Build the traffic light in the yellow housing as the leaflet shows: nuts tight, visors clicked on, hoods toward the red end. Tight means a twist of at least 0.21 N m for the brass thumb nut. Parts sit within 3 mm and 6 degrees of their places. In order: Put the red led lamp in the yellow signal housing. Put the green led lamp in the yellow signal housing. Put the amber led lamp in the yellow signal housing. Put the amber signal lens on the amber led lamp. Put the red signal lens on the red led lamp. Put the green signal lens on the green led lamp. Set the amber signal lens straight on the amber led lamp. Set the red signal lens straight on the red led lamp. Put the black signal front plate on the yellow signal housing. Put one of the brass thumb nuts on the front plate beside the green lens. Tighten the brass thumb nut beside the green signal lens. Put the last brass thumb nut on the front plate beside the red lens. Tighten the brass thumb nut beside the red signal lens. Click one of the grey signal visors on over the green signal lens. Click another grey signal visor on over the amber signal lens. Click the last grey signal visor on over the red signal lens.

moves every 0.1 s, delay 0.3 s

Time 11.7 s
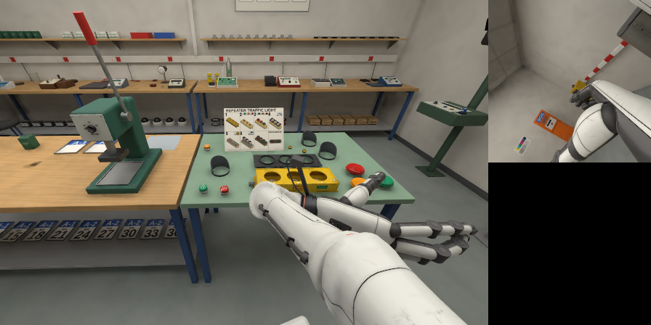C535 R584572321594489532532501405136t521485675i530648677m506649678r482650673l460647646e530541241

hold
Ri499500500m500498500
Ri497500500m500473498r500485502l500497502
Ri494500500m501437479r501441491l502469509
Ri493500499m502423446r502416458l509424494
Rm503445439r503430424l510414454
Rm502477457r501468434l506446436
Rm501495484r501495466l501486452
Rm500499491l500501478
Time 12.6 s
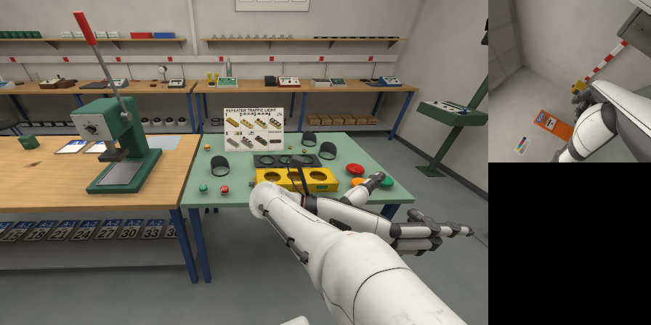C535 R584572321594489532532501405100t521484675i522644678m508567628r484562629l468569638e531541241

Rm500500493r501500498
R498501506499499503500m500500495r501500498l501501496
R494502514497499507500t500501501i500504499l501501498
R488506525494497510500
R483512534491496512500t500504501i500501500
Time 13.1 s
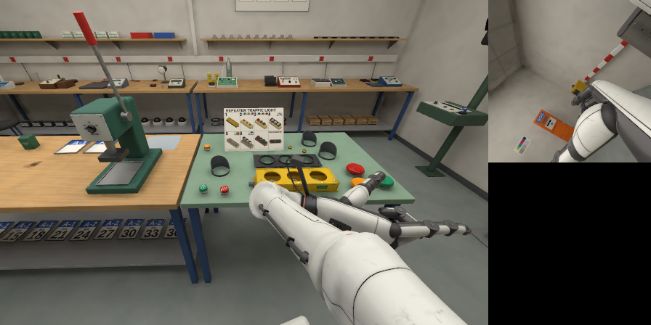C535 R584573322594491532532501405097t521484675i522643678m509562606r486557594l469555586e531541241

R478518537489495514500t500506502i500496501
R476521537487494515500t500519504i500483504m500500497r500501497l501500497
R475523534487493515500t500506500i500498500m501500500r499500500l501500500
R473524532488493515500i500501498m500500501r500500501
R472525529488493515500t499500498i499502497l500500501
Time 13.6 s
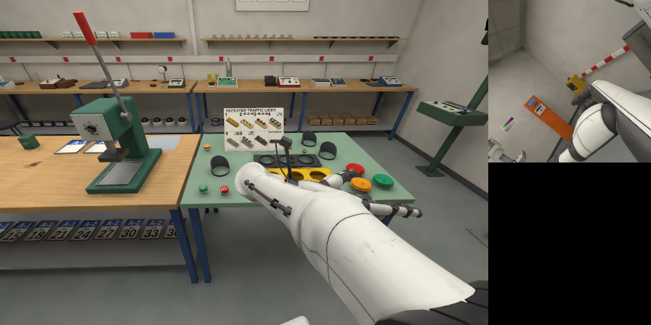C535 R576580337592515536537495407090t522490677i522641679m509562606r486557594l470556585e530538252

R471526526489493516500t500502499i500496498
R470527523489493516500t500508500i500492499
R470527520489493516500t500504500i500499500
R470528517490494517500t500514501i500488501m500500497r500500498l500500498
R469528514490494517500t500502500i500497500m500500499r499500500l501500500
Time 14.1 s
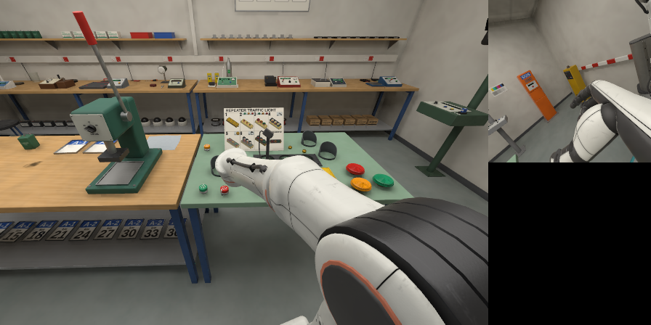C535 R560596353580547538549487414076t521499677i522631678m509562606r486557594l470555585e526536266

R468529511490493518500t500506500i500493500r500500501l500500501
R467530508490493518500t500507499i500492499m500500502r500500501l500500501
R466531505490493518500t500510500i500490500m500500501
R466531502490494517500t500511500i500489500
R466532499490494517500t500511500i500495500
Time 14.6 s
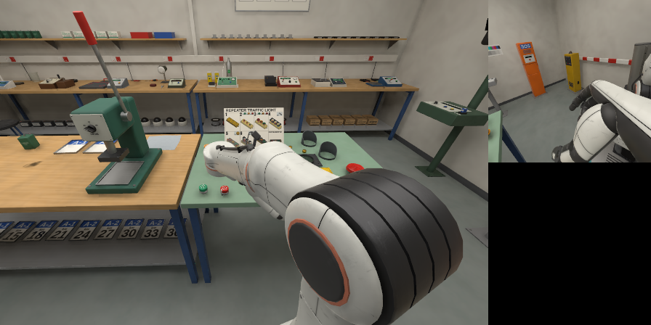C535 R542613361558574533560487421062t521509677i522622678m509562605r486557594l470555585e522536276

R465533496490494518500t500509500i500495500
R464534492490495518500t500503499i500493499m500500499
R464534489490495518500t501515498i502479497m500500496r500501497l501500497
R466535486489496517500t500499500i500499500m500500501r499500500l501500500
R467536484489497516500t501514498i501490498m500500499r500500498l501500498
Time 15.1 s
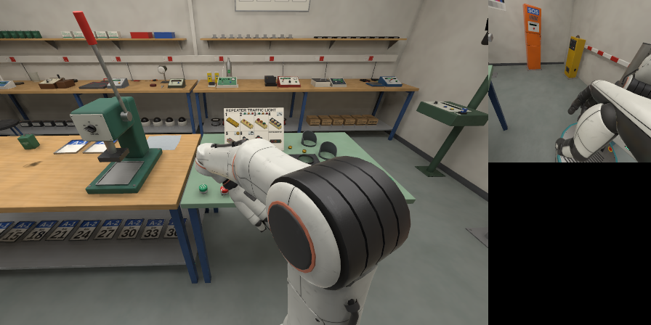C535 R521632361531593521571493429039t521525677i522609678m509562605r486557594l469556585e519537282

R473533484490498514500t499494501i498510501m500500503r500500502l500500502
R481528487491500512500m500500501l500500501
R490519492494501508500
R497508496
hold
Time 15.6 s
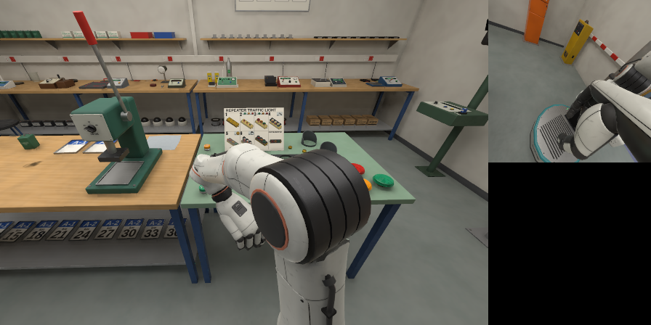C535 R502651353505600504575498434028t522532676i522601677m509561605r486557593l470555584e515539289

hold
hold
hold
hold
R502499499
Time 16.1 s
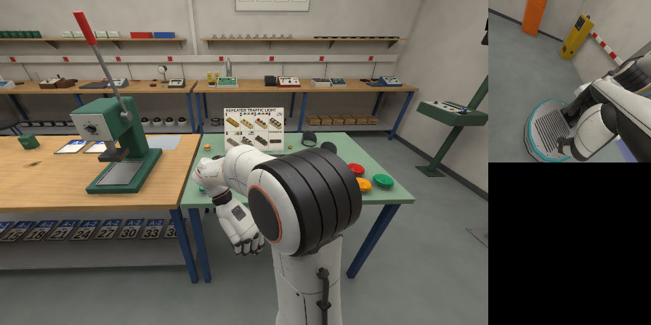C535 R500655351500600500574500433036t521527677i521606678m509562605r486557594l470555585e514540291

hold
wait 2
B503500500
B510500500
B520500501
B531500501
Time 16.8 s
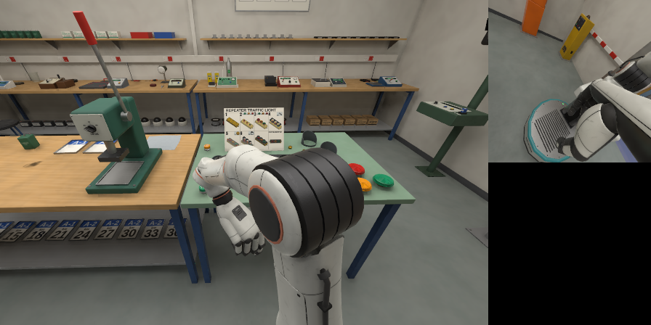C535 R501655351500600500574500433036t521527677i521606678m509562605r486557594l470555585e514540291

B540500501
B548499501
B555499501
B560500501
B564500501
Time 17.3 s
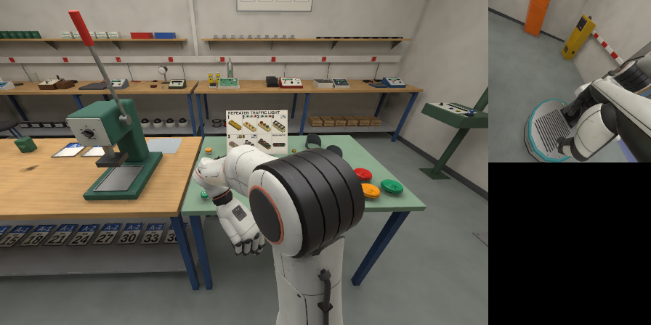C535 R501655351500600500574500433036t521527677i521606678m509562605r486557594l470555585e515540288

B567499502
B568499502
B567500501
B565500501
B561500502
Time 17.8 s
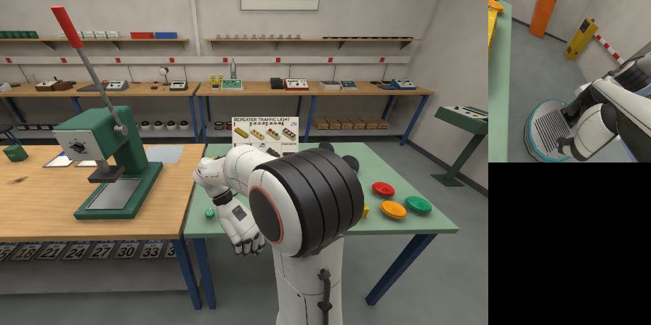C535 R501655351500600500574500433036t521527677i521606678m509562605r486557594l470555585e515540287

B556500502
B548499501
B540499500
B531500500
B522500501
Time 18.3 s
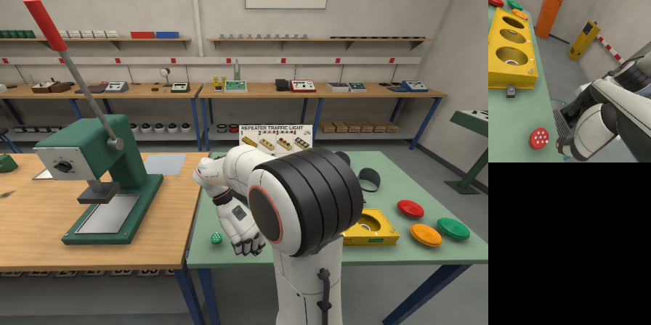C535 R501655351500600500574500433036t521527677i521606678m509562605r486557594l470555585e514540290

B512500501
hold
hold
hold
hold
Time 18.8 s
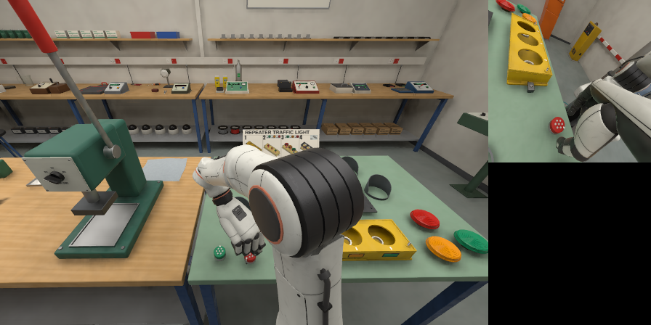C535 R501655350500600500574499433036t521526677i521606678m509562605r486557594l470555585e514540290

R506508498
R511517496500501501500
R510522497
R505520499
R502517499
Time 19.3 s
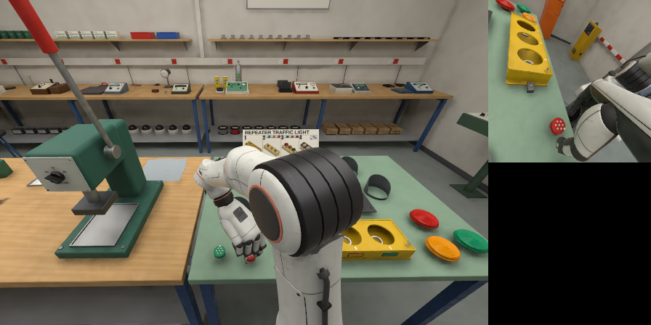C535 R503659350500600500574500433036t521526677i521606678m509562605r486557594l470555585e514540291

R501512499
R501506500
hold
hold
Rt500504500i500498500
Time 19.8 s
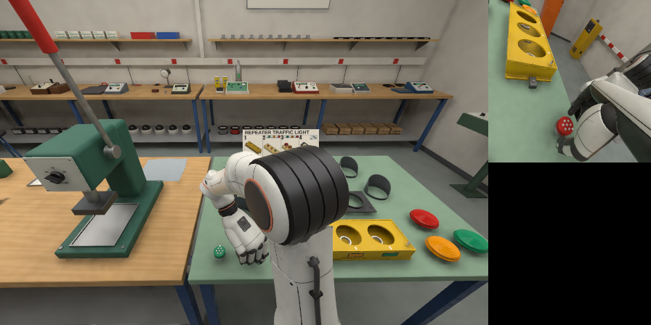C535 R504667350500600500574500432036t521526677i521606678m509562605r486557594l470555585e513541295

Rt500510500i500492500
Rt500513500i500489500
Rt500511500i500489500
Rt500501500i500498500
Rt501505498i501494498m500500498r500500498l501500498
Rt502511497i502489497m500499495r500500496l501500496
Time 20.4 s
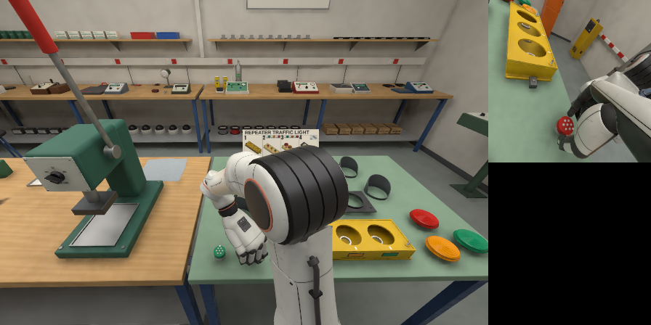C535 R504667350500600500574500432023t521536677i521599678m509561605r486557594l470555585e513541295

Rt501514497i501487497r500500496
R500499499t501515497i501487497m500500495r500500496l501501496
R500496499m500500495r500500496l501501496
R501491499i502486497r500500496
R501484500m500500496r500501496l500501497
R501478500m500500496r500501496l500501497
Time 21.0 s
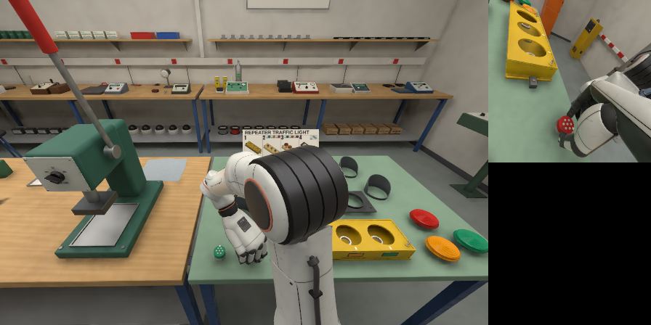C535 R504667350500600500574500432020t522538676i521597677m509561599r486557589l470556580e513541295

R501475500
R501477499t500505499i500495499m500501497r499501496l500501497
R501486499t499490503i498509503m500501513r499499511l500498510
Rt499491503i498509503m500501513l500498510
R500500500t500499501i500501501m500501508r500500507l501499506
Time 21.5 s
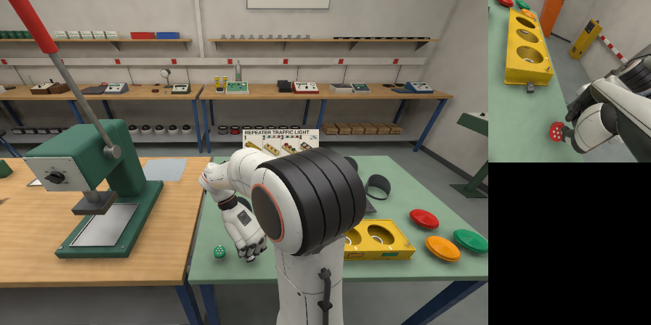C535 R504656350499600500574501432000t523551673i524584675m509561593r486558583l470558575e516539289

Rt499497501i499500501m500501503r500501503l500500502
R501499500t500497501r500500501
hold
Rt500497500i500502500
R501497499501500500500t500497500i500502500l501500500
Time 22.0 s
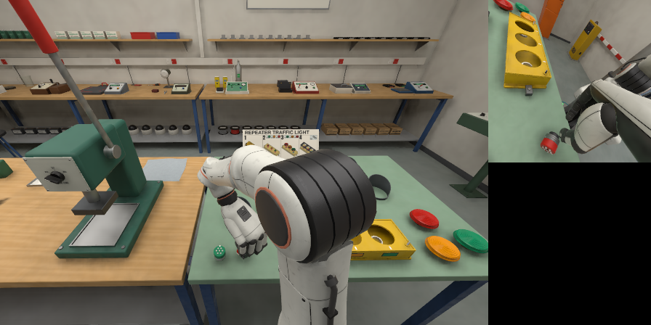C535 R504654350499600500574500432010t521545676i522590678m509562604r486557593l470556584e516539289

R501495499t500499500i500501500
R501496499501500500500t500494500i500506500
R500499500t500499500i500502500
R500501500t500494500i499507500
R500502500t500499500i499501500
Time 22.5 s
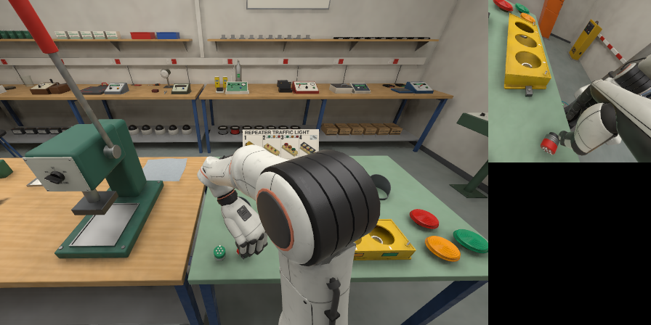C535 R504653350500600501574501432016t521540677i522592678m509562605r486557594l470556584e516539288

R501504499499500500500t500493500i499507500
R501506499t500491500i500508500
R500504500499500500500
R500501500
hold
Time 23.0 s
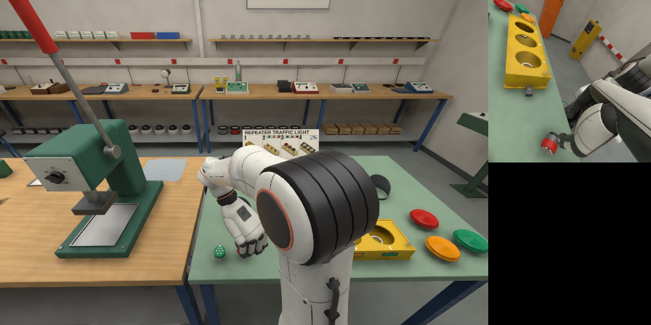C535 R504654350500600501574501432024t521535677i521598678m509562605r486557594l470556584e516539288

hold
R497497505501500500500
R493495511
R490498516
R490504516
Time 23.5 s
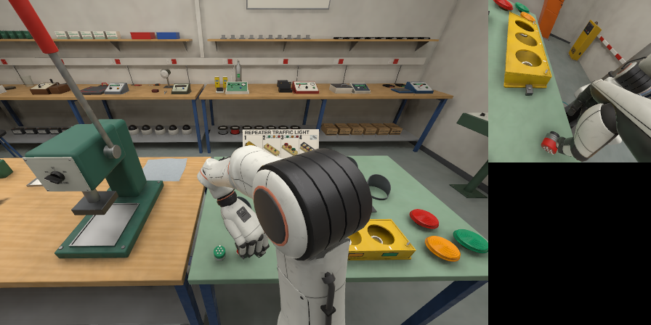C535 R504655350500600500574500432036t521527677i521606678m509562605r486557594l470556584e515539289

R494504510
R499501503500500500500
hold
hold
R501498499499496501500
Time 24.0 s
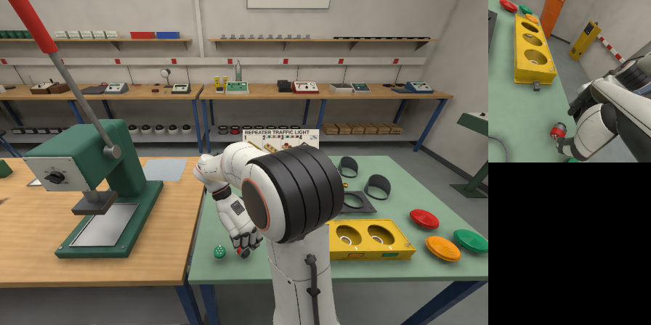C535 R499655357500600500574500432036t521527677i521606678m509562605r486557594l470556584e512542295

R501496500498491503500
R500496500497487503500
R500497500496485503500
R500499501495483503500
R500500502495483503500
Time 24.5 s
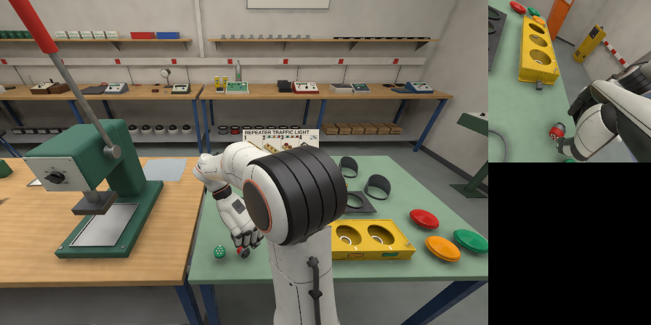C535 R499654357498600498579500439036t521527677i521606678m509562605r486557594l470556584e512541295

R500500501494483502500
R499500501494483502500
R499501502494483502500
R499501502494484501500
R499501501493484501500
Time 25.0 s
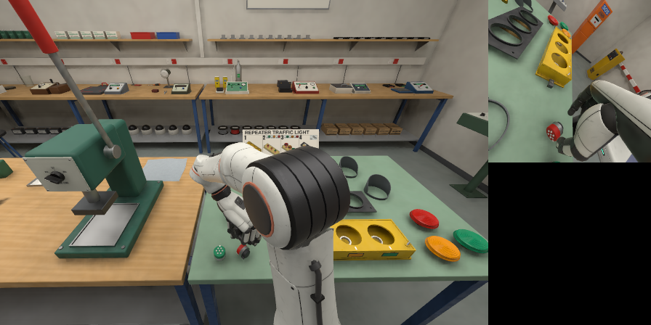C535 R499654357495599486594500467036t521527677i521606678m509562605r486557594l470556584e512541293

R499501501493484501500
R499502501493484501500
R498502501493483500500
R498502501493484500500
R498502502493484500500
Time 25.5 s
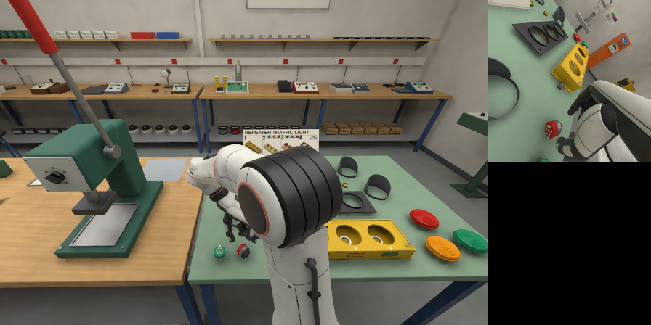C535 R498655358500595470600501501036t521527677i521606678m509562605r486557594l470556584e510541294

R498502502492484500500
R498502501492484500500
R498503501492485500500
R498503501492485499500
R498502501492484499500
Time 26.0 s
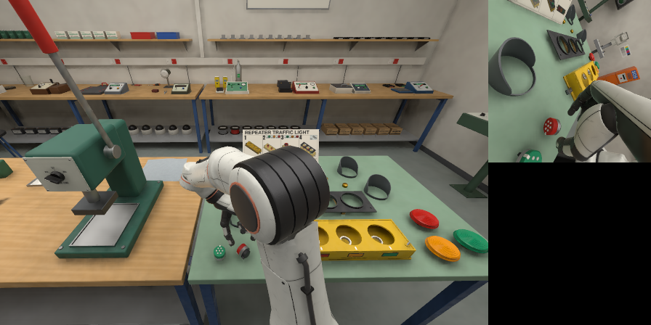C535 R497656358510590458596503529036t521527677i521606678m509562605r486557594l470556584e508542296

R497502500491484499500
R498503500491485499500
R498503500492486499500
R498502500493487499500
R499501500495490499500
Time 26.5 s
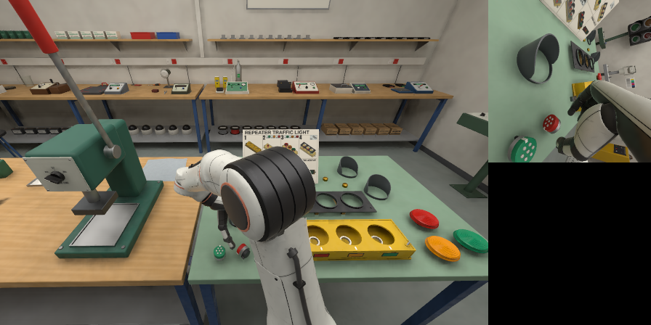C535 R496657358526582449583508555036t521527677i521606678m509562605r486557594l470556584e505544298

R500500500498495499500
hold
hold
R501509498500499501500
R501520498
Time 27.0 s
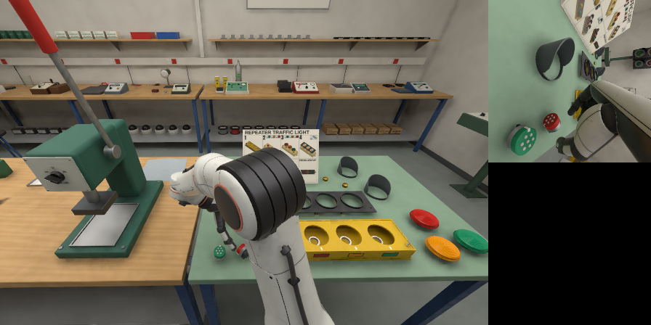C535 R496658358537576446573513568036t521527677i521606678m509562605r486557594l470556584e503545299

R501524498500499500500
R501521499
R501516499
R501512499
R501506499
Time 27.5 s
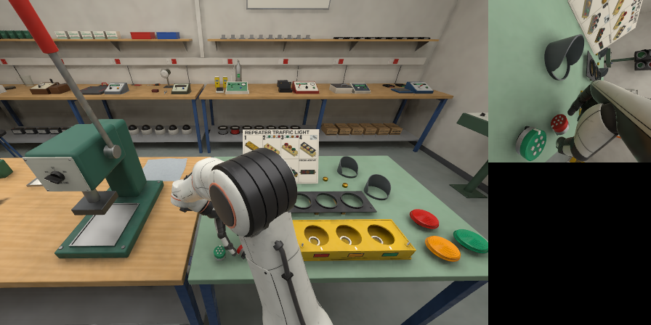C535 R496666358538576446572513569036t521527677i521606678m509562605r486557594l470556584e501546302

hold
hold
Rt500505500i500496500
Rt500510500i500491500
Rt500513500i500487500
Rt500502500i500497500
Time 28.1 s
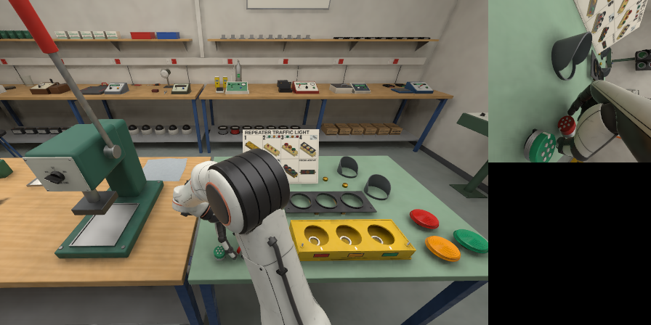C535 R496671358537576447572513569036t521527677i521606678m509562605r486557594l470556584e499548304

Rt501505499i501494499m499500498r500500498l500500499
Rt501511497i501489497m500499495r500500496l501500496
Rt502515496i502486496r500500496
R501496499t501514497m500500495r500500496l501501496
R501492500t501515497i502485497m500500495r500500496l501501496
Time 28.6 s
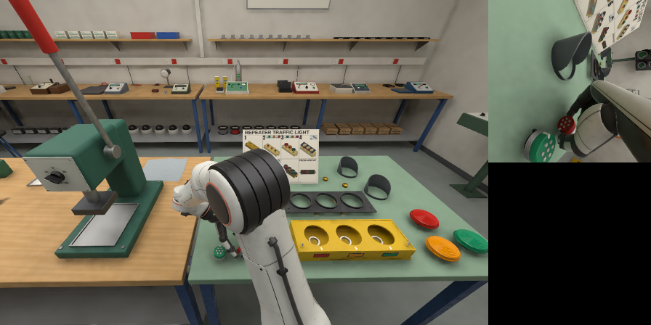C535 R496670358537576447572513569024t521535677i522598678m509562605r486557593l470556584e499548304

R501485500r500501496
R501480500m500500496r500501496l500501497
R501477499m500500496r500501496l500501497
R501479499
R501487499m500501496r500501496l500501497
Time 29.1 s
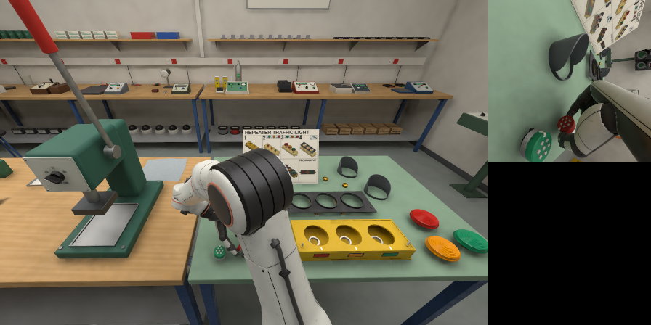C535 R496667358537576447571513569021t522537676i522597678m509561597r486557587l470557578e500547302

R500495500
hold
Rm500502498r499502499l500501499
R502499499499500500500
R502498499499498504500
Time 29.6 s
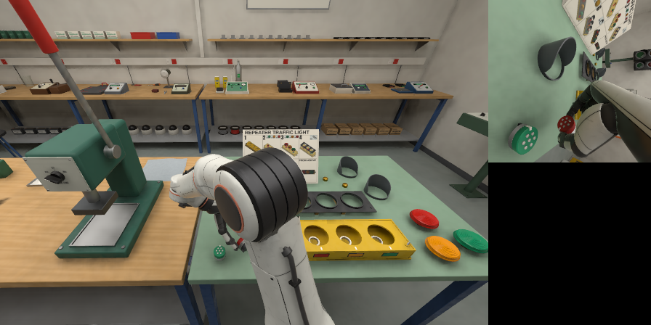C535 R496659358537576447571513569022t522537676i522596678m509562591r486558581l469558573e503545299

R503497499498496508500r500502499
R504496500497495512500
R505496500497494515500
R505497500498492516500
R506498499498492516500
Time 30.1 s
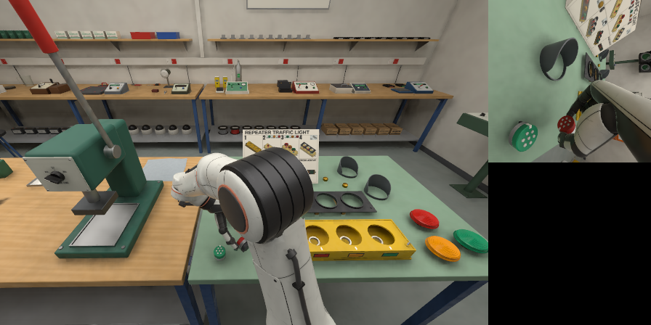C535 R496659358535577446568518571022t522537676i522596678m509564589r486560580l469559573e505543297

R506498500498492517500
R506499500499492517500
R506499500499492516500
R506500500500493516500
R505500500500493517500
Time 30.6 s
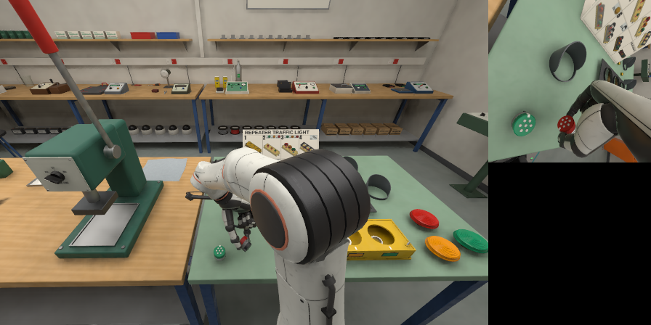C535 R497659358519581445549541577022t522537676i522596678m509564589r486561579l469559572e515539288

R506501499500492517500
R506501500501492516500
R506501499502493516500
R506501499502493516500
R506502499502493516500
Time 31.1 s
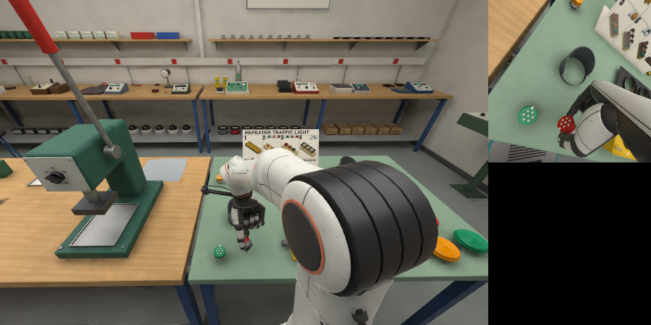C535 R499660358502583445522553582022t522537676i522596678m509564589r486561579l469559572e522537280

R506502500502493515500
R506502500502493515500
R505502499502493515500
R505503498502493514500
R505503499503494514500
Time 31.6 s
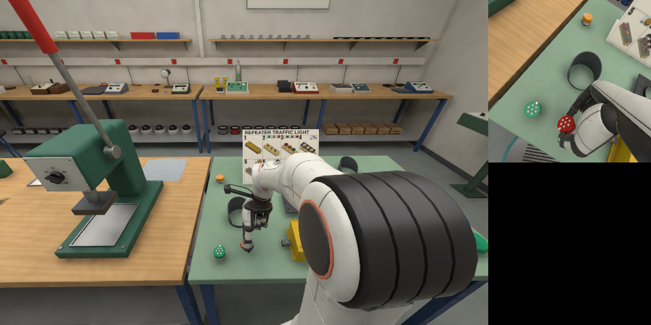C535 R500661358484583447491553585022t521537676i522596678m509564589r486561579l469559572e525537278

R505503499503494515500
R505503499503493515500
R505503499503493515500
R505503499504493516500
R505504499505493516500
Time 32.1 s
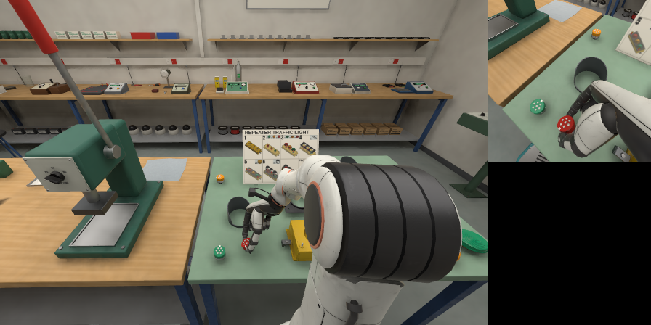C535 R502662358470580448468543584022t521537676i522596678m509564589r486561579l469559572e527537282

R505504499505493516500
R504504499505493516500
R504504499505494516500
R504504499505494515500
R503503499505495513500
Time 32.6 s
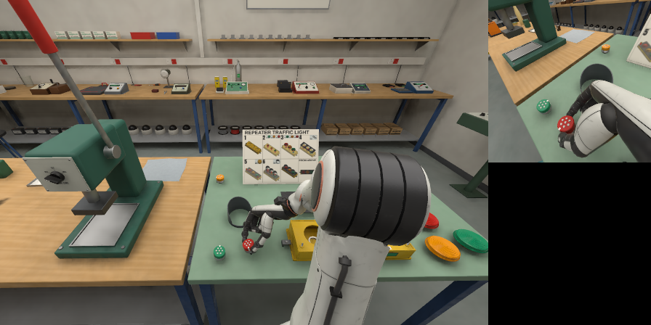C535 R503663358455574449447523581022t521537676i522596678m509564589r486561579l469559572e533540294

R502502499504496510500
R501501499502498506500
hold
hold
hold
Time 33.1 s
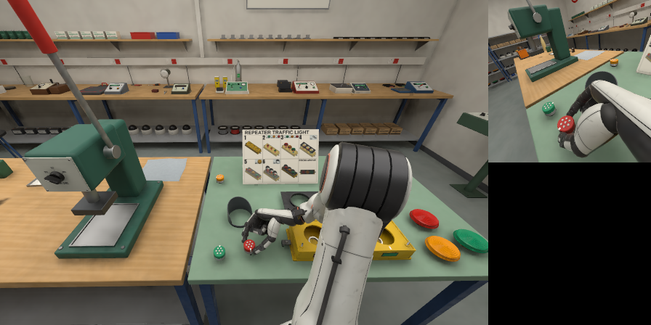C535 R504665358443566452436500577022t521537676i522596678m509564589r486561579l469559572e541546306

hold
hold
R499499498
hold
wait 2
R500503500
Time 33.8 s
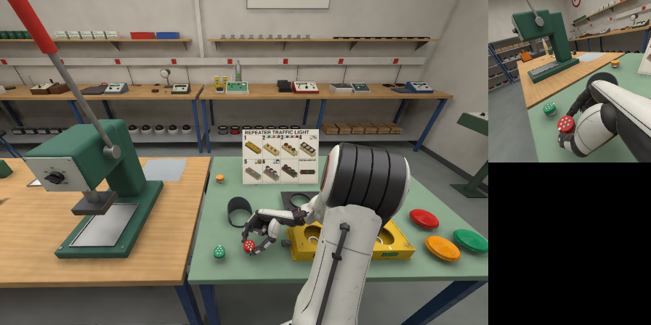C535 R504665358441565451435499576022t521537676i522596678m509564589r486561579l469559572e542547307

R500507500499500500500
R500508500
R500506499
R500504499
R500504499t501511498i501489497
Rt500504499i500496499
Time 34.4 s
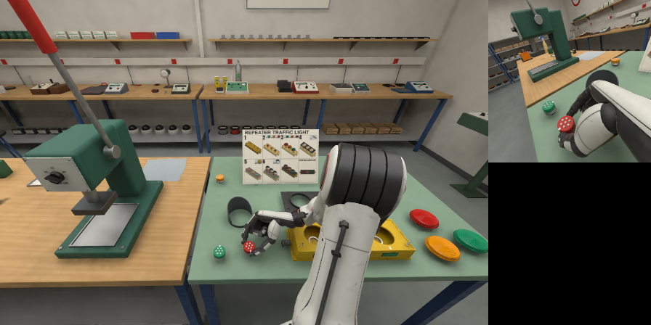C535 R504667358441564451435499576022t521537676i522596678m509564589r486561579l469559572e543548310

Rt500499500i500501500
Rt500499500i500502500
Rt500498500i500502500
Rt500498500i500502500
Rt500495500i500505500m500499502r500499502l500499502
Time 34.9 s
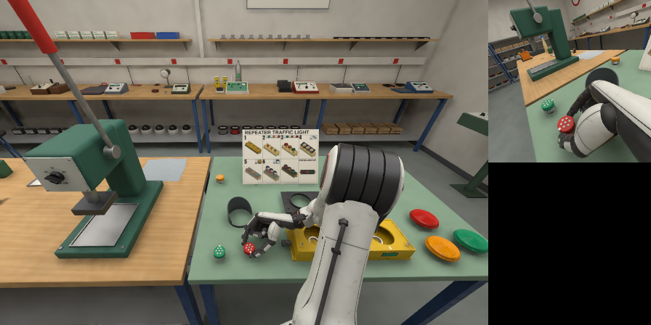C535 R504669358441564451435499576025t521535677i521599678m509564589r486561579l469559572e543549311

Rt500493500i500507500m500499508r500500505l500500504
Rm500499508r500498505l501497507
Rm500500509r500495506l501499504
Rm500499508r500497506l501498507
Rm500499507r500498505l501499506
Rl501498504
Rr500500503l500499502
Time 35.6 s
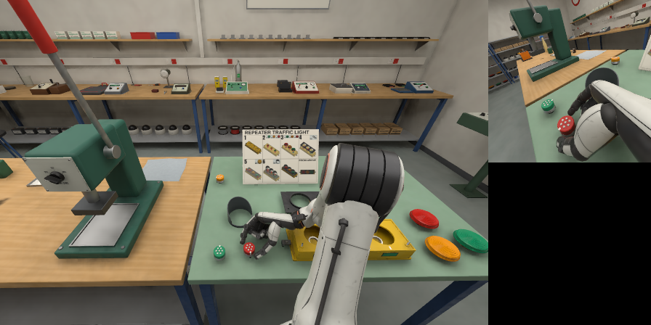C535 R504669358441564451435499576036t521527676i521606678m509563598r486558586l469557578e543549311

Rl500500501
Rm499500501r500501502
Rr500501502
R500499499m500500501
R500492499
R500484500
R499477499503498499500
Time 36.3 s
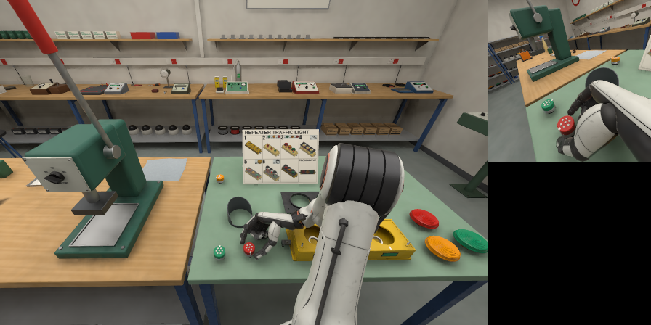C535 R504669358441564451435499576036t521527676i522606678m509562605r486557594l469556585e543549310

R499475499505496497500
R498480499509494495500
R497488499512492493500
R497493498513490492500
R497494497513489493500
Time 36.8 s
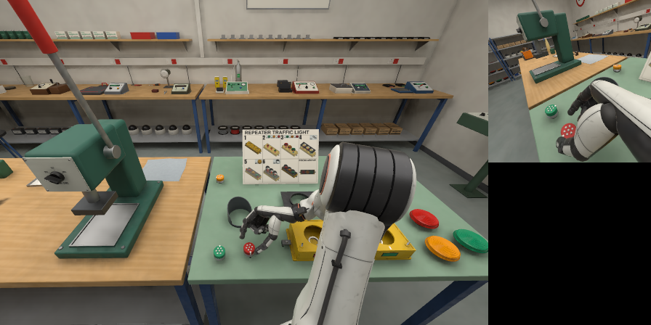C535 R504660358445569453432497574036t521527676i521606678m509562606r486557594l469556585e539545303

R497494498512489493500
R497495498512489493500
R497496497513489492500
R497496497513489493500
R497496497512489493500
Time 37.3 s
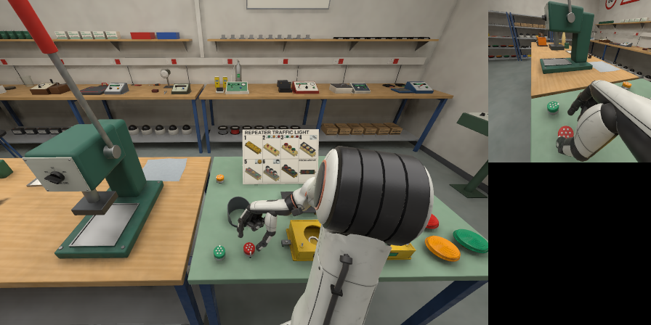C535 R503657358465586463419492558036t521527676i521606678m509562606r486557594l469556585e533540293

R498497497512488493500
R498497497512488493500
R497497497512488493500
R497498497511488493500
R498498497511489494500
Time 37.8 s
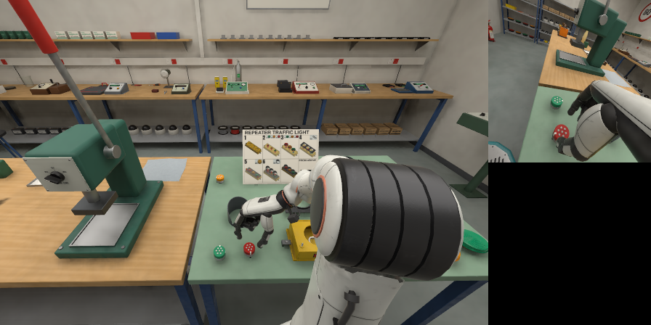C535 R503656357484597480407493537036t521527676i521606678m509562606r486557594l469556585e529537283

R498498497509490495500
R499499498507492496500
R500500499504495498500
hold
hold
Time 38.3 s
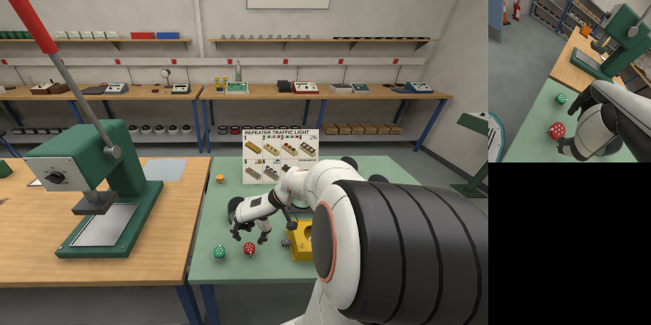C535 R502656357499600498401499516036t521527676i521606678m509562606r486557594l469556585e526536273

hold
hold
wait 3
R501509499500501500500
R501518498
R501521498500501500500
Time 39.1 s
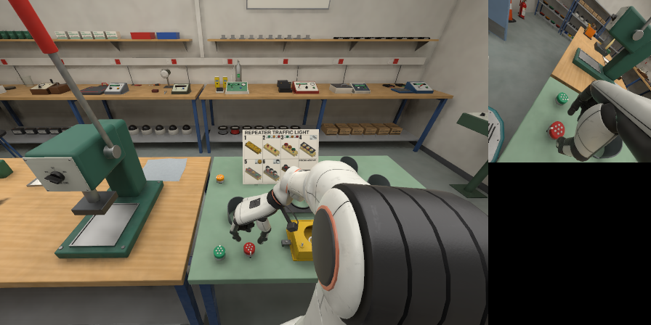C535 R502656357500600500401500513036t521527676i521606678m509562606r486557594l469556585e526536272

R501519499
R500515500
R500511500
R500505499
hold
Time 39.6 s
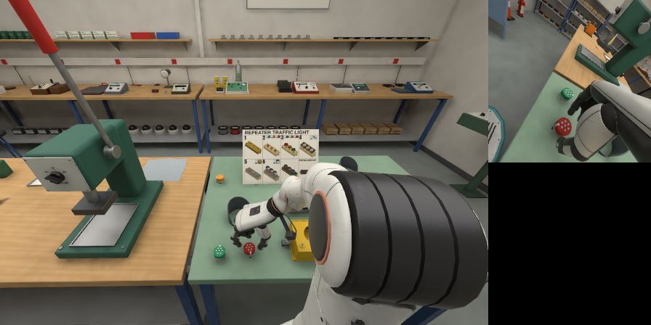C535 R503666356500600500401500514036t521527676i521606678m509562606r486557594l469556585e527537278

hold
Rt500503500i500497500
Rt500509500i500491500
Rt500512500i500488500
Rt500511500i500488500
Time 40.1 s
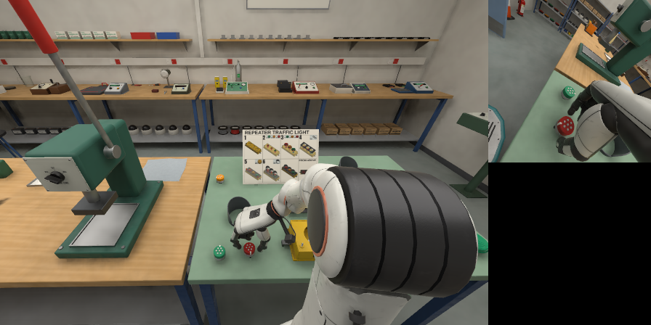C535 R503667356500600500401500515036t521527676i521606678m509562606r486557594l469556585e527537279

Rt500502499i500496499m500500499r500500499
R500500500t501507498i501492498m500500496r500500496l501500497
Rt502512497i502487496m500499495l501501496
Rt501514497m500500495r500500496
Rt501515497i502486497m500500495r500500496l501501496
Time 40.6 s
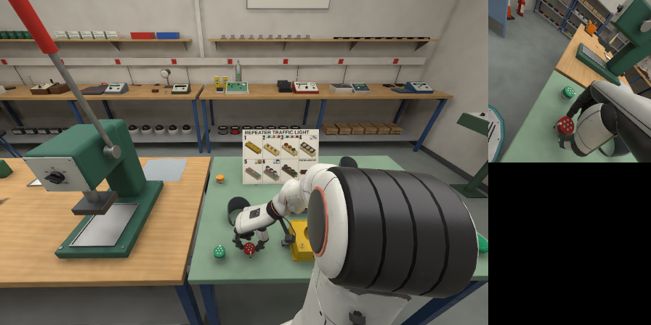C535 R503667356500600500401500515022t521536677i521596678m509562605r486557593l469556585e527537279

R501496500i501487497m500500495r500500496
R501491500m500500496r500501496l501501497
R500484500m500500496r500501496l500501497
R500478499m500500496r499501496l500501497
R500475499m500500496r499501496l500501497
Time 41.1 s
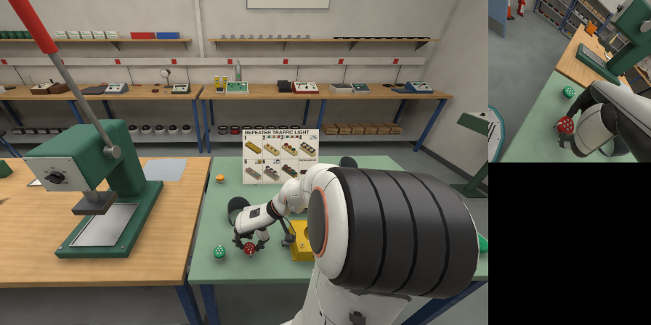C535 R503666356500600500401500515020t522537676i522596678m509562597r486557587l470557578e527537279

R500476500m500501496r499501497l500501497
R500485500
Rm500502498r500502498l500501498
hold
hold
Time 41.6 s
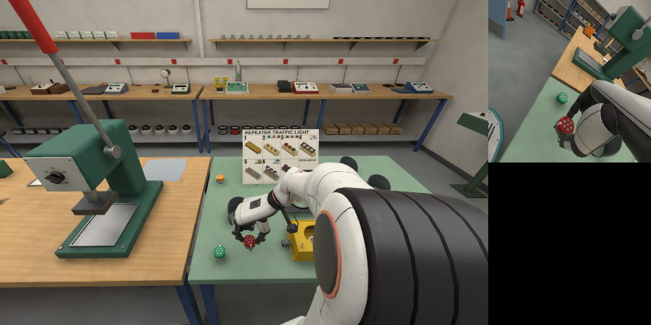C535 R503654357500600501401500515021t522537676i521595678m509563590r486559581l469559573e526536270

R507488501
R517477502500502500500
R531474503500503500500
R543477505500503499500
R551482507499504499500
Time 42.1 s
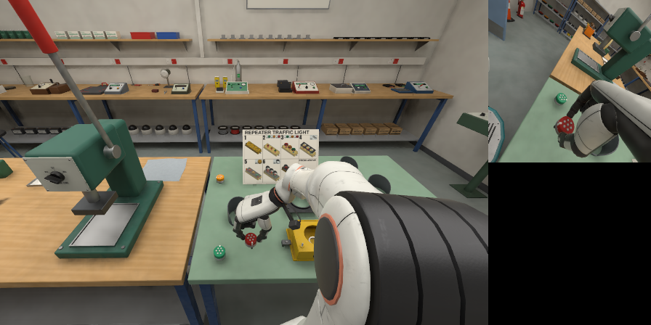C535 R505651357500600500401500515022t522537676i521596678m509564589r486560580l469560572e526536270

R554486507499504499500
R555491507499504499500
R555494507499504499500
R556498507499504499500
R556502506499504498500
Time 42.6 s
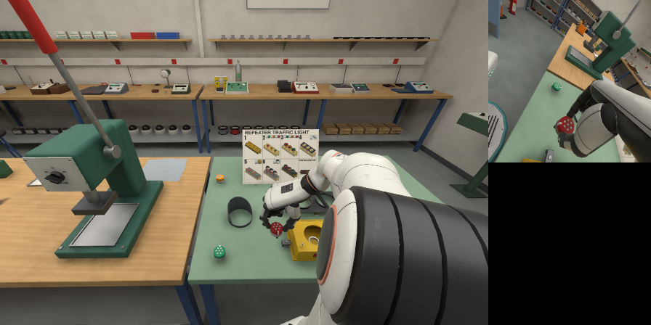C535 R532641360499600501403499523022t522537676i521596678m509564589r486560580l469560572e527536271

R555507506500504498500
R551512506500504498500t499514497r499501499
R539518504
R524521502500502498500
R510514501
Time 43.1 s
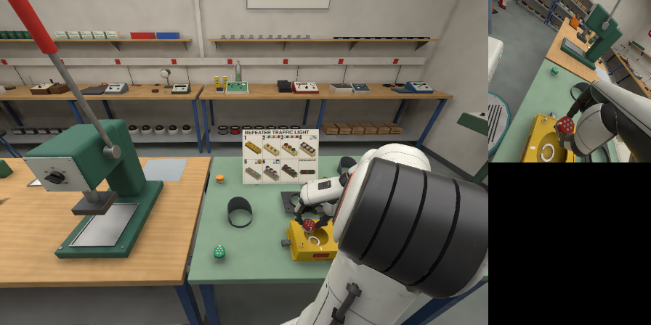C535 R558642364499600501404499529022t522537676i521595678m509564589r486560580l469560572e534537281

R503504500
hold
hold
hold
hold
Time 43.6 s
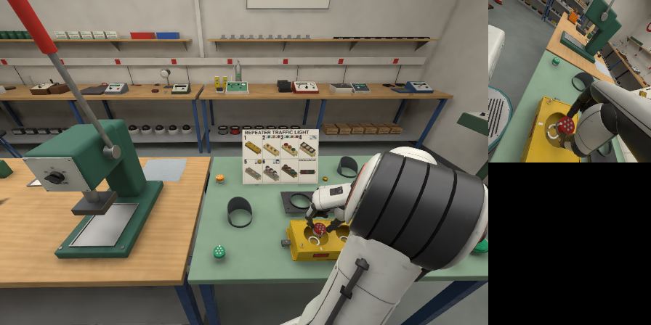C535 R567649365500600501405500532021t520537676i521596678m509564589r485561579l469560572e541540288

R498509501500501500500
R496518502499502501500
R496522502499502501500
R498520501t502514497
R499517499
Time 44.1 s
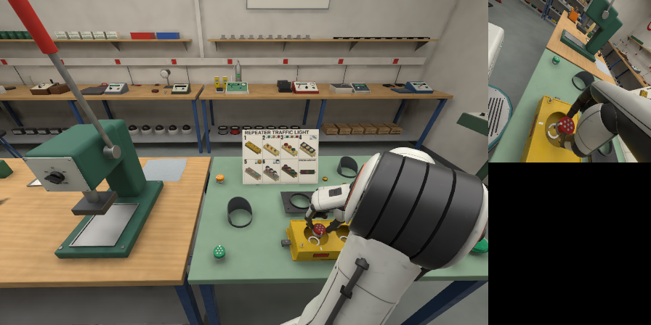C535 R567651365501600501405500533021t520537676i521596678m509564589r485561579l469560572e541540288

R499512499
R499506499
hold
hold
hold
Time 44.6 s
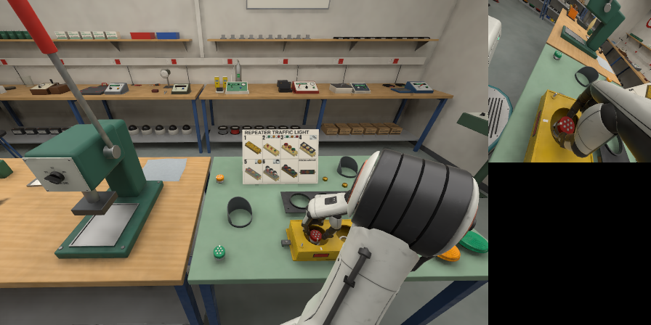C535 R566661365500600500406500534022t521537676i521595678m509564589r485561579l469560572e545541292

hold
R500500500
R501501500501499500500
hold
R500501499
R499501499
R499502499
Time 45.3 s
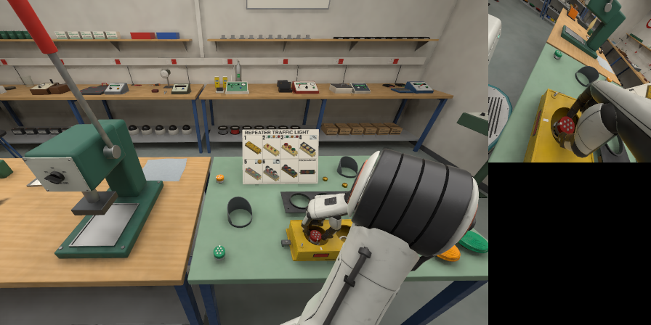C535 R566661366500600501406500533022t521537676i521595678m509564589r485561579l469560572e545542292

hold
R500502500
hold
R500501500
hold
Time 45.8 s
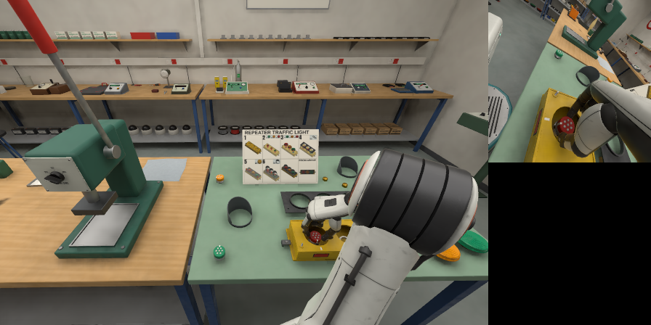C535 R566662366500600501406500533022t521537676i521596678m509564589r485561579l469560572e545542293

hold
Rt500507499i501493499
Rt499500500i500499500
Rt500499500i500501500
Rt500498500i500502500
Rt500497500
Ri500502500
Rt500496500i500503500
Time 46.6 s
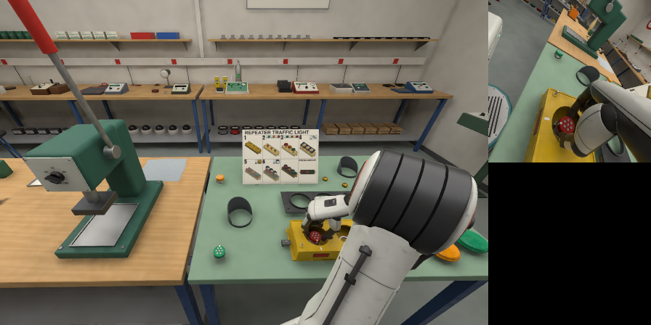C535 R566663366500600501406500533022t521537676i521596678m509564589r485561579l469560572e545542293

hold
Rt500495500
Rt499494501i499504500
Ri499505500
Rt499493501
R500500499t499492501i499507500
R500499499t499491500
R499498499t500490500i500508500
R499498500t500489501i500508501
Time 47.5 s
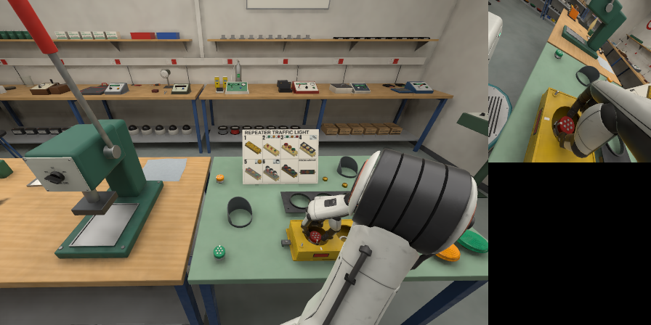C535 R566663366500600501406500533022t521537676i521596677m509564589r485561579l469560572e545542293

R500497499t500489501i500509501
R500497499i499510501
R500497499t500489501i499510501
R500496500t500489501
R500496500t500489501
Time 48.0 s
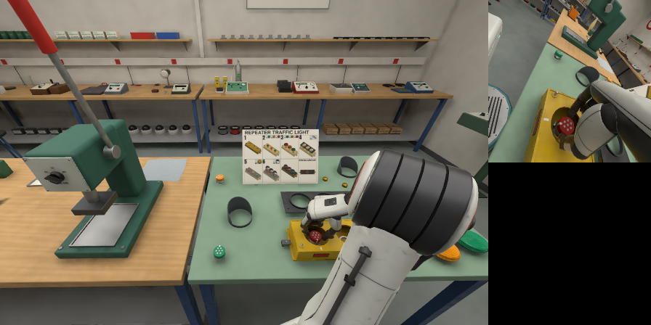C535 R566661366500600501406500533025t521534676i522598677m509564589r485561579l469560572e545542292

Rt500494502i500505501m499498516r501496514l501495513
R500499499t501504500i501496500m499498514r501497513l501496511
Rt501511499i501489499m500499507r500499506l501498505
Rt501513497i501486497m500500495r500500496l501501496
Rt500495501i499503501m500500503r500500503l501500502
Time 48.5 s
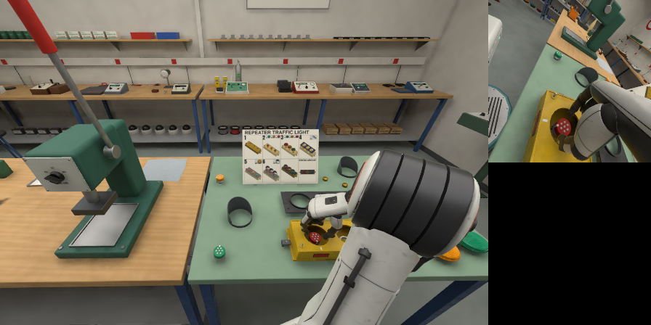C535 R566660366500600501406499533028t521532676i522602678m509562598r486558587l469556579e544541292

Rm500499505r500498504l500500502
R498499500m500501507
Rm500501503r500500502l500500502
hold
hold
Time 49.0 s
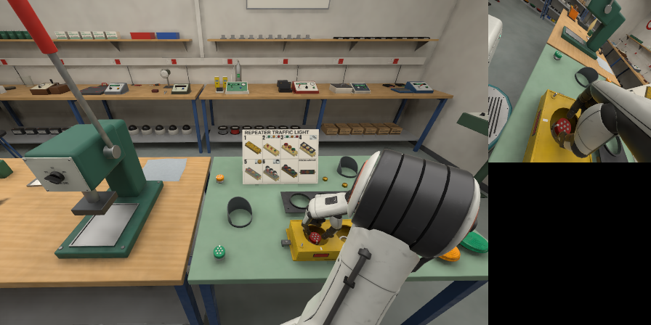C535 R566660366500600501406500533026t522533677i522600678m509561604r486556592l470556582e544541292

Ri500501499
R500498499
R500491499
R498483499
R491476498501498500500
R481474497502496499500
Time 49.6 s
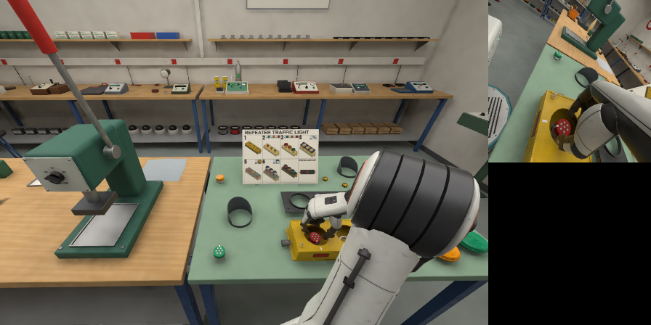C535 R566659366500600501406500533029t522532677i522602678m509562606r486557594l470556584e544541291

R465480494505494498500
R451488491508492498500t500499500i500501501
R446494489511491498500
R446496489512491499500t500498500i500502500
R446497489512491500500
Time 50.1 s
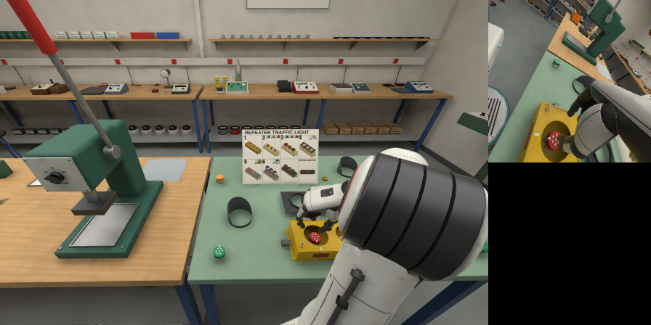C535 R558649365502600506404500528030t522531677i522602678m509562606r486557594l470556584e536538283

R446498490510492502500t500498500
R447500491505492504500t500498500
R447500492501491504500t500498500i500502500
R447501494496491503500
R446502495492491503500
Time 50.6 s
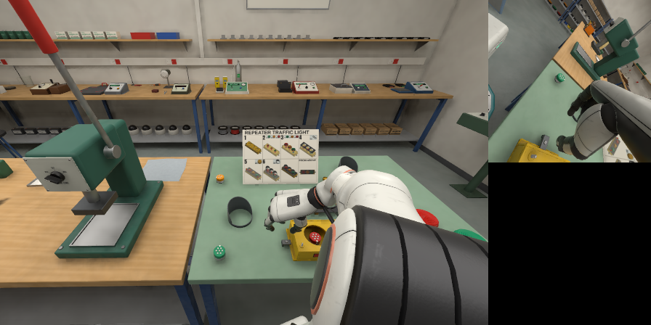C535 R529647360503597526401499512033t521529677i522604678m509562606r486557594l470556584e523536262

R446503496489492501500
R445505496487492500500
R445508495488491499500
R448511495490492499500
R459515496493493499500
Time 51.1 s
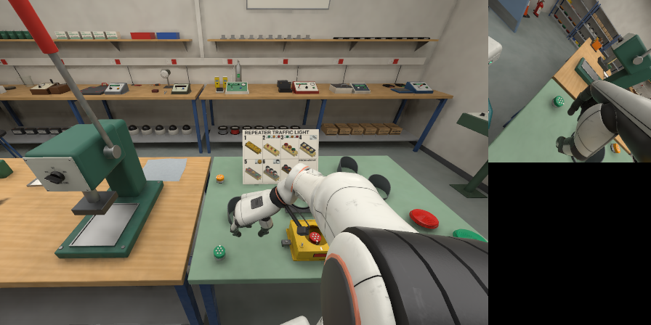C535 R500648356498599517400498497035t521527677i522606678m509562606r486557594l470556584e525536262

R473517497497495501500
R487512498499497502500
R497504499
hold
hold
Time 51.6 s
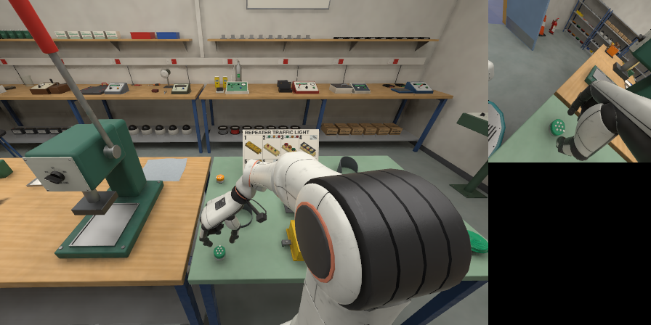C535 R477655353502600500401502483035t521527677i522606678m509562606r486557594l470556584e524537278

hold
hold
hold
R501500500
hold
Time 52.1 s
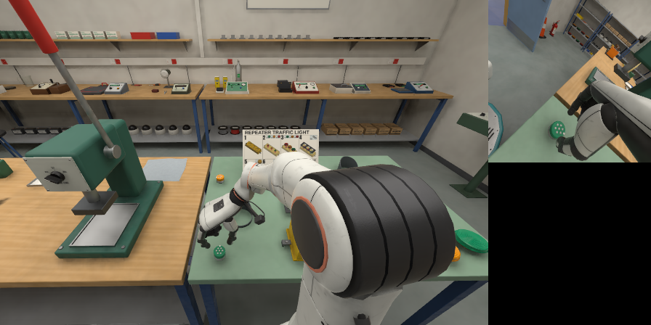C535 R475656353500600500402500482035t521527677i522606678m509562606r486557594l470556584e524537279

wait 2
R501509499
R500518499
R500521499
R500518500
R501514499
R501510499
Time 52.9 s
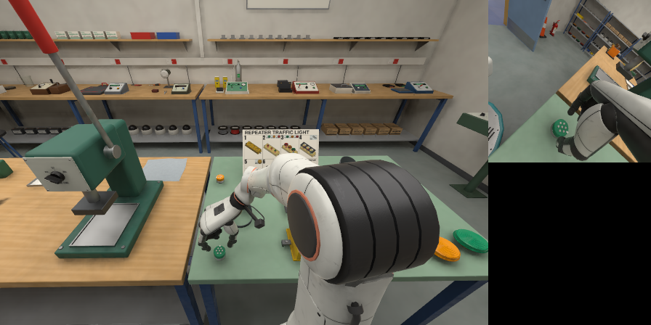C535 R475662353500600499402500482035t521527677i522606678m509562606r486557594l470556584e523537283

R501505499
hold
hold
Rt500504500i500498500
Rt500510500i500492500
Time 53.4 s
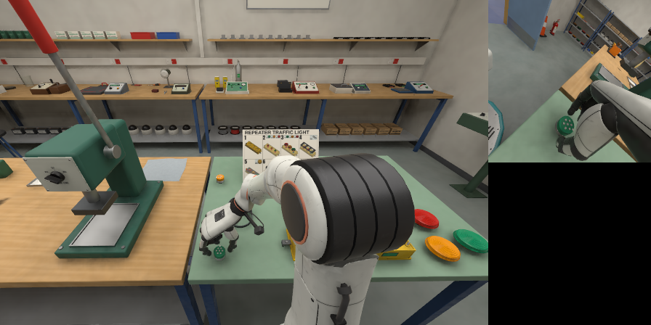C535 R475667353500600500402500482035t521527677i522606678m509562606r486557594l470556584e522538286

Rt500513500i500489500
Rt500506500i500489500
Rt500504500i499495500
Rt500504499i500496499m500500499r500500499
Rt501511497i501492498m500500495r500500496l501500496
Rt501516495i502487496
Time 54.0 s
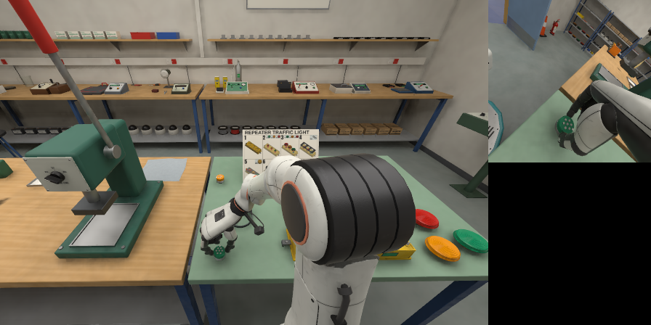C535 R475667353500600500402500482022t521537677i522597679m509562606r486557594l470556584e522538286

Rt501515496m500500495r500500496l501501496
R500496500t501515496i502484496m500500495r500500496l501501496
R500492500t501515497r500500496
R501484499m500500496r500501496l500501497
R501478499m500500496r499501496l500501497
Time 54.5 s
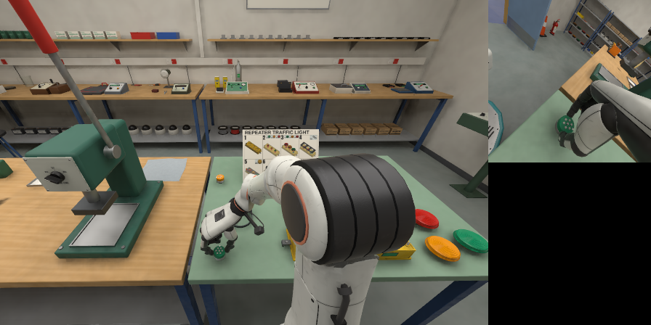C535 R475667353500600500402500482020t522539676i522597678m509562600r486557589l470556580e522538286

R501475499
R500476500m500500496r499501496l500501497
R500485500
Rm500501497r500502498l500501498
hold
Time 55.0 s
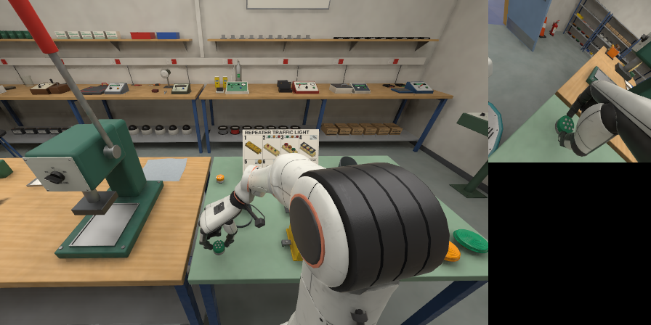C535 R476657353500600500402500482020t522539676i522597678m509562593r486557583l470558575e523537280

Rm500502498r500502499
R502498500500501500500
R506493503500505500500r499502499l500500499
R511488506500509500500
R520486512500513500500
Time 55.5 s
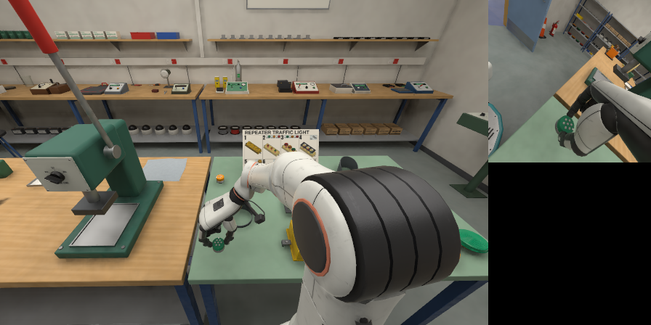C535 R476654353500600500402500483021t522539676i522597678m509564589r486560580l469559573e524537278

R528487516500517500500
R533489519500519500500
R535491518500519499500
R537492518501518499500
R537492518501518499500
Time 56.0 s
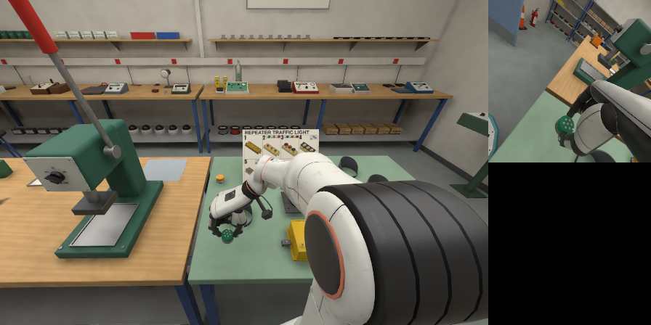C535 R485649359499600499400499505021t522539676i522597678m509564589r485561580l468559572e525536273

R537493517501519499500
R538494516500519499500
R538495515500518498500
R538495514501518498500
R537495513501519498500
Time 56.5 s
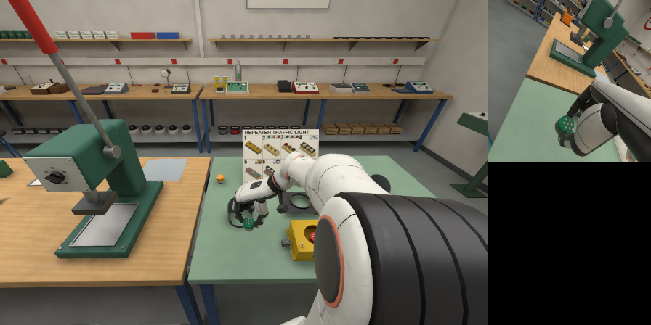C535 R507644370499600499410499543021t522539676i522597678m509564589r485561580l468559572e526536269

R537495512501519499500
R537496511500518499500
R538496510500519498500
R538497509501519498500
R537497508501518498500
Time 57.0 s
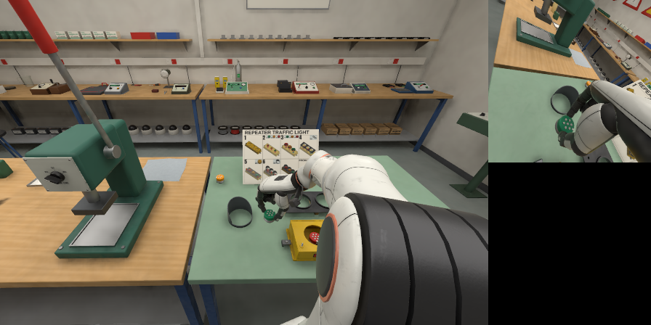C535 R526642377499600499430500571021t522539676i522597678m509564589r485561580l468559572e525536268

R536497508500518498500
R535497507500519498500
R535497506501519498500
R536498504501519498500
R535498503500518499500
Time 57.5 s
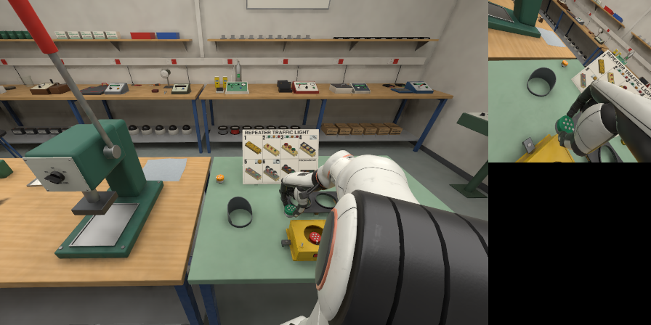C535 R544641381499600499456500590021t522539676i522597678m509564589r485561580l468559572e525536268

R535498503500518499500
R535498503501518498500
R534499501501519498500
R533499500500519498500
R533498499500518498500t500515497
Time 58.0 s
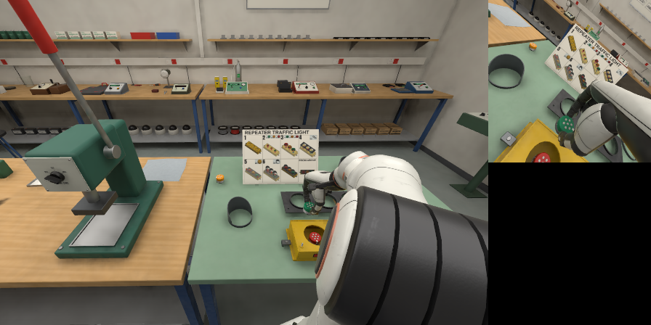C535 R565640383499600500493500600021t522539676i522597678m509564589r485561580l468559572e526536269

R533498499500518498500
R533499498500519498500
R533500497500519498500
R532500495500518498500
R531500494500518498500
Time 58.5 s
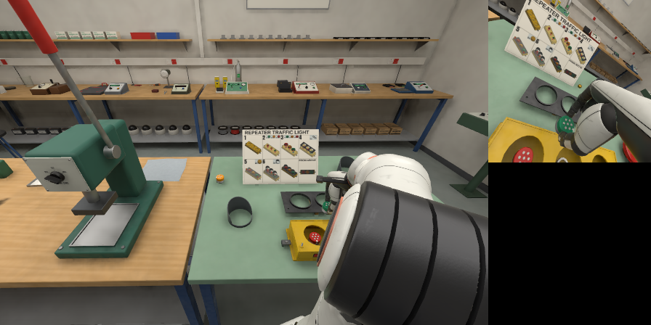C535 R582640383499600500525501597021t521539677i522597678m509564589r485561580l468559572e527536270

R530500494500518498500
R529501493500518498500
R529502493500518498500
R529502492499518498500
R529502490499518499500
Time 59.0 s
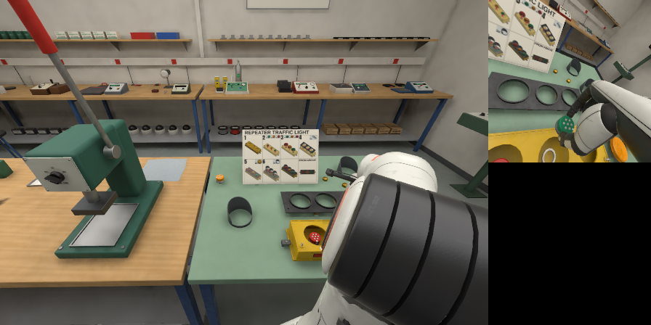C535 R600640379499600500560500580021t521539677i522597678m509564589r485561580l468559572e529536273

R528503489500518499500
R527504488500519498500
R526504487499519498500
R525505486499518498500
R523507486499518498500
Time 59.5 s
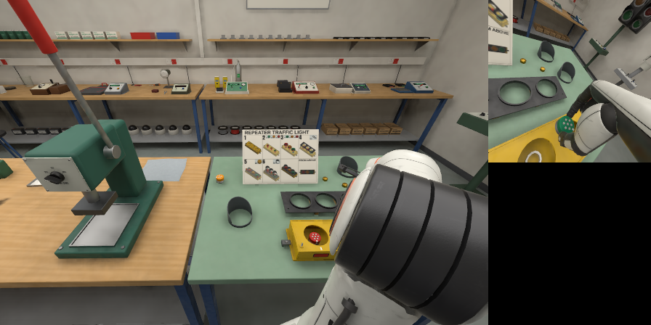C535 R616642374499600500584500555021t521538677i522597678m509564589r485561580l468559572e533537277

R520509487499518499500
R515511490499515499500
R509512493499512499500
R503507496
R500502499
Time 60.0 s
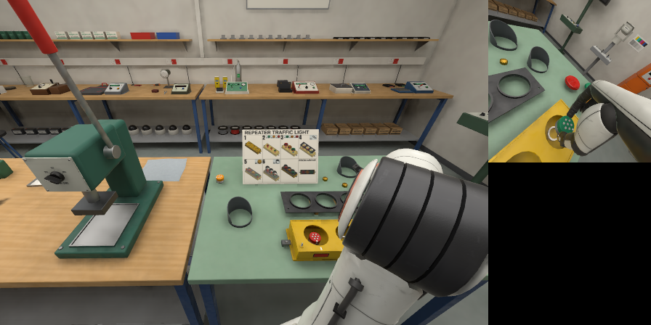C535 R627646367500600500596500527021t521538677i522597678m509564589r485561580l468559572e536538281

hold
hold
R499499500500500499500
hold
R499504500500501500500
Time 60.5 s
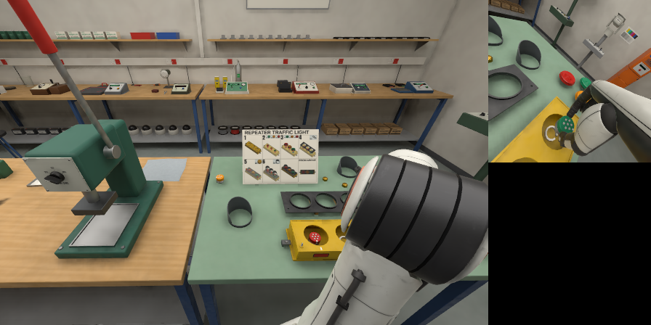C535 R629648366501600499598500519021t521538677i522597678m509564589r485561580l468559572e538539284

R499514500
R498521500500501500500
R498523500500501500500
R499520500
R500515500
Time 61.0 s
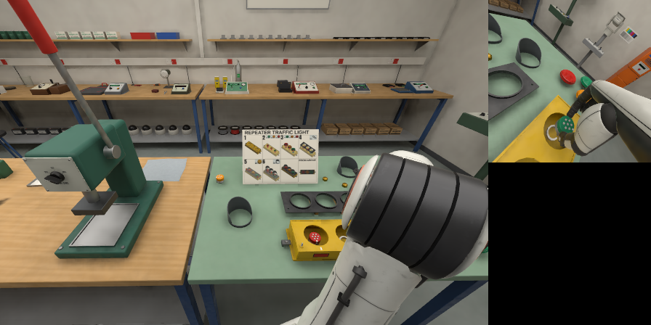C535 R629652366501600499598499518021t521538677i522597678m509564589r485561580l468559572e539539285

R499509499
R499503499
hold
hold
hold
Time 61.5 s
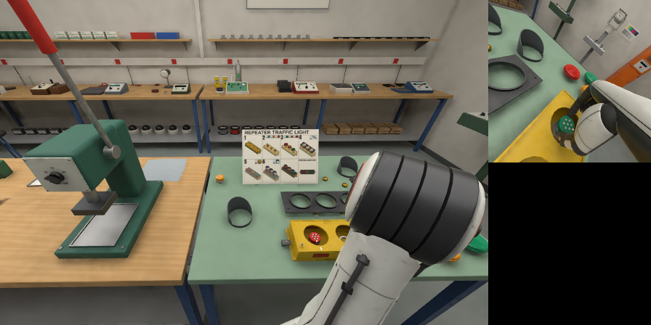C535 R629661366501600499598499518021t521538677i522597678m509564589r485561580l468559572e542540289

hold
R499499499
hold
hold
Rt502516496i502485497
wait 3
R500500500500500501500
R500501500
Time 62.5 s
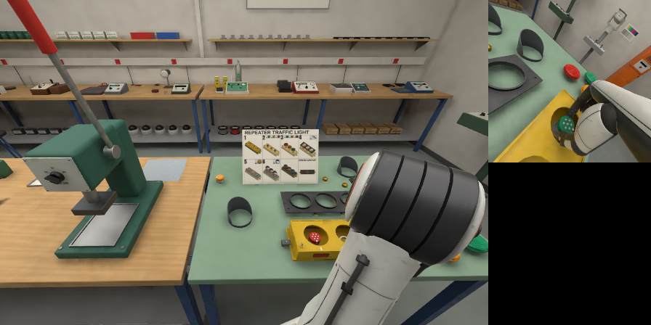C535 R629661366501600499598499518021t521539677i522597678m509564589r485561580l468559572e542540289

hold
R499501499
R499502499
R499502499
R499502499
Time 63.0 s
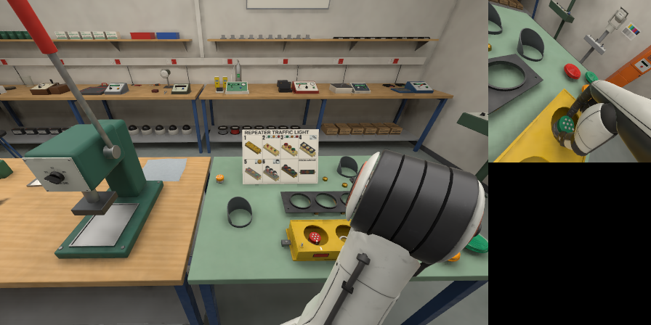C535 R629662366500600499598500518021t521539677i522597678m509564589r485561580l468559572e543540290

hold
R499501500
hold
hold
Rt501511497i501488497
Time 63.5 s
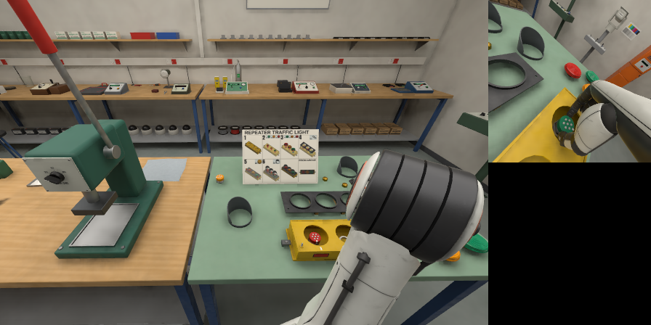C535 R629663366500600499598500518021t521539677i522597678m509564589r485561580l468559572e543541290

Rt500504499i500496499
Rt500499500i500501500
Rt500498500
Rt500498500i500502500
Rt500496500i500503500
hold
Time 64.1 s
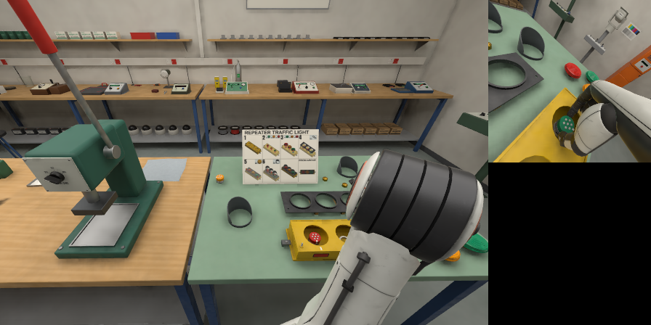C535 R629663366500600499598500518022t521539677i521598678m509564589r485561580l468559572e543541290

Rt500495500
Rt500494501i501504500
R499499500t500493501i501505500
R499497500t500492501i501506500
R499497500t500491501i500507501
R499497500t500491501i500507501
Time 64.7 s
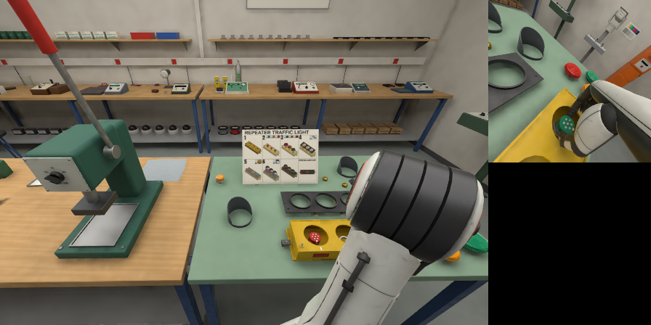C535 R629663366500600499598500517022t521538676i522599677m509564589r485561580l468559572e543541290

R499497500t500491501i499507501
R499496500t501488501i500508501m500499502r500499502l500499502
R499496500t501488501i499507501m500499508r500500505
R499495500t501488501i499507501m500499508r500498505l501497507
Rt501488501i499506500m500500509r501496506l501499504
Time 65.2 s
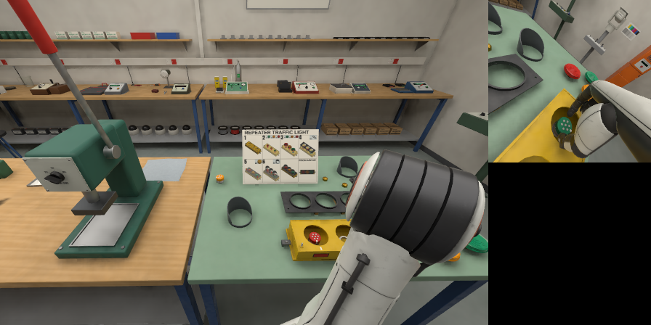C535 R629661366500600499598500518027t521535676i522602678m509564589r485561580l468559572e542540289

Rt501488501m500499508r500497506l502498507
R499498500t501487501m499499507r500498505l501499506
Ri499506500l501499506
R499496500t500496501i499501500m500500502r500500504
R498489500t500504499i500495499m500500499r500501501l501500500
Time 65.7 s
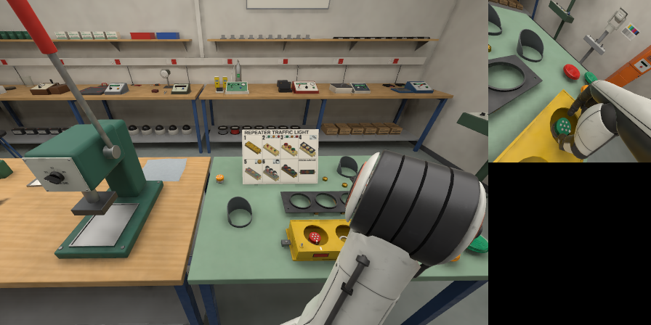C535 R629660366500600499598500518028t521533676i522604678m509562602r486557589l469556580e542540289

R497481501t501511498i501489498m500500495r500501497l501500496
R490475505500499500500t501514497i502486497r500500496
R481475510500497499500t500494501i500503501m500500503r500500503l500500502
R467482518501494498500t499489502m500499505r500500503l500500503
R456491524502493498500t499488502i498508502m500500503r500500503
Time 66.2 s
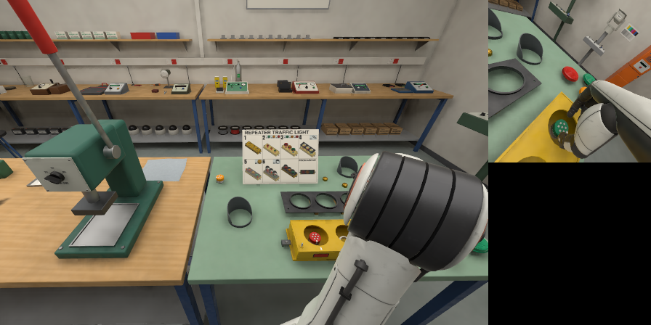C535 R628655367500600499598500518018t522540675i522596676m509562601r486557590l470556582e541540287

R451496528504493498500m500501501r500500501l500500501
R451497528505494498500i499501500m500501501
R450498527506494498500i500501500
R450498527507494498500t500499500
R450499527507493499500
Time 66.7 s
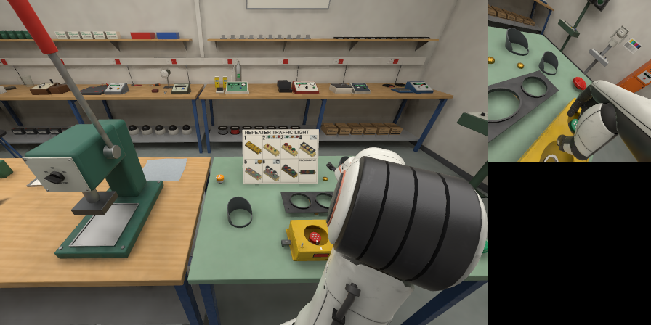C535 R608648379505600504596494528030t521531676i521602678m509562604r486557593l470555585e533538282

R451499527507493499500
R452499527507494500500
R450500527507494500500t501499500i500501500
R451500527506494501500
R452500527505493501500t500498500
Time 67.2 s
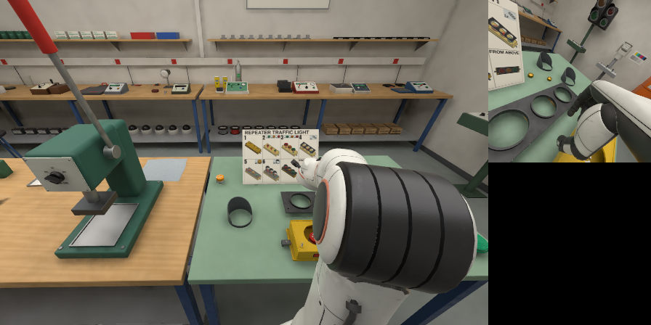C535 R582647394509598516592485537031t521530676i522603678m509562605r486557593l469555585e528537280

R453500528504493502500t500499500
R453500528503494502500t500499500i500501500
R453501528502494502500
R452501528501493502500t500499500
R452500529499493502500
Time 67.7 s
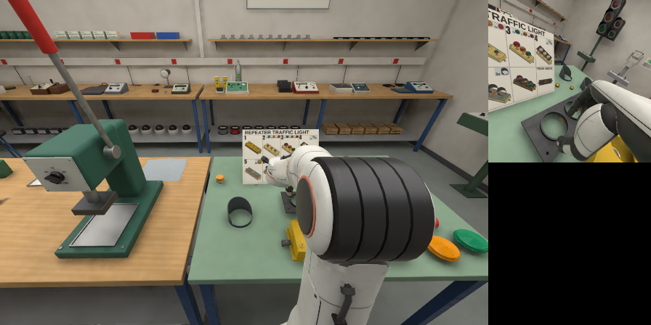C535 R553647412507596526587481546033t521529676i522604678m509562605r486557593l469555585e525538288

R453500529498494502500t500499500i500501500
R453500529497494502500
R453500529496493502500t500499500
R453500529495493502500
R453501529494494501500
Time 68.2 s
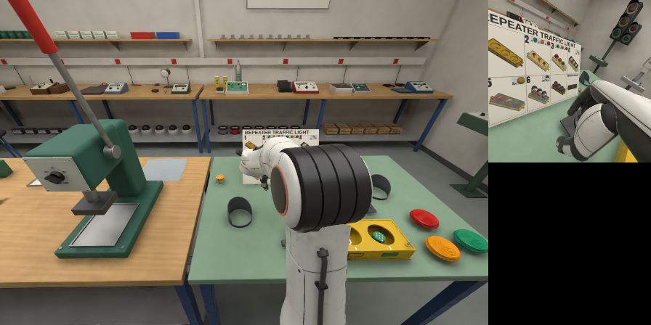C535 R530647426502597525582484555035t521528676i522605678m509562605r486557593l469555585e521541298

R454502529494494500500
R454502529494494500500
R456502527495494500500
R458502526495494500500
R462502524496494500500
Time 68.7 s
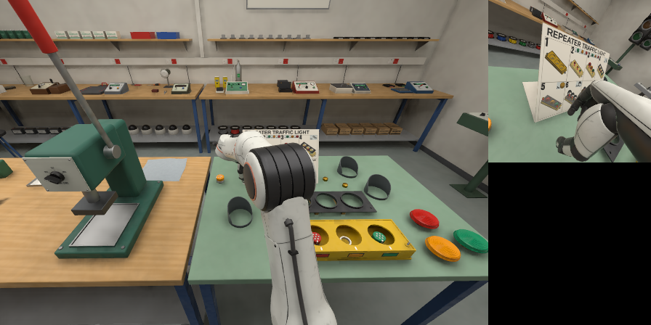C535 R501649443500599512575492566036t521527676i522606678m509562605r486557593l469555585e510553318

R464503523497495500500
R467504521497495500500
R468505520498495500500
R471505518499496500500
R473506516499496500500
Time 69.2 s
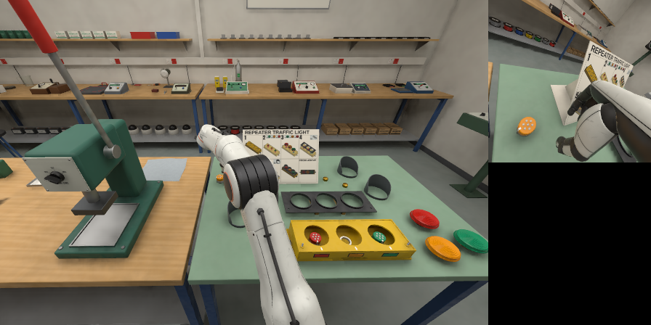C535 R482650455500600503569498573036t521527676i522606678m509562605r486557593l469555585e502566330

R478509513500496501500
R484511510500496501500
R492507506
hold
hold
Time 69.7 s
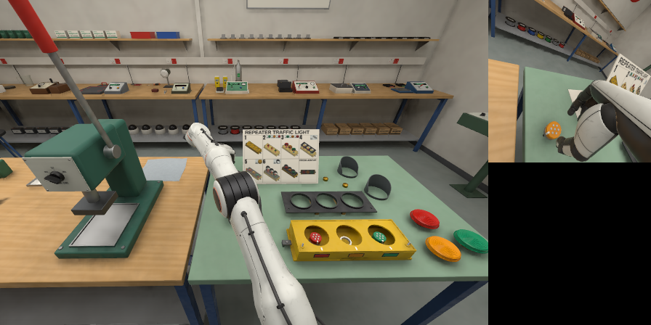C535 R466655464501600499562500578036t521527676i522606678m509562605r486557593l469555585e493588341

hold
R501499499
hold
hold
R502498499
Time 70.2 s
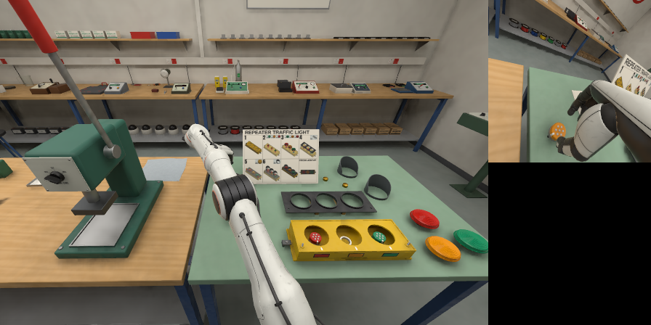C535 R466656465500600500562500579036t521527676i522606678m509562605r486557593l469555585e492589342

hold
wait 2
R501508498
R500516497
R500520497
R500517498501499500500
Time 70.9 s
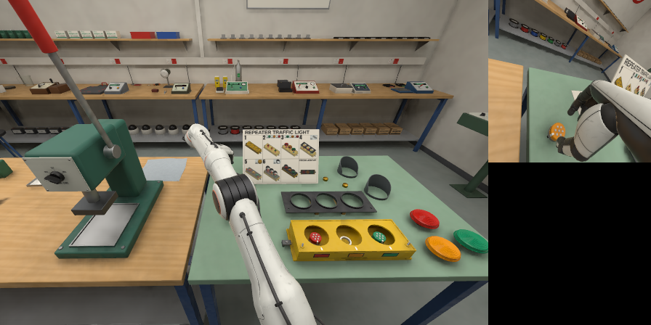C535 R466656465500600500562500579036t521527676i522606678m509562605r486557593l469555585e493588342

R501514499
R501510499
R501505499
hold
hold
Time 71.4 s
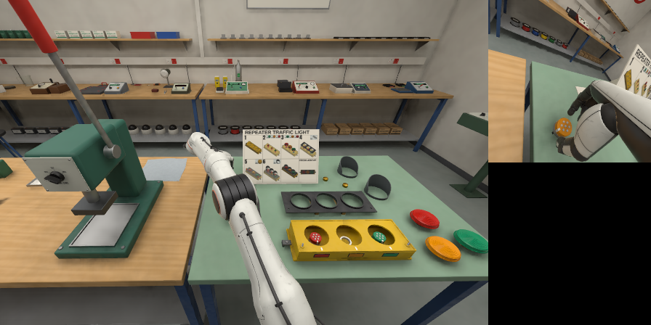C535 R466666465500600500561500579036t521527676i522606678m509562605r486557593l469555585e492588342

Rt500503500i500497500
Rt500508500i500492500
Rt500512500i500488500
Rt500511500i500489500
Rt500501500i500497500l501500499
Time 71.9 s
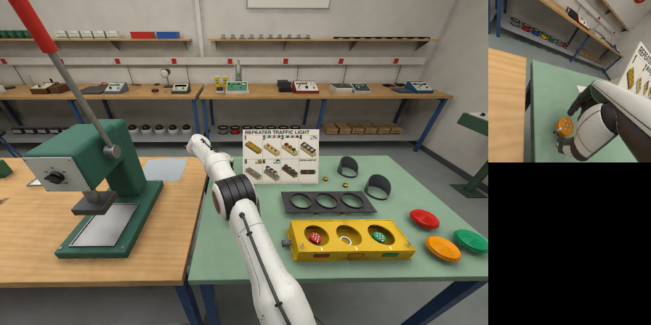C535 R466667464500600500561500579031t522530676i522603678m509562605r486557593l469555585e492588342

Rt500505499i500493498m500500497r500501497l501501497
Rt501511497i501488496m500499495r500500496l501501496
Rt501514496i501487496r500500496
R501498499t501516497i502486497m500500495r500500496l501501496
R501495499m500500495r500500496
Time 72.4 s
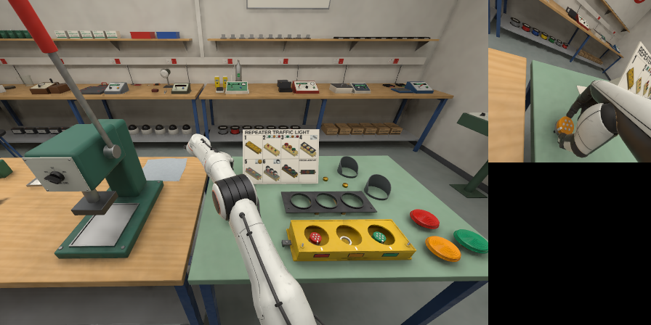C535 R466667464500600500561500579022t521536677i522596678m509562604r486557592l470556583e492588342

R501491499t501515497r500501496l501501497
R501483499m500500496r500501496l500501497
R501477499m500500496r500501496l500500497
R501474499m500500496r499501496l500501497
R501477499m500501496r499501497l500501497
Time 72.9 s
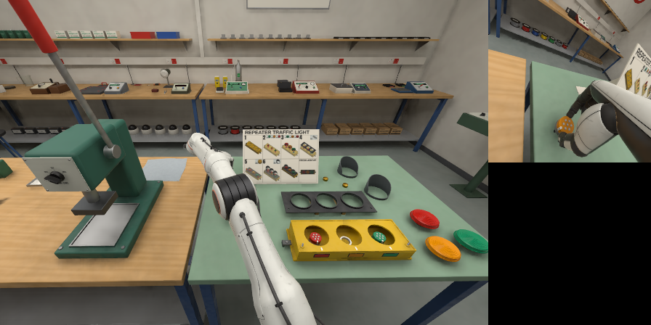C535 R466663464500600500561500579020t522537677i522596678m509562596r486558585l470558577e493587341

R501484499
Rm500502498r500502498l500501498
hold
hold
R505486499500498500500
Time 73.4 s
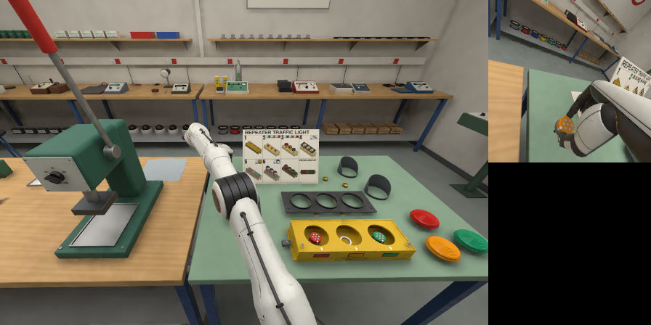C535 R466654464500600500561499579021t522537677i522596678m509563590r486559581l469559573e493586341

R512473500500495500500
R526466500500491500500
R539470498500488500500
R547476495500486501500
R549481491500486501500
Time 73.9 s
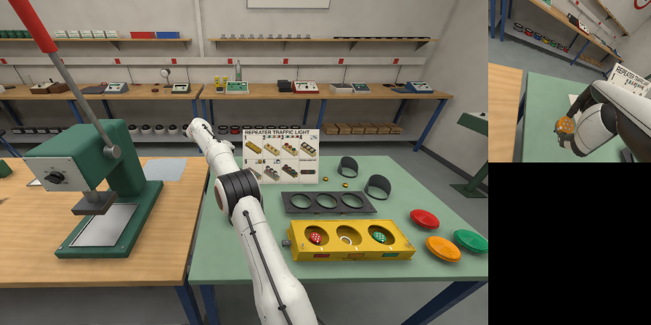C535 R469647465501600500556499583021t522537677i522596678m509564590r486560580l469560572e495583340

R552486487500486500500
R552489484501486500500
R553492480501487501500
R551494477500487501500
R549496475500487500500
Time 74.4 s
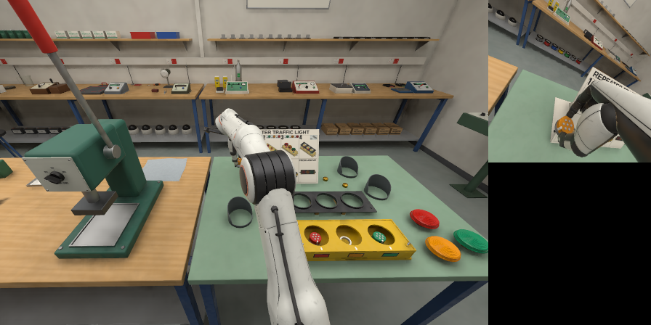C535 R497636459501600500530499595021t522537676i522596678m509564590r486560580l469560572e513559326

R548497474500488500500
R544498474499489500500
R541499474499490500500
R538500474499491500500
R536501474499491500500
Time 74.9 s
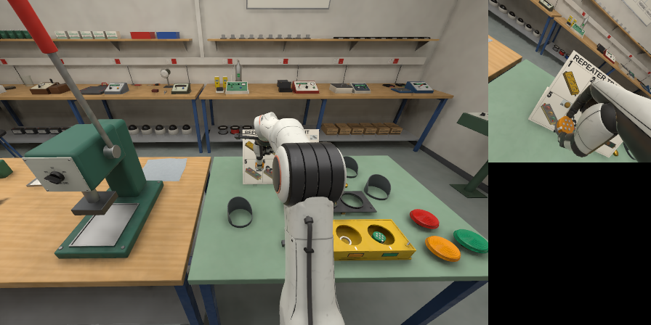C535 R523635446501600501506499600021t522537676i522596678m509564590r486560580l469560572e526548312

R535501473499491500500
R534501472499491500500
R534501471499491500500
R534502469499491500500
R536503466499490500500
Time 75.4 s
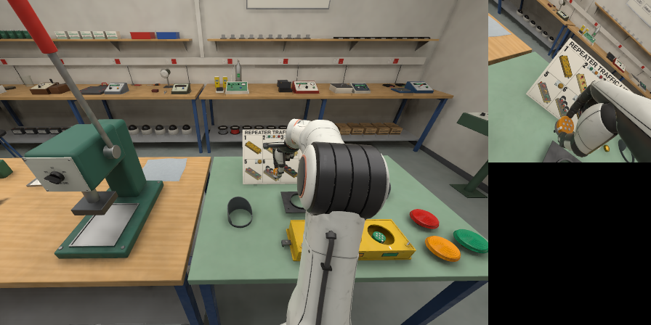C535 R542636432500600501489499599021t522537676i522596678m509564590r486560580l469560572e532543302

R536504464499490500500
R537504462499490500500
R538504460498489500500
R537505459498489500500
R536507458498490500500
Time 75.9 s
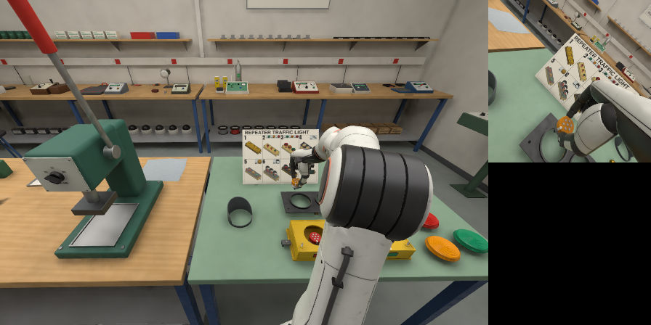C535 R559638416500600502473498596021t522537676i522596678m509564590r486560580l469560572e536541295

R535506457498490500500
R534507456498490500500
R533508455498490499500
R532509455497490499500
R531509455497489500500
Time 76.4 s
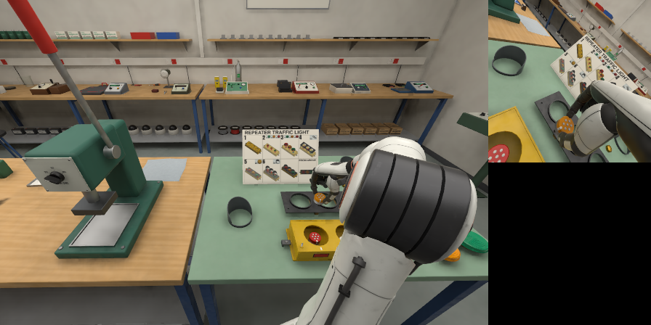C535 R580641392500600503453497588021t522537676i522596678m509564590r486560580l469560572e541540288

R529511457497490500500
R523512463497491500500
R516513472497492500500
R508508485498495500500
R502503495498498500500
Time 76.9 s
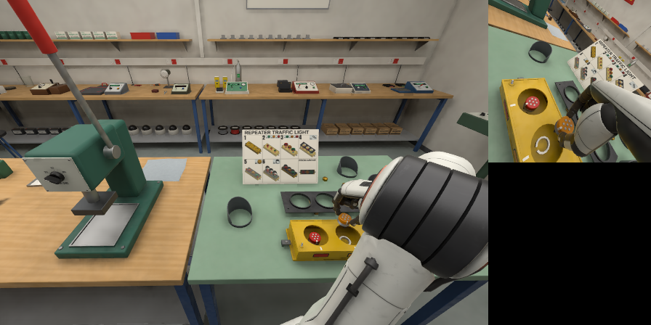C535 R595646371501600503439498579021t522537676i522596678m509564590r486560580l469560572e546540286

R499500499
hold
hold
hold
R498500500
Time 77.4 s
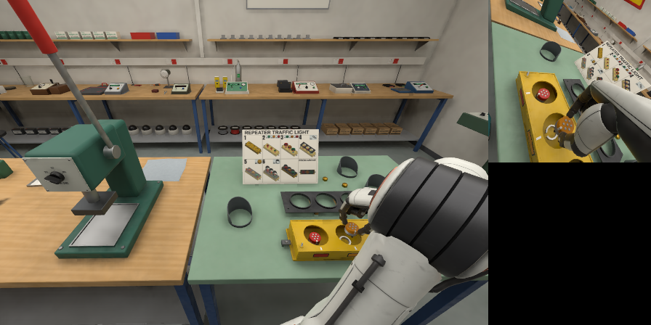C535 R598649366501600502434499575021t522537676i522596678m509564590r486560580l469560572e549541286

hold
hold
R499499499
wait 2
R499508500
R498517500500499500500
R498521500
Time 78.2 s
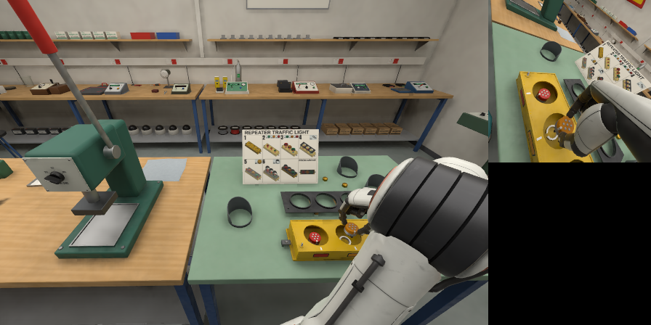C535 R597649366501600501434499575021t522537676i522596678m509564590r486560580l469560572e549541287

R499519500
R499516500500500500500
R499512499
R499506499
hold
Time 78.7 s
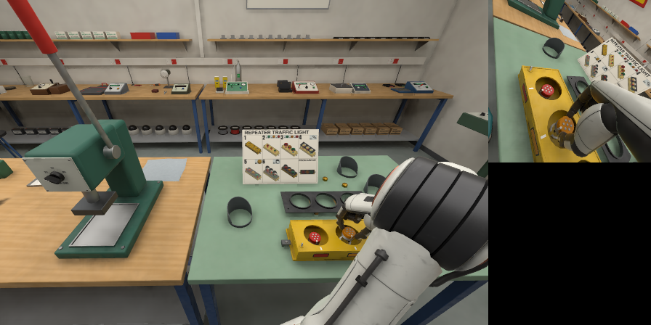C535 R597657366500600501434499575021t522537676i522596678m509564590r486560580l469560572e552543289

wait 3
R500499500
R500500501
R500501501
R500501500
R499501499
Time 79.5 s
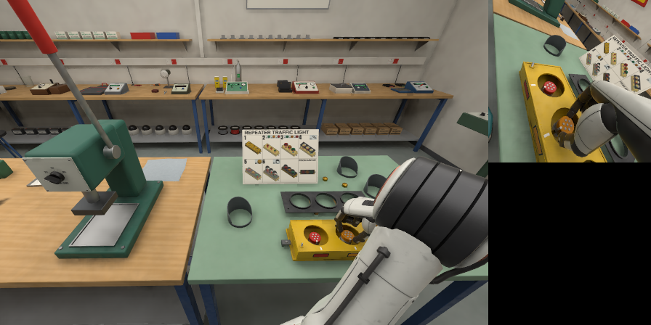C535 R597661366500600501434499575021t522537676i522596678m509564590r486560580l469560572e553544290

R499502499
R499502500
R499502500
R499502499
R499502499
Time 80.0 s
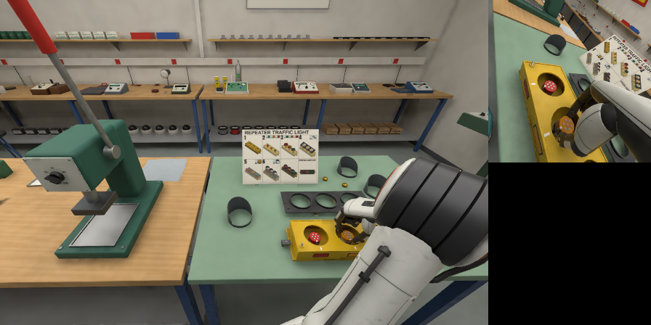C535 R597662366500600501434499575021t522537676i522596678m509564590r486560580l469560572e554544291

hold
Rt500514496m500500499r499501499
hold
hold
Rt500507499i501493499
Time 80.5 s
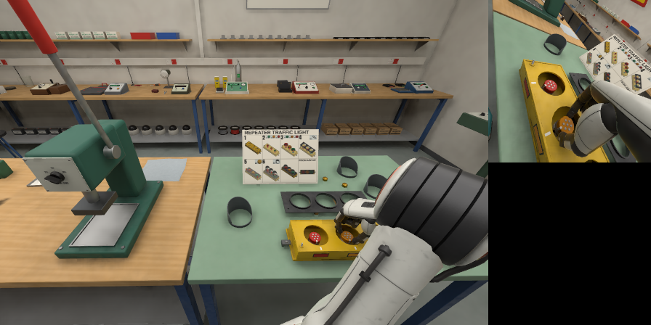C535 R597663366500600501434499575021t522537676i522595678m509564590r486560580l469560572e554544291

Rt500500501i500501500m500500501r501500500
Rt500499500
Rt500498500i500502500
Rt500497500i500503500
Rr499500500
Rt500496500i500504500
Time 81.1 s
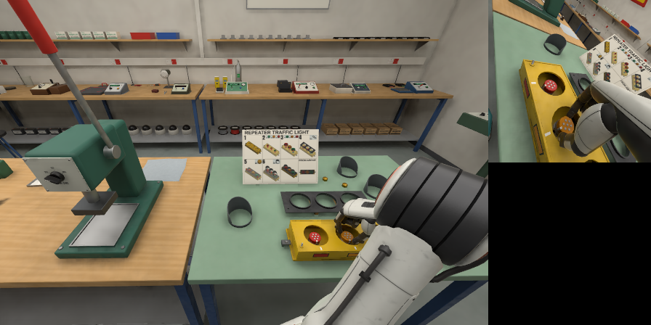C535 R597663366500600501434499575022t521537677i522596678m509564589r486560579l469560572e554544291

Rt500495500i500505500
hold
Rt500494500i500506500
R499500500t500493501i500507501
R499499500t500492501i500508501
R499498499t499491501i499509501
R499497499t499491501i499510501
R499497499t499490501i499510501
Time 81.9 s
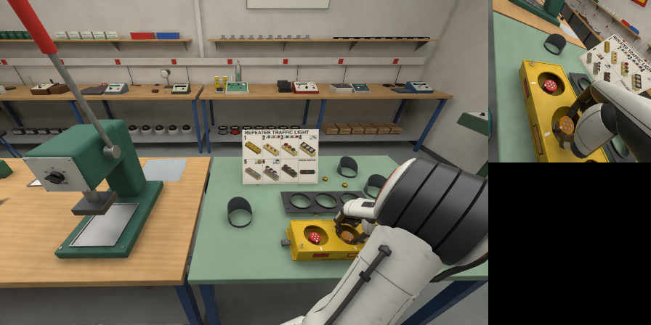C535 R597662367500600501434499575022t522536676i522596677m509564590r486560579l469560572e554544291

R499497500t499489501i499510501
R499497500t499489501i499510501
R500495500t499489501i499510501
R500496500i500510501
Rt499490500
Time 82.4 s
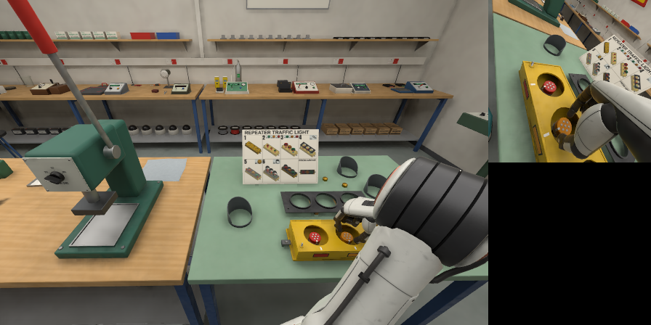C535 R597661366500600501434499575027t522533676i522600678m509564590r486560579l469560572e554544290

R499499499
hold
Rt499494501i499503500m500498516r500497514l501496513
R499495499500499500500t500503500i500494499m500498514r500497513l501496511
R499488499t500510499i501488498m500499506r500499506l501498505
R503479499501500499500t501514498i502485497m500500495r500500496l501501496
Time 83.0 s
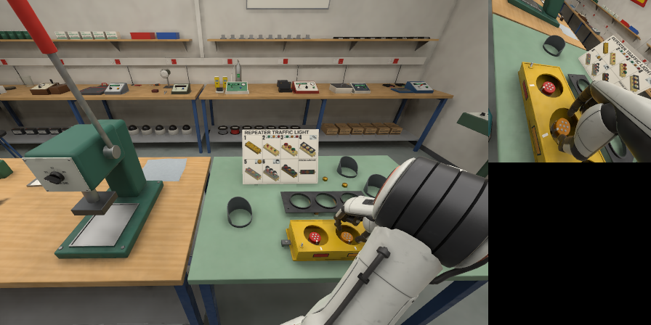C535 R597660366500600501434499575030t522532676i522602678m509564590r486560580l469560572e553543290

R510474498502501498500t499497501i499505501m499500503r500500503l500500502
R522476496504502495500t499487502i498514502m500499505r500500503l500500502
R537485493507503492500m500501506r500500503
R547492491509504490500t500495500i499505500m500501502r500500502l501500502
R550497490510503488500t500494500i500506500
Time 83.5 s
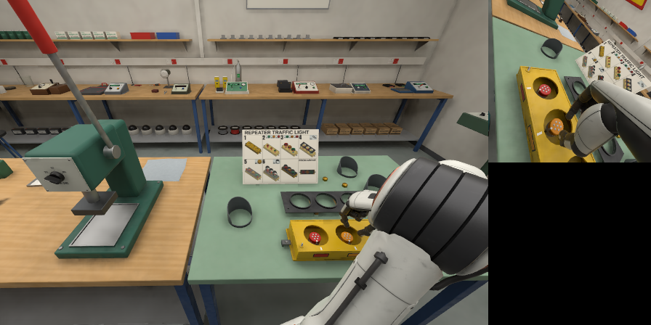C535 R601651366503600504434499575020t522537676i522596677m509561602r486557591l470556582e551542288

R550498491509503488500t500497500i500502500
R550499491507504489500t500492500i500507500
R550500492505504492500t500497500i500502500
R550501493503503494500t500493500i500507500
R552502493501503496500t500498500i500503500
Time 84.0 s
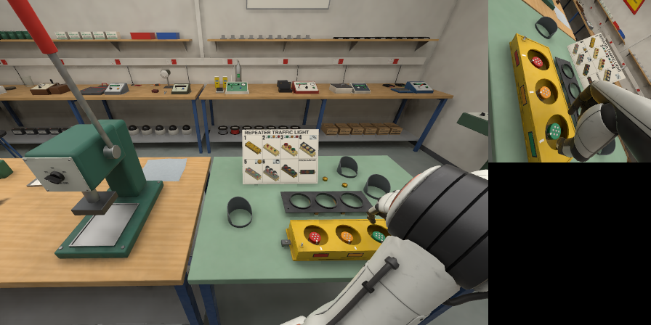C535 R628647362522596519439498579039t521525677i521608678m509562605r486557594l470556584e554542284

R551503494499504498500t500493500i500508500
R551504494498504499500t500498500i500502500
R550505494498504500500t500493500i500507500
R551507494499504500500t500489500i500510500
R549510494500504499500t500485500i500515500
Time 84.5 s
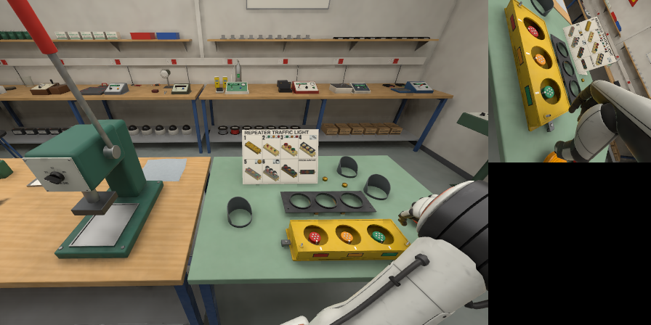C535 R656648359529594520444500583051t521517677i521617678m509562605r486557594l470556584e569550286

R541514495501503498500
R530517496502503496500
R517515498502502496500
R506507500
hold
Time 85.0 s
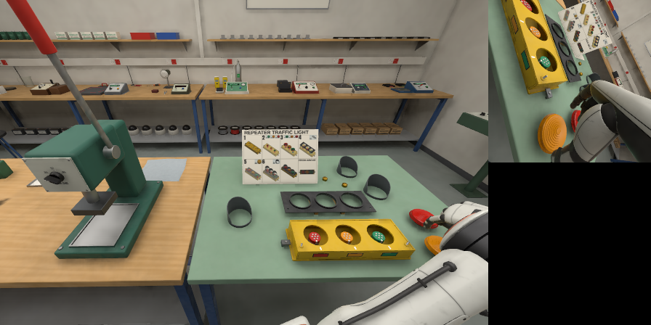C535 R683655355530594518449500586075t521501677i521632678m509562605r486557594l470556584e589567288

hold
hold
R499500500
R499501500
R497507503
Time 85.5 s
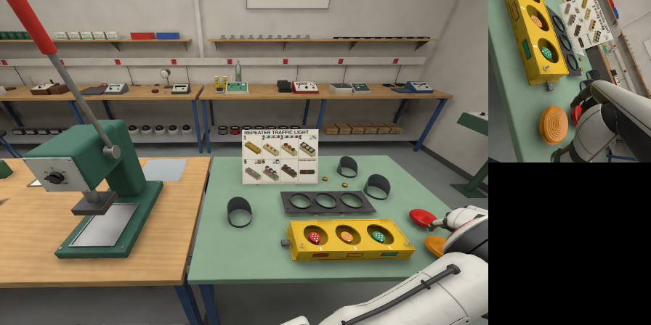C535 R685657355532593518450500586076t521500677i521633678m509562605r486557594l470556584e590568288

R496514507
R497517506
R498516502
R498512500501500500500
R499509500
hold
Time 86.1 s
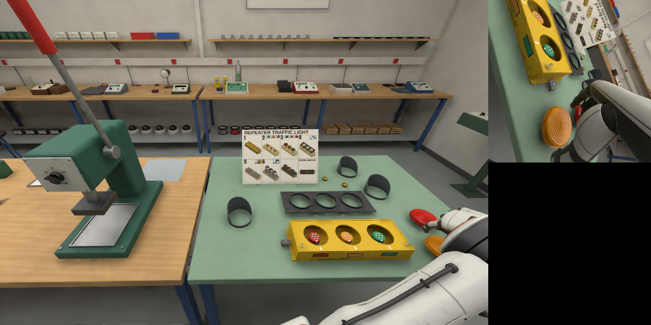C535 R684663357532593518450500587076t521500677i521633678m509562605r486557594l470556584e591570289

R499501500
hold
Rt500505500i500496500
Rt500511500i500490500
Rt500511500i500489500
Rt500511500i500489500
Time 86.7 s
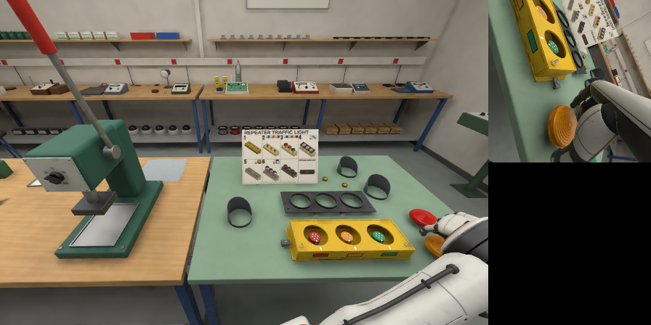C535 R684666357532593519450500587075t521501677i521632678m509562605r486557594l470556584e592571289

Rt500501500i500499500
Rt501507500i501493500m500500497r500500497l500500498
Rt501515500i501486500m500499495r500500496l500500496
Rt501518499i501482499r500500496l501500496
R499497500t501520499i501480499m500500495r500500496l501501496
R499494500m500500495r500500496l501501496
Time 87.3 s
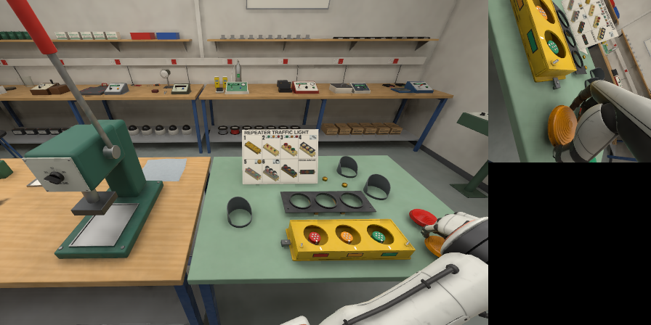C535 R684666357532593519450500587059t521512677i521622678m509562604r486557592l470556583e592571289

R499488500r500501496
R499480500m500500496r500501496l500501497
R499475500m500500496r500501496l500501497
R498473500
R499480500m500501496r499501497l500501497
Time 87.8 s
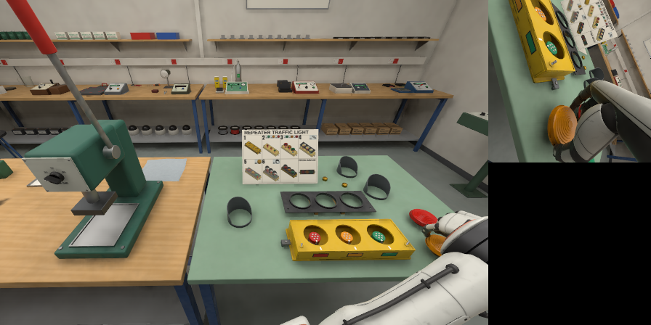C535 R684663357532593519450500586057t522513677i521621678m509561596r486557586l470557577e591569289

R499490500
Rm500501497r499502498l500501498
Rm500502498r500502498l500501499
hold
hold
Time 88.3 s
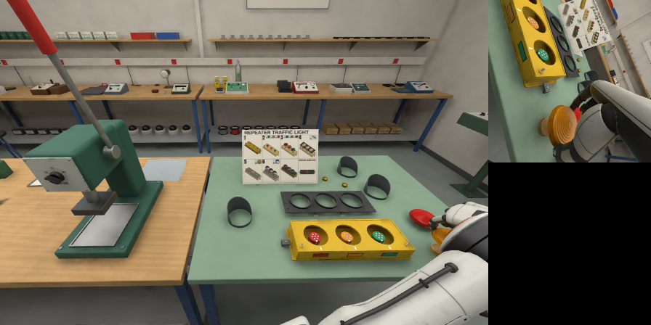C535 R684654357532593519450500586058t522513677i521621678m509563590r486559580l469559573e589567289

hold
R499498500
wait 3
R491489501500499500500
R481479502500498500500
R467475503500498499500
R456480504499497500500
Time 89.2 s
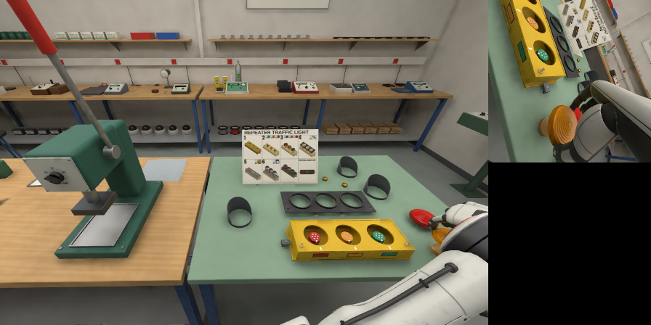C535 R684654357532593519450500587059t522513677i521621678m509564589r486560580l469560572e589567289

R450483505499496501500
R448487505500496501500t500519499r499501499
R447491504500497501500
R445493505499496501500
R446494505499496501500
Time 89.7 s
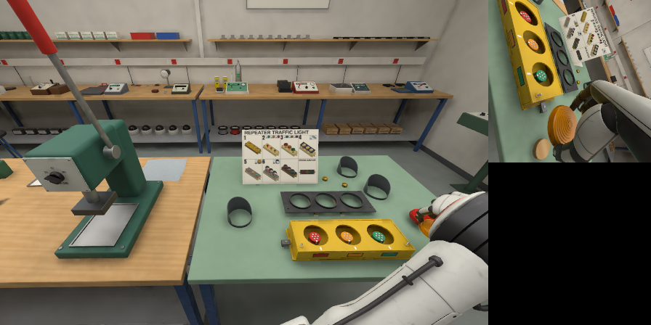C535 R666644359532593520446500584059t522513677i521621678m509564589r486560580l469560572e575554287

R447496505500496501500
R446498505500496502500
R446500505499496502500
R446501505499496501500
R445504504500496501500
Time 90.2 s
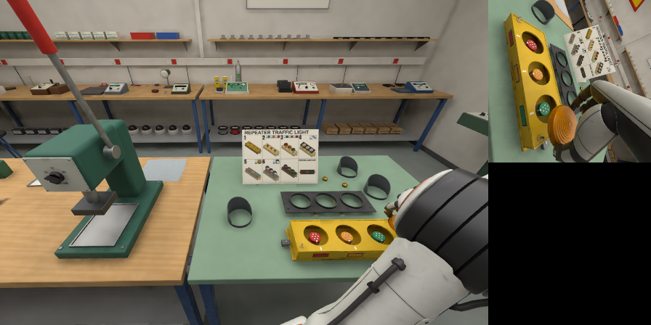C535 R634640362531592523440501580059t521513677i521621678m509564589r485561579l469560572e551541281

R447508504500496501500
R451512504500497501500
R462517504500497501500
R476519502
R488513501
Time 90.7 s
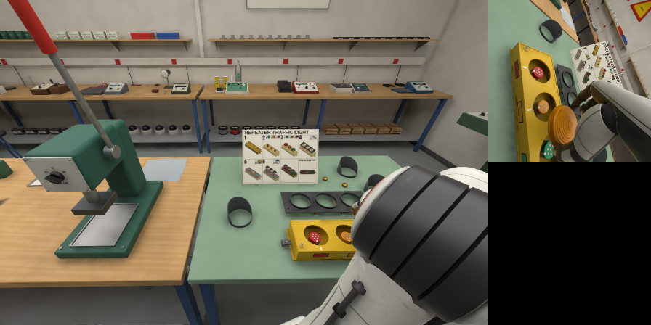C535 R606643365529593524435501576059t521513677i521621678m509564589r485561579l469560572e535537275

R496503500501499501500
hold
hold
hold
hold
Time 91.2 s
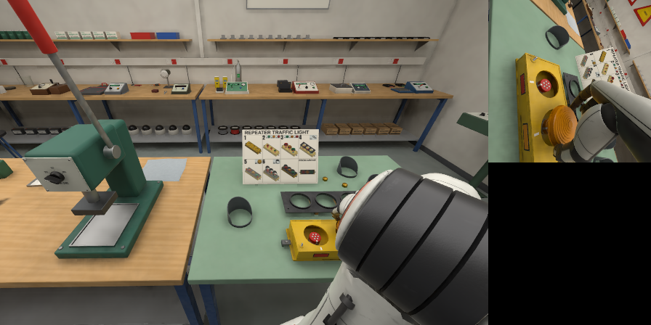C535 R597650366529593524433501574059t521513677i521621678m509564589r485561579l469560572e533537275

R499504500502499499500
R499508499504499497500
R499511498503500497500
R500511499502500498500
R500509500501500499500
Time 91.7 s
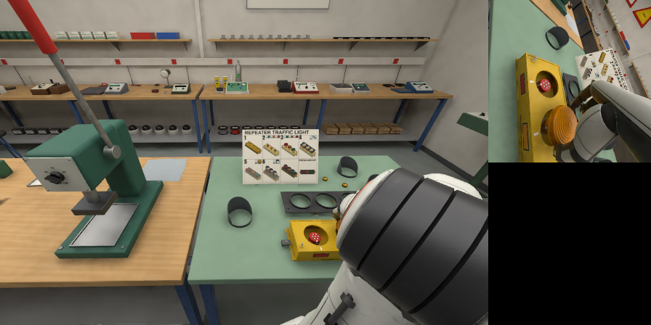C535 R597650366528592526433500574059t521513677i521621678m509564589r485561579l469560572e534537275

R500506499
R499503499
R499502500
R499502500499500501500
R500502500497500503500
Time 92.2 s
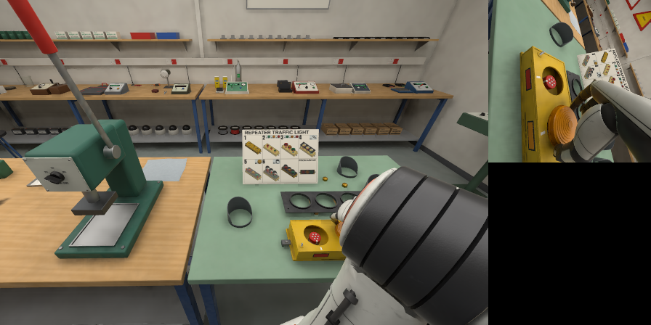C535 R597656366531590529433500574059t521513677i521621678m509564589r485561579l469560572e535537276

R501502501497500503500
R501502501497500503500
hold
hold
Rt500515499i502485499
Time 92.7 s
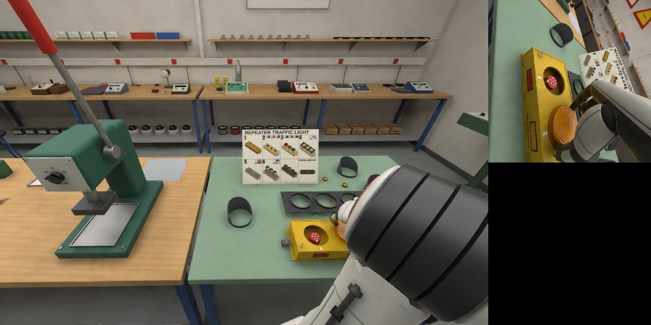C535 R597657366528593526433500574059t521513677i521621678m509564589r485561579l469560572e538538278

Rt500505500i501495500
Rt500499500i500501500
Rt500499500i500501500
Rt500498500i500502500
R499500500t500498500i500502500
Rt500494500i500506500m500499503r500499502l500499502
Rt500494500i500508500m500499508l500500504
Ri500508500m500499508r500497509l500498505
Rt501498500m500500509r500498506l501497508
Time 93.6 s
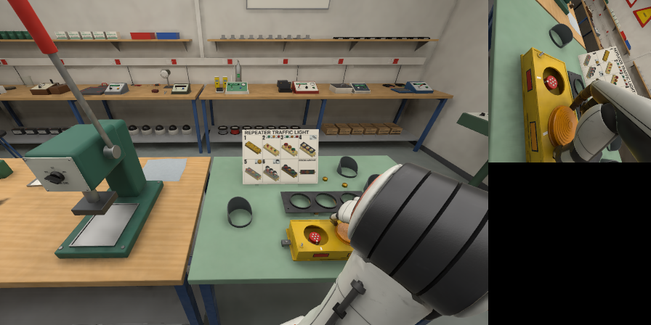C535 R597657366527593525433500574063t521509677i521623678m509564589r485561579l469560572e538538278

Ri501501500m500499508l501498505
Ri500498500m500499507r500500503l501500504
Ri500499500m500499505r500499507l501499504
Rt500509500i500492501m500499500r500500504l501499502
Rt500516500i501485501m500500495r500501498l501500497
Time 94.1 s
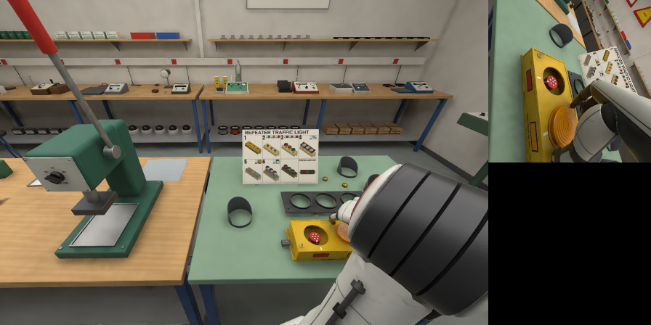C535 R597657366527593525433500574072t521504677i521631678m509562603r486558588l469557581e538538278

R500498500t501518500i501482501m500500495r500500496l501501496
R500491500t501508500i501490500m500500495r500500496l501501496
R502482501t500503500i500496500m500500496r500501496l501501497
R515479504499503501500t500497500i500503499m500500496r500501496l501501497
R531482508499505501500r500500498l500500498
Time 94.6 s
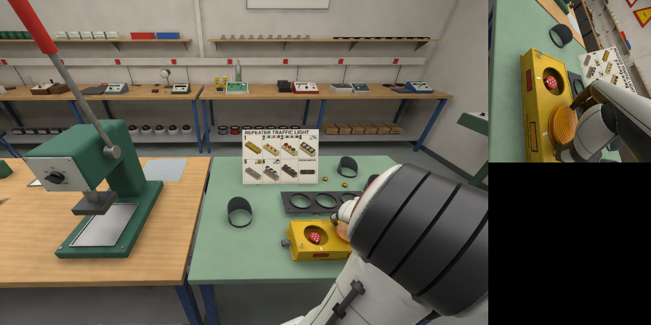C535 R597657366527593525433500574058t522513677i522622679m509562600r486557589l470557580e538538278

R545488512499507502500t499500500i500499500m500500501r500499501l500499501
R550493514499507502500t500498500i500500501m500500504r500500503l500499502
R551497514499507501500t500493500i500506500m500500506r500501505l501499505
R552498514499507500500t500495500i500503500m500500506r500501505l501499505
R551498514500506499500t500493499i500505499m500500505r500500503l501499504
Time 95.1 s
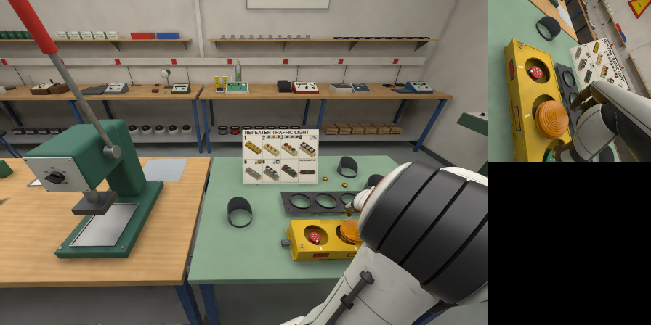C535 R614648370526594521439499580061t521511677i522623679m509562598r486557587l469557578e546540282

R551499514500506499500i500504500r500500503l500500502
R551499514500507499500t500496500r500499502l500500502
R551500514501507498500i500502500r500499502
R551501513501506497500m500500501
R550502513501506497500
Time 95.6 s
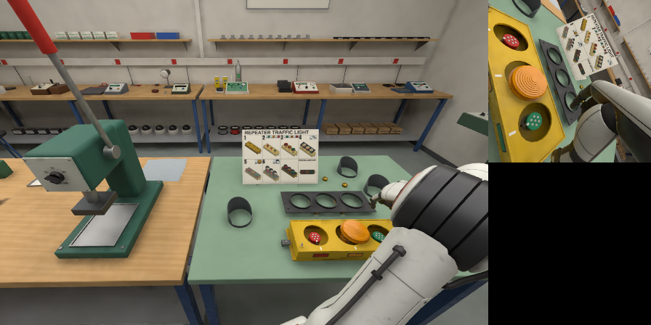C535 R640647377526595516448500586073t521502676i521631678m509562605r486558592l470556583e561547290

R550502514502506497500i500501500
R549503513502505496500
R547505512502505496500
R543506512502505496500
R540508511502505496500
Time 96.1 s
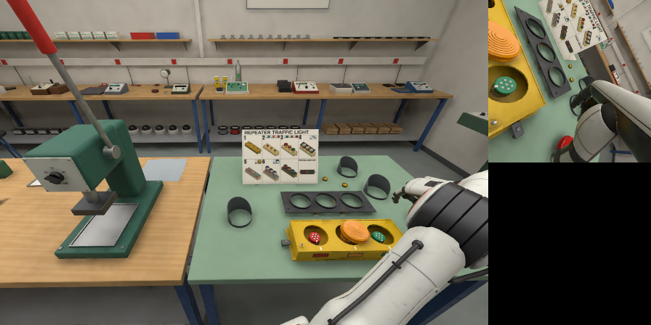C535 R668649384529595513458500591075t521501677i521632678m509561606r486557594l470556585e579561298

R536510510502505496500
R528513508502504497500
R519514506501503498500
R510509504
hold
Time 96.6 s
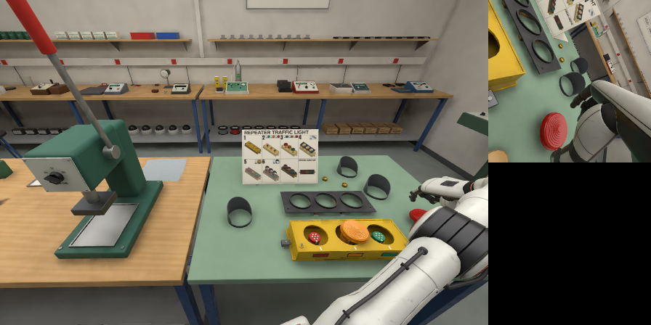C535 R690653390533594511467500594075t521501677i521633678m509561606r486557594l470556585e593581304

hold
hold
R497508502
R497515504501500499500
R497518503
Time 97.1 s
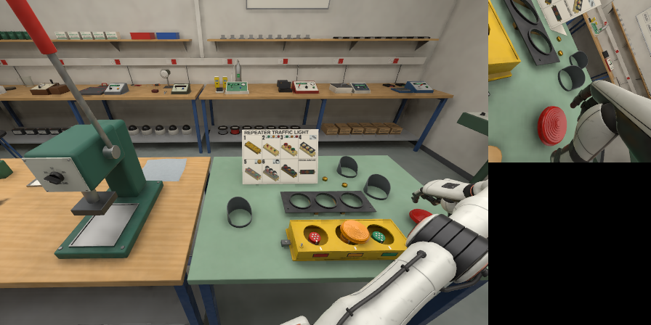C535 R695657391535593511468500595075t521501677i521633678m509561606r486557594l470556585e596588306

R498515501
R499512500
R499509499
R499504499
hold
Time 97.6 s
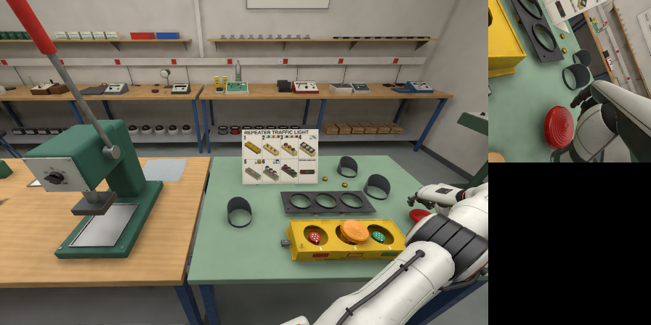C535 R694665392535593512469500595075t521501677i521633678m509561606r486557594l470556585e596589306

hold
Rt500504500i500495500
Rt500510500i500490500
Rt500511500i500489500
Rt500510500i500489500
Rt500501500i500499500
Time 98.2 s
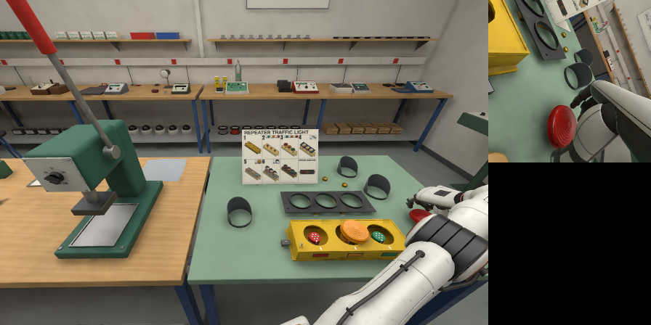C535 R694666392536593512469500595069t522505677i521628678m509561606r486557594l470556585e596589306

Rt500506500i500493500m500500497r500501498l500500498
Rt500514500i501486500m500499495r500500496l501500496
Rt500517499i501483499r500500496
R499497500t501520499i502481499m500500495r500500496l501501496
R499494500i501481499m500500495r500500496l501501496
R499487499r500500496
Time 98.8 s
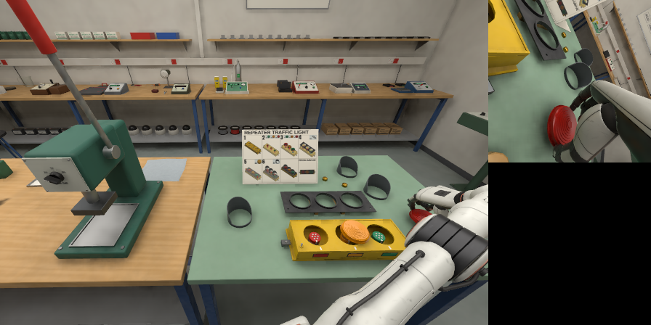C535 R694666392536593512468500595058t521512677i521620678m509561601r486557590l470556581e596589306

R499479499m500500496r499501496l500501497
R499474499m500500496r499501496l500501497
R498474500
R498481500m500501496r500501497l500501497
R499489500
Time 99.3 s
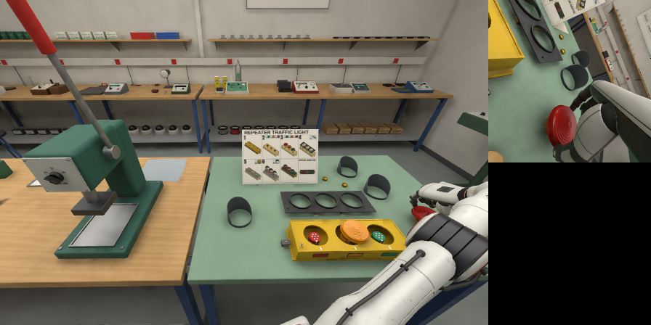C535 R694659392536593512468500595058t521512677i521620678m509561594r486558584l470558576e596587306

R499497499
Rm500502498r500502498l500501499
hold
R495494499
R488486497500498500500r499502499
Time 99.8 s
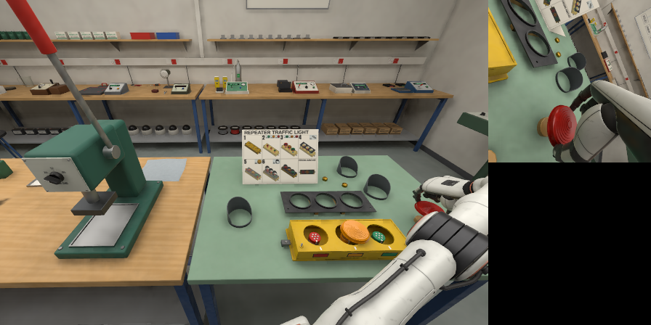C535 R694654392535593512468500595058t521512677i521620678m509562590r486558581l469559573e595586306

R478481495500496500500
R469483493499495501500
R463486491499494501500
R459488491499494501500
R455490489499494501500
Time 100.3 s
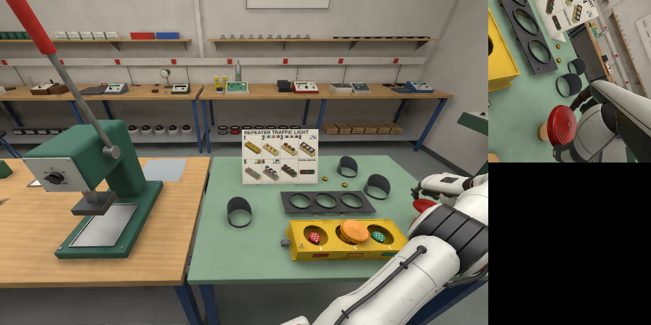C535 R687649391535593513465500594059t521512677i521620678m509564589r486561579l469560573e592579304

R452491489499493502500
R449492489499493502500
R448493489499493502500
R446494488499493502500
R447495488499493502500
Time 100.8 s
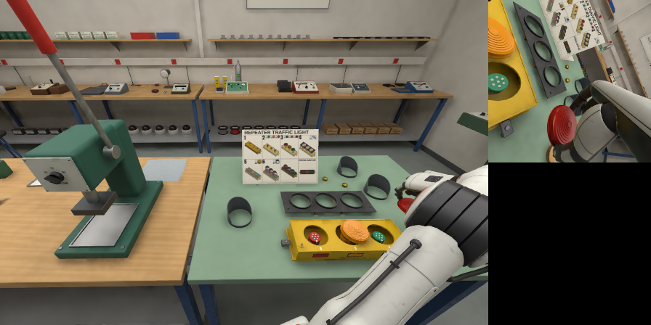C535 R661643386533593518453500588059t521512677i521620678m509564589r485561579l469560573e573556297

R447496488499493502500
R446497488499493502500
R446498488499493502500
R446498489499493502500
R446499489499492502500
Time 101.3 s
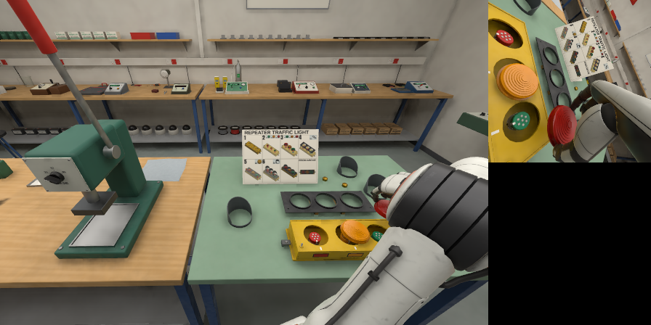C535 R632641380531593521442500582059t521512677i521620678m509564589r485561579l469560573e555544288

R447500488499492501500
R446501488499493501500
R447501488500493502500
R447503489500492502500
R446505489500492501500
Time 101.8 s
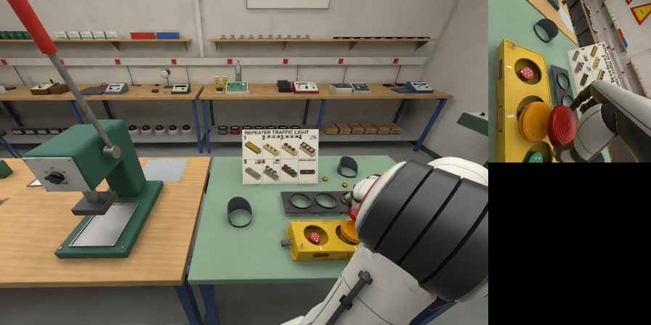C535 R604641374528593525432501574059t521512677i521620678m509564589r485561579l469560573e538538278

R447507489499492501500
R448509488499493501500
R455514490500493501500
R467517493500494501500
R481515496500496501500
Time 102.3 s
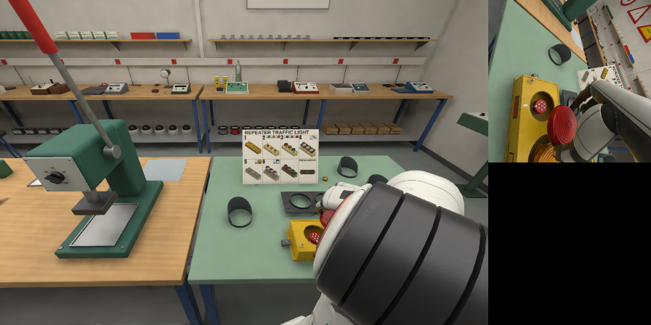C535 R578644368525593528424501565059t521512677i521620678m509564589r485561579l469560573e526536269

hold
R498501500
R500500500500499501500
R500500500500499501500
hold
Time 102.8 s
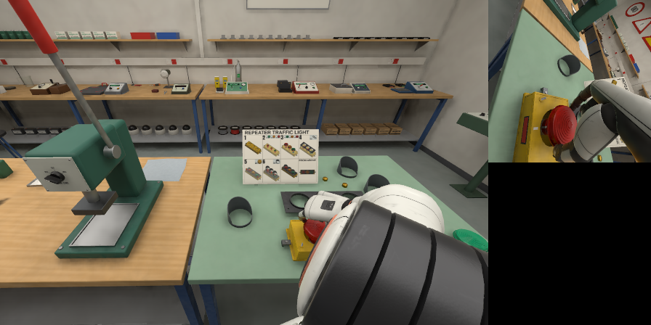C535 R566650366523592531419501559059t521512677i521620678m509564589r485561579l469560573e522536264

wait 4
R501500500
hold
hold
hold
R499503499502500498500
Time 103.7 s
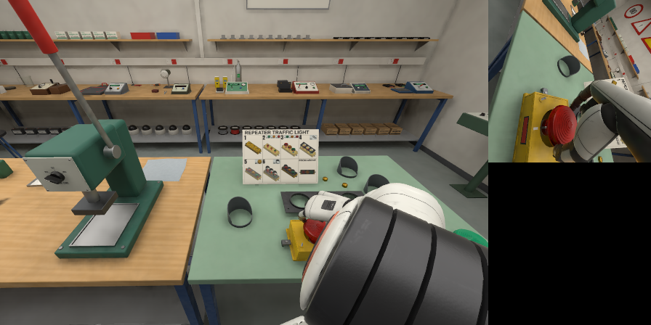C535 R566650366522593531419500558059t521512677i521620678m509564589r485561579l469560573e523536265

R499507498505500497500
R499510497504500497500
R501511498503500498500
R500509499
R500507499
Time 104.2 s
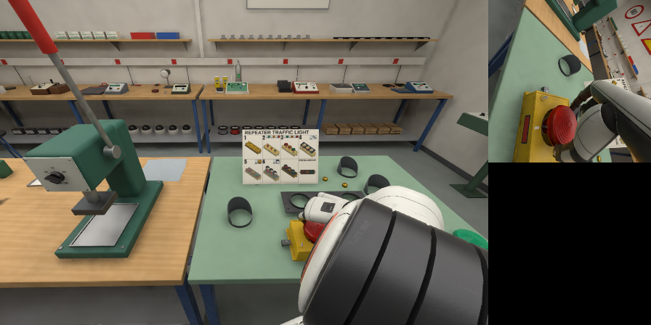C535 R566652366524591535419500558059t521512677i521620678m509564589r485561579l469560573e522536265

R500504500
R500502500499500500500
R500502500498500501500
R500502500497500502500
R500502501496500503500
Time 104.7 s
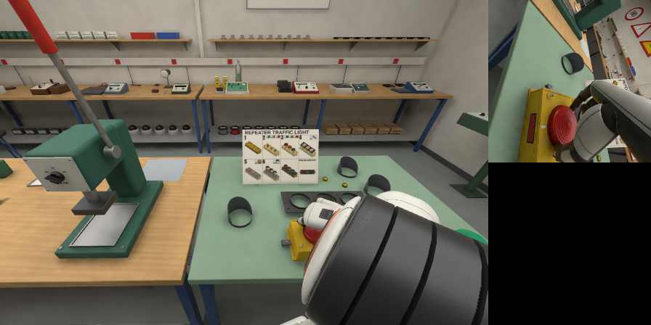C535 R566656366525590536419499558059t521512677i521620678m509564589r485561579l469560573e523536266

R500502501497500503500
R501501501
R500501500499500500500
hold
hold
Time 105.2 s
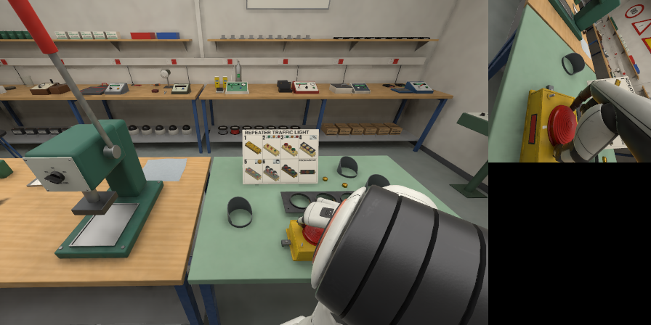C535 R566657366522592531419499558059t521512677i521620678m509564589r485561579l469560573e526536269

Rt501515499i502486499
Rt500505500i500495500
Rt500499500i500501500
Rt500499500i500501500
R500501500t500498500i500502500
Rt500498500i500503500
Rt500495500i500507500m500499503r500499502l500499502
Rt501493500i501510500m500499508l500500504
Ri501509500m500497510r500497508l501498505
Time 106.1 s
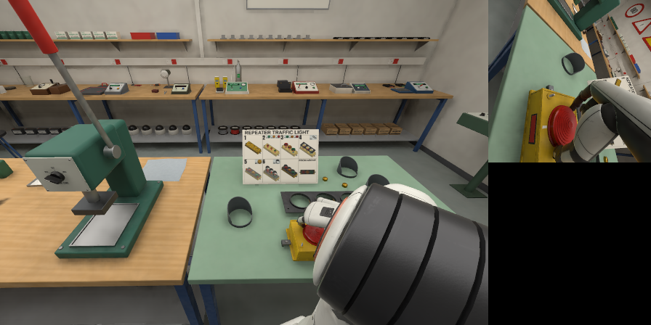C535 R566657366522593531419500558063t521509677i521621678m509564589r485561579l469560573e526536269

Rt501495500i501506500m500499510r500498505l502497508
Ri501503500m500500508r501496506
Rt501503500i501497500m500501506r500499507l501498506
Rt501512501i501488501m500501500r500500504l501500501
Rt501520500i501481501m500500495r500502498l501501497
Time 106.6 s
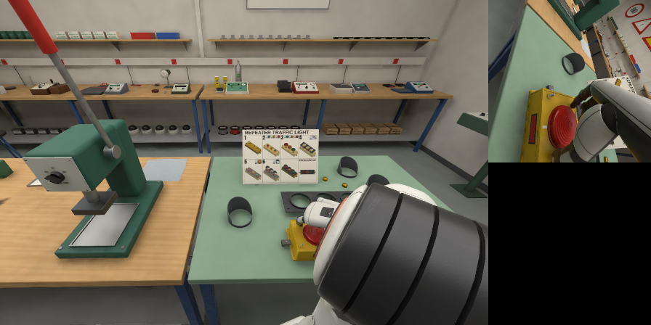C535 R566658366522593531419500558074t521501677i521633678m509561601r486558587l469556580e526536269

Rt501520500i501480501m500500495r500500496
R500500500t501510500i501490500m500500496r500500496l501501496
R500492500t500502500i500498500m500500496r500501496l501501497
R502481500500501500500t500497499i500503499m500500496r500501496l500501497
R515473500500504500500m500500499r499501500l500500499
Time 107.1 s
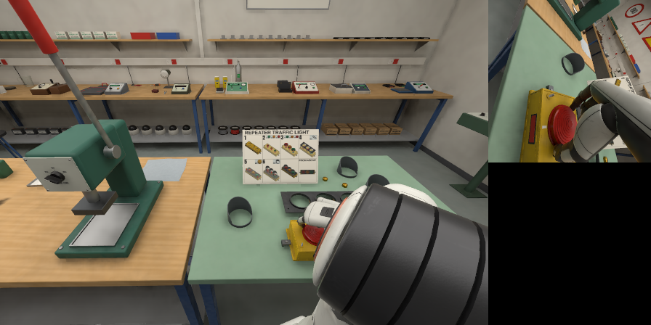C535 R566657366522593531419500558058t522512677i521622679m509562599r486557587l470557580e526536269

R531472499501506500500m500500503r499500503l500499502
R544480499501508500500t500497500i500501500m500500509r500499505l500499504
R552488499502509500500i500501500
R556493499503509499500t500494500i500505500r500500503l500500502
R555495498504508498500t500498500i500501500m500500502r500500503l500500502
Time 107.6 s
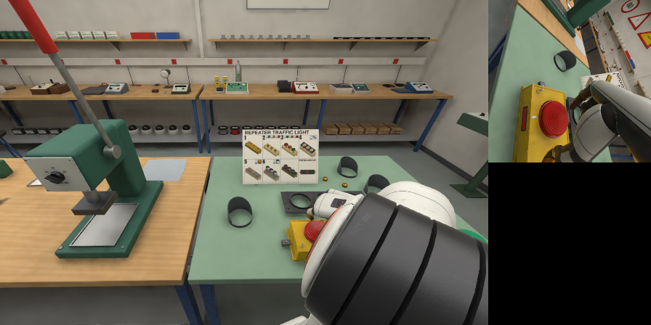C535 R575646366524592531423499563063t522509676i521625678m509562598r486558587l470557579e523536266

R555497498504508497500t500496500i500504500r500500503l500500502
R555498499504508497500t500498500i500502500r500500503l500500502
R555499499504508497500t500497500i500503500l501499502
R555499499504509497500
R555500499503509497500
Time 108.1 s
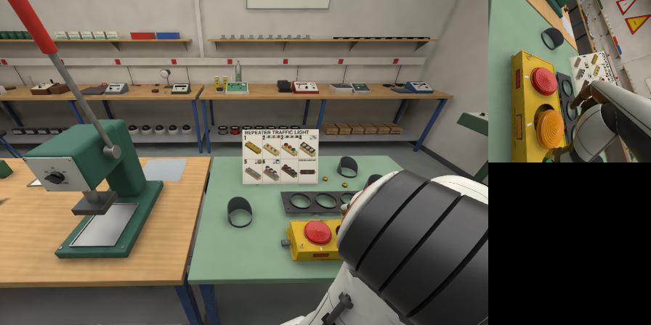C535 R608643365530590533434494575071t521504676i521629678m509562605r486557592l469557583e537537275

R555500499502508497500t500499500i500501500
R555501499502508498500
R555501499501509498500t500499500i500501500
R556502499500509498500i500501500
R556502499500509499500t500499500i500501500
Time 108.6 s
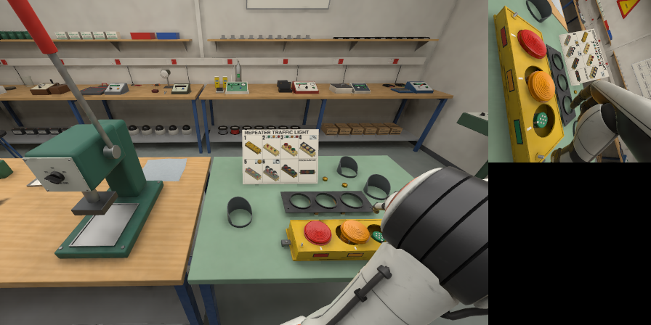C535 R635643365536588532445492583073t521502676i521631678m509562606r486557594l470556584e549540280

R554503500500508500500i500501500
R555503500499509499500
R555504501498509499500
R554504501498509499500
R555505500498509498500
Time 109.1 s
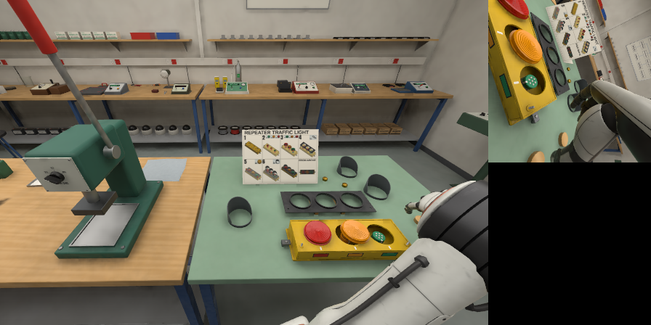C535 R669645364539589524460493591075t521501676i521632678m509562606r486557594l470556584e571551286

R554506500498509498500
R550507501498509497500
R548508502498509496500
R545510502499509496500
R543512501499508496500
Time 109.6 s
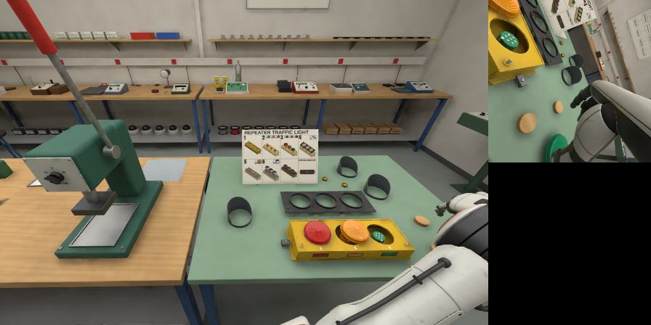C535 R695647363541590514473497596075t521501676i521632678m509562606r486557594l470556584e586564290

R535516500500507496500
R525517501501506496500
R512511501
R503503501
hold
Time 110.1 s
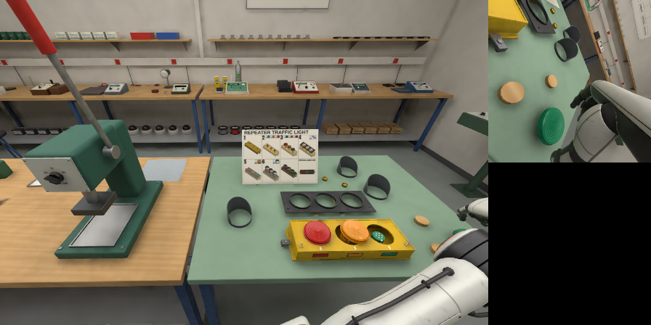C535 R717655363545589505488500599075t521501676i521632678m509562606r486557594l470556584e599584294

hold
hold
hold
hold
hold
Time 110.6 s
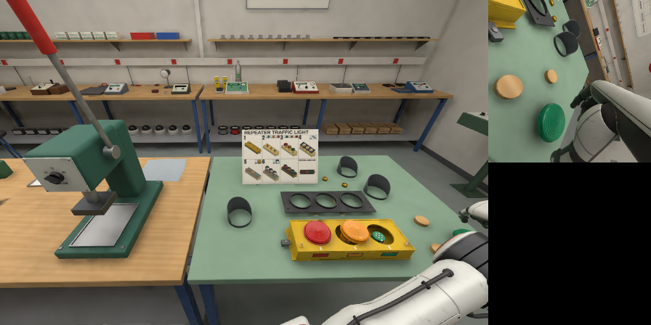C535 R720657363548588505489500599075t521501676i521632678m509562606r486557594l470556584e600586294

hold
R496506503
R495514506
R495519506
R498517502
R498513500
R499510499
R499505500
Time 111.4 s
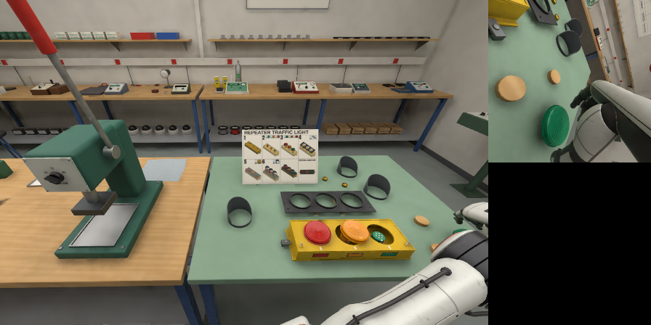C535 R719663365548588505489500599075t521501676i521632678m509562606r486557594l470556584e600587295

hold
hold
Rt500504500i500497500
Rt500509500i500491500
Rt500513500i500488500
Rt500512500i500488500
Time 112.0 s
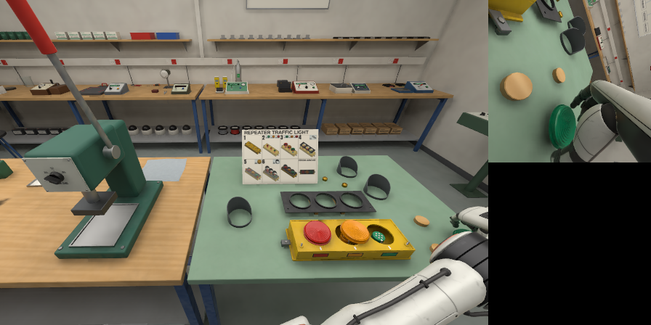C535 R719666365548588505489500599075t521501676i521632678m509562606r486557594l470556584e601588295

Rt500504500i500496500m500500499
Rt500510500i501491500m500500496r500500497l500500497
Rt501517500i502484500m500499495r500500496l501500496
Rt501518500i502482500m500500495r500500496l501501496
Rt501521499i501480499m500500495r500500496l501501496
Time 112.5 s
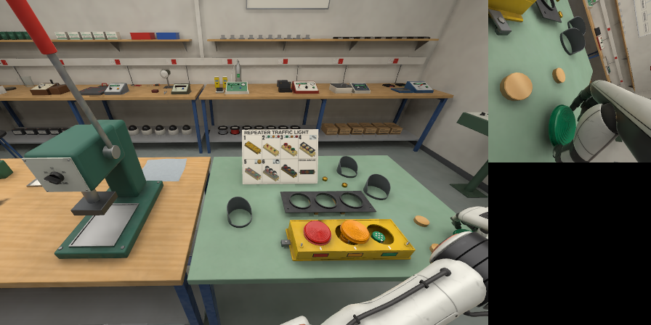C535 R719666365548588505489500599059t521511676i521622678m509562604r486557593l470556584e601588295

R498496500i501480499m500500496r500500496
R499492500m500500496r500501496l500501497
R499483500m500500496r500501496l500501497
R499477500
R499473500m500500496r499501496l500501497
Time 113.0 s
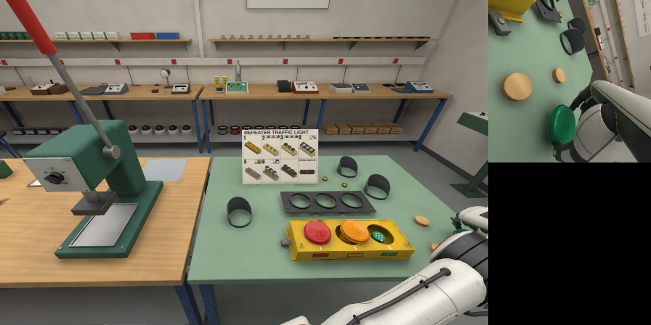C535 R718666365548588505489500599057t522513677i522621678m509562597r486557587l470557578e601587295

R498475500
R499484500m500501497r499501497l500501497
hold
Rm500502498r500502498l500501499
hold
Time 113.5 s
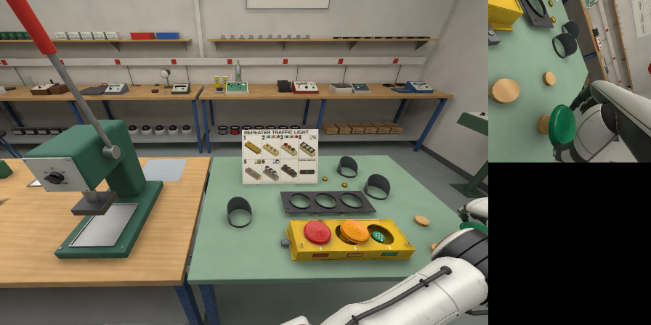C535 R719654365548588505489500599058t522513677i522621678m509562591r486558581l469559574e599585295

R497497499
R491494499
R484491500500499500500
R475489501500498500500
R468490500500498500500
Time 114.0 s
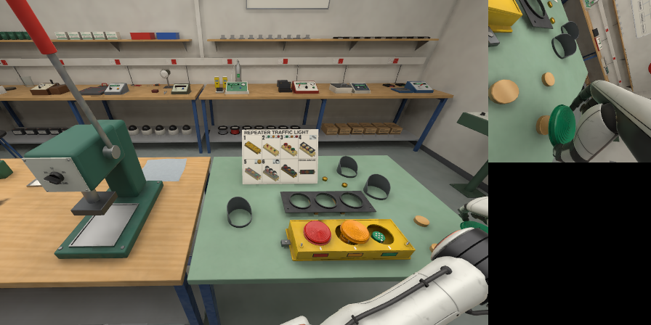C535 R718654365548588505489500599059t522513677i522621678m509564589r486560579l469560572e599584295

R463490499500498500500
R460491500500497501500
R456492501499497501500
R453492501499497501500
R450492500500497501500
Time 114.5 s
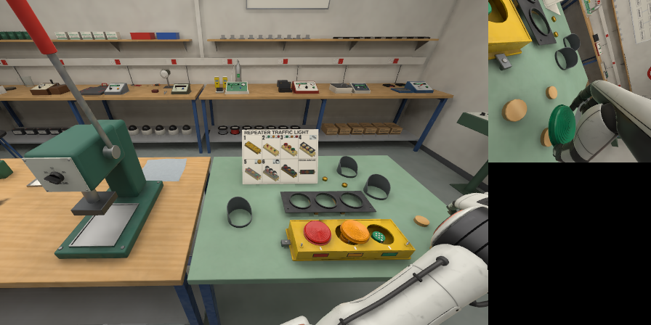C535 R703649365548587507486500599059t522513677i522621678m509564589r486560579l469560572e589568293

R448493500500497501500
R447494501499496501500
R447494501499496502500
R447495500499496502500
R446496500500497501500
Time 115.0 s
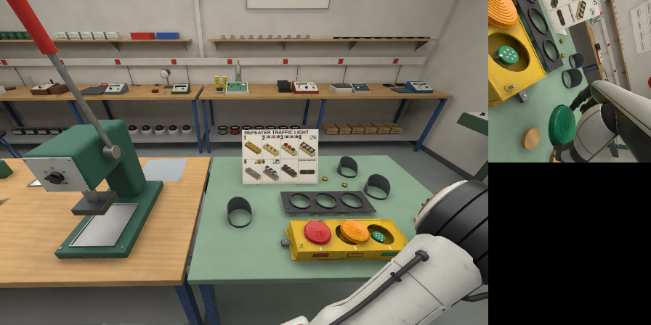C535 R677646366549587510481499598059t522513677i522621678m509564589r486560579l469560572e571552289

R447498501500497501500
R447500501499496502500
R447502501499496502500
R450505501500497501500
R461510500500497501500
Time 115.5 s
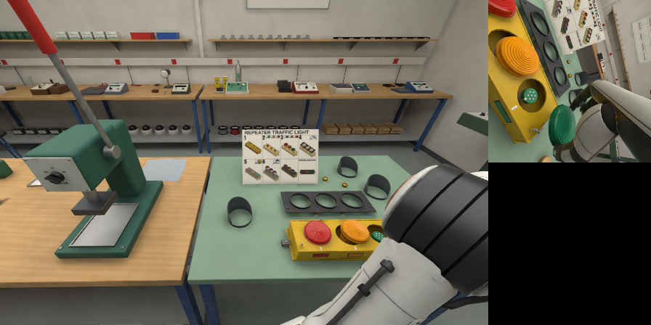C535 R645644366548587513474500596059t522513677i522621678m509564589r486560579l469560572e548540281

R473514500500497501500
R486510500
hold
hold
hold
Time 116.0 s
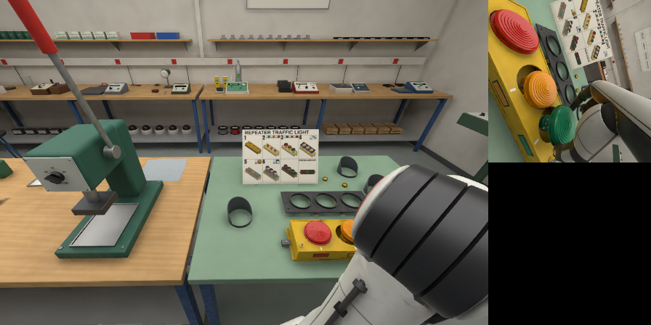C535 R628649366547587515470500595059t522513677i522621678m509564589r486560579l469560572e539538278

hold
hold
R499503501501499498500
R499507501502499495500
R498511500501500495500
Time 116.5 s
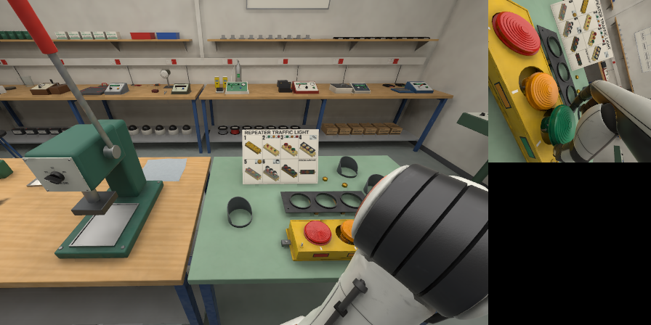C535 R627649366546587515469500595059t522513677i522621678m509564589r486560579l469560572e539538278

R498511499501500497500
R499510499
R500506499500500499500
R499503499t502520499i501480499r499501500
R498503499500500500500
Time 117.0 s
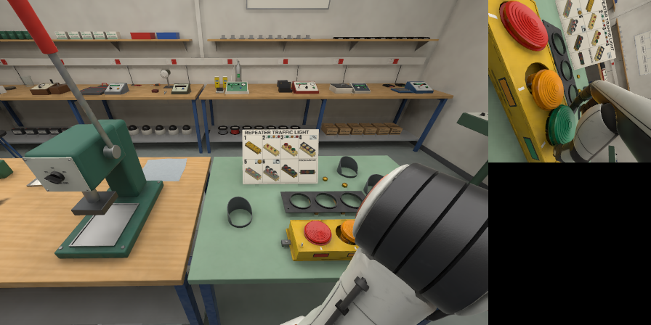C535 R627655367551584517469499595059t522513677i522621678m509564589r486560579l469560572e540538279

R499503500500500502500
R500502500499500504500
R501502500498500504500
R501503501498500504500
hold
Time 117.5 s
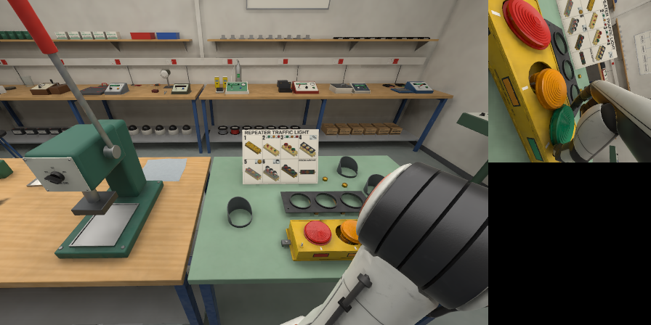C535 R627656366549586517469499595059t523513677i521621678m509564589r485561580l469560572e542538279

R500503500
hold
hold
hold
R500496500t500520498
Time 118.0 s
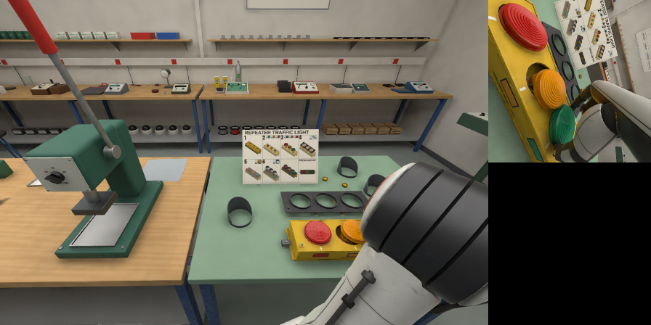C535 R628656367546587516469499595059t522513677i521621678m509564589r485561580l469560572e543539280

R500489500
R500484500
R499483499
R499489500
hold
hold
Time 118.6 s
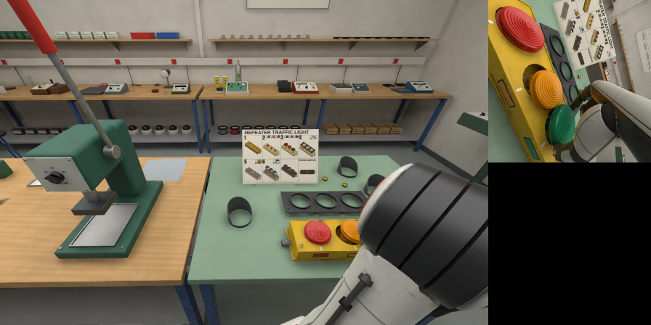C535 R628652366546587515469500595058t522513677i521621678m509564589r485561580l469560572e540538278

hold
R498501500501500497500
R498503499502500494500
R497505499502500493500
R497506499502500493500
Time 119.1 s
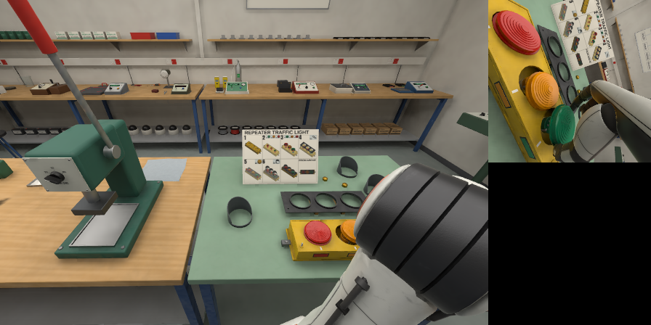C535 R628650367546587515469500595058t522513677i521621678m509564589r485561580l469560572e539538278

R498508499502500494500
R499508499501500496500
R499507499
R499506499
R499504499
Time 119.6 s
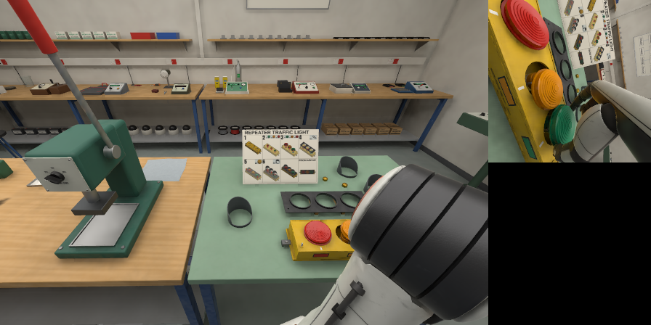C535 R627653367555581518469500595058t522513677i521621678m509564589r485561580l469560572e538537277

R499503499
R499502500500500502500
R500501500499500504500
R501501501499500504500
R501501500499500504500
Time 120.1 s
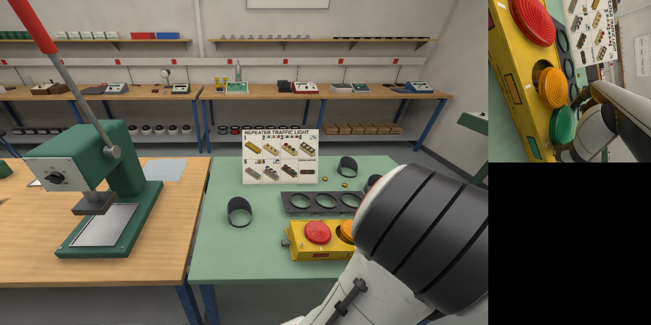C535 R627656366557580518469500595058t522513677i521621678m509564589r485561580l469560572e539538278

hold
R499500500499500501500
R499500500
hold
Rt500515499i501485499
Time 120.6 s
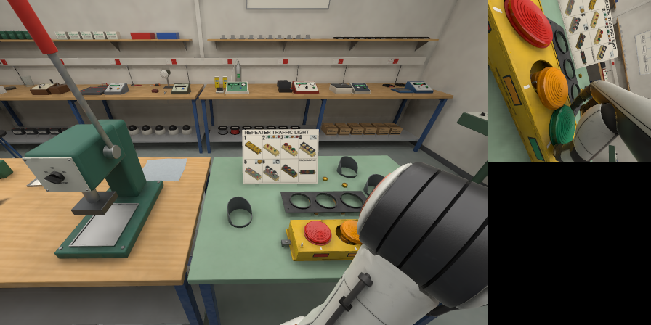C535 R628657366551584517469500595058t522513677i521621678m509564589r485561580l469560572e542538280

Rt500505500i500495500
Rt500499500i500501500
Rt500499500i500501500
Rt500498500i500501500
Rt500498500i500502500
Rt500493500i500505500m500499502r500499502l500499502
Rt500493500i500507500m500499508r500498506l500500504
Ri500504500m500499508r500498505l501498505
Rm500500509r500498509l502497508
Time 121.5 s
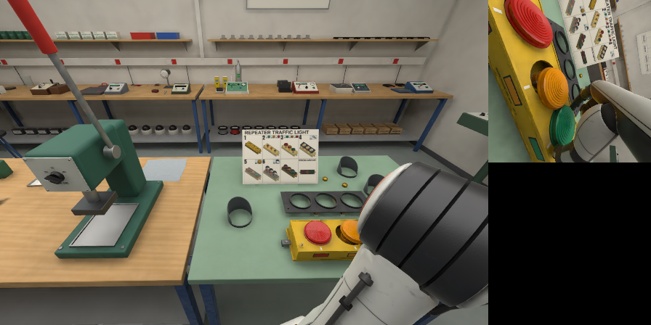C535 R627657366551584516469500595065t521508677i521625678m509564589r485560580l468560573e542538280

Rm500499508
Rt501496500i501502500m500499507r500499507l501498505
Rr500500503l500500502
Rt501495500m500500502r500500502l500500502
Ri500503500
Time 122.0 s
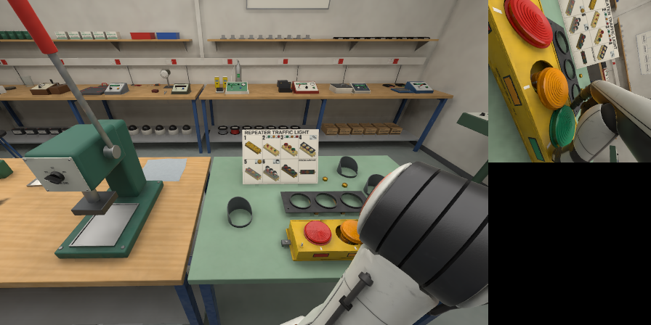C535 R627657367551584516469500595068t521506677i521628678m509562602r486557591l470556582e542538280

Rt501492499i500505499
Rt501490499i500508499
Rt501489499
Rt501488499i499509499
Rt502487499i499510499
Rt502486499i499511499
R499499501t501500500i499511499
R499493502t499506500
R499484502t499507501i499510498
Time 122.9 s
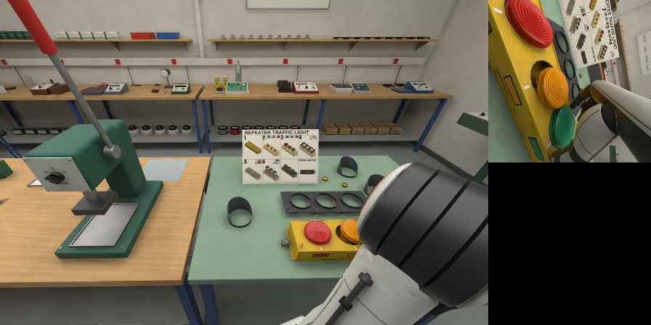C535 R628657366551584516469500595078t522497676i521629678m509562605r486557593l469556584e542538280

R498473502501500499500t499504500i500508498
R495468500501499499500i501496500
R481471500501497502500i501493501
R466480501500495505500
R458495502497494508500
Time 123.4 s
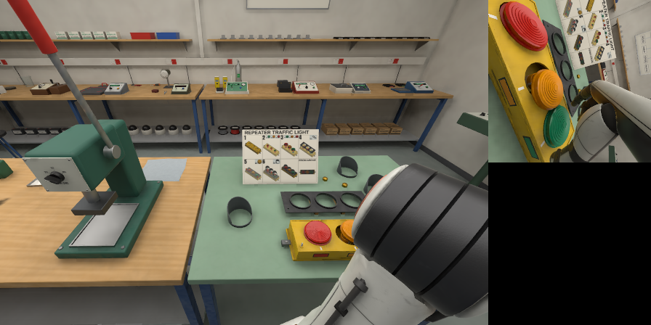C535 R627651366552584517469500595081t521499677i521640677m509562605r486557593l469556584e538538277

R458507503495494510500i500499500
R466512502494495510500
R475511502495496509500
R487507501
R495503500499499503500
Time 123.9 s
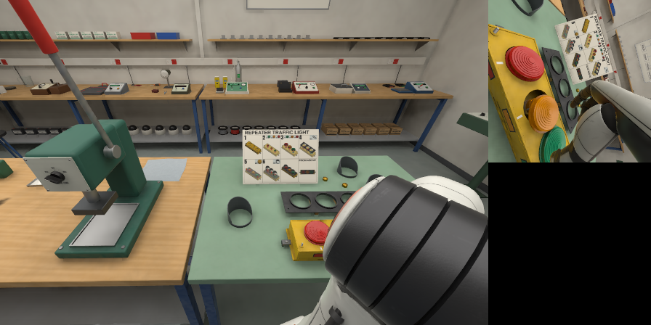C535 R610644367542589519461499592076t521500676i522633678m509562605r486557593l469556584e529536272

hold
hold
hold
hold
R500500500
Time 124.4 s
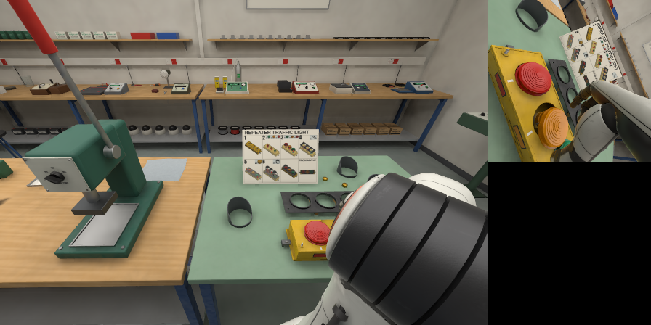C535 R603648367533593516457500590076t521500676i522633678m509562605r486557593l469556584e530536273

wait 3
R500510500
R500519499
R499521499
R499514499500500499500
R499507500
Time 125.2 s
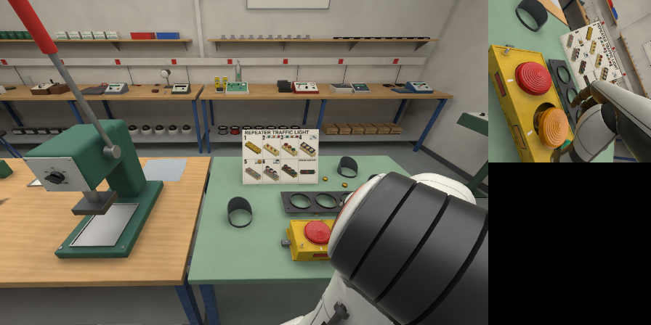C535 R603651368533593516457500590076t521500676i522633678m509562605r486557593l469556584e533537274

hold
hold
Rt500504500i500497500
Rt500510500i500491500
Rt500513500i500487500
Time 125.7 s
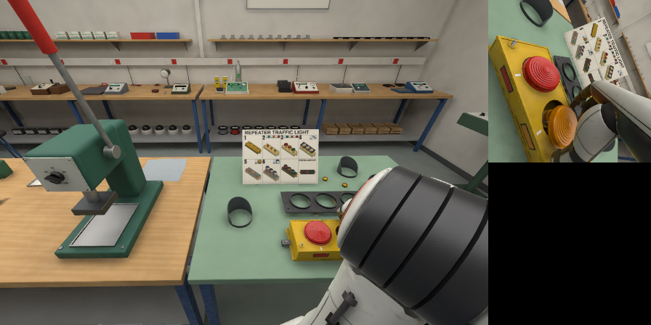C535 R603656367534593516457500590076t521500676i522633678m509562605r486557593l469556584e534537276

Rt500512500i500487500
Rt500504500i500497500
Rt500509500i500492500m500500497r500500497l501500498
Rt501516500i501485500m500499495r500500496l501501496
Rt501519499i501481499r500500496
R500499500t501521499i501479499m500500495r500500496l501501496
R500496500m500500495r500501496l501501497
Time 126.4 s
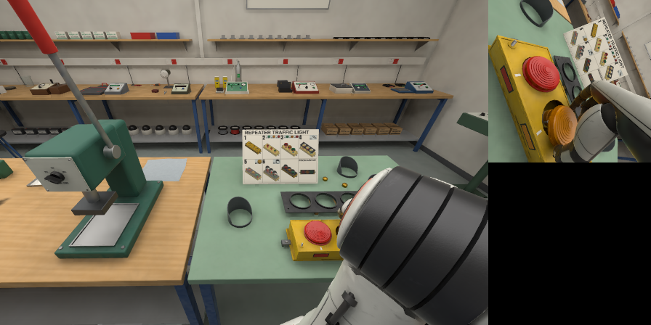C535 R603656367534593516457500590059t521512676i521622678m509562605r486557593l469556584e534537276

R499493500r500501496l501501497
R496490499m500500496r500501496l500501497
R492490498i502480499m500500496r500501496l500501497
R488491497
R486493497m500501496r500501496l500501497
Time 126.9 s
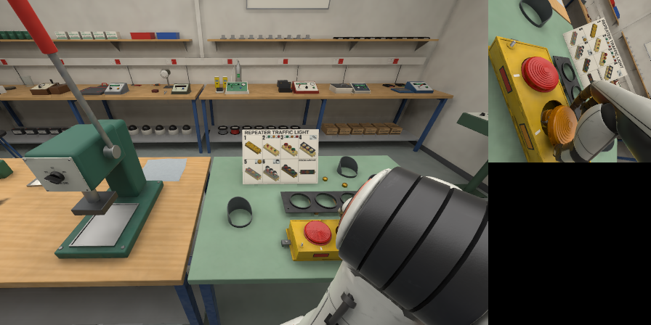C535 R603655367534593516457500590057t522513677i521620678m509561596r486558586l470558578e533537275

R489495498
R493497498
R496498499m500502498r499502499l500500499
hold
hold
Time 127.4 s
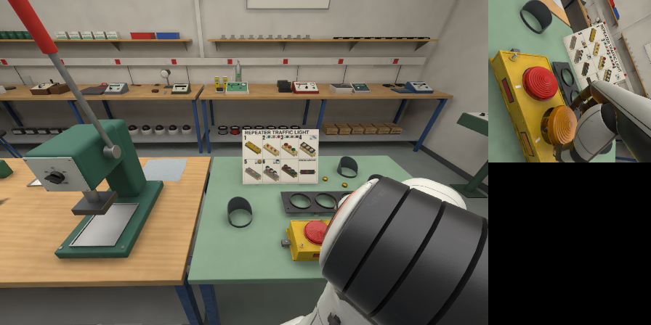C535 R598651366534593516457500590057t522513677i522620678m509562590r486559581l469559573e528536271

hold
R499503500502500498500
R499506499503500495500
R498509499502500495500
R498510499501500497500
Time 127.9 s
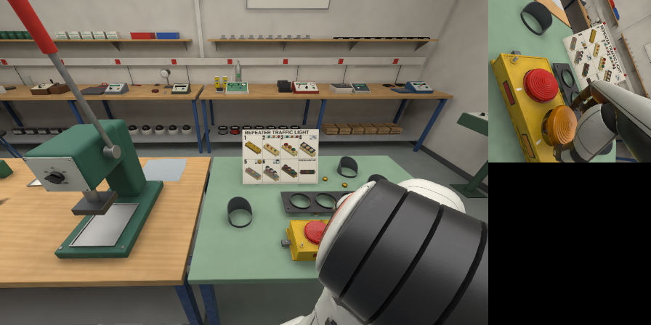C535 R597650366534593516457500590058t522513677i522620678m509564589r485561580l469559572e527536270

R499509499
R500506499
R500504499
R499503500
R500502500499500502500
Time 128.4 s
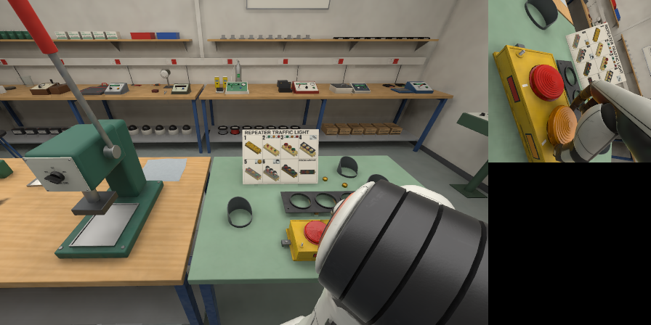C535 R596655366539590518457500590058t521513677i522620678m509564589r485561580l469559572e527536270

R500502500498500503500
R501502500498500504500
R501501500499500504500
R501501500
hold
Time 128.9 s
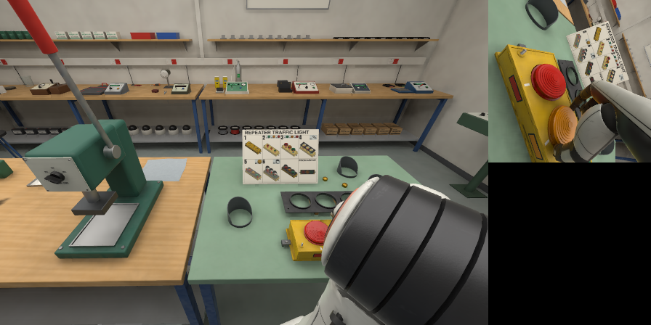C535 R596657366537592517457501590058t521513677i522620678m509564589r485561580l469559572e529536272

R499500500499500500500
hold
hold
R500501500t501515499i501485499
Rt500505500i500495500
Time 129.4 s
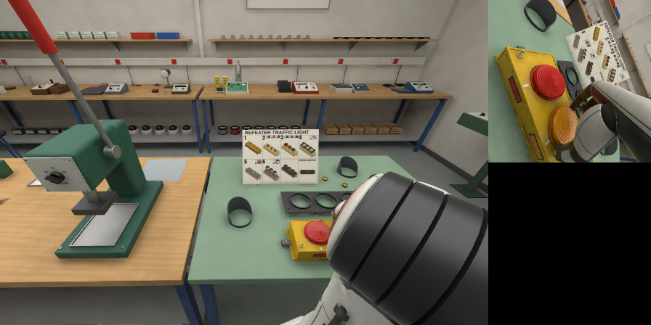C535 R597657366534593516457500590058t521513677i521620678m509564589r485561580l469559572e531536273

Rt500499500i500501500
Rt500499500i500501500
Rt500499500i500502500
Rt500498500i500502500
Rt500495500i500506500m500499503r500499502l500499502
Rt501489500i501513500m500499508r500498506l500500504
Rt500491500i501513500m500499508r500498505l501497507
Ri501510500m500500509r500498509l501499504
Rt501494499m500499508l501498506
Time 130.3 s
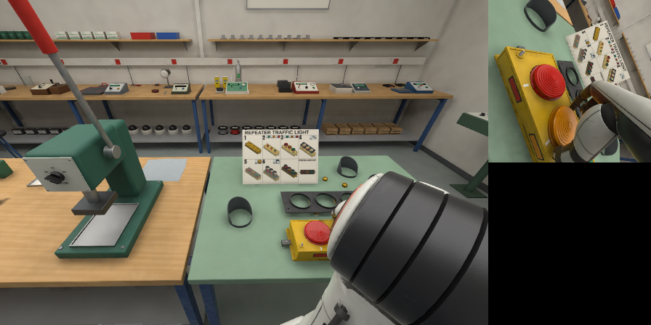C535 R597658366534593516457500590066t521507677i521626678m509564590r485560581l468559573e531536273

R499501500500500500500m500499507r500499506l501499505
Rt501493499i500509498l501498504
Rt502492500i501509498m500500502r500500502l501500502
Rt502491500i501510498l501500502
Rt502491499r500500501
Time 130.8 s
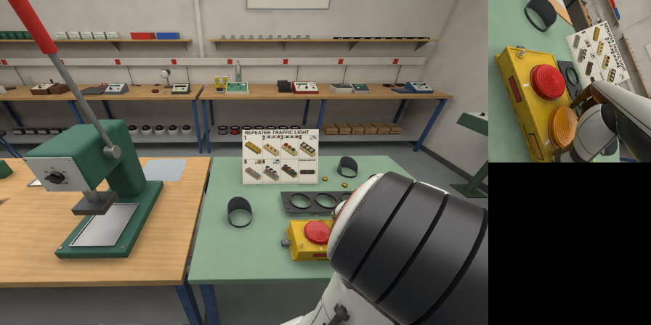C535 R597657366534593516457500590071t520504677i521631679m509562604r486557592l469556583e531536273

R500501500t502490499i500510498
R500500500t502493499i500506499
R500493500t501501500i499497500m500500499r500500499l500500498
R499484500t502507500i500492500m500500495r500500496l501500496
R497471500500500500500t500498500i499500500m500500501r500500501l501500500
R491465500499498501500r500500502l500500502
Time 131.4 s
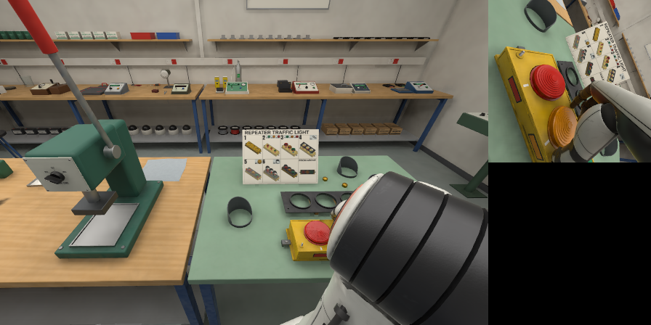C535 R597657366534593516457500590073t520503677i522632679m509562605r486557594l470556585e531536273

R475471500499495502500
R459484500498493503500
R451499500497492504500
R451508501498491504500
R458512500498492504500
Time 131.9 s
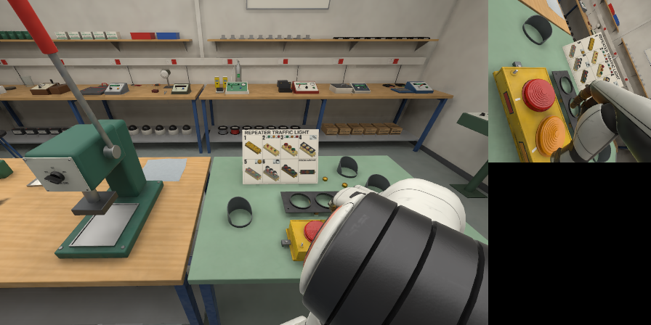C535 R586643366531594517451500587076t521500677i521632678m509562606r486557594l469556585e521536264

R469511500499494503500
R483507500500496502500
hold
R499500500
hold
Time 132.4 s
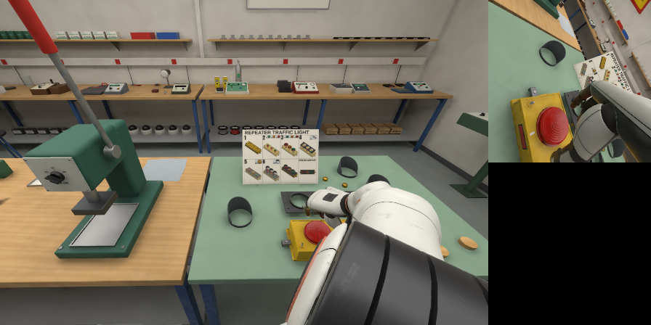C535 R568647366525595517441501581076t521500677i521633678m509562606r486557594l469556585e519537260

R500500500499500502500
R501502500497499504500
R502506501495499507500
R502512501495499507500
R502517501496499506500
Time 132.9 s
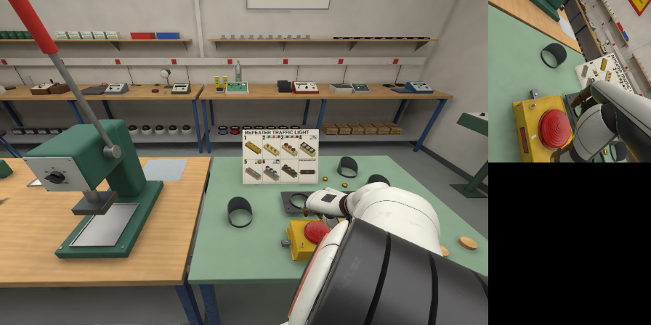C535 R567648366522596516440500580076t521500677i521633678m509562606r486557594l469556585e520537262

R500517500
R500513500499500501500
R500507499
R500502500
hold
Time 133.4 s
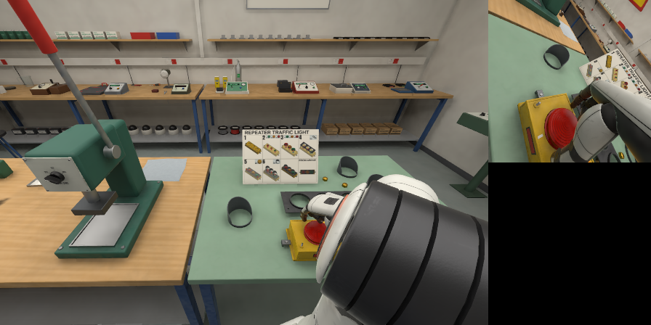C535 R567655366513599510439500579076t521500677i521633678m509562606r486557594l469556585e527536270

Ri500499500
Rt500506500i500493500
Rt500510500i500490500
Rt500510500i500490500
Rt500509500i500490500
Rt500503500i500501500
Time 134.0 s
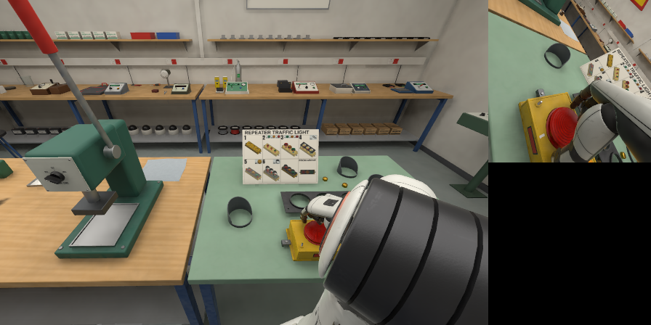C535 R567656366513599510439500579068t521505677i521626678m509562606r486557594l469556585e528536271

Ri501497500m500500499r500500499l501500499
Rt500508500i501489500m500499495r500500496l501500496
Rt501515499i502481499
Rm500500495r500500496l501501496
R500499499t501518499i501480499m500500495r500500496l501501496
R500496499r500500496
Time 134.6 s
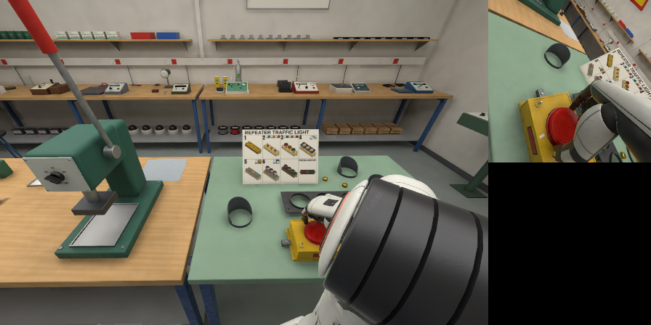C535 R567656366513599510439500579058t521512677i521621678m509561602r486557591l470556582e528536271

R500493499t501518499m500500496r500501496l500501497
R499490500498500503500m500500496r500501496l500501497
R499489501495500506500
R499491501494500507500m500500496r500501496l500501497
R499493500495500507500
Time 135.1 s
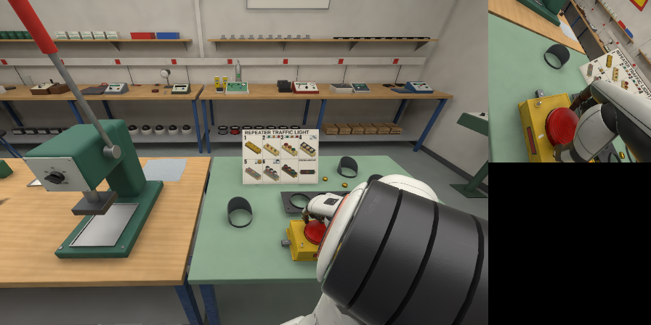C535 R567654366512599510439500579058t522512677i521620678m509562596r486557586l470557577e527536270

R500496500497500505500m500501497r499501497l500501497
R500498500m500502498r499502498l500501498
hold
hold
R499503499501500498500m500501499r500502499
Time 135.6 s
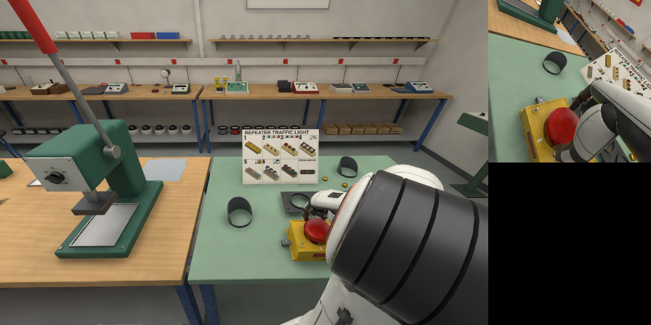C535 R566651366502600502439499579058t522512677i521620678m509563590r486559580l469559572e530536274

R499505498502500497500
R498507498502500497500
R499507499
R499507500
R500506500501500500500
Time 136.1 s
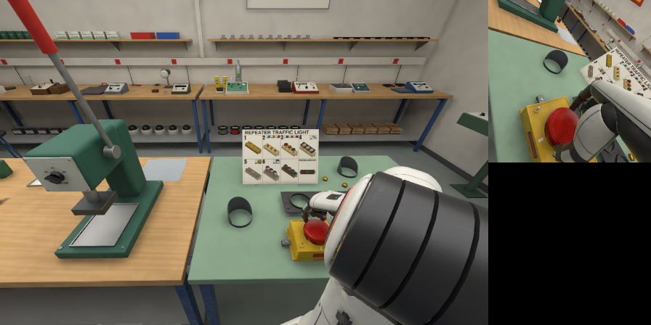C535 R566652366504600504439499579059t522512677i521620678m509564589r486561579l469560572e530536273

R500504500
R500502499500500501500
R500502500498500502500
R500502500498500503500
R501503501497500503500
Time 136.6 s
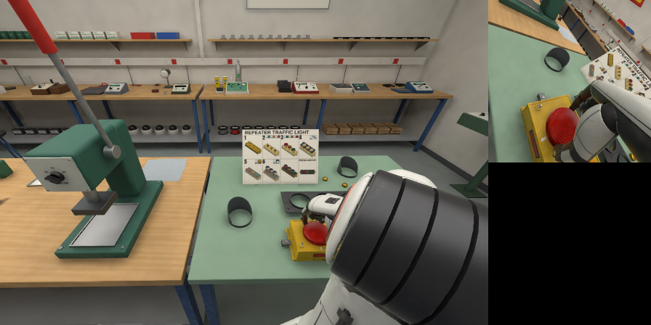C535 R566656366505600505439499579059t522512677i521620678m509564589r486561579l469560572e530536274

R501502500497500503500
hold
R500500500
hold
hold
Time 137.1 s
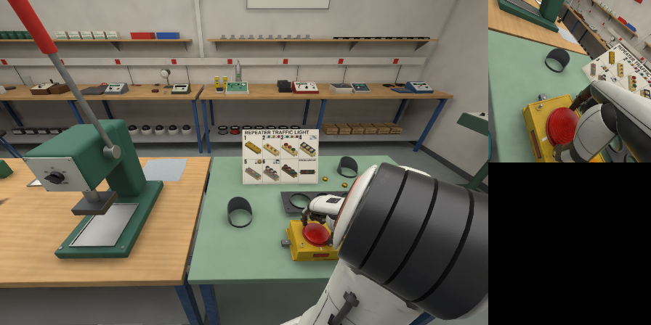C535 R566657366500600501439499579059t522512677i521620678m509564589r486561579l469560572e533537278

Rt500509500i501490500
Rt499500500i500499500
Rt500499500i500501500
Rt500499500i500502500
Rt500498500i500502500
Rt500498500i500502500
Rt500492500i500509500m500498506r500498505l501498505
Rt500491500i500513500m500497510l500498504
Rt500493500i501510500m500497511r500497510l501497508
Ri501502500m500500509l500499505
Ri500498500m500501506r500500505l501500505
Rm500501504r500500503l501500502
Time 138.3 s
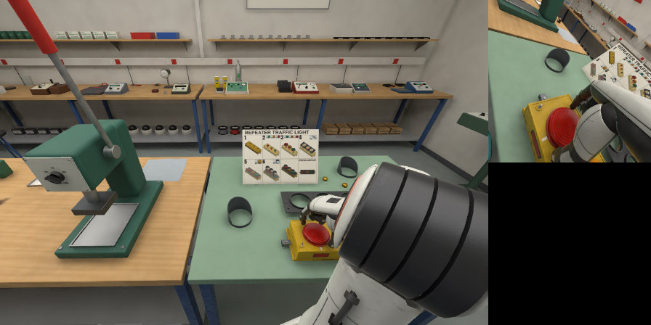C535 R566657366500600501439500579075t521501677i521633678m509562597r486559584l469557576e534537278

Rr500500503l501500502
Rl500500502
Rm500500501r500500502l500500502
R500495500l500499502
R500487500
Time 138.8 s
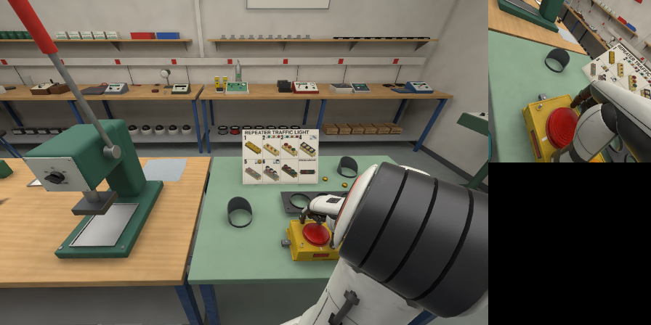C535 R566657366500600501439500579077t521500677i521633678m509562605r486558592l470556582e534537278

R499482499l501499501
R499480499
R500485500
R500493500
R500499500
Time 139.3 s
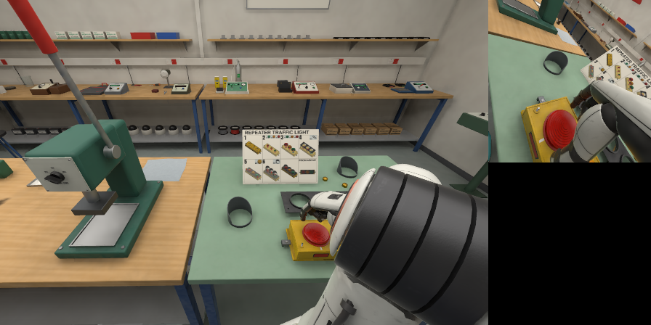C535 R566652366500600501439499579077t521500677i521633678m509562605r486558594l470555585e532537276

hold
hold
Rt500499500i500503499m500500501
Rt500486498i502518494m499503515r499500508l500500502
Rt500468490i505530486m497536544r497515540l500500522
Rt501459481i508543474m496591550r494563563l495529557
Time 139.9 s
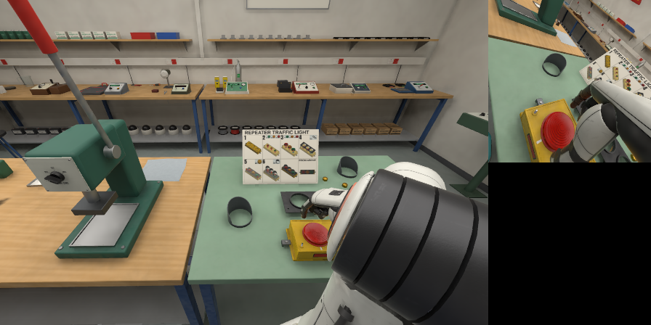C535 R566649366500600501439500579077t521500677i521633678m509562605r486558594l470555585e531536274

Rt501464478i506531479m498614524r494613543l488590553
Rt496479483r497609508l482619508
Rt499492491i501508493m501536489r502565485l491588477
Rt500497494m500511494r503522489l498538471
Rr502507495l502511487
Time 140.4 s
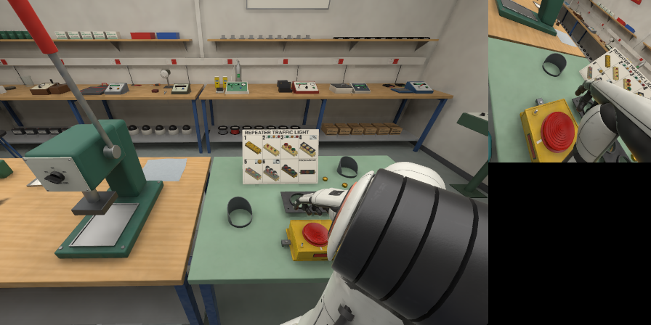C535 R566649366500600500439499579136t522453657i529679653m505664658r479644660l461614651e531537275

R501494503501502500500t500499498m500503498
R505485509502505498500
R511482519503508498500t500505504i501495506m500495506r500496505l501496506
R519485533502511499500l502495506
R525494542500513501500t501509508i500490510m500490510r500490510l503491510
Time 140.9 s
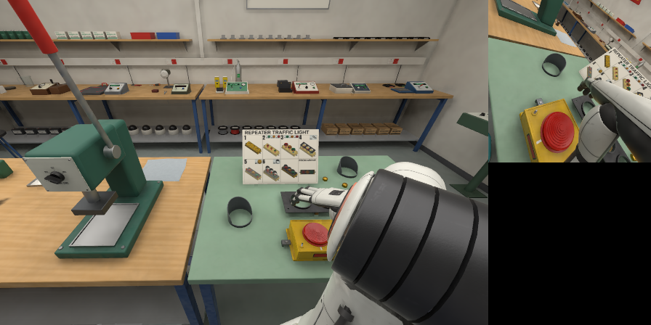C535 R566648366500600501440499580136t521448649i529684648m505685648r482685643l456679616e530536274

R526501545500514502500t500510510i500494506m500494505r500489511l503492509
R526506544501514502500t500511509i500490508m500491508r500488511l502493508
R527509544501514502500t500510507i500488510m500488510r500488510l501492508
R526512543502514503500t500509505i500487510m500488510r500487510l501490509
R526515543502515503500t500506504i500489509m500488509r500495504l501490508
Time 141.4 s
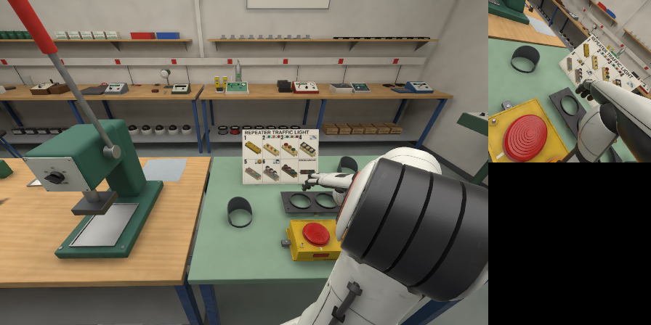C535 R577643384500600501458499591136t521457657i530675658m506676658r482676653l459671626e537538282

R525520541502515503500i500495504m500495504r500495503l500497503
R524525539502514504500t500502501i500497502m500496503l500497502
R519527531501512504500t500502501
R513527521500510503500t500503502m500499500r500499501
R506520511501506501500t500500499i500497501m500498500
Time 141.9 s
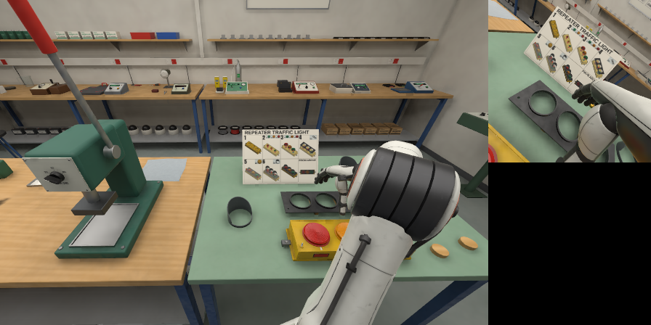C535 R592652410492600501487498599136t521470667i530660671m506660671r482661666l460659638e552548304

R501508503t500496498i500499500m500500501
R499501499501501499500t500500499m500501500
Rt500508503i500498501m500499500
Rt500515505i500494502m500497500
Rt500517506i500492503m500496501
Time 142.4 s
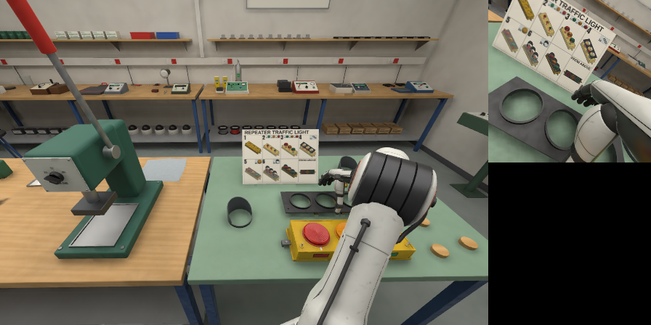C535 R597662418487599501499499600136t521472667i530657671m506658672r482660667l460656639e556553310

Rt500512504i500494502m500496501
Rt500491498i500506498m500502500
R499498499t500486496i500509497m500504499
hold
R499498498
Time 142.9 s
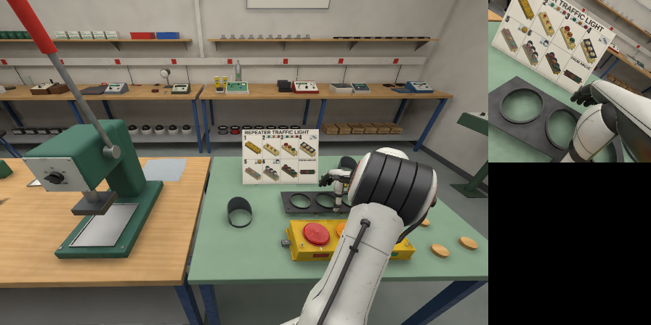C535 R597662418488599501500499600136t521489673i530650674m506655673r482660667l460656639e556553310

hold
hold
R498508501t501502502i500497502m500498502r500497502l500498502
R496517502501499500500t501503501i500498501m500499500l500497503
R496521501t500511503i500494502m500497500r500497502
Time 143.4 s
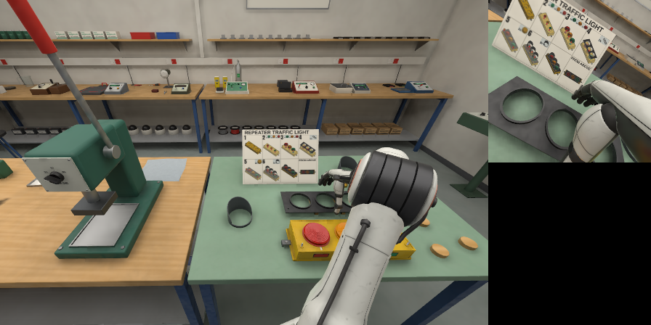C535 R597662418488599501500499600136t521475670i530659671m506659672r482660667l460656639e556553310

R498518500t500502500i500499500m500499500
R499515499t500509503i500495502m500497502
R500511498t500515504i500492503m500495502
R500504498t500521504i500489503m500494501
Rt500515503r500496502l500496502
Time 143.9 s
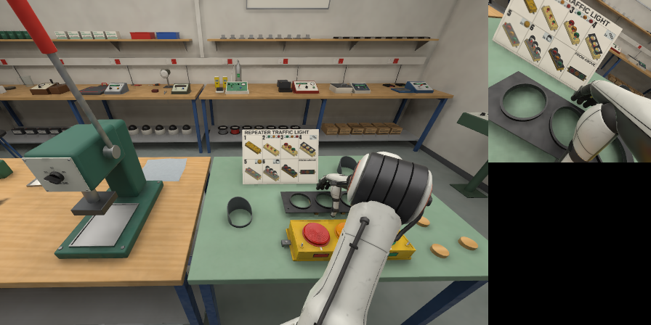C535 R596671419487599502499498600136t521481672i530654673m506656673r482656669l460653642e558556313

R499500499t500506502i500495502r500495503l500496503
Rt500503501i500495502m500501501
Rt500509502i499492503m500499501
R499499499t501511502
R499497499t501513502i499490503m500497501r500498500l500499501
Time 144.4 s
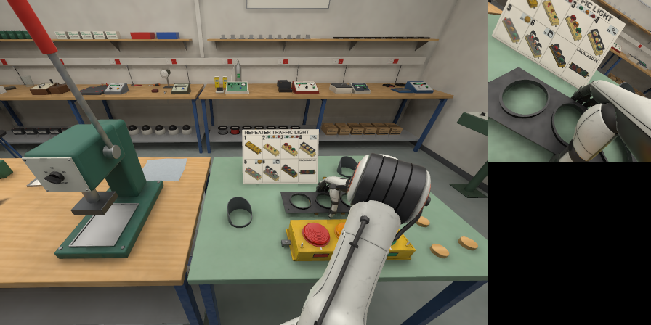C535 R596673419488599501499498600136t521492675i530650675m506650674r482652672l461647646e558556314

R499492499m500497501
R500483499i500489503
R500473500i500488503
R500464500t500513502
R499461499
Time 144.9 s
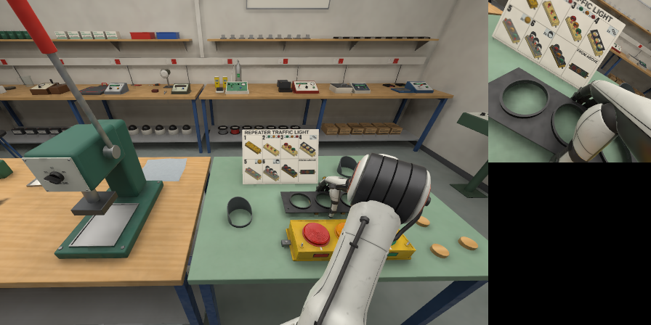C535 R596672418487599502499498600135t521493676i530650675m506649676r483650672l461647646e558556313

R499463499
R499471499i499489503
R499484499
hold
R499498499
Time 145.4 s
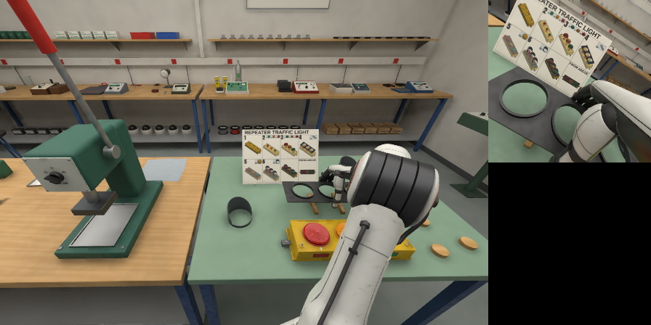C535 R596655419488599502499498600135t521493676i530649675m506648676r483650672l461645647e554551308

hold
R500496498
R500488494
R499480486
R499481472500500499500
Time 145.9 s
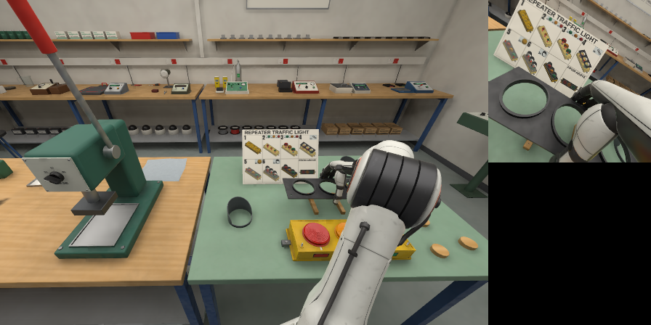C535 R596651419488599502499498600135t521493676i529649675m506648676r483650672l461645647e554550307

R500487458
R500496450500500499500
R499502450
R499508451499500500500
R500510452
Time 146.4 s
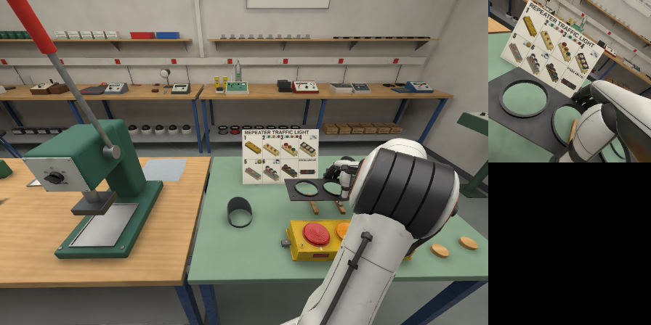C535 R596644407489599502499498600135t521493676i529649675m506648676r482650672l461645647e549545298

R500510460
R500507471498500500500
R499504484
R499501494
Rt502513502i500489503
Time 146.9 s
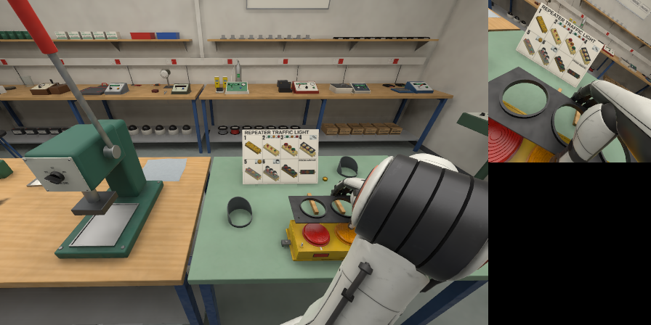C535 R596648383490599504499496600135t521493676i529649675m506648676r482650672l461645647e542539285

hold
hold
hold
hold
R500500500
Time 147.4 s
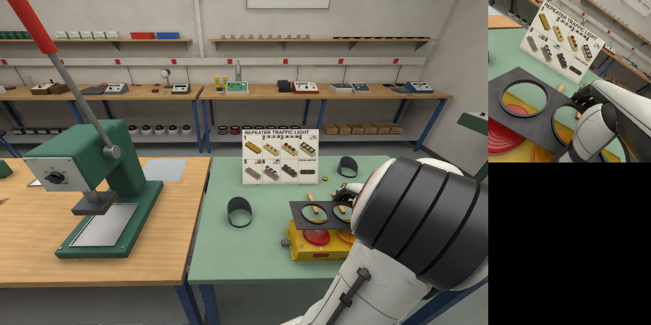C535 R596649379490599502500498600135t522493676i530649675m506648676r483650672l461645647e541539283

hold
hold
hold
R500501487
R500503476
R500505471
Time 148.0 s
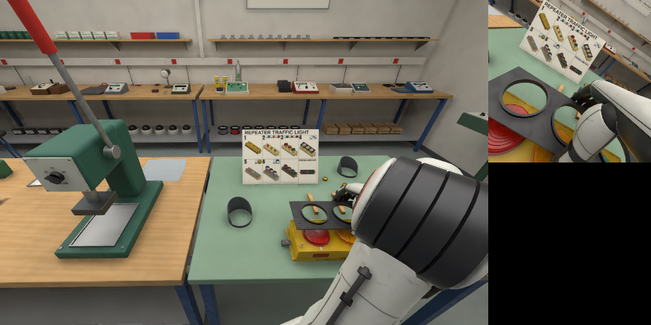C535 R596650379490599502500498600135t522493676i530649675m506648676r483650672l461645647e542539283

R500507473500499500500t500513502
R500511480
R500512489
R500508495
hold
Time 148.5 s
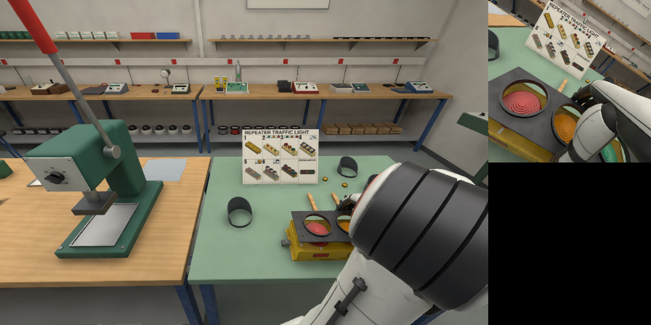C535 R596654366490599503499497600135t522493676i530649675m506648676r483650672l461645647e539538279

R500499499499500500500
R499499500
hold
hold
hold
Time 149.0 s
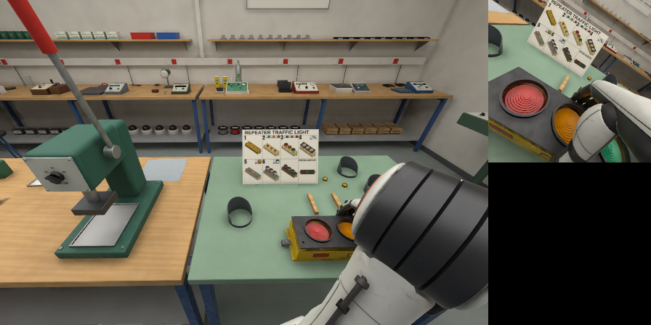C535 R597656365489599502499498600135t522493676i530649675m506648676r483650672l461645647e540538279

R500499500
R500500500
R500501500501500500500
R499502500
R499503500
R500503500
R500502500
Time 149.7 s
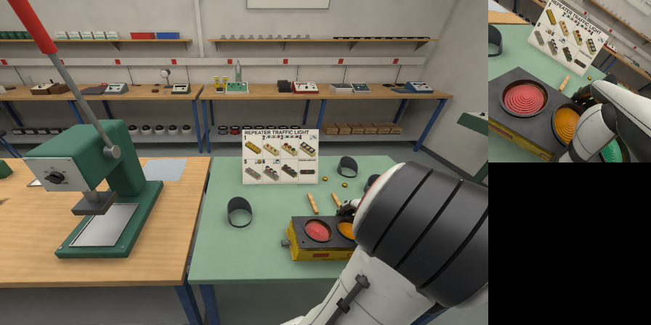C535 R597657365489599502499498600135t522493676i530649675m506648676r483650672l461645647e540538280

R500501499
R499501499t499513502
R499502500
R500502500
R500502500t499511502i500490503
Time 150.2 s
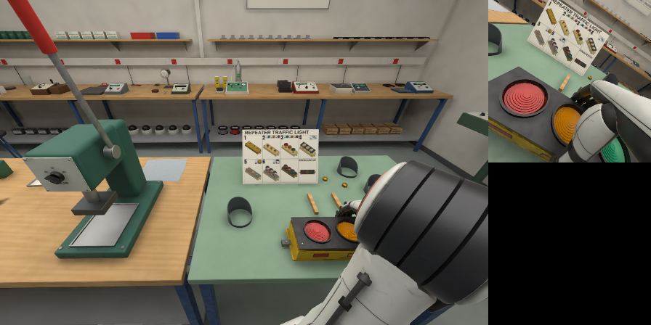C535 R597658365489599502499498600135t522493676i530649675m506648676r483650672l461645647e541538280

Rt499509502i500492503m500499501
R499502500t499506501i500494502l500501500
R499501499500500500500t500503500i500498500m500499500
Rt500500499i500500499m500500499r500501500
Rt500499500i500501499m500501499r500502500
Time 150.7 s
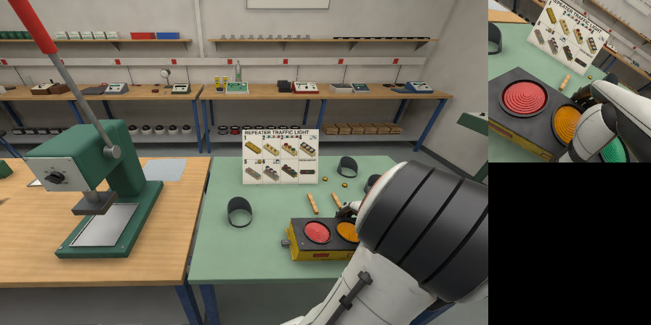C535 R597660366489599502499498600136t522491676i530649676m506649676r483649672l461645647e542538281

R500499500t500498499i500502498m500502498r500502500l500501500
R500499500t500498499i500503498m500502498r500503499l500502499
Rt500498498m500503498l500502499
Rt500496499r500503498l500503498
Rt500492497i500503499m500504499r500507495l500506496
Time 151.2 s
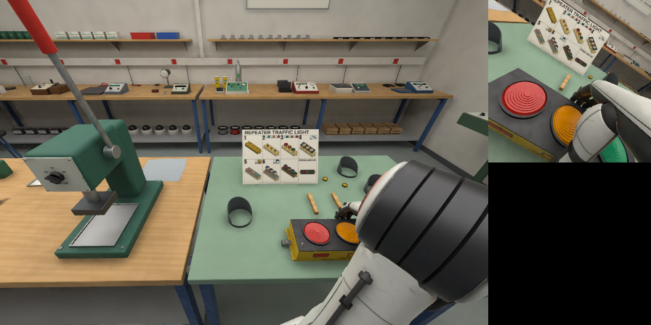C535 R597660365489599502499498600136t522489675i530651674m506651674r482652672l460647646e542539281

Rt500490497i500504499m500504499l500506496
Rt500492498i500504499m500504500l499508494
Rt500494498m500503500r500501500l499505496
Rl499505496
R499498500t500498499i499501500
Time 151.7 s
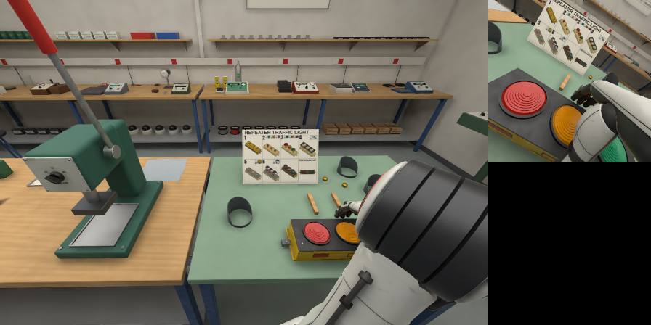C535 R597660365489599502499498600136t521481671i530655672m506656672r482659667l461650644e542539281

R499490500l499505497
R499481499t500499500l499505497
R500476499
R500478499
R499486500
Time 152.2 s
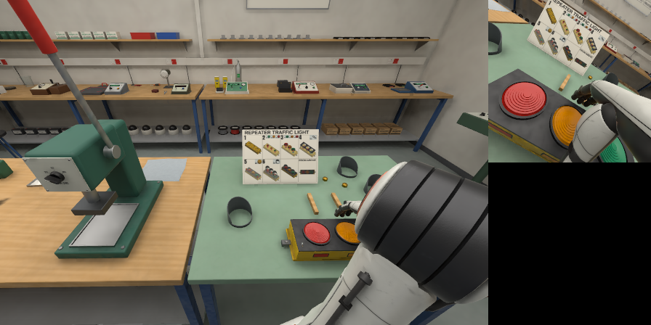C535 R597657365490599502499498600136t521475670i530658672m506659673r482660667l461653642e540538279

hold
hold
hold
Rm500499500
Rt500502502i498497502m500479501r500489502l500498501
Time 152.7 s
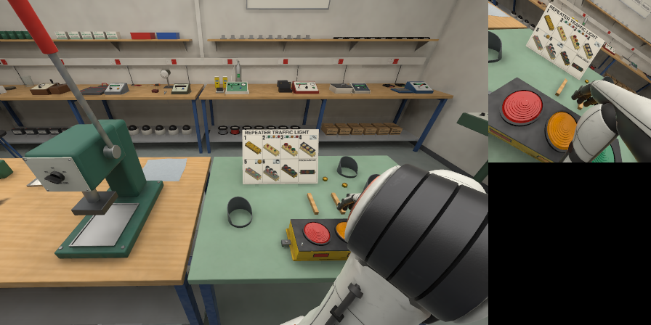C535 R597650365490599502499498600136t521475670i530658672m506659672r482660667l460656639e537537277

Rt500506504i495494503m500435486r500442498l502472512
Rt500510505i493491504m502416455r502405462l507423503
Ri494493503m503433437r503417436l510405464
Rm503469451r503461434l507435435
Rr501492464l503477448
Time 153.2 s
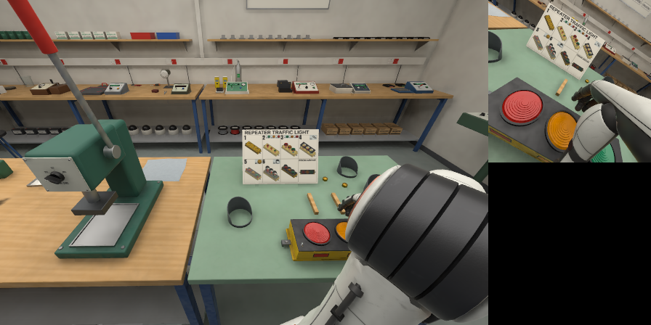C535 R597650365489599502499498600134t521478672i526654674m505611666r482620669l461638649e537537277

Rm500498493r501499487l501500476
Rr500500497
Rr500500498l501500497
Rl500500498
Rr500500499
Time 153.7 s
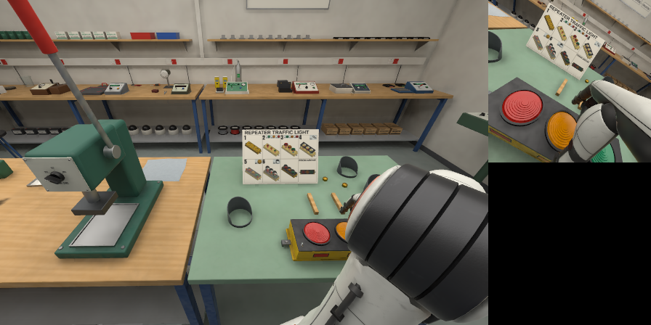C535 R597650365489599502499498600099t521485675i521647677m508562607r486557596l470555587e537537277

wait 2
R505493509500500499500
R511487520500501498500
R516487533499501498500
R520491541499500498500t500504502i500497501
R524495546499500497500
R524497546500501497500t500508501
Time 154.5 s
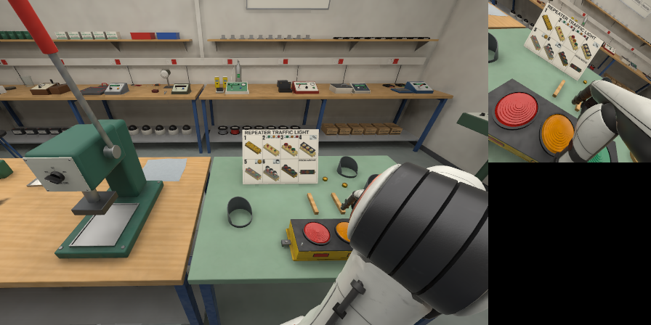C535 R599647370491600502499498600099t521485675i521647677m508562606r486557594l469555585e539538279

R523498547501503498500i500495501
R523500547501503497500t500507500i500493500
R523502547501504497500t500509500i500489500
R522502546501504497500t500506499i500490499
R521503544502505496500t500506499i500489500
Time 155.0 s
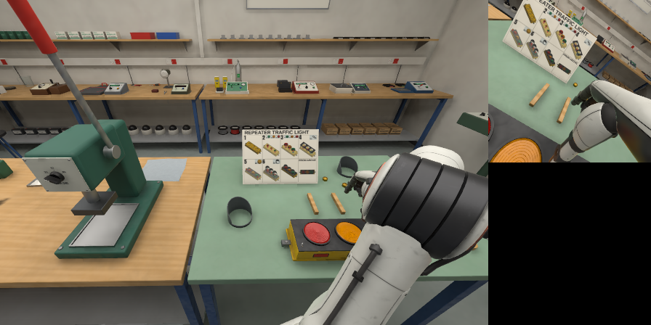C535 R612645393493600499501501600090t521491676i521643678m508562606r486557594l469555585e552544294

R520504543502505496500t500509500i500494500
R518505540503506497500t500512500i500494500
R517505538503506497500t500511500i500493500
R515506535503506497500t500510500i500488500
R514506533503507497500t500509498i500487494
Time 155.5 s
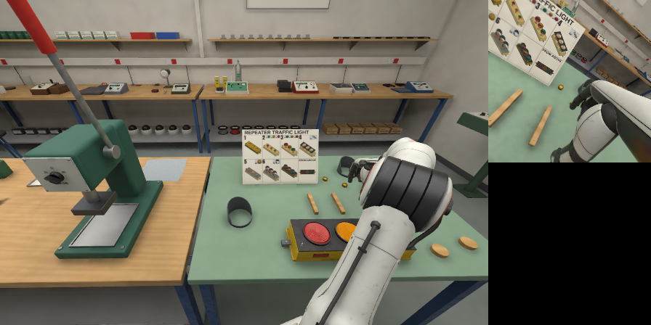C535 R625647418497600498509502600069t522504677i522626678m508562606r486557594l469555585e563557311

R513508530503507497500t500509494i500488488
R512508528503507497500t500510487i502489480
R510511528503508498500t501509484i502490485
R509514527503509498500t500503491i501497491
R507523526502512499500t501505490i500498498
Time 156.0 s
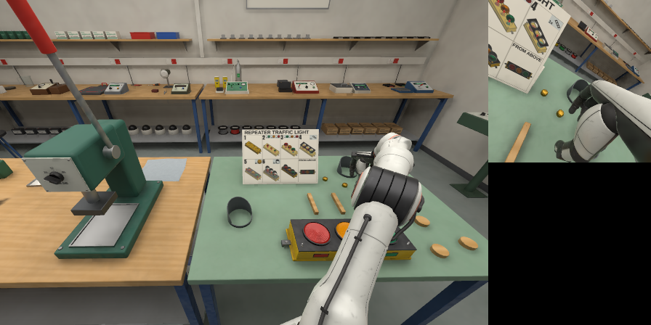C535 R634651439501600500522499598041t522523673i522606669m508562606r486557594l469555585e569573325

R503529523501515500500t501507493i498506511m500500499
R499532514500513501500t502512493i499500511m500500496r500501497l501501497
R497528505499509501500t501501499i501497497m501500500r500501500l501500500
R498516499t500498500i501498491m500500501r500500501
Rt500496501i501501492m500500502
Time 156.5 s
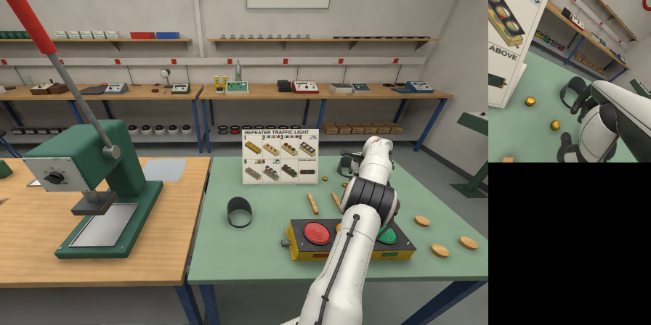C535 R638662451501600501540499592028t523533656i523601660m508562606r486557594l469555585e571586334

Rt500500501i499503500
R499499499t500506499i500495500m500500497r500500497l500501498
R499501499t499500500i500498499m501500500r500500499l500501500
R499509500t500502499i500498498m500500499l500500499
R499518501t500497501m500500502r500500502l500499501
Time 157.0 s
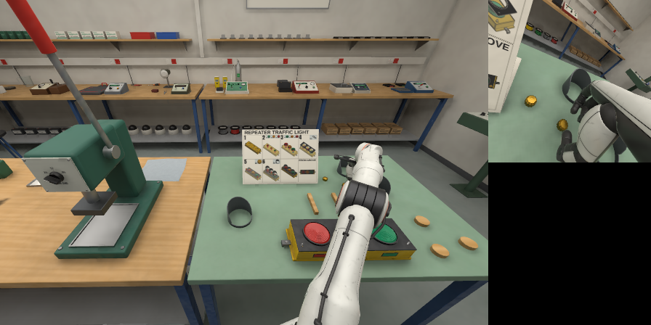C535 R637670453500600500547500588026t524535654i523601657m509562605r486557594l470555585e570589336

R499520501r500500501
R500513500
R500506498t500499500l501500500
hold
hold
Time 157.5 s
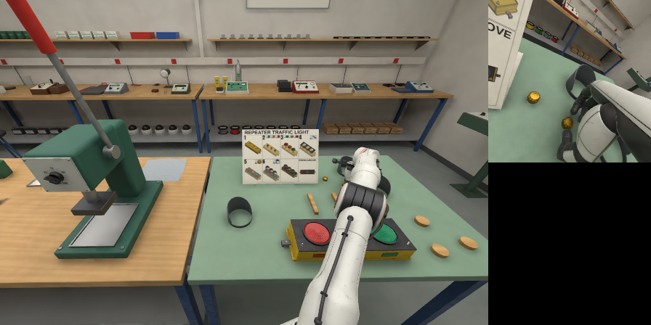C535 R637677454500600500547500588024t524535655i524599656m509562605r486557594l469555584e571593337

R499499499t500504500i500498501
Rt501509500i501492501
Rt501512500i502489500
Ri502488500
Rt500502500i501493500
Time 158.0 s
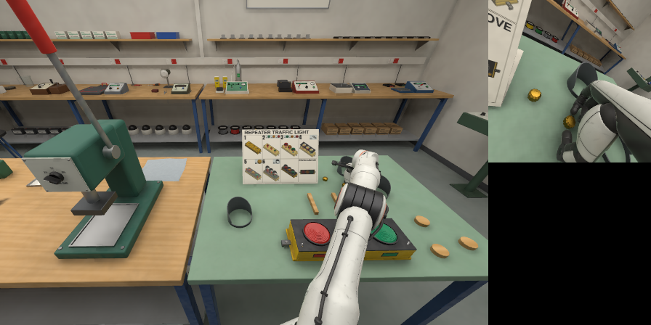C535 R637678454500600500547500588023t524536655i524598656m509562606r486557594l470555584e571593337

Rt500496498i500498498m500500499r500500499l500500499
Rt500501497i500495496m500499495r500500496l501501497
Rt501506496i501493495l501501496
R499497499i501494497m500500495r500500496l501501496
R499494499t501510498i501491498m500500495r500500496l501501496
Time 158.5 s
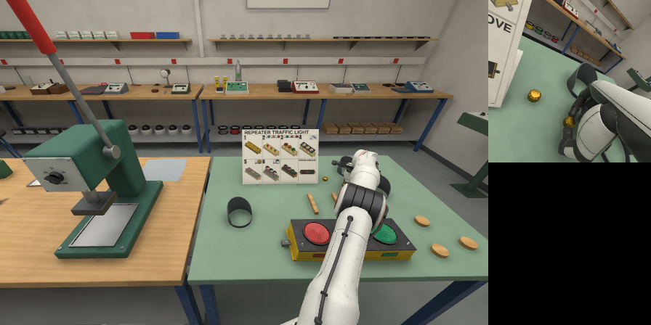C535 R637678454500600500547500588011t524543655i525588657m509562605r486557594l470555584e571593337

R500490499r500500496
R500485499m500500496r500501496l500501497
R500481499t502510497i502490496m500500496r500501496l500501497
R499479499m500500496r500501496l500501497
R499480498m500500496r500501496l500501497
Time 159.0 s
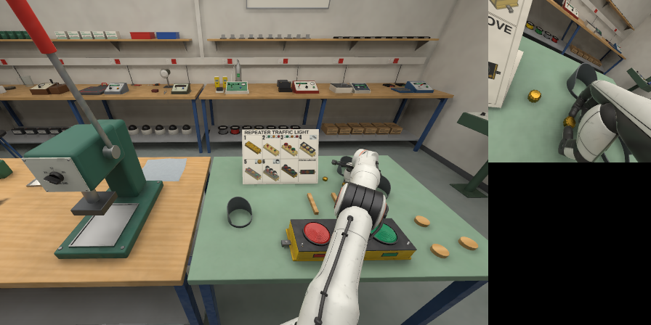C535 R637677454500600500547500588009t524544654i525587656m509561597r486557587l470557578e571592337

R499487498
R499495499t501510496m500501497r499502498l500501498
hold
Rm500502498r499502499
hold
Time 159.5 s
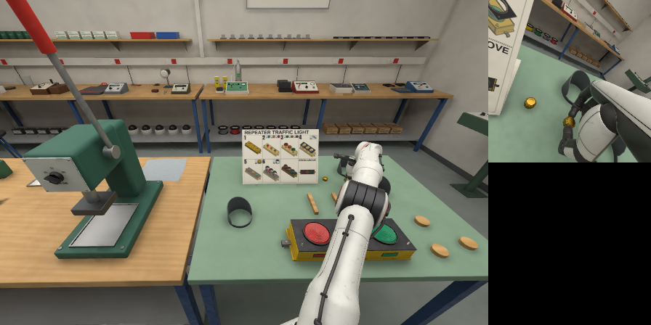C535 R637668454500600500547500588009t525544654i525586657m509562591r486558581l469559574e570589336

hold
R500498498
R500497498
hold
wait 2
R500493490500497499500
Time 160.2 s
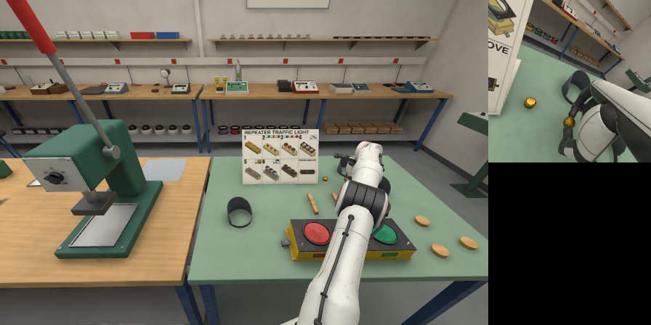C535 R637668454500600500547500588010t524544654i525586657m509564589r486560580l469559572e570590336

R501488479500494499500
R504484467500492500500
R506485458500490501500
R506486453500488501500
R506486450499488501500
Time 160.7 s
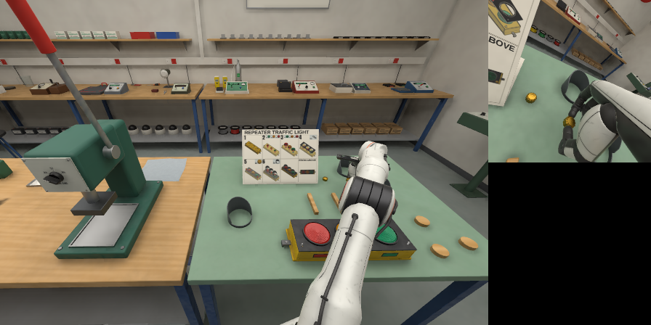C535 R638665448501600500542499591010t524544654i525586657m509564589r486560580l469559572e570584333

R506487448499488501500
R507487447499488501500
R506488447499488501500
R506489447499488501500
R506491447498488502500
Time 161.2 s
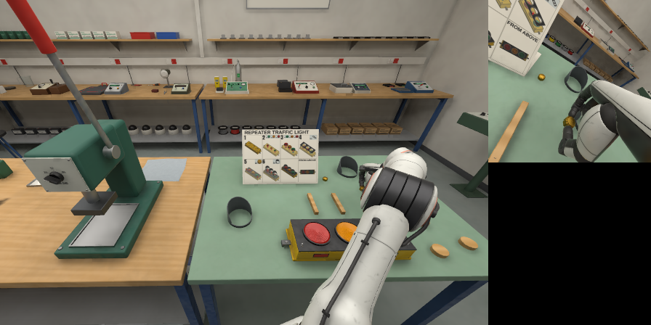C535 R641659422502600501521499598010t524544654i525586657m509564589r486560580l469559572e570567318

R506491447498488502500
R506492447498488502500
R506492446499488502500
R507494446499488501500
R507496447498488501500
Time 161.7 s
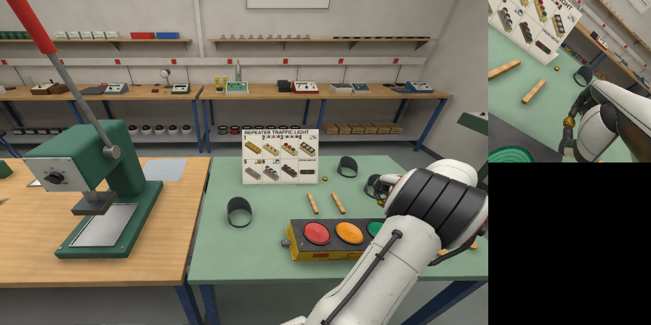C535 R644654395502600501499499600010t524544654i525586657m509564589r486560580l469559572e571557304

R506499448498487502500
R506502449498487502500
R504507459498489501500
R502511473498491501500
R501509486
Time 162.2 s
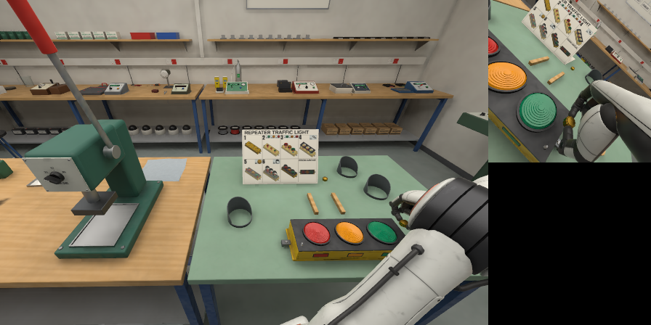C535 R648652367501600502476499597010t524544654i525586657m509564589r486560580l469559572e573554293

hold
R499500499
hold
hold
hold
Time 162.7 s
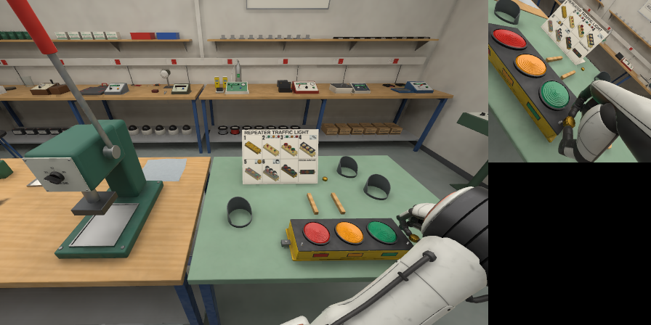C535 R649655356501600501467500594010t524544654i525586657m509564589r486560580l469559572e576555289

R499499501
R498500501
hold
R499499500
hold
Rt502510497r500501499
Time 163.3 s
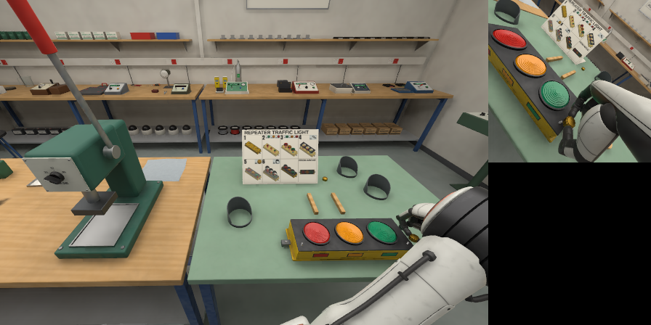C535 R649656357500600500467500594010t524544654i525586657m509564589r486560580l469559572e576556290

R497500499
R494500498
R492500497
R492501497
R494503497
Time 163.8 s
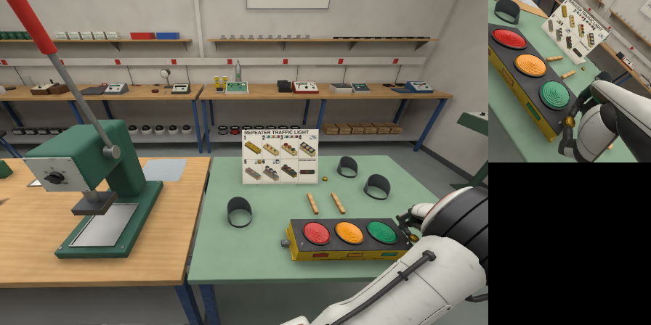C535 R649656357500600500467500594010t525544654i525586657m509564589r486561580l469559572e576555290

R497502498500499500500
R498502499
R499502500
R499503500
R499504500
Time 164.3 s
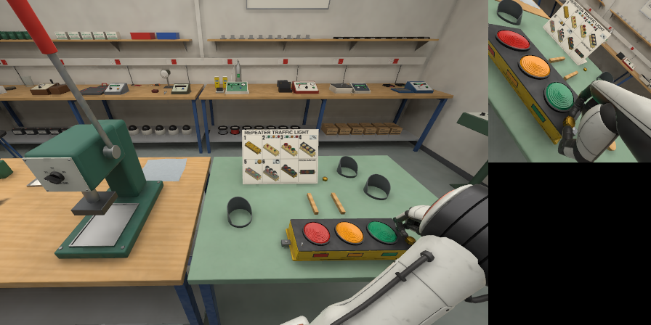C535 R646657355501600500466500594010t525544654i525586657m509564589r486561579l469559572e574554289

hold
hold
R499499499
hold
hold
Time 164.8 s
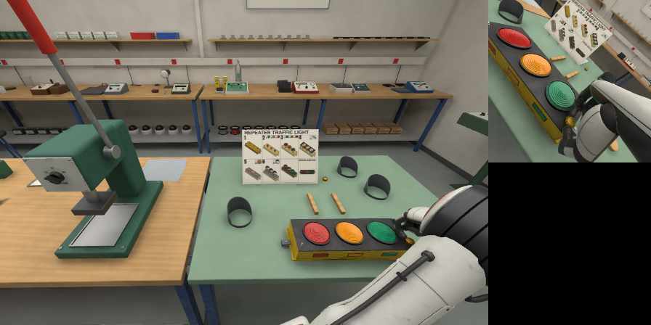C535 R646659355500600500466500594010t525544654i525587657m509564589r486561579l469559572e575555289

R500499499500520500500
R500499499500539500500
R499497498501545499500
R499497498501544499500
R499497498501537498500
R499497498500529498500
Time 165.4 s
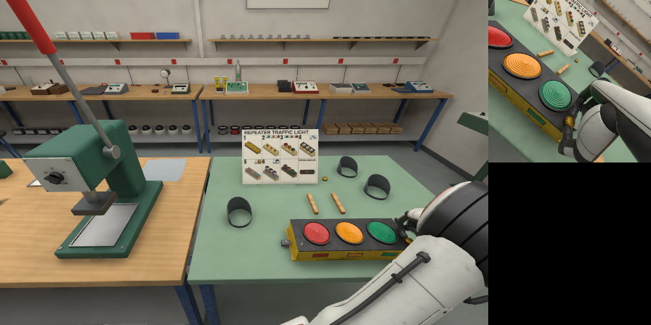C535 R646660355499600499494501600010t525544655i525587657m509564589r486561579l469559572e569550287

R499497498500525498500
R499497498500522498500t501507497i501492496
R499497499500513498500t500502499i500497499
Rt500499500i500501500
R500497499500501499500t500499500
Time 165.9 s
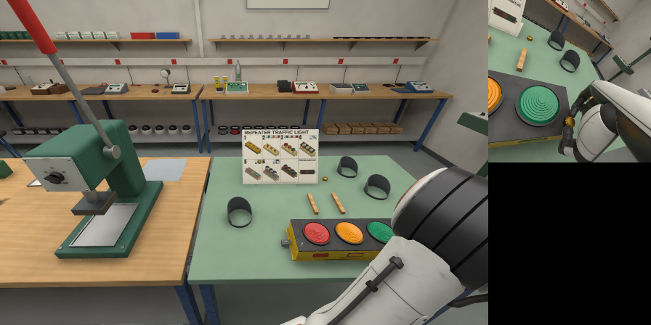C535 R646660355499600500555501584010t525544655i525587657m509564589r486561579l469559572e555543283

Rt500498500i500502500
Rt500498499i500502499
Rt499494500i499506499m500499503r500499502l500499502
Rt499494500i499508500m500499508r500496505
Rt499496500i499506500m500497510r500497509l501497507
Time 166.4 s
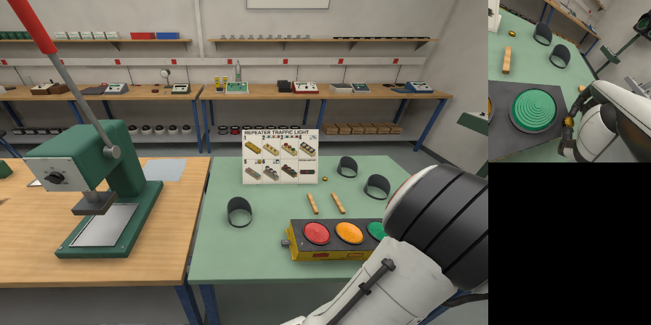C535 R647659354500600500565500576013t525542655i525589657m509564589r486561579l469559572e552542283

Rm500498510r500499506l501499504
Rm500500508r500500504l501498508
Rm500501506r500500503l501499506
Rt500499500i500502500
R499496500t500498500r500500503
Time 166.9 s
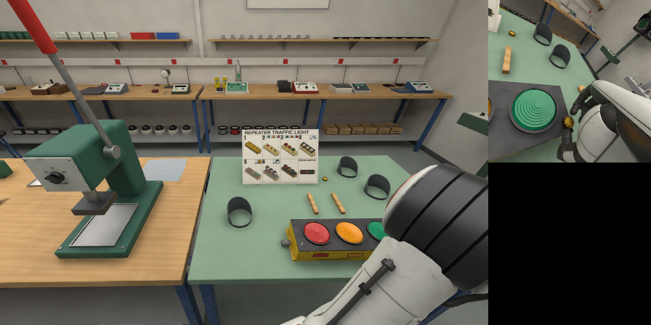C535 R647659354500600500565500576022t524536655i524597657m509561599r486557587l469557578e552542283

R499493500r500500503
R499491500t499495504i499505504r500500503l500500501
R498489500t500498500i500502500
R493483497t497494508i498506508
R488477495i499503504
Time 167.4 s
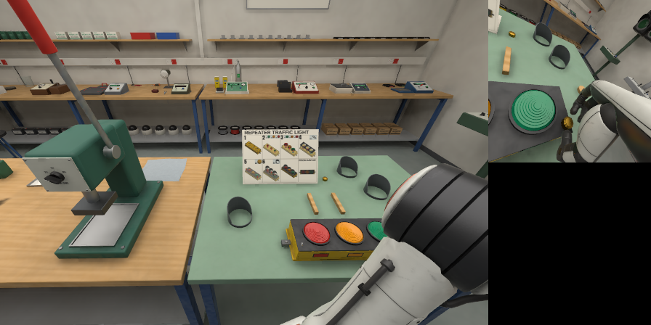C535 R647658354500600500565500576025t524534654i524599656m509562605r486557592l470556584e551541283

R485478494t497494512i498508514
R486483494t500491514i499509514
R491492496t503493511
Ri500504505
Ri500501501
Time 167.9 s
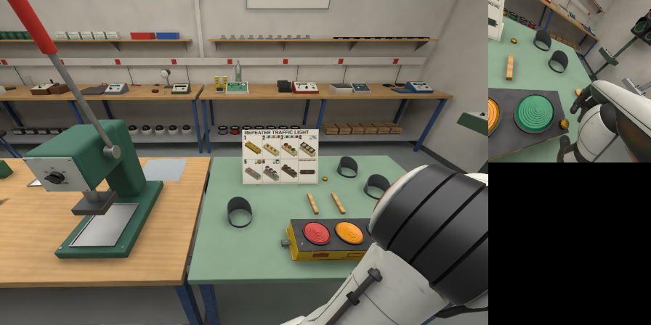C535 R643649353501600501565499576036t520527665i522607666m509562605r486557594l469556585e544539279

Rt500498501
R499500500
R499506499t498498501
R499513499499500500500
R498515497
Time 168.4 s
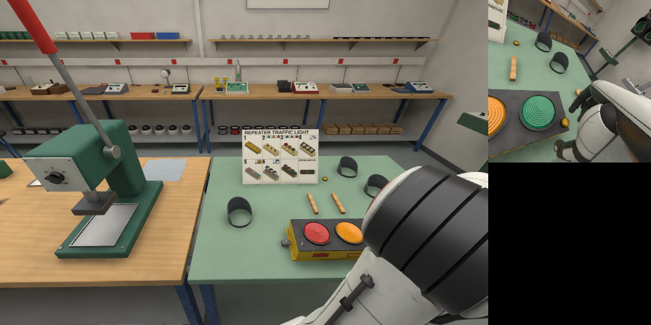C535 R641647352500600500565500576048t523520676i521615678m509562605r486557594l469556585e542538278

R498511495
R500506490
R503502487
R503500486
R502500487i501494500
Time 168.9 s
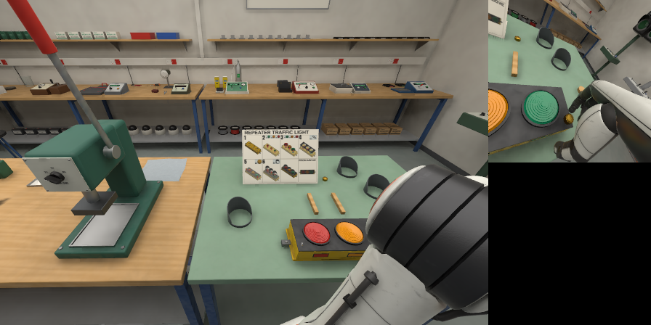C535 R640653351500600499565500576050t521517677i521616678m509562605r486557594l469556585e544539279

R498500488i501492500
R494500489i501491500
R491500490i501490500
R488500493i502489500
R486500497i502490500
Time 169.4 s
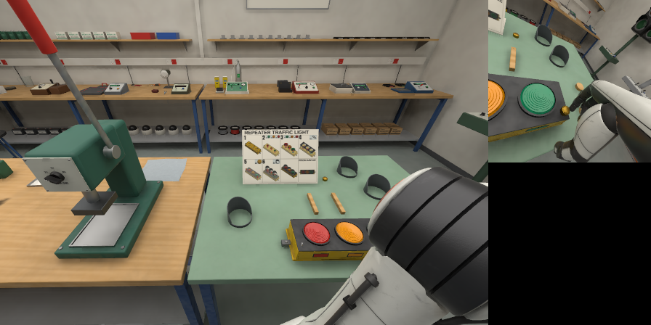C535 R642653344501600500565500576053t521517677i521621678m509562605r486557594l469556585e542538277

R486499501
R487500506i502498501
R488500509i502502501
R492500510i501504501
R496499511i501507500
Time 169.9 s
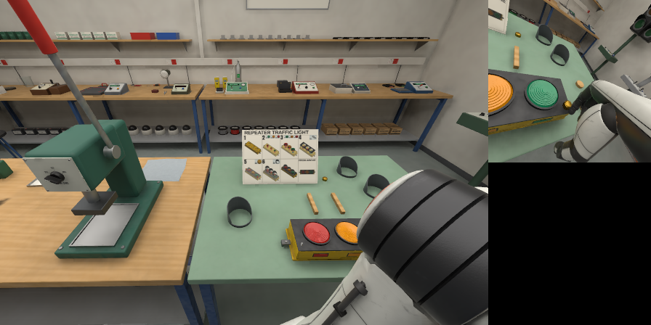C535 R637653342501600500566500576047t521517677i521609678m509562605r486557594l469556585e539537275

R500500512i500508500
R503500512i500511500
R507499510i499515501
R511500507i498517501
R514500503i497517500
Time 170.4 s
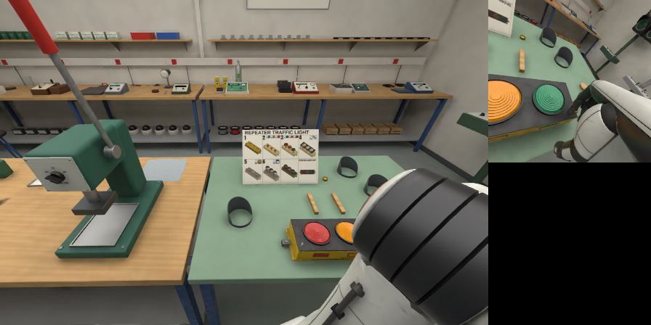C535 R634653346500600499565500576044t521518677i523604677m509562605r486557594l469556585e539537276

R516500498i497516500
R513499494i496507499
R509499492i497500500
R505499491i498496500
R502499490i500492500
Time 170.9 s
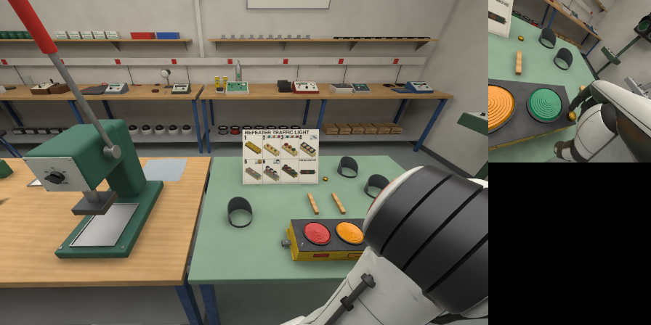C535 R639653349500600499564501577054t521518677i522623678m509562605r486557594l469556585e543538278

R498499490i501492500
R495500490i502492500
R492500491i502491500
R489500493i503490500
R486500497i503489500
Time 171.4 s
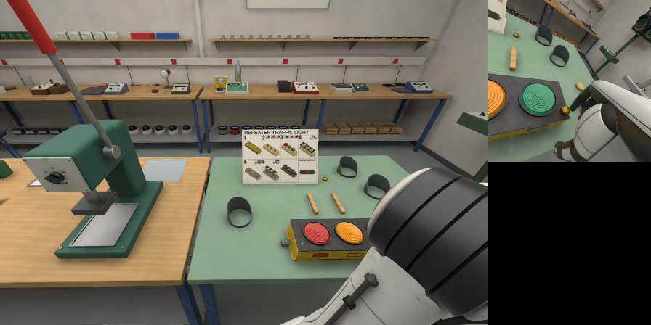C535 R641653344500600500565500576053t521517677i520622678m509562605r486557594l469556585e542538277

R485500501i503491500
R486501506i503496500
R488500509i503500501
R493500510i502503501
R496500511i501505501
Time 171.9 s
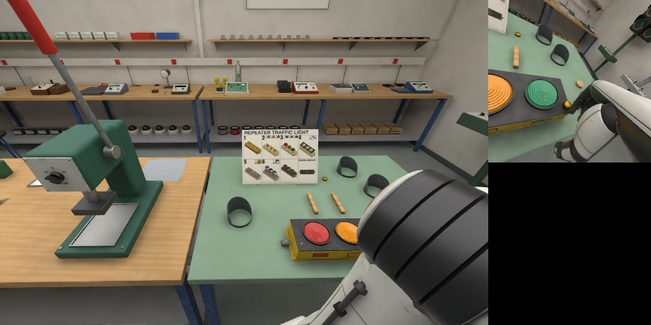C535 R638653342501600500566499575047t521517677i520610677m509562605r486557594l469556585e539537275

R500500511i500508500
R503499512i499511500
R507499510i498514500
R511499507i497516501
R514499502i497516500
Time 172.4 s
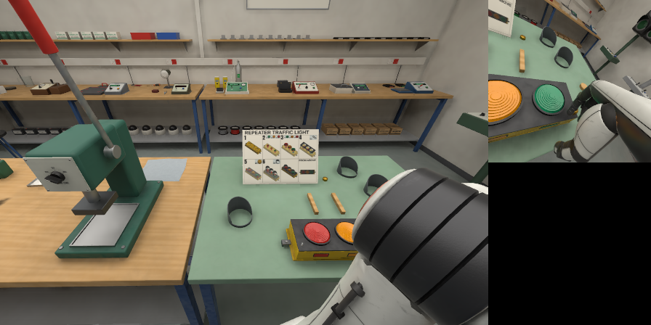C535 R634653346500600499565500576044t521518677i524604678m509562605r486557594l469556585e539537276

R516499498i496516500
R514500494i496507499
R509500492i497500500
R505499491i498497500
R502499490i500493501
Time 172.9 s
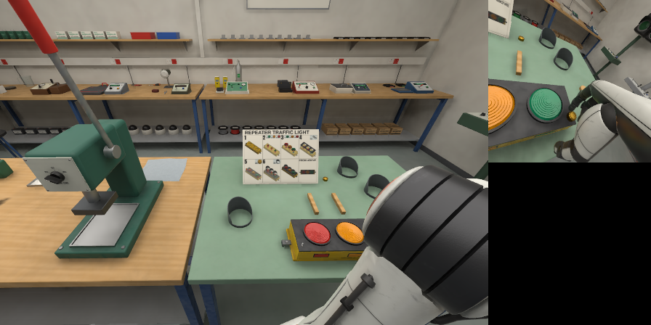C535 R639653349500600499564501577054t521518677i522623678m509562605r486557594l469556585e543538278

R499499489i501492500
R495500489i502492500
R492500491i502491500
R489500494i503490500
R487500497i503490500
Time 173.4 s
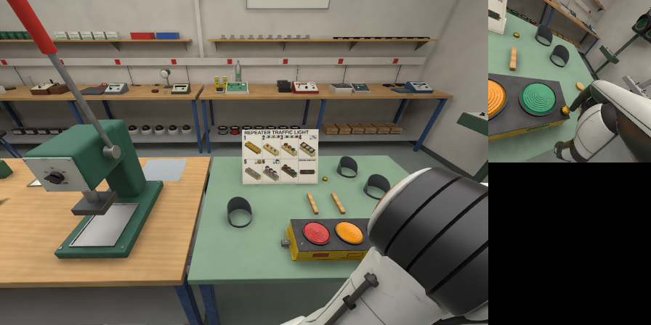C535 R642653345500600500565500576053t521517677i519622678m509562605r486557594l469556585e543538277

R486500501
R486501506i503497500
R487501509i503501501
R491501511i502504501
R496500512i501506501
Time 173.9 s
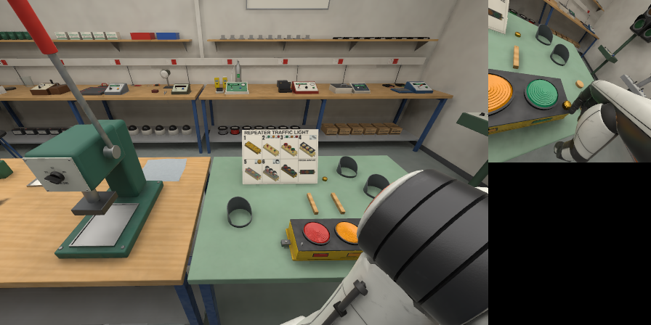C535 R637653342501600500566499575046t521517677i521608677m509562605r486557594l469556585e538537275

R501499512i500508501
R504499511i499511500
R508499510i498514500
R511499507i497515500
R514499502i497516500
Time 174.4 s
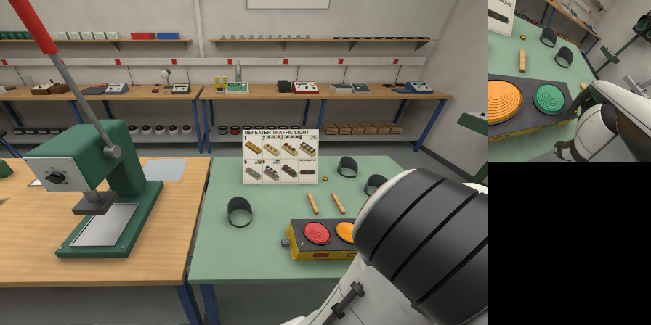C535 R634654346500600499565500576045t521518677i524605678m509562605r486557594l469556585e539537276

R514499499i496512500
R509499497
R503499498i497499500
Ri498497500
Ri499495500
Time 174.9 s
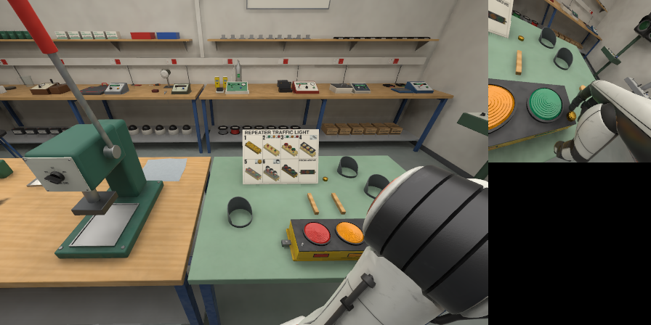C535 R639654349500600499564501577054t521518677i521624678m509562605r486557594l469556585e543539278

Ri500493500
Ri501492500
Ri501491500
Ri501490500
Ri501489500
R501500497i501489500
R503500493i502488499
R504500490i501487499
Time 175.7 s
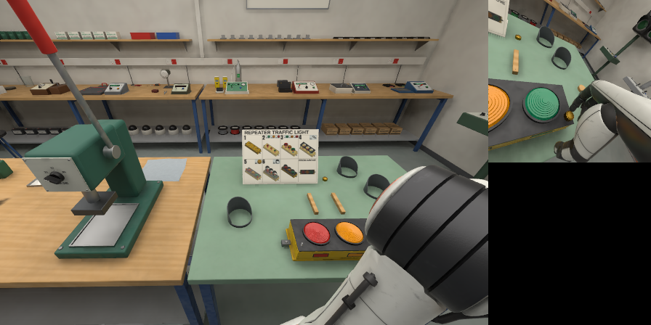C535 R640653349500600500565500576053t521517677i520621678m509562605r486557594l469556585e543539278

R502500488i501487499
R498500487i501486500
R494500487i502486500
R491501490
R488502493
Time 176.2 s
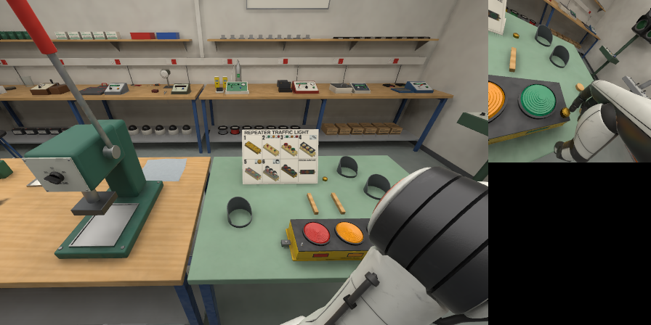C535 R642653346501600500565500576051t521517677i520618677m509562605r486557594l469556585e544539278

R487502496
R487501500i502499500
R488501504i501503500
R490500506i499508501
R492500508i499508501
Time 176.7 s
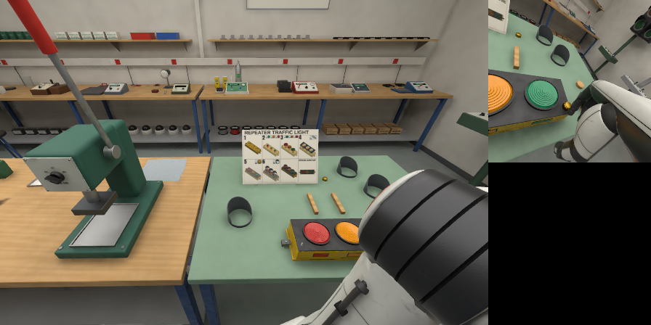C535 R638653342501600500565500576045t521517677i522605677m509562605r486557594l469556585e540538275

R495499510i499509501
R500499512i499510500
R503499512i499512500
R507500511i499516500
R511500508i498518500
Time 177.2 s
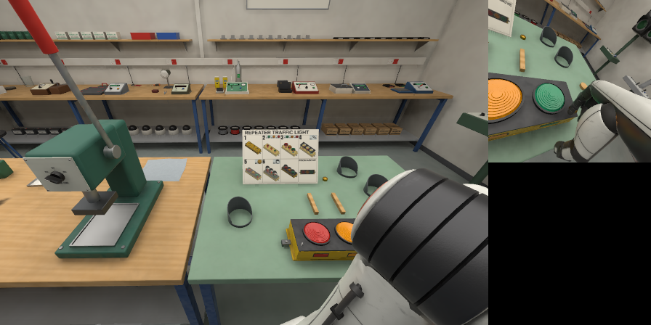C535 R634654345500600499565500576045t521518677i522606678m509562605r486557594l469556585e538537275

R514500503i497517500
R515499499i496513500
R513499495
R509500493i499498500
R506499492i501492500
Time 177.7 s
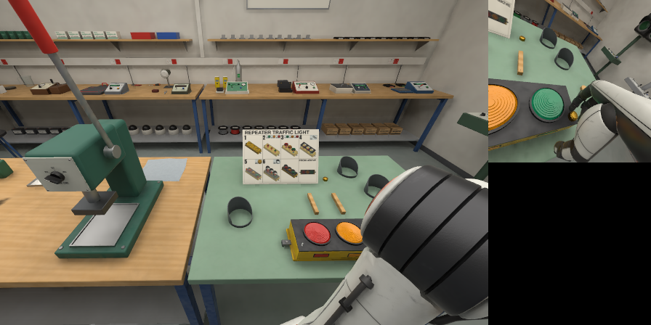C535 R638654349500600499564501577054t521518677i521625678m509562605r486557594l469556585e543538278

R503499490i502491500
R499499489i502491500
R495500489i501491500
R492500490i501490500
R489501492i502489500
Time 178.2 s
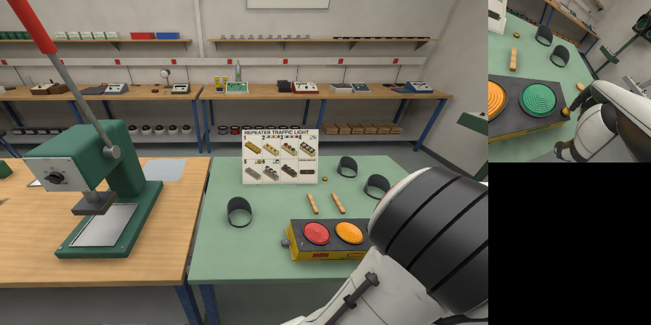C535 R642654345500600500565500576053t521517677i520622678m509562605r486557594l469556585e544539278

R486501496i503489500
R486501501
R486501505
R488501508i502500501
R491501510i501503501
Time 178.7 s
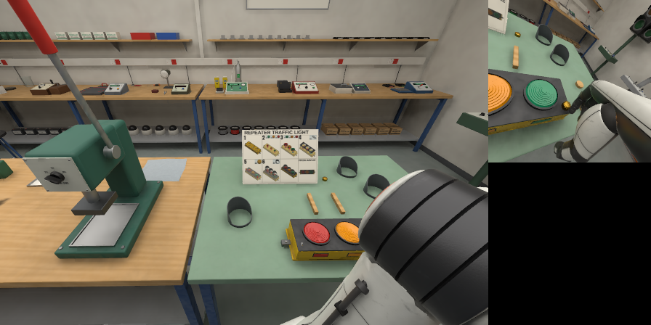C535 R638653342501600500566499575047t521517677i521609677m509562605r486557594l469556585e539537275

R495500511i501505501
R499500511i500507501
R503500511i500509500
R506500510i499513500
R509500508i499516500
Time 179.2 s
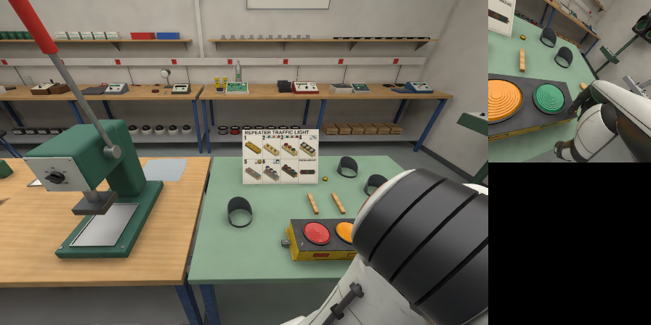C535 R634654346500600499565500576045t521518677i523605678m509562605r486557594l469556585e538537276

R510497507i498520501
R509491507i497524501
R508485504i496525501
R504482499i498508500
R500485498i500493500
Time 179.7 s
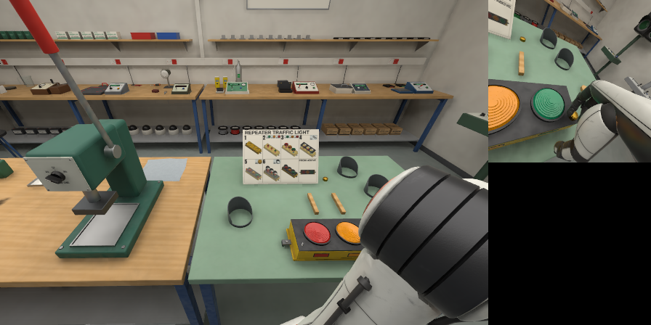C535 R637652350500600500564500577050t521518677i523616678m509562605r486557594l469556585e541538277

Ri500490500
Ri500492500
hold
hold
R500500500500497500500t500504500i500496500l501500499
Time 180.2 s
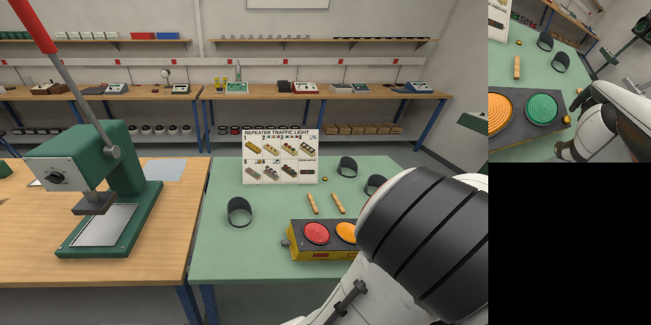C535 R638647350500600500565500576051t521517677i521617678m509562605r486557594l469556585e539538276

R501501501500493500500t500500499i500499500l501500500
R503502501500490500500t500502499i500499500
R504503502500487500500t500509499i501490498m500500498r500500498l500500498
R504503503500484501500t500501500i500499498m500500501r500499500l500499500
R504503503501483501500t500501497i500497492m500500501r500500501l500500501
R504503502501483500500t501501493i500501495r500500501l500500501
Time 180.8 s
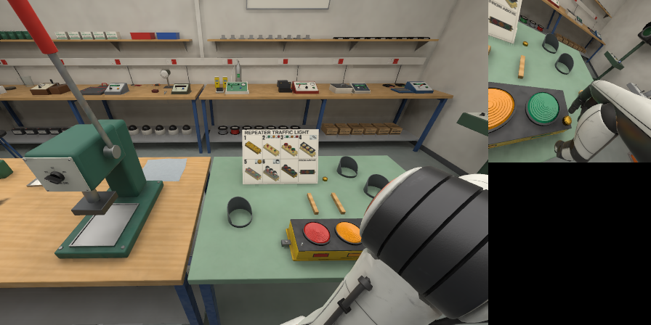C535 R638647350500600499557500582047t521519676i521613678m509562605r486557594l470556585e542538277

R504504502500483500500t501511499i501491500m500500497r500501498l500501498
R505504503500483500500t500499500i500499494m499500500r499500500l501500500
R505504503500483501500t499497500i500499491m500500501r500500501l501500500
R504504502500483501500t500499491
R504504502500483501500t499502491i501498491
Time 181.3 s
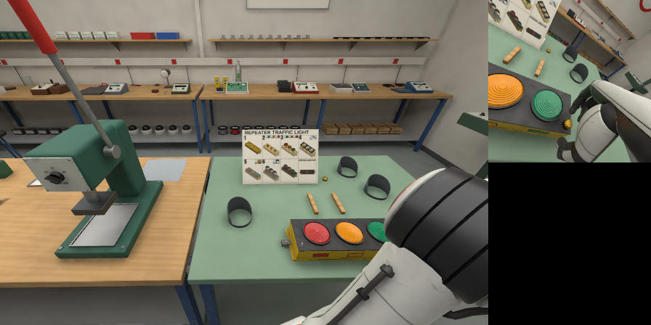C535 R641649352501600499529500596037t522526672i522607673m509562605r486557593l470556584e552541281

R504504503500483501500t500503490
R504504503501483501500t501503490i502496494
R503504503500483500500t502504491i501497498
R503504502500484500500t501504494i500497499
R503503502500486501500t501504498i500498500
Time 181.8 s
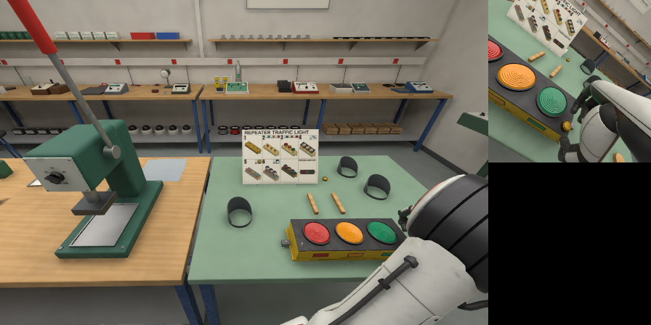C535 R644651354500600499496501600033t522528664i523602659m509562606r486557594l470555584e563546284

R503503502500489501500t500503502i501496499m500500499r500500499
R501507502500494500500t501510499i502489496m500500496r500500496l500501497
R499512500500498500500t500501499i500499500m499500500r499500500l500500501
R499515499t500500498m500500501r500500501l500500501
R499514500t500497500i499505502r500500502
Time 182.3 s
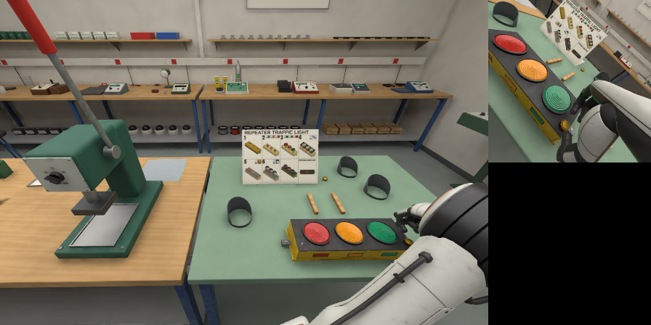C535 R646654355500600500468500595025t523534655i524598656m509562606r486557594l470555584e573553288

R499508500
hold
R498501500
Rt501505500i500499501
Rt501510500i501494501
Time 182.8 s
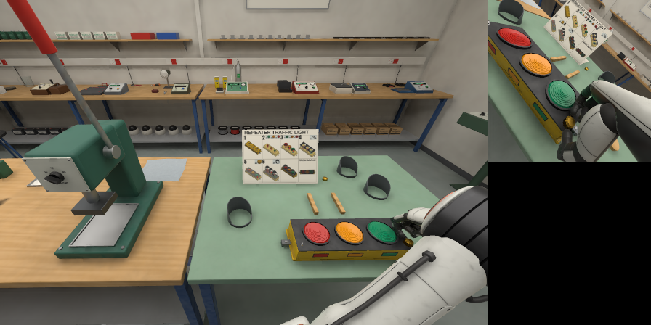C535 R646660355500600500466500594022t524536655i524596656m509562605r486557594l470556585e575555289

Rt500514500i501489501
Rt500509500i501488501
Rt500495499i500499499
Rt501503496i502493495m500500498r500500498l500500498
R499501500t502514492i503485490m500499495r500500496l501500496
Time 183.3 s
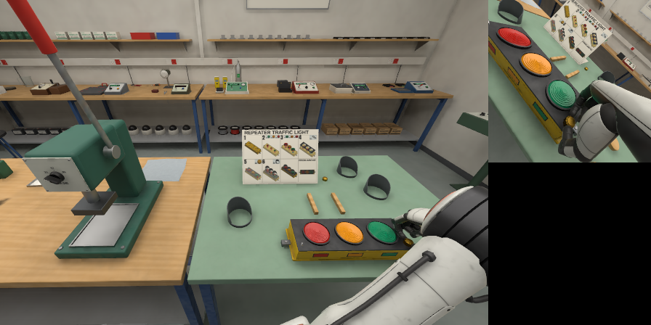C535 R646660355500600501466499594009t524545656i525589658m509562605r486557594l470556585e575555289

R499500499t502522490i504480489r500500496l501501496
R499500499499501500500m500500495r500500496l501501496
R499499499499516500500t503523490i504478489m500500495r500500496l501501496
R499499499499534499500r500500496
R500499498500543499500m500500496r500501496l500501497
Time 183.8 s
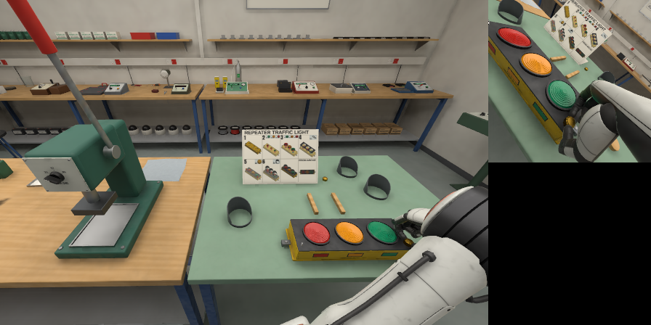C535 R646660355499600501466499594008t524545653i525588655m509561600r486557590l470556581e576555289

R500499498500544499500m500500496r500501496l500501497
R500499498499539498500
R500498498499531498500m500501496r499501497l500501497
R500498498499526498500
R500498498499524498500t508523490m500502498r499502498l500501498
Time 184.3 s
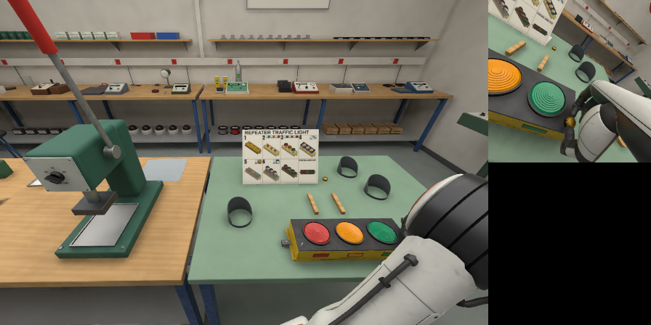C535 R646660355498600501530500596008t521545653i525588655m509561593r486558583l470558575e563546285

R500498498499516499500m500502498r500502498l500501499
hold
hold
R501498497500501499500
hold
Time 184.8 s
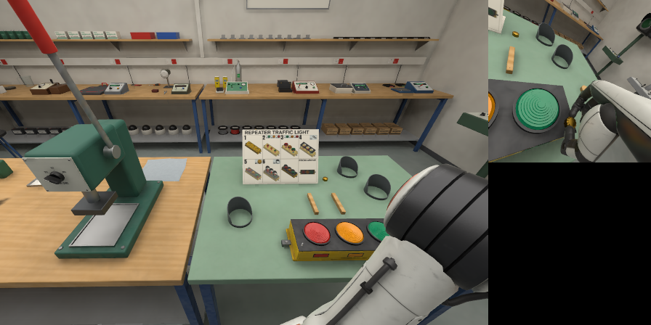C535 R646661355499600500564501577009t520545654i525588656m509564589r486560580l469560572e553542283

hold
Rt508520491i504480490r499501499
Rt503508497i501491497r500501500
Rt500499500i499500500r500499500
Rt499499500i499501500r500499500
Rt499498500i500502500
R500499499t500498500i500502500
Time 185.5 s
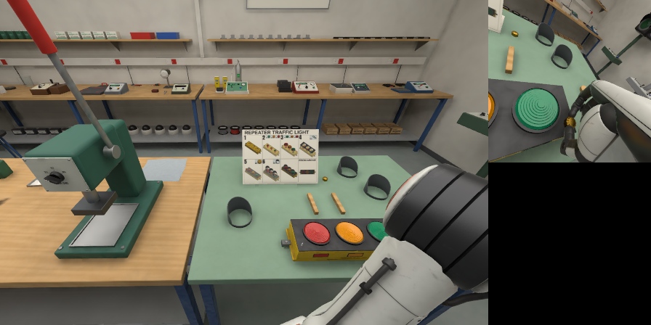C535 R646660355500600501564500577010t521545654i525588656m509564589r486561580l469560572e553542283

Rt500495500i500504499m500500501r500500501l500500501
Rt501494500i499507499m500499507r500499502l500500504
Rt502495501i499505500m500499508r500498509l501497507
Rm500500508r500498507l501496508
Rt502499501m500500508
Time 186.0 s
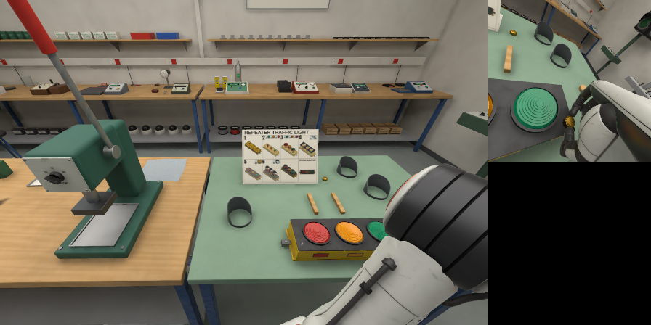C535 R646660354500600500564500577015t521542654i525591656m509564589r486559580l469560572e553542283

R499497500m500499507r500500503l500500502
R499496500t501500500m500499506r500500503l501500503
R499496500499492500500r500500503
R499499500499482500500r500500503
R500500500500478500500r500500503l500500501
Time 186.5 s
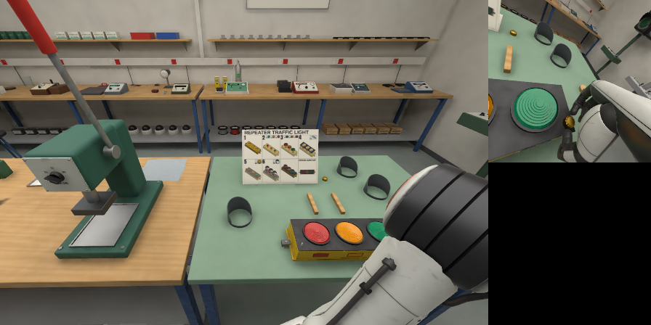C535 R646660354500600500564500576022t523537655i524597656m509563602r486557589l469556581e552542283

R500500500501476500500
R499499500501472501500
R499500500500464501500
R500501501500462501500
R500503500500476501500
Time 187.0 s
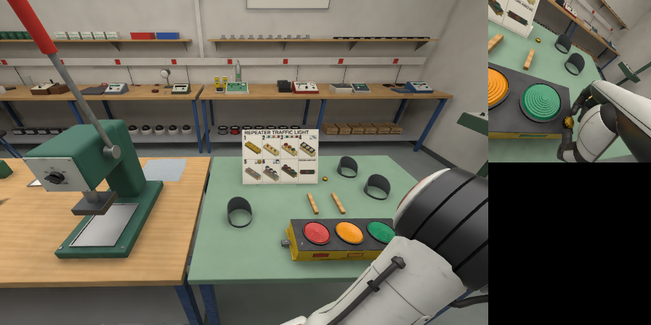C535 R646659355501600500533500594021t524537655i524597656m509562605r486557594l469556584e560545284

R499504499
hold
hold
R499500500500500501500
Rt500503500i500497500
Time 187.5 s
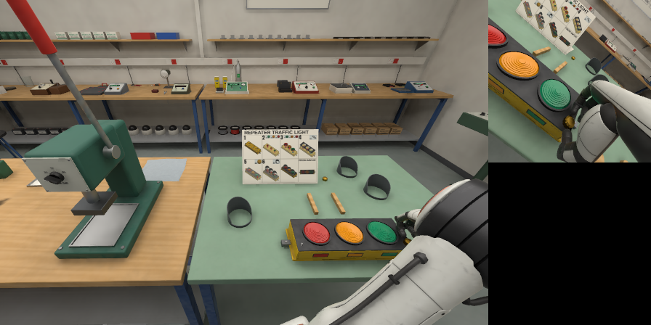C535 R646660355501600500491500600021t524537655i524597656m509562605r486557594l469556584e569550287

Rt501509500i501491500
Rt501512500i502488501
Ri501488500
Rt500496499i500499499
Rt500504495i501491494m500500498r500500498l501500498
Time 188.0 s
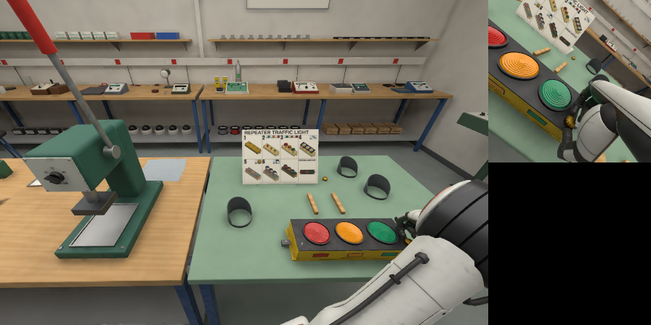C535 R646660355500600500491500600017t524540655i524593656m509562605r486557594l469556584e569550287

Rt502514491i504482489m500499495r500500496l501501496
Rt502521490i505477487r500500496
R499498499500504500500m500500495r500500496l501501496
R499498499500521500500t502522491i503476488m500500495r500500496l501501497
R498498498501536499500r500500496l501501497
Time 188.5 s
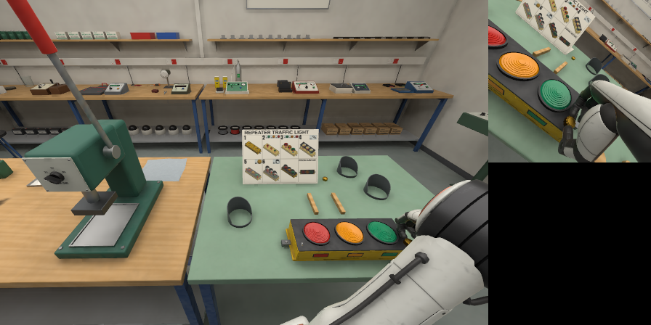C535 R646661355499600500492500600009t525545653i525588656m509562602r486557591l470556581e569550287

R497498498501536499500i498476487m500500496r500501496l500501497
R496498498500529499500t504522490m500500496r500501496l500501497
R499498499499525498500
R503498498498524498500t510522490m500501496r499501496l500501497
R504498497499519499500
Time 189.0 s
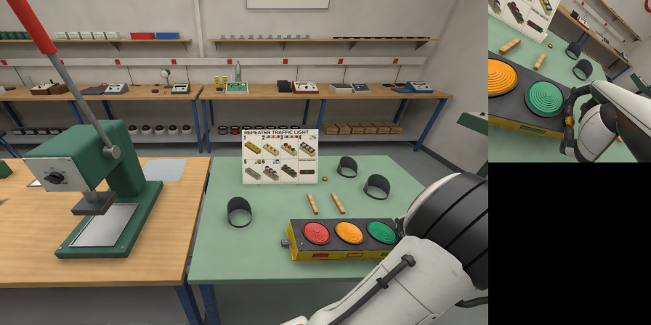C535 R646661355498600501533500594006t521546653i537584656m509562596r486557585l470558577e560545284

R505498496500510498500
Rm500502498r500502499l500500499
Rt505521489
hold
Rt502512495i499487493m500499500
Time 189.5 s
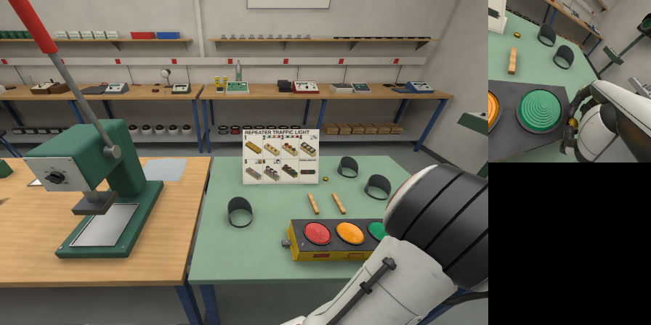C535 R645661355499600501563500577007t522546654i529585657m509563590r486558580l469559573e553542283

Rt500501500i500499500m500499501r500499500
Rt500499500i500501500
Rt500498500i500502500
R504498496500501500500t499498499i500501499
R501499498t499498499i500501499
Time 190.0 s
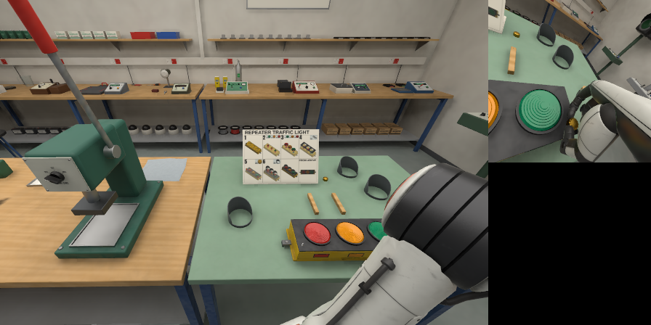C535 R645661355500600500563500577008t523545654i529586657m509563589r486559580l469559572e553542283

Rt500492502i499507499m500499505r500499503l500499502
Rt500490501i496512499m500499508r500498509l501497508
Rt501493500i496510499m500500508l500499506
Rt501498499i496504499m499500509r500499505l501499503
Ri498499500m499499508r500500503l500500502
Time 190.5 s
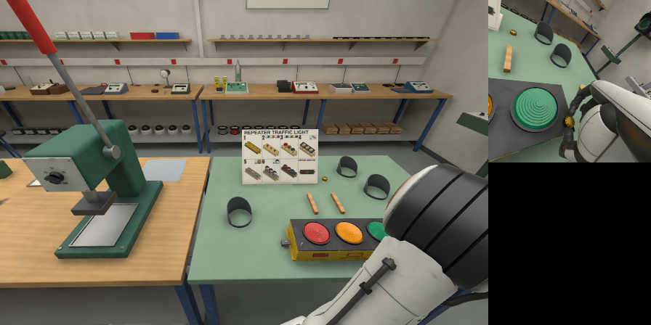C535 R646661354500600500564500577018t522539655i529593657m509563592r486558582l469558574e553542284

Rr500500503l500500502
Rl500500502
Rr500500503l501500502
Rl501500502
Rm500500501l500500502
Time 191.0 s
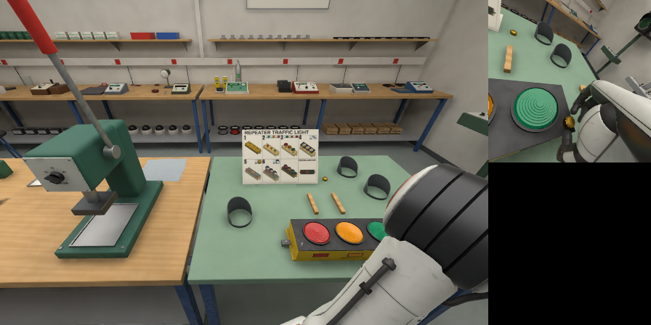C535 R646660354500600500564500577025t523534654i524599656m508561605r486557592l469557581e552542283

Rl500499502
Rt501502500i500499500
Rt501506499i500495498m500500498r500501499l501499500
R499498500t501502500i500499500m500501500r500500501l501499501
R499496500t500505499i500495499m500500497r499500498l501500499
R499496500500496500500t500498501i500501501m500500501r499500501l500500501
R499498499500487500500
R500500500500479500500
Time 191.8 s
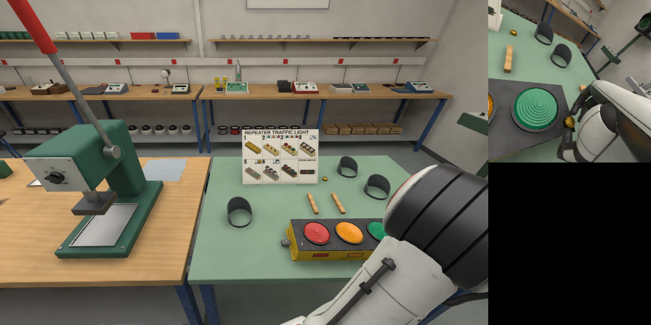C535 R646660355500600500564500577020t524538654i524596656m508562605r486557593l470555584e552542283

R500499500500476500500
R500500500500475501500
R499500501500468501500
R499501501500460501500
R499502500500469501500
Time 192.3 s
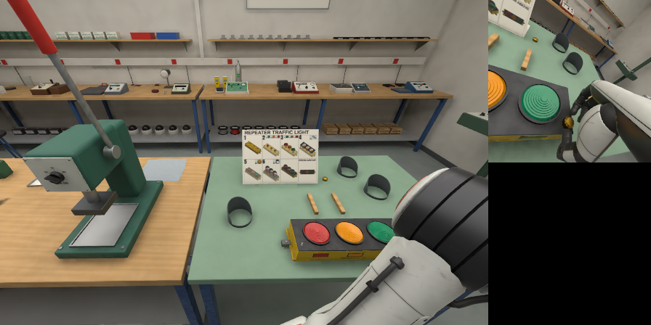C535 R646659355501600500542500591021t524536655i524597656m508561605r486557594l469556585e557543284

R499505499500487502500
R498505500
R498502500
R498500500500500500500
Rt500502500i500499501
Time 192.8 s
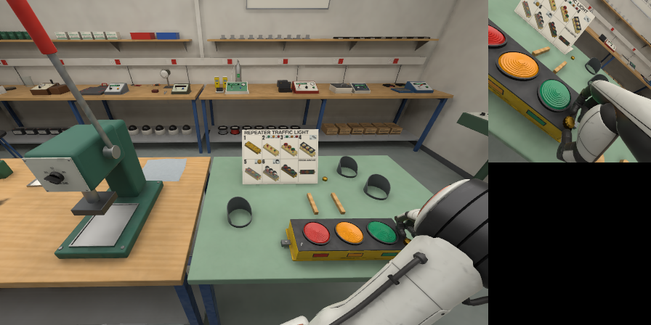C535 R646660355501600500492500600022t524536655i524597656m508561605r486557594l469556585e569550287

R499500500t500508500i500494501
Rt500513500i501488501
Ri501488500
R499501499t500497500i501495500
Rt500503496i501494496m500501498r500500498l501500498
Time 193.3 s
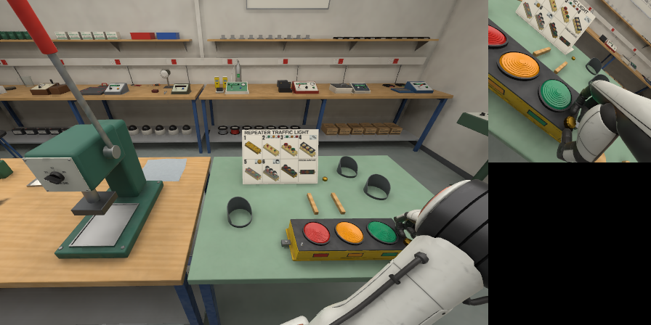C535 R646661355500600500492500600015t524541655i524593657m508561605r486557594l469556585e569550287

Rt502513492i503485491m500500496r500500496l501500496
Rt503522489i504479487m500500495r500500496
Rt502520491i504480489m500500495r500500496l501501496
R499499499500513500500t503523490i505477488m500500496r500500496l501501496
R499499498500532500500m500500496r500501496
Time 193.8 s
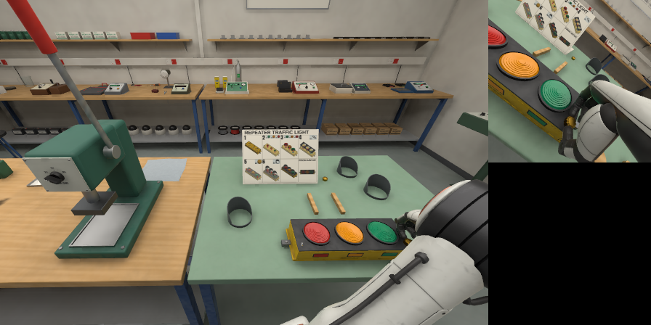C535 R646661355500600500492500600009t524544653i525587656m509562603r486557592l470556583e569550287

R498499498501539500500m501500496r500501496l500501497
R494500498500532499500i492480488m501500496r500501496l500501497
R495499499499525498500i489483490m500500496r500501496l500501497
R499499500498523498500t508519491m500500496r500501496l500501497
R506499497498522498500t508519491i500479488m500501497l500501497
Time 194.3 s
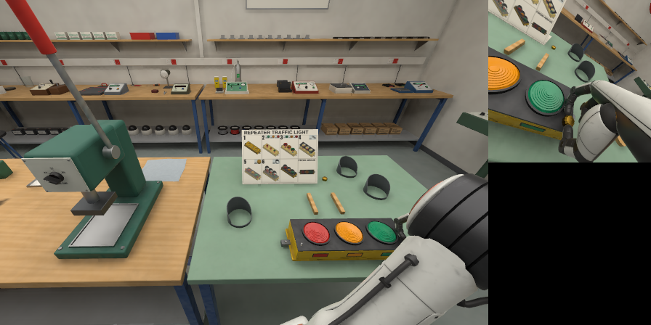C535 R646661355498600501535500594005t521547653i540583655m509562595r486557585l470557577e559544284

R507498495499514498500t506520490i502478488m500502498r500502498l500501498
Rm500502498
Rt503524489i496479489r499502499
hold
Rt505523489i498478488r499501499
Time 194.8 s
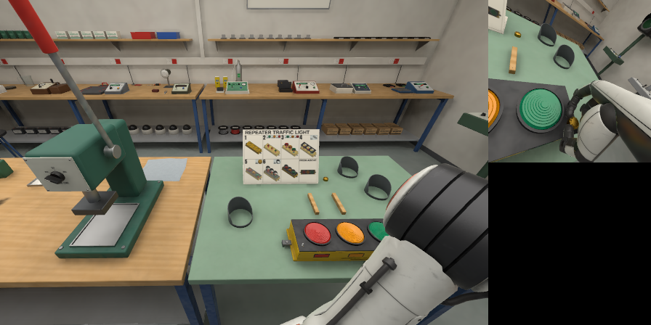C535 R645661355499600500564501577004t524548654i534582655m509563590r486559580l469559573e553542283

Rt509515492i503486491m500499504r500500502l501499502
Rt507500499i500503497m500497510r500499505l501498505
Rt503489501i495514500m500500511r500497511l502496509
Rt501485502i495517501m500500509r500498507l501497509
Rt499485501i495517502m499500508
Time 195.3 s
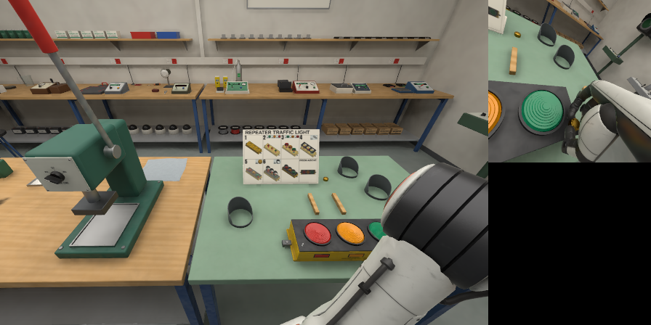C535 R644661356499600500564501577004t520547654i529583656m509563591r486560581l469559573e553542283

Rt500494500i499505501r500500503
Rt500499499l500500502
Rt500501500i500498500r500500503
Rr500500503
Ri500499500
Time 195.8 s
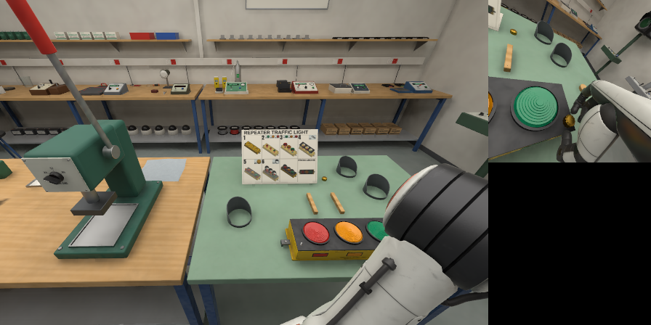C535 R646661354500600500564500577027t524533655i523601656m508562605r486558591l470555583e552542284

Ri500499500
Ri500499500
R499498500
R499489500i500499500
R499479502
R495473514501498499500
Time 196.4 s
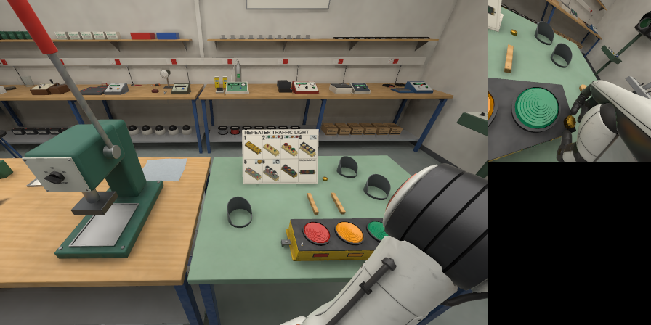C535 R646661354500600500564500577025t523534655i524599656m508562606r486557594l469555585e553542284

R491474529501495499500i500501500
R487481543500492500500
R485490550500491501500
R484497554500491502500
R484500555500491502500i500499500
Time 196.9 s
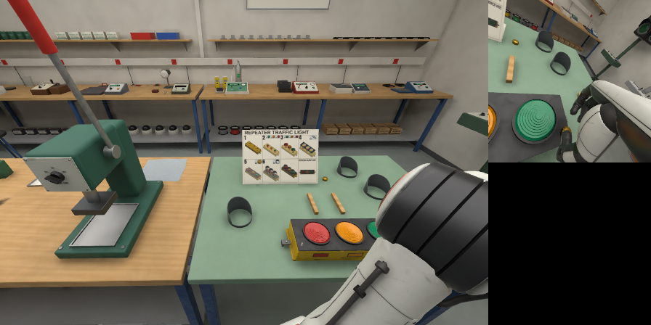C535 R644651361501600501562499579024t523534655i524598656m508562606r486557594l469555585e549541283

R484502555500491502500
R484502553501492501500
R484503553501493501500
R484505554501493501500
R483507554501493501500
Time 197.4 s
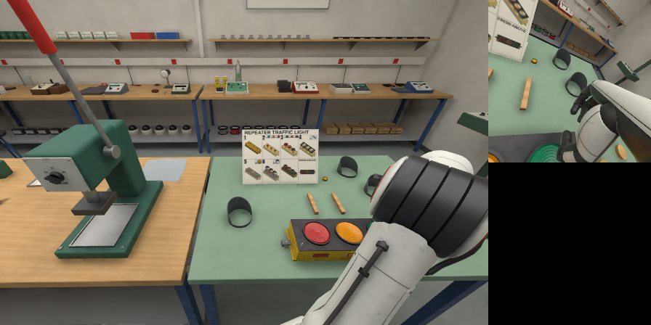C535 R636649392497600498546503589025t523534655i524598656m508562606r486557594l469555585e556547298

R483507553501494500500
R484508553501494500500
R484509553502494500500
R484511552502495499500
R484511551503496498500
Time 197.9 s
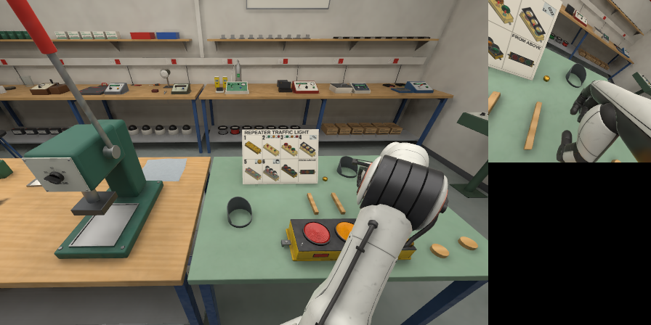C535 R628652418496600497536505593024t523534655i524598656m508562606r486557594l469555585e561556311

R484513551503496498500
R485515549503496499500
R486517546503497499500
R487518540504498498500
R490520530
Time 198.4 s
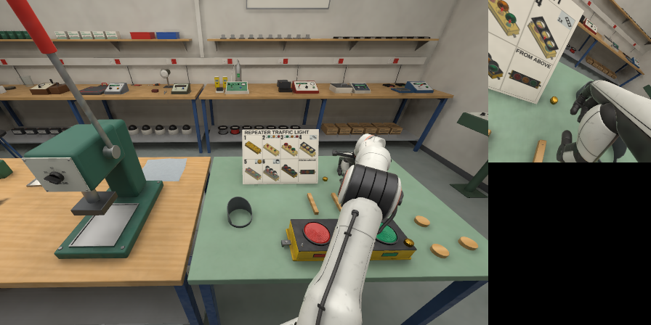C535 R619659449498600497526504597024t523534655i524598656m508562606r486557594l469555585e564579333

R494520520502499499500
R498513509
hold
hold
R500498499
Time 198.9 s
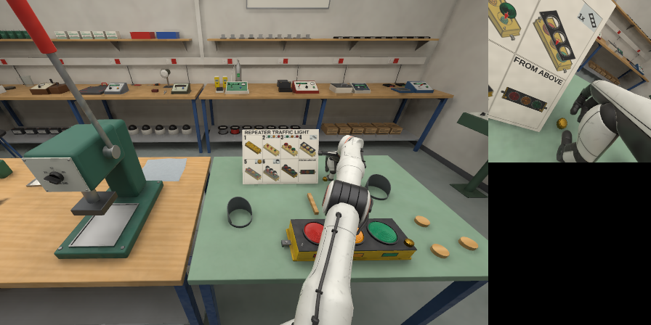C535 R615668466500600498523502597024t523534655i524598656m508562606r486557594l469555585e564595342

hold
R500500499
R500506501
R500512502
R500515501
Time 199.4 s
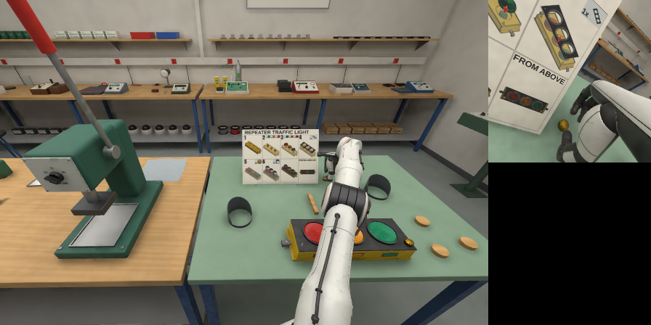C535 R615670467500600500523501597024t523534655i524598656m508562606r486557594l469555585e564596342

R500513499
R499510498501500500500
R499508498
R499503499
hold
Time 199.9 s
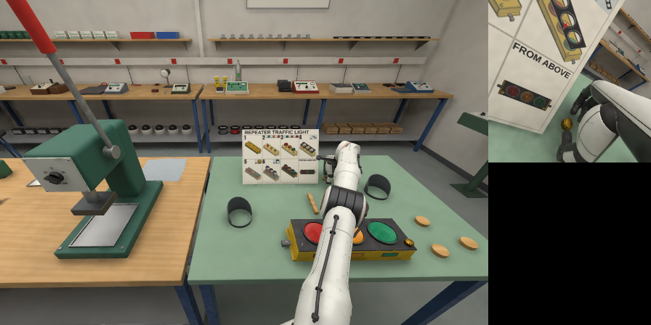C535 R615676468500600499523501597024t523534655i524598656m508562606r486557594l469555585e565600343

R499499499
Rt500504500i500497500
Rt501509500i501492500
Rt501512500i501488500
Rt501510500i502488500
Rt500503500i501494500
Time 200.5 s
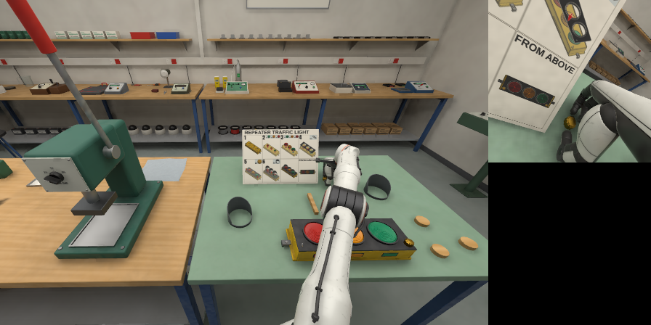C535 R615678468500600500523500597022t524536655i524597656m508562606r486557594l469555585e565600343

Rt500497498i501498498m500500499r500500499l501501499
Rt500501497i500495496m501500496r500500496l501501496
Rt501506496i501492495m501500495
Rt500503498i500497498m500500495r500500496l501501496
R500494499t501504499i501496500m500500495r500500496l501501496
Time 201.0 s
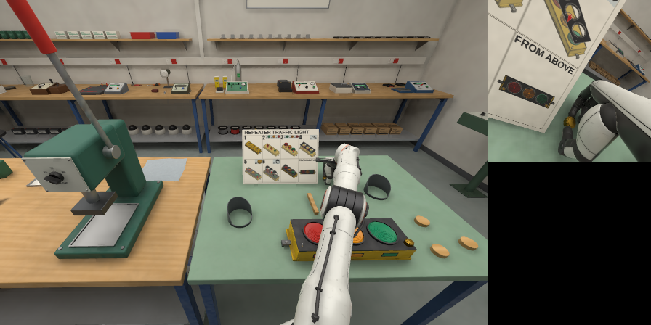C535 R615678468500600500523500597012t524542654i525588656m508561605r486557594l470556584e565600343

R500490499m500500496r500500496
R500484498t501504500m500500496r500501496l500501497
R499479498t500505499i500495498m500500496r500501496l500501497
R499472499t500506499i500494498m500500496r500501496l500501497
R499469499t501507498i501493497m500500496r500501496l500501497
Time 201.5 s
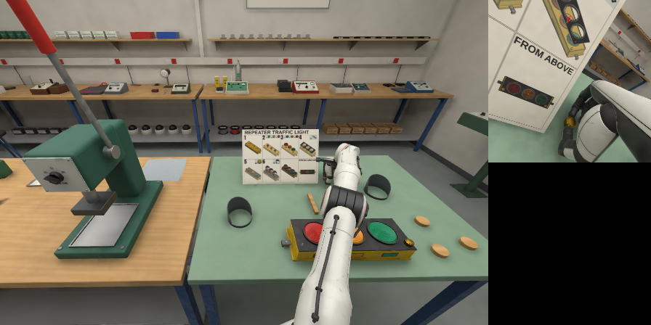C535 R615676468500600500523500597011t525542654i526587656m509562597r486557587l470557578e565599343

R499472499t501508498i501492497m500501497l500501497
R499477498t501509497i501491496m500501497r499501497l500501498
R499487498t501510497i502490496m500502498r499502498
Rt501510496
Rr500502499
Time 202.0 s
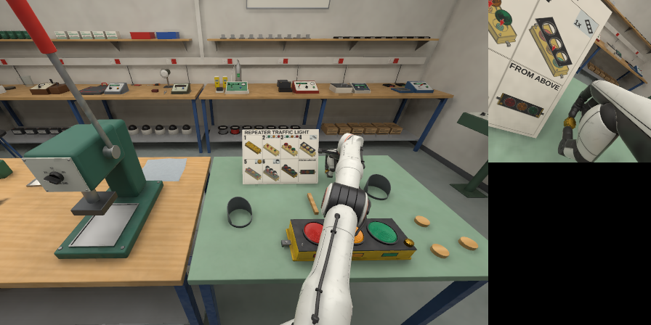C535 R615664468500600500523500597010t525543654i525586657m509562591r486559581l469559573e565597342

hold
hold
hold
R499497498
hold
hold
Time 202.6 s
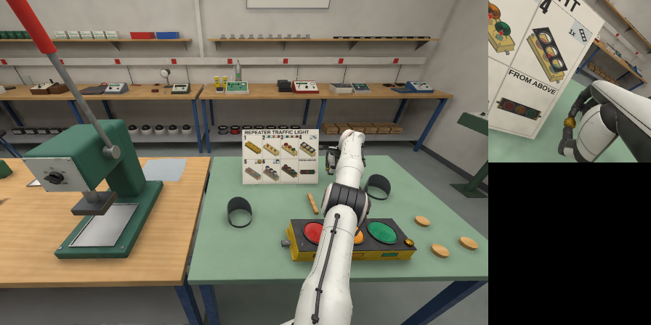C535 R615661468500600500523500597010t525543654i525586657m509564589r486561579l469559572e565597342

hold
hold
R499498498 B494502500
B484505500
B472508500
B461511500
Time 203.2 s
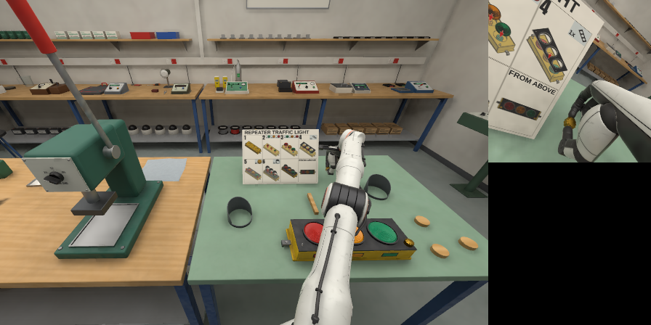C535 R615661467500600500523500597010t525543654i525586657m509564589r486561579l469559572e564596342

R500498497 B452514500
B446516500
B442517500
B439518501
B437518501
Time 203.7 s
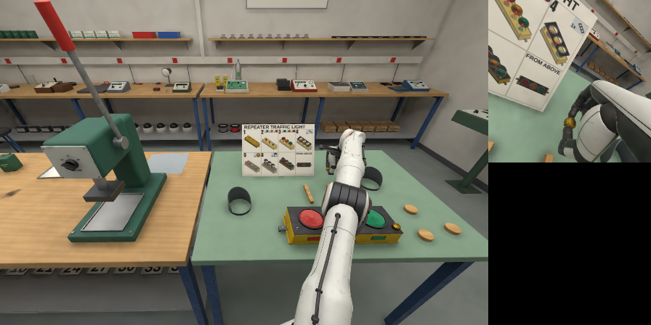C535 R615660467500600500523500597010t525543654i525586657m509564589r486561579l469559572e564595345

B439517500
B445516500
B451515500
B460512500
B469509500
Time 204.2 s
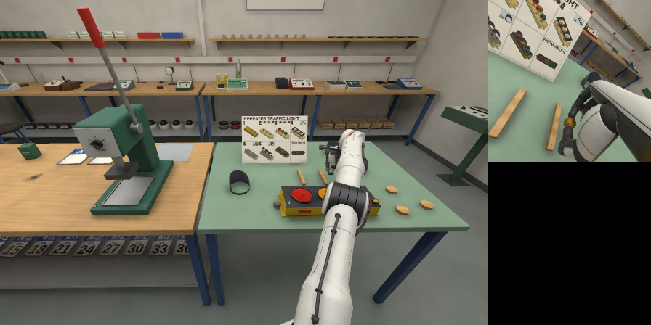C535 R615660468500600500523500597010t525543654i525586657m509564589r486561579l469559572e564596342

B480506500
B490503500
hold
hold
hold
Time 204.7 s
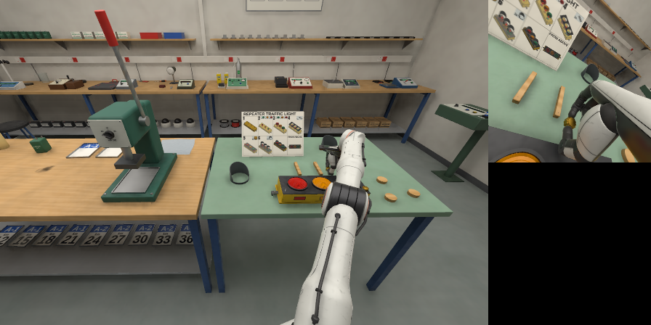C535 R615660468500600501523500597010t525543654i525586657m509564589r486561579l469559572e565596343

hold
R495488495500497500500
R489480492500494500500
R482477488500491500500
R475481484500489500500
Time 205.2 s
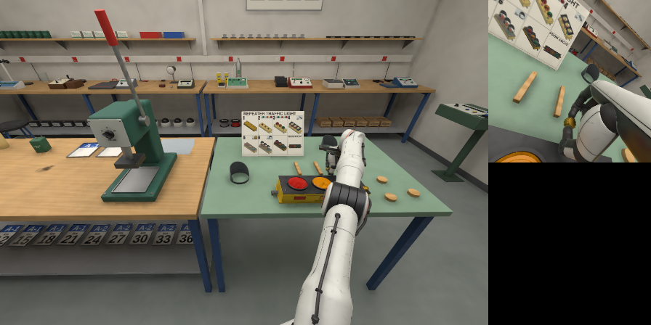C535 R615660467500600500522500597010t525543654i525586657m509564589r486561579l469559572e564596342

R469484481500488500500
R465486479500486500500
R462488477499485501500
R459490475499484501500
R457492474499484501500
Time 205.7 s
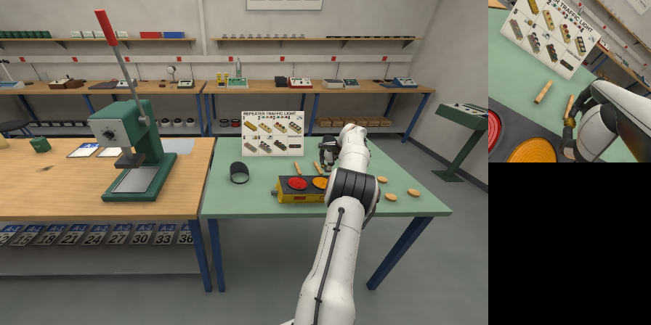C535 R600650459501600501500499600010t525543654i525586657m509564589r486561579l469559572e559575333

R456494473499484501500
R456496473498483501500
R457498474498483501500
R456501474498483501500
R456503474499483501500
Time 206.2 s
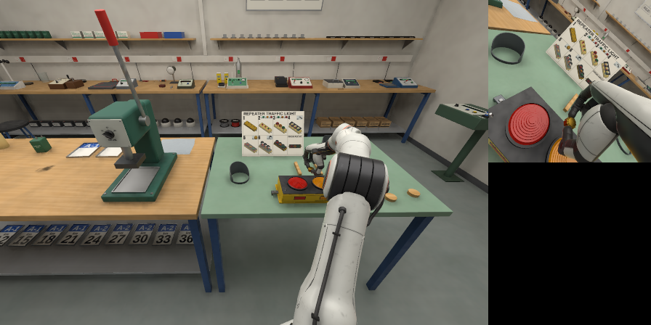C535 R578647446501600501470499595010t525543654i525586657m509564589r486561579l469559572e550560323

R457508474499483502500
R461512476498483502500t502510497i502490495
R471517482498486501500
R482519489499490501500
R491513494
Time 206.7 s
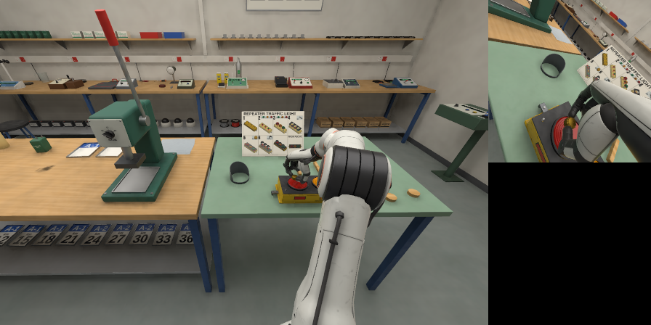C535 R557649434501600501445499583010t525543654i525586657m509564589r486561579l469559572e545553317

hold
hold
hold
hold
hold
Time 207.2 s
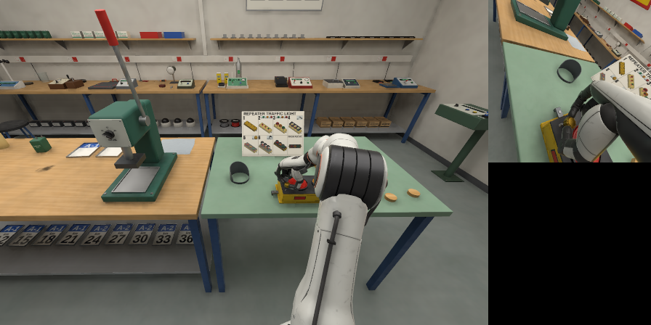C535 R550656429500600500435500576010t525543655i526586657m509564589r486561579l469559572e543553317

R500499499
hold
R500499499
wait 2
R498499496
R496500492
R495501491
R496502493
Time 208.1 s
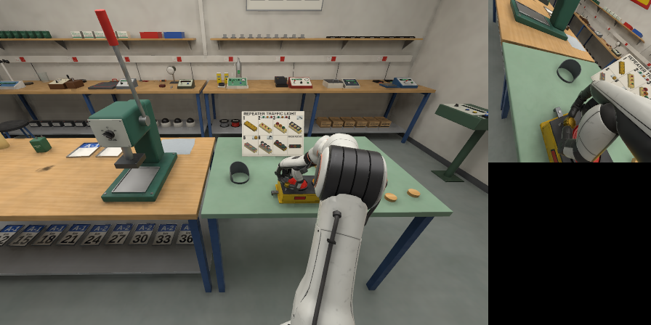C535 R550656429500600500435500576010t525543655i526586657m509564589r486561579l469559572e543553317

R498502496
hold
R500501498
R500503499
R500504499
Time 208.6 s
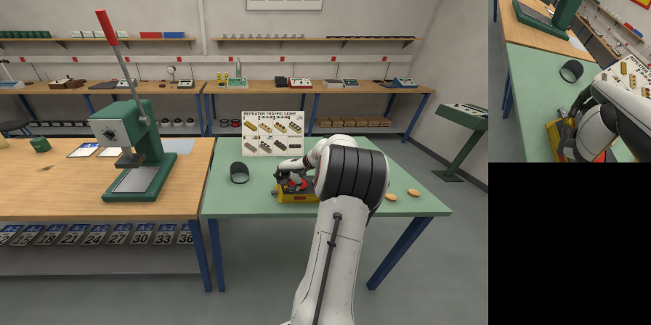C535 R548657427500600500435500576010t525543655i526586657m509564589r486561579l469559572e543552316

R500503499
hold
hold
R500499498
hold
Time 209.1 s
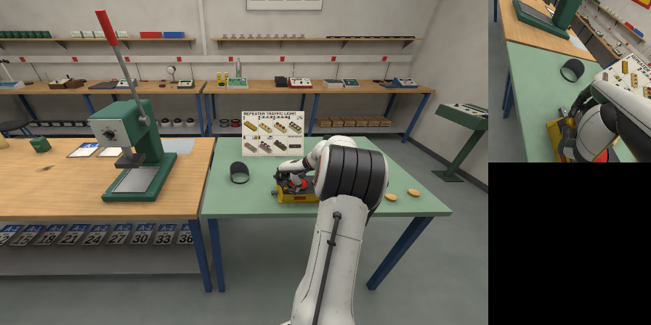C535 R548659427500600500435500576010t525543655i526586656m509564589r486561579l469559572e543553316

R500499498500502500500
R500498499500515500500
R501498499500530500500
R501497498501533500500
R500497498501526499500
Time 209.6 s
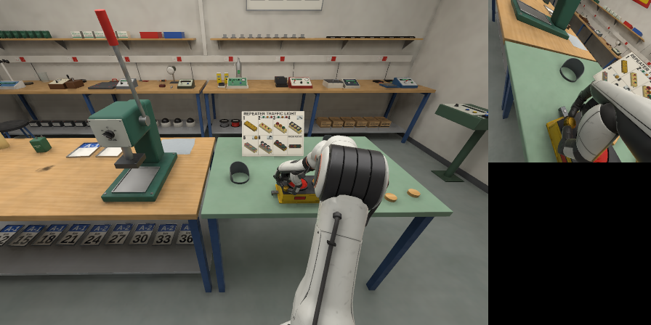C535 R548660427500600500438500579010t525544655i526586657m509564589r486561579l469559572e543552316

R500497498501521499500
R500497498501520499500
R501497498500520499500
R500497499500518499500
R500497499501516499500
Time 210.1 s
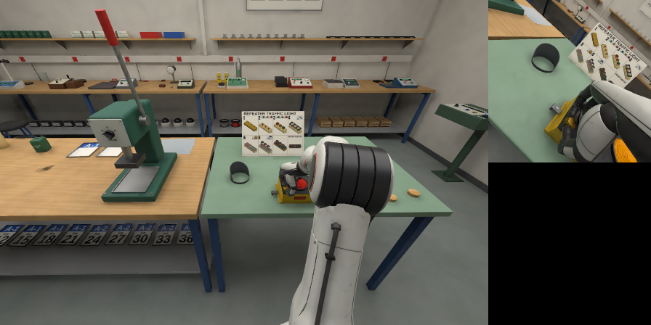C535 R549660426499600500484500599010t526544655i526587657m509564589r486561579l469559572e537546308

R500497498501515499500
R500497499500515499500
R499497499500514499500
R500497499500513500500t501506497i501492496
R500497499500508500500t500502499i500498499
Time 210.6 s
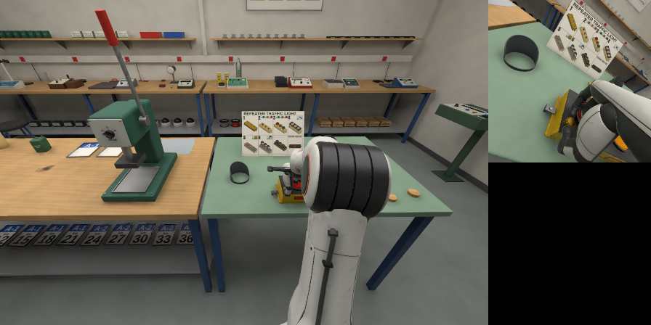C535 R549660426500600500516500599010t526544655i526587657m509564589r486561579l469559572e533544305

Rt500499500i500501500
Rt500499500i500502500
R500498499t500498500i500502500
Rt500498500i500502500
Rt499494500i499506500m500499503r500499502l500499502
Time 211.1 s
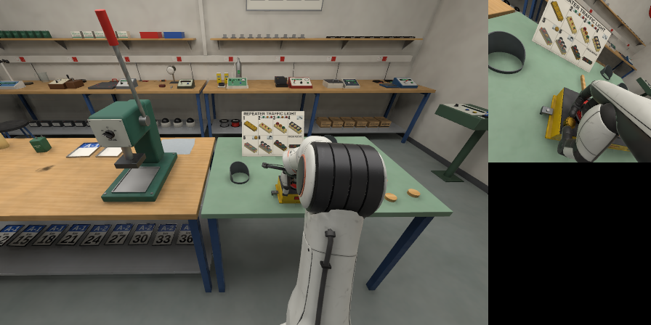C535 R549659426500600500531500595013t526542655i526589657m509564589r486561579l469559572e531544305

Rt499494499i499507499m500499508r500498506l501498505
Rt499496499i499506499m500499508r500495507l501496506
Rt499499500i499503500m500500509r500498508l501498507
Ri499501500m500500508r500500505
Rm500499507r500501505l500501504
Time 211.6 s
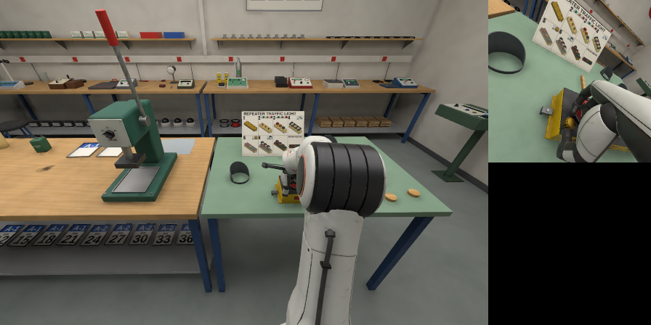C535 R549659426500600500531500595022t525536654i525596656m509563596r486558585l469557577e531544305

Rt499498500i499502500r500500503l500500502
R500496499i500503500r500500503l500500502
R500493499t500497500r500499502l501500502
R500490499t499495503i499504503l501500502
R499487497t500498500i500502500l501499501
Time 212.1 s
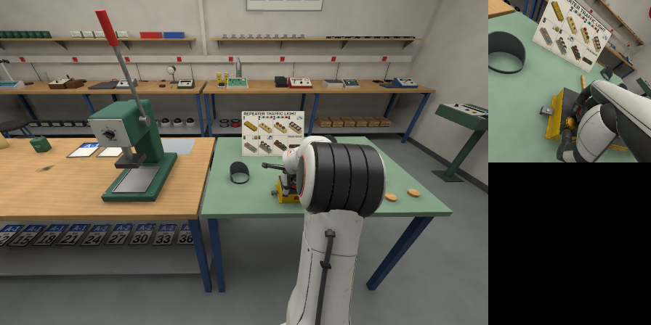C535 R549659426500600499531501595024t524535655i524598656m509561605r486558592l469556583e531544305

R496481494t495494509i498506509
R492477490t498497506i499504506
R490480488t497494512i498508514
R491485488500500500500t501493513i499509514
R495492493t502491512i500507511
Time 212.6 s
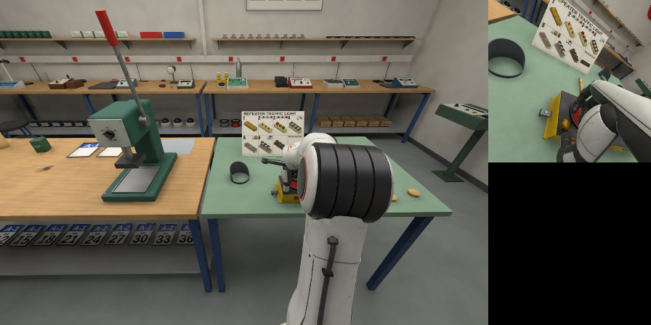C535 R547651424500600500531500595035t520528662i522606664m509561605r486557594l470555584e530542299

hold
Rt504497502
Rt500499501
R500499499
Rt498500500
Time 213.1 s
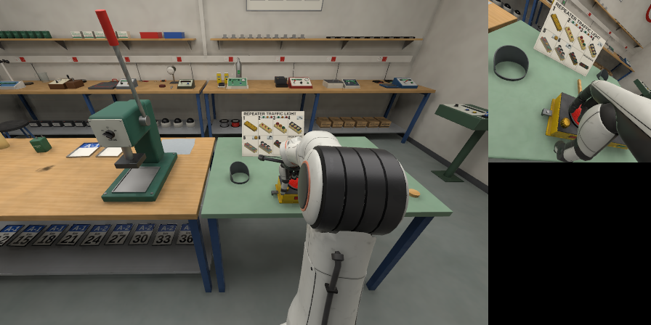C535 R545647422500600500531500595049t522518676i521615678m509561605r486557594l470555584e529540295

R500503499
R500511498
R500515496
R500513495
R503507493
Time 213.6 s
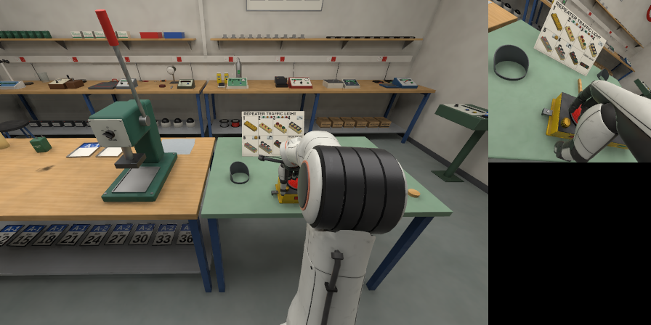C535 R545648422500600500531500595049t522518677i522615678m509561605r486557594l470555584e529541296

R507503490
R509501488
R508500487i499496500
R505500487i499493500
R502500486i500490500
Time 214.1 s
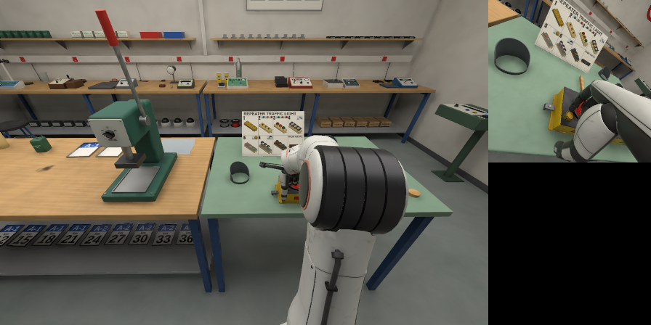C535 R547653418500600500531500595051t522518677i522620678m509561605r486557594l470555584e529541296

R498500486i501488500
R494500488i502486500
R489499491i503486500
R486499494i504489500
R486500498i504496500
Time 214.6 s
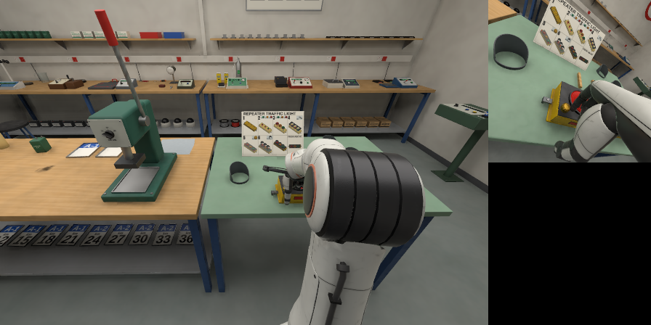C535 R549653413500600500532500595052t522518677i518620678m509561605r486557594l470555584e529539291

R486500502i504500500
R489500505i501504500
R492499507i499507500
R495499508500500500500i498508501
R498499510i498510501
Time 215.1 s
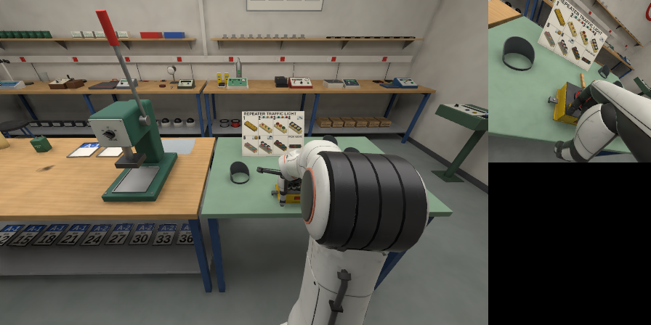C535 R543654412500600500532500595045t522518677i523607677m509561605r486557594l470555584e528539290

R502499511i498512501
R507499511i497514500
R511499508i497514500
R514499505i496513500
R515499500i497506499
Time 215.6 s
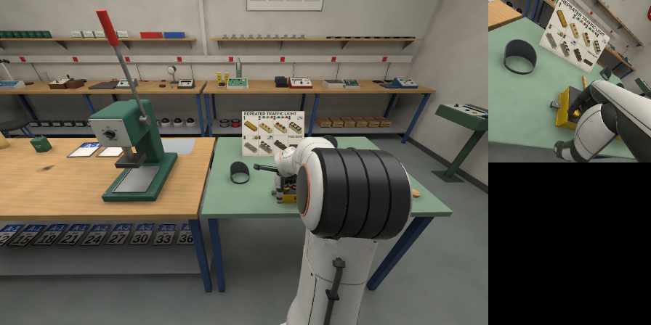C535 R541653416500600500531500595046t522518677i523608678m509561605r486557594l470555584e528540293

R513499497i498500499
R510499494i500497500
R508499491i500495500
R505499489i501494500
R502499488i501491500
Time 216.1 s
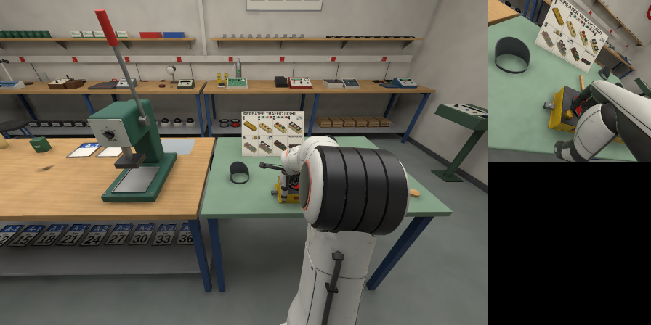C535 R547653418500600500531500595054t522518677i519624677m509561605r486557594l470555584e529540295

R498500488i502490500
R495500489i503488501
R491500490i504486501
R487500493i505486501
R484501498i505491500
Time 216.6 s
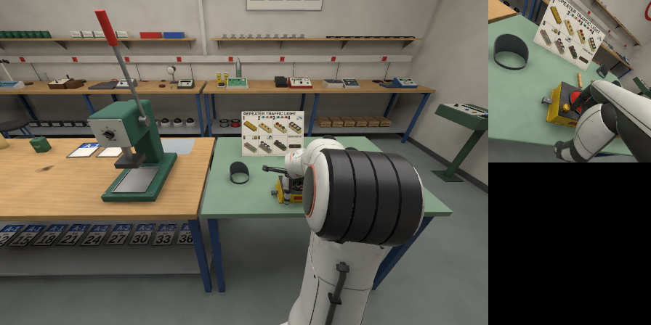C535 R548653412500600500532500595053t522518677i518623677m509561605r486557594l470555584e529539290

R484501502
R488500506i501502500
R492499507i499505500
R495499508i498508501
R498500510i498509501
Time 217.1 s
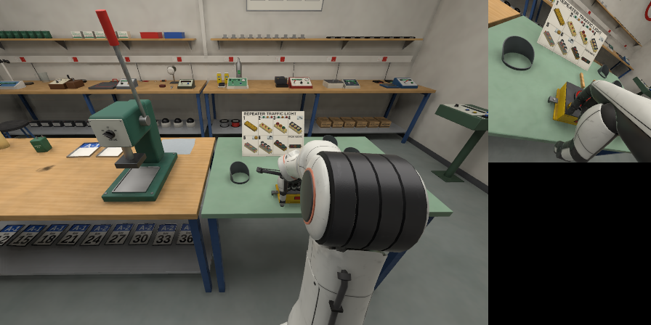C535 R543654411500600500532500595046t522518677i523608678m509561605r486557594l470555584e528539289

R502499511i498512501
R506500511i498513500
R511500508i498514500
R514499505i497513499
R515499500
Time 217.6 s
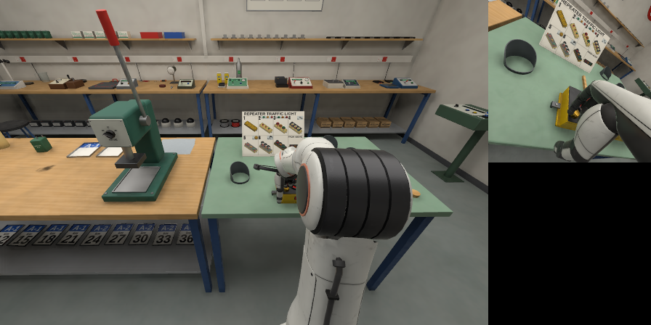C535 R541654416500600500531500595046t522518677i523608678m509561605r486557594l470555584e528540293

R513499496i498500499
R511499494i499497500
R508499492i500495500
R505500489i500494500
R502499488i501492501
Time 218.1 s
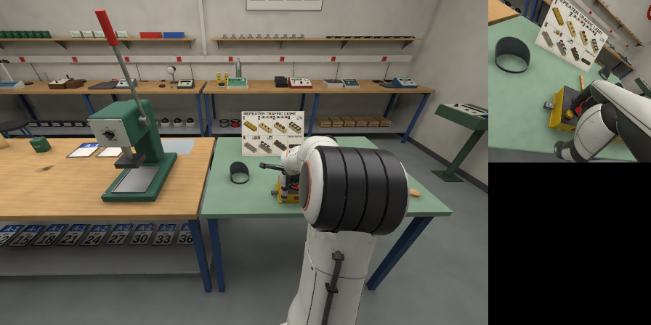C535 R547654418500600500531500595053t522518677i520624677m509561605r486557594l470555584e529540295

R498499488i501490501
R494500488i502488501
R491500490i503486500
R487500493i505486500
R485500498
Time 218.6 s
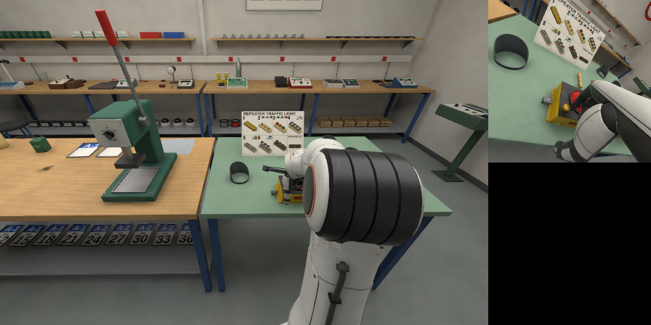C535 R548653413500600500532500595053t522518677i518623678m509561605r486557594l470555584e529539291

R484500502i504497500
R488500506i502501501
R492500507i500505501
R495500509i499507501
R498500510i499509500
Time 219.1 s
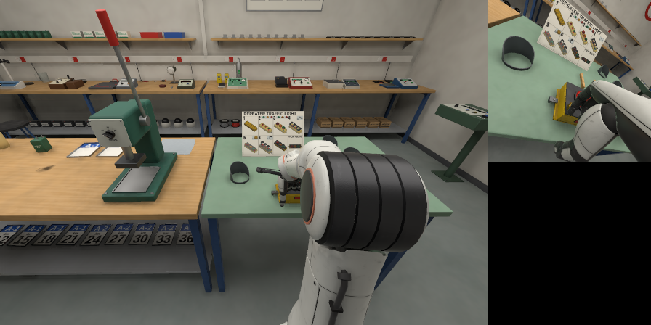C535 R543654411500600500532500595046t522518677i523608678m509561605r486557594l470555584e528539289

R502499511i498511500
R507499510i498513500
R510499507i497511500
R513499504i497511500
R512499502i497506499
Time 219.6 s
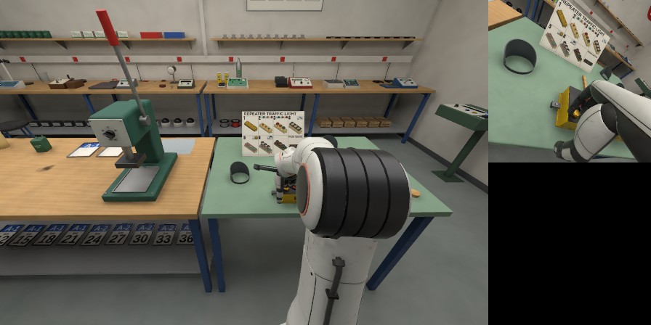C535 R541654416500600500531500595046t522518677i523610678m509561605r486557594l470555584e528540293

hold
R503499498i499497500
R501499498i500496500
Ri500494500
Ri500493500
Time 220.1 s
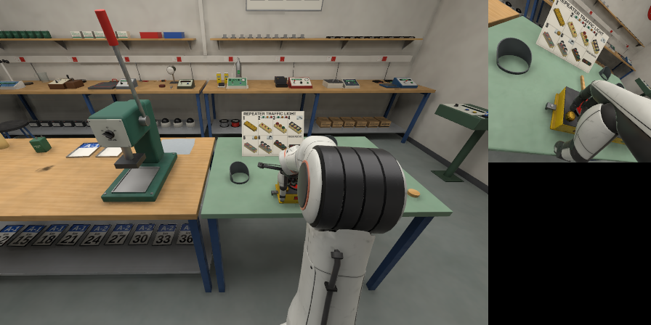C535 R545654418500600500531500595053t522518677i520623678m509561605r486557594l470555584e529541296

Ri500492500
Ri500491500
Ri501490500
R504500496i501489500
R508500494i501489500
R509499491i501488500
R508500488i500487500
R505500487i501485500
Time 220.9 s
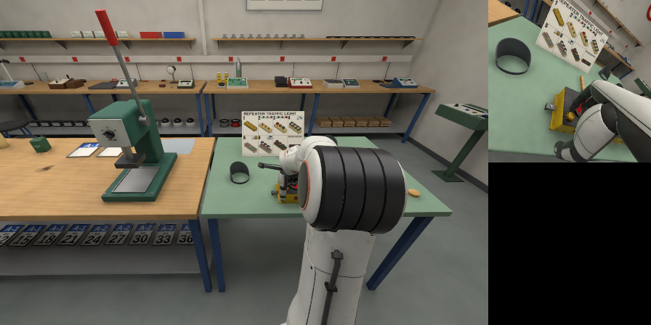C535 R546654418500600500531500595052t522518677i521620678m509561605r486557594l470555584e529540295

R501501486i501484500
R496501486i502485500
R491502488i503487499
R489501492i503493499
R489500495i502500500
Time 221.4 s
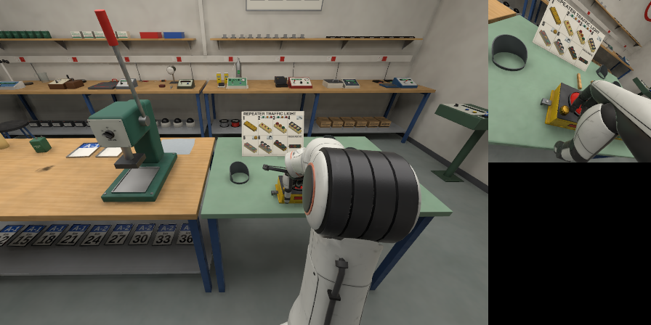C535 R549653414500600501532499595050t522518677i519616678m509561605r486557594l470555584e529539292

R489500498i500508501
R489499501i499510501
R490499505i499509500
R492499508i499508500
R495500510i499509500
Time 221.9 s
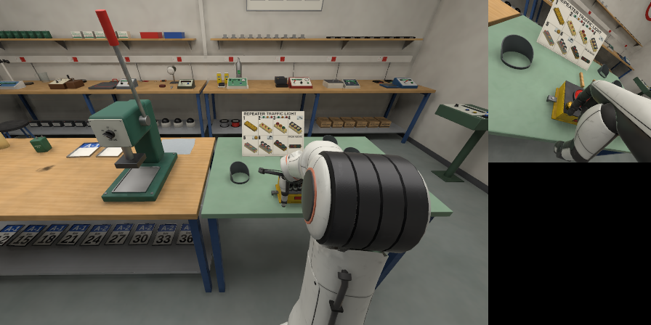C535 R544654411500600500532500595045t522518677i522608678m509561605r486557594l470555584e528539289

R499500512i499511501
R504500512i499514501
R508500510i498515500
R512500507i498514500
R514499504i497510499
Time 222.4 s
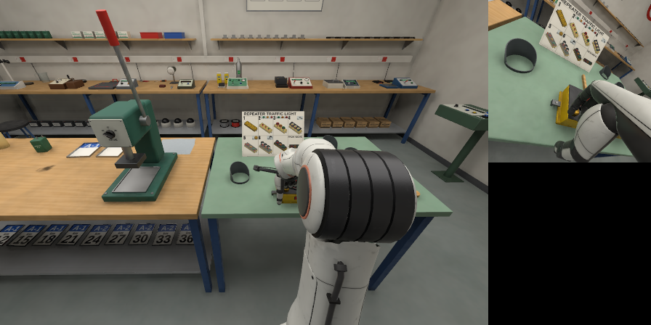C535 R541654416500600500531500595046t522518677i523608678m509561605r486557594l470555584e528540294

R514499500i497503499
R512499496i498498500
R510499493i500496500
R508499491i501494500
R505499489i501492500
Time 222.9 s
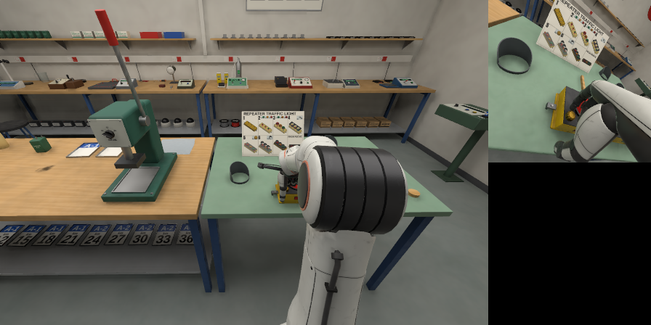C535 R546654418500600500531500595054t522518677i520624677m509561605r486557594l470555584e529540295

R501500488i501491501
R497500488i501489501
R493500489i502487501
R490500491i503486500
R487501494i505488500
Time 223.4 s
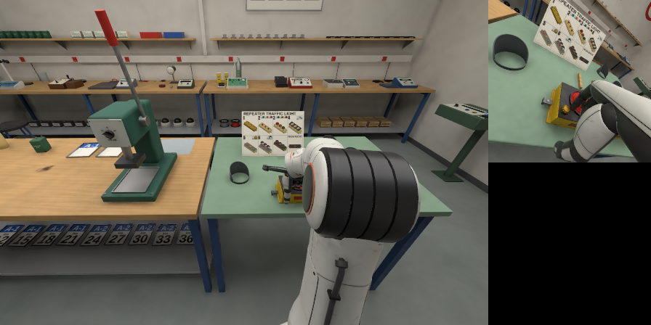C535 R549654414500600500532499595054t522518677i519624678m509561605r486557594l470555584e529539291

R485502498i504494500
R485502502i504498500
R488501506i502502500
R492499508i499506500
R495499509i498508501
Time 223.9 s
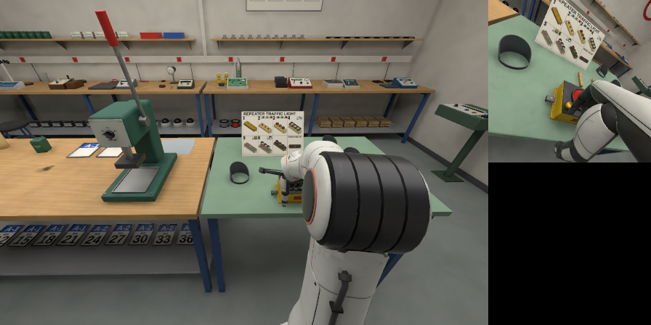C535 R545654411500600501533499594046t522518677i522608678m509561605r486557594l470555584e528539289

R499499510i498510501
R504499511i498512501
R508499510i498512500
R508496509i497514500
R506490507i497512499
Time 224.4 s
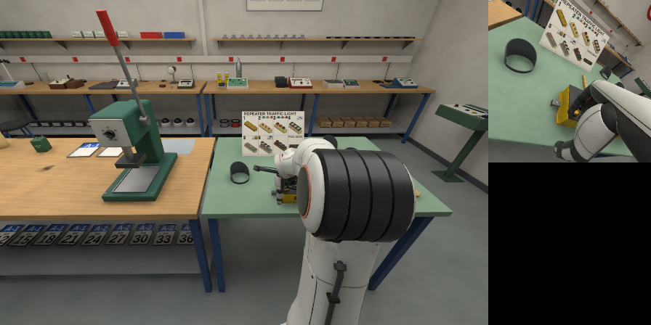C535 R541654415500600500532500595045t522518677i523608678m509561605r486557594l470555584e528539293

R505484502i497506499
R502481498i500497500
R501485498i501493500
hold
hold
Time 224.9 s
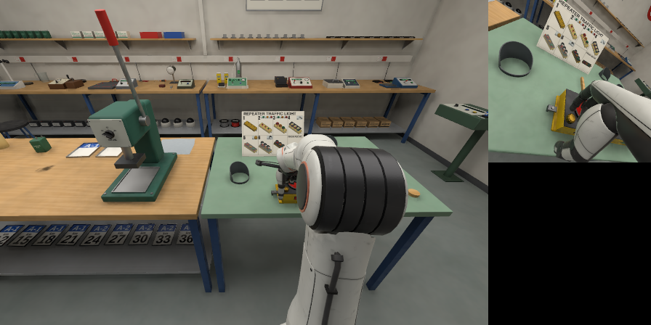C535 R543651419500600500531500595053t522518677i520623678m509561605r486557594l470555584e528540294

R500500499
Ri500498500
R500500499500497500500t500503500i501496500
R501501500500494500500t499500500i500497500
R503501502500492500500t499502500i500496500
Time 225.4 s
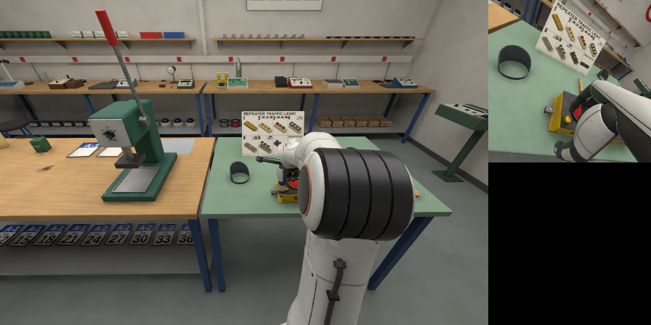C535 R543647419500600500532500595049t522518677i521615678m509561605r486557594l470555584e528540293

R503502502500490500500t500501500i500499498
R503502502500489500500t500503498i500499500
R503501502501489500500t501507499i501494499m500500499r500501499l500501499
R503501502501489500500t500501498i500499496m500501500r500501500l500501500
R503502502500489501500t500505500i500495499m500500499r500500499
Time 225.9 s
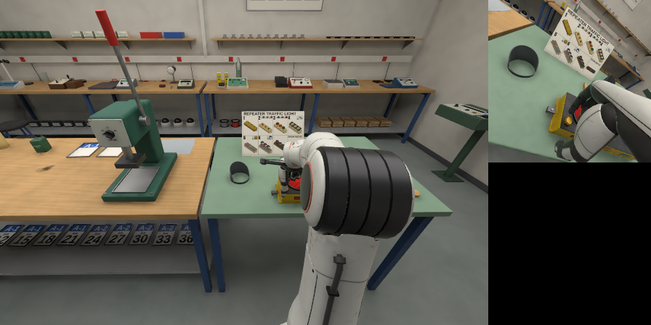C535 R544648419501600499518501598045t521520677i521611677m509561605r486557594l470555584e529540294

R503503502500488501500t500496500i500504498m500500501r500500501l500500501
R503503502500488500500t500500495i500499492
R503502503500487500500t500500492
R504503503500486501500i500497491
R504504503500484501500t499503492i500498494
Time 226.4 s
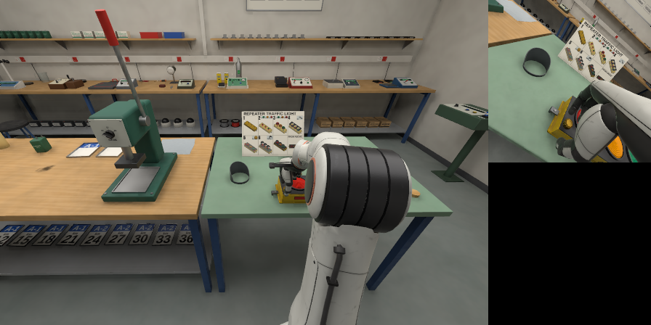C535 R545650421501600500493500600040t522523674i522608672m509562605r486557594l470556585e532542298

R504504503500482501500t500507497i500495499m500500499r500500499l501500499
R504503504500482500500t501516494i502487497m500500496r500500496l501500496
R504504504500482500500t501502493i501497493m499500500r499500500l500499500
R504505504500482501500t501499492i501501493r500500501
R504504503500482501500t501496494i500503497l500500502
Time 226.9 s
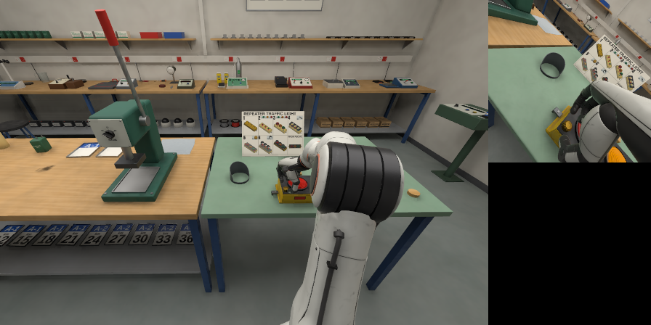C535 R547651424501600500466500594031t521530664i522602663m509562605r486557593l470556584e536544304

R504503503500485501500t501501497m500500501r500500501
R503503502500488500500i500497500
R502508500500493500500t500503500
R500513499t500504499i500498499
R500515499t501506499i501496499m500500498r500500498l500500498
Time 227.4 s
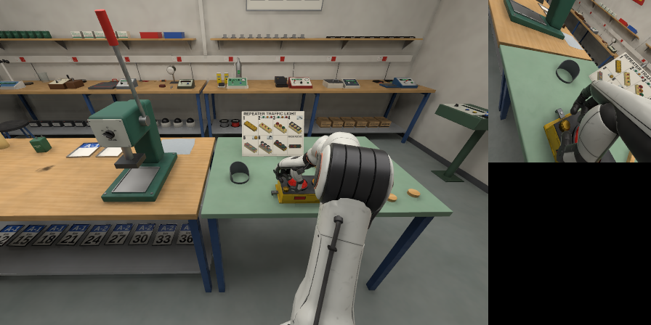C535 R549654426501600500436500577025t523534655i524598657m508561605r486557594l470556585e542551314

R500513499t500501500i500499500m500501500r500500501l501500500
R500508498500500500500t500499500r500500501
Rm500500501r500500501l500500501
hold
Rt501502500i500499500
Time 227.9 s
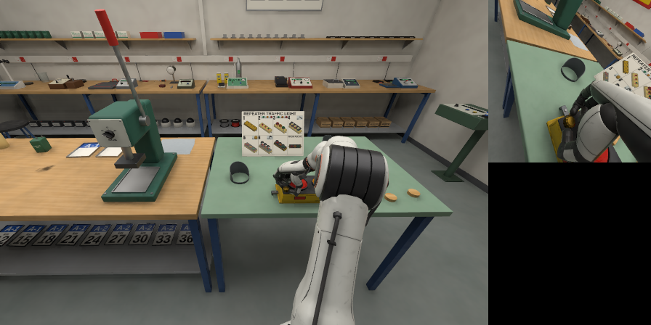C535 R549661426500600500435500576020t524538654i524596656m508562604r486557593l470556584e543553317

Rt501507500i501493500
Rt501513500i502489500
Ri501489500
Ri499501500
Rt500501497i500494497m500500499r500500498l501500499
Rt501510493i503485492m500500496r500500496l501501496
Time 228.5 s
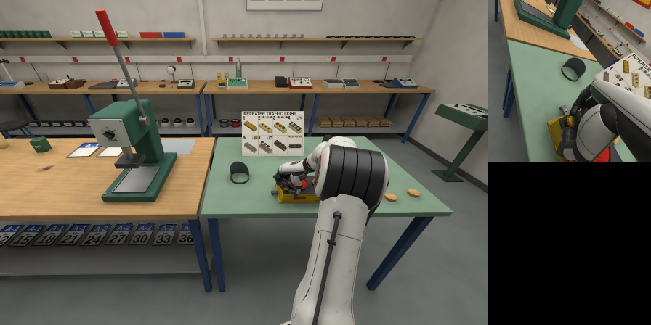C535 R549661426500600500435500576012t524543654i525591656m508561605r486557594l469556585e543553317

Rt502518490i505476488m500500495r500500496
R500499499500501500500m500500495r500500496l501501496
R501499498500513500500t502521490i504476488m500500495r500500496l501501497
R501498498500528500500m501500496r500500496l501501497
R500498497501533500500t504521490m501500496r500501496l500501497
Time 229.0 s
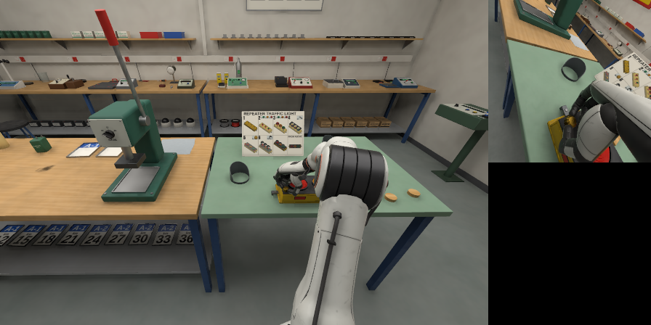C535 R549661426500600500435500576008t525546653i527588655m509561601r486557590l470557581e543553317

R500498497501527499500m500500496r500501496l500501497
R500498497500522499500m500500496r500501496l500501497
R500499497500520499500m500501496r499501496l500501497
R500498497500520499500
R500498498500518499500t507521490i498476487m500502498r499502498l500501498
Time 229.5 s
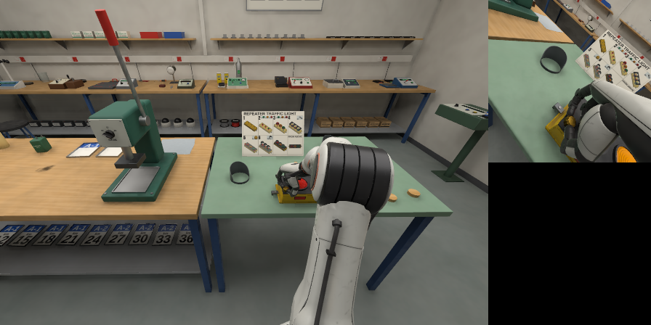C535 R549661426499600500472500596007t522546653i531587656m509562594r486558584l470558576e538547310

R499498498500515499500
R499498498500514499500
R499499498500514500500t507521490m500501499r500502499
R498498498500514500500
R498498498499514500500
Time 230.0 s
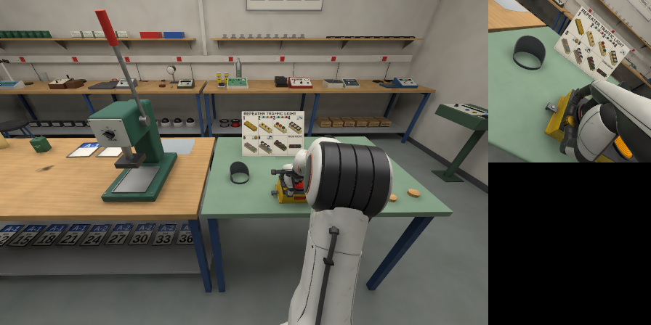C535 R549661426500600500506500600008t522546653i533587656m509564590r486559580l469560573e534545306

R498498498499511499500t508522490
hold
Rt509522489i497476486
R499498499500500500500
hold
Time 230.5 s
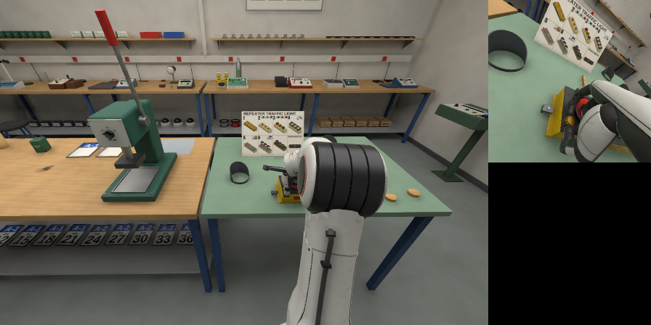C535 R549661426500600500531500595008t523546654i533587656m509565589r486561580l469560572e531544305

Rt507521490i501477487
Rt503511496i500488495
Rt501500500i502500500
Rt500499499i503501500
Rt500498500i502502500
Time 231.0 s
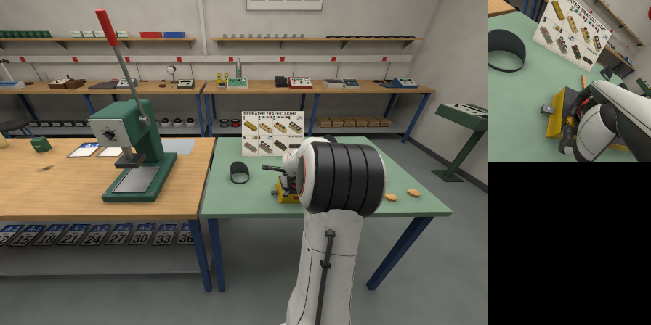C535 R549661426500600500531500595010t524545654i525587656m509565589r486561580l469560572e531544305

R500499498i501501500
Rt500497500i501502500
Rt499493500i498507499m500498507r500500504l500500503
Rt499494500i498508499m500499508r500499506l501497507
Ri496505499m500499508r500497510l502495506
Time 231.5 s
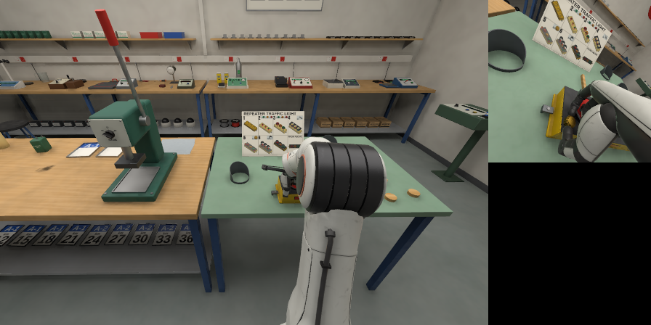C535 R549661426500600500531500595014t525543654i528591657m509565589r486561580l469560572e531544305

Ri498502500m500500508l501497506
Ri498499500m500499507r500500504l500500504
Rm499499506r500500503l500501504
R500498499r500500503l500500503
R500497499m500500502
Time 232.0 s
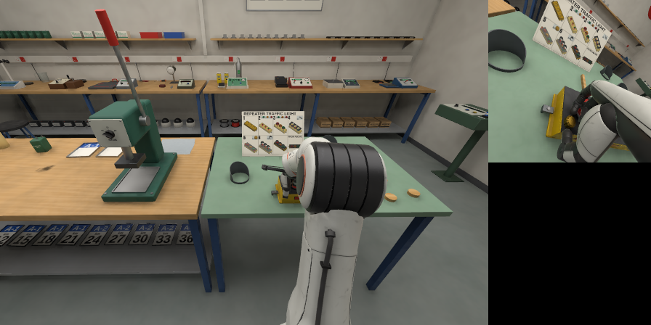C535 R549661426500600500531500595022t524536654i524598656m509562602r486558590l469556581e531544305

R500496499500496500500r500499502l501499501
R500497499500490500500
R501499499500487500500
R501499500500486500500
R501499500500486500500
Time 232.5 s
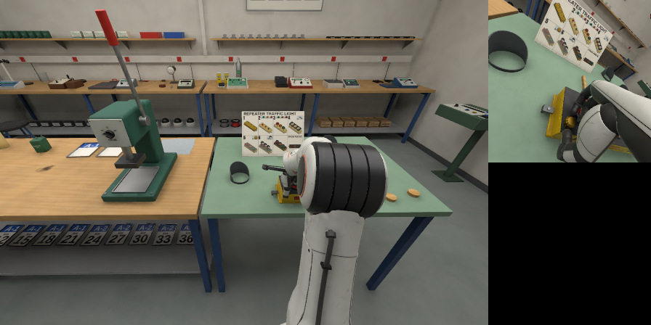C535 R549660426500600500527500596022t524536654i524597656m509562605r486558593l470555584e531544304

R501499499500486501500
R500500499500485501500
R500500499500483501500
R500499500500481501500
R500499500500479501500
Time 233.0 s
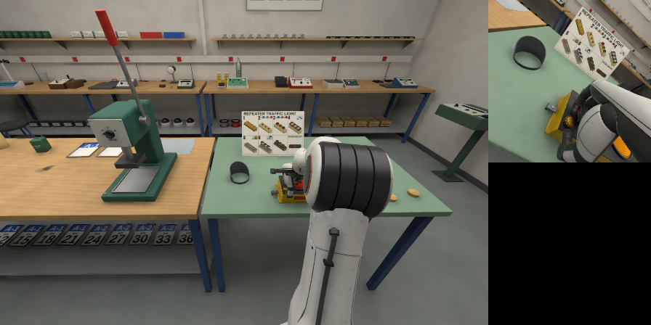C535 R549660426501600500497500600022t524536654i524597656m509562605r486557594l470555585e534545306

R500499500500478501500
R500500499500479501500
R500502499500487501500
R500503499
hold
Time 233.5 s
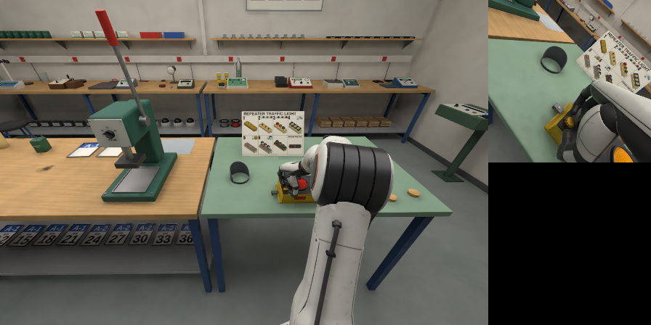C535 R549660426501600500463500593022t524536654i524597656m509562605r486557594l470555585e538547310

hold
Rt500503500i500497500
Rt501508500i501492500
Rt501512500i502488500
Ri501488500
Rt500506500i500501500
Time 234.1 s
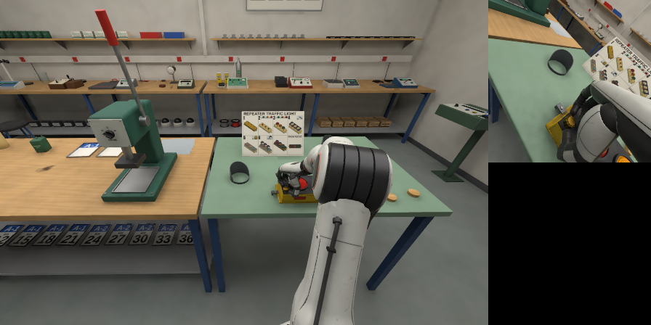C535 R549661426500600500456500590021t524537654i524596656m509562605r486557594l470555585e540549312

R500501498t500502497i501492496m500500498r500500498l500501499
R500501498t501511492i503483490m500499495r500500496l501500496
Rt503518489i505475486r500500496l501501496
R500499498500501500500i505477488m500500495r500500496l501501496
R500498497500509500500t503521491i505475488m500500495r500500496l501501496
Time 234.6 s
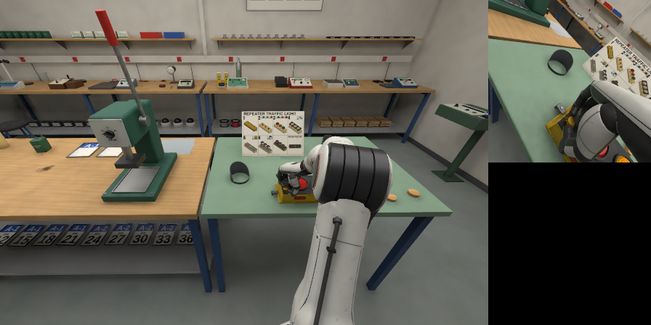C535 R549661426500600500456500590009t524546655i525590657m509562605r486557593l470555584e540549312

R499498497500518500500r500500496
R499499497500522499500m500500496r500501496l500501497
R501499497500522499500m500500496r500501496l500501497
R501499497500521499500
R501499497500518499500t507522490m500501496r499501496l500501497
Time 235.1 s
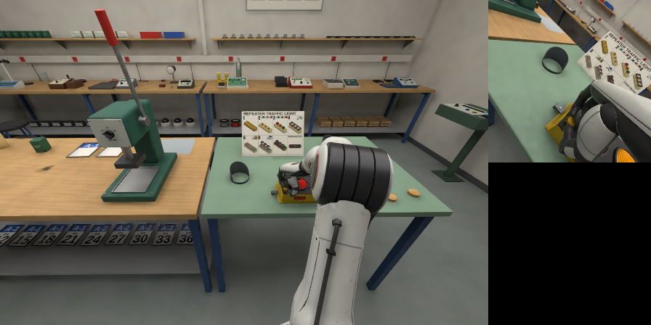C535 R549661426499600500473500596008t522545653i525588657m509561596r486557586l471557578e537547309

R501499497500516499500
R501499497500515499500
R501499497500515499500m500502498r500502498l500501499
R501499497500515500500
R501499497500515500500
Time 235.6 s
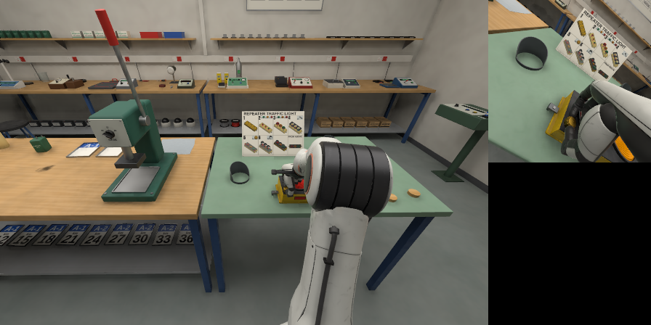C535 R549661426500600500504500600008t520546653i525588657m509562591r486559581l469558573e534545306

R501499497500513499500
R501499497499508499500
hold
Rt508521490r499501500
hold
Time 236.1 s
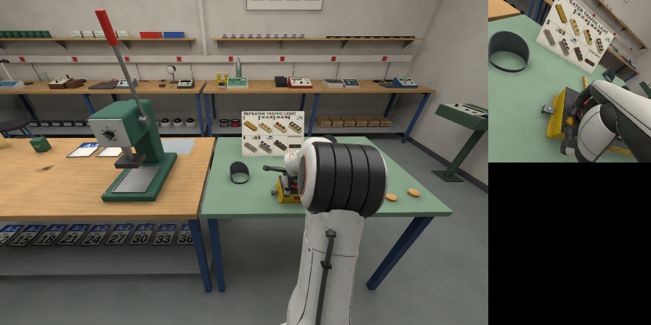C535 R549661426500600501529499596009t521546654i525588657m509564589r486560579l469559572e531544305

Rt505513494i502484492r500501500
Rt500502499i500497499r501500500
R501499497500501500500t500499500i500501500
Rt499498500i500501500
Rt500498500i500501500
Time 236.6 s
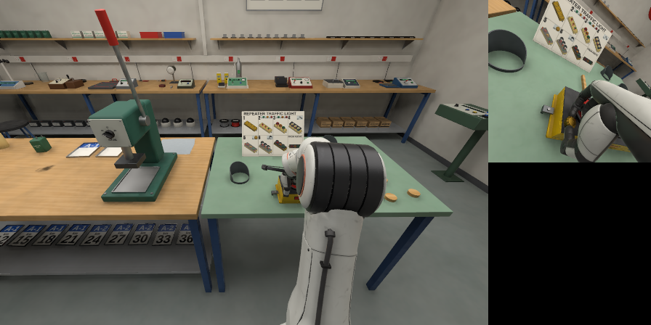C535 R549661426500600500531500595009t521545654i525588657m509564589r486561580l469559572e531544305

Rt500497500i500501500
Rt500493500i499507499m500499505r499499502l501498503
Rt501492501i498511499m500498510r500495505l501497504
Rt502494501i498511499m500497511r499498508l501497508
Ri499507499m500499509r500499505
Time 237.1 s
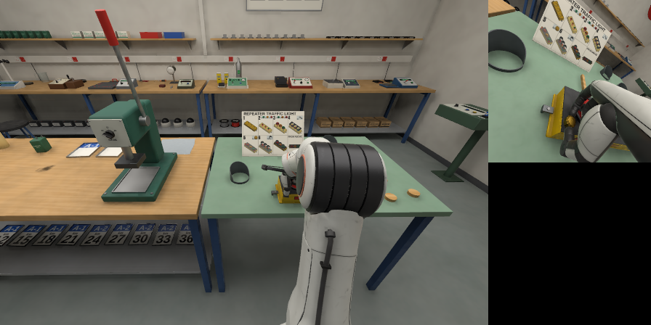C535 R549661426500600500531500595014t521542654i525591658m509564589r487560580l469559572e531544305

Rm500500506r500500503l500499505
Rt501499500m500501504r500500503
Rr500500503l500500503
Ri499501501r500500503
Rr500500503l501500502
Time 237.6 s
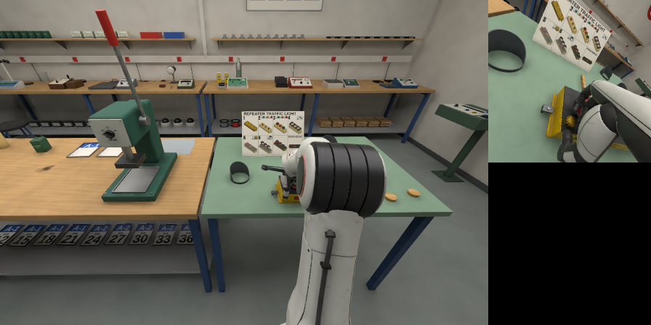C535 R549661426500600500531499595026t523535655i524601655m509562604r486557589l469555582e531544305

Ri499500502r500500503
hold
Rt500502500i500497501m500500501
Rt501505499i501497499m500499500
Rt501512497i501490497m500500496r500500496l500501497
Rt502517494i503485494m500499495l501500496
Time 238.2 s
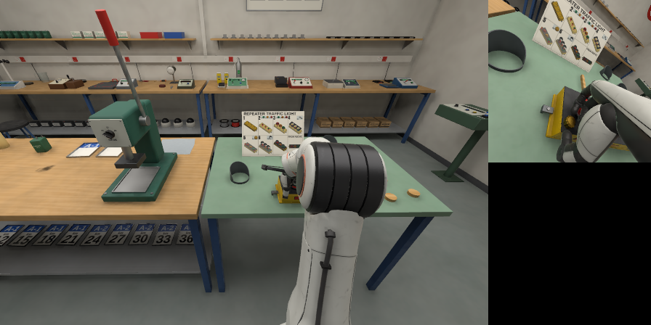C535 R549660426501600501531499595026t523534655i523600656m509562605r486557593l470555584e531544305

Rt501513496i502488496m500500495r500500496l501501496
R500496500t499491503i499506503m500500503r500500503l500500503
R500495500500498500500t499488504i498508504m500500505r500500503l500500503
R500496499500492500500t499487503i498509503
R500499499500487500500t500496501i500503501r500500502l500500501
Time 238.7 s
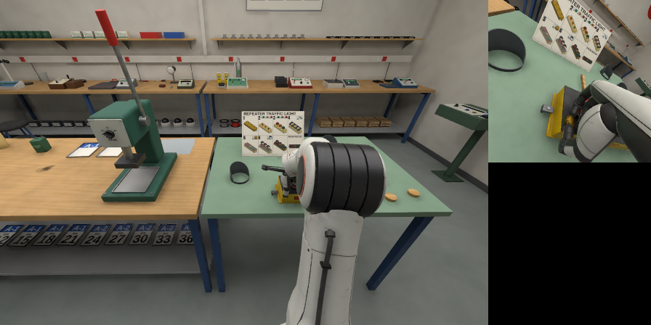C535 R549661426500600500532500595010t524545652i525591654m509562601r486557590l470556581e531544305

R501499499500486500500t500501500i500499500
R501499499500486500500i500498499
R501499499500485501500
R500500500500485501500
R500500500500484501500
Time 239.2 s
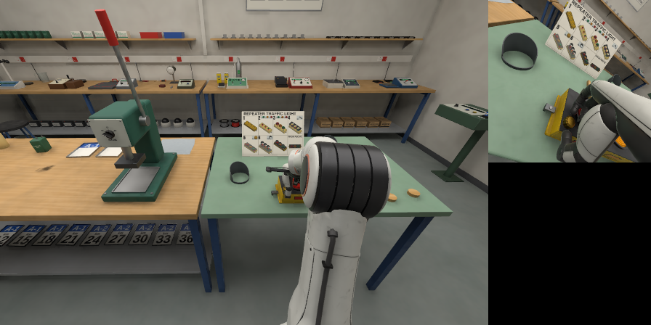C535 R549660426501600500513500599023t524535655i524597657m509561605r486557594l470556584e532544305

R500499499500482501500
R500499499500479501500
R500499500500478501500
R500500500500479501500
R500501499500485501500
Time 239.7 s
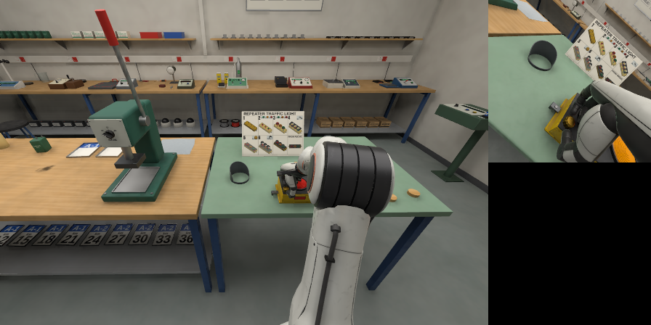C535 R549660426501600500477500597022t524536655i524597656m509561605r486557594l470556584e537546308

R500503499500493501500
R500502499
hold
hold
Rt500503499i500497500
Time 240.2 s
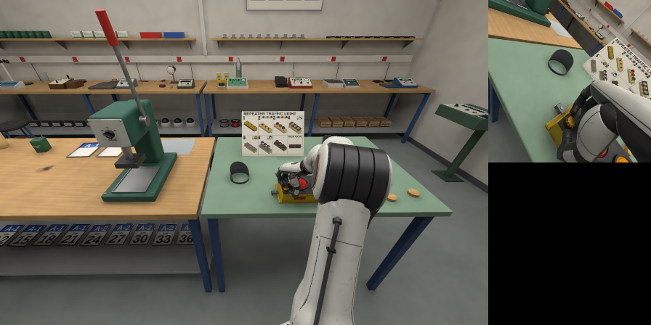C535 R549661426501600500456500590022t524536655i524597656m509561605r486557594l470556584e540549312

Rt501509500i501491501
Rt501511500i502489501
Rt500509500i501488500
R500500498t500500499i500498499
Rt501505495i502490494m500500498r500500497l501500498
Rt502514491i504482489m500499495r500500496l501500496
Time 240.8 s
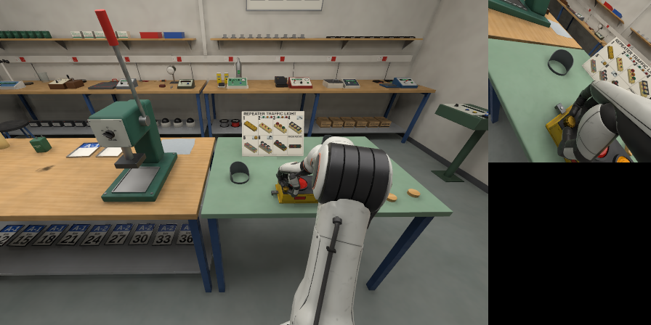C535 R549660427500600500456500590010t525544655i525589658m509561605r486557594l470556584e540549312

Rt502520490i505476487r500500496
R500499498500503500500i504478488m500500495r500500496l501501496
R500498497500511500500t502521491i503475487m500500495r500500496l501501496
R499498497500518500500r499500496
R501499497500522499500m500500496r499501496l500501497
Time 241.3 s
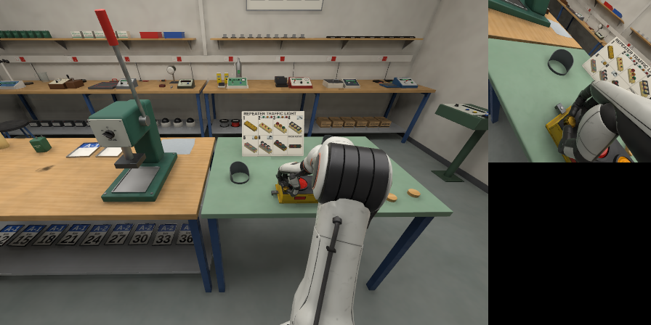C535 R549661426500600500457500590008t526545653i529588656m509561601r486557590l470556581e540549312

R501499497501522499500m500500496r500501496l500501497
R502499497501521499500
R502499497500518500500t507521490m500501496r500501497l500501497
R502499497500515500500
R502499497500515499500i505475487m500502498r499502498
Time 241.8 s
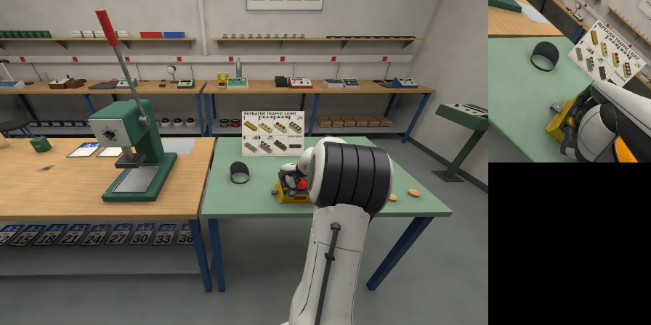C535 R549661426500600500490500600008t521545654i525588656m509561593r486557584l470558575e535546307

R501499497500515499500m500502498r499502498l500501499
R501499497500515500500
R501499497499516500500t509521490r500502499
R502499497499513499500
R502499497
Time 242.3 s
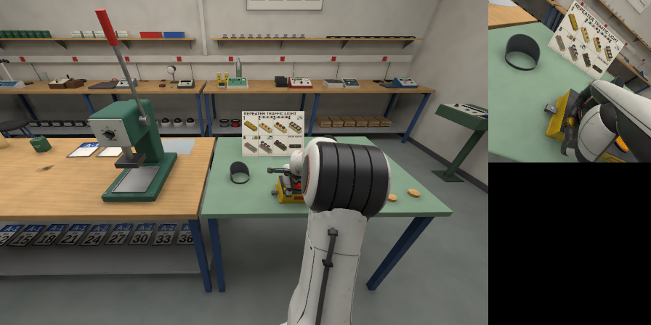C535 R549661426500600500515500599009t520545654i526587657m509563590r486559581l469559573e533545305

hold
hold
Rt505511496i501487494
Rt499500500i500499500
Rt500499500i500501500
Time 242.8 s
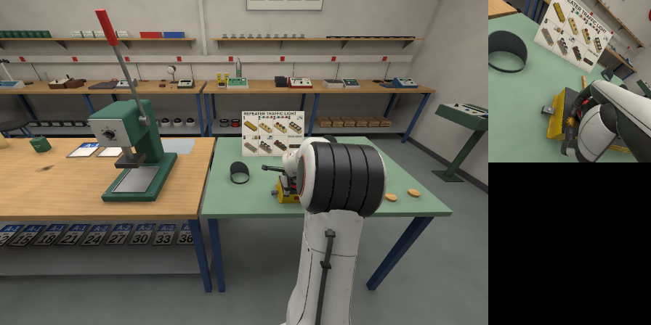C535 R549661426500600501530499595009t520545654i526587657m509564589r486561580l469560572e531544305

Rt500498500i500502500
Rt500498500
Rt500497500i500502500
Rt501493500i499508499m500499506r500499502l501497503
Rt503494501i498509499m500499508r500497509l500498504
Ri497508499m500499508r500499507l501497508
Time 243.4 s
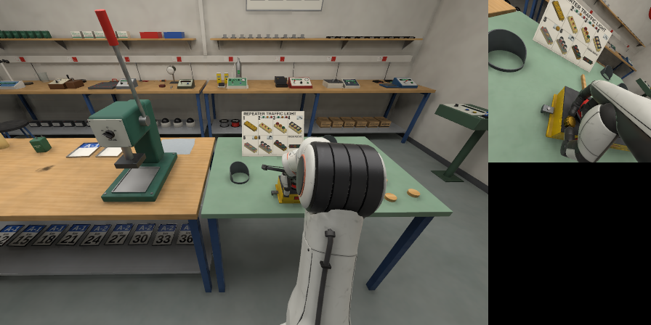C535 R549661426500600500531500595013t520543654i526590657m509564589r486561580l469560572e531544305

Ri497504499m499500509r500499504l500499505
R500498499t501500500m499499508r500500503
R500497499t501500500i498501500l500500502
R500497499500497500500i499500501m500500503r500500503l501500502
R500497499500491500500i500497501r500500503l501500502
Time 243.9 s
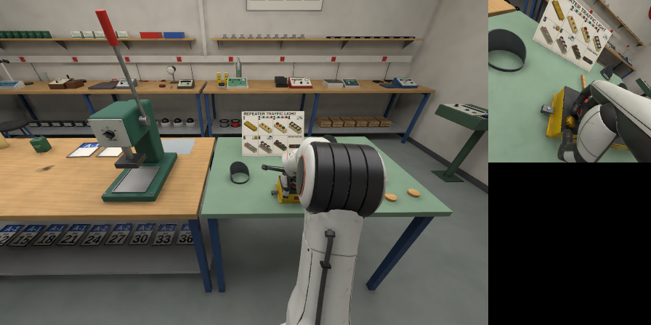C535 R549661426501600500531500595023t523536655i524599656m509562599r486559587l469556580e531544305

R501498499500487500500l501500502
R502498500500486500500r500499502l500500502
R501499500500486501500r500499502
R501499500500486501500i500499500l500499501
R500500499500485501500l501499501
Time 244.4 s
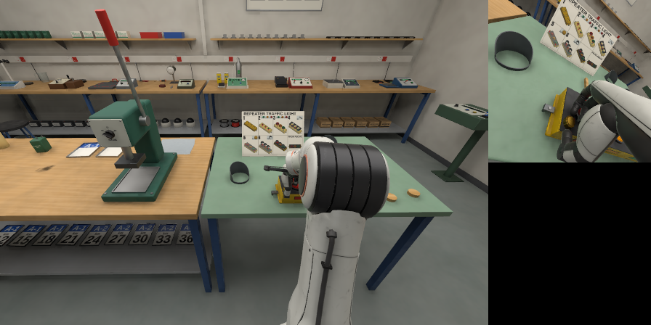C535 R549660426501600500520500598023t524536655i524598657m509562605r486558592l470556582e532544305

R500500499500484500500
R500499499500481500500
R500499500501479501500
R500499500501478502500
R500500500500479501500
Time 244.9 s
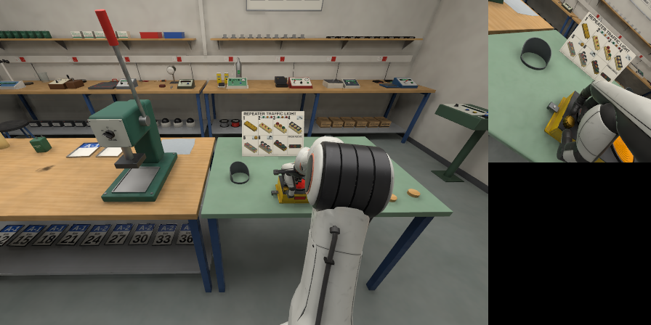C535 R549660426501600499492501600022t524537655i524597657m509562605r486557594l470555585e535545306

R500501499500486501500
R500503499
hold
hold
hold
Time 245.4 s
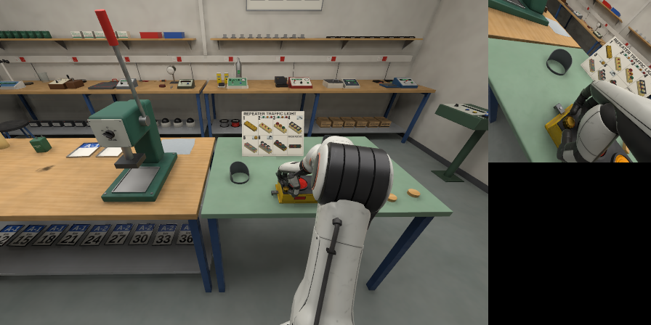C535 R549660426501600500457500590022t524537655i524597657m509562605r486557594l470555585e539549311

Rt501505500i501495500
Rt501510500i502489500
Rt500511500i501488500
Rt500508500i501488500
R500500498t500497499i500497498
Rt501506494i502488493m500500497r500500497l500501497
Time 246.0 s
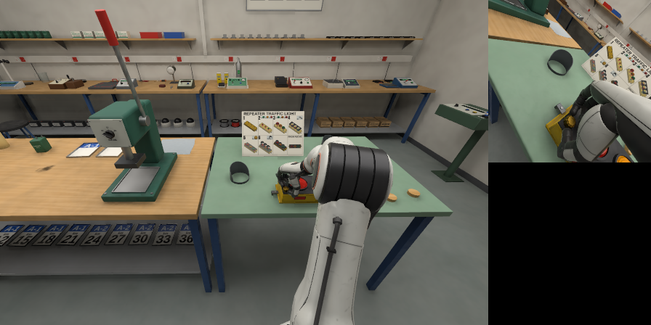C535 R549661426500600500457500590015t524541655i525592657m509562605r486557594l470555585e540549312

Rt502516490i504480488m500500495r500500496l501500496
Rt503520490i505477487r500500496l501501496
R500499497500504500500t503522491i505475488m500500495r500500496l501501496
R500498497500512500500m500500496r499500496l501501496
R499498497500519499500i501475487m500500496r499500496
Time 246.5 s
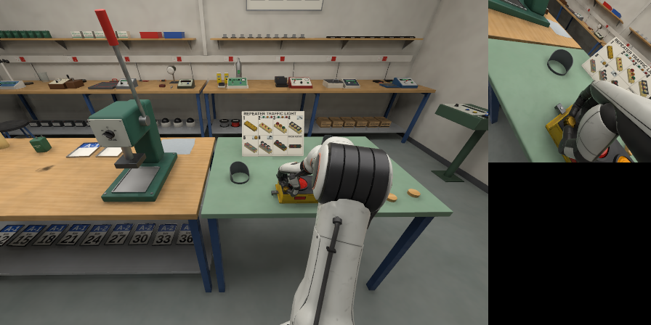C535 R549661426500600500457500590009t525545653i525587656m509562601r486557590l470556581e540549312

R502499498500522499500m500500496r500501496l500501497
R503499498500523499500m500500496r500501496l500501497
R503499497500521499500m500500496r500501496l500501497
R503499497500518499500t509522490m500501496l500501497
R502499497500516499500r499502498
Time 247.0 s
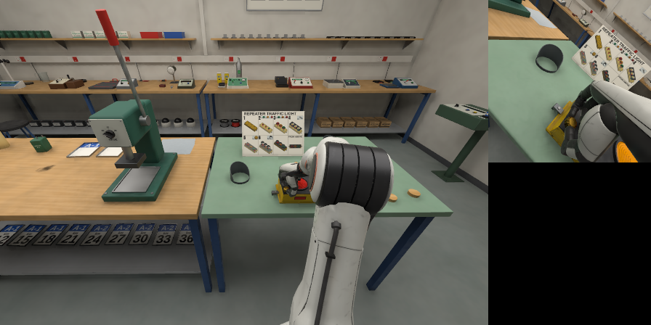C535 R549661426499600500483500599008t519545654i527587657m509562595r486557584l470557576e536546307

R501499497500515499500m500502498r499502498l500501499
R502499497500515499500
R502499497499515499500t509522490r500502499
R502499497499515499500
R503499497500512499500
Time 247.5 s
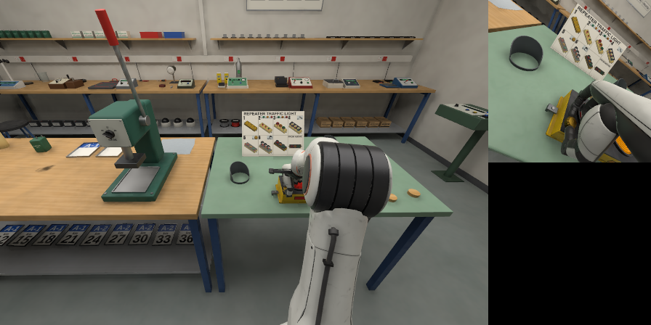C535 R549661426499600501511500599009t520545654i527587657m509564590r486559581l469559573e533545305

hold
Rt510522490
hold
Rt509520491i502477487
Rt503509497i501489495
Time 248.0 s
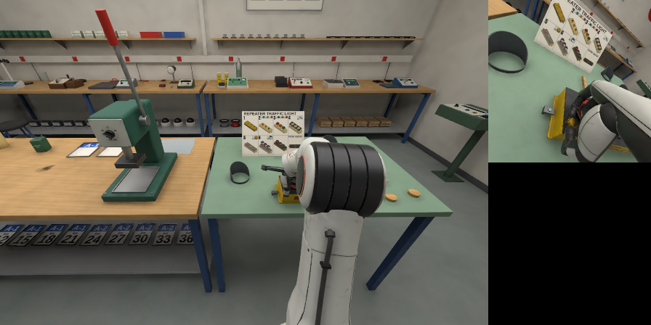C535 R549661426500600501530499595009t520545654i527587657m509564589r486561580l469559573e531544305

Rt498500500i501500500
Rt498499500i502501500
Rt498498500i501502500
Rt499498499i501501499
Rt499496499i500503499
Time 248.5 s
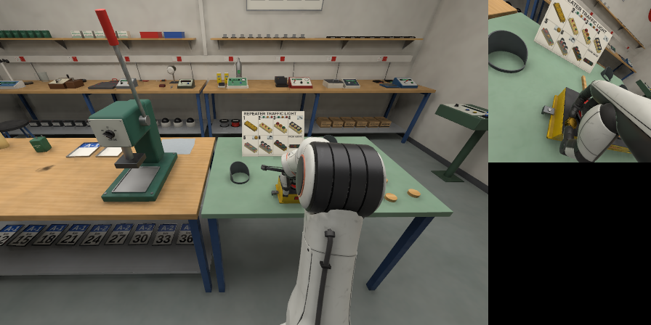C535 R549661426501600501530499595010t522545654i526588658m509564589r486561580l469559573e531544305

Rt501491500i498510499m500498507r500499502l501497503
Rt502493501i497511499m500497510r500497509l501496505
Rt503495501i497510499m500498511r500498506l501498508
Ri497506500m500500508r500499504l500499505
Ri497504500m500500506r500500503l500500502
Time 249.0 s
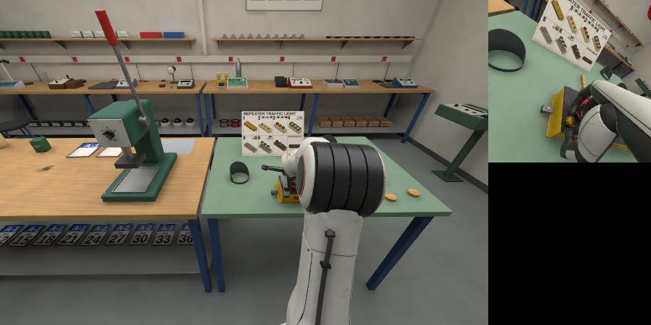C535 R549661426501600500531500595021t520537654i526596657m509563593r486560581l469557574e531544305

Rt501500500l500500502
Ri498501501m500500502r500500503l501500502
Ri498500501r500500503l501500502
Rr500500503l501500503
Ri498499501r500500503
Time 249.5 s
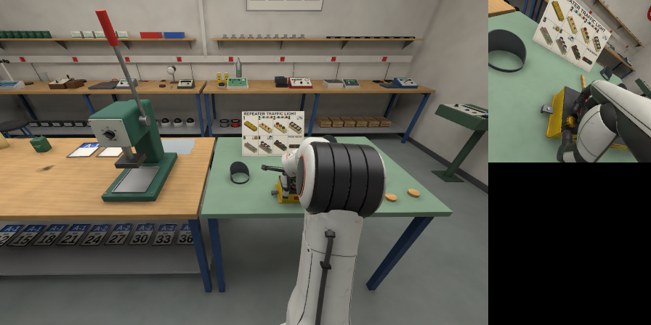C535 R549661426501600501531499595026t523534654i523602655m509561605r486558589l469556581e531544305

Rr500499502
R501494499i499499501
R501485498i499499501
R500475499i499499500
R500469499i500499499
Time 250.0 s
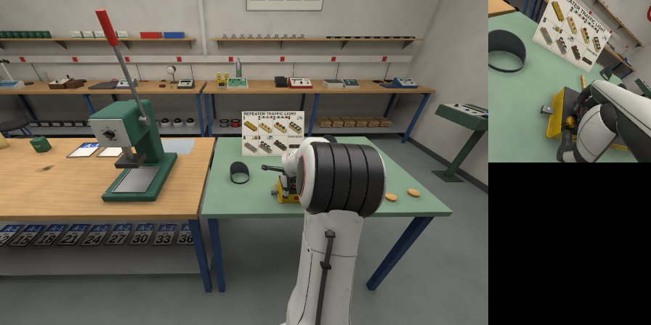C535 R549660426501600501531499595025t524535654i523600656m509562605r486558593l470555584e531544305

R500471499i500499499
R500475499
R500484499
hold
hold
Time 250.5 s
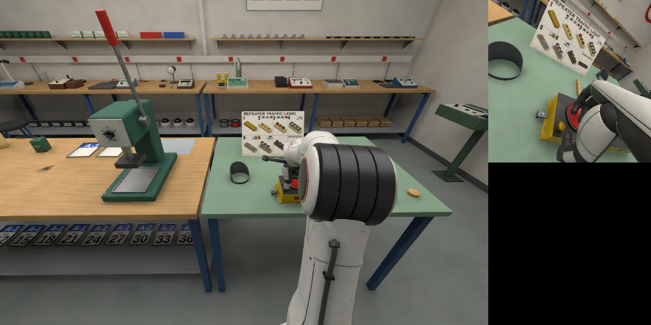C535 R549648426501600501531499595025t524535654i523599656m509562605r486557594l470556584e530542300

hold
hold
Rt500500501i500500501
Rt500495507i500507510m500500509
Rt500480519i501525520m498509536
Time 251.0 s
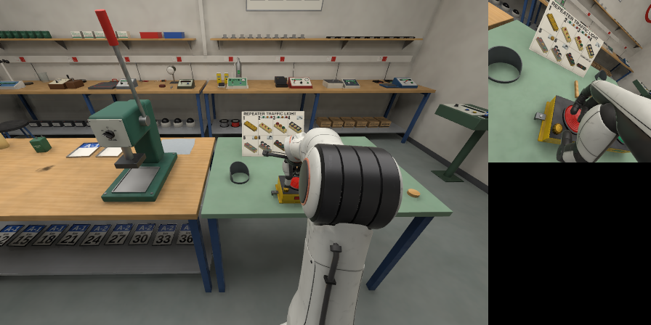C535 R549645426501600500531500595025t524535654i523599657m509562605r486557594l470556584e530541298

Rt500464521i506540519m498544563
Rt499459512i506539508m495577559
Ri508521500m500567532
Rt498487499i506508499m504544508
Rt499494499m504519500
hold
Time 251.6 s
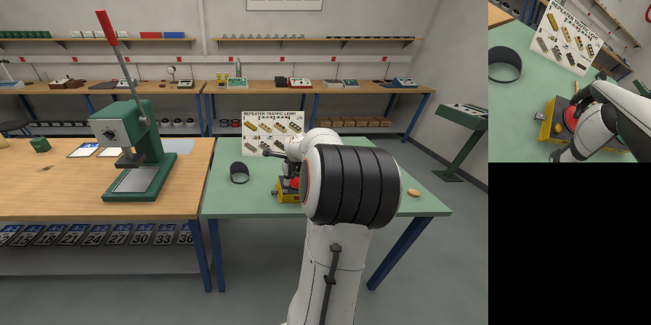C535 R549645426500600500531500595127t523490676i530646677m505630678r486557594l470556584e530541298

hold
B500499500
B501495500
R500499499 B503488500
B506480500
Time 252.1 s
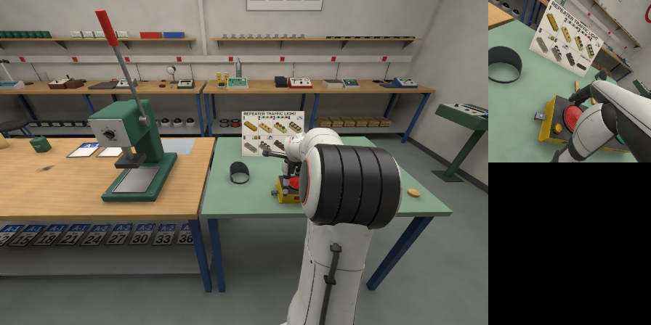C535 R549645426501600500531500595136t522484675i534649677m509649678r486557594l470556584e530541298

B508472500
B510465499
B511459499
B513453500
B514448500
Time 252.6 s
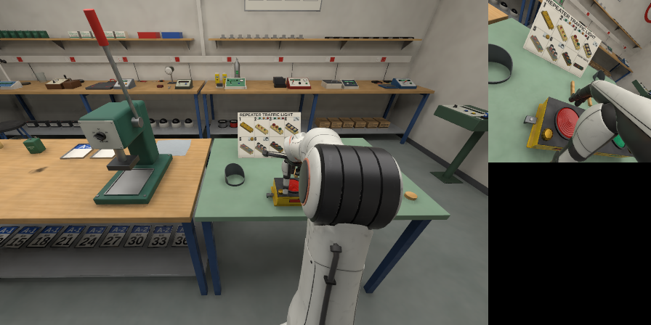C535 R549645426501600500531499595136t522484675i534649677m509649678r486557594l470556584e530541298

B516443499
B517440499
B518435500
B518433500
B518432499
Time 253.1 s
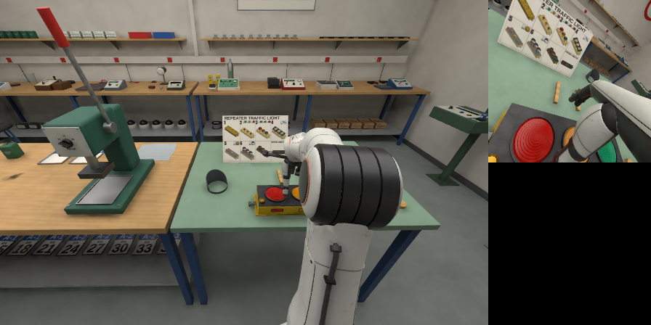C535 R549645426501600500531499595136t522484675i534649677m509649678r486557594l470556584e530541298

B518432499
B518433499
B519433500
B518435500
B517438499
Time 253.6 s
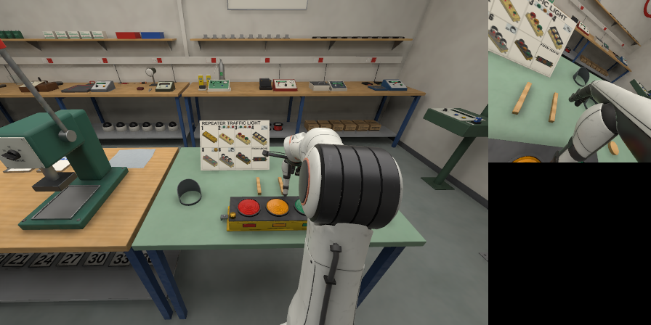C535 R549645426501600500531500595136t522484675i534649677m509649678r486557594l470556584e527541296

R500499499 B515443499
B514447500
R499498498500500500500 B514451500
B512458499
B510464499
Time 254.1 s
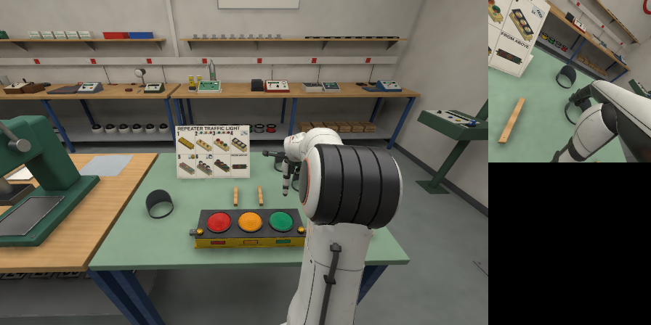C535 R549645426500600500531500595136t522484675i534649677m509649678r486557594l470556584e530542298

B508471500
B506478500
B504486500
B502494500
hold
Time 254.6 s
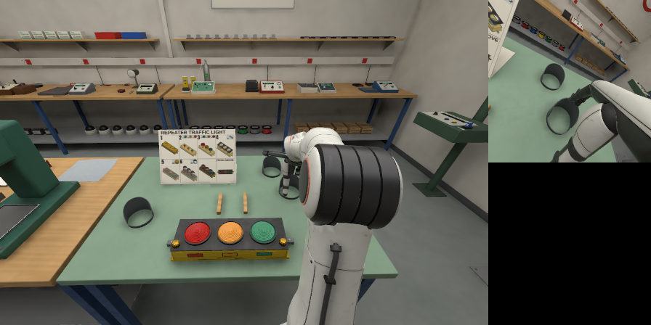C535 R549645426500600500531500595136t522484675i534649677m509649678r486557594l470556584e530542298

hold
hold
hold
hold
hold
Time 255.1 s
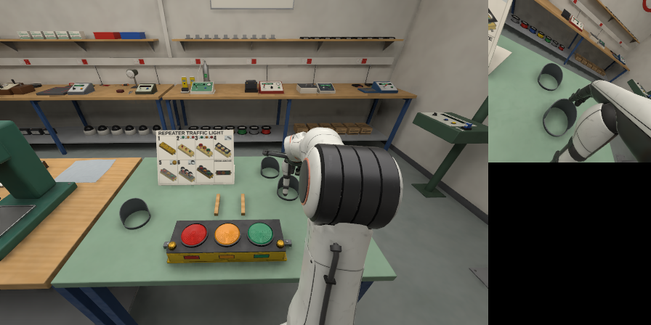C535 R549645426500600500531500595136t522484675i534649677m509649678r486557594l470556584e530541298

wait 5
R500494504501497498500t500501500i500499500m500499500
R501489510501494496500t500507501i500495501m500497500
R501490511501494496500t499507501i500493501m500495500
R501495509500495497500t499508501i500492501m500493500
R500497509501495498500t500507500i500495500m500489500
R500497509501496498500t500508500i500494500m500488500
R501497509500496497500t500511500i500490500m500488500
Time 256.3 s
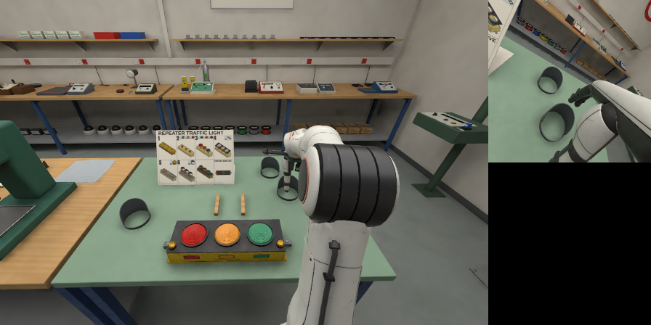C535 R550641430505600501524498597132t521491676i534642678m509645678r486557594l470556584e530542300

R501497509500496497500t500507500i500489500m500489500
R501498509501496498500t500510500i500489500m500488500
R501499509501496498500t500507500i500489500m500489500
R501498509501496497500t500511500i500489500m500488500
R500499509501496497500t500512500i500489500m500494500
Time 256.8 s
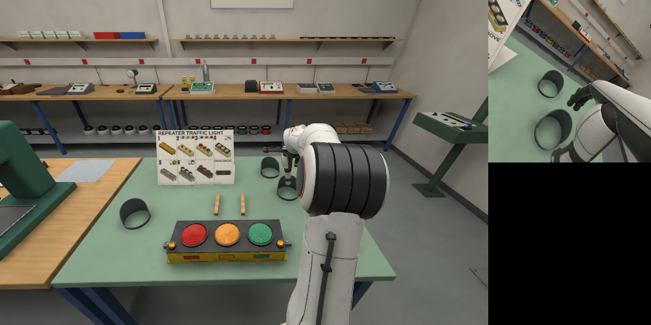C535 R550640435510600501516497599102t521504676i534628678m509627678r486557594l470556584e531544305

R500499509500496498500t500511500i500489500m500492500
R501500508500496498500t500511500i500488500m500493500
R501501509501496497500t500510500i500488500m500489500
R501502510501495497500t500510500i500488500m500488500
R501504516500493496500t500509500i500494500m500489500
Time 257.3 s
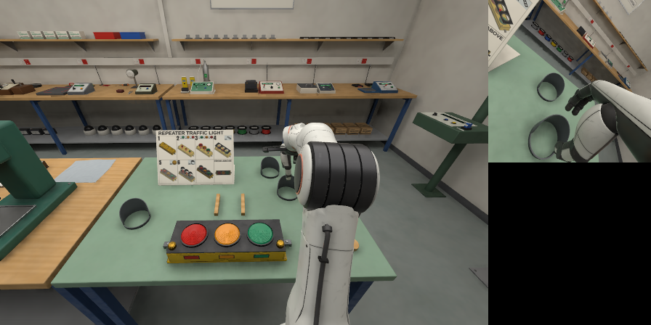C535 R551640440514599502509496600073t521519676i534612678m509614678r486557594l470556584e531546308

R502510520499491494500t500508500i500496500m500495500
R501518519498491494500t500503500m500497500
R501521513498493496500t500503500
R501514506499496498500t500504499i500497499m500496499r500500499l500500499
Rt500501500i500500499m501500500r499500500l500500501
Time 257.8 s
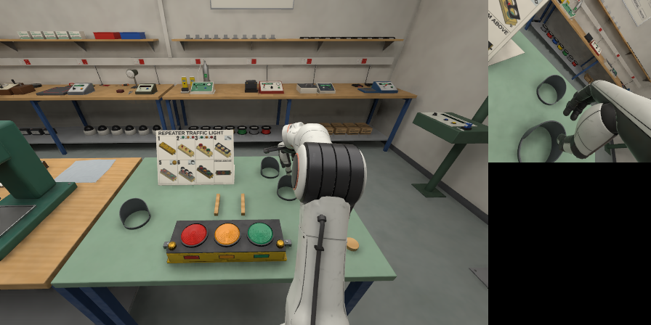C535 R552644450522597503495498600042t521535677i534597678m509598678r486557594l470556584e532552318

R500498499l500500501
Rt500499501r500500501l500500501
R500501499
R502507500i500500501
R504514501500501500500
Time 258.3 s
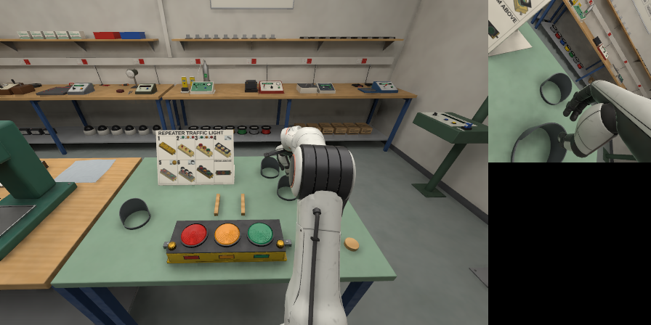C535 R553649453525597502490500599038t521536676i534596677m509596678r485557594l470555585e533554321

R503518501
R501517499
R500513498
R500510498
R500505499
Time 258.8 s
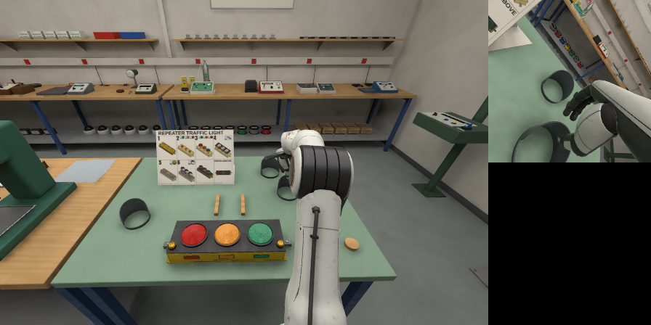C535 R554655453525597502491501600039t521536677i534596678m509597678r486557594l469555585e533556323

hold
hold
Rt500504500i500496500m499497500
Rt500507500i500494500m499495500
Ri500494500m500495500
Rt500506500i500494500m500495500
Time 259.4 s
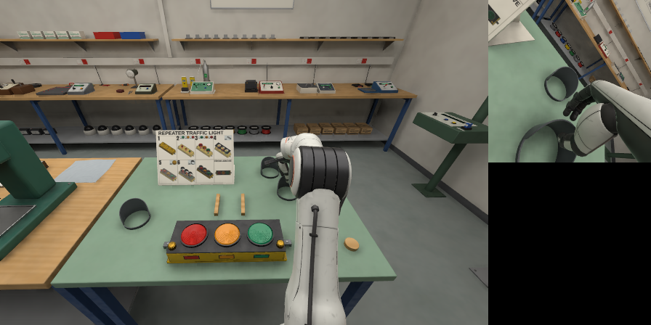C535 R554659453525597502490500600039t521536677i534596678m509597678r486557594l469555585e533557325

Rt500505500i500494500m500495500
Rt500505500i500494500m500495500
Rt500505500i500493500m500495500
Rt500506500i500493500m500495500
Rt500506500i500493500m500495500
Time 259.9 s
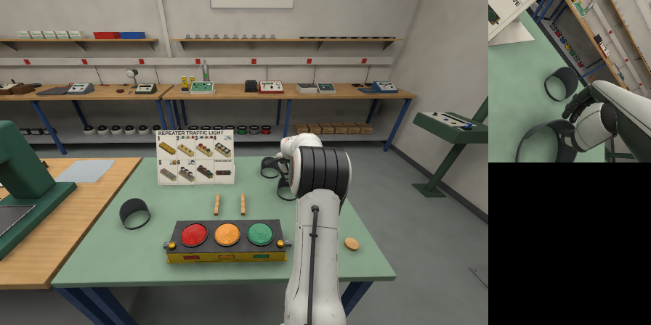C535 R554659453525597502490500600022t522545677i534587679m509589678r486557594l469555585e533557325

Rt500506500i500493500m500495500
Rt500506499i500494499m500495500
Rt500506499m500495500
Rt500501499m500495500
R500496499t500501499m500499499
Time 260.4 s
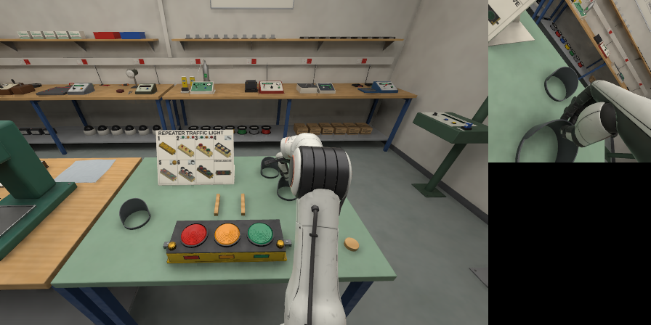C535 R554659453525597502490500600004t522554677i534577679m509581678r486557594l469555585e533557325

R500492499t501516494i498492497m499493496r500500498l501500498
R500485499t503532487i496485494m499488493r500500496l501501496
R500481499t505541481i494480491m499483491r500500496
R500480499i494480491m499483491r500500496l501501496
R500482499r500500496l501501496
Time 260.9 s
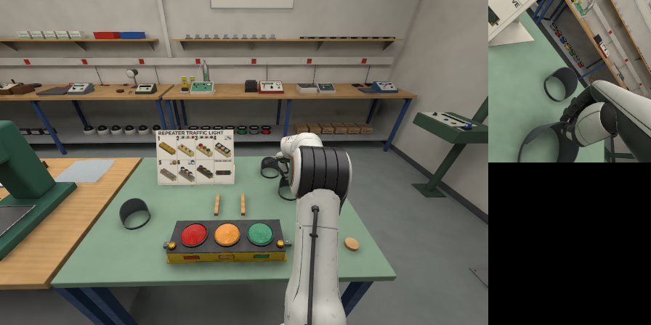C535 R554657453525597502490500600000t521557676i534574678m508577677r486557593l470556584e533556324

R500487499r500500496
Rr500501496l500501497
Rr500501496l500501497
hold
R499499498r499501496l500501497
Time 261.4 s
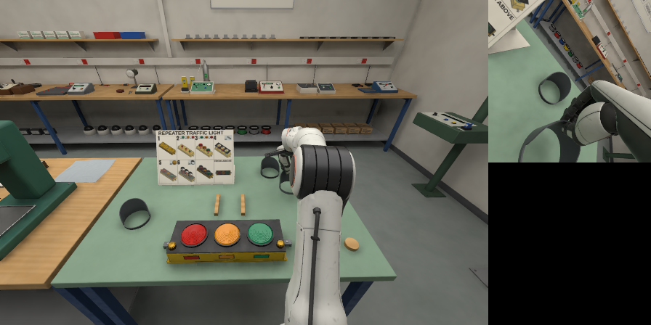C535 R554649453525597502490500600000t521558676i533574678m509576677r486557587l470557578e533555322

R498496495500497501500
R495492491499493501500
R492489483499490502500r500502498l500501498
R488488476498487503500
R485488471498485503500
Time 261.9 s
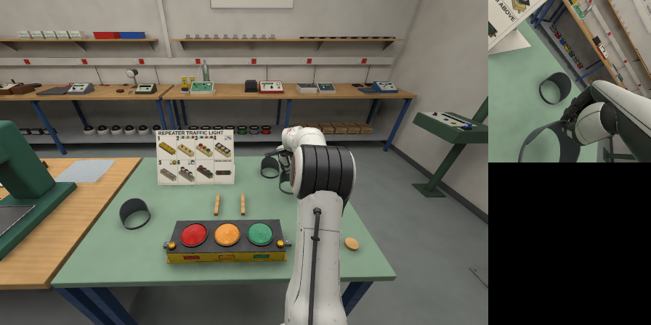C535 R553649452524597502489500599000t521558676i533574678m509576677r486558581l469559574e533554321

R483488468498484503500
R480489464497483503500
R479488462497482503500
R478489460498481504500
R479489460498481504500
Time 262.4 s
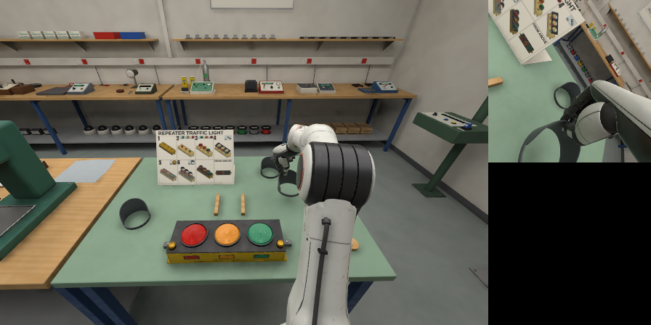C535 R545643438519598506461502592000t521558676i533574678m509576677r486560579l469560572e533546308

R478490459497481503500
R477490458497481503500
R477490458498481503500
R477490458498481503500
R477491459498481503500
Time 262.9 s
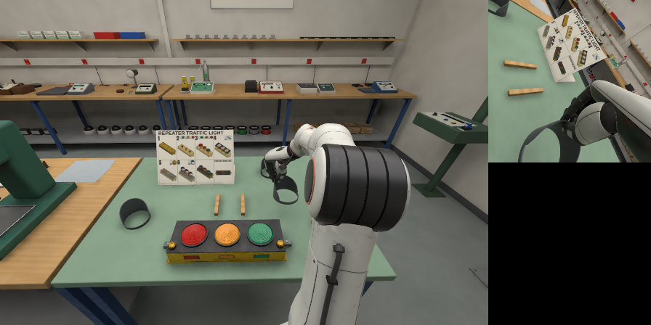C535 R534638420513599510434501575000t521558676i533574678m509576677r486560579l469560572e531541296

R477493459498480502500
R477493458499480502500
R477493458499480502500
R478494459499481502500
R478496460499481502500
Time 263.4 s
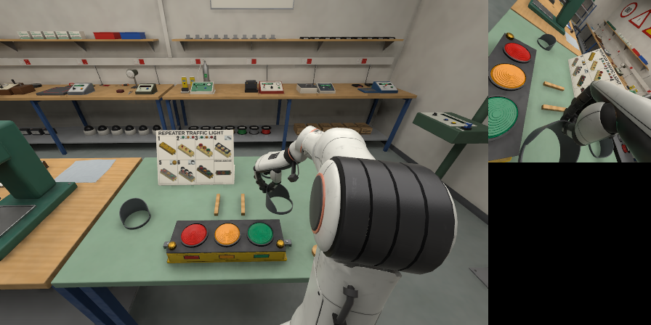C535 R521633398506599514412499547000t521558676i533574678m509576677r486560579l469560572e529537283

R477497460500481502500
R478498461500480501500
R480500463500480501500
R481503466500481501500
R485508473500484501500
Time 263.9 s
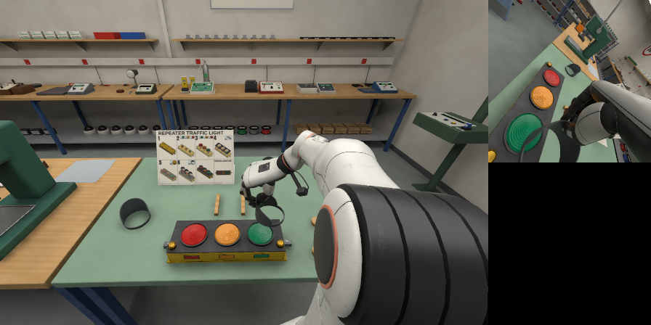C535 R508631377498598518401495512000t521558676i533574678m509576677r486560579l469560572e526536270

R490511481500488501500
R496508491500493500500
hold
hold
hold
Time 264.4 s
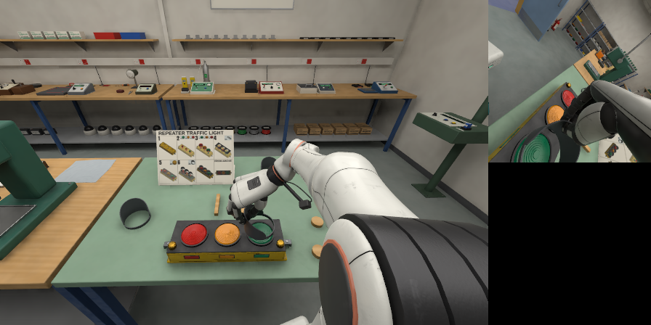C535 R498634361491598520402495480000t521558676i533574678m509576677r486560579l469560572e525536264

hold
hold
R501500500t506537482i495479490r499501500
hold
R500500500
hold
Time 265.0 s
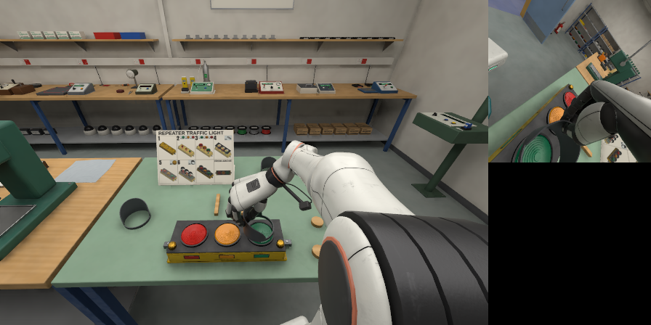C535 R498634361491598519402495479000t521558676i533574678m509576677r486560579l469560572e525536265

hold
R501503499500500498500
R501507499501499496500
R500510499501499496500
R500511499501499497500
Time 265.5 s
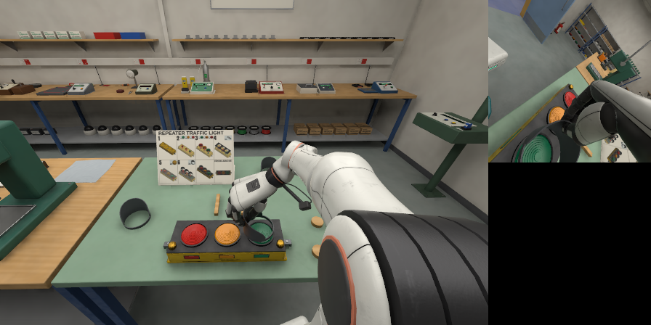C535 R498634361491598519402495479000t521558676i532574678m509576677r485561579l469560572e525536265

R501509499
R501507500500500500500
R501505500
R501503500
R502502500500500501500
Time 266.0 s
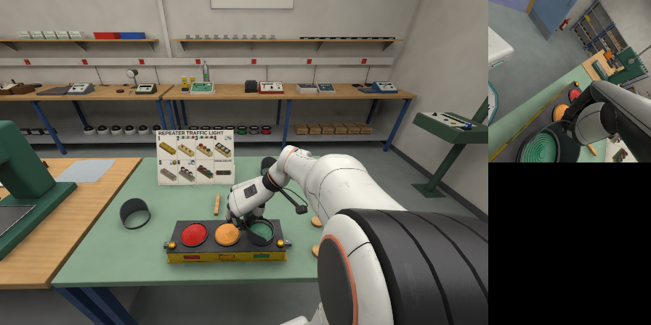C535 R499640361496598520403501478000t521558676i532574678m509576677r485561579l469560572e525536266

R504501500499500503500
R505501501499500505500
R505501502499500505500
R505503501498500504500
R504504501498500504500
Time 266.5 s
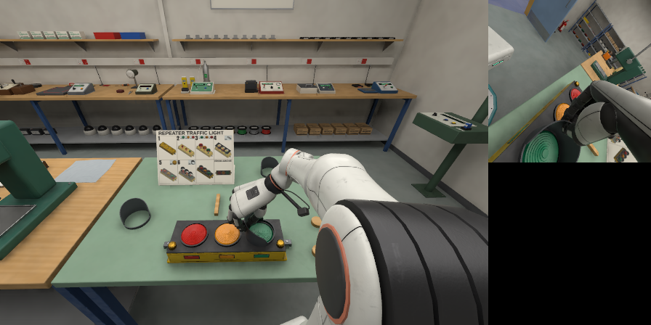C535 R500641361493598519403497478000t521558676i532574678m509576677r485561579l469560572e526536268

R503504501499500503500
R503504501499500502500
hold
Rt506536483i496477490m498482490
hold
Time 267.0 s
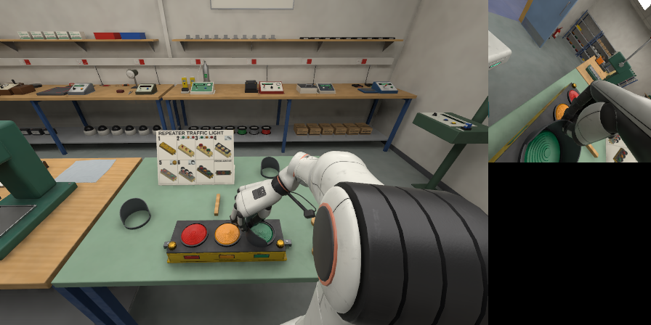C535 R501642361484597517403488478000t521559675i532575678m509576677r485561579l469560572e526536273

hold
R501501500500500500500
R500499500
R500498500
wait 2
Rt503519493i499487495m499491496
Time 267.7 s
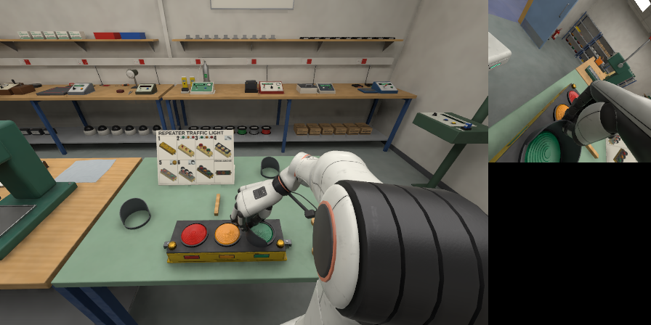C535 R501642361484597516403488478000t520559675i530575678m509576677r485561579l469560572e526536273

Rt500501500i500499500m500499500
Rt500499500i500501500m500501500
Rt500499500i499502500m500502500
Rt500499499i499502499m500502499
Rt500498499i499502499m500502499
Rt500491500i500510499m500508500r500500504l501498504
Rt501485501i502516500m500513501r500499506l500499505
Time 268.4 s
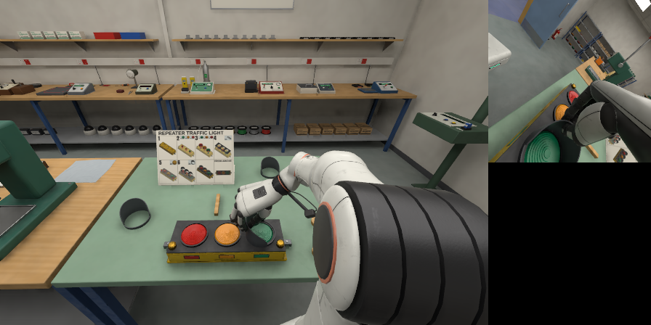C535 R501642361484597516403488478000t520556676i531577679m508578678r485561579l469560572e526536273

Rt501483501i503517500m500516501r501495507l501497508
Ri503510500m500510500r500498508l500499504
Rr500501505
Rr500501505l501498504
hold
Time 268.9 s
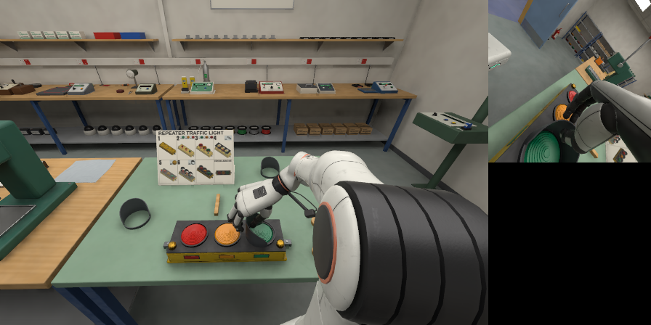C535 R501642361484597516403488478029t521542676i532593678m508592678r486559585l469558577e526536273

Rl501499504
Rr500499501
hold
hold
R500492500
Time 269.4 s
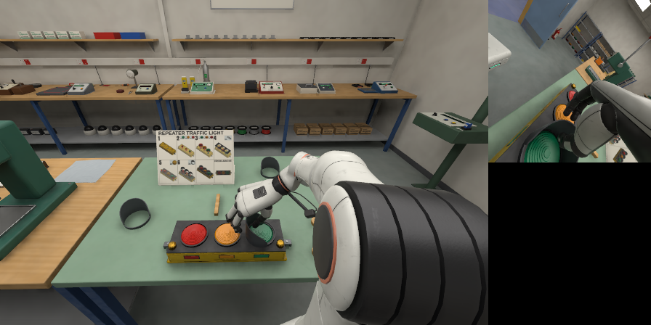C535 R501642361484597516403488478039t521536676i533596678m508596677r486558593l470555584e526536273

R500482500
R497470502500501500500
R491463505500502500500
R477466514500503500500
R463474522499505499500
R454483526499506499500
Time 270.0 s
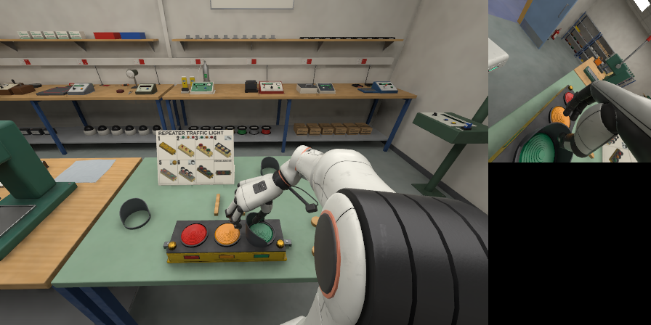C535 R500635361484597517403488479039t521536676i533596678m508596677r486557593l470556584e526536269

R451488527500506500500
R452492526501506500500
R451495526502506500500
R450498525502506501500
R449499524502506501500
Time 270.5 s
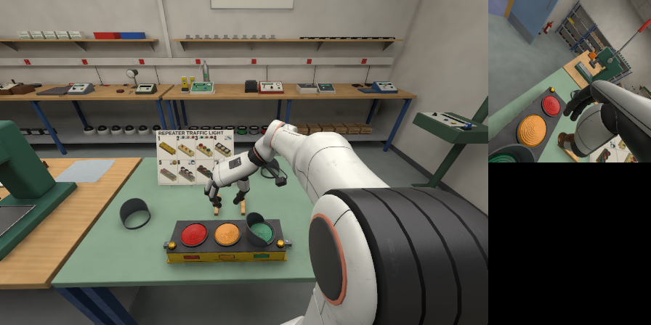C535 R478621374489598516401491488039t521536676i533596678m508596677r486557593l470556584e525536275

R450501523502507501500
R450503522502507501500
R448504522502507501500
R449505521502507500500
R449506519502507500500
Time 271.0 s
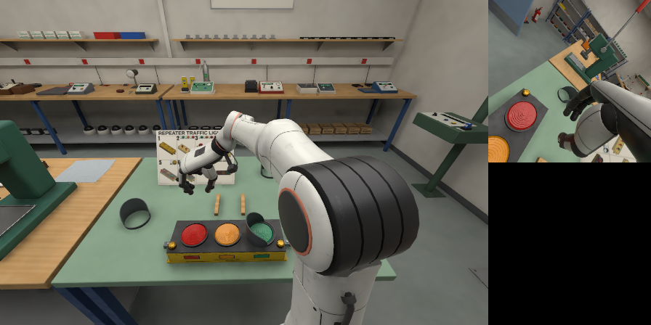C535 R454621387493598516400494499039t521536676i533596678m508596677r486557593l470556584e521538285

R448507518503507501500
R448509517503507501500
R448510516502507501500
R448512514502508500500
R447513512503508500500
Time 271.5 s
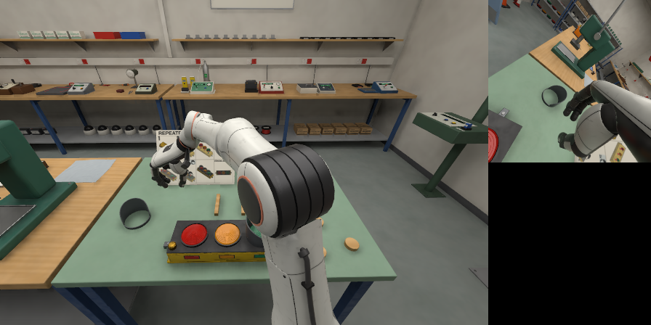C535 R426624398498599517401496512039t521536676i533596678m508596677r486557593l470556584e509543299

R447515509503509500500
R447516508503509500500
R448519504503509500500
R449522501503510500500
R451525495504511500500
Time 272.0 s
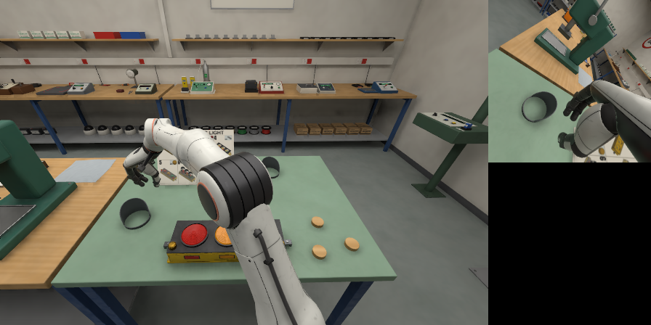C535 R395632406505598518404499529039t521536676i533596678m508596677r486557593l470556584e489557312

R456527491504511499500
R466527489504509499500
R480525491503507500500
R492514495
R499505498
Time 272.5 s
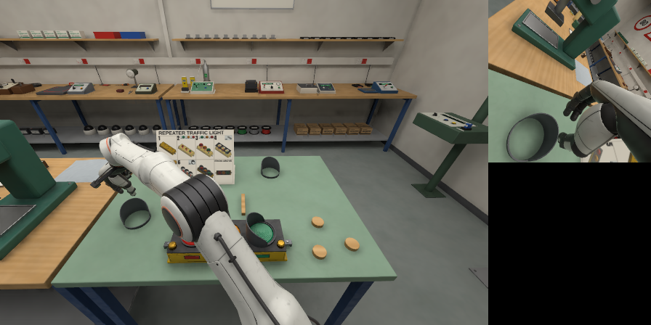C535 R370644405512597519412501547039t521536676i533596678m508596677r486557593l470556584e471573314

hold
R501499499501500500500
hold
hold
hold
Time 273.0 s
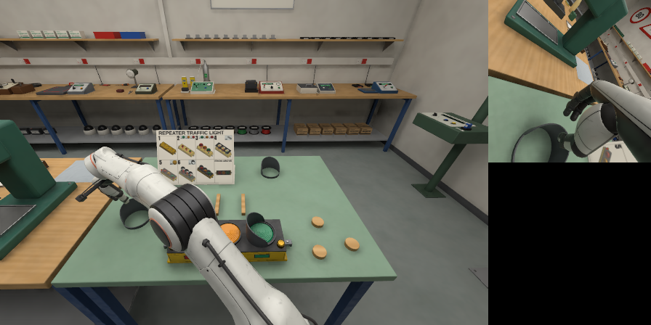C535 R366650404513597521414500551039t521536676i533596678m508596677r486557593l470556584e469574314

hold
R502498500
R503498499
hold
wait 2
R502507502500501500500
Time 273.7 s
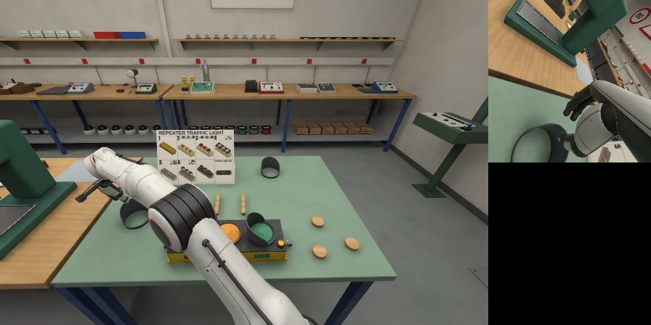C535 R366650404513597521414500552039t521536676i533596678m508596677r486557593l470556584e470574313

R503515504
R502519503
R501516501
R502513499
R502509499
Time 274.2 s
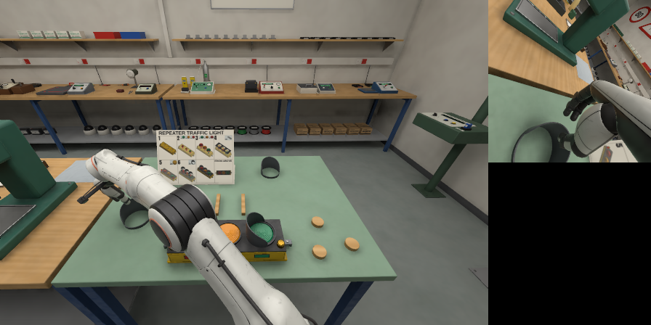C535 R367653405513597521415500552039t521536676i533596678m508596677r486557593l470556584e469575314

R501504500
hold
hold
R502498499t500502500i500498500m501498500
Rt500505500i500496500m501496500
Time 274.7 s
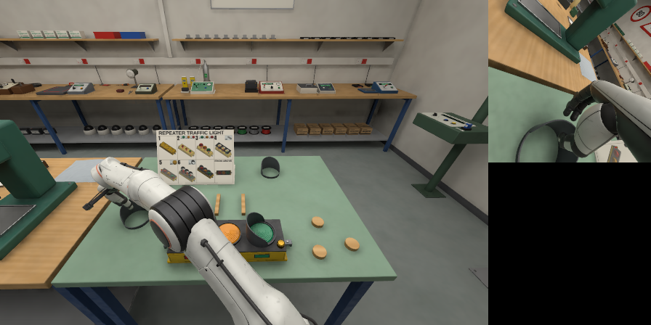C535 R367660405513597521415500552039t521536676i533596678m508596677r486557593l470556584e468576315

hold
Rt500504500i500496500m500496500
Rt500504500i500496500m500496500
Ri500496500m500496500
Rt500503500i500496500m500496500
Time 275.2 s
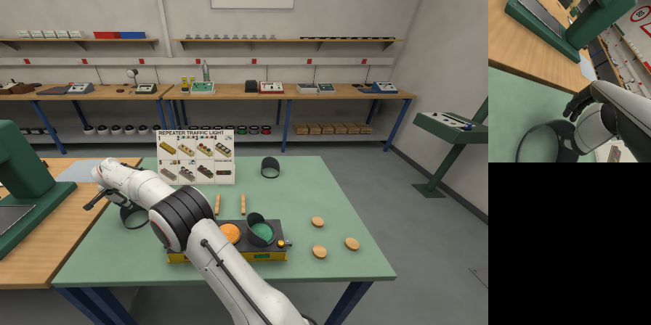C535 R367660405513597521415500552031t521541676i533593678m509593677r486557593l470556584e468576315

Rt500504500i500496500m500496500
Ri500496500m500496500
Rt500504500i500496500m500496500
Rt500504500i500496500m500496500
Rt500504500i500495500m500496500
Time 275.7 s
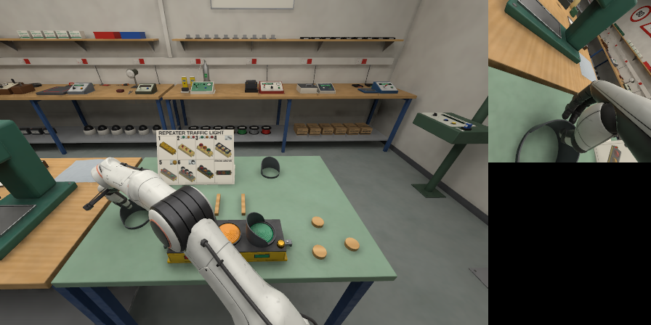C535 R367660405513597521415500552018t522547676i533586678m509586678r486557593l470556584e468576315

Rt500504500i500495500m500496500
Rt499504500i500495500m500495500
Rt499504500i500495500m500495500
Rt500504500i500495500m500495500
Rt500504500i500496500m500496500
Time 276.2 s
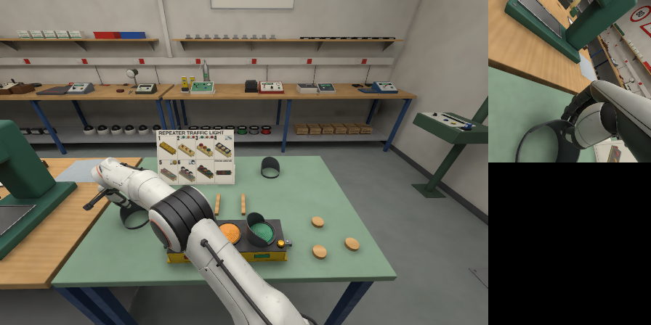C535 R367660405513597521415500552005t522553676i533579678m509579678r486557593l470556584e468576315

Rt501507498i499497499m499497499
Rt502522491i497490495m499491494r500501497l501500497
Rt504536483i496483491m498484490r500500496l501501496
R501498499t505539481i496481491m498482490r500500496
R501495499i496480491r500500496l501501496
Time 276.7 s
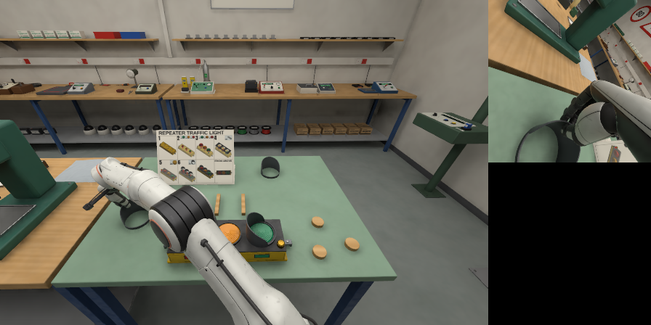C535 R367660405513597521415500552000t521555677i533575678m509575678r486557593l470556584e468576315

R501491499r500500496
R501485500r500501496l501501497
R502481499r500501496l500501497
R502479499
R501480499m503482490r499501496l500501497
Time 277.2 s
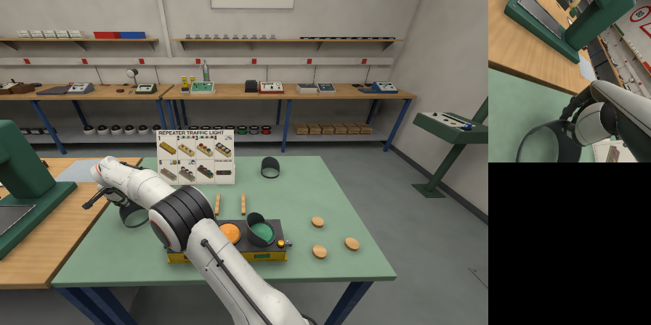C535 R366657405513597521415500552000t521558675i537574677m504574677r486557586l470557578e469576315

R501488500
Rr499501497l500501497
hold
Rt504537482i492480491r500502498l500501499
R503497498
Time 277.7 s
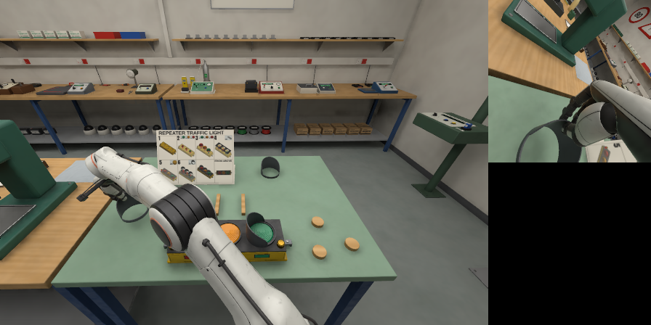C535 R367650405513597521415500552000t521558675i537574677m504574677r486559581l469559573e469574314

R508489496499497500500
R515480493499494501500
R526476489499492501500i490481491m503481489r500501499
R535479485498490501500
R540481483498489501500
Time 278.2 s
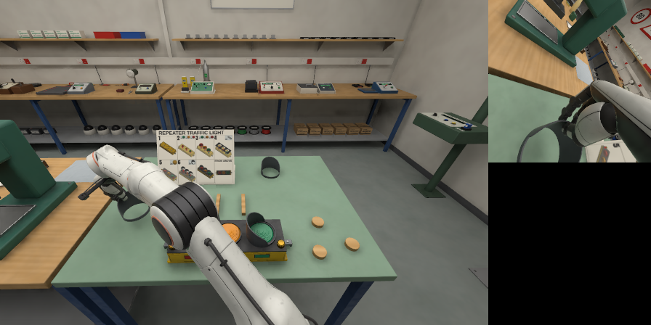C535 R368648404512597521413500550000t521557676i538572677m504574677r486560580l469560572e471573314

R544483482498488500500i489480490m500482489
R545486480497488500500
R545488480497488500500
R546489481497488500500i503481492m500483491
R546489480497488500500
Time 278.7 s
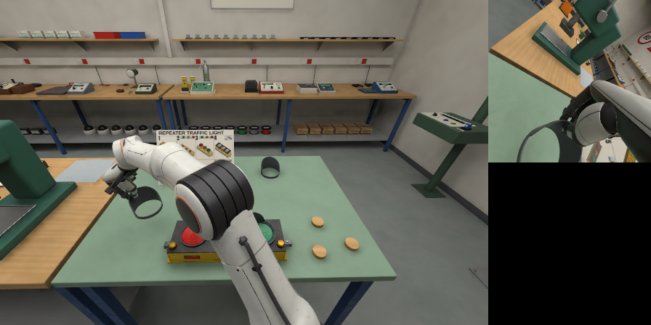C535 R389637394505597522404498529000t520557675i525575678m507574677r486561579l469560572e491552304

R547490480498488500500
R548491478498488500500t501537482i499478490m505483490
R549492478497488500500
R549493478498487499500
R549494479498487499500t498537482i497478489m503485491
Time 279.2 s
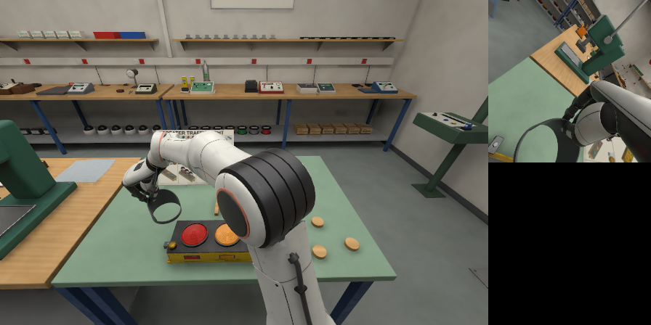C535 R413632384498598522400496507000t523557676i531576678m503571675r486561579l469560572e508542293

R549495478498487499500
R550497479498487499500
R550497478499487500500t497538482i491478489m504483489
R550499478499487500500
R549501478499487499500m503484490
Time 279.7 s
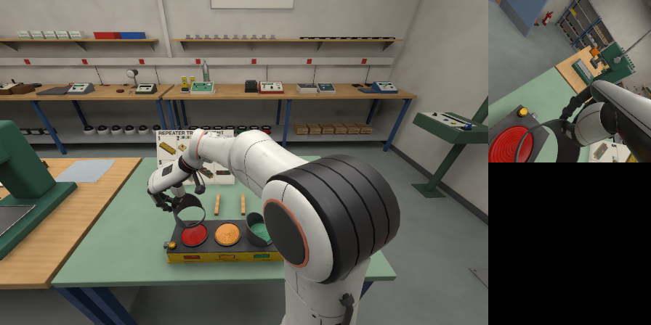C535 R439629372491597521402495482000t523557676i538573677m502571676r486561579l469560572e520537281

R549505479499486499500t498538482i496477490m499490495
R546508480499486499500
R536513484499488498500t498538482m501486492
R524516490499491498500
R512512495498495498500
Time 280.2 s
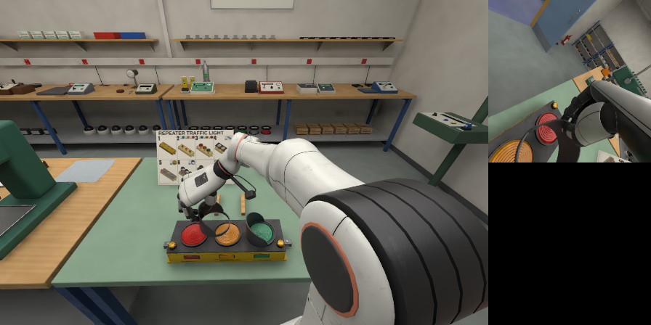C535 R464631360483597520409493458000t522557676i538571677m508575678r486561579l469560572e525536272

hold
R501500499i489482490m498484491
hold
Rt499539481i489481490m499483490
Rm500481489
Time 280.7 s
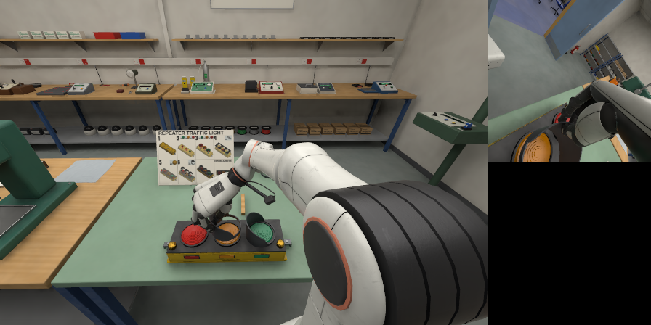C535 R470635357483597518413494451000t521556676i538569676m508575678r486561579l469560572e525536273

R500500500
Rt503538482i494482491
Ri495482491m502479488
hold
hold
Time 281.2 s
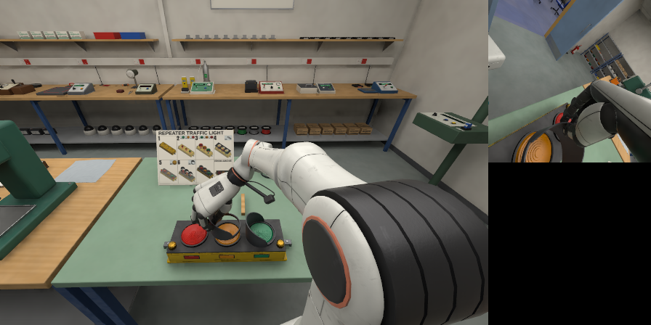C535 R470635357483597517413494451000t517557675i533571677m504575677r486561579l469560572e525536273

R499502498501504498500i496482491m499482490
R497505496501508497500
R497508495501509496500
R498510496501507497500i498482492m502479488
R499509497500504499500t506538482m503478487
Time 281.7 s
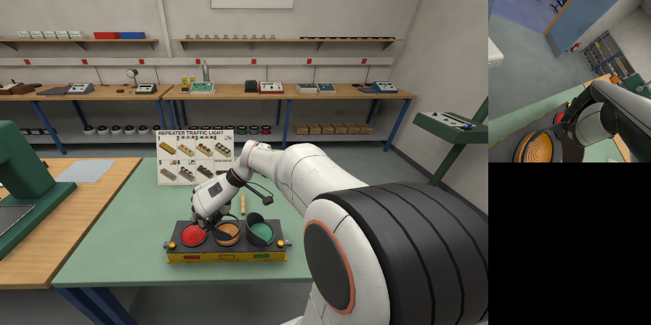C535 R470636357486597518411496454000t517557675i531572677m506575677r486561579l469560572e525536272

R501507499m501480488
R502505500i496481491m498485492
R502503500
R503502501500500502500t505538482m496487494
R504501502499500503500t507538482i498482492m496485493
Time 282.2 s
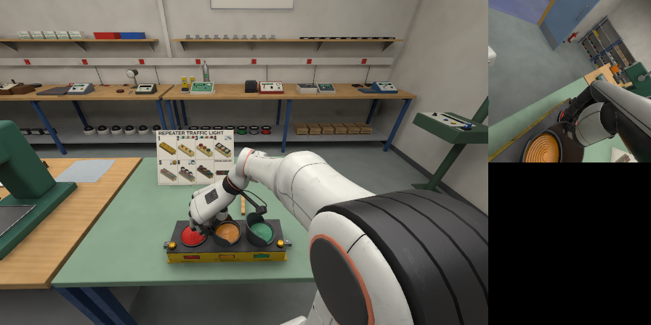C535 R469641356491598519407499462000t518557676i532572677m511575677r486561579l469560572e525536269

R504501502498500504500
R504501502497500504500m498482491
R504503502497500504500
R503503502498500503500
R503503501498500502500t508538482i497482491m495485492
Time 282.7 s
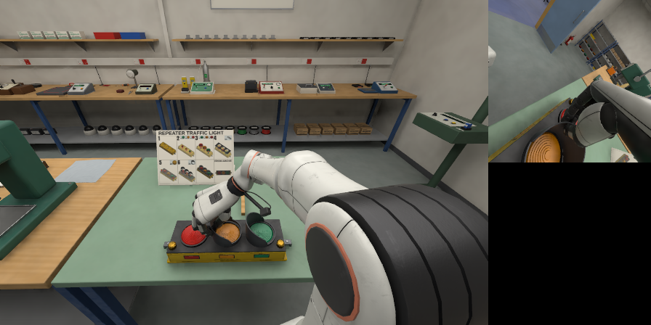C535 R471642357486598517408493463000t517557675i531572677m511576678r486561579l469560572e525536273

R503503501498500502500
hold
Rt508537482i494481490m496482490
hold
Rt509537482i491481490m496481490
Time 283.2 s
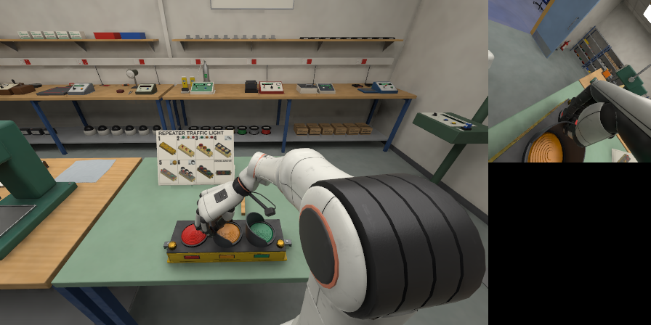C535 R471643357481597513408487463000t518558675i535571677m511577678r486561579l469560572e525536276

Rt510538482i489481490
R501500500
R500498501500500501500t512537482i494482491m498480489
R500497501
hold
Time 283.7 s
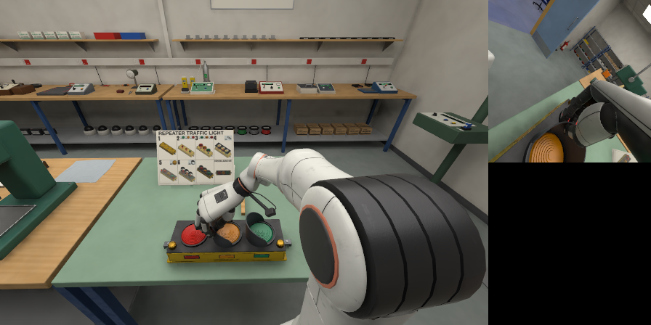C535 R471643357481597513408487463000t516558675i534571676m509577678r486561579l469560572e525536276

Rt512538482m494483491
hold
Rt510529488i495486494m496486493
Rt504510497i498495498m502494498
Rt501499500i500501500m503500500
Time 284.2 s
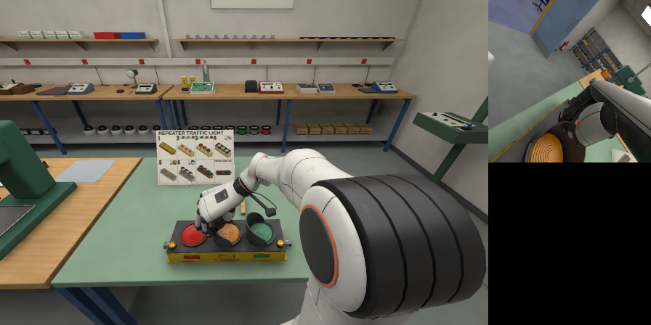C535 R471643357480597513408486463000t516558675i534571676m509577678r486561579l469560572e525536276

Rt501499500i501501500m502501500
Rt500499499i501502499m501502499
Rt500499500m501502499
Rt501495500i500507500m501506499r500499502l500499502
Rt503488501i500514501m499511500l500500504
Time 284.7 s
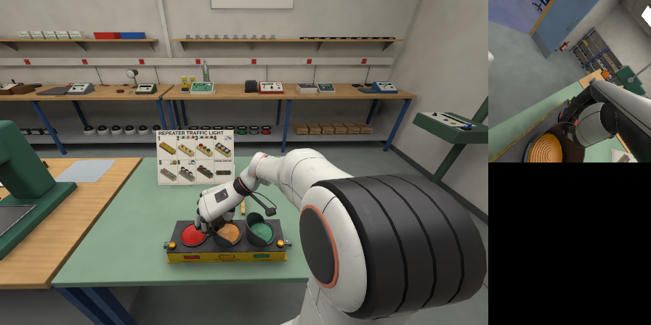C535 R471643357480597513408486463000t517555676i535573677m512579678r486561579l469560572e525536276

Rt503484501i500518502m499514501r500497509l500498505
Rt503487501i499516502m498512501r500498506l501497508
Ri499509501m497507500r500496506l501498505
Rr500498505
Rl501500502
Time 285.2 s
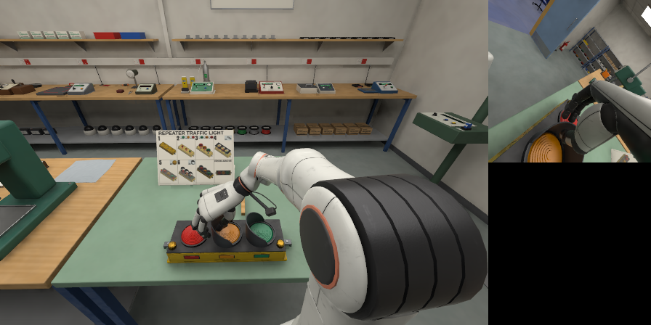C535 R471643357480597513408486463028t520541676i535590678m512592678r486558585l469558577e525536276

Rl500500502
Rr500501502l500500502
Rr500501502l500499502
hold
Rl501499501
hold
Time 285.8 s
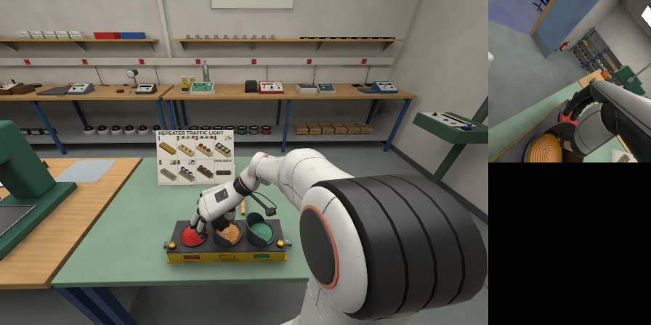C535 R471643357480597513408486463038t521537677i534596678m509596678r486556592l469557583e525536276

R500499500
R500492500
R501483500
R502471500502500499500
R503464504505502499500
R507464516506506497500
R513470530506509495500
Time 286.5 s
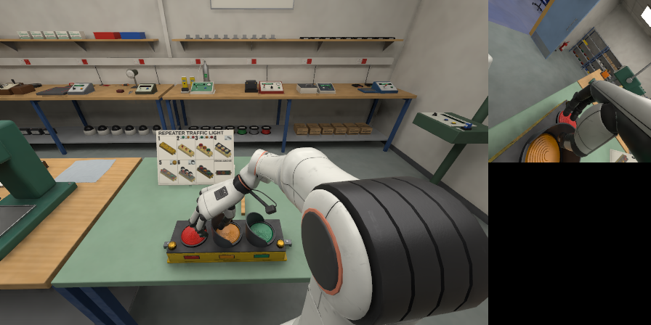C535 R471639357480597513408486463038t521537677i534596678m509596678r486557593l470556584e525536274

R516479541504511495500
R518487546503512494500
R519494548501513494500
R519498548501513495500
R519501548501513496500
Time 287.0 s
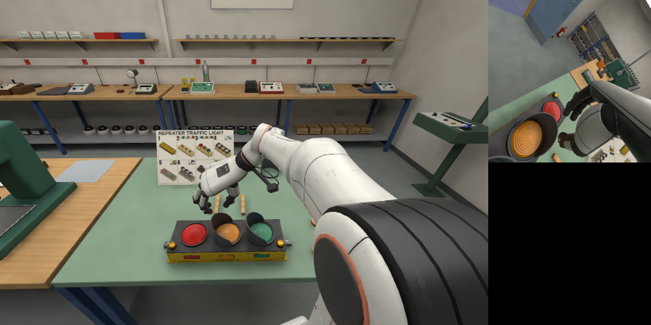C535 R477622372490597524403496476038t521537677i534596678m509597678r486557593l470556584e525536272

R519503548501513496500
R520505548502512496500
R520506548502512496500
R519506548502512496500
R519507548503512496500
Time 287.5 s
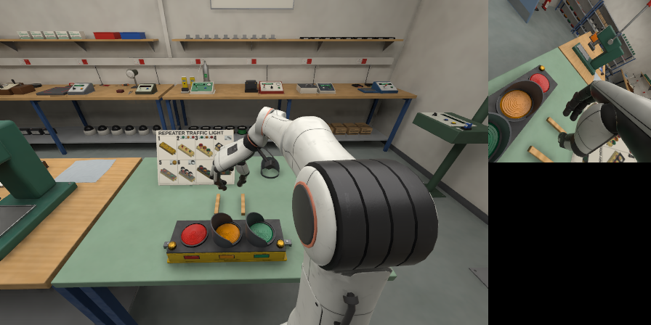C535 R487622395503597524400504498038t521537677i534596678m509597678r486557593l470556584e525538286

R520509548503512497500
R520510546503512498500
R519510546504512498500
R519511547504512498500
R519512546504511498500
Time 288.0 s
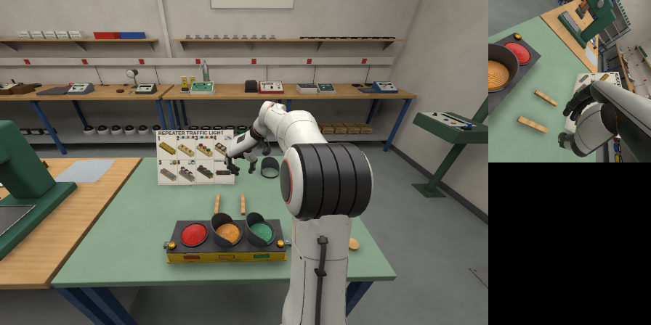C535 R500626424516596522403511522038t521537677i534596678m509597678r486557593l470556584e525546308

R520512546505511498500
R519512546506511499500
R519514546506511499500
R519515546506511499500
R519515546507511499500
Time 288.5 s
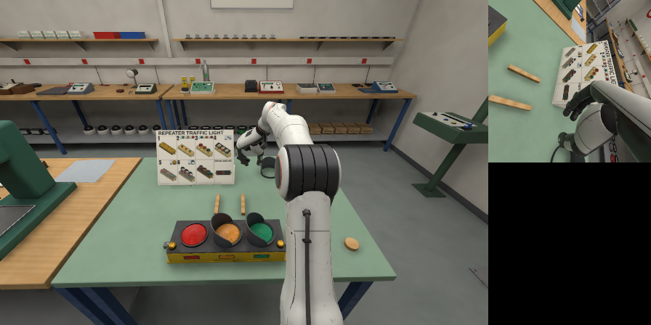C535 R511632450524595521411513544038t521537677i534596678m509597678r486557593l470556584e526557326

R519516546508511500500
R518518544508511500500
R518519543508510500500
R517520541509510500500
R514520534508509501500
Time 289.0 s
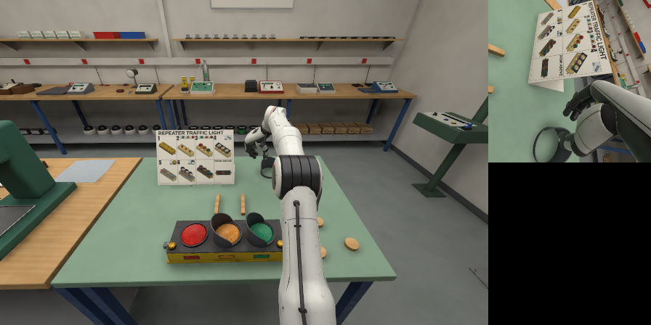C535 R520639473529593523421509561038t521537677i534596678m509597678r486557593l470556584e528571339

R509518524506507501500
R505511512
hold
R499499500
hold
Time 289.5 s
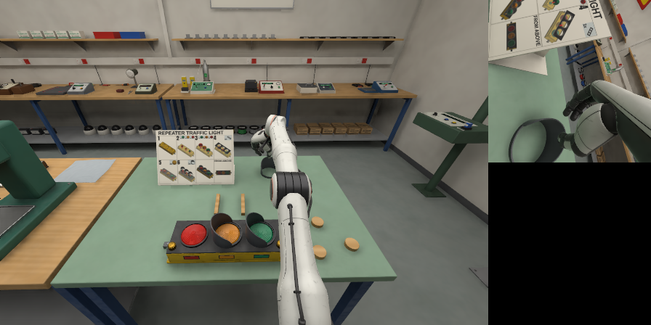C535 R529650493532591527434501575038t521537677i534596678m509597678r486557593l470556584e530593351

R499500499501500500500
hold
hold
hold
hold
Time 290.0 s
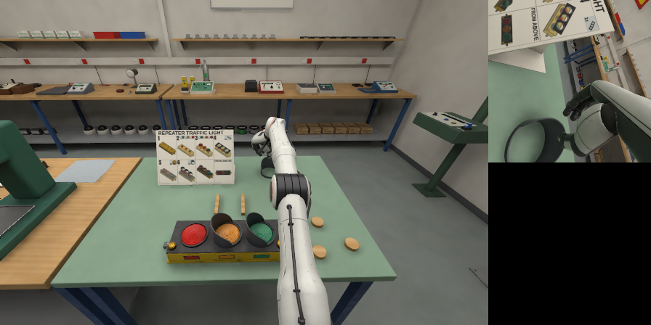C535 R529650494532590528434500575038t521537677i534596678m509597678r486557593l470556584e529592350

R500500498
hold
R499499498
R499498498
hold
hold
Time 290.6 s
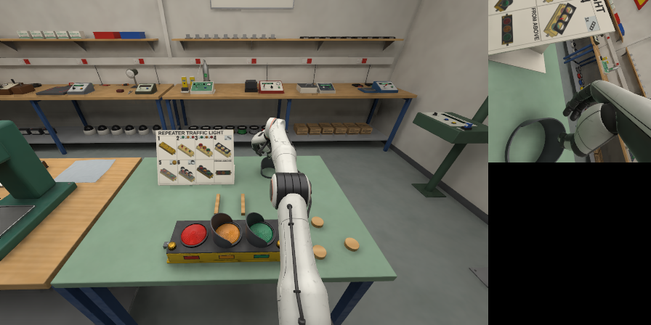C535 R529651494532590528434500575038t521537677i534596678m509597678r486557593l470556584e529592350

R497506500500501500500
R495514502500502500500
R496519501
R498517500
R500512499
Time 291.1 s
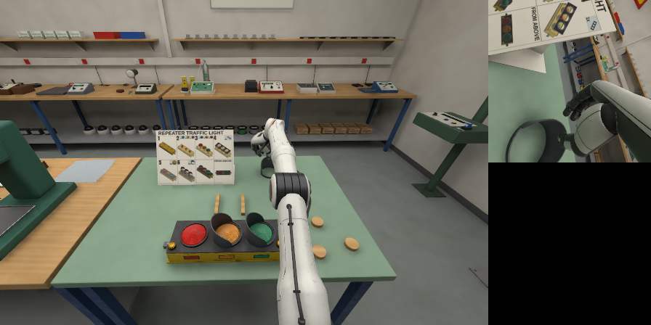C535 R528652494533590528435500576038t521537677i534596678m509597678r486557593l470556584e529592350

R500509498
hold
R500500499
hold
Rt500503500i500497500m500498500
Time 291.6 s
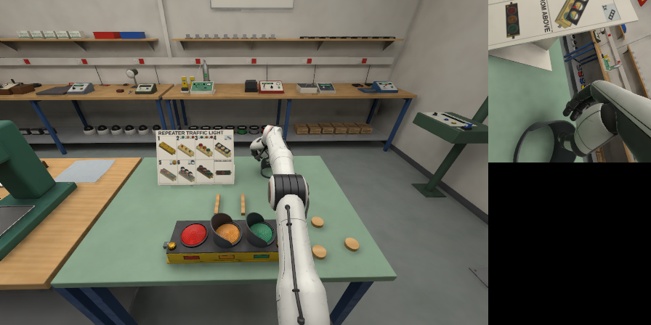C535 R527661494533590528436500577038t521537677i534596678m509597678r486557593l470556584e528594351

Rt500505500i500494500m500496500
Rt500505500m500496500
Rt500505500i500494500m500496500
Rt500504500i500494500m500496500
Rt500504500i500494500m500496500
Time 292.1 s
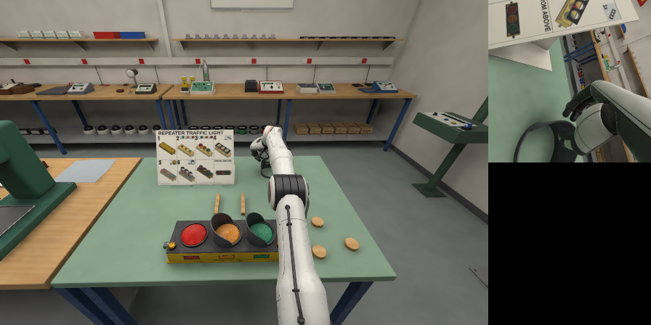C535 R527661494533590528436500577031t521540677i534592678m509594678r486557593l470556584e528594351

Rt500504500i500494500m500495500
Rt500504500i500494500m500496500
Rt500505500i500494500m500495500
Rt500505500i500494500m500495500
Rt500505500i500494500m500495500
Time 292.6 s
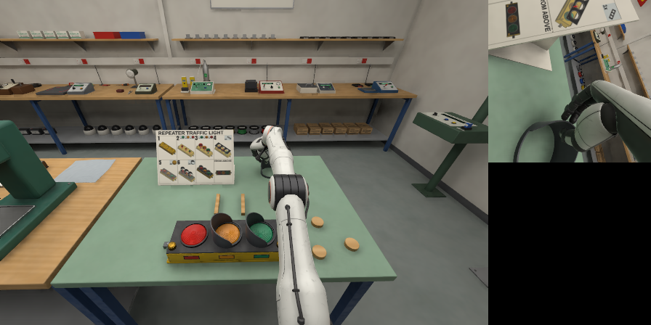C535 R527661494533590528436500577017t521547677i534583678m509587678r486557593l470556584e528594351

Rt500505500i500495499m500495500
Rt500505500m500495500
Rt499500500m500495500
R500498498i499499500m500495500
R500495498t501509497i499497499m500497498
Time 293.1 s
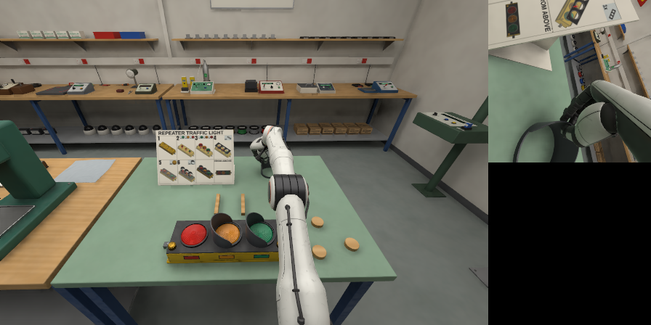C535 R527661494533590528436500577003t522553677i534575678m509580678r486557593l470556584e528594351

R500491499t503526491i497490496m499492495r500501497l500500497
R500486499t505539483i495483492m498486491r500500496l501500496
R500482498t505541481i494480491m498483491r500500496l501501496
R500479498i495479490m499483491r500500496l501501496
R500481498t506539482r500500496l501501496
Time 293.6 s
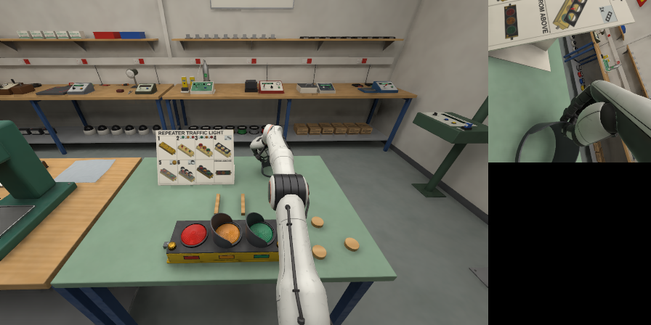C535 R527658494533590528436500576000t521557676i533574678m508576677r486557591l470556582e528593351

R500488499i496478490r499501496
Ri493480491r499501496l500501497
hold
Ri497477490r500501496l500501497
hold
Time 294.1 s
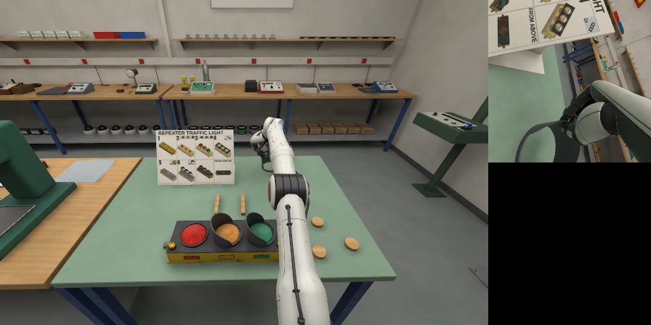C535 R528650495533590528436500576000t520558676i531574678m509575677r486557585l470557577e528593351

Ri495478490r500501497l500501498
Rt507538482i498477489r499502498l500501498
R500498498
Rt510538482i503475489m499485492r499502499
hold
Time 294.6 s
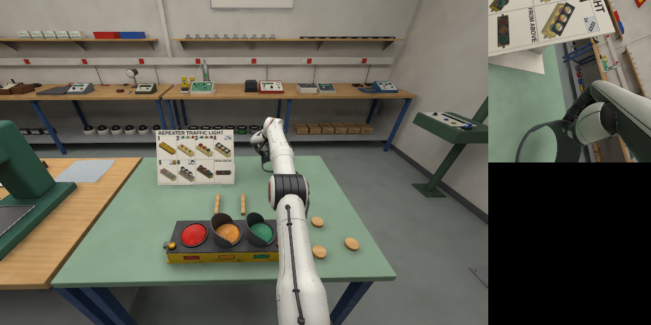C535 R528650494533590528436500577000t518558676i527575678m509575677r486558581l469559573e528593351

hold
Ri497480490m497483490
R499491498501500499500i495483492r500501500
R498478497502499499500
R493463496504497499500t510539481i494486493m497481489
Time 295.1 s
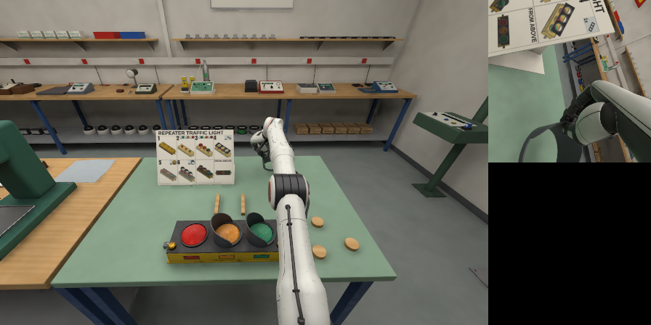C535 R528650494533590528436500576000t519557676i535571677m510576677r485560579l469559572e528593351

R487454493504495499500i497482492
R479451489504492499500t512538482m500482491
R474454485503490498500m505484492
R469458480502489498500
R466462476501488498500m500482490
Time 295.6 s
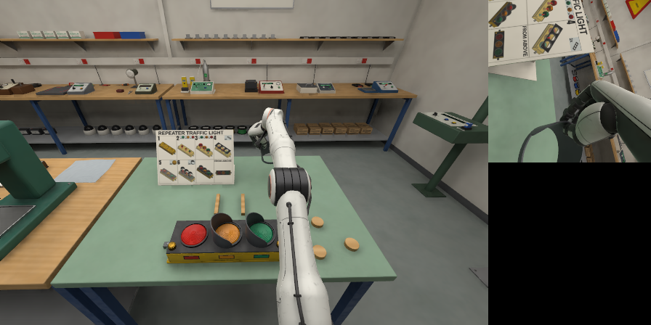C535 R523634493533588535431497573000t518558676i535572678m502575677r486561580l469559572e527585347

R465467471500488498500
R464472467499487498500
R464476464498486499500
R465479462498486499500
R466483459498487499500t509538482i492480490
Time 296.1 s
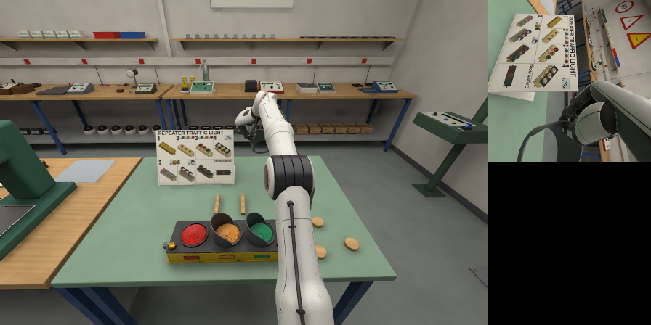C535 R503612480527585546415498553000t520558676i536572678m508576677r486561580l469559572e522566334

R467486457498487499500
R468489455497487499500
R470491454497487499500
R471493454497487499500
R472495452497487499500
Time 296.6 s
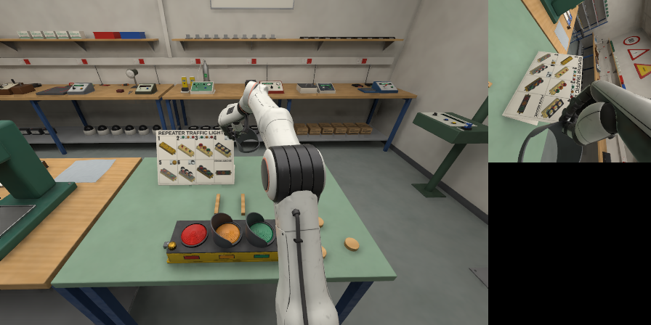C535 R484603458517585550405501530000t520558676i537571677m508577678r486561580l469559572e520552318

R473497451497487500500
R475498450497487500500t510538482m499481489
R476500450497487500500
R478502450497488500500
R479504449497488501500
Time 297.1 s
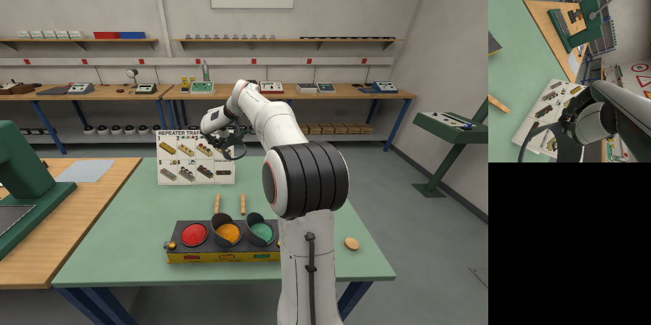C535 R470601435507585552400503509000t520558676i537571677m509577678r486561580l469559572e519544305

R480505449497488501500
R480508449497488501500t510538481i490480490m494481489
R481509450497488501500
R483511449497488500500
R484513449497488500500
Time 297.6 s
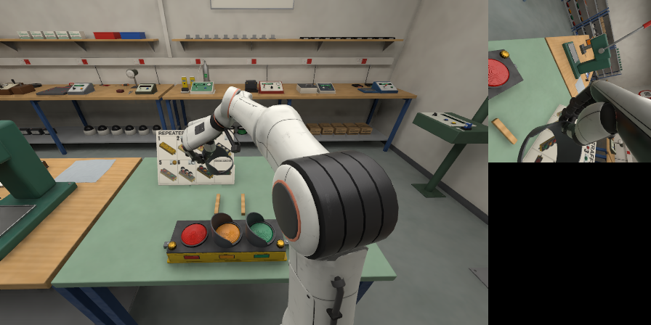C535 R456604406494586550401503484000t522558676i539571677m512576677r486561580l469559572e521538285

R485516450496488501500t512539481
R485518450495488501500
R487522452495489501500
R488526454494489500500
R490531459493490499500t513539481i489480490
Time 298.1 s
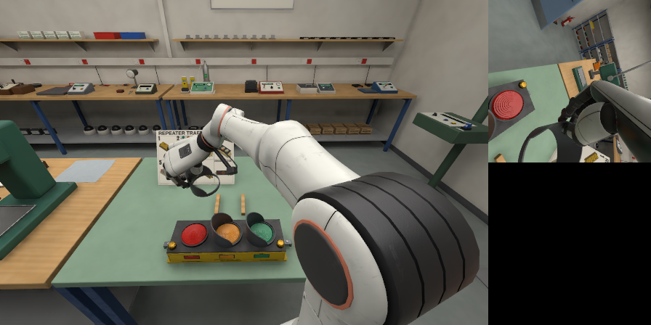C535 R446612378483588544407501462000t521557676i539570677m508576677r486561580l469559572e524536273

R491537464491491499500
R494538473490493499500
R497536485491495498500
R499526494493497498500m499483491
R500512498
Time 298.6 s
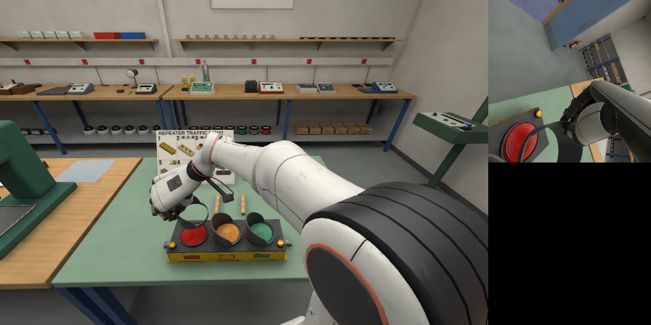C535 R441627358477592532414497448000t520558676i532573678m508576677r486561580l469559572e525536271

hold
hold
hold
hold
hold
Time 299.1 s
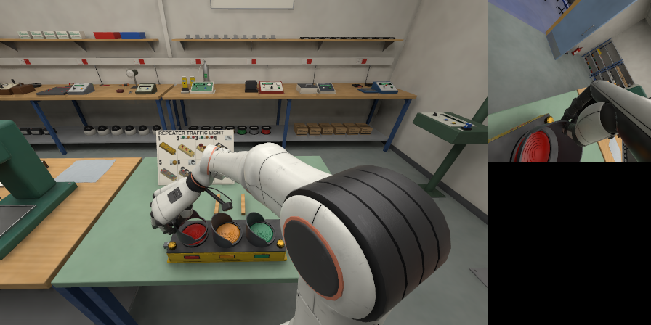C535 R440636355478595524416495446000t519558676i532573678m505575677r486561580l469559572e522537277

R502500500
R502500501
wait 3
R499502498501500498500
R497506498502500496500
R497508498502500496500
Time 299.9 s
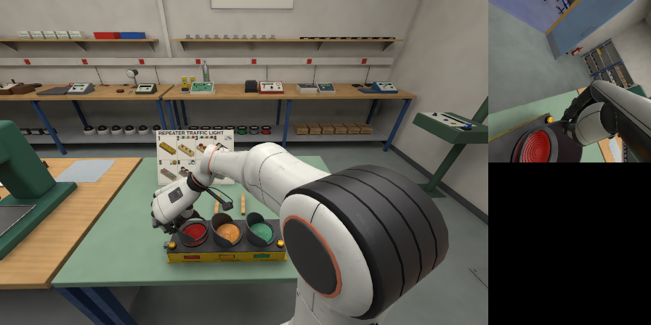C535 R440636356478595524416495446000t519558676i532573678m505575677r486561580l469559572e521537277

R499509499
R501508499
R501507499500500500500
R502505500
R502503500
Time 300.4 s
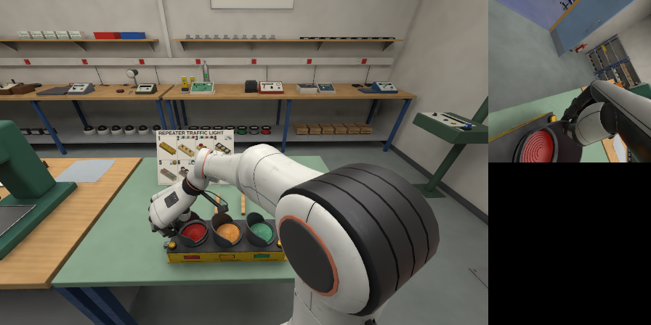C535 R439641355483595526416500446000t519558676i532573678m505575677r486561580l469559572e520537278

R503501501500500501500t514538482i495476488m502484491
R504500502499500503500
R504501502497500504500
R505502502496500504500i490476488
R504503502497500504500
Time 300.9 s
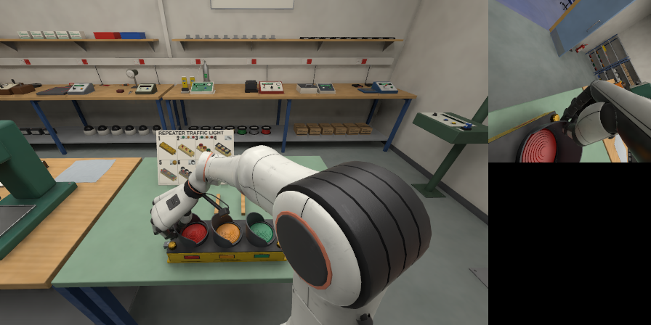C535 R440643356481595525416498446000t521557676i536572677m509575677r486561580l469559572e520537280

R504504502498500504500
R503505502498500502500
R503505502498500501500
hold
R502505502
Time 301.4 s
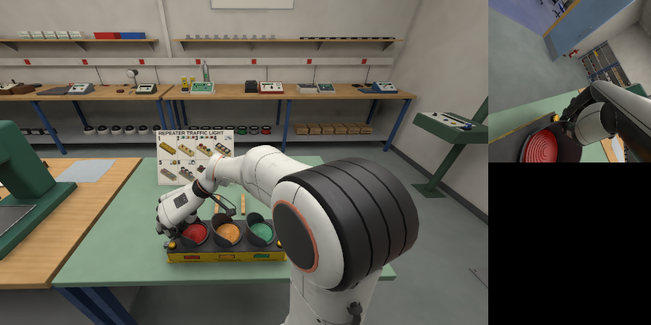C535 R441643356474594521416489446000t521558676i535572678m510576677r486561580l469559572e520537282

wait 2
R501501501500500500500
R500498500i491474486
hold
R500498500
hold
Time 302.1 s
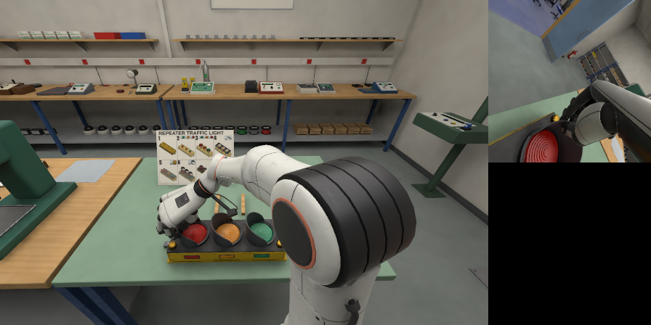C535 R441643356473594520417488446000t522558676i535572678m510576677r486561580l469559572e520537283

Rt513538482i493475487
Rt510530488i494481491m498488494
Rt504510497i498493497m499496498
Rt500499500i501500500m500501500
Ri502501500
R501499500t500499500i501501500m501502500
Rt500499499i500502499m500502499
Rt500495499i501508500m500506499r500499502l500499502
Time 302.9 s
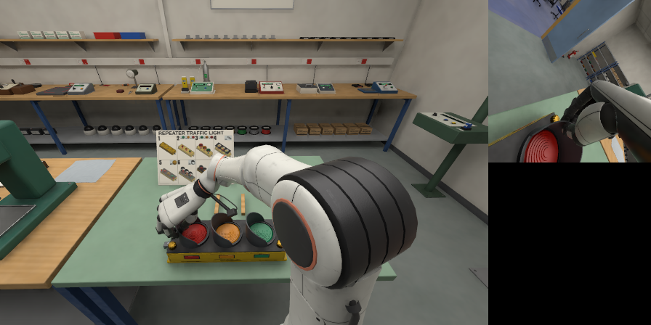C535 R441643356474594519417488446000t521556676i533574678m509576677r486561580l469559572e520537282

Rt500488500i502516501m500511501r500498506
Rt500484500i500518500m500515501r500498505l501497507
Rt500487501i499513500m499513501r500498509l501498505
Rl502497505
Rr500499507l501499506
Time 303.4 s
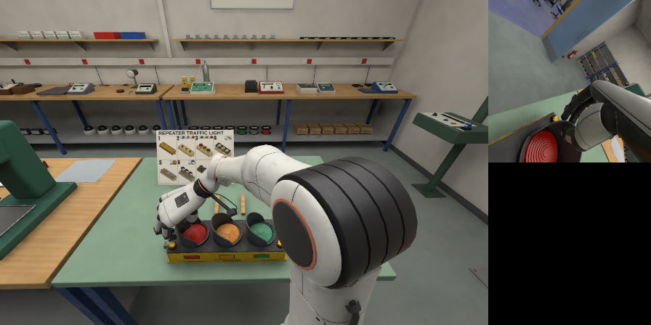C535 R441643356474594519417488446019t521547676i535587678m510586677r486559583l468558574e520537282

Rr500500503
Rr500500502l500501504
Rr500500501
hold
hold
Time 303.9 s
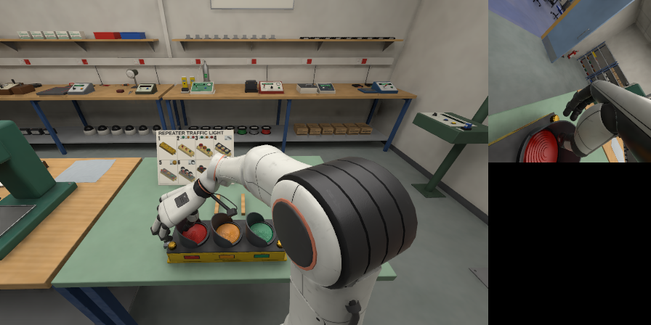C535 R441643356474594519417488446039t521536677i533596678m509596678r486557593l470555584e520537282

R501492500
R501483499
R504473497
R507468493501500501500t500498500i500503500m500503500
R513470488t500494500i500507500m500507500
R517476483500499500500t500498500i500502500m500502500
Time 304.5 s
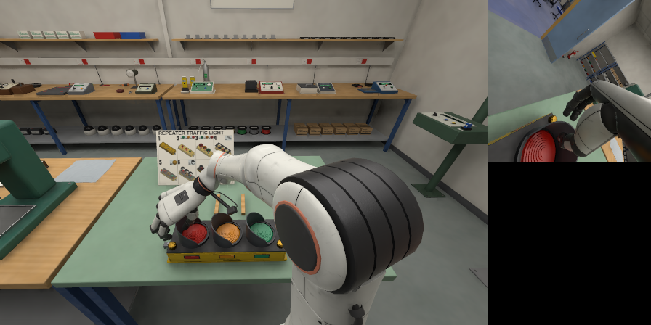C535 R441638356474594519417488446039t521536677i533596678m509596678r486557594l470556585e521537279

R518480481t500494500i500506500m500505500
R519482481t500498500i500502500m500501500
R519482481t500492500i500508500m500507500
R520482480t501489500i500511500m500511500
R520482481499501499500t501488500i500511500m500511500
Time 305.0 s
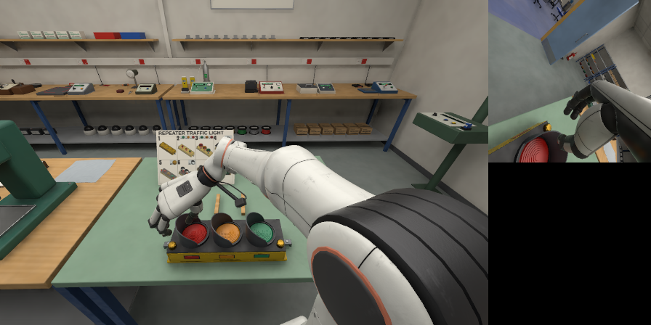C535 R448624348472594521417488445050t521531677i534602678m509602678r486557594l470556585e527536264

R518485483m500507500
R510492490498500498500t500497500
R503498496
R500501500
hold
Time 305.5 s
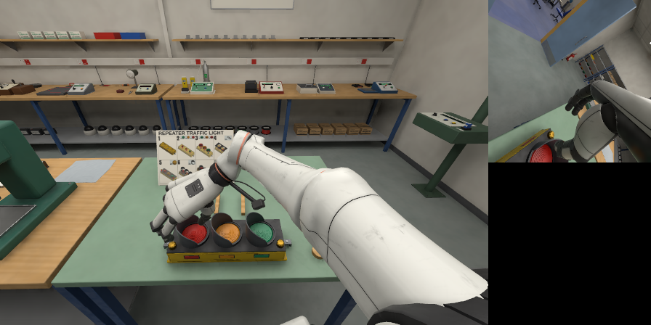C535 R457616339472594521417488446075t522518677i534615678m509614678r486557594l470556585e531538252

hold
hold
hold
hold
hold
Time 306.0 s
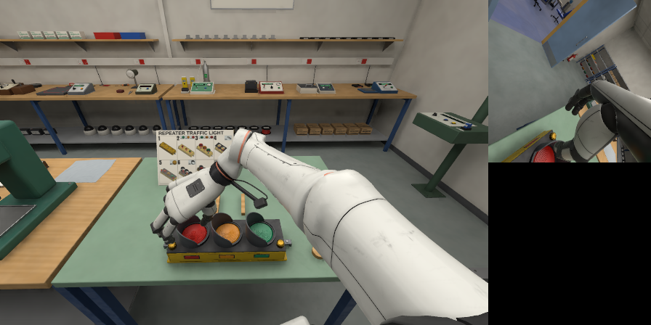C535 R458616338474594520417488446076t521518677i534615678m509615678r486557594l470556585e531538252

hold
hold
hold
hold
hold
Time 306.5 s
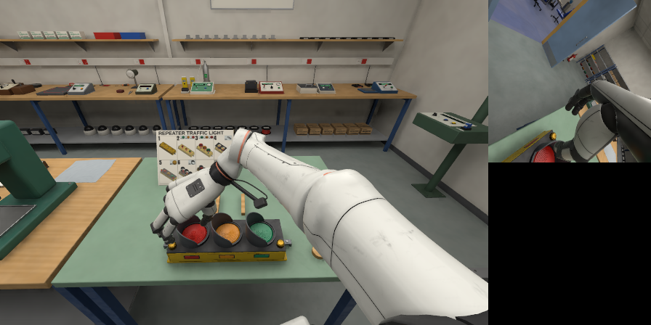C535 R458616338474595520417488446076t521518677i534615678m509615678r486557594l470556585e531538252

hold
hold
hold
hold
hold
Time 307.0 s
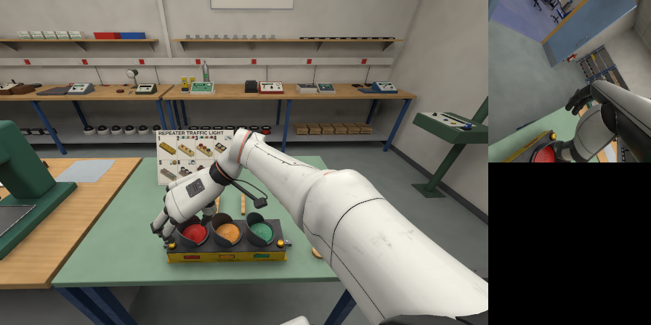C535 R458616338474595520417488446076t521518677i534615678m509615678r486557594l470556585e531538252

done
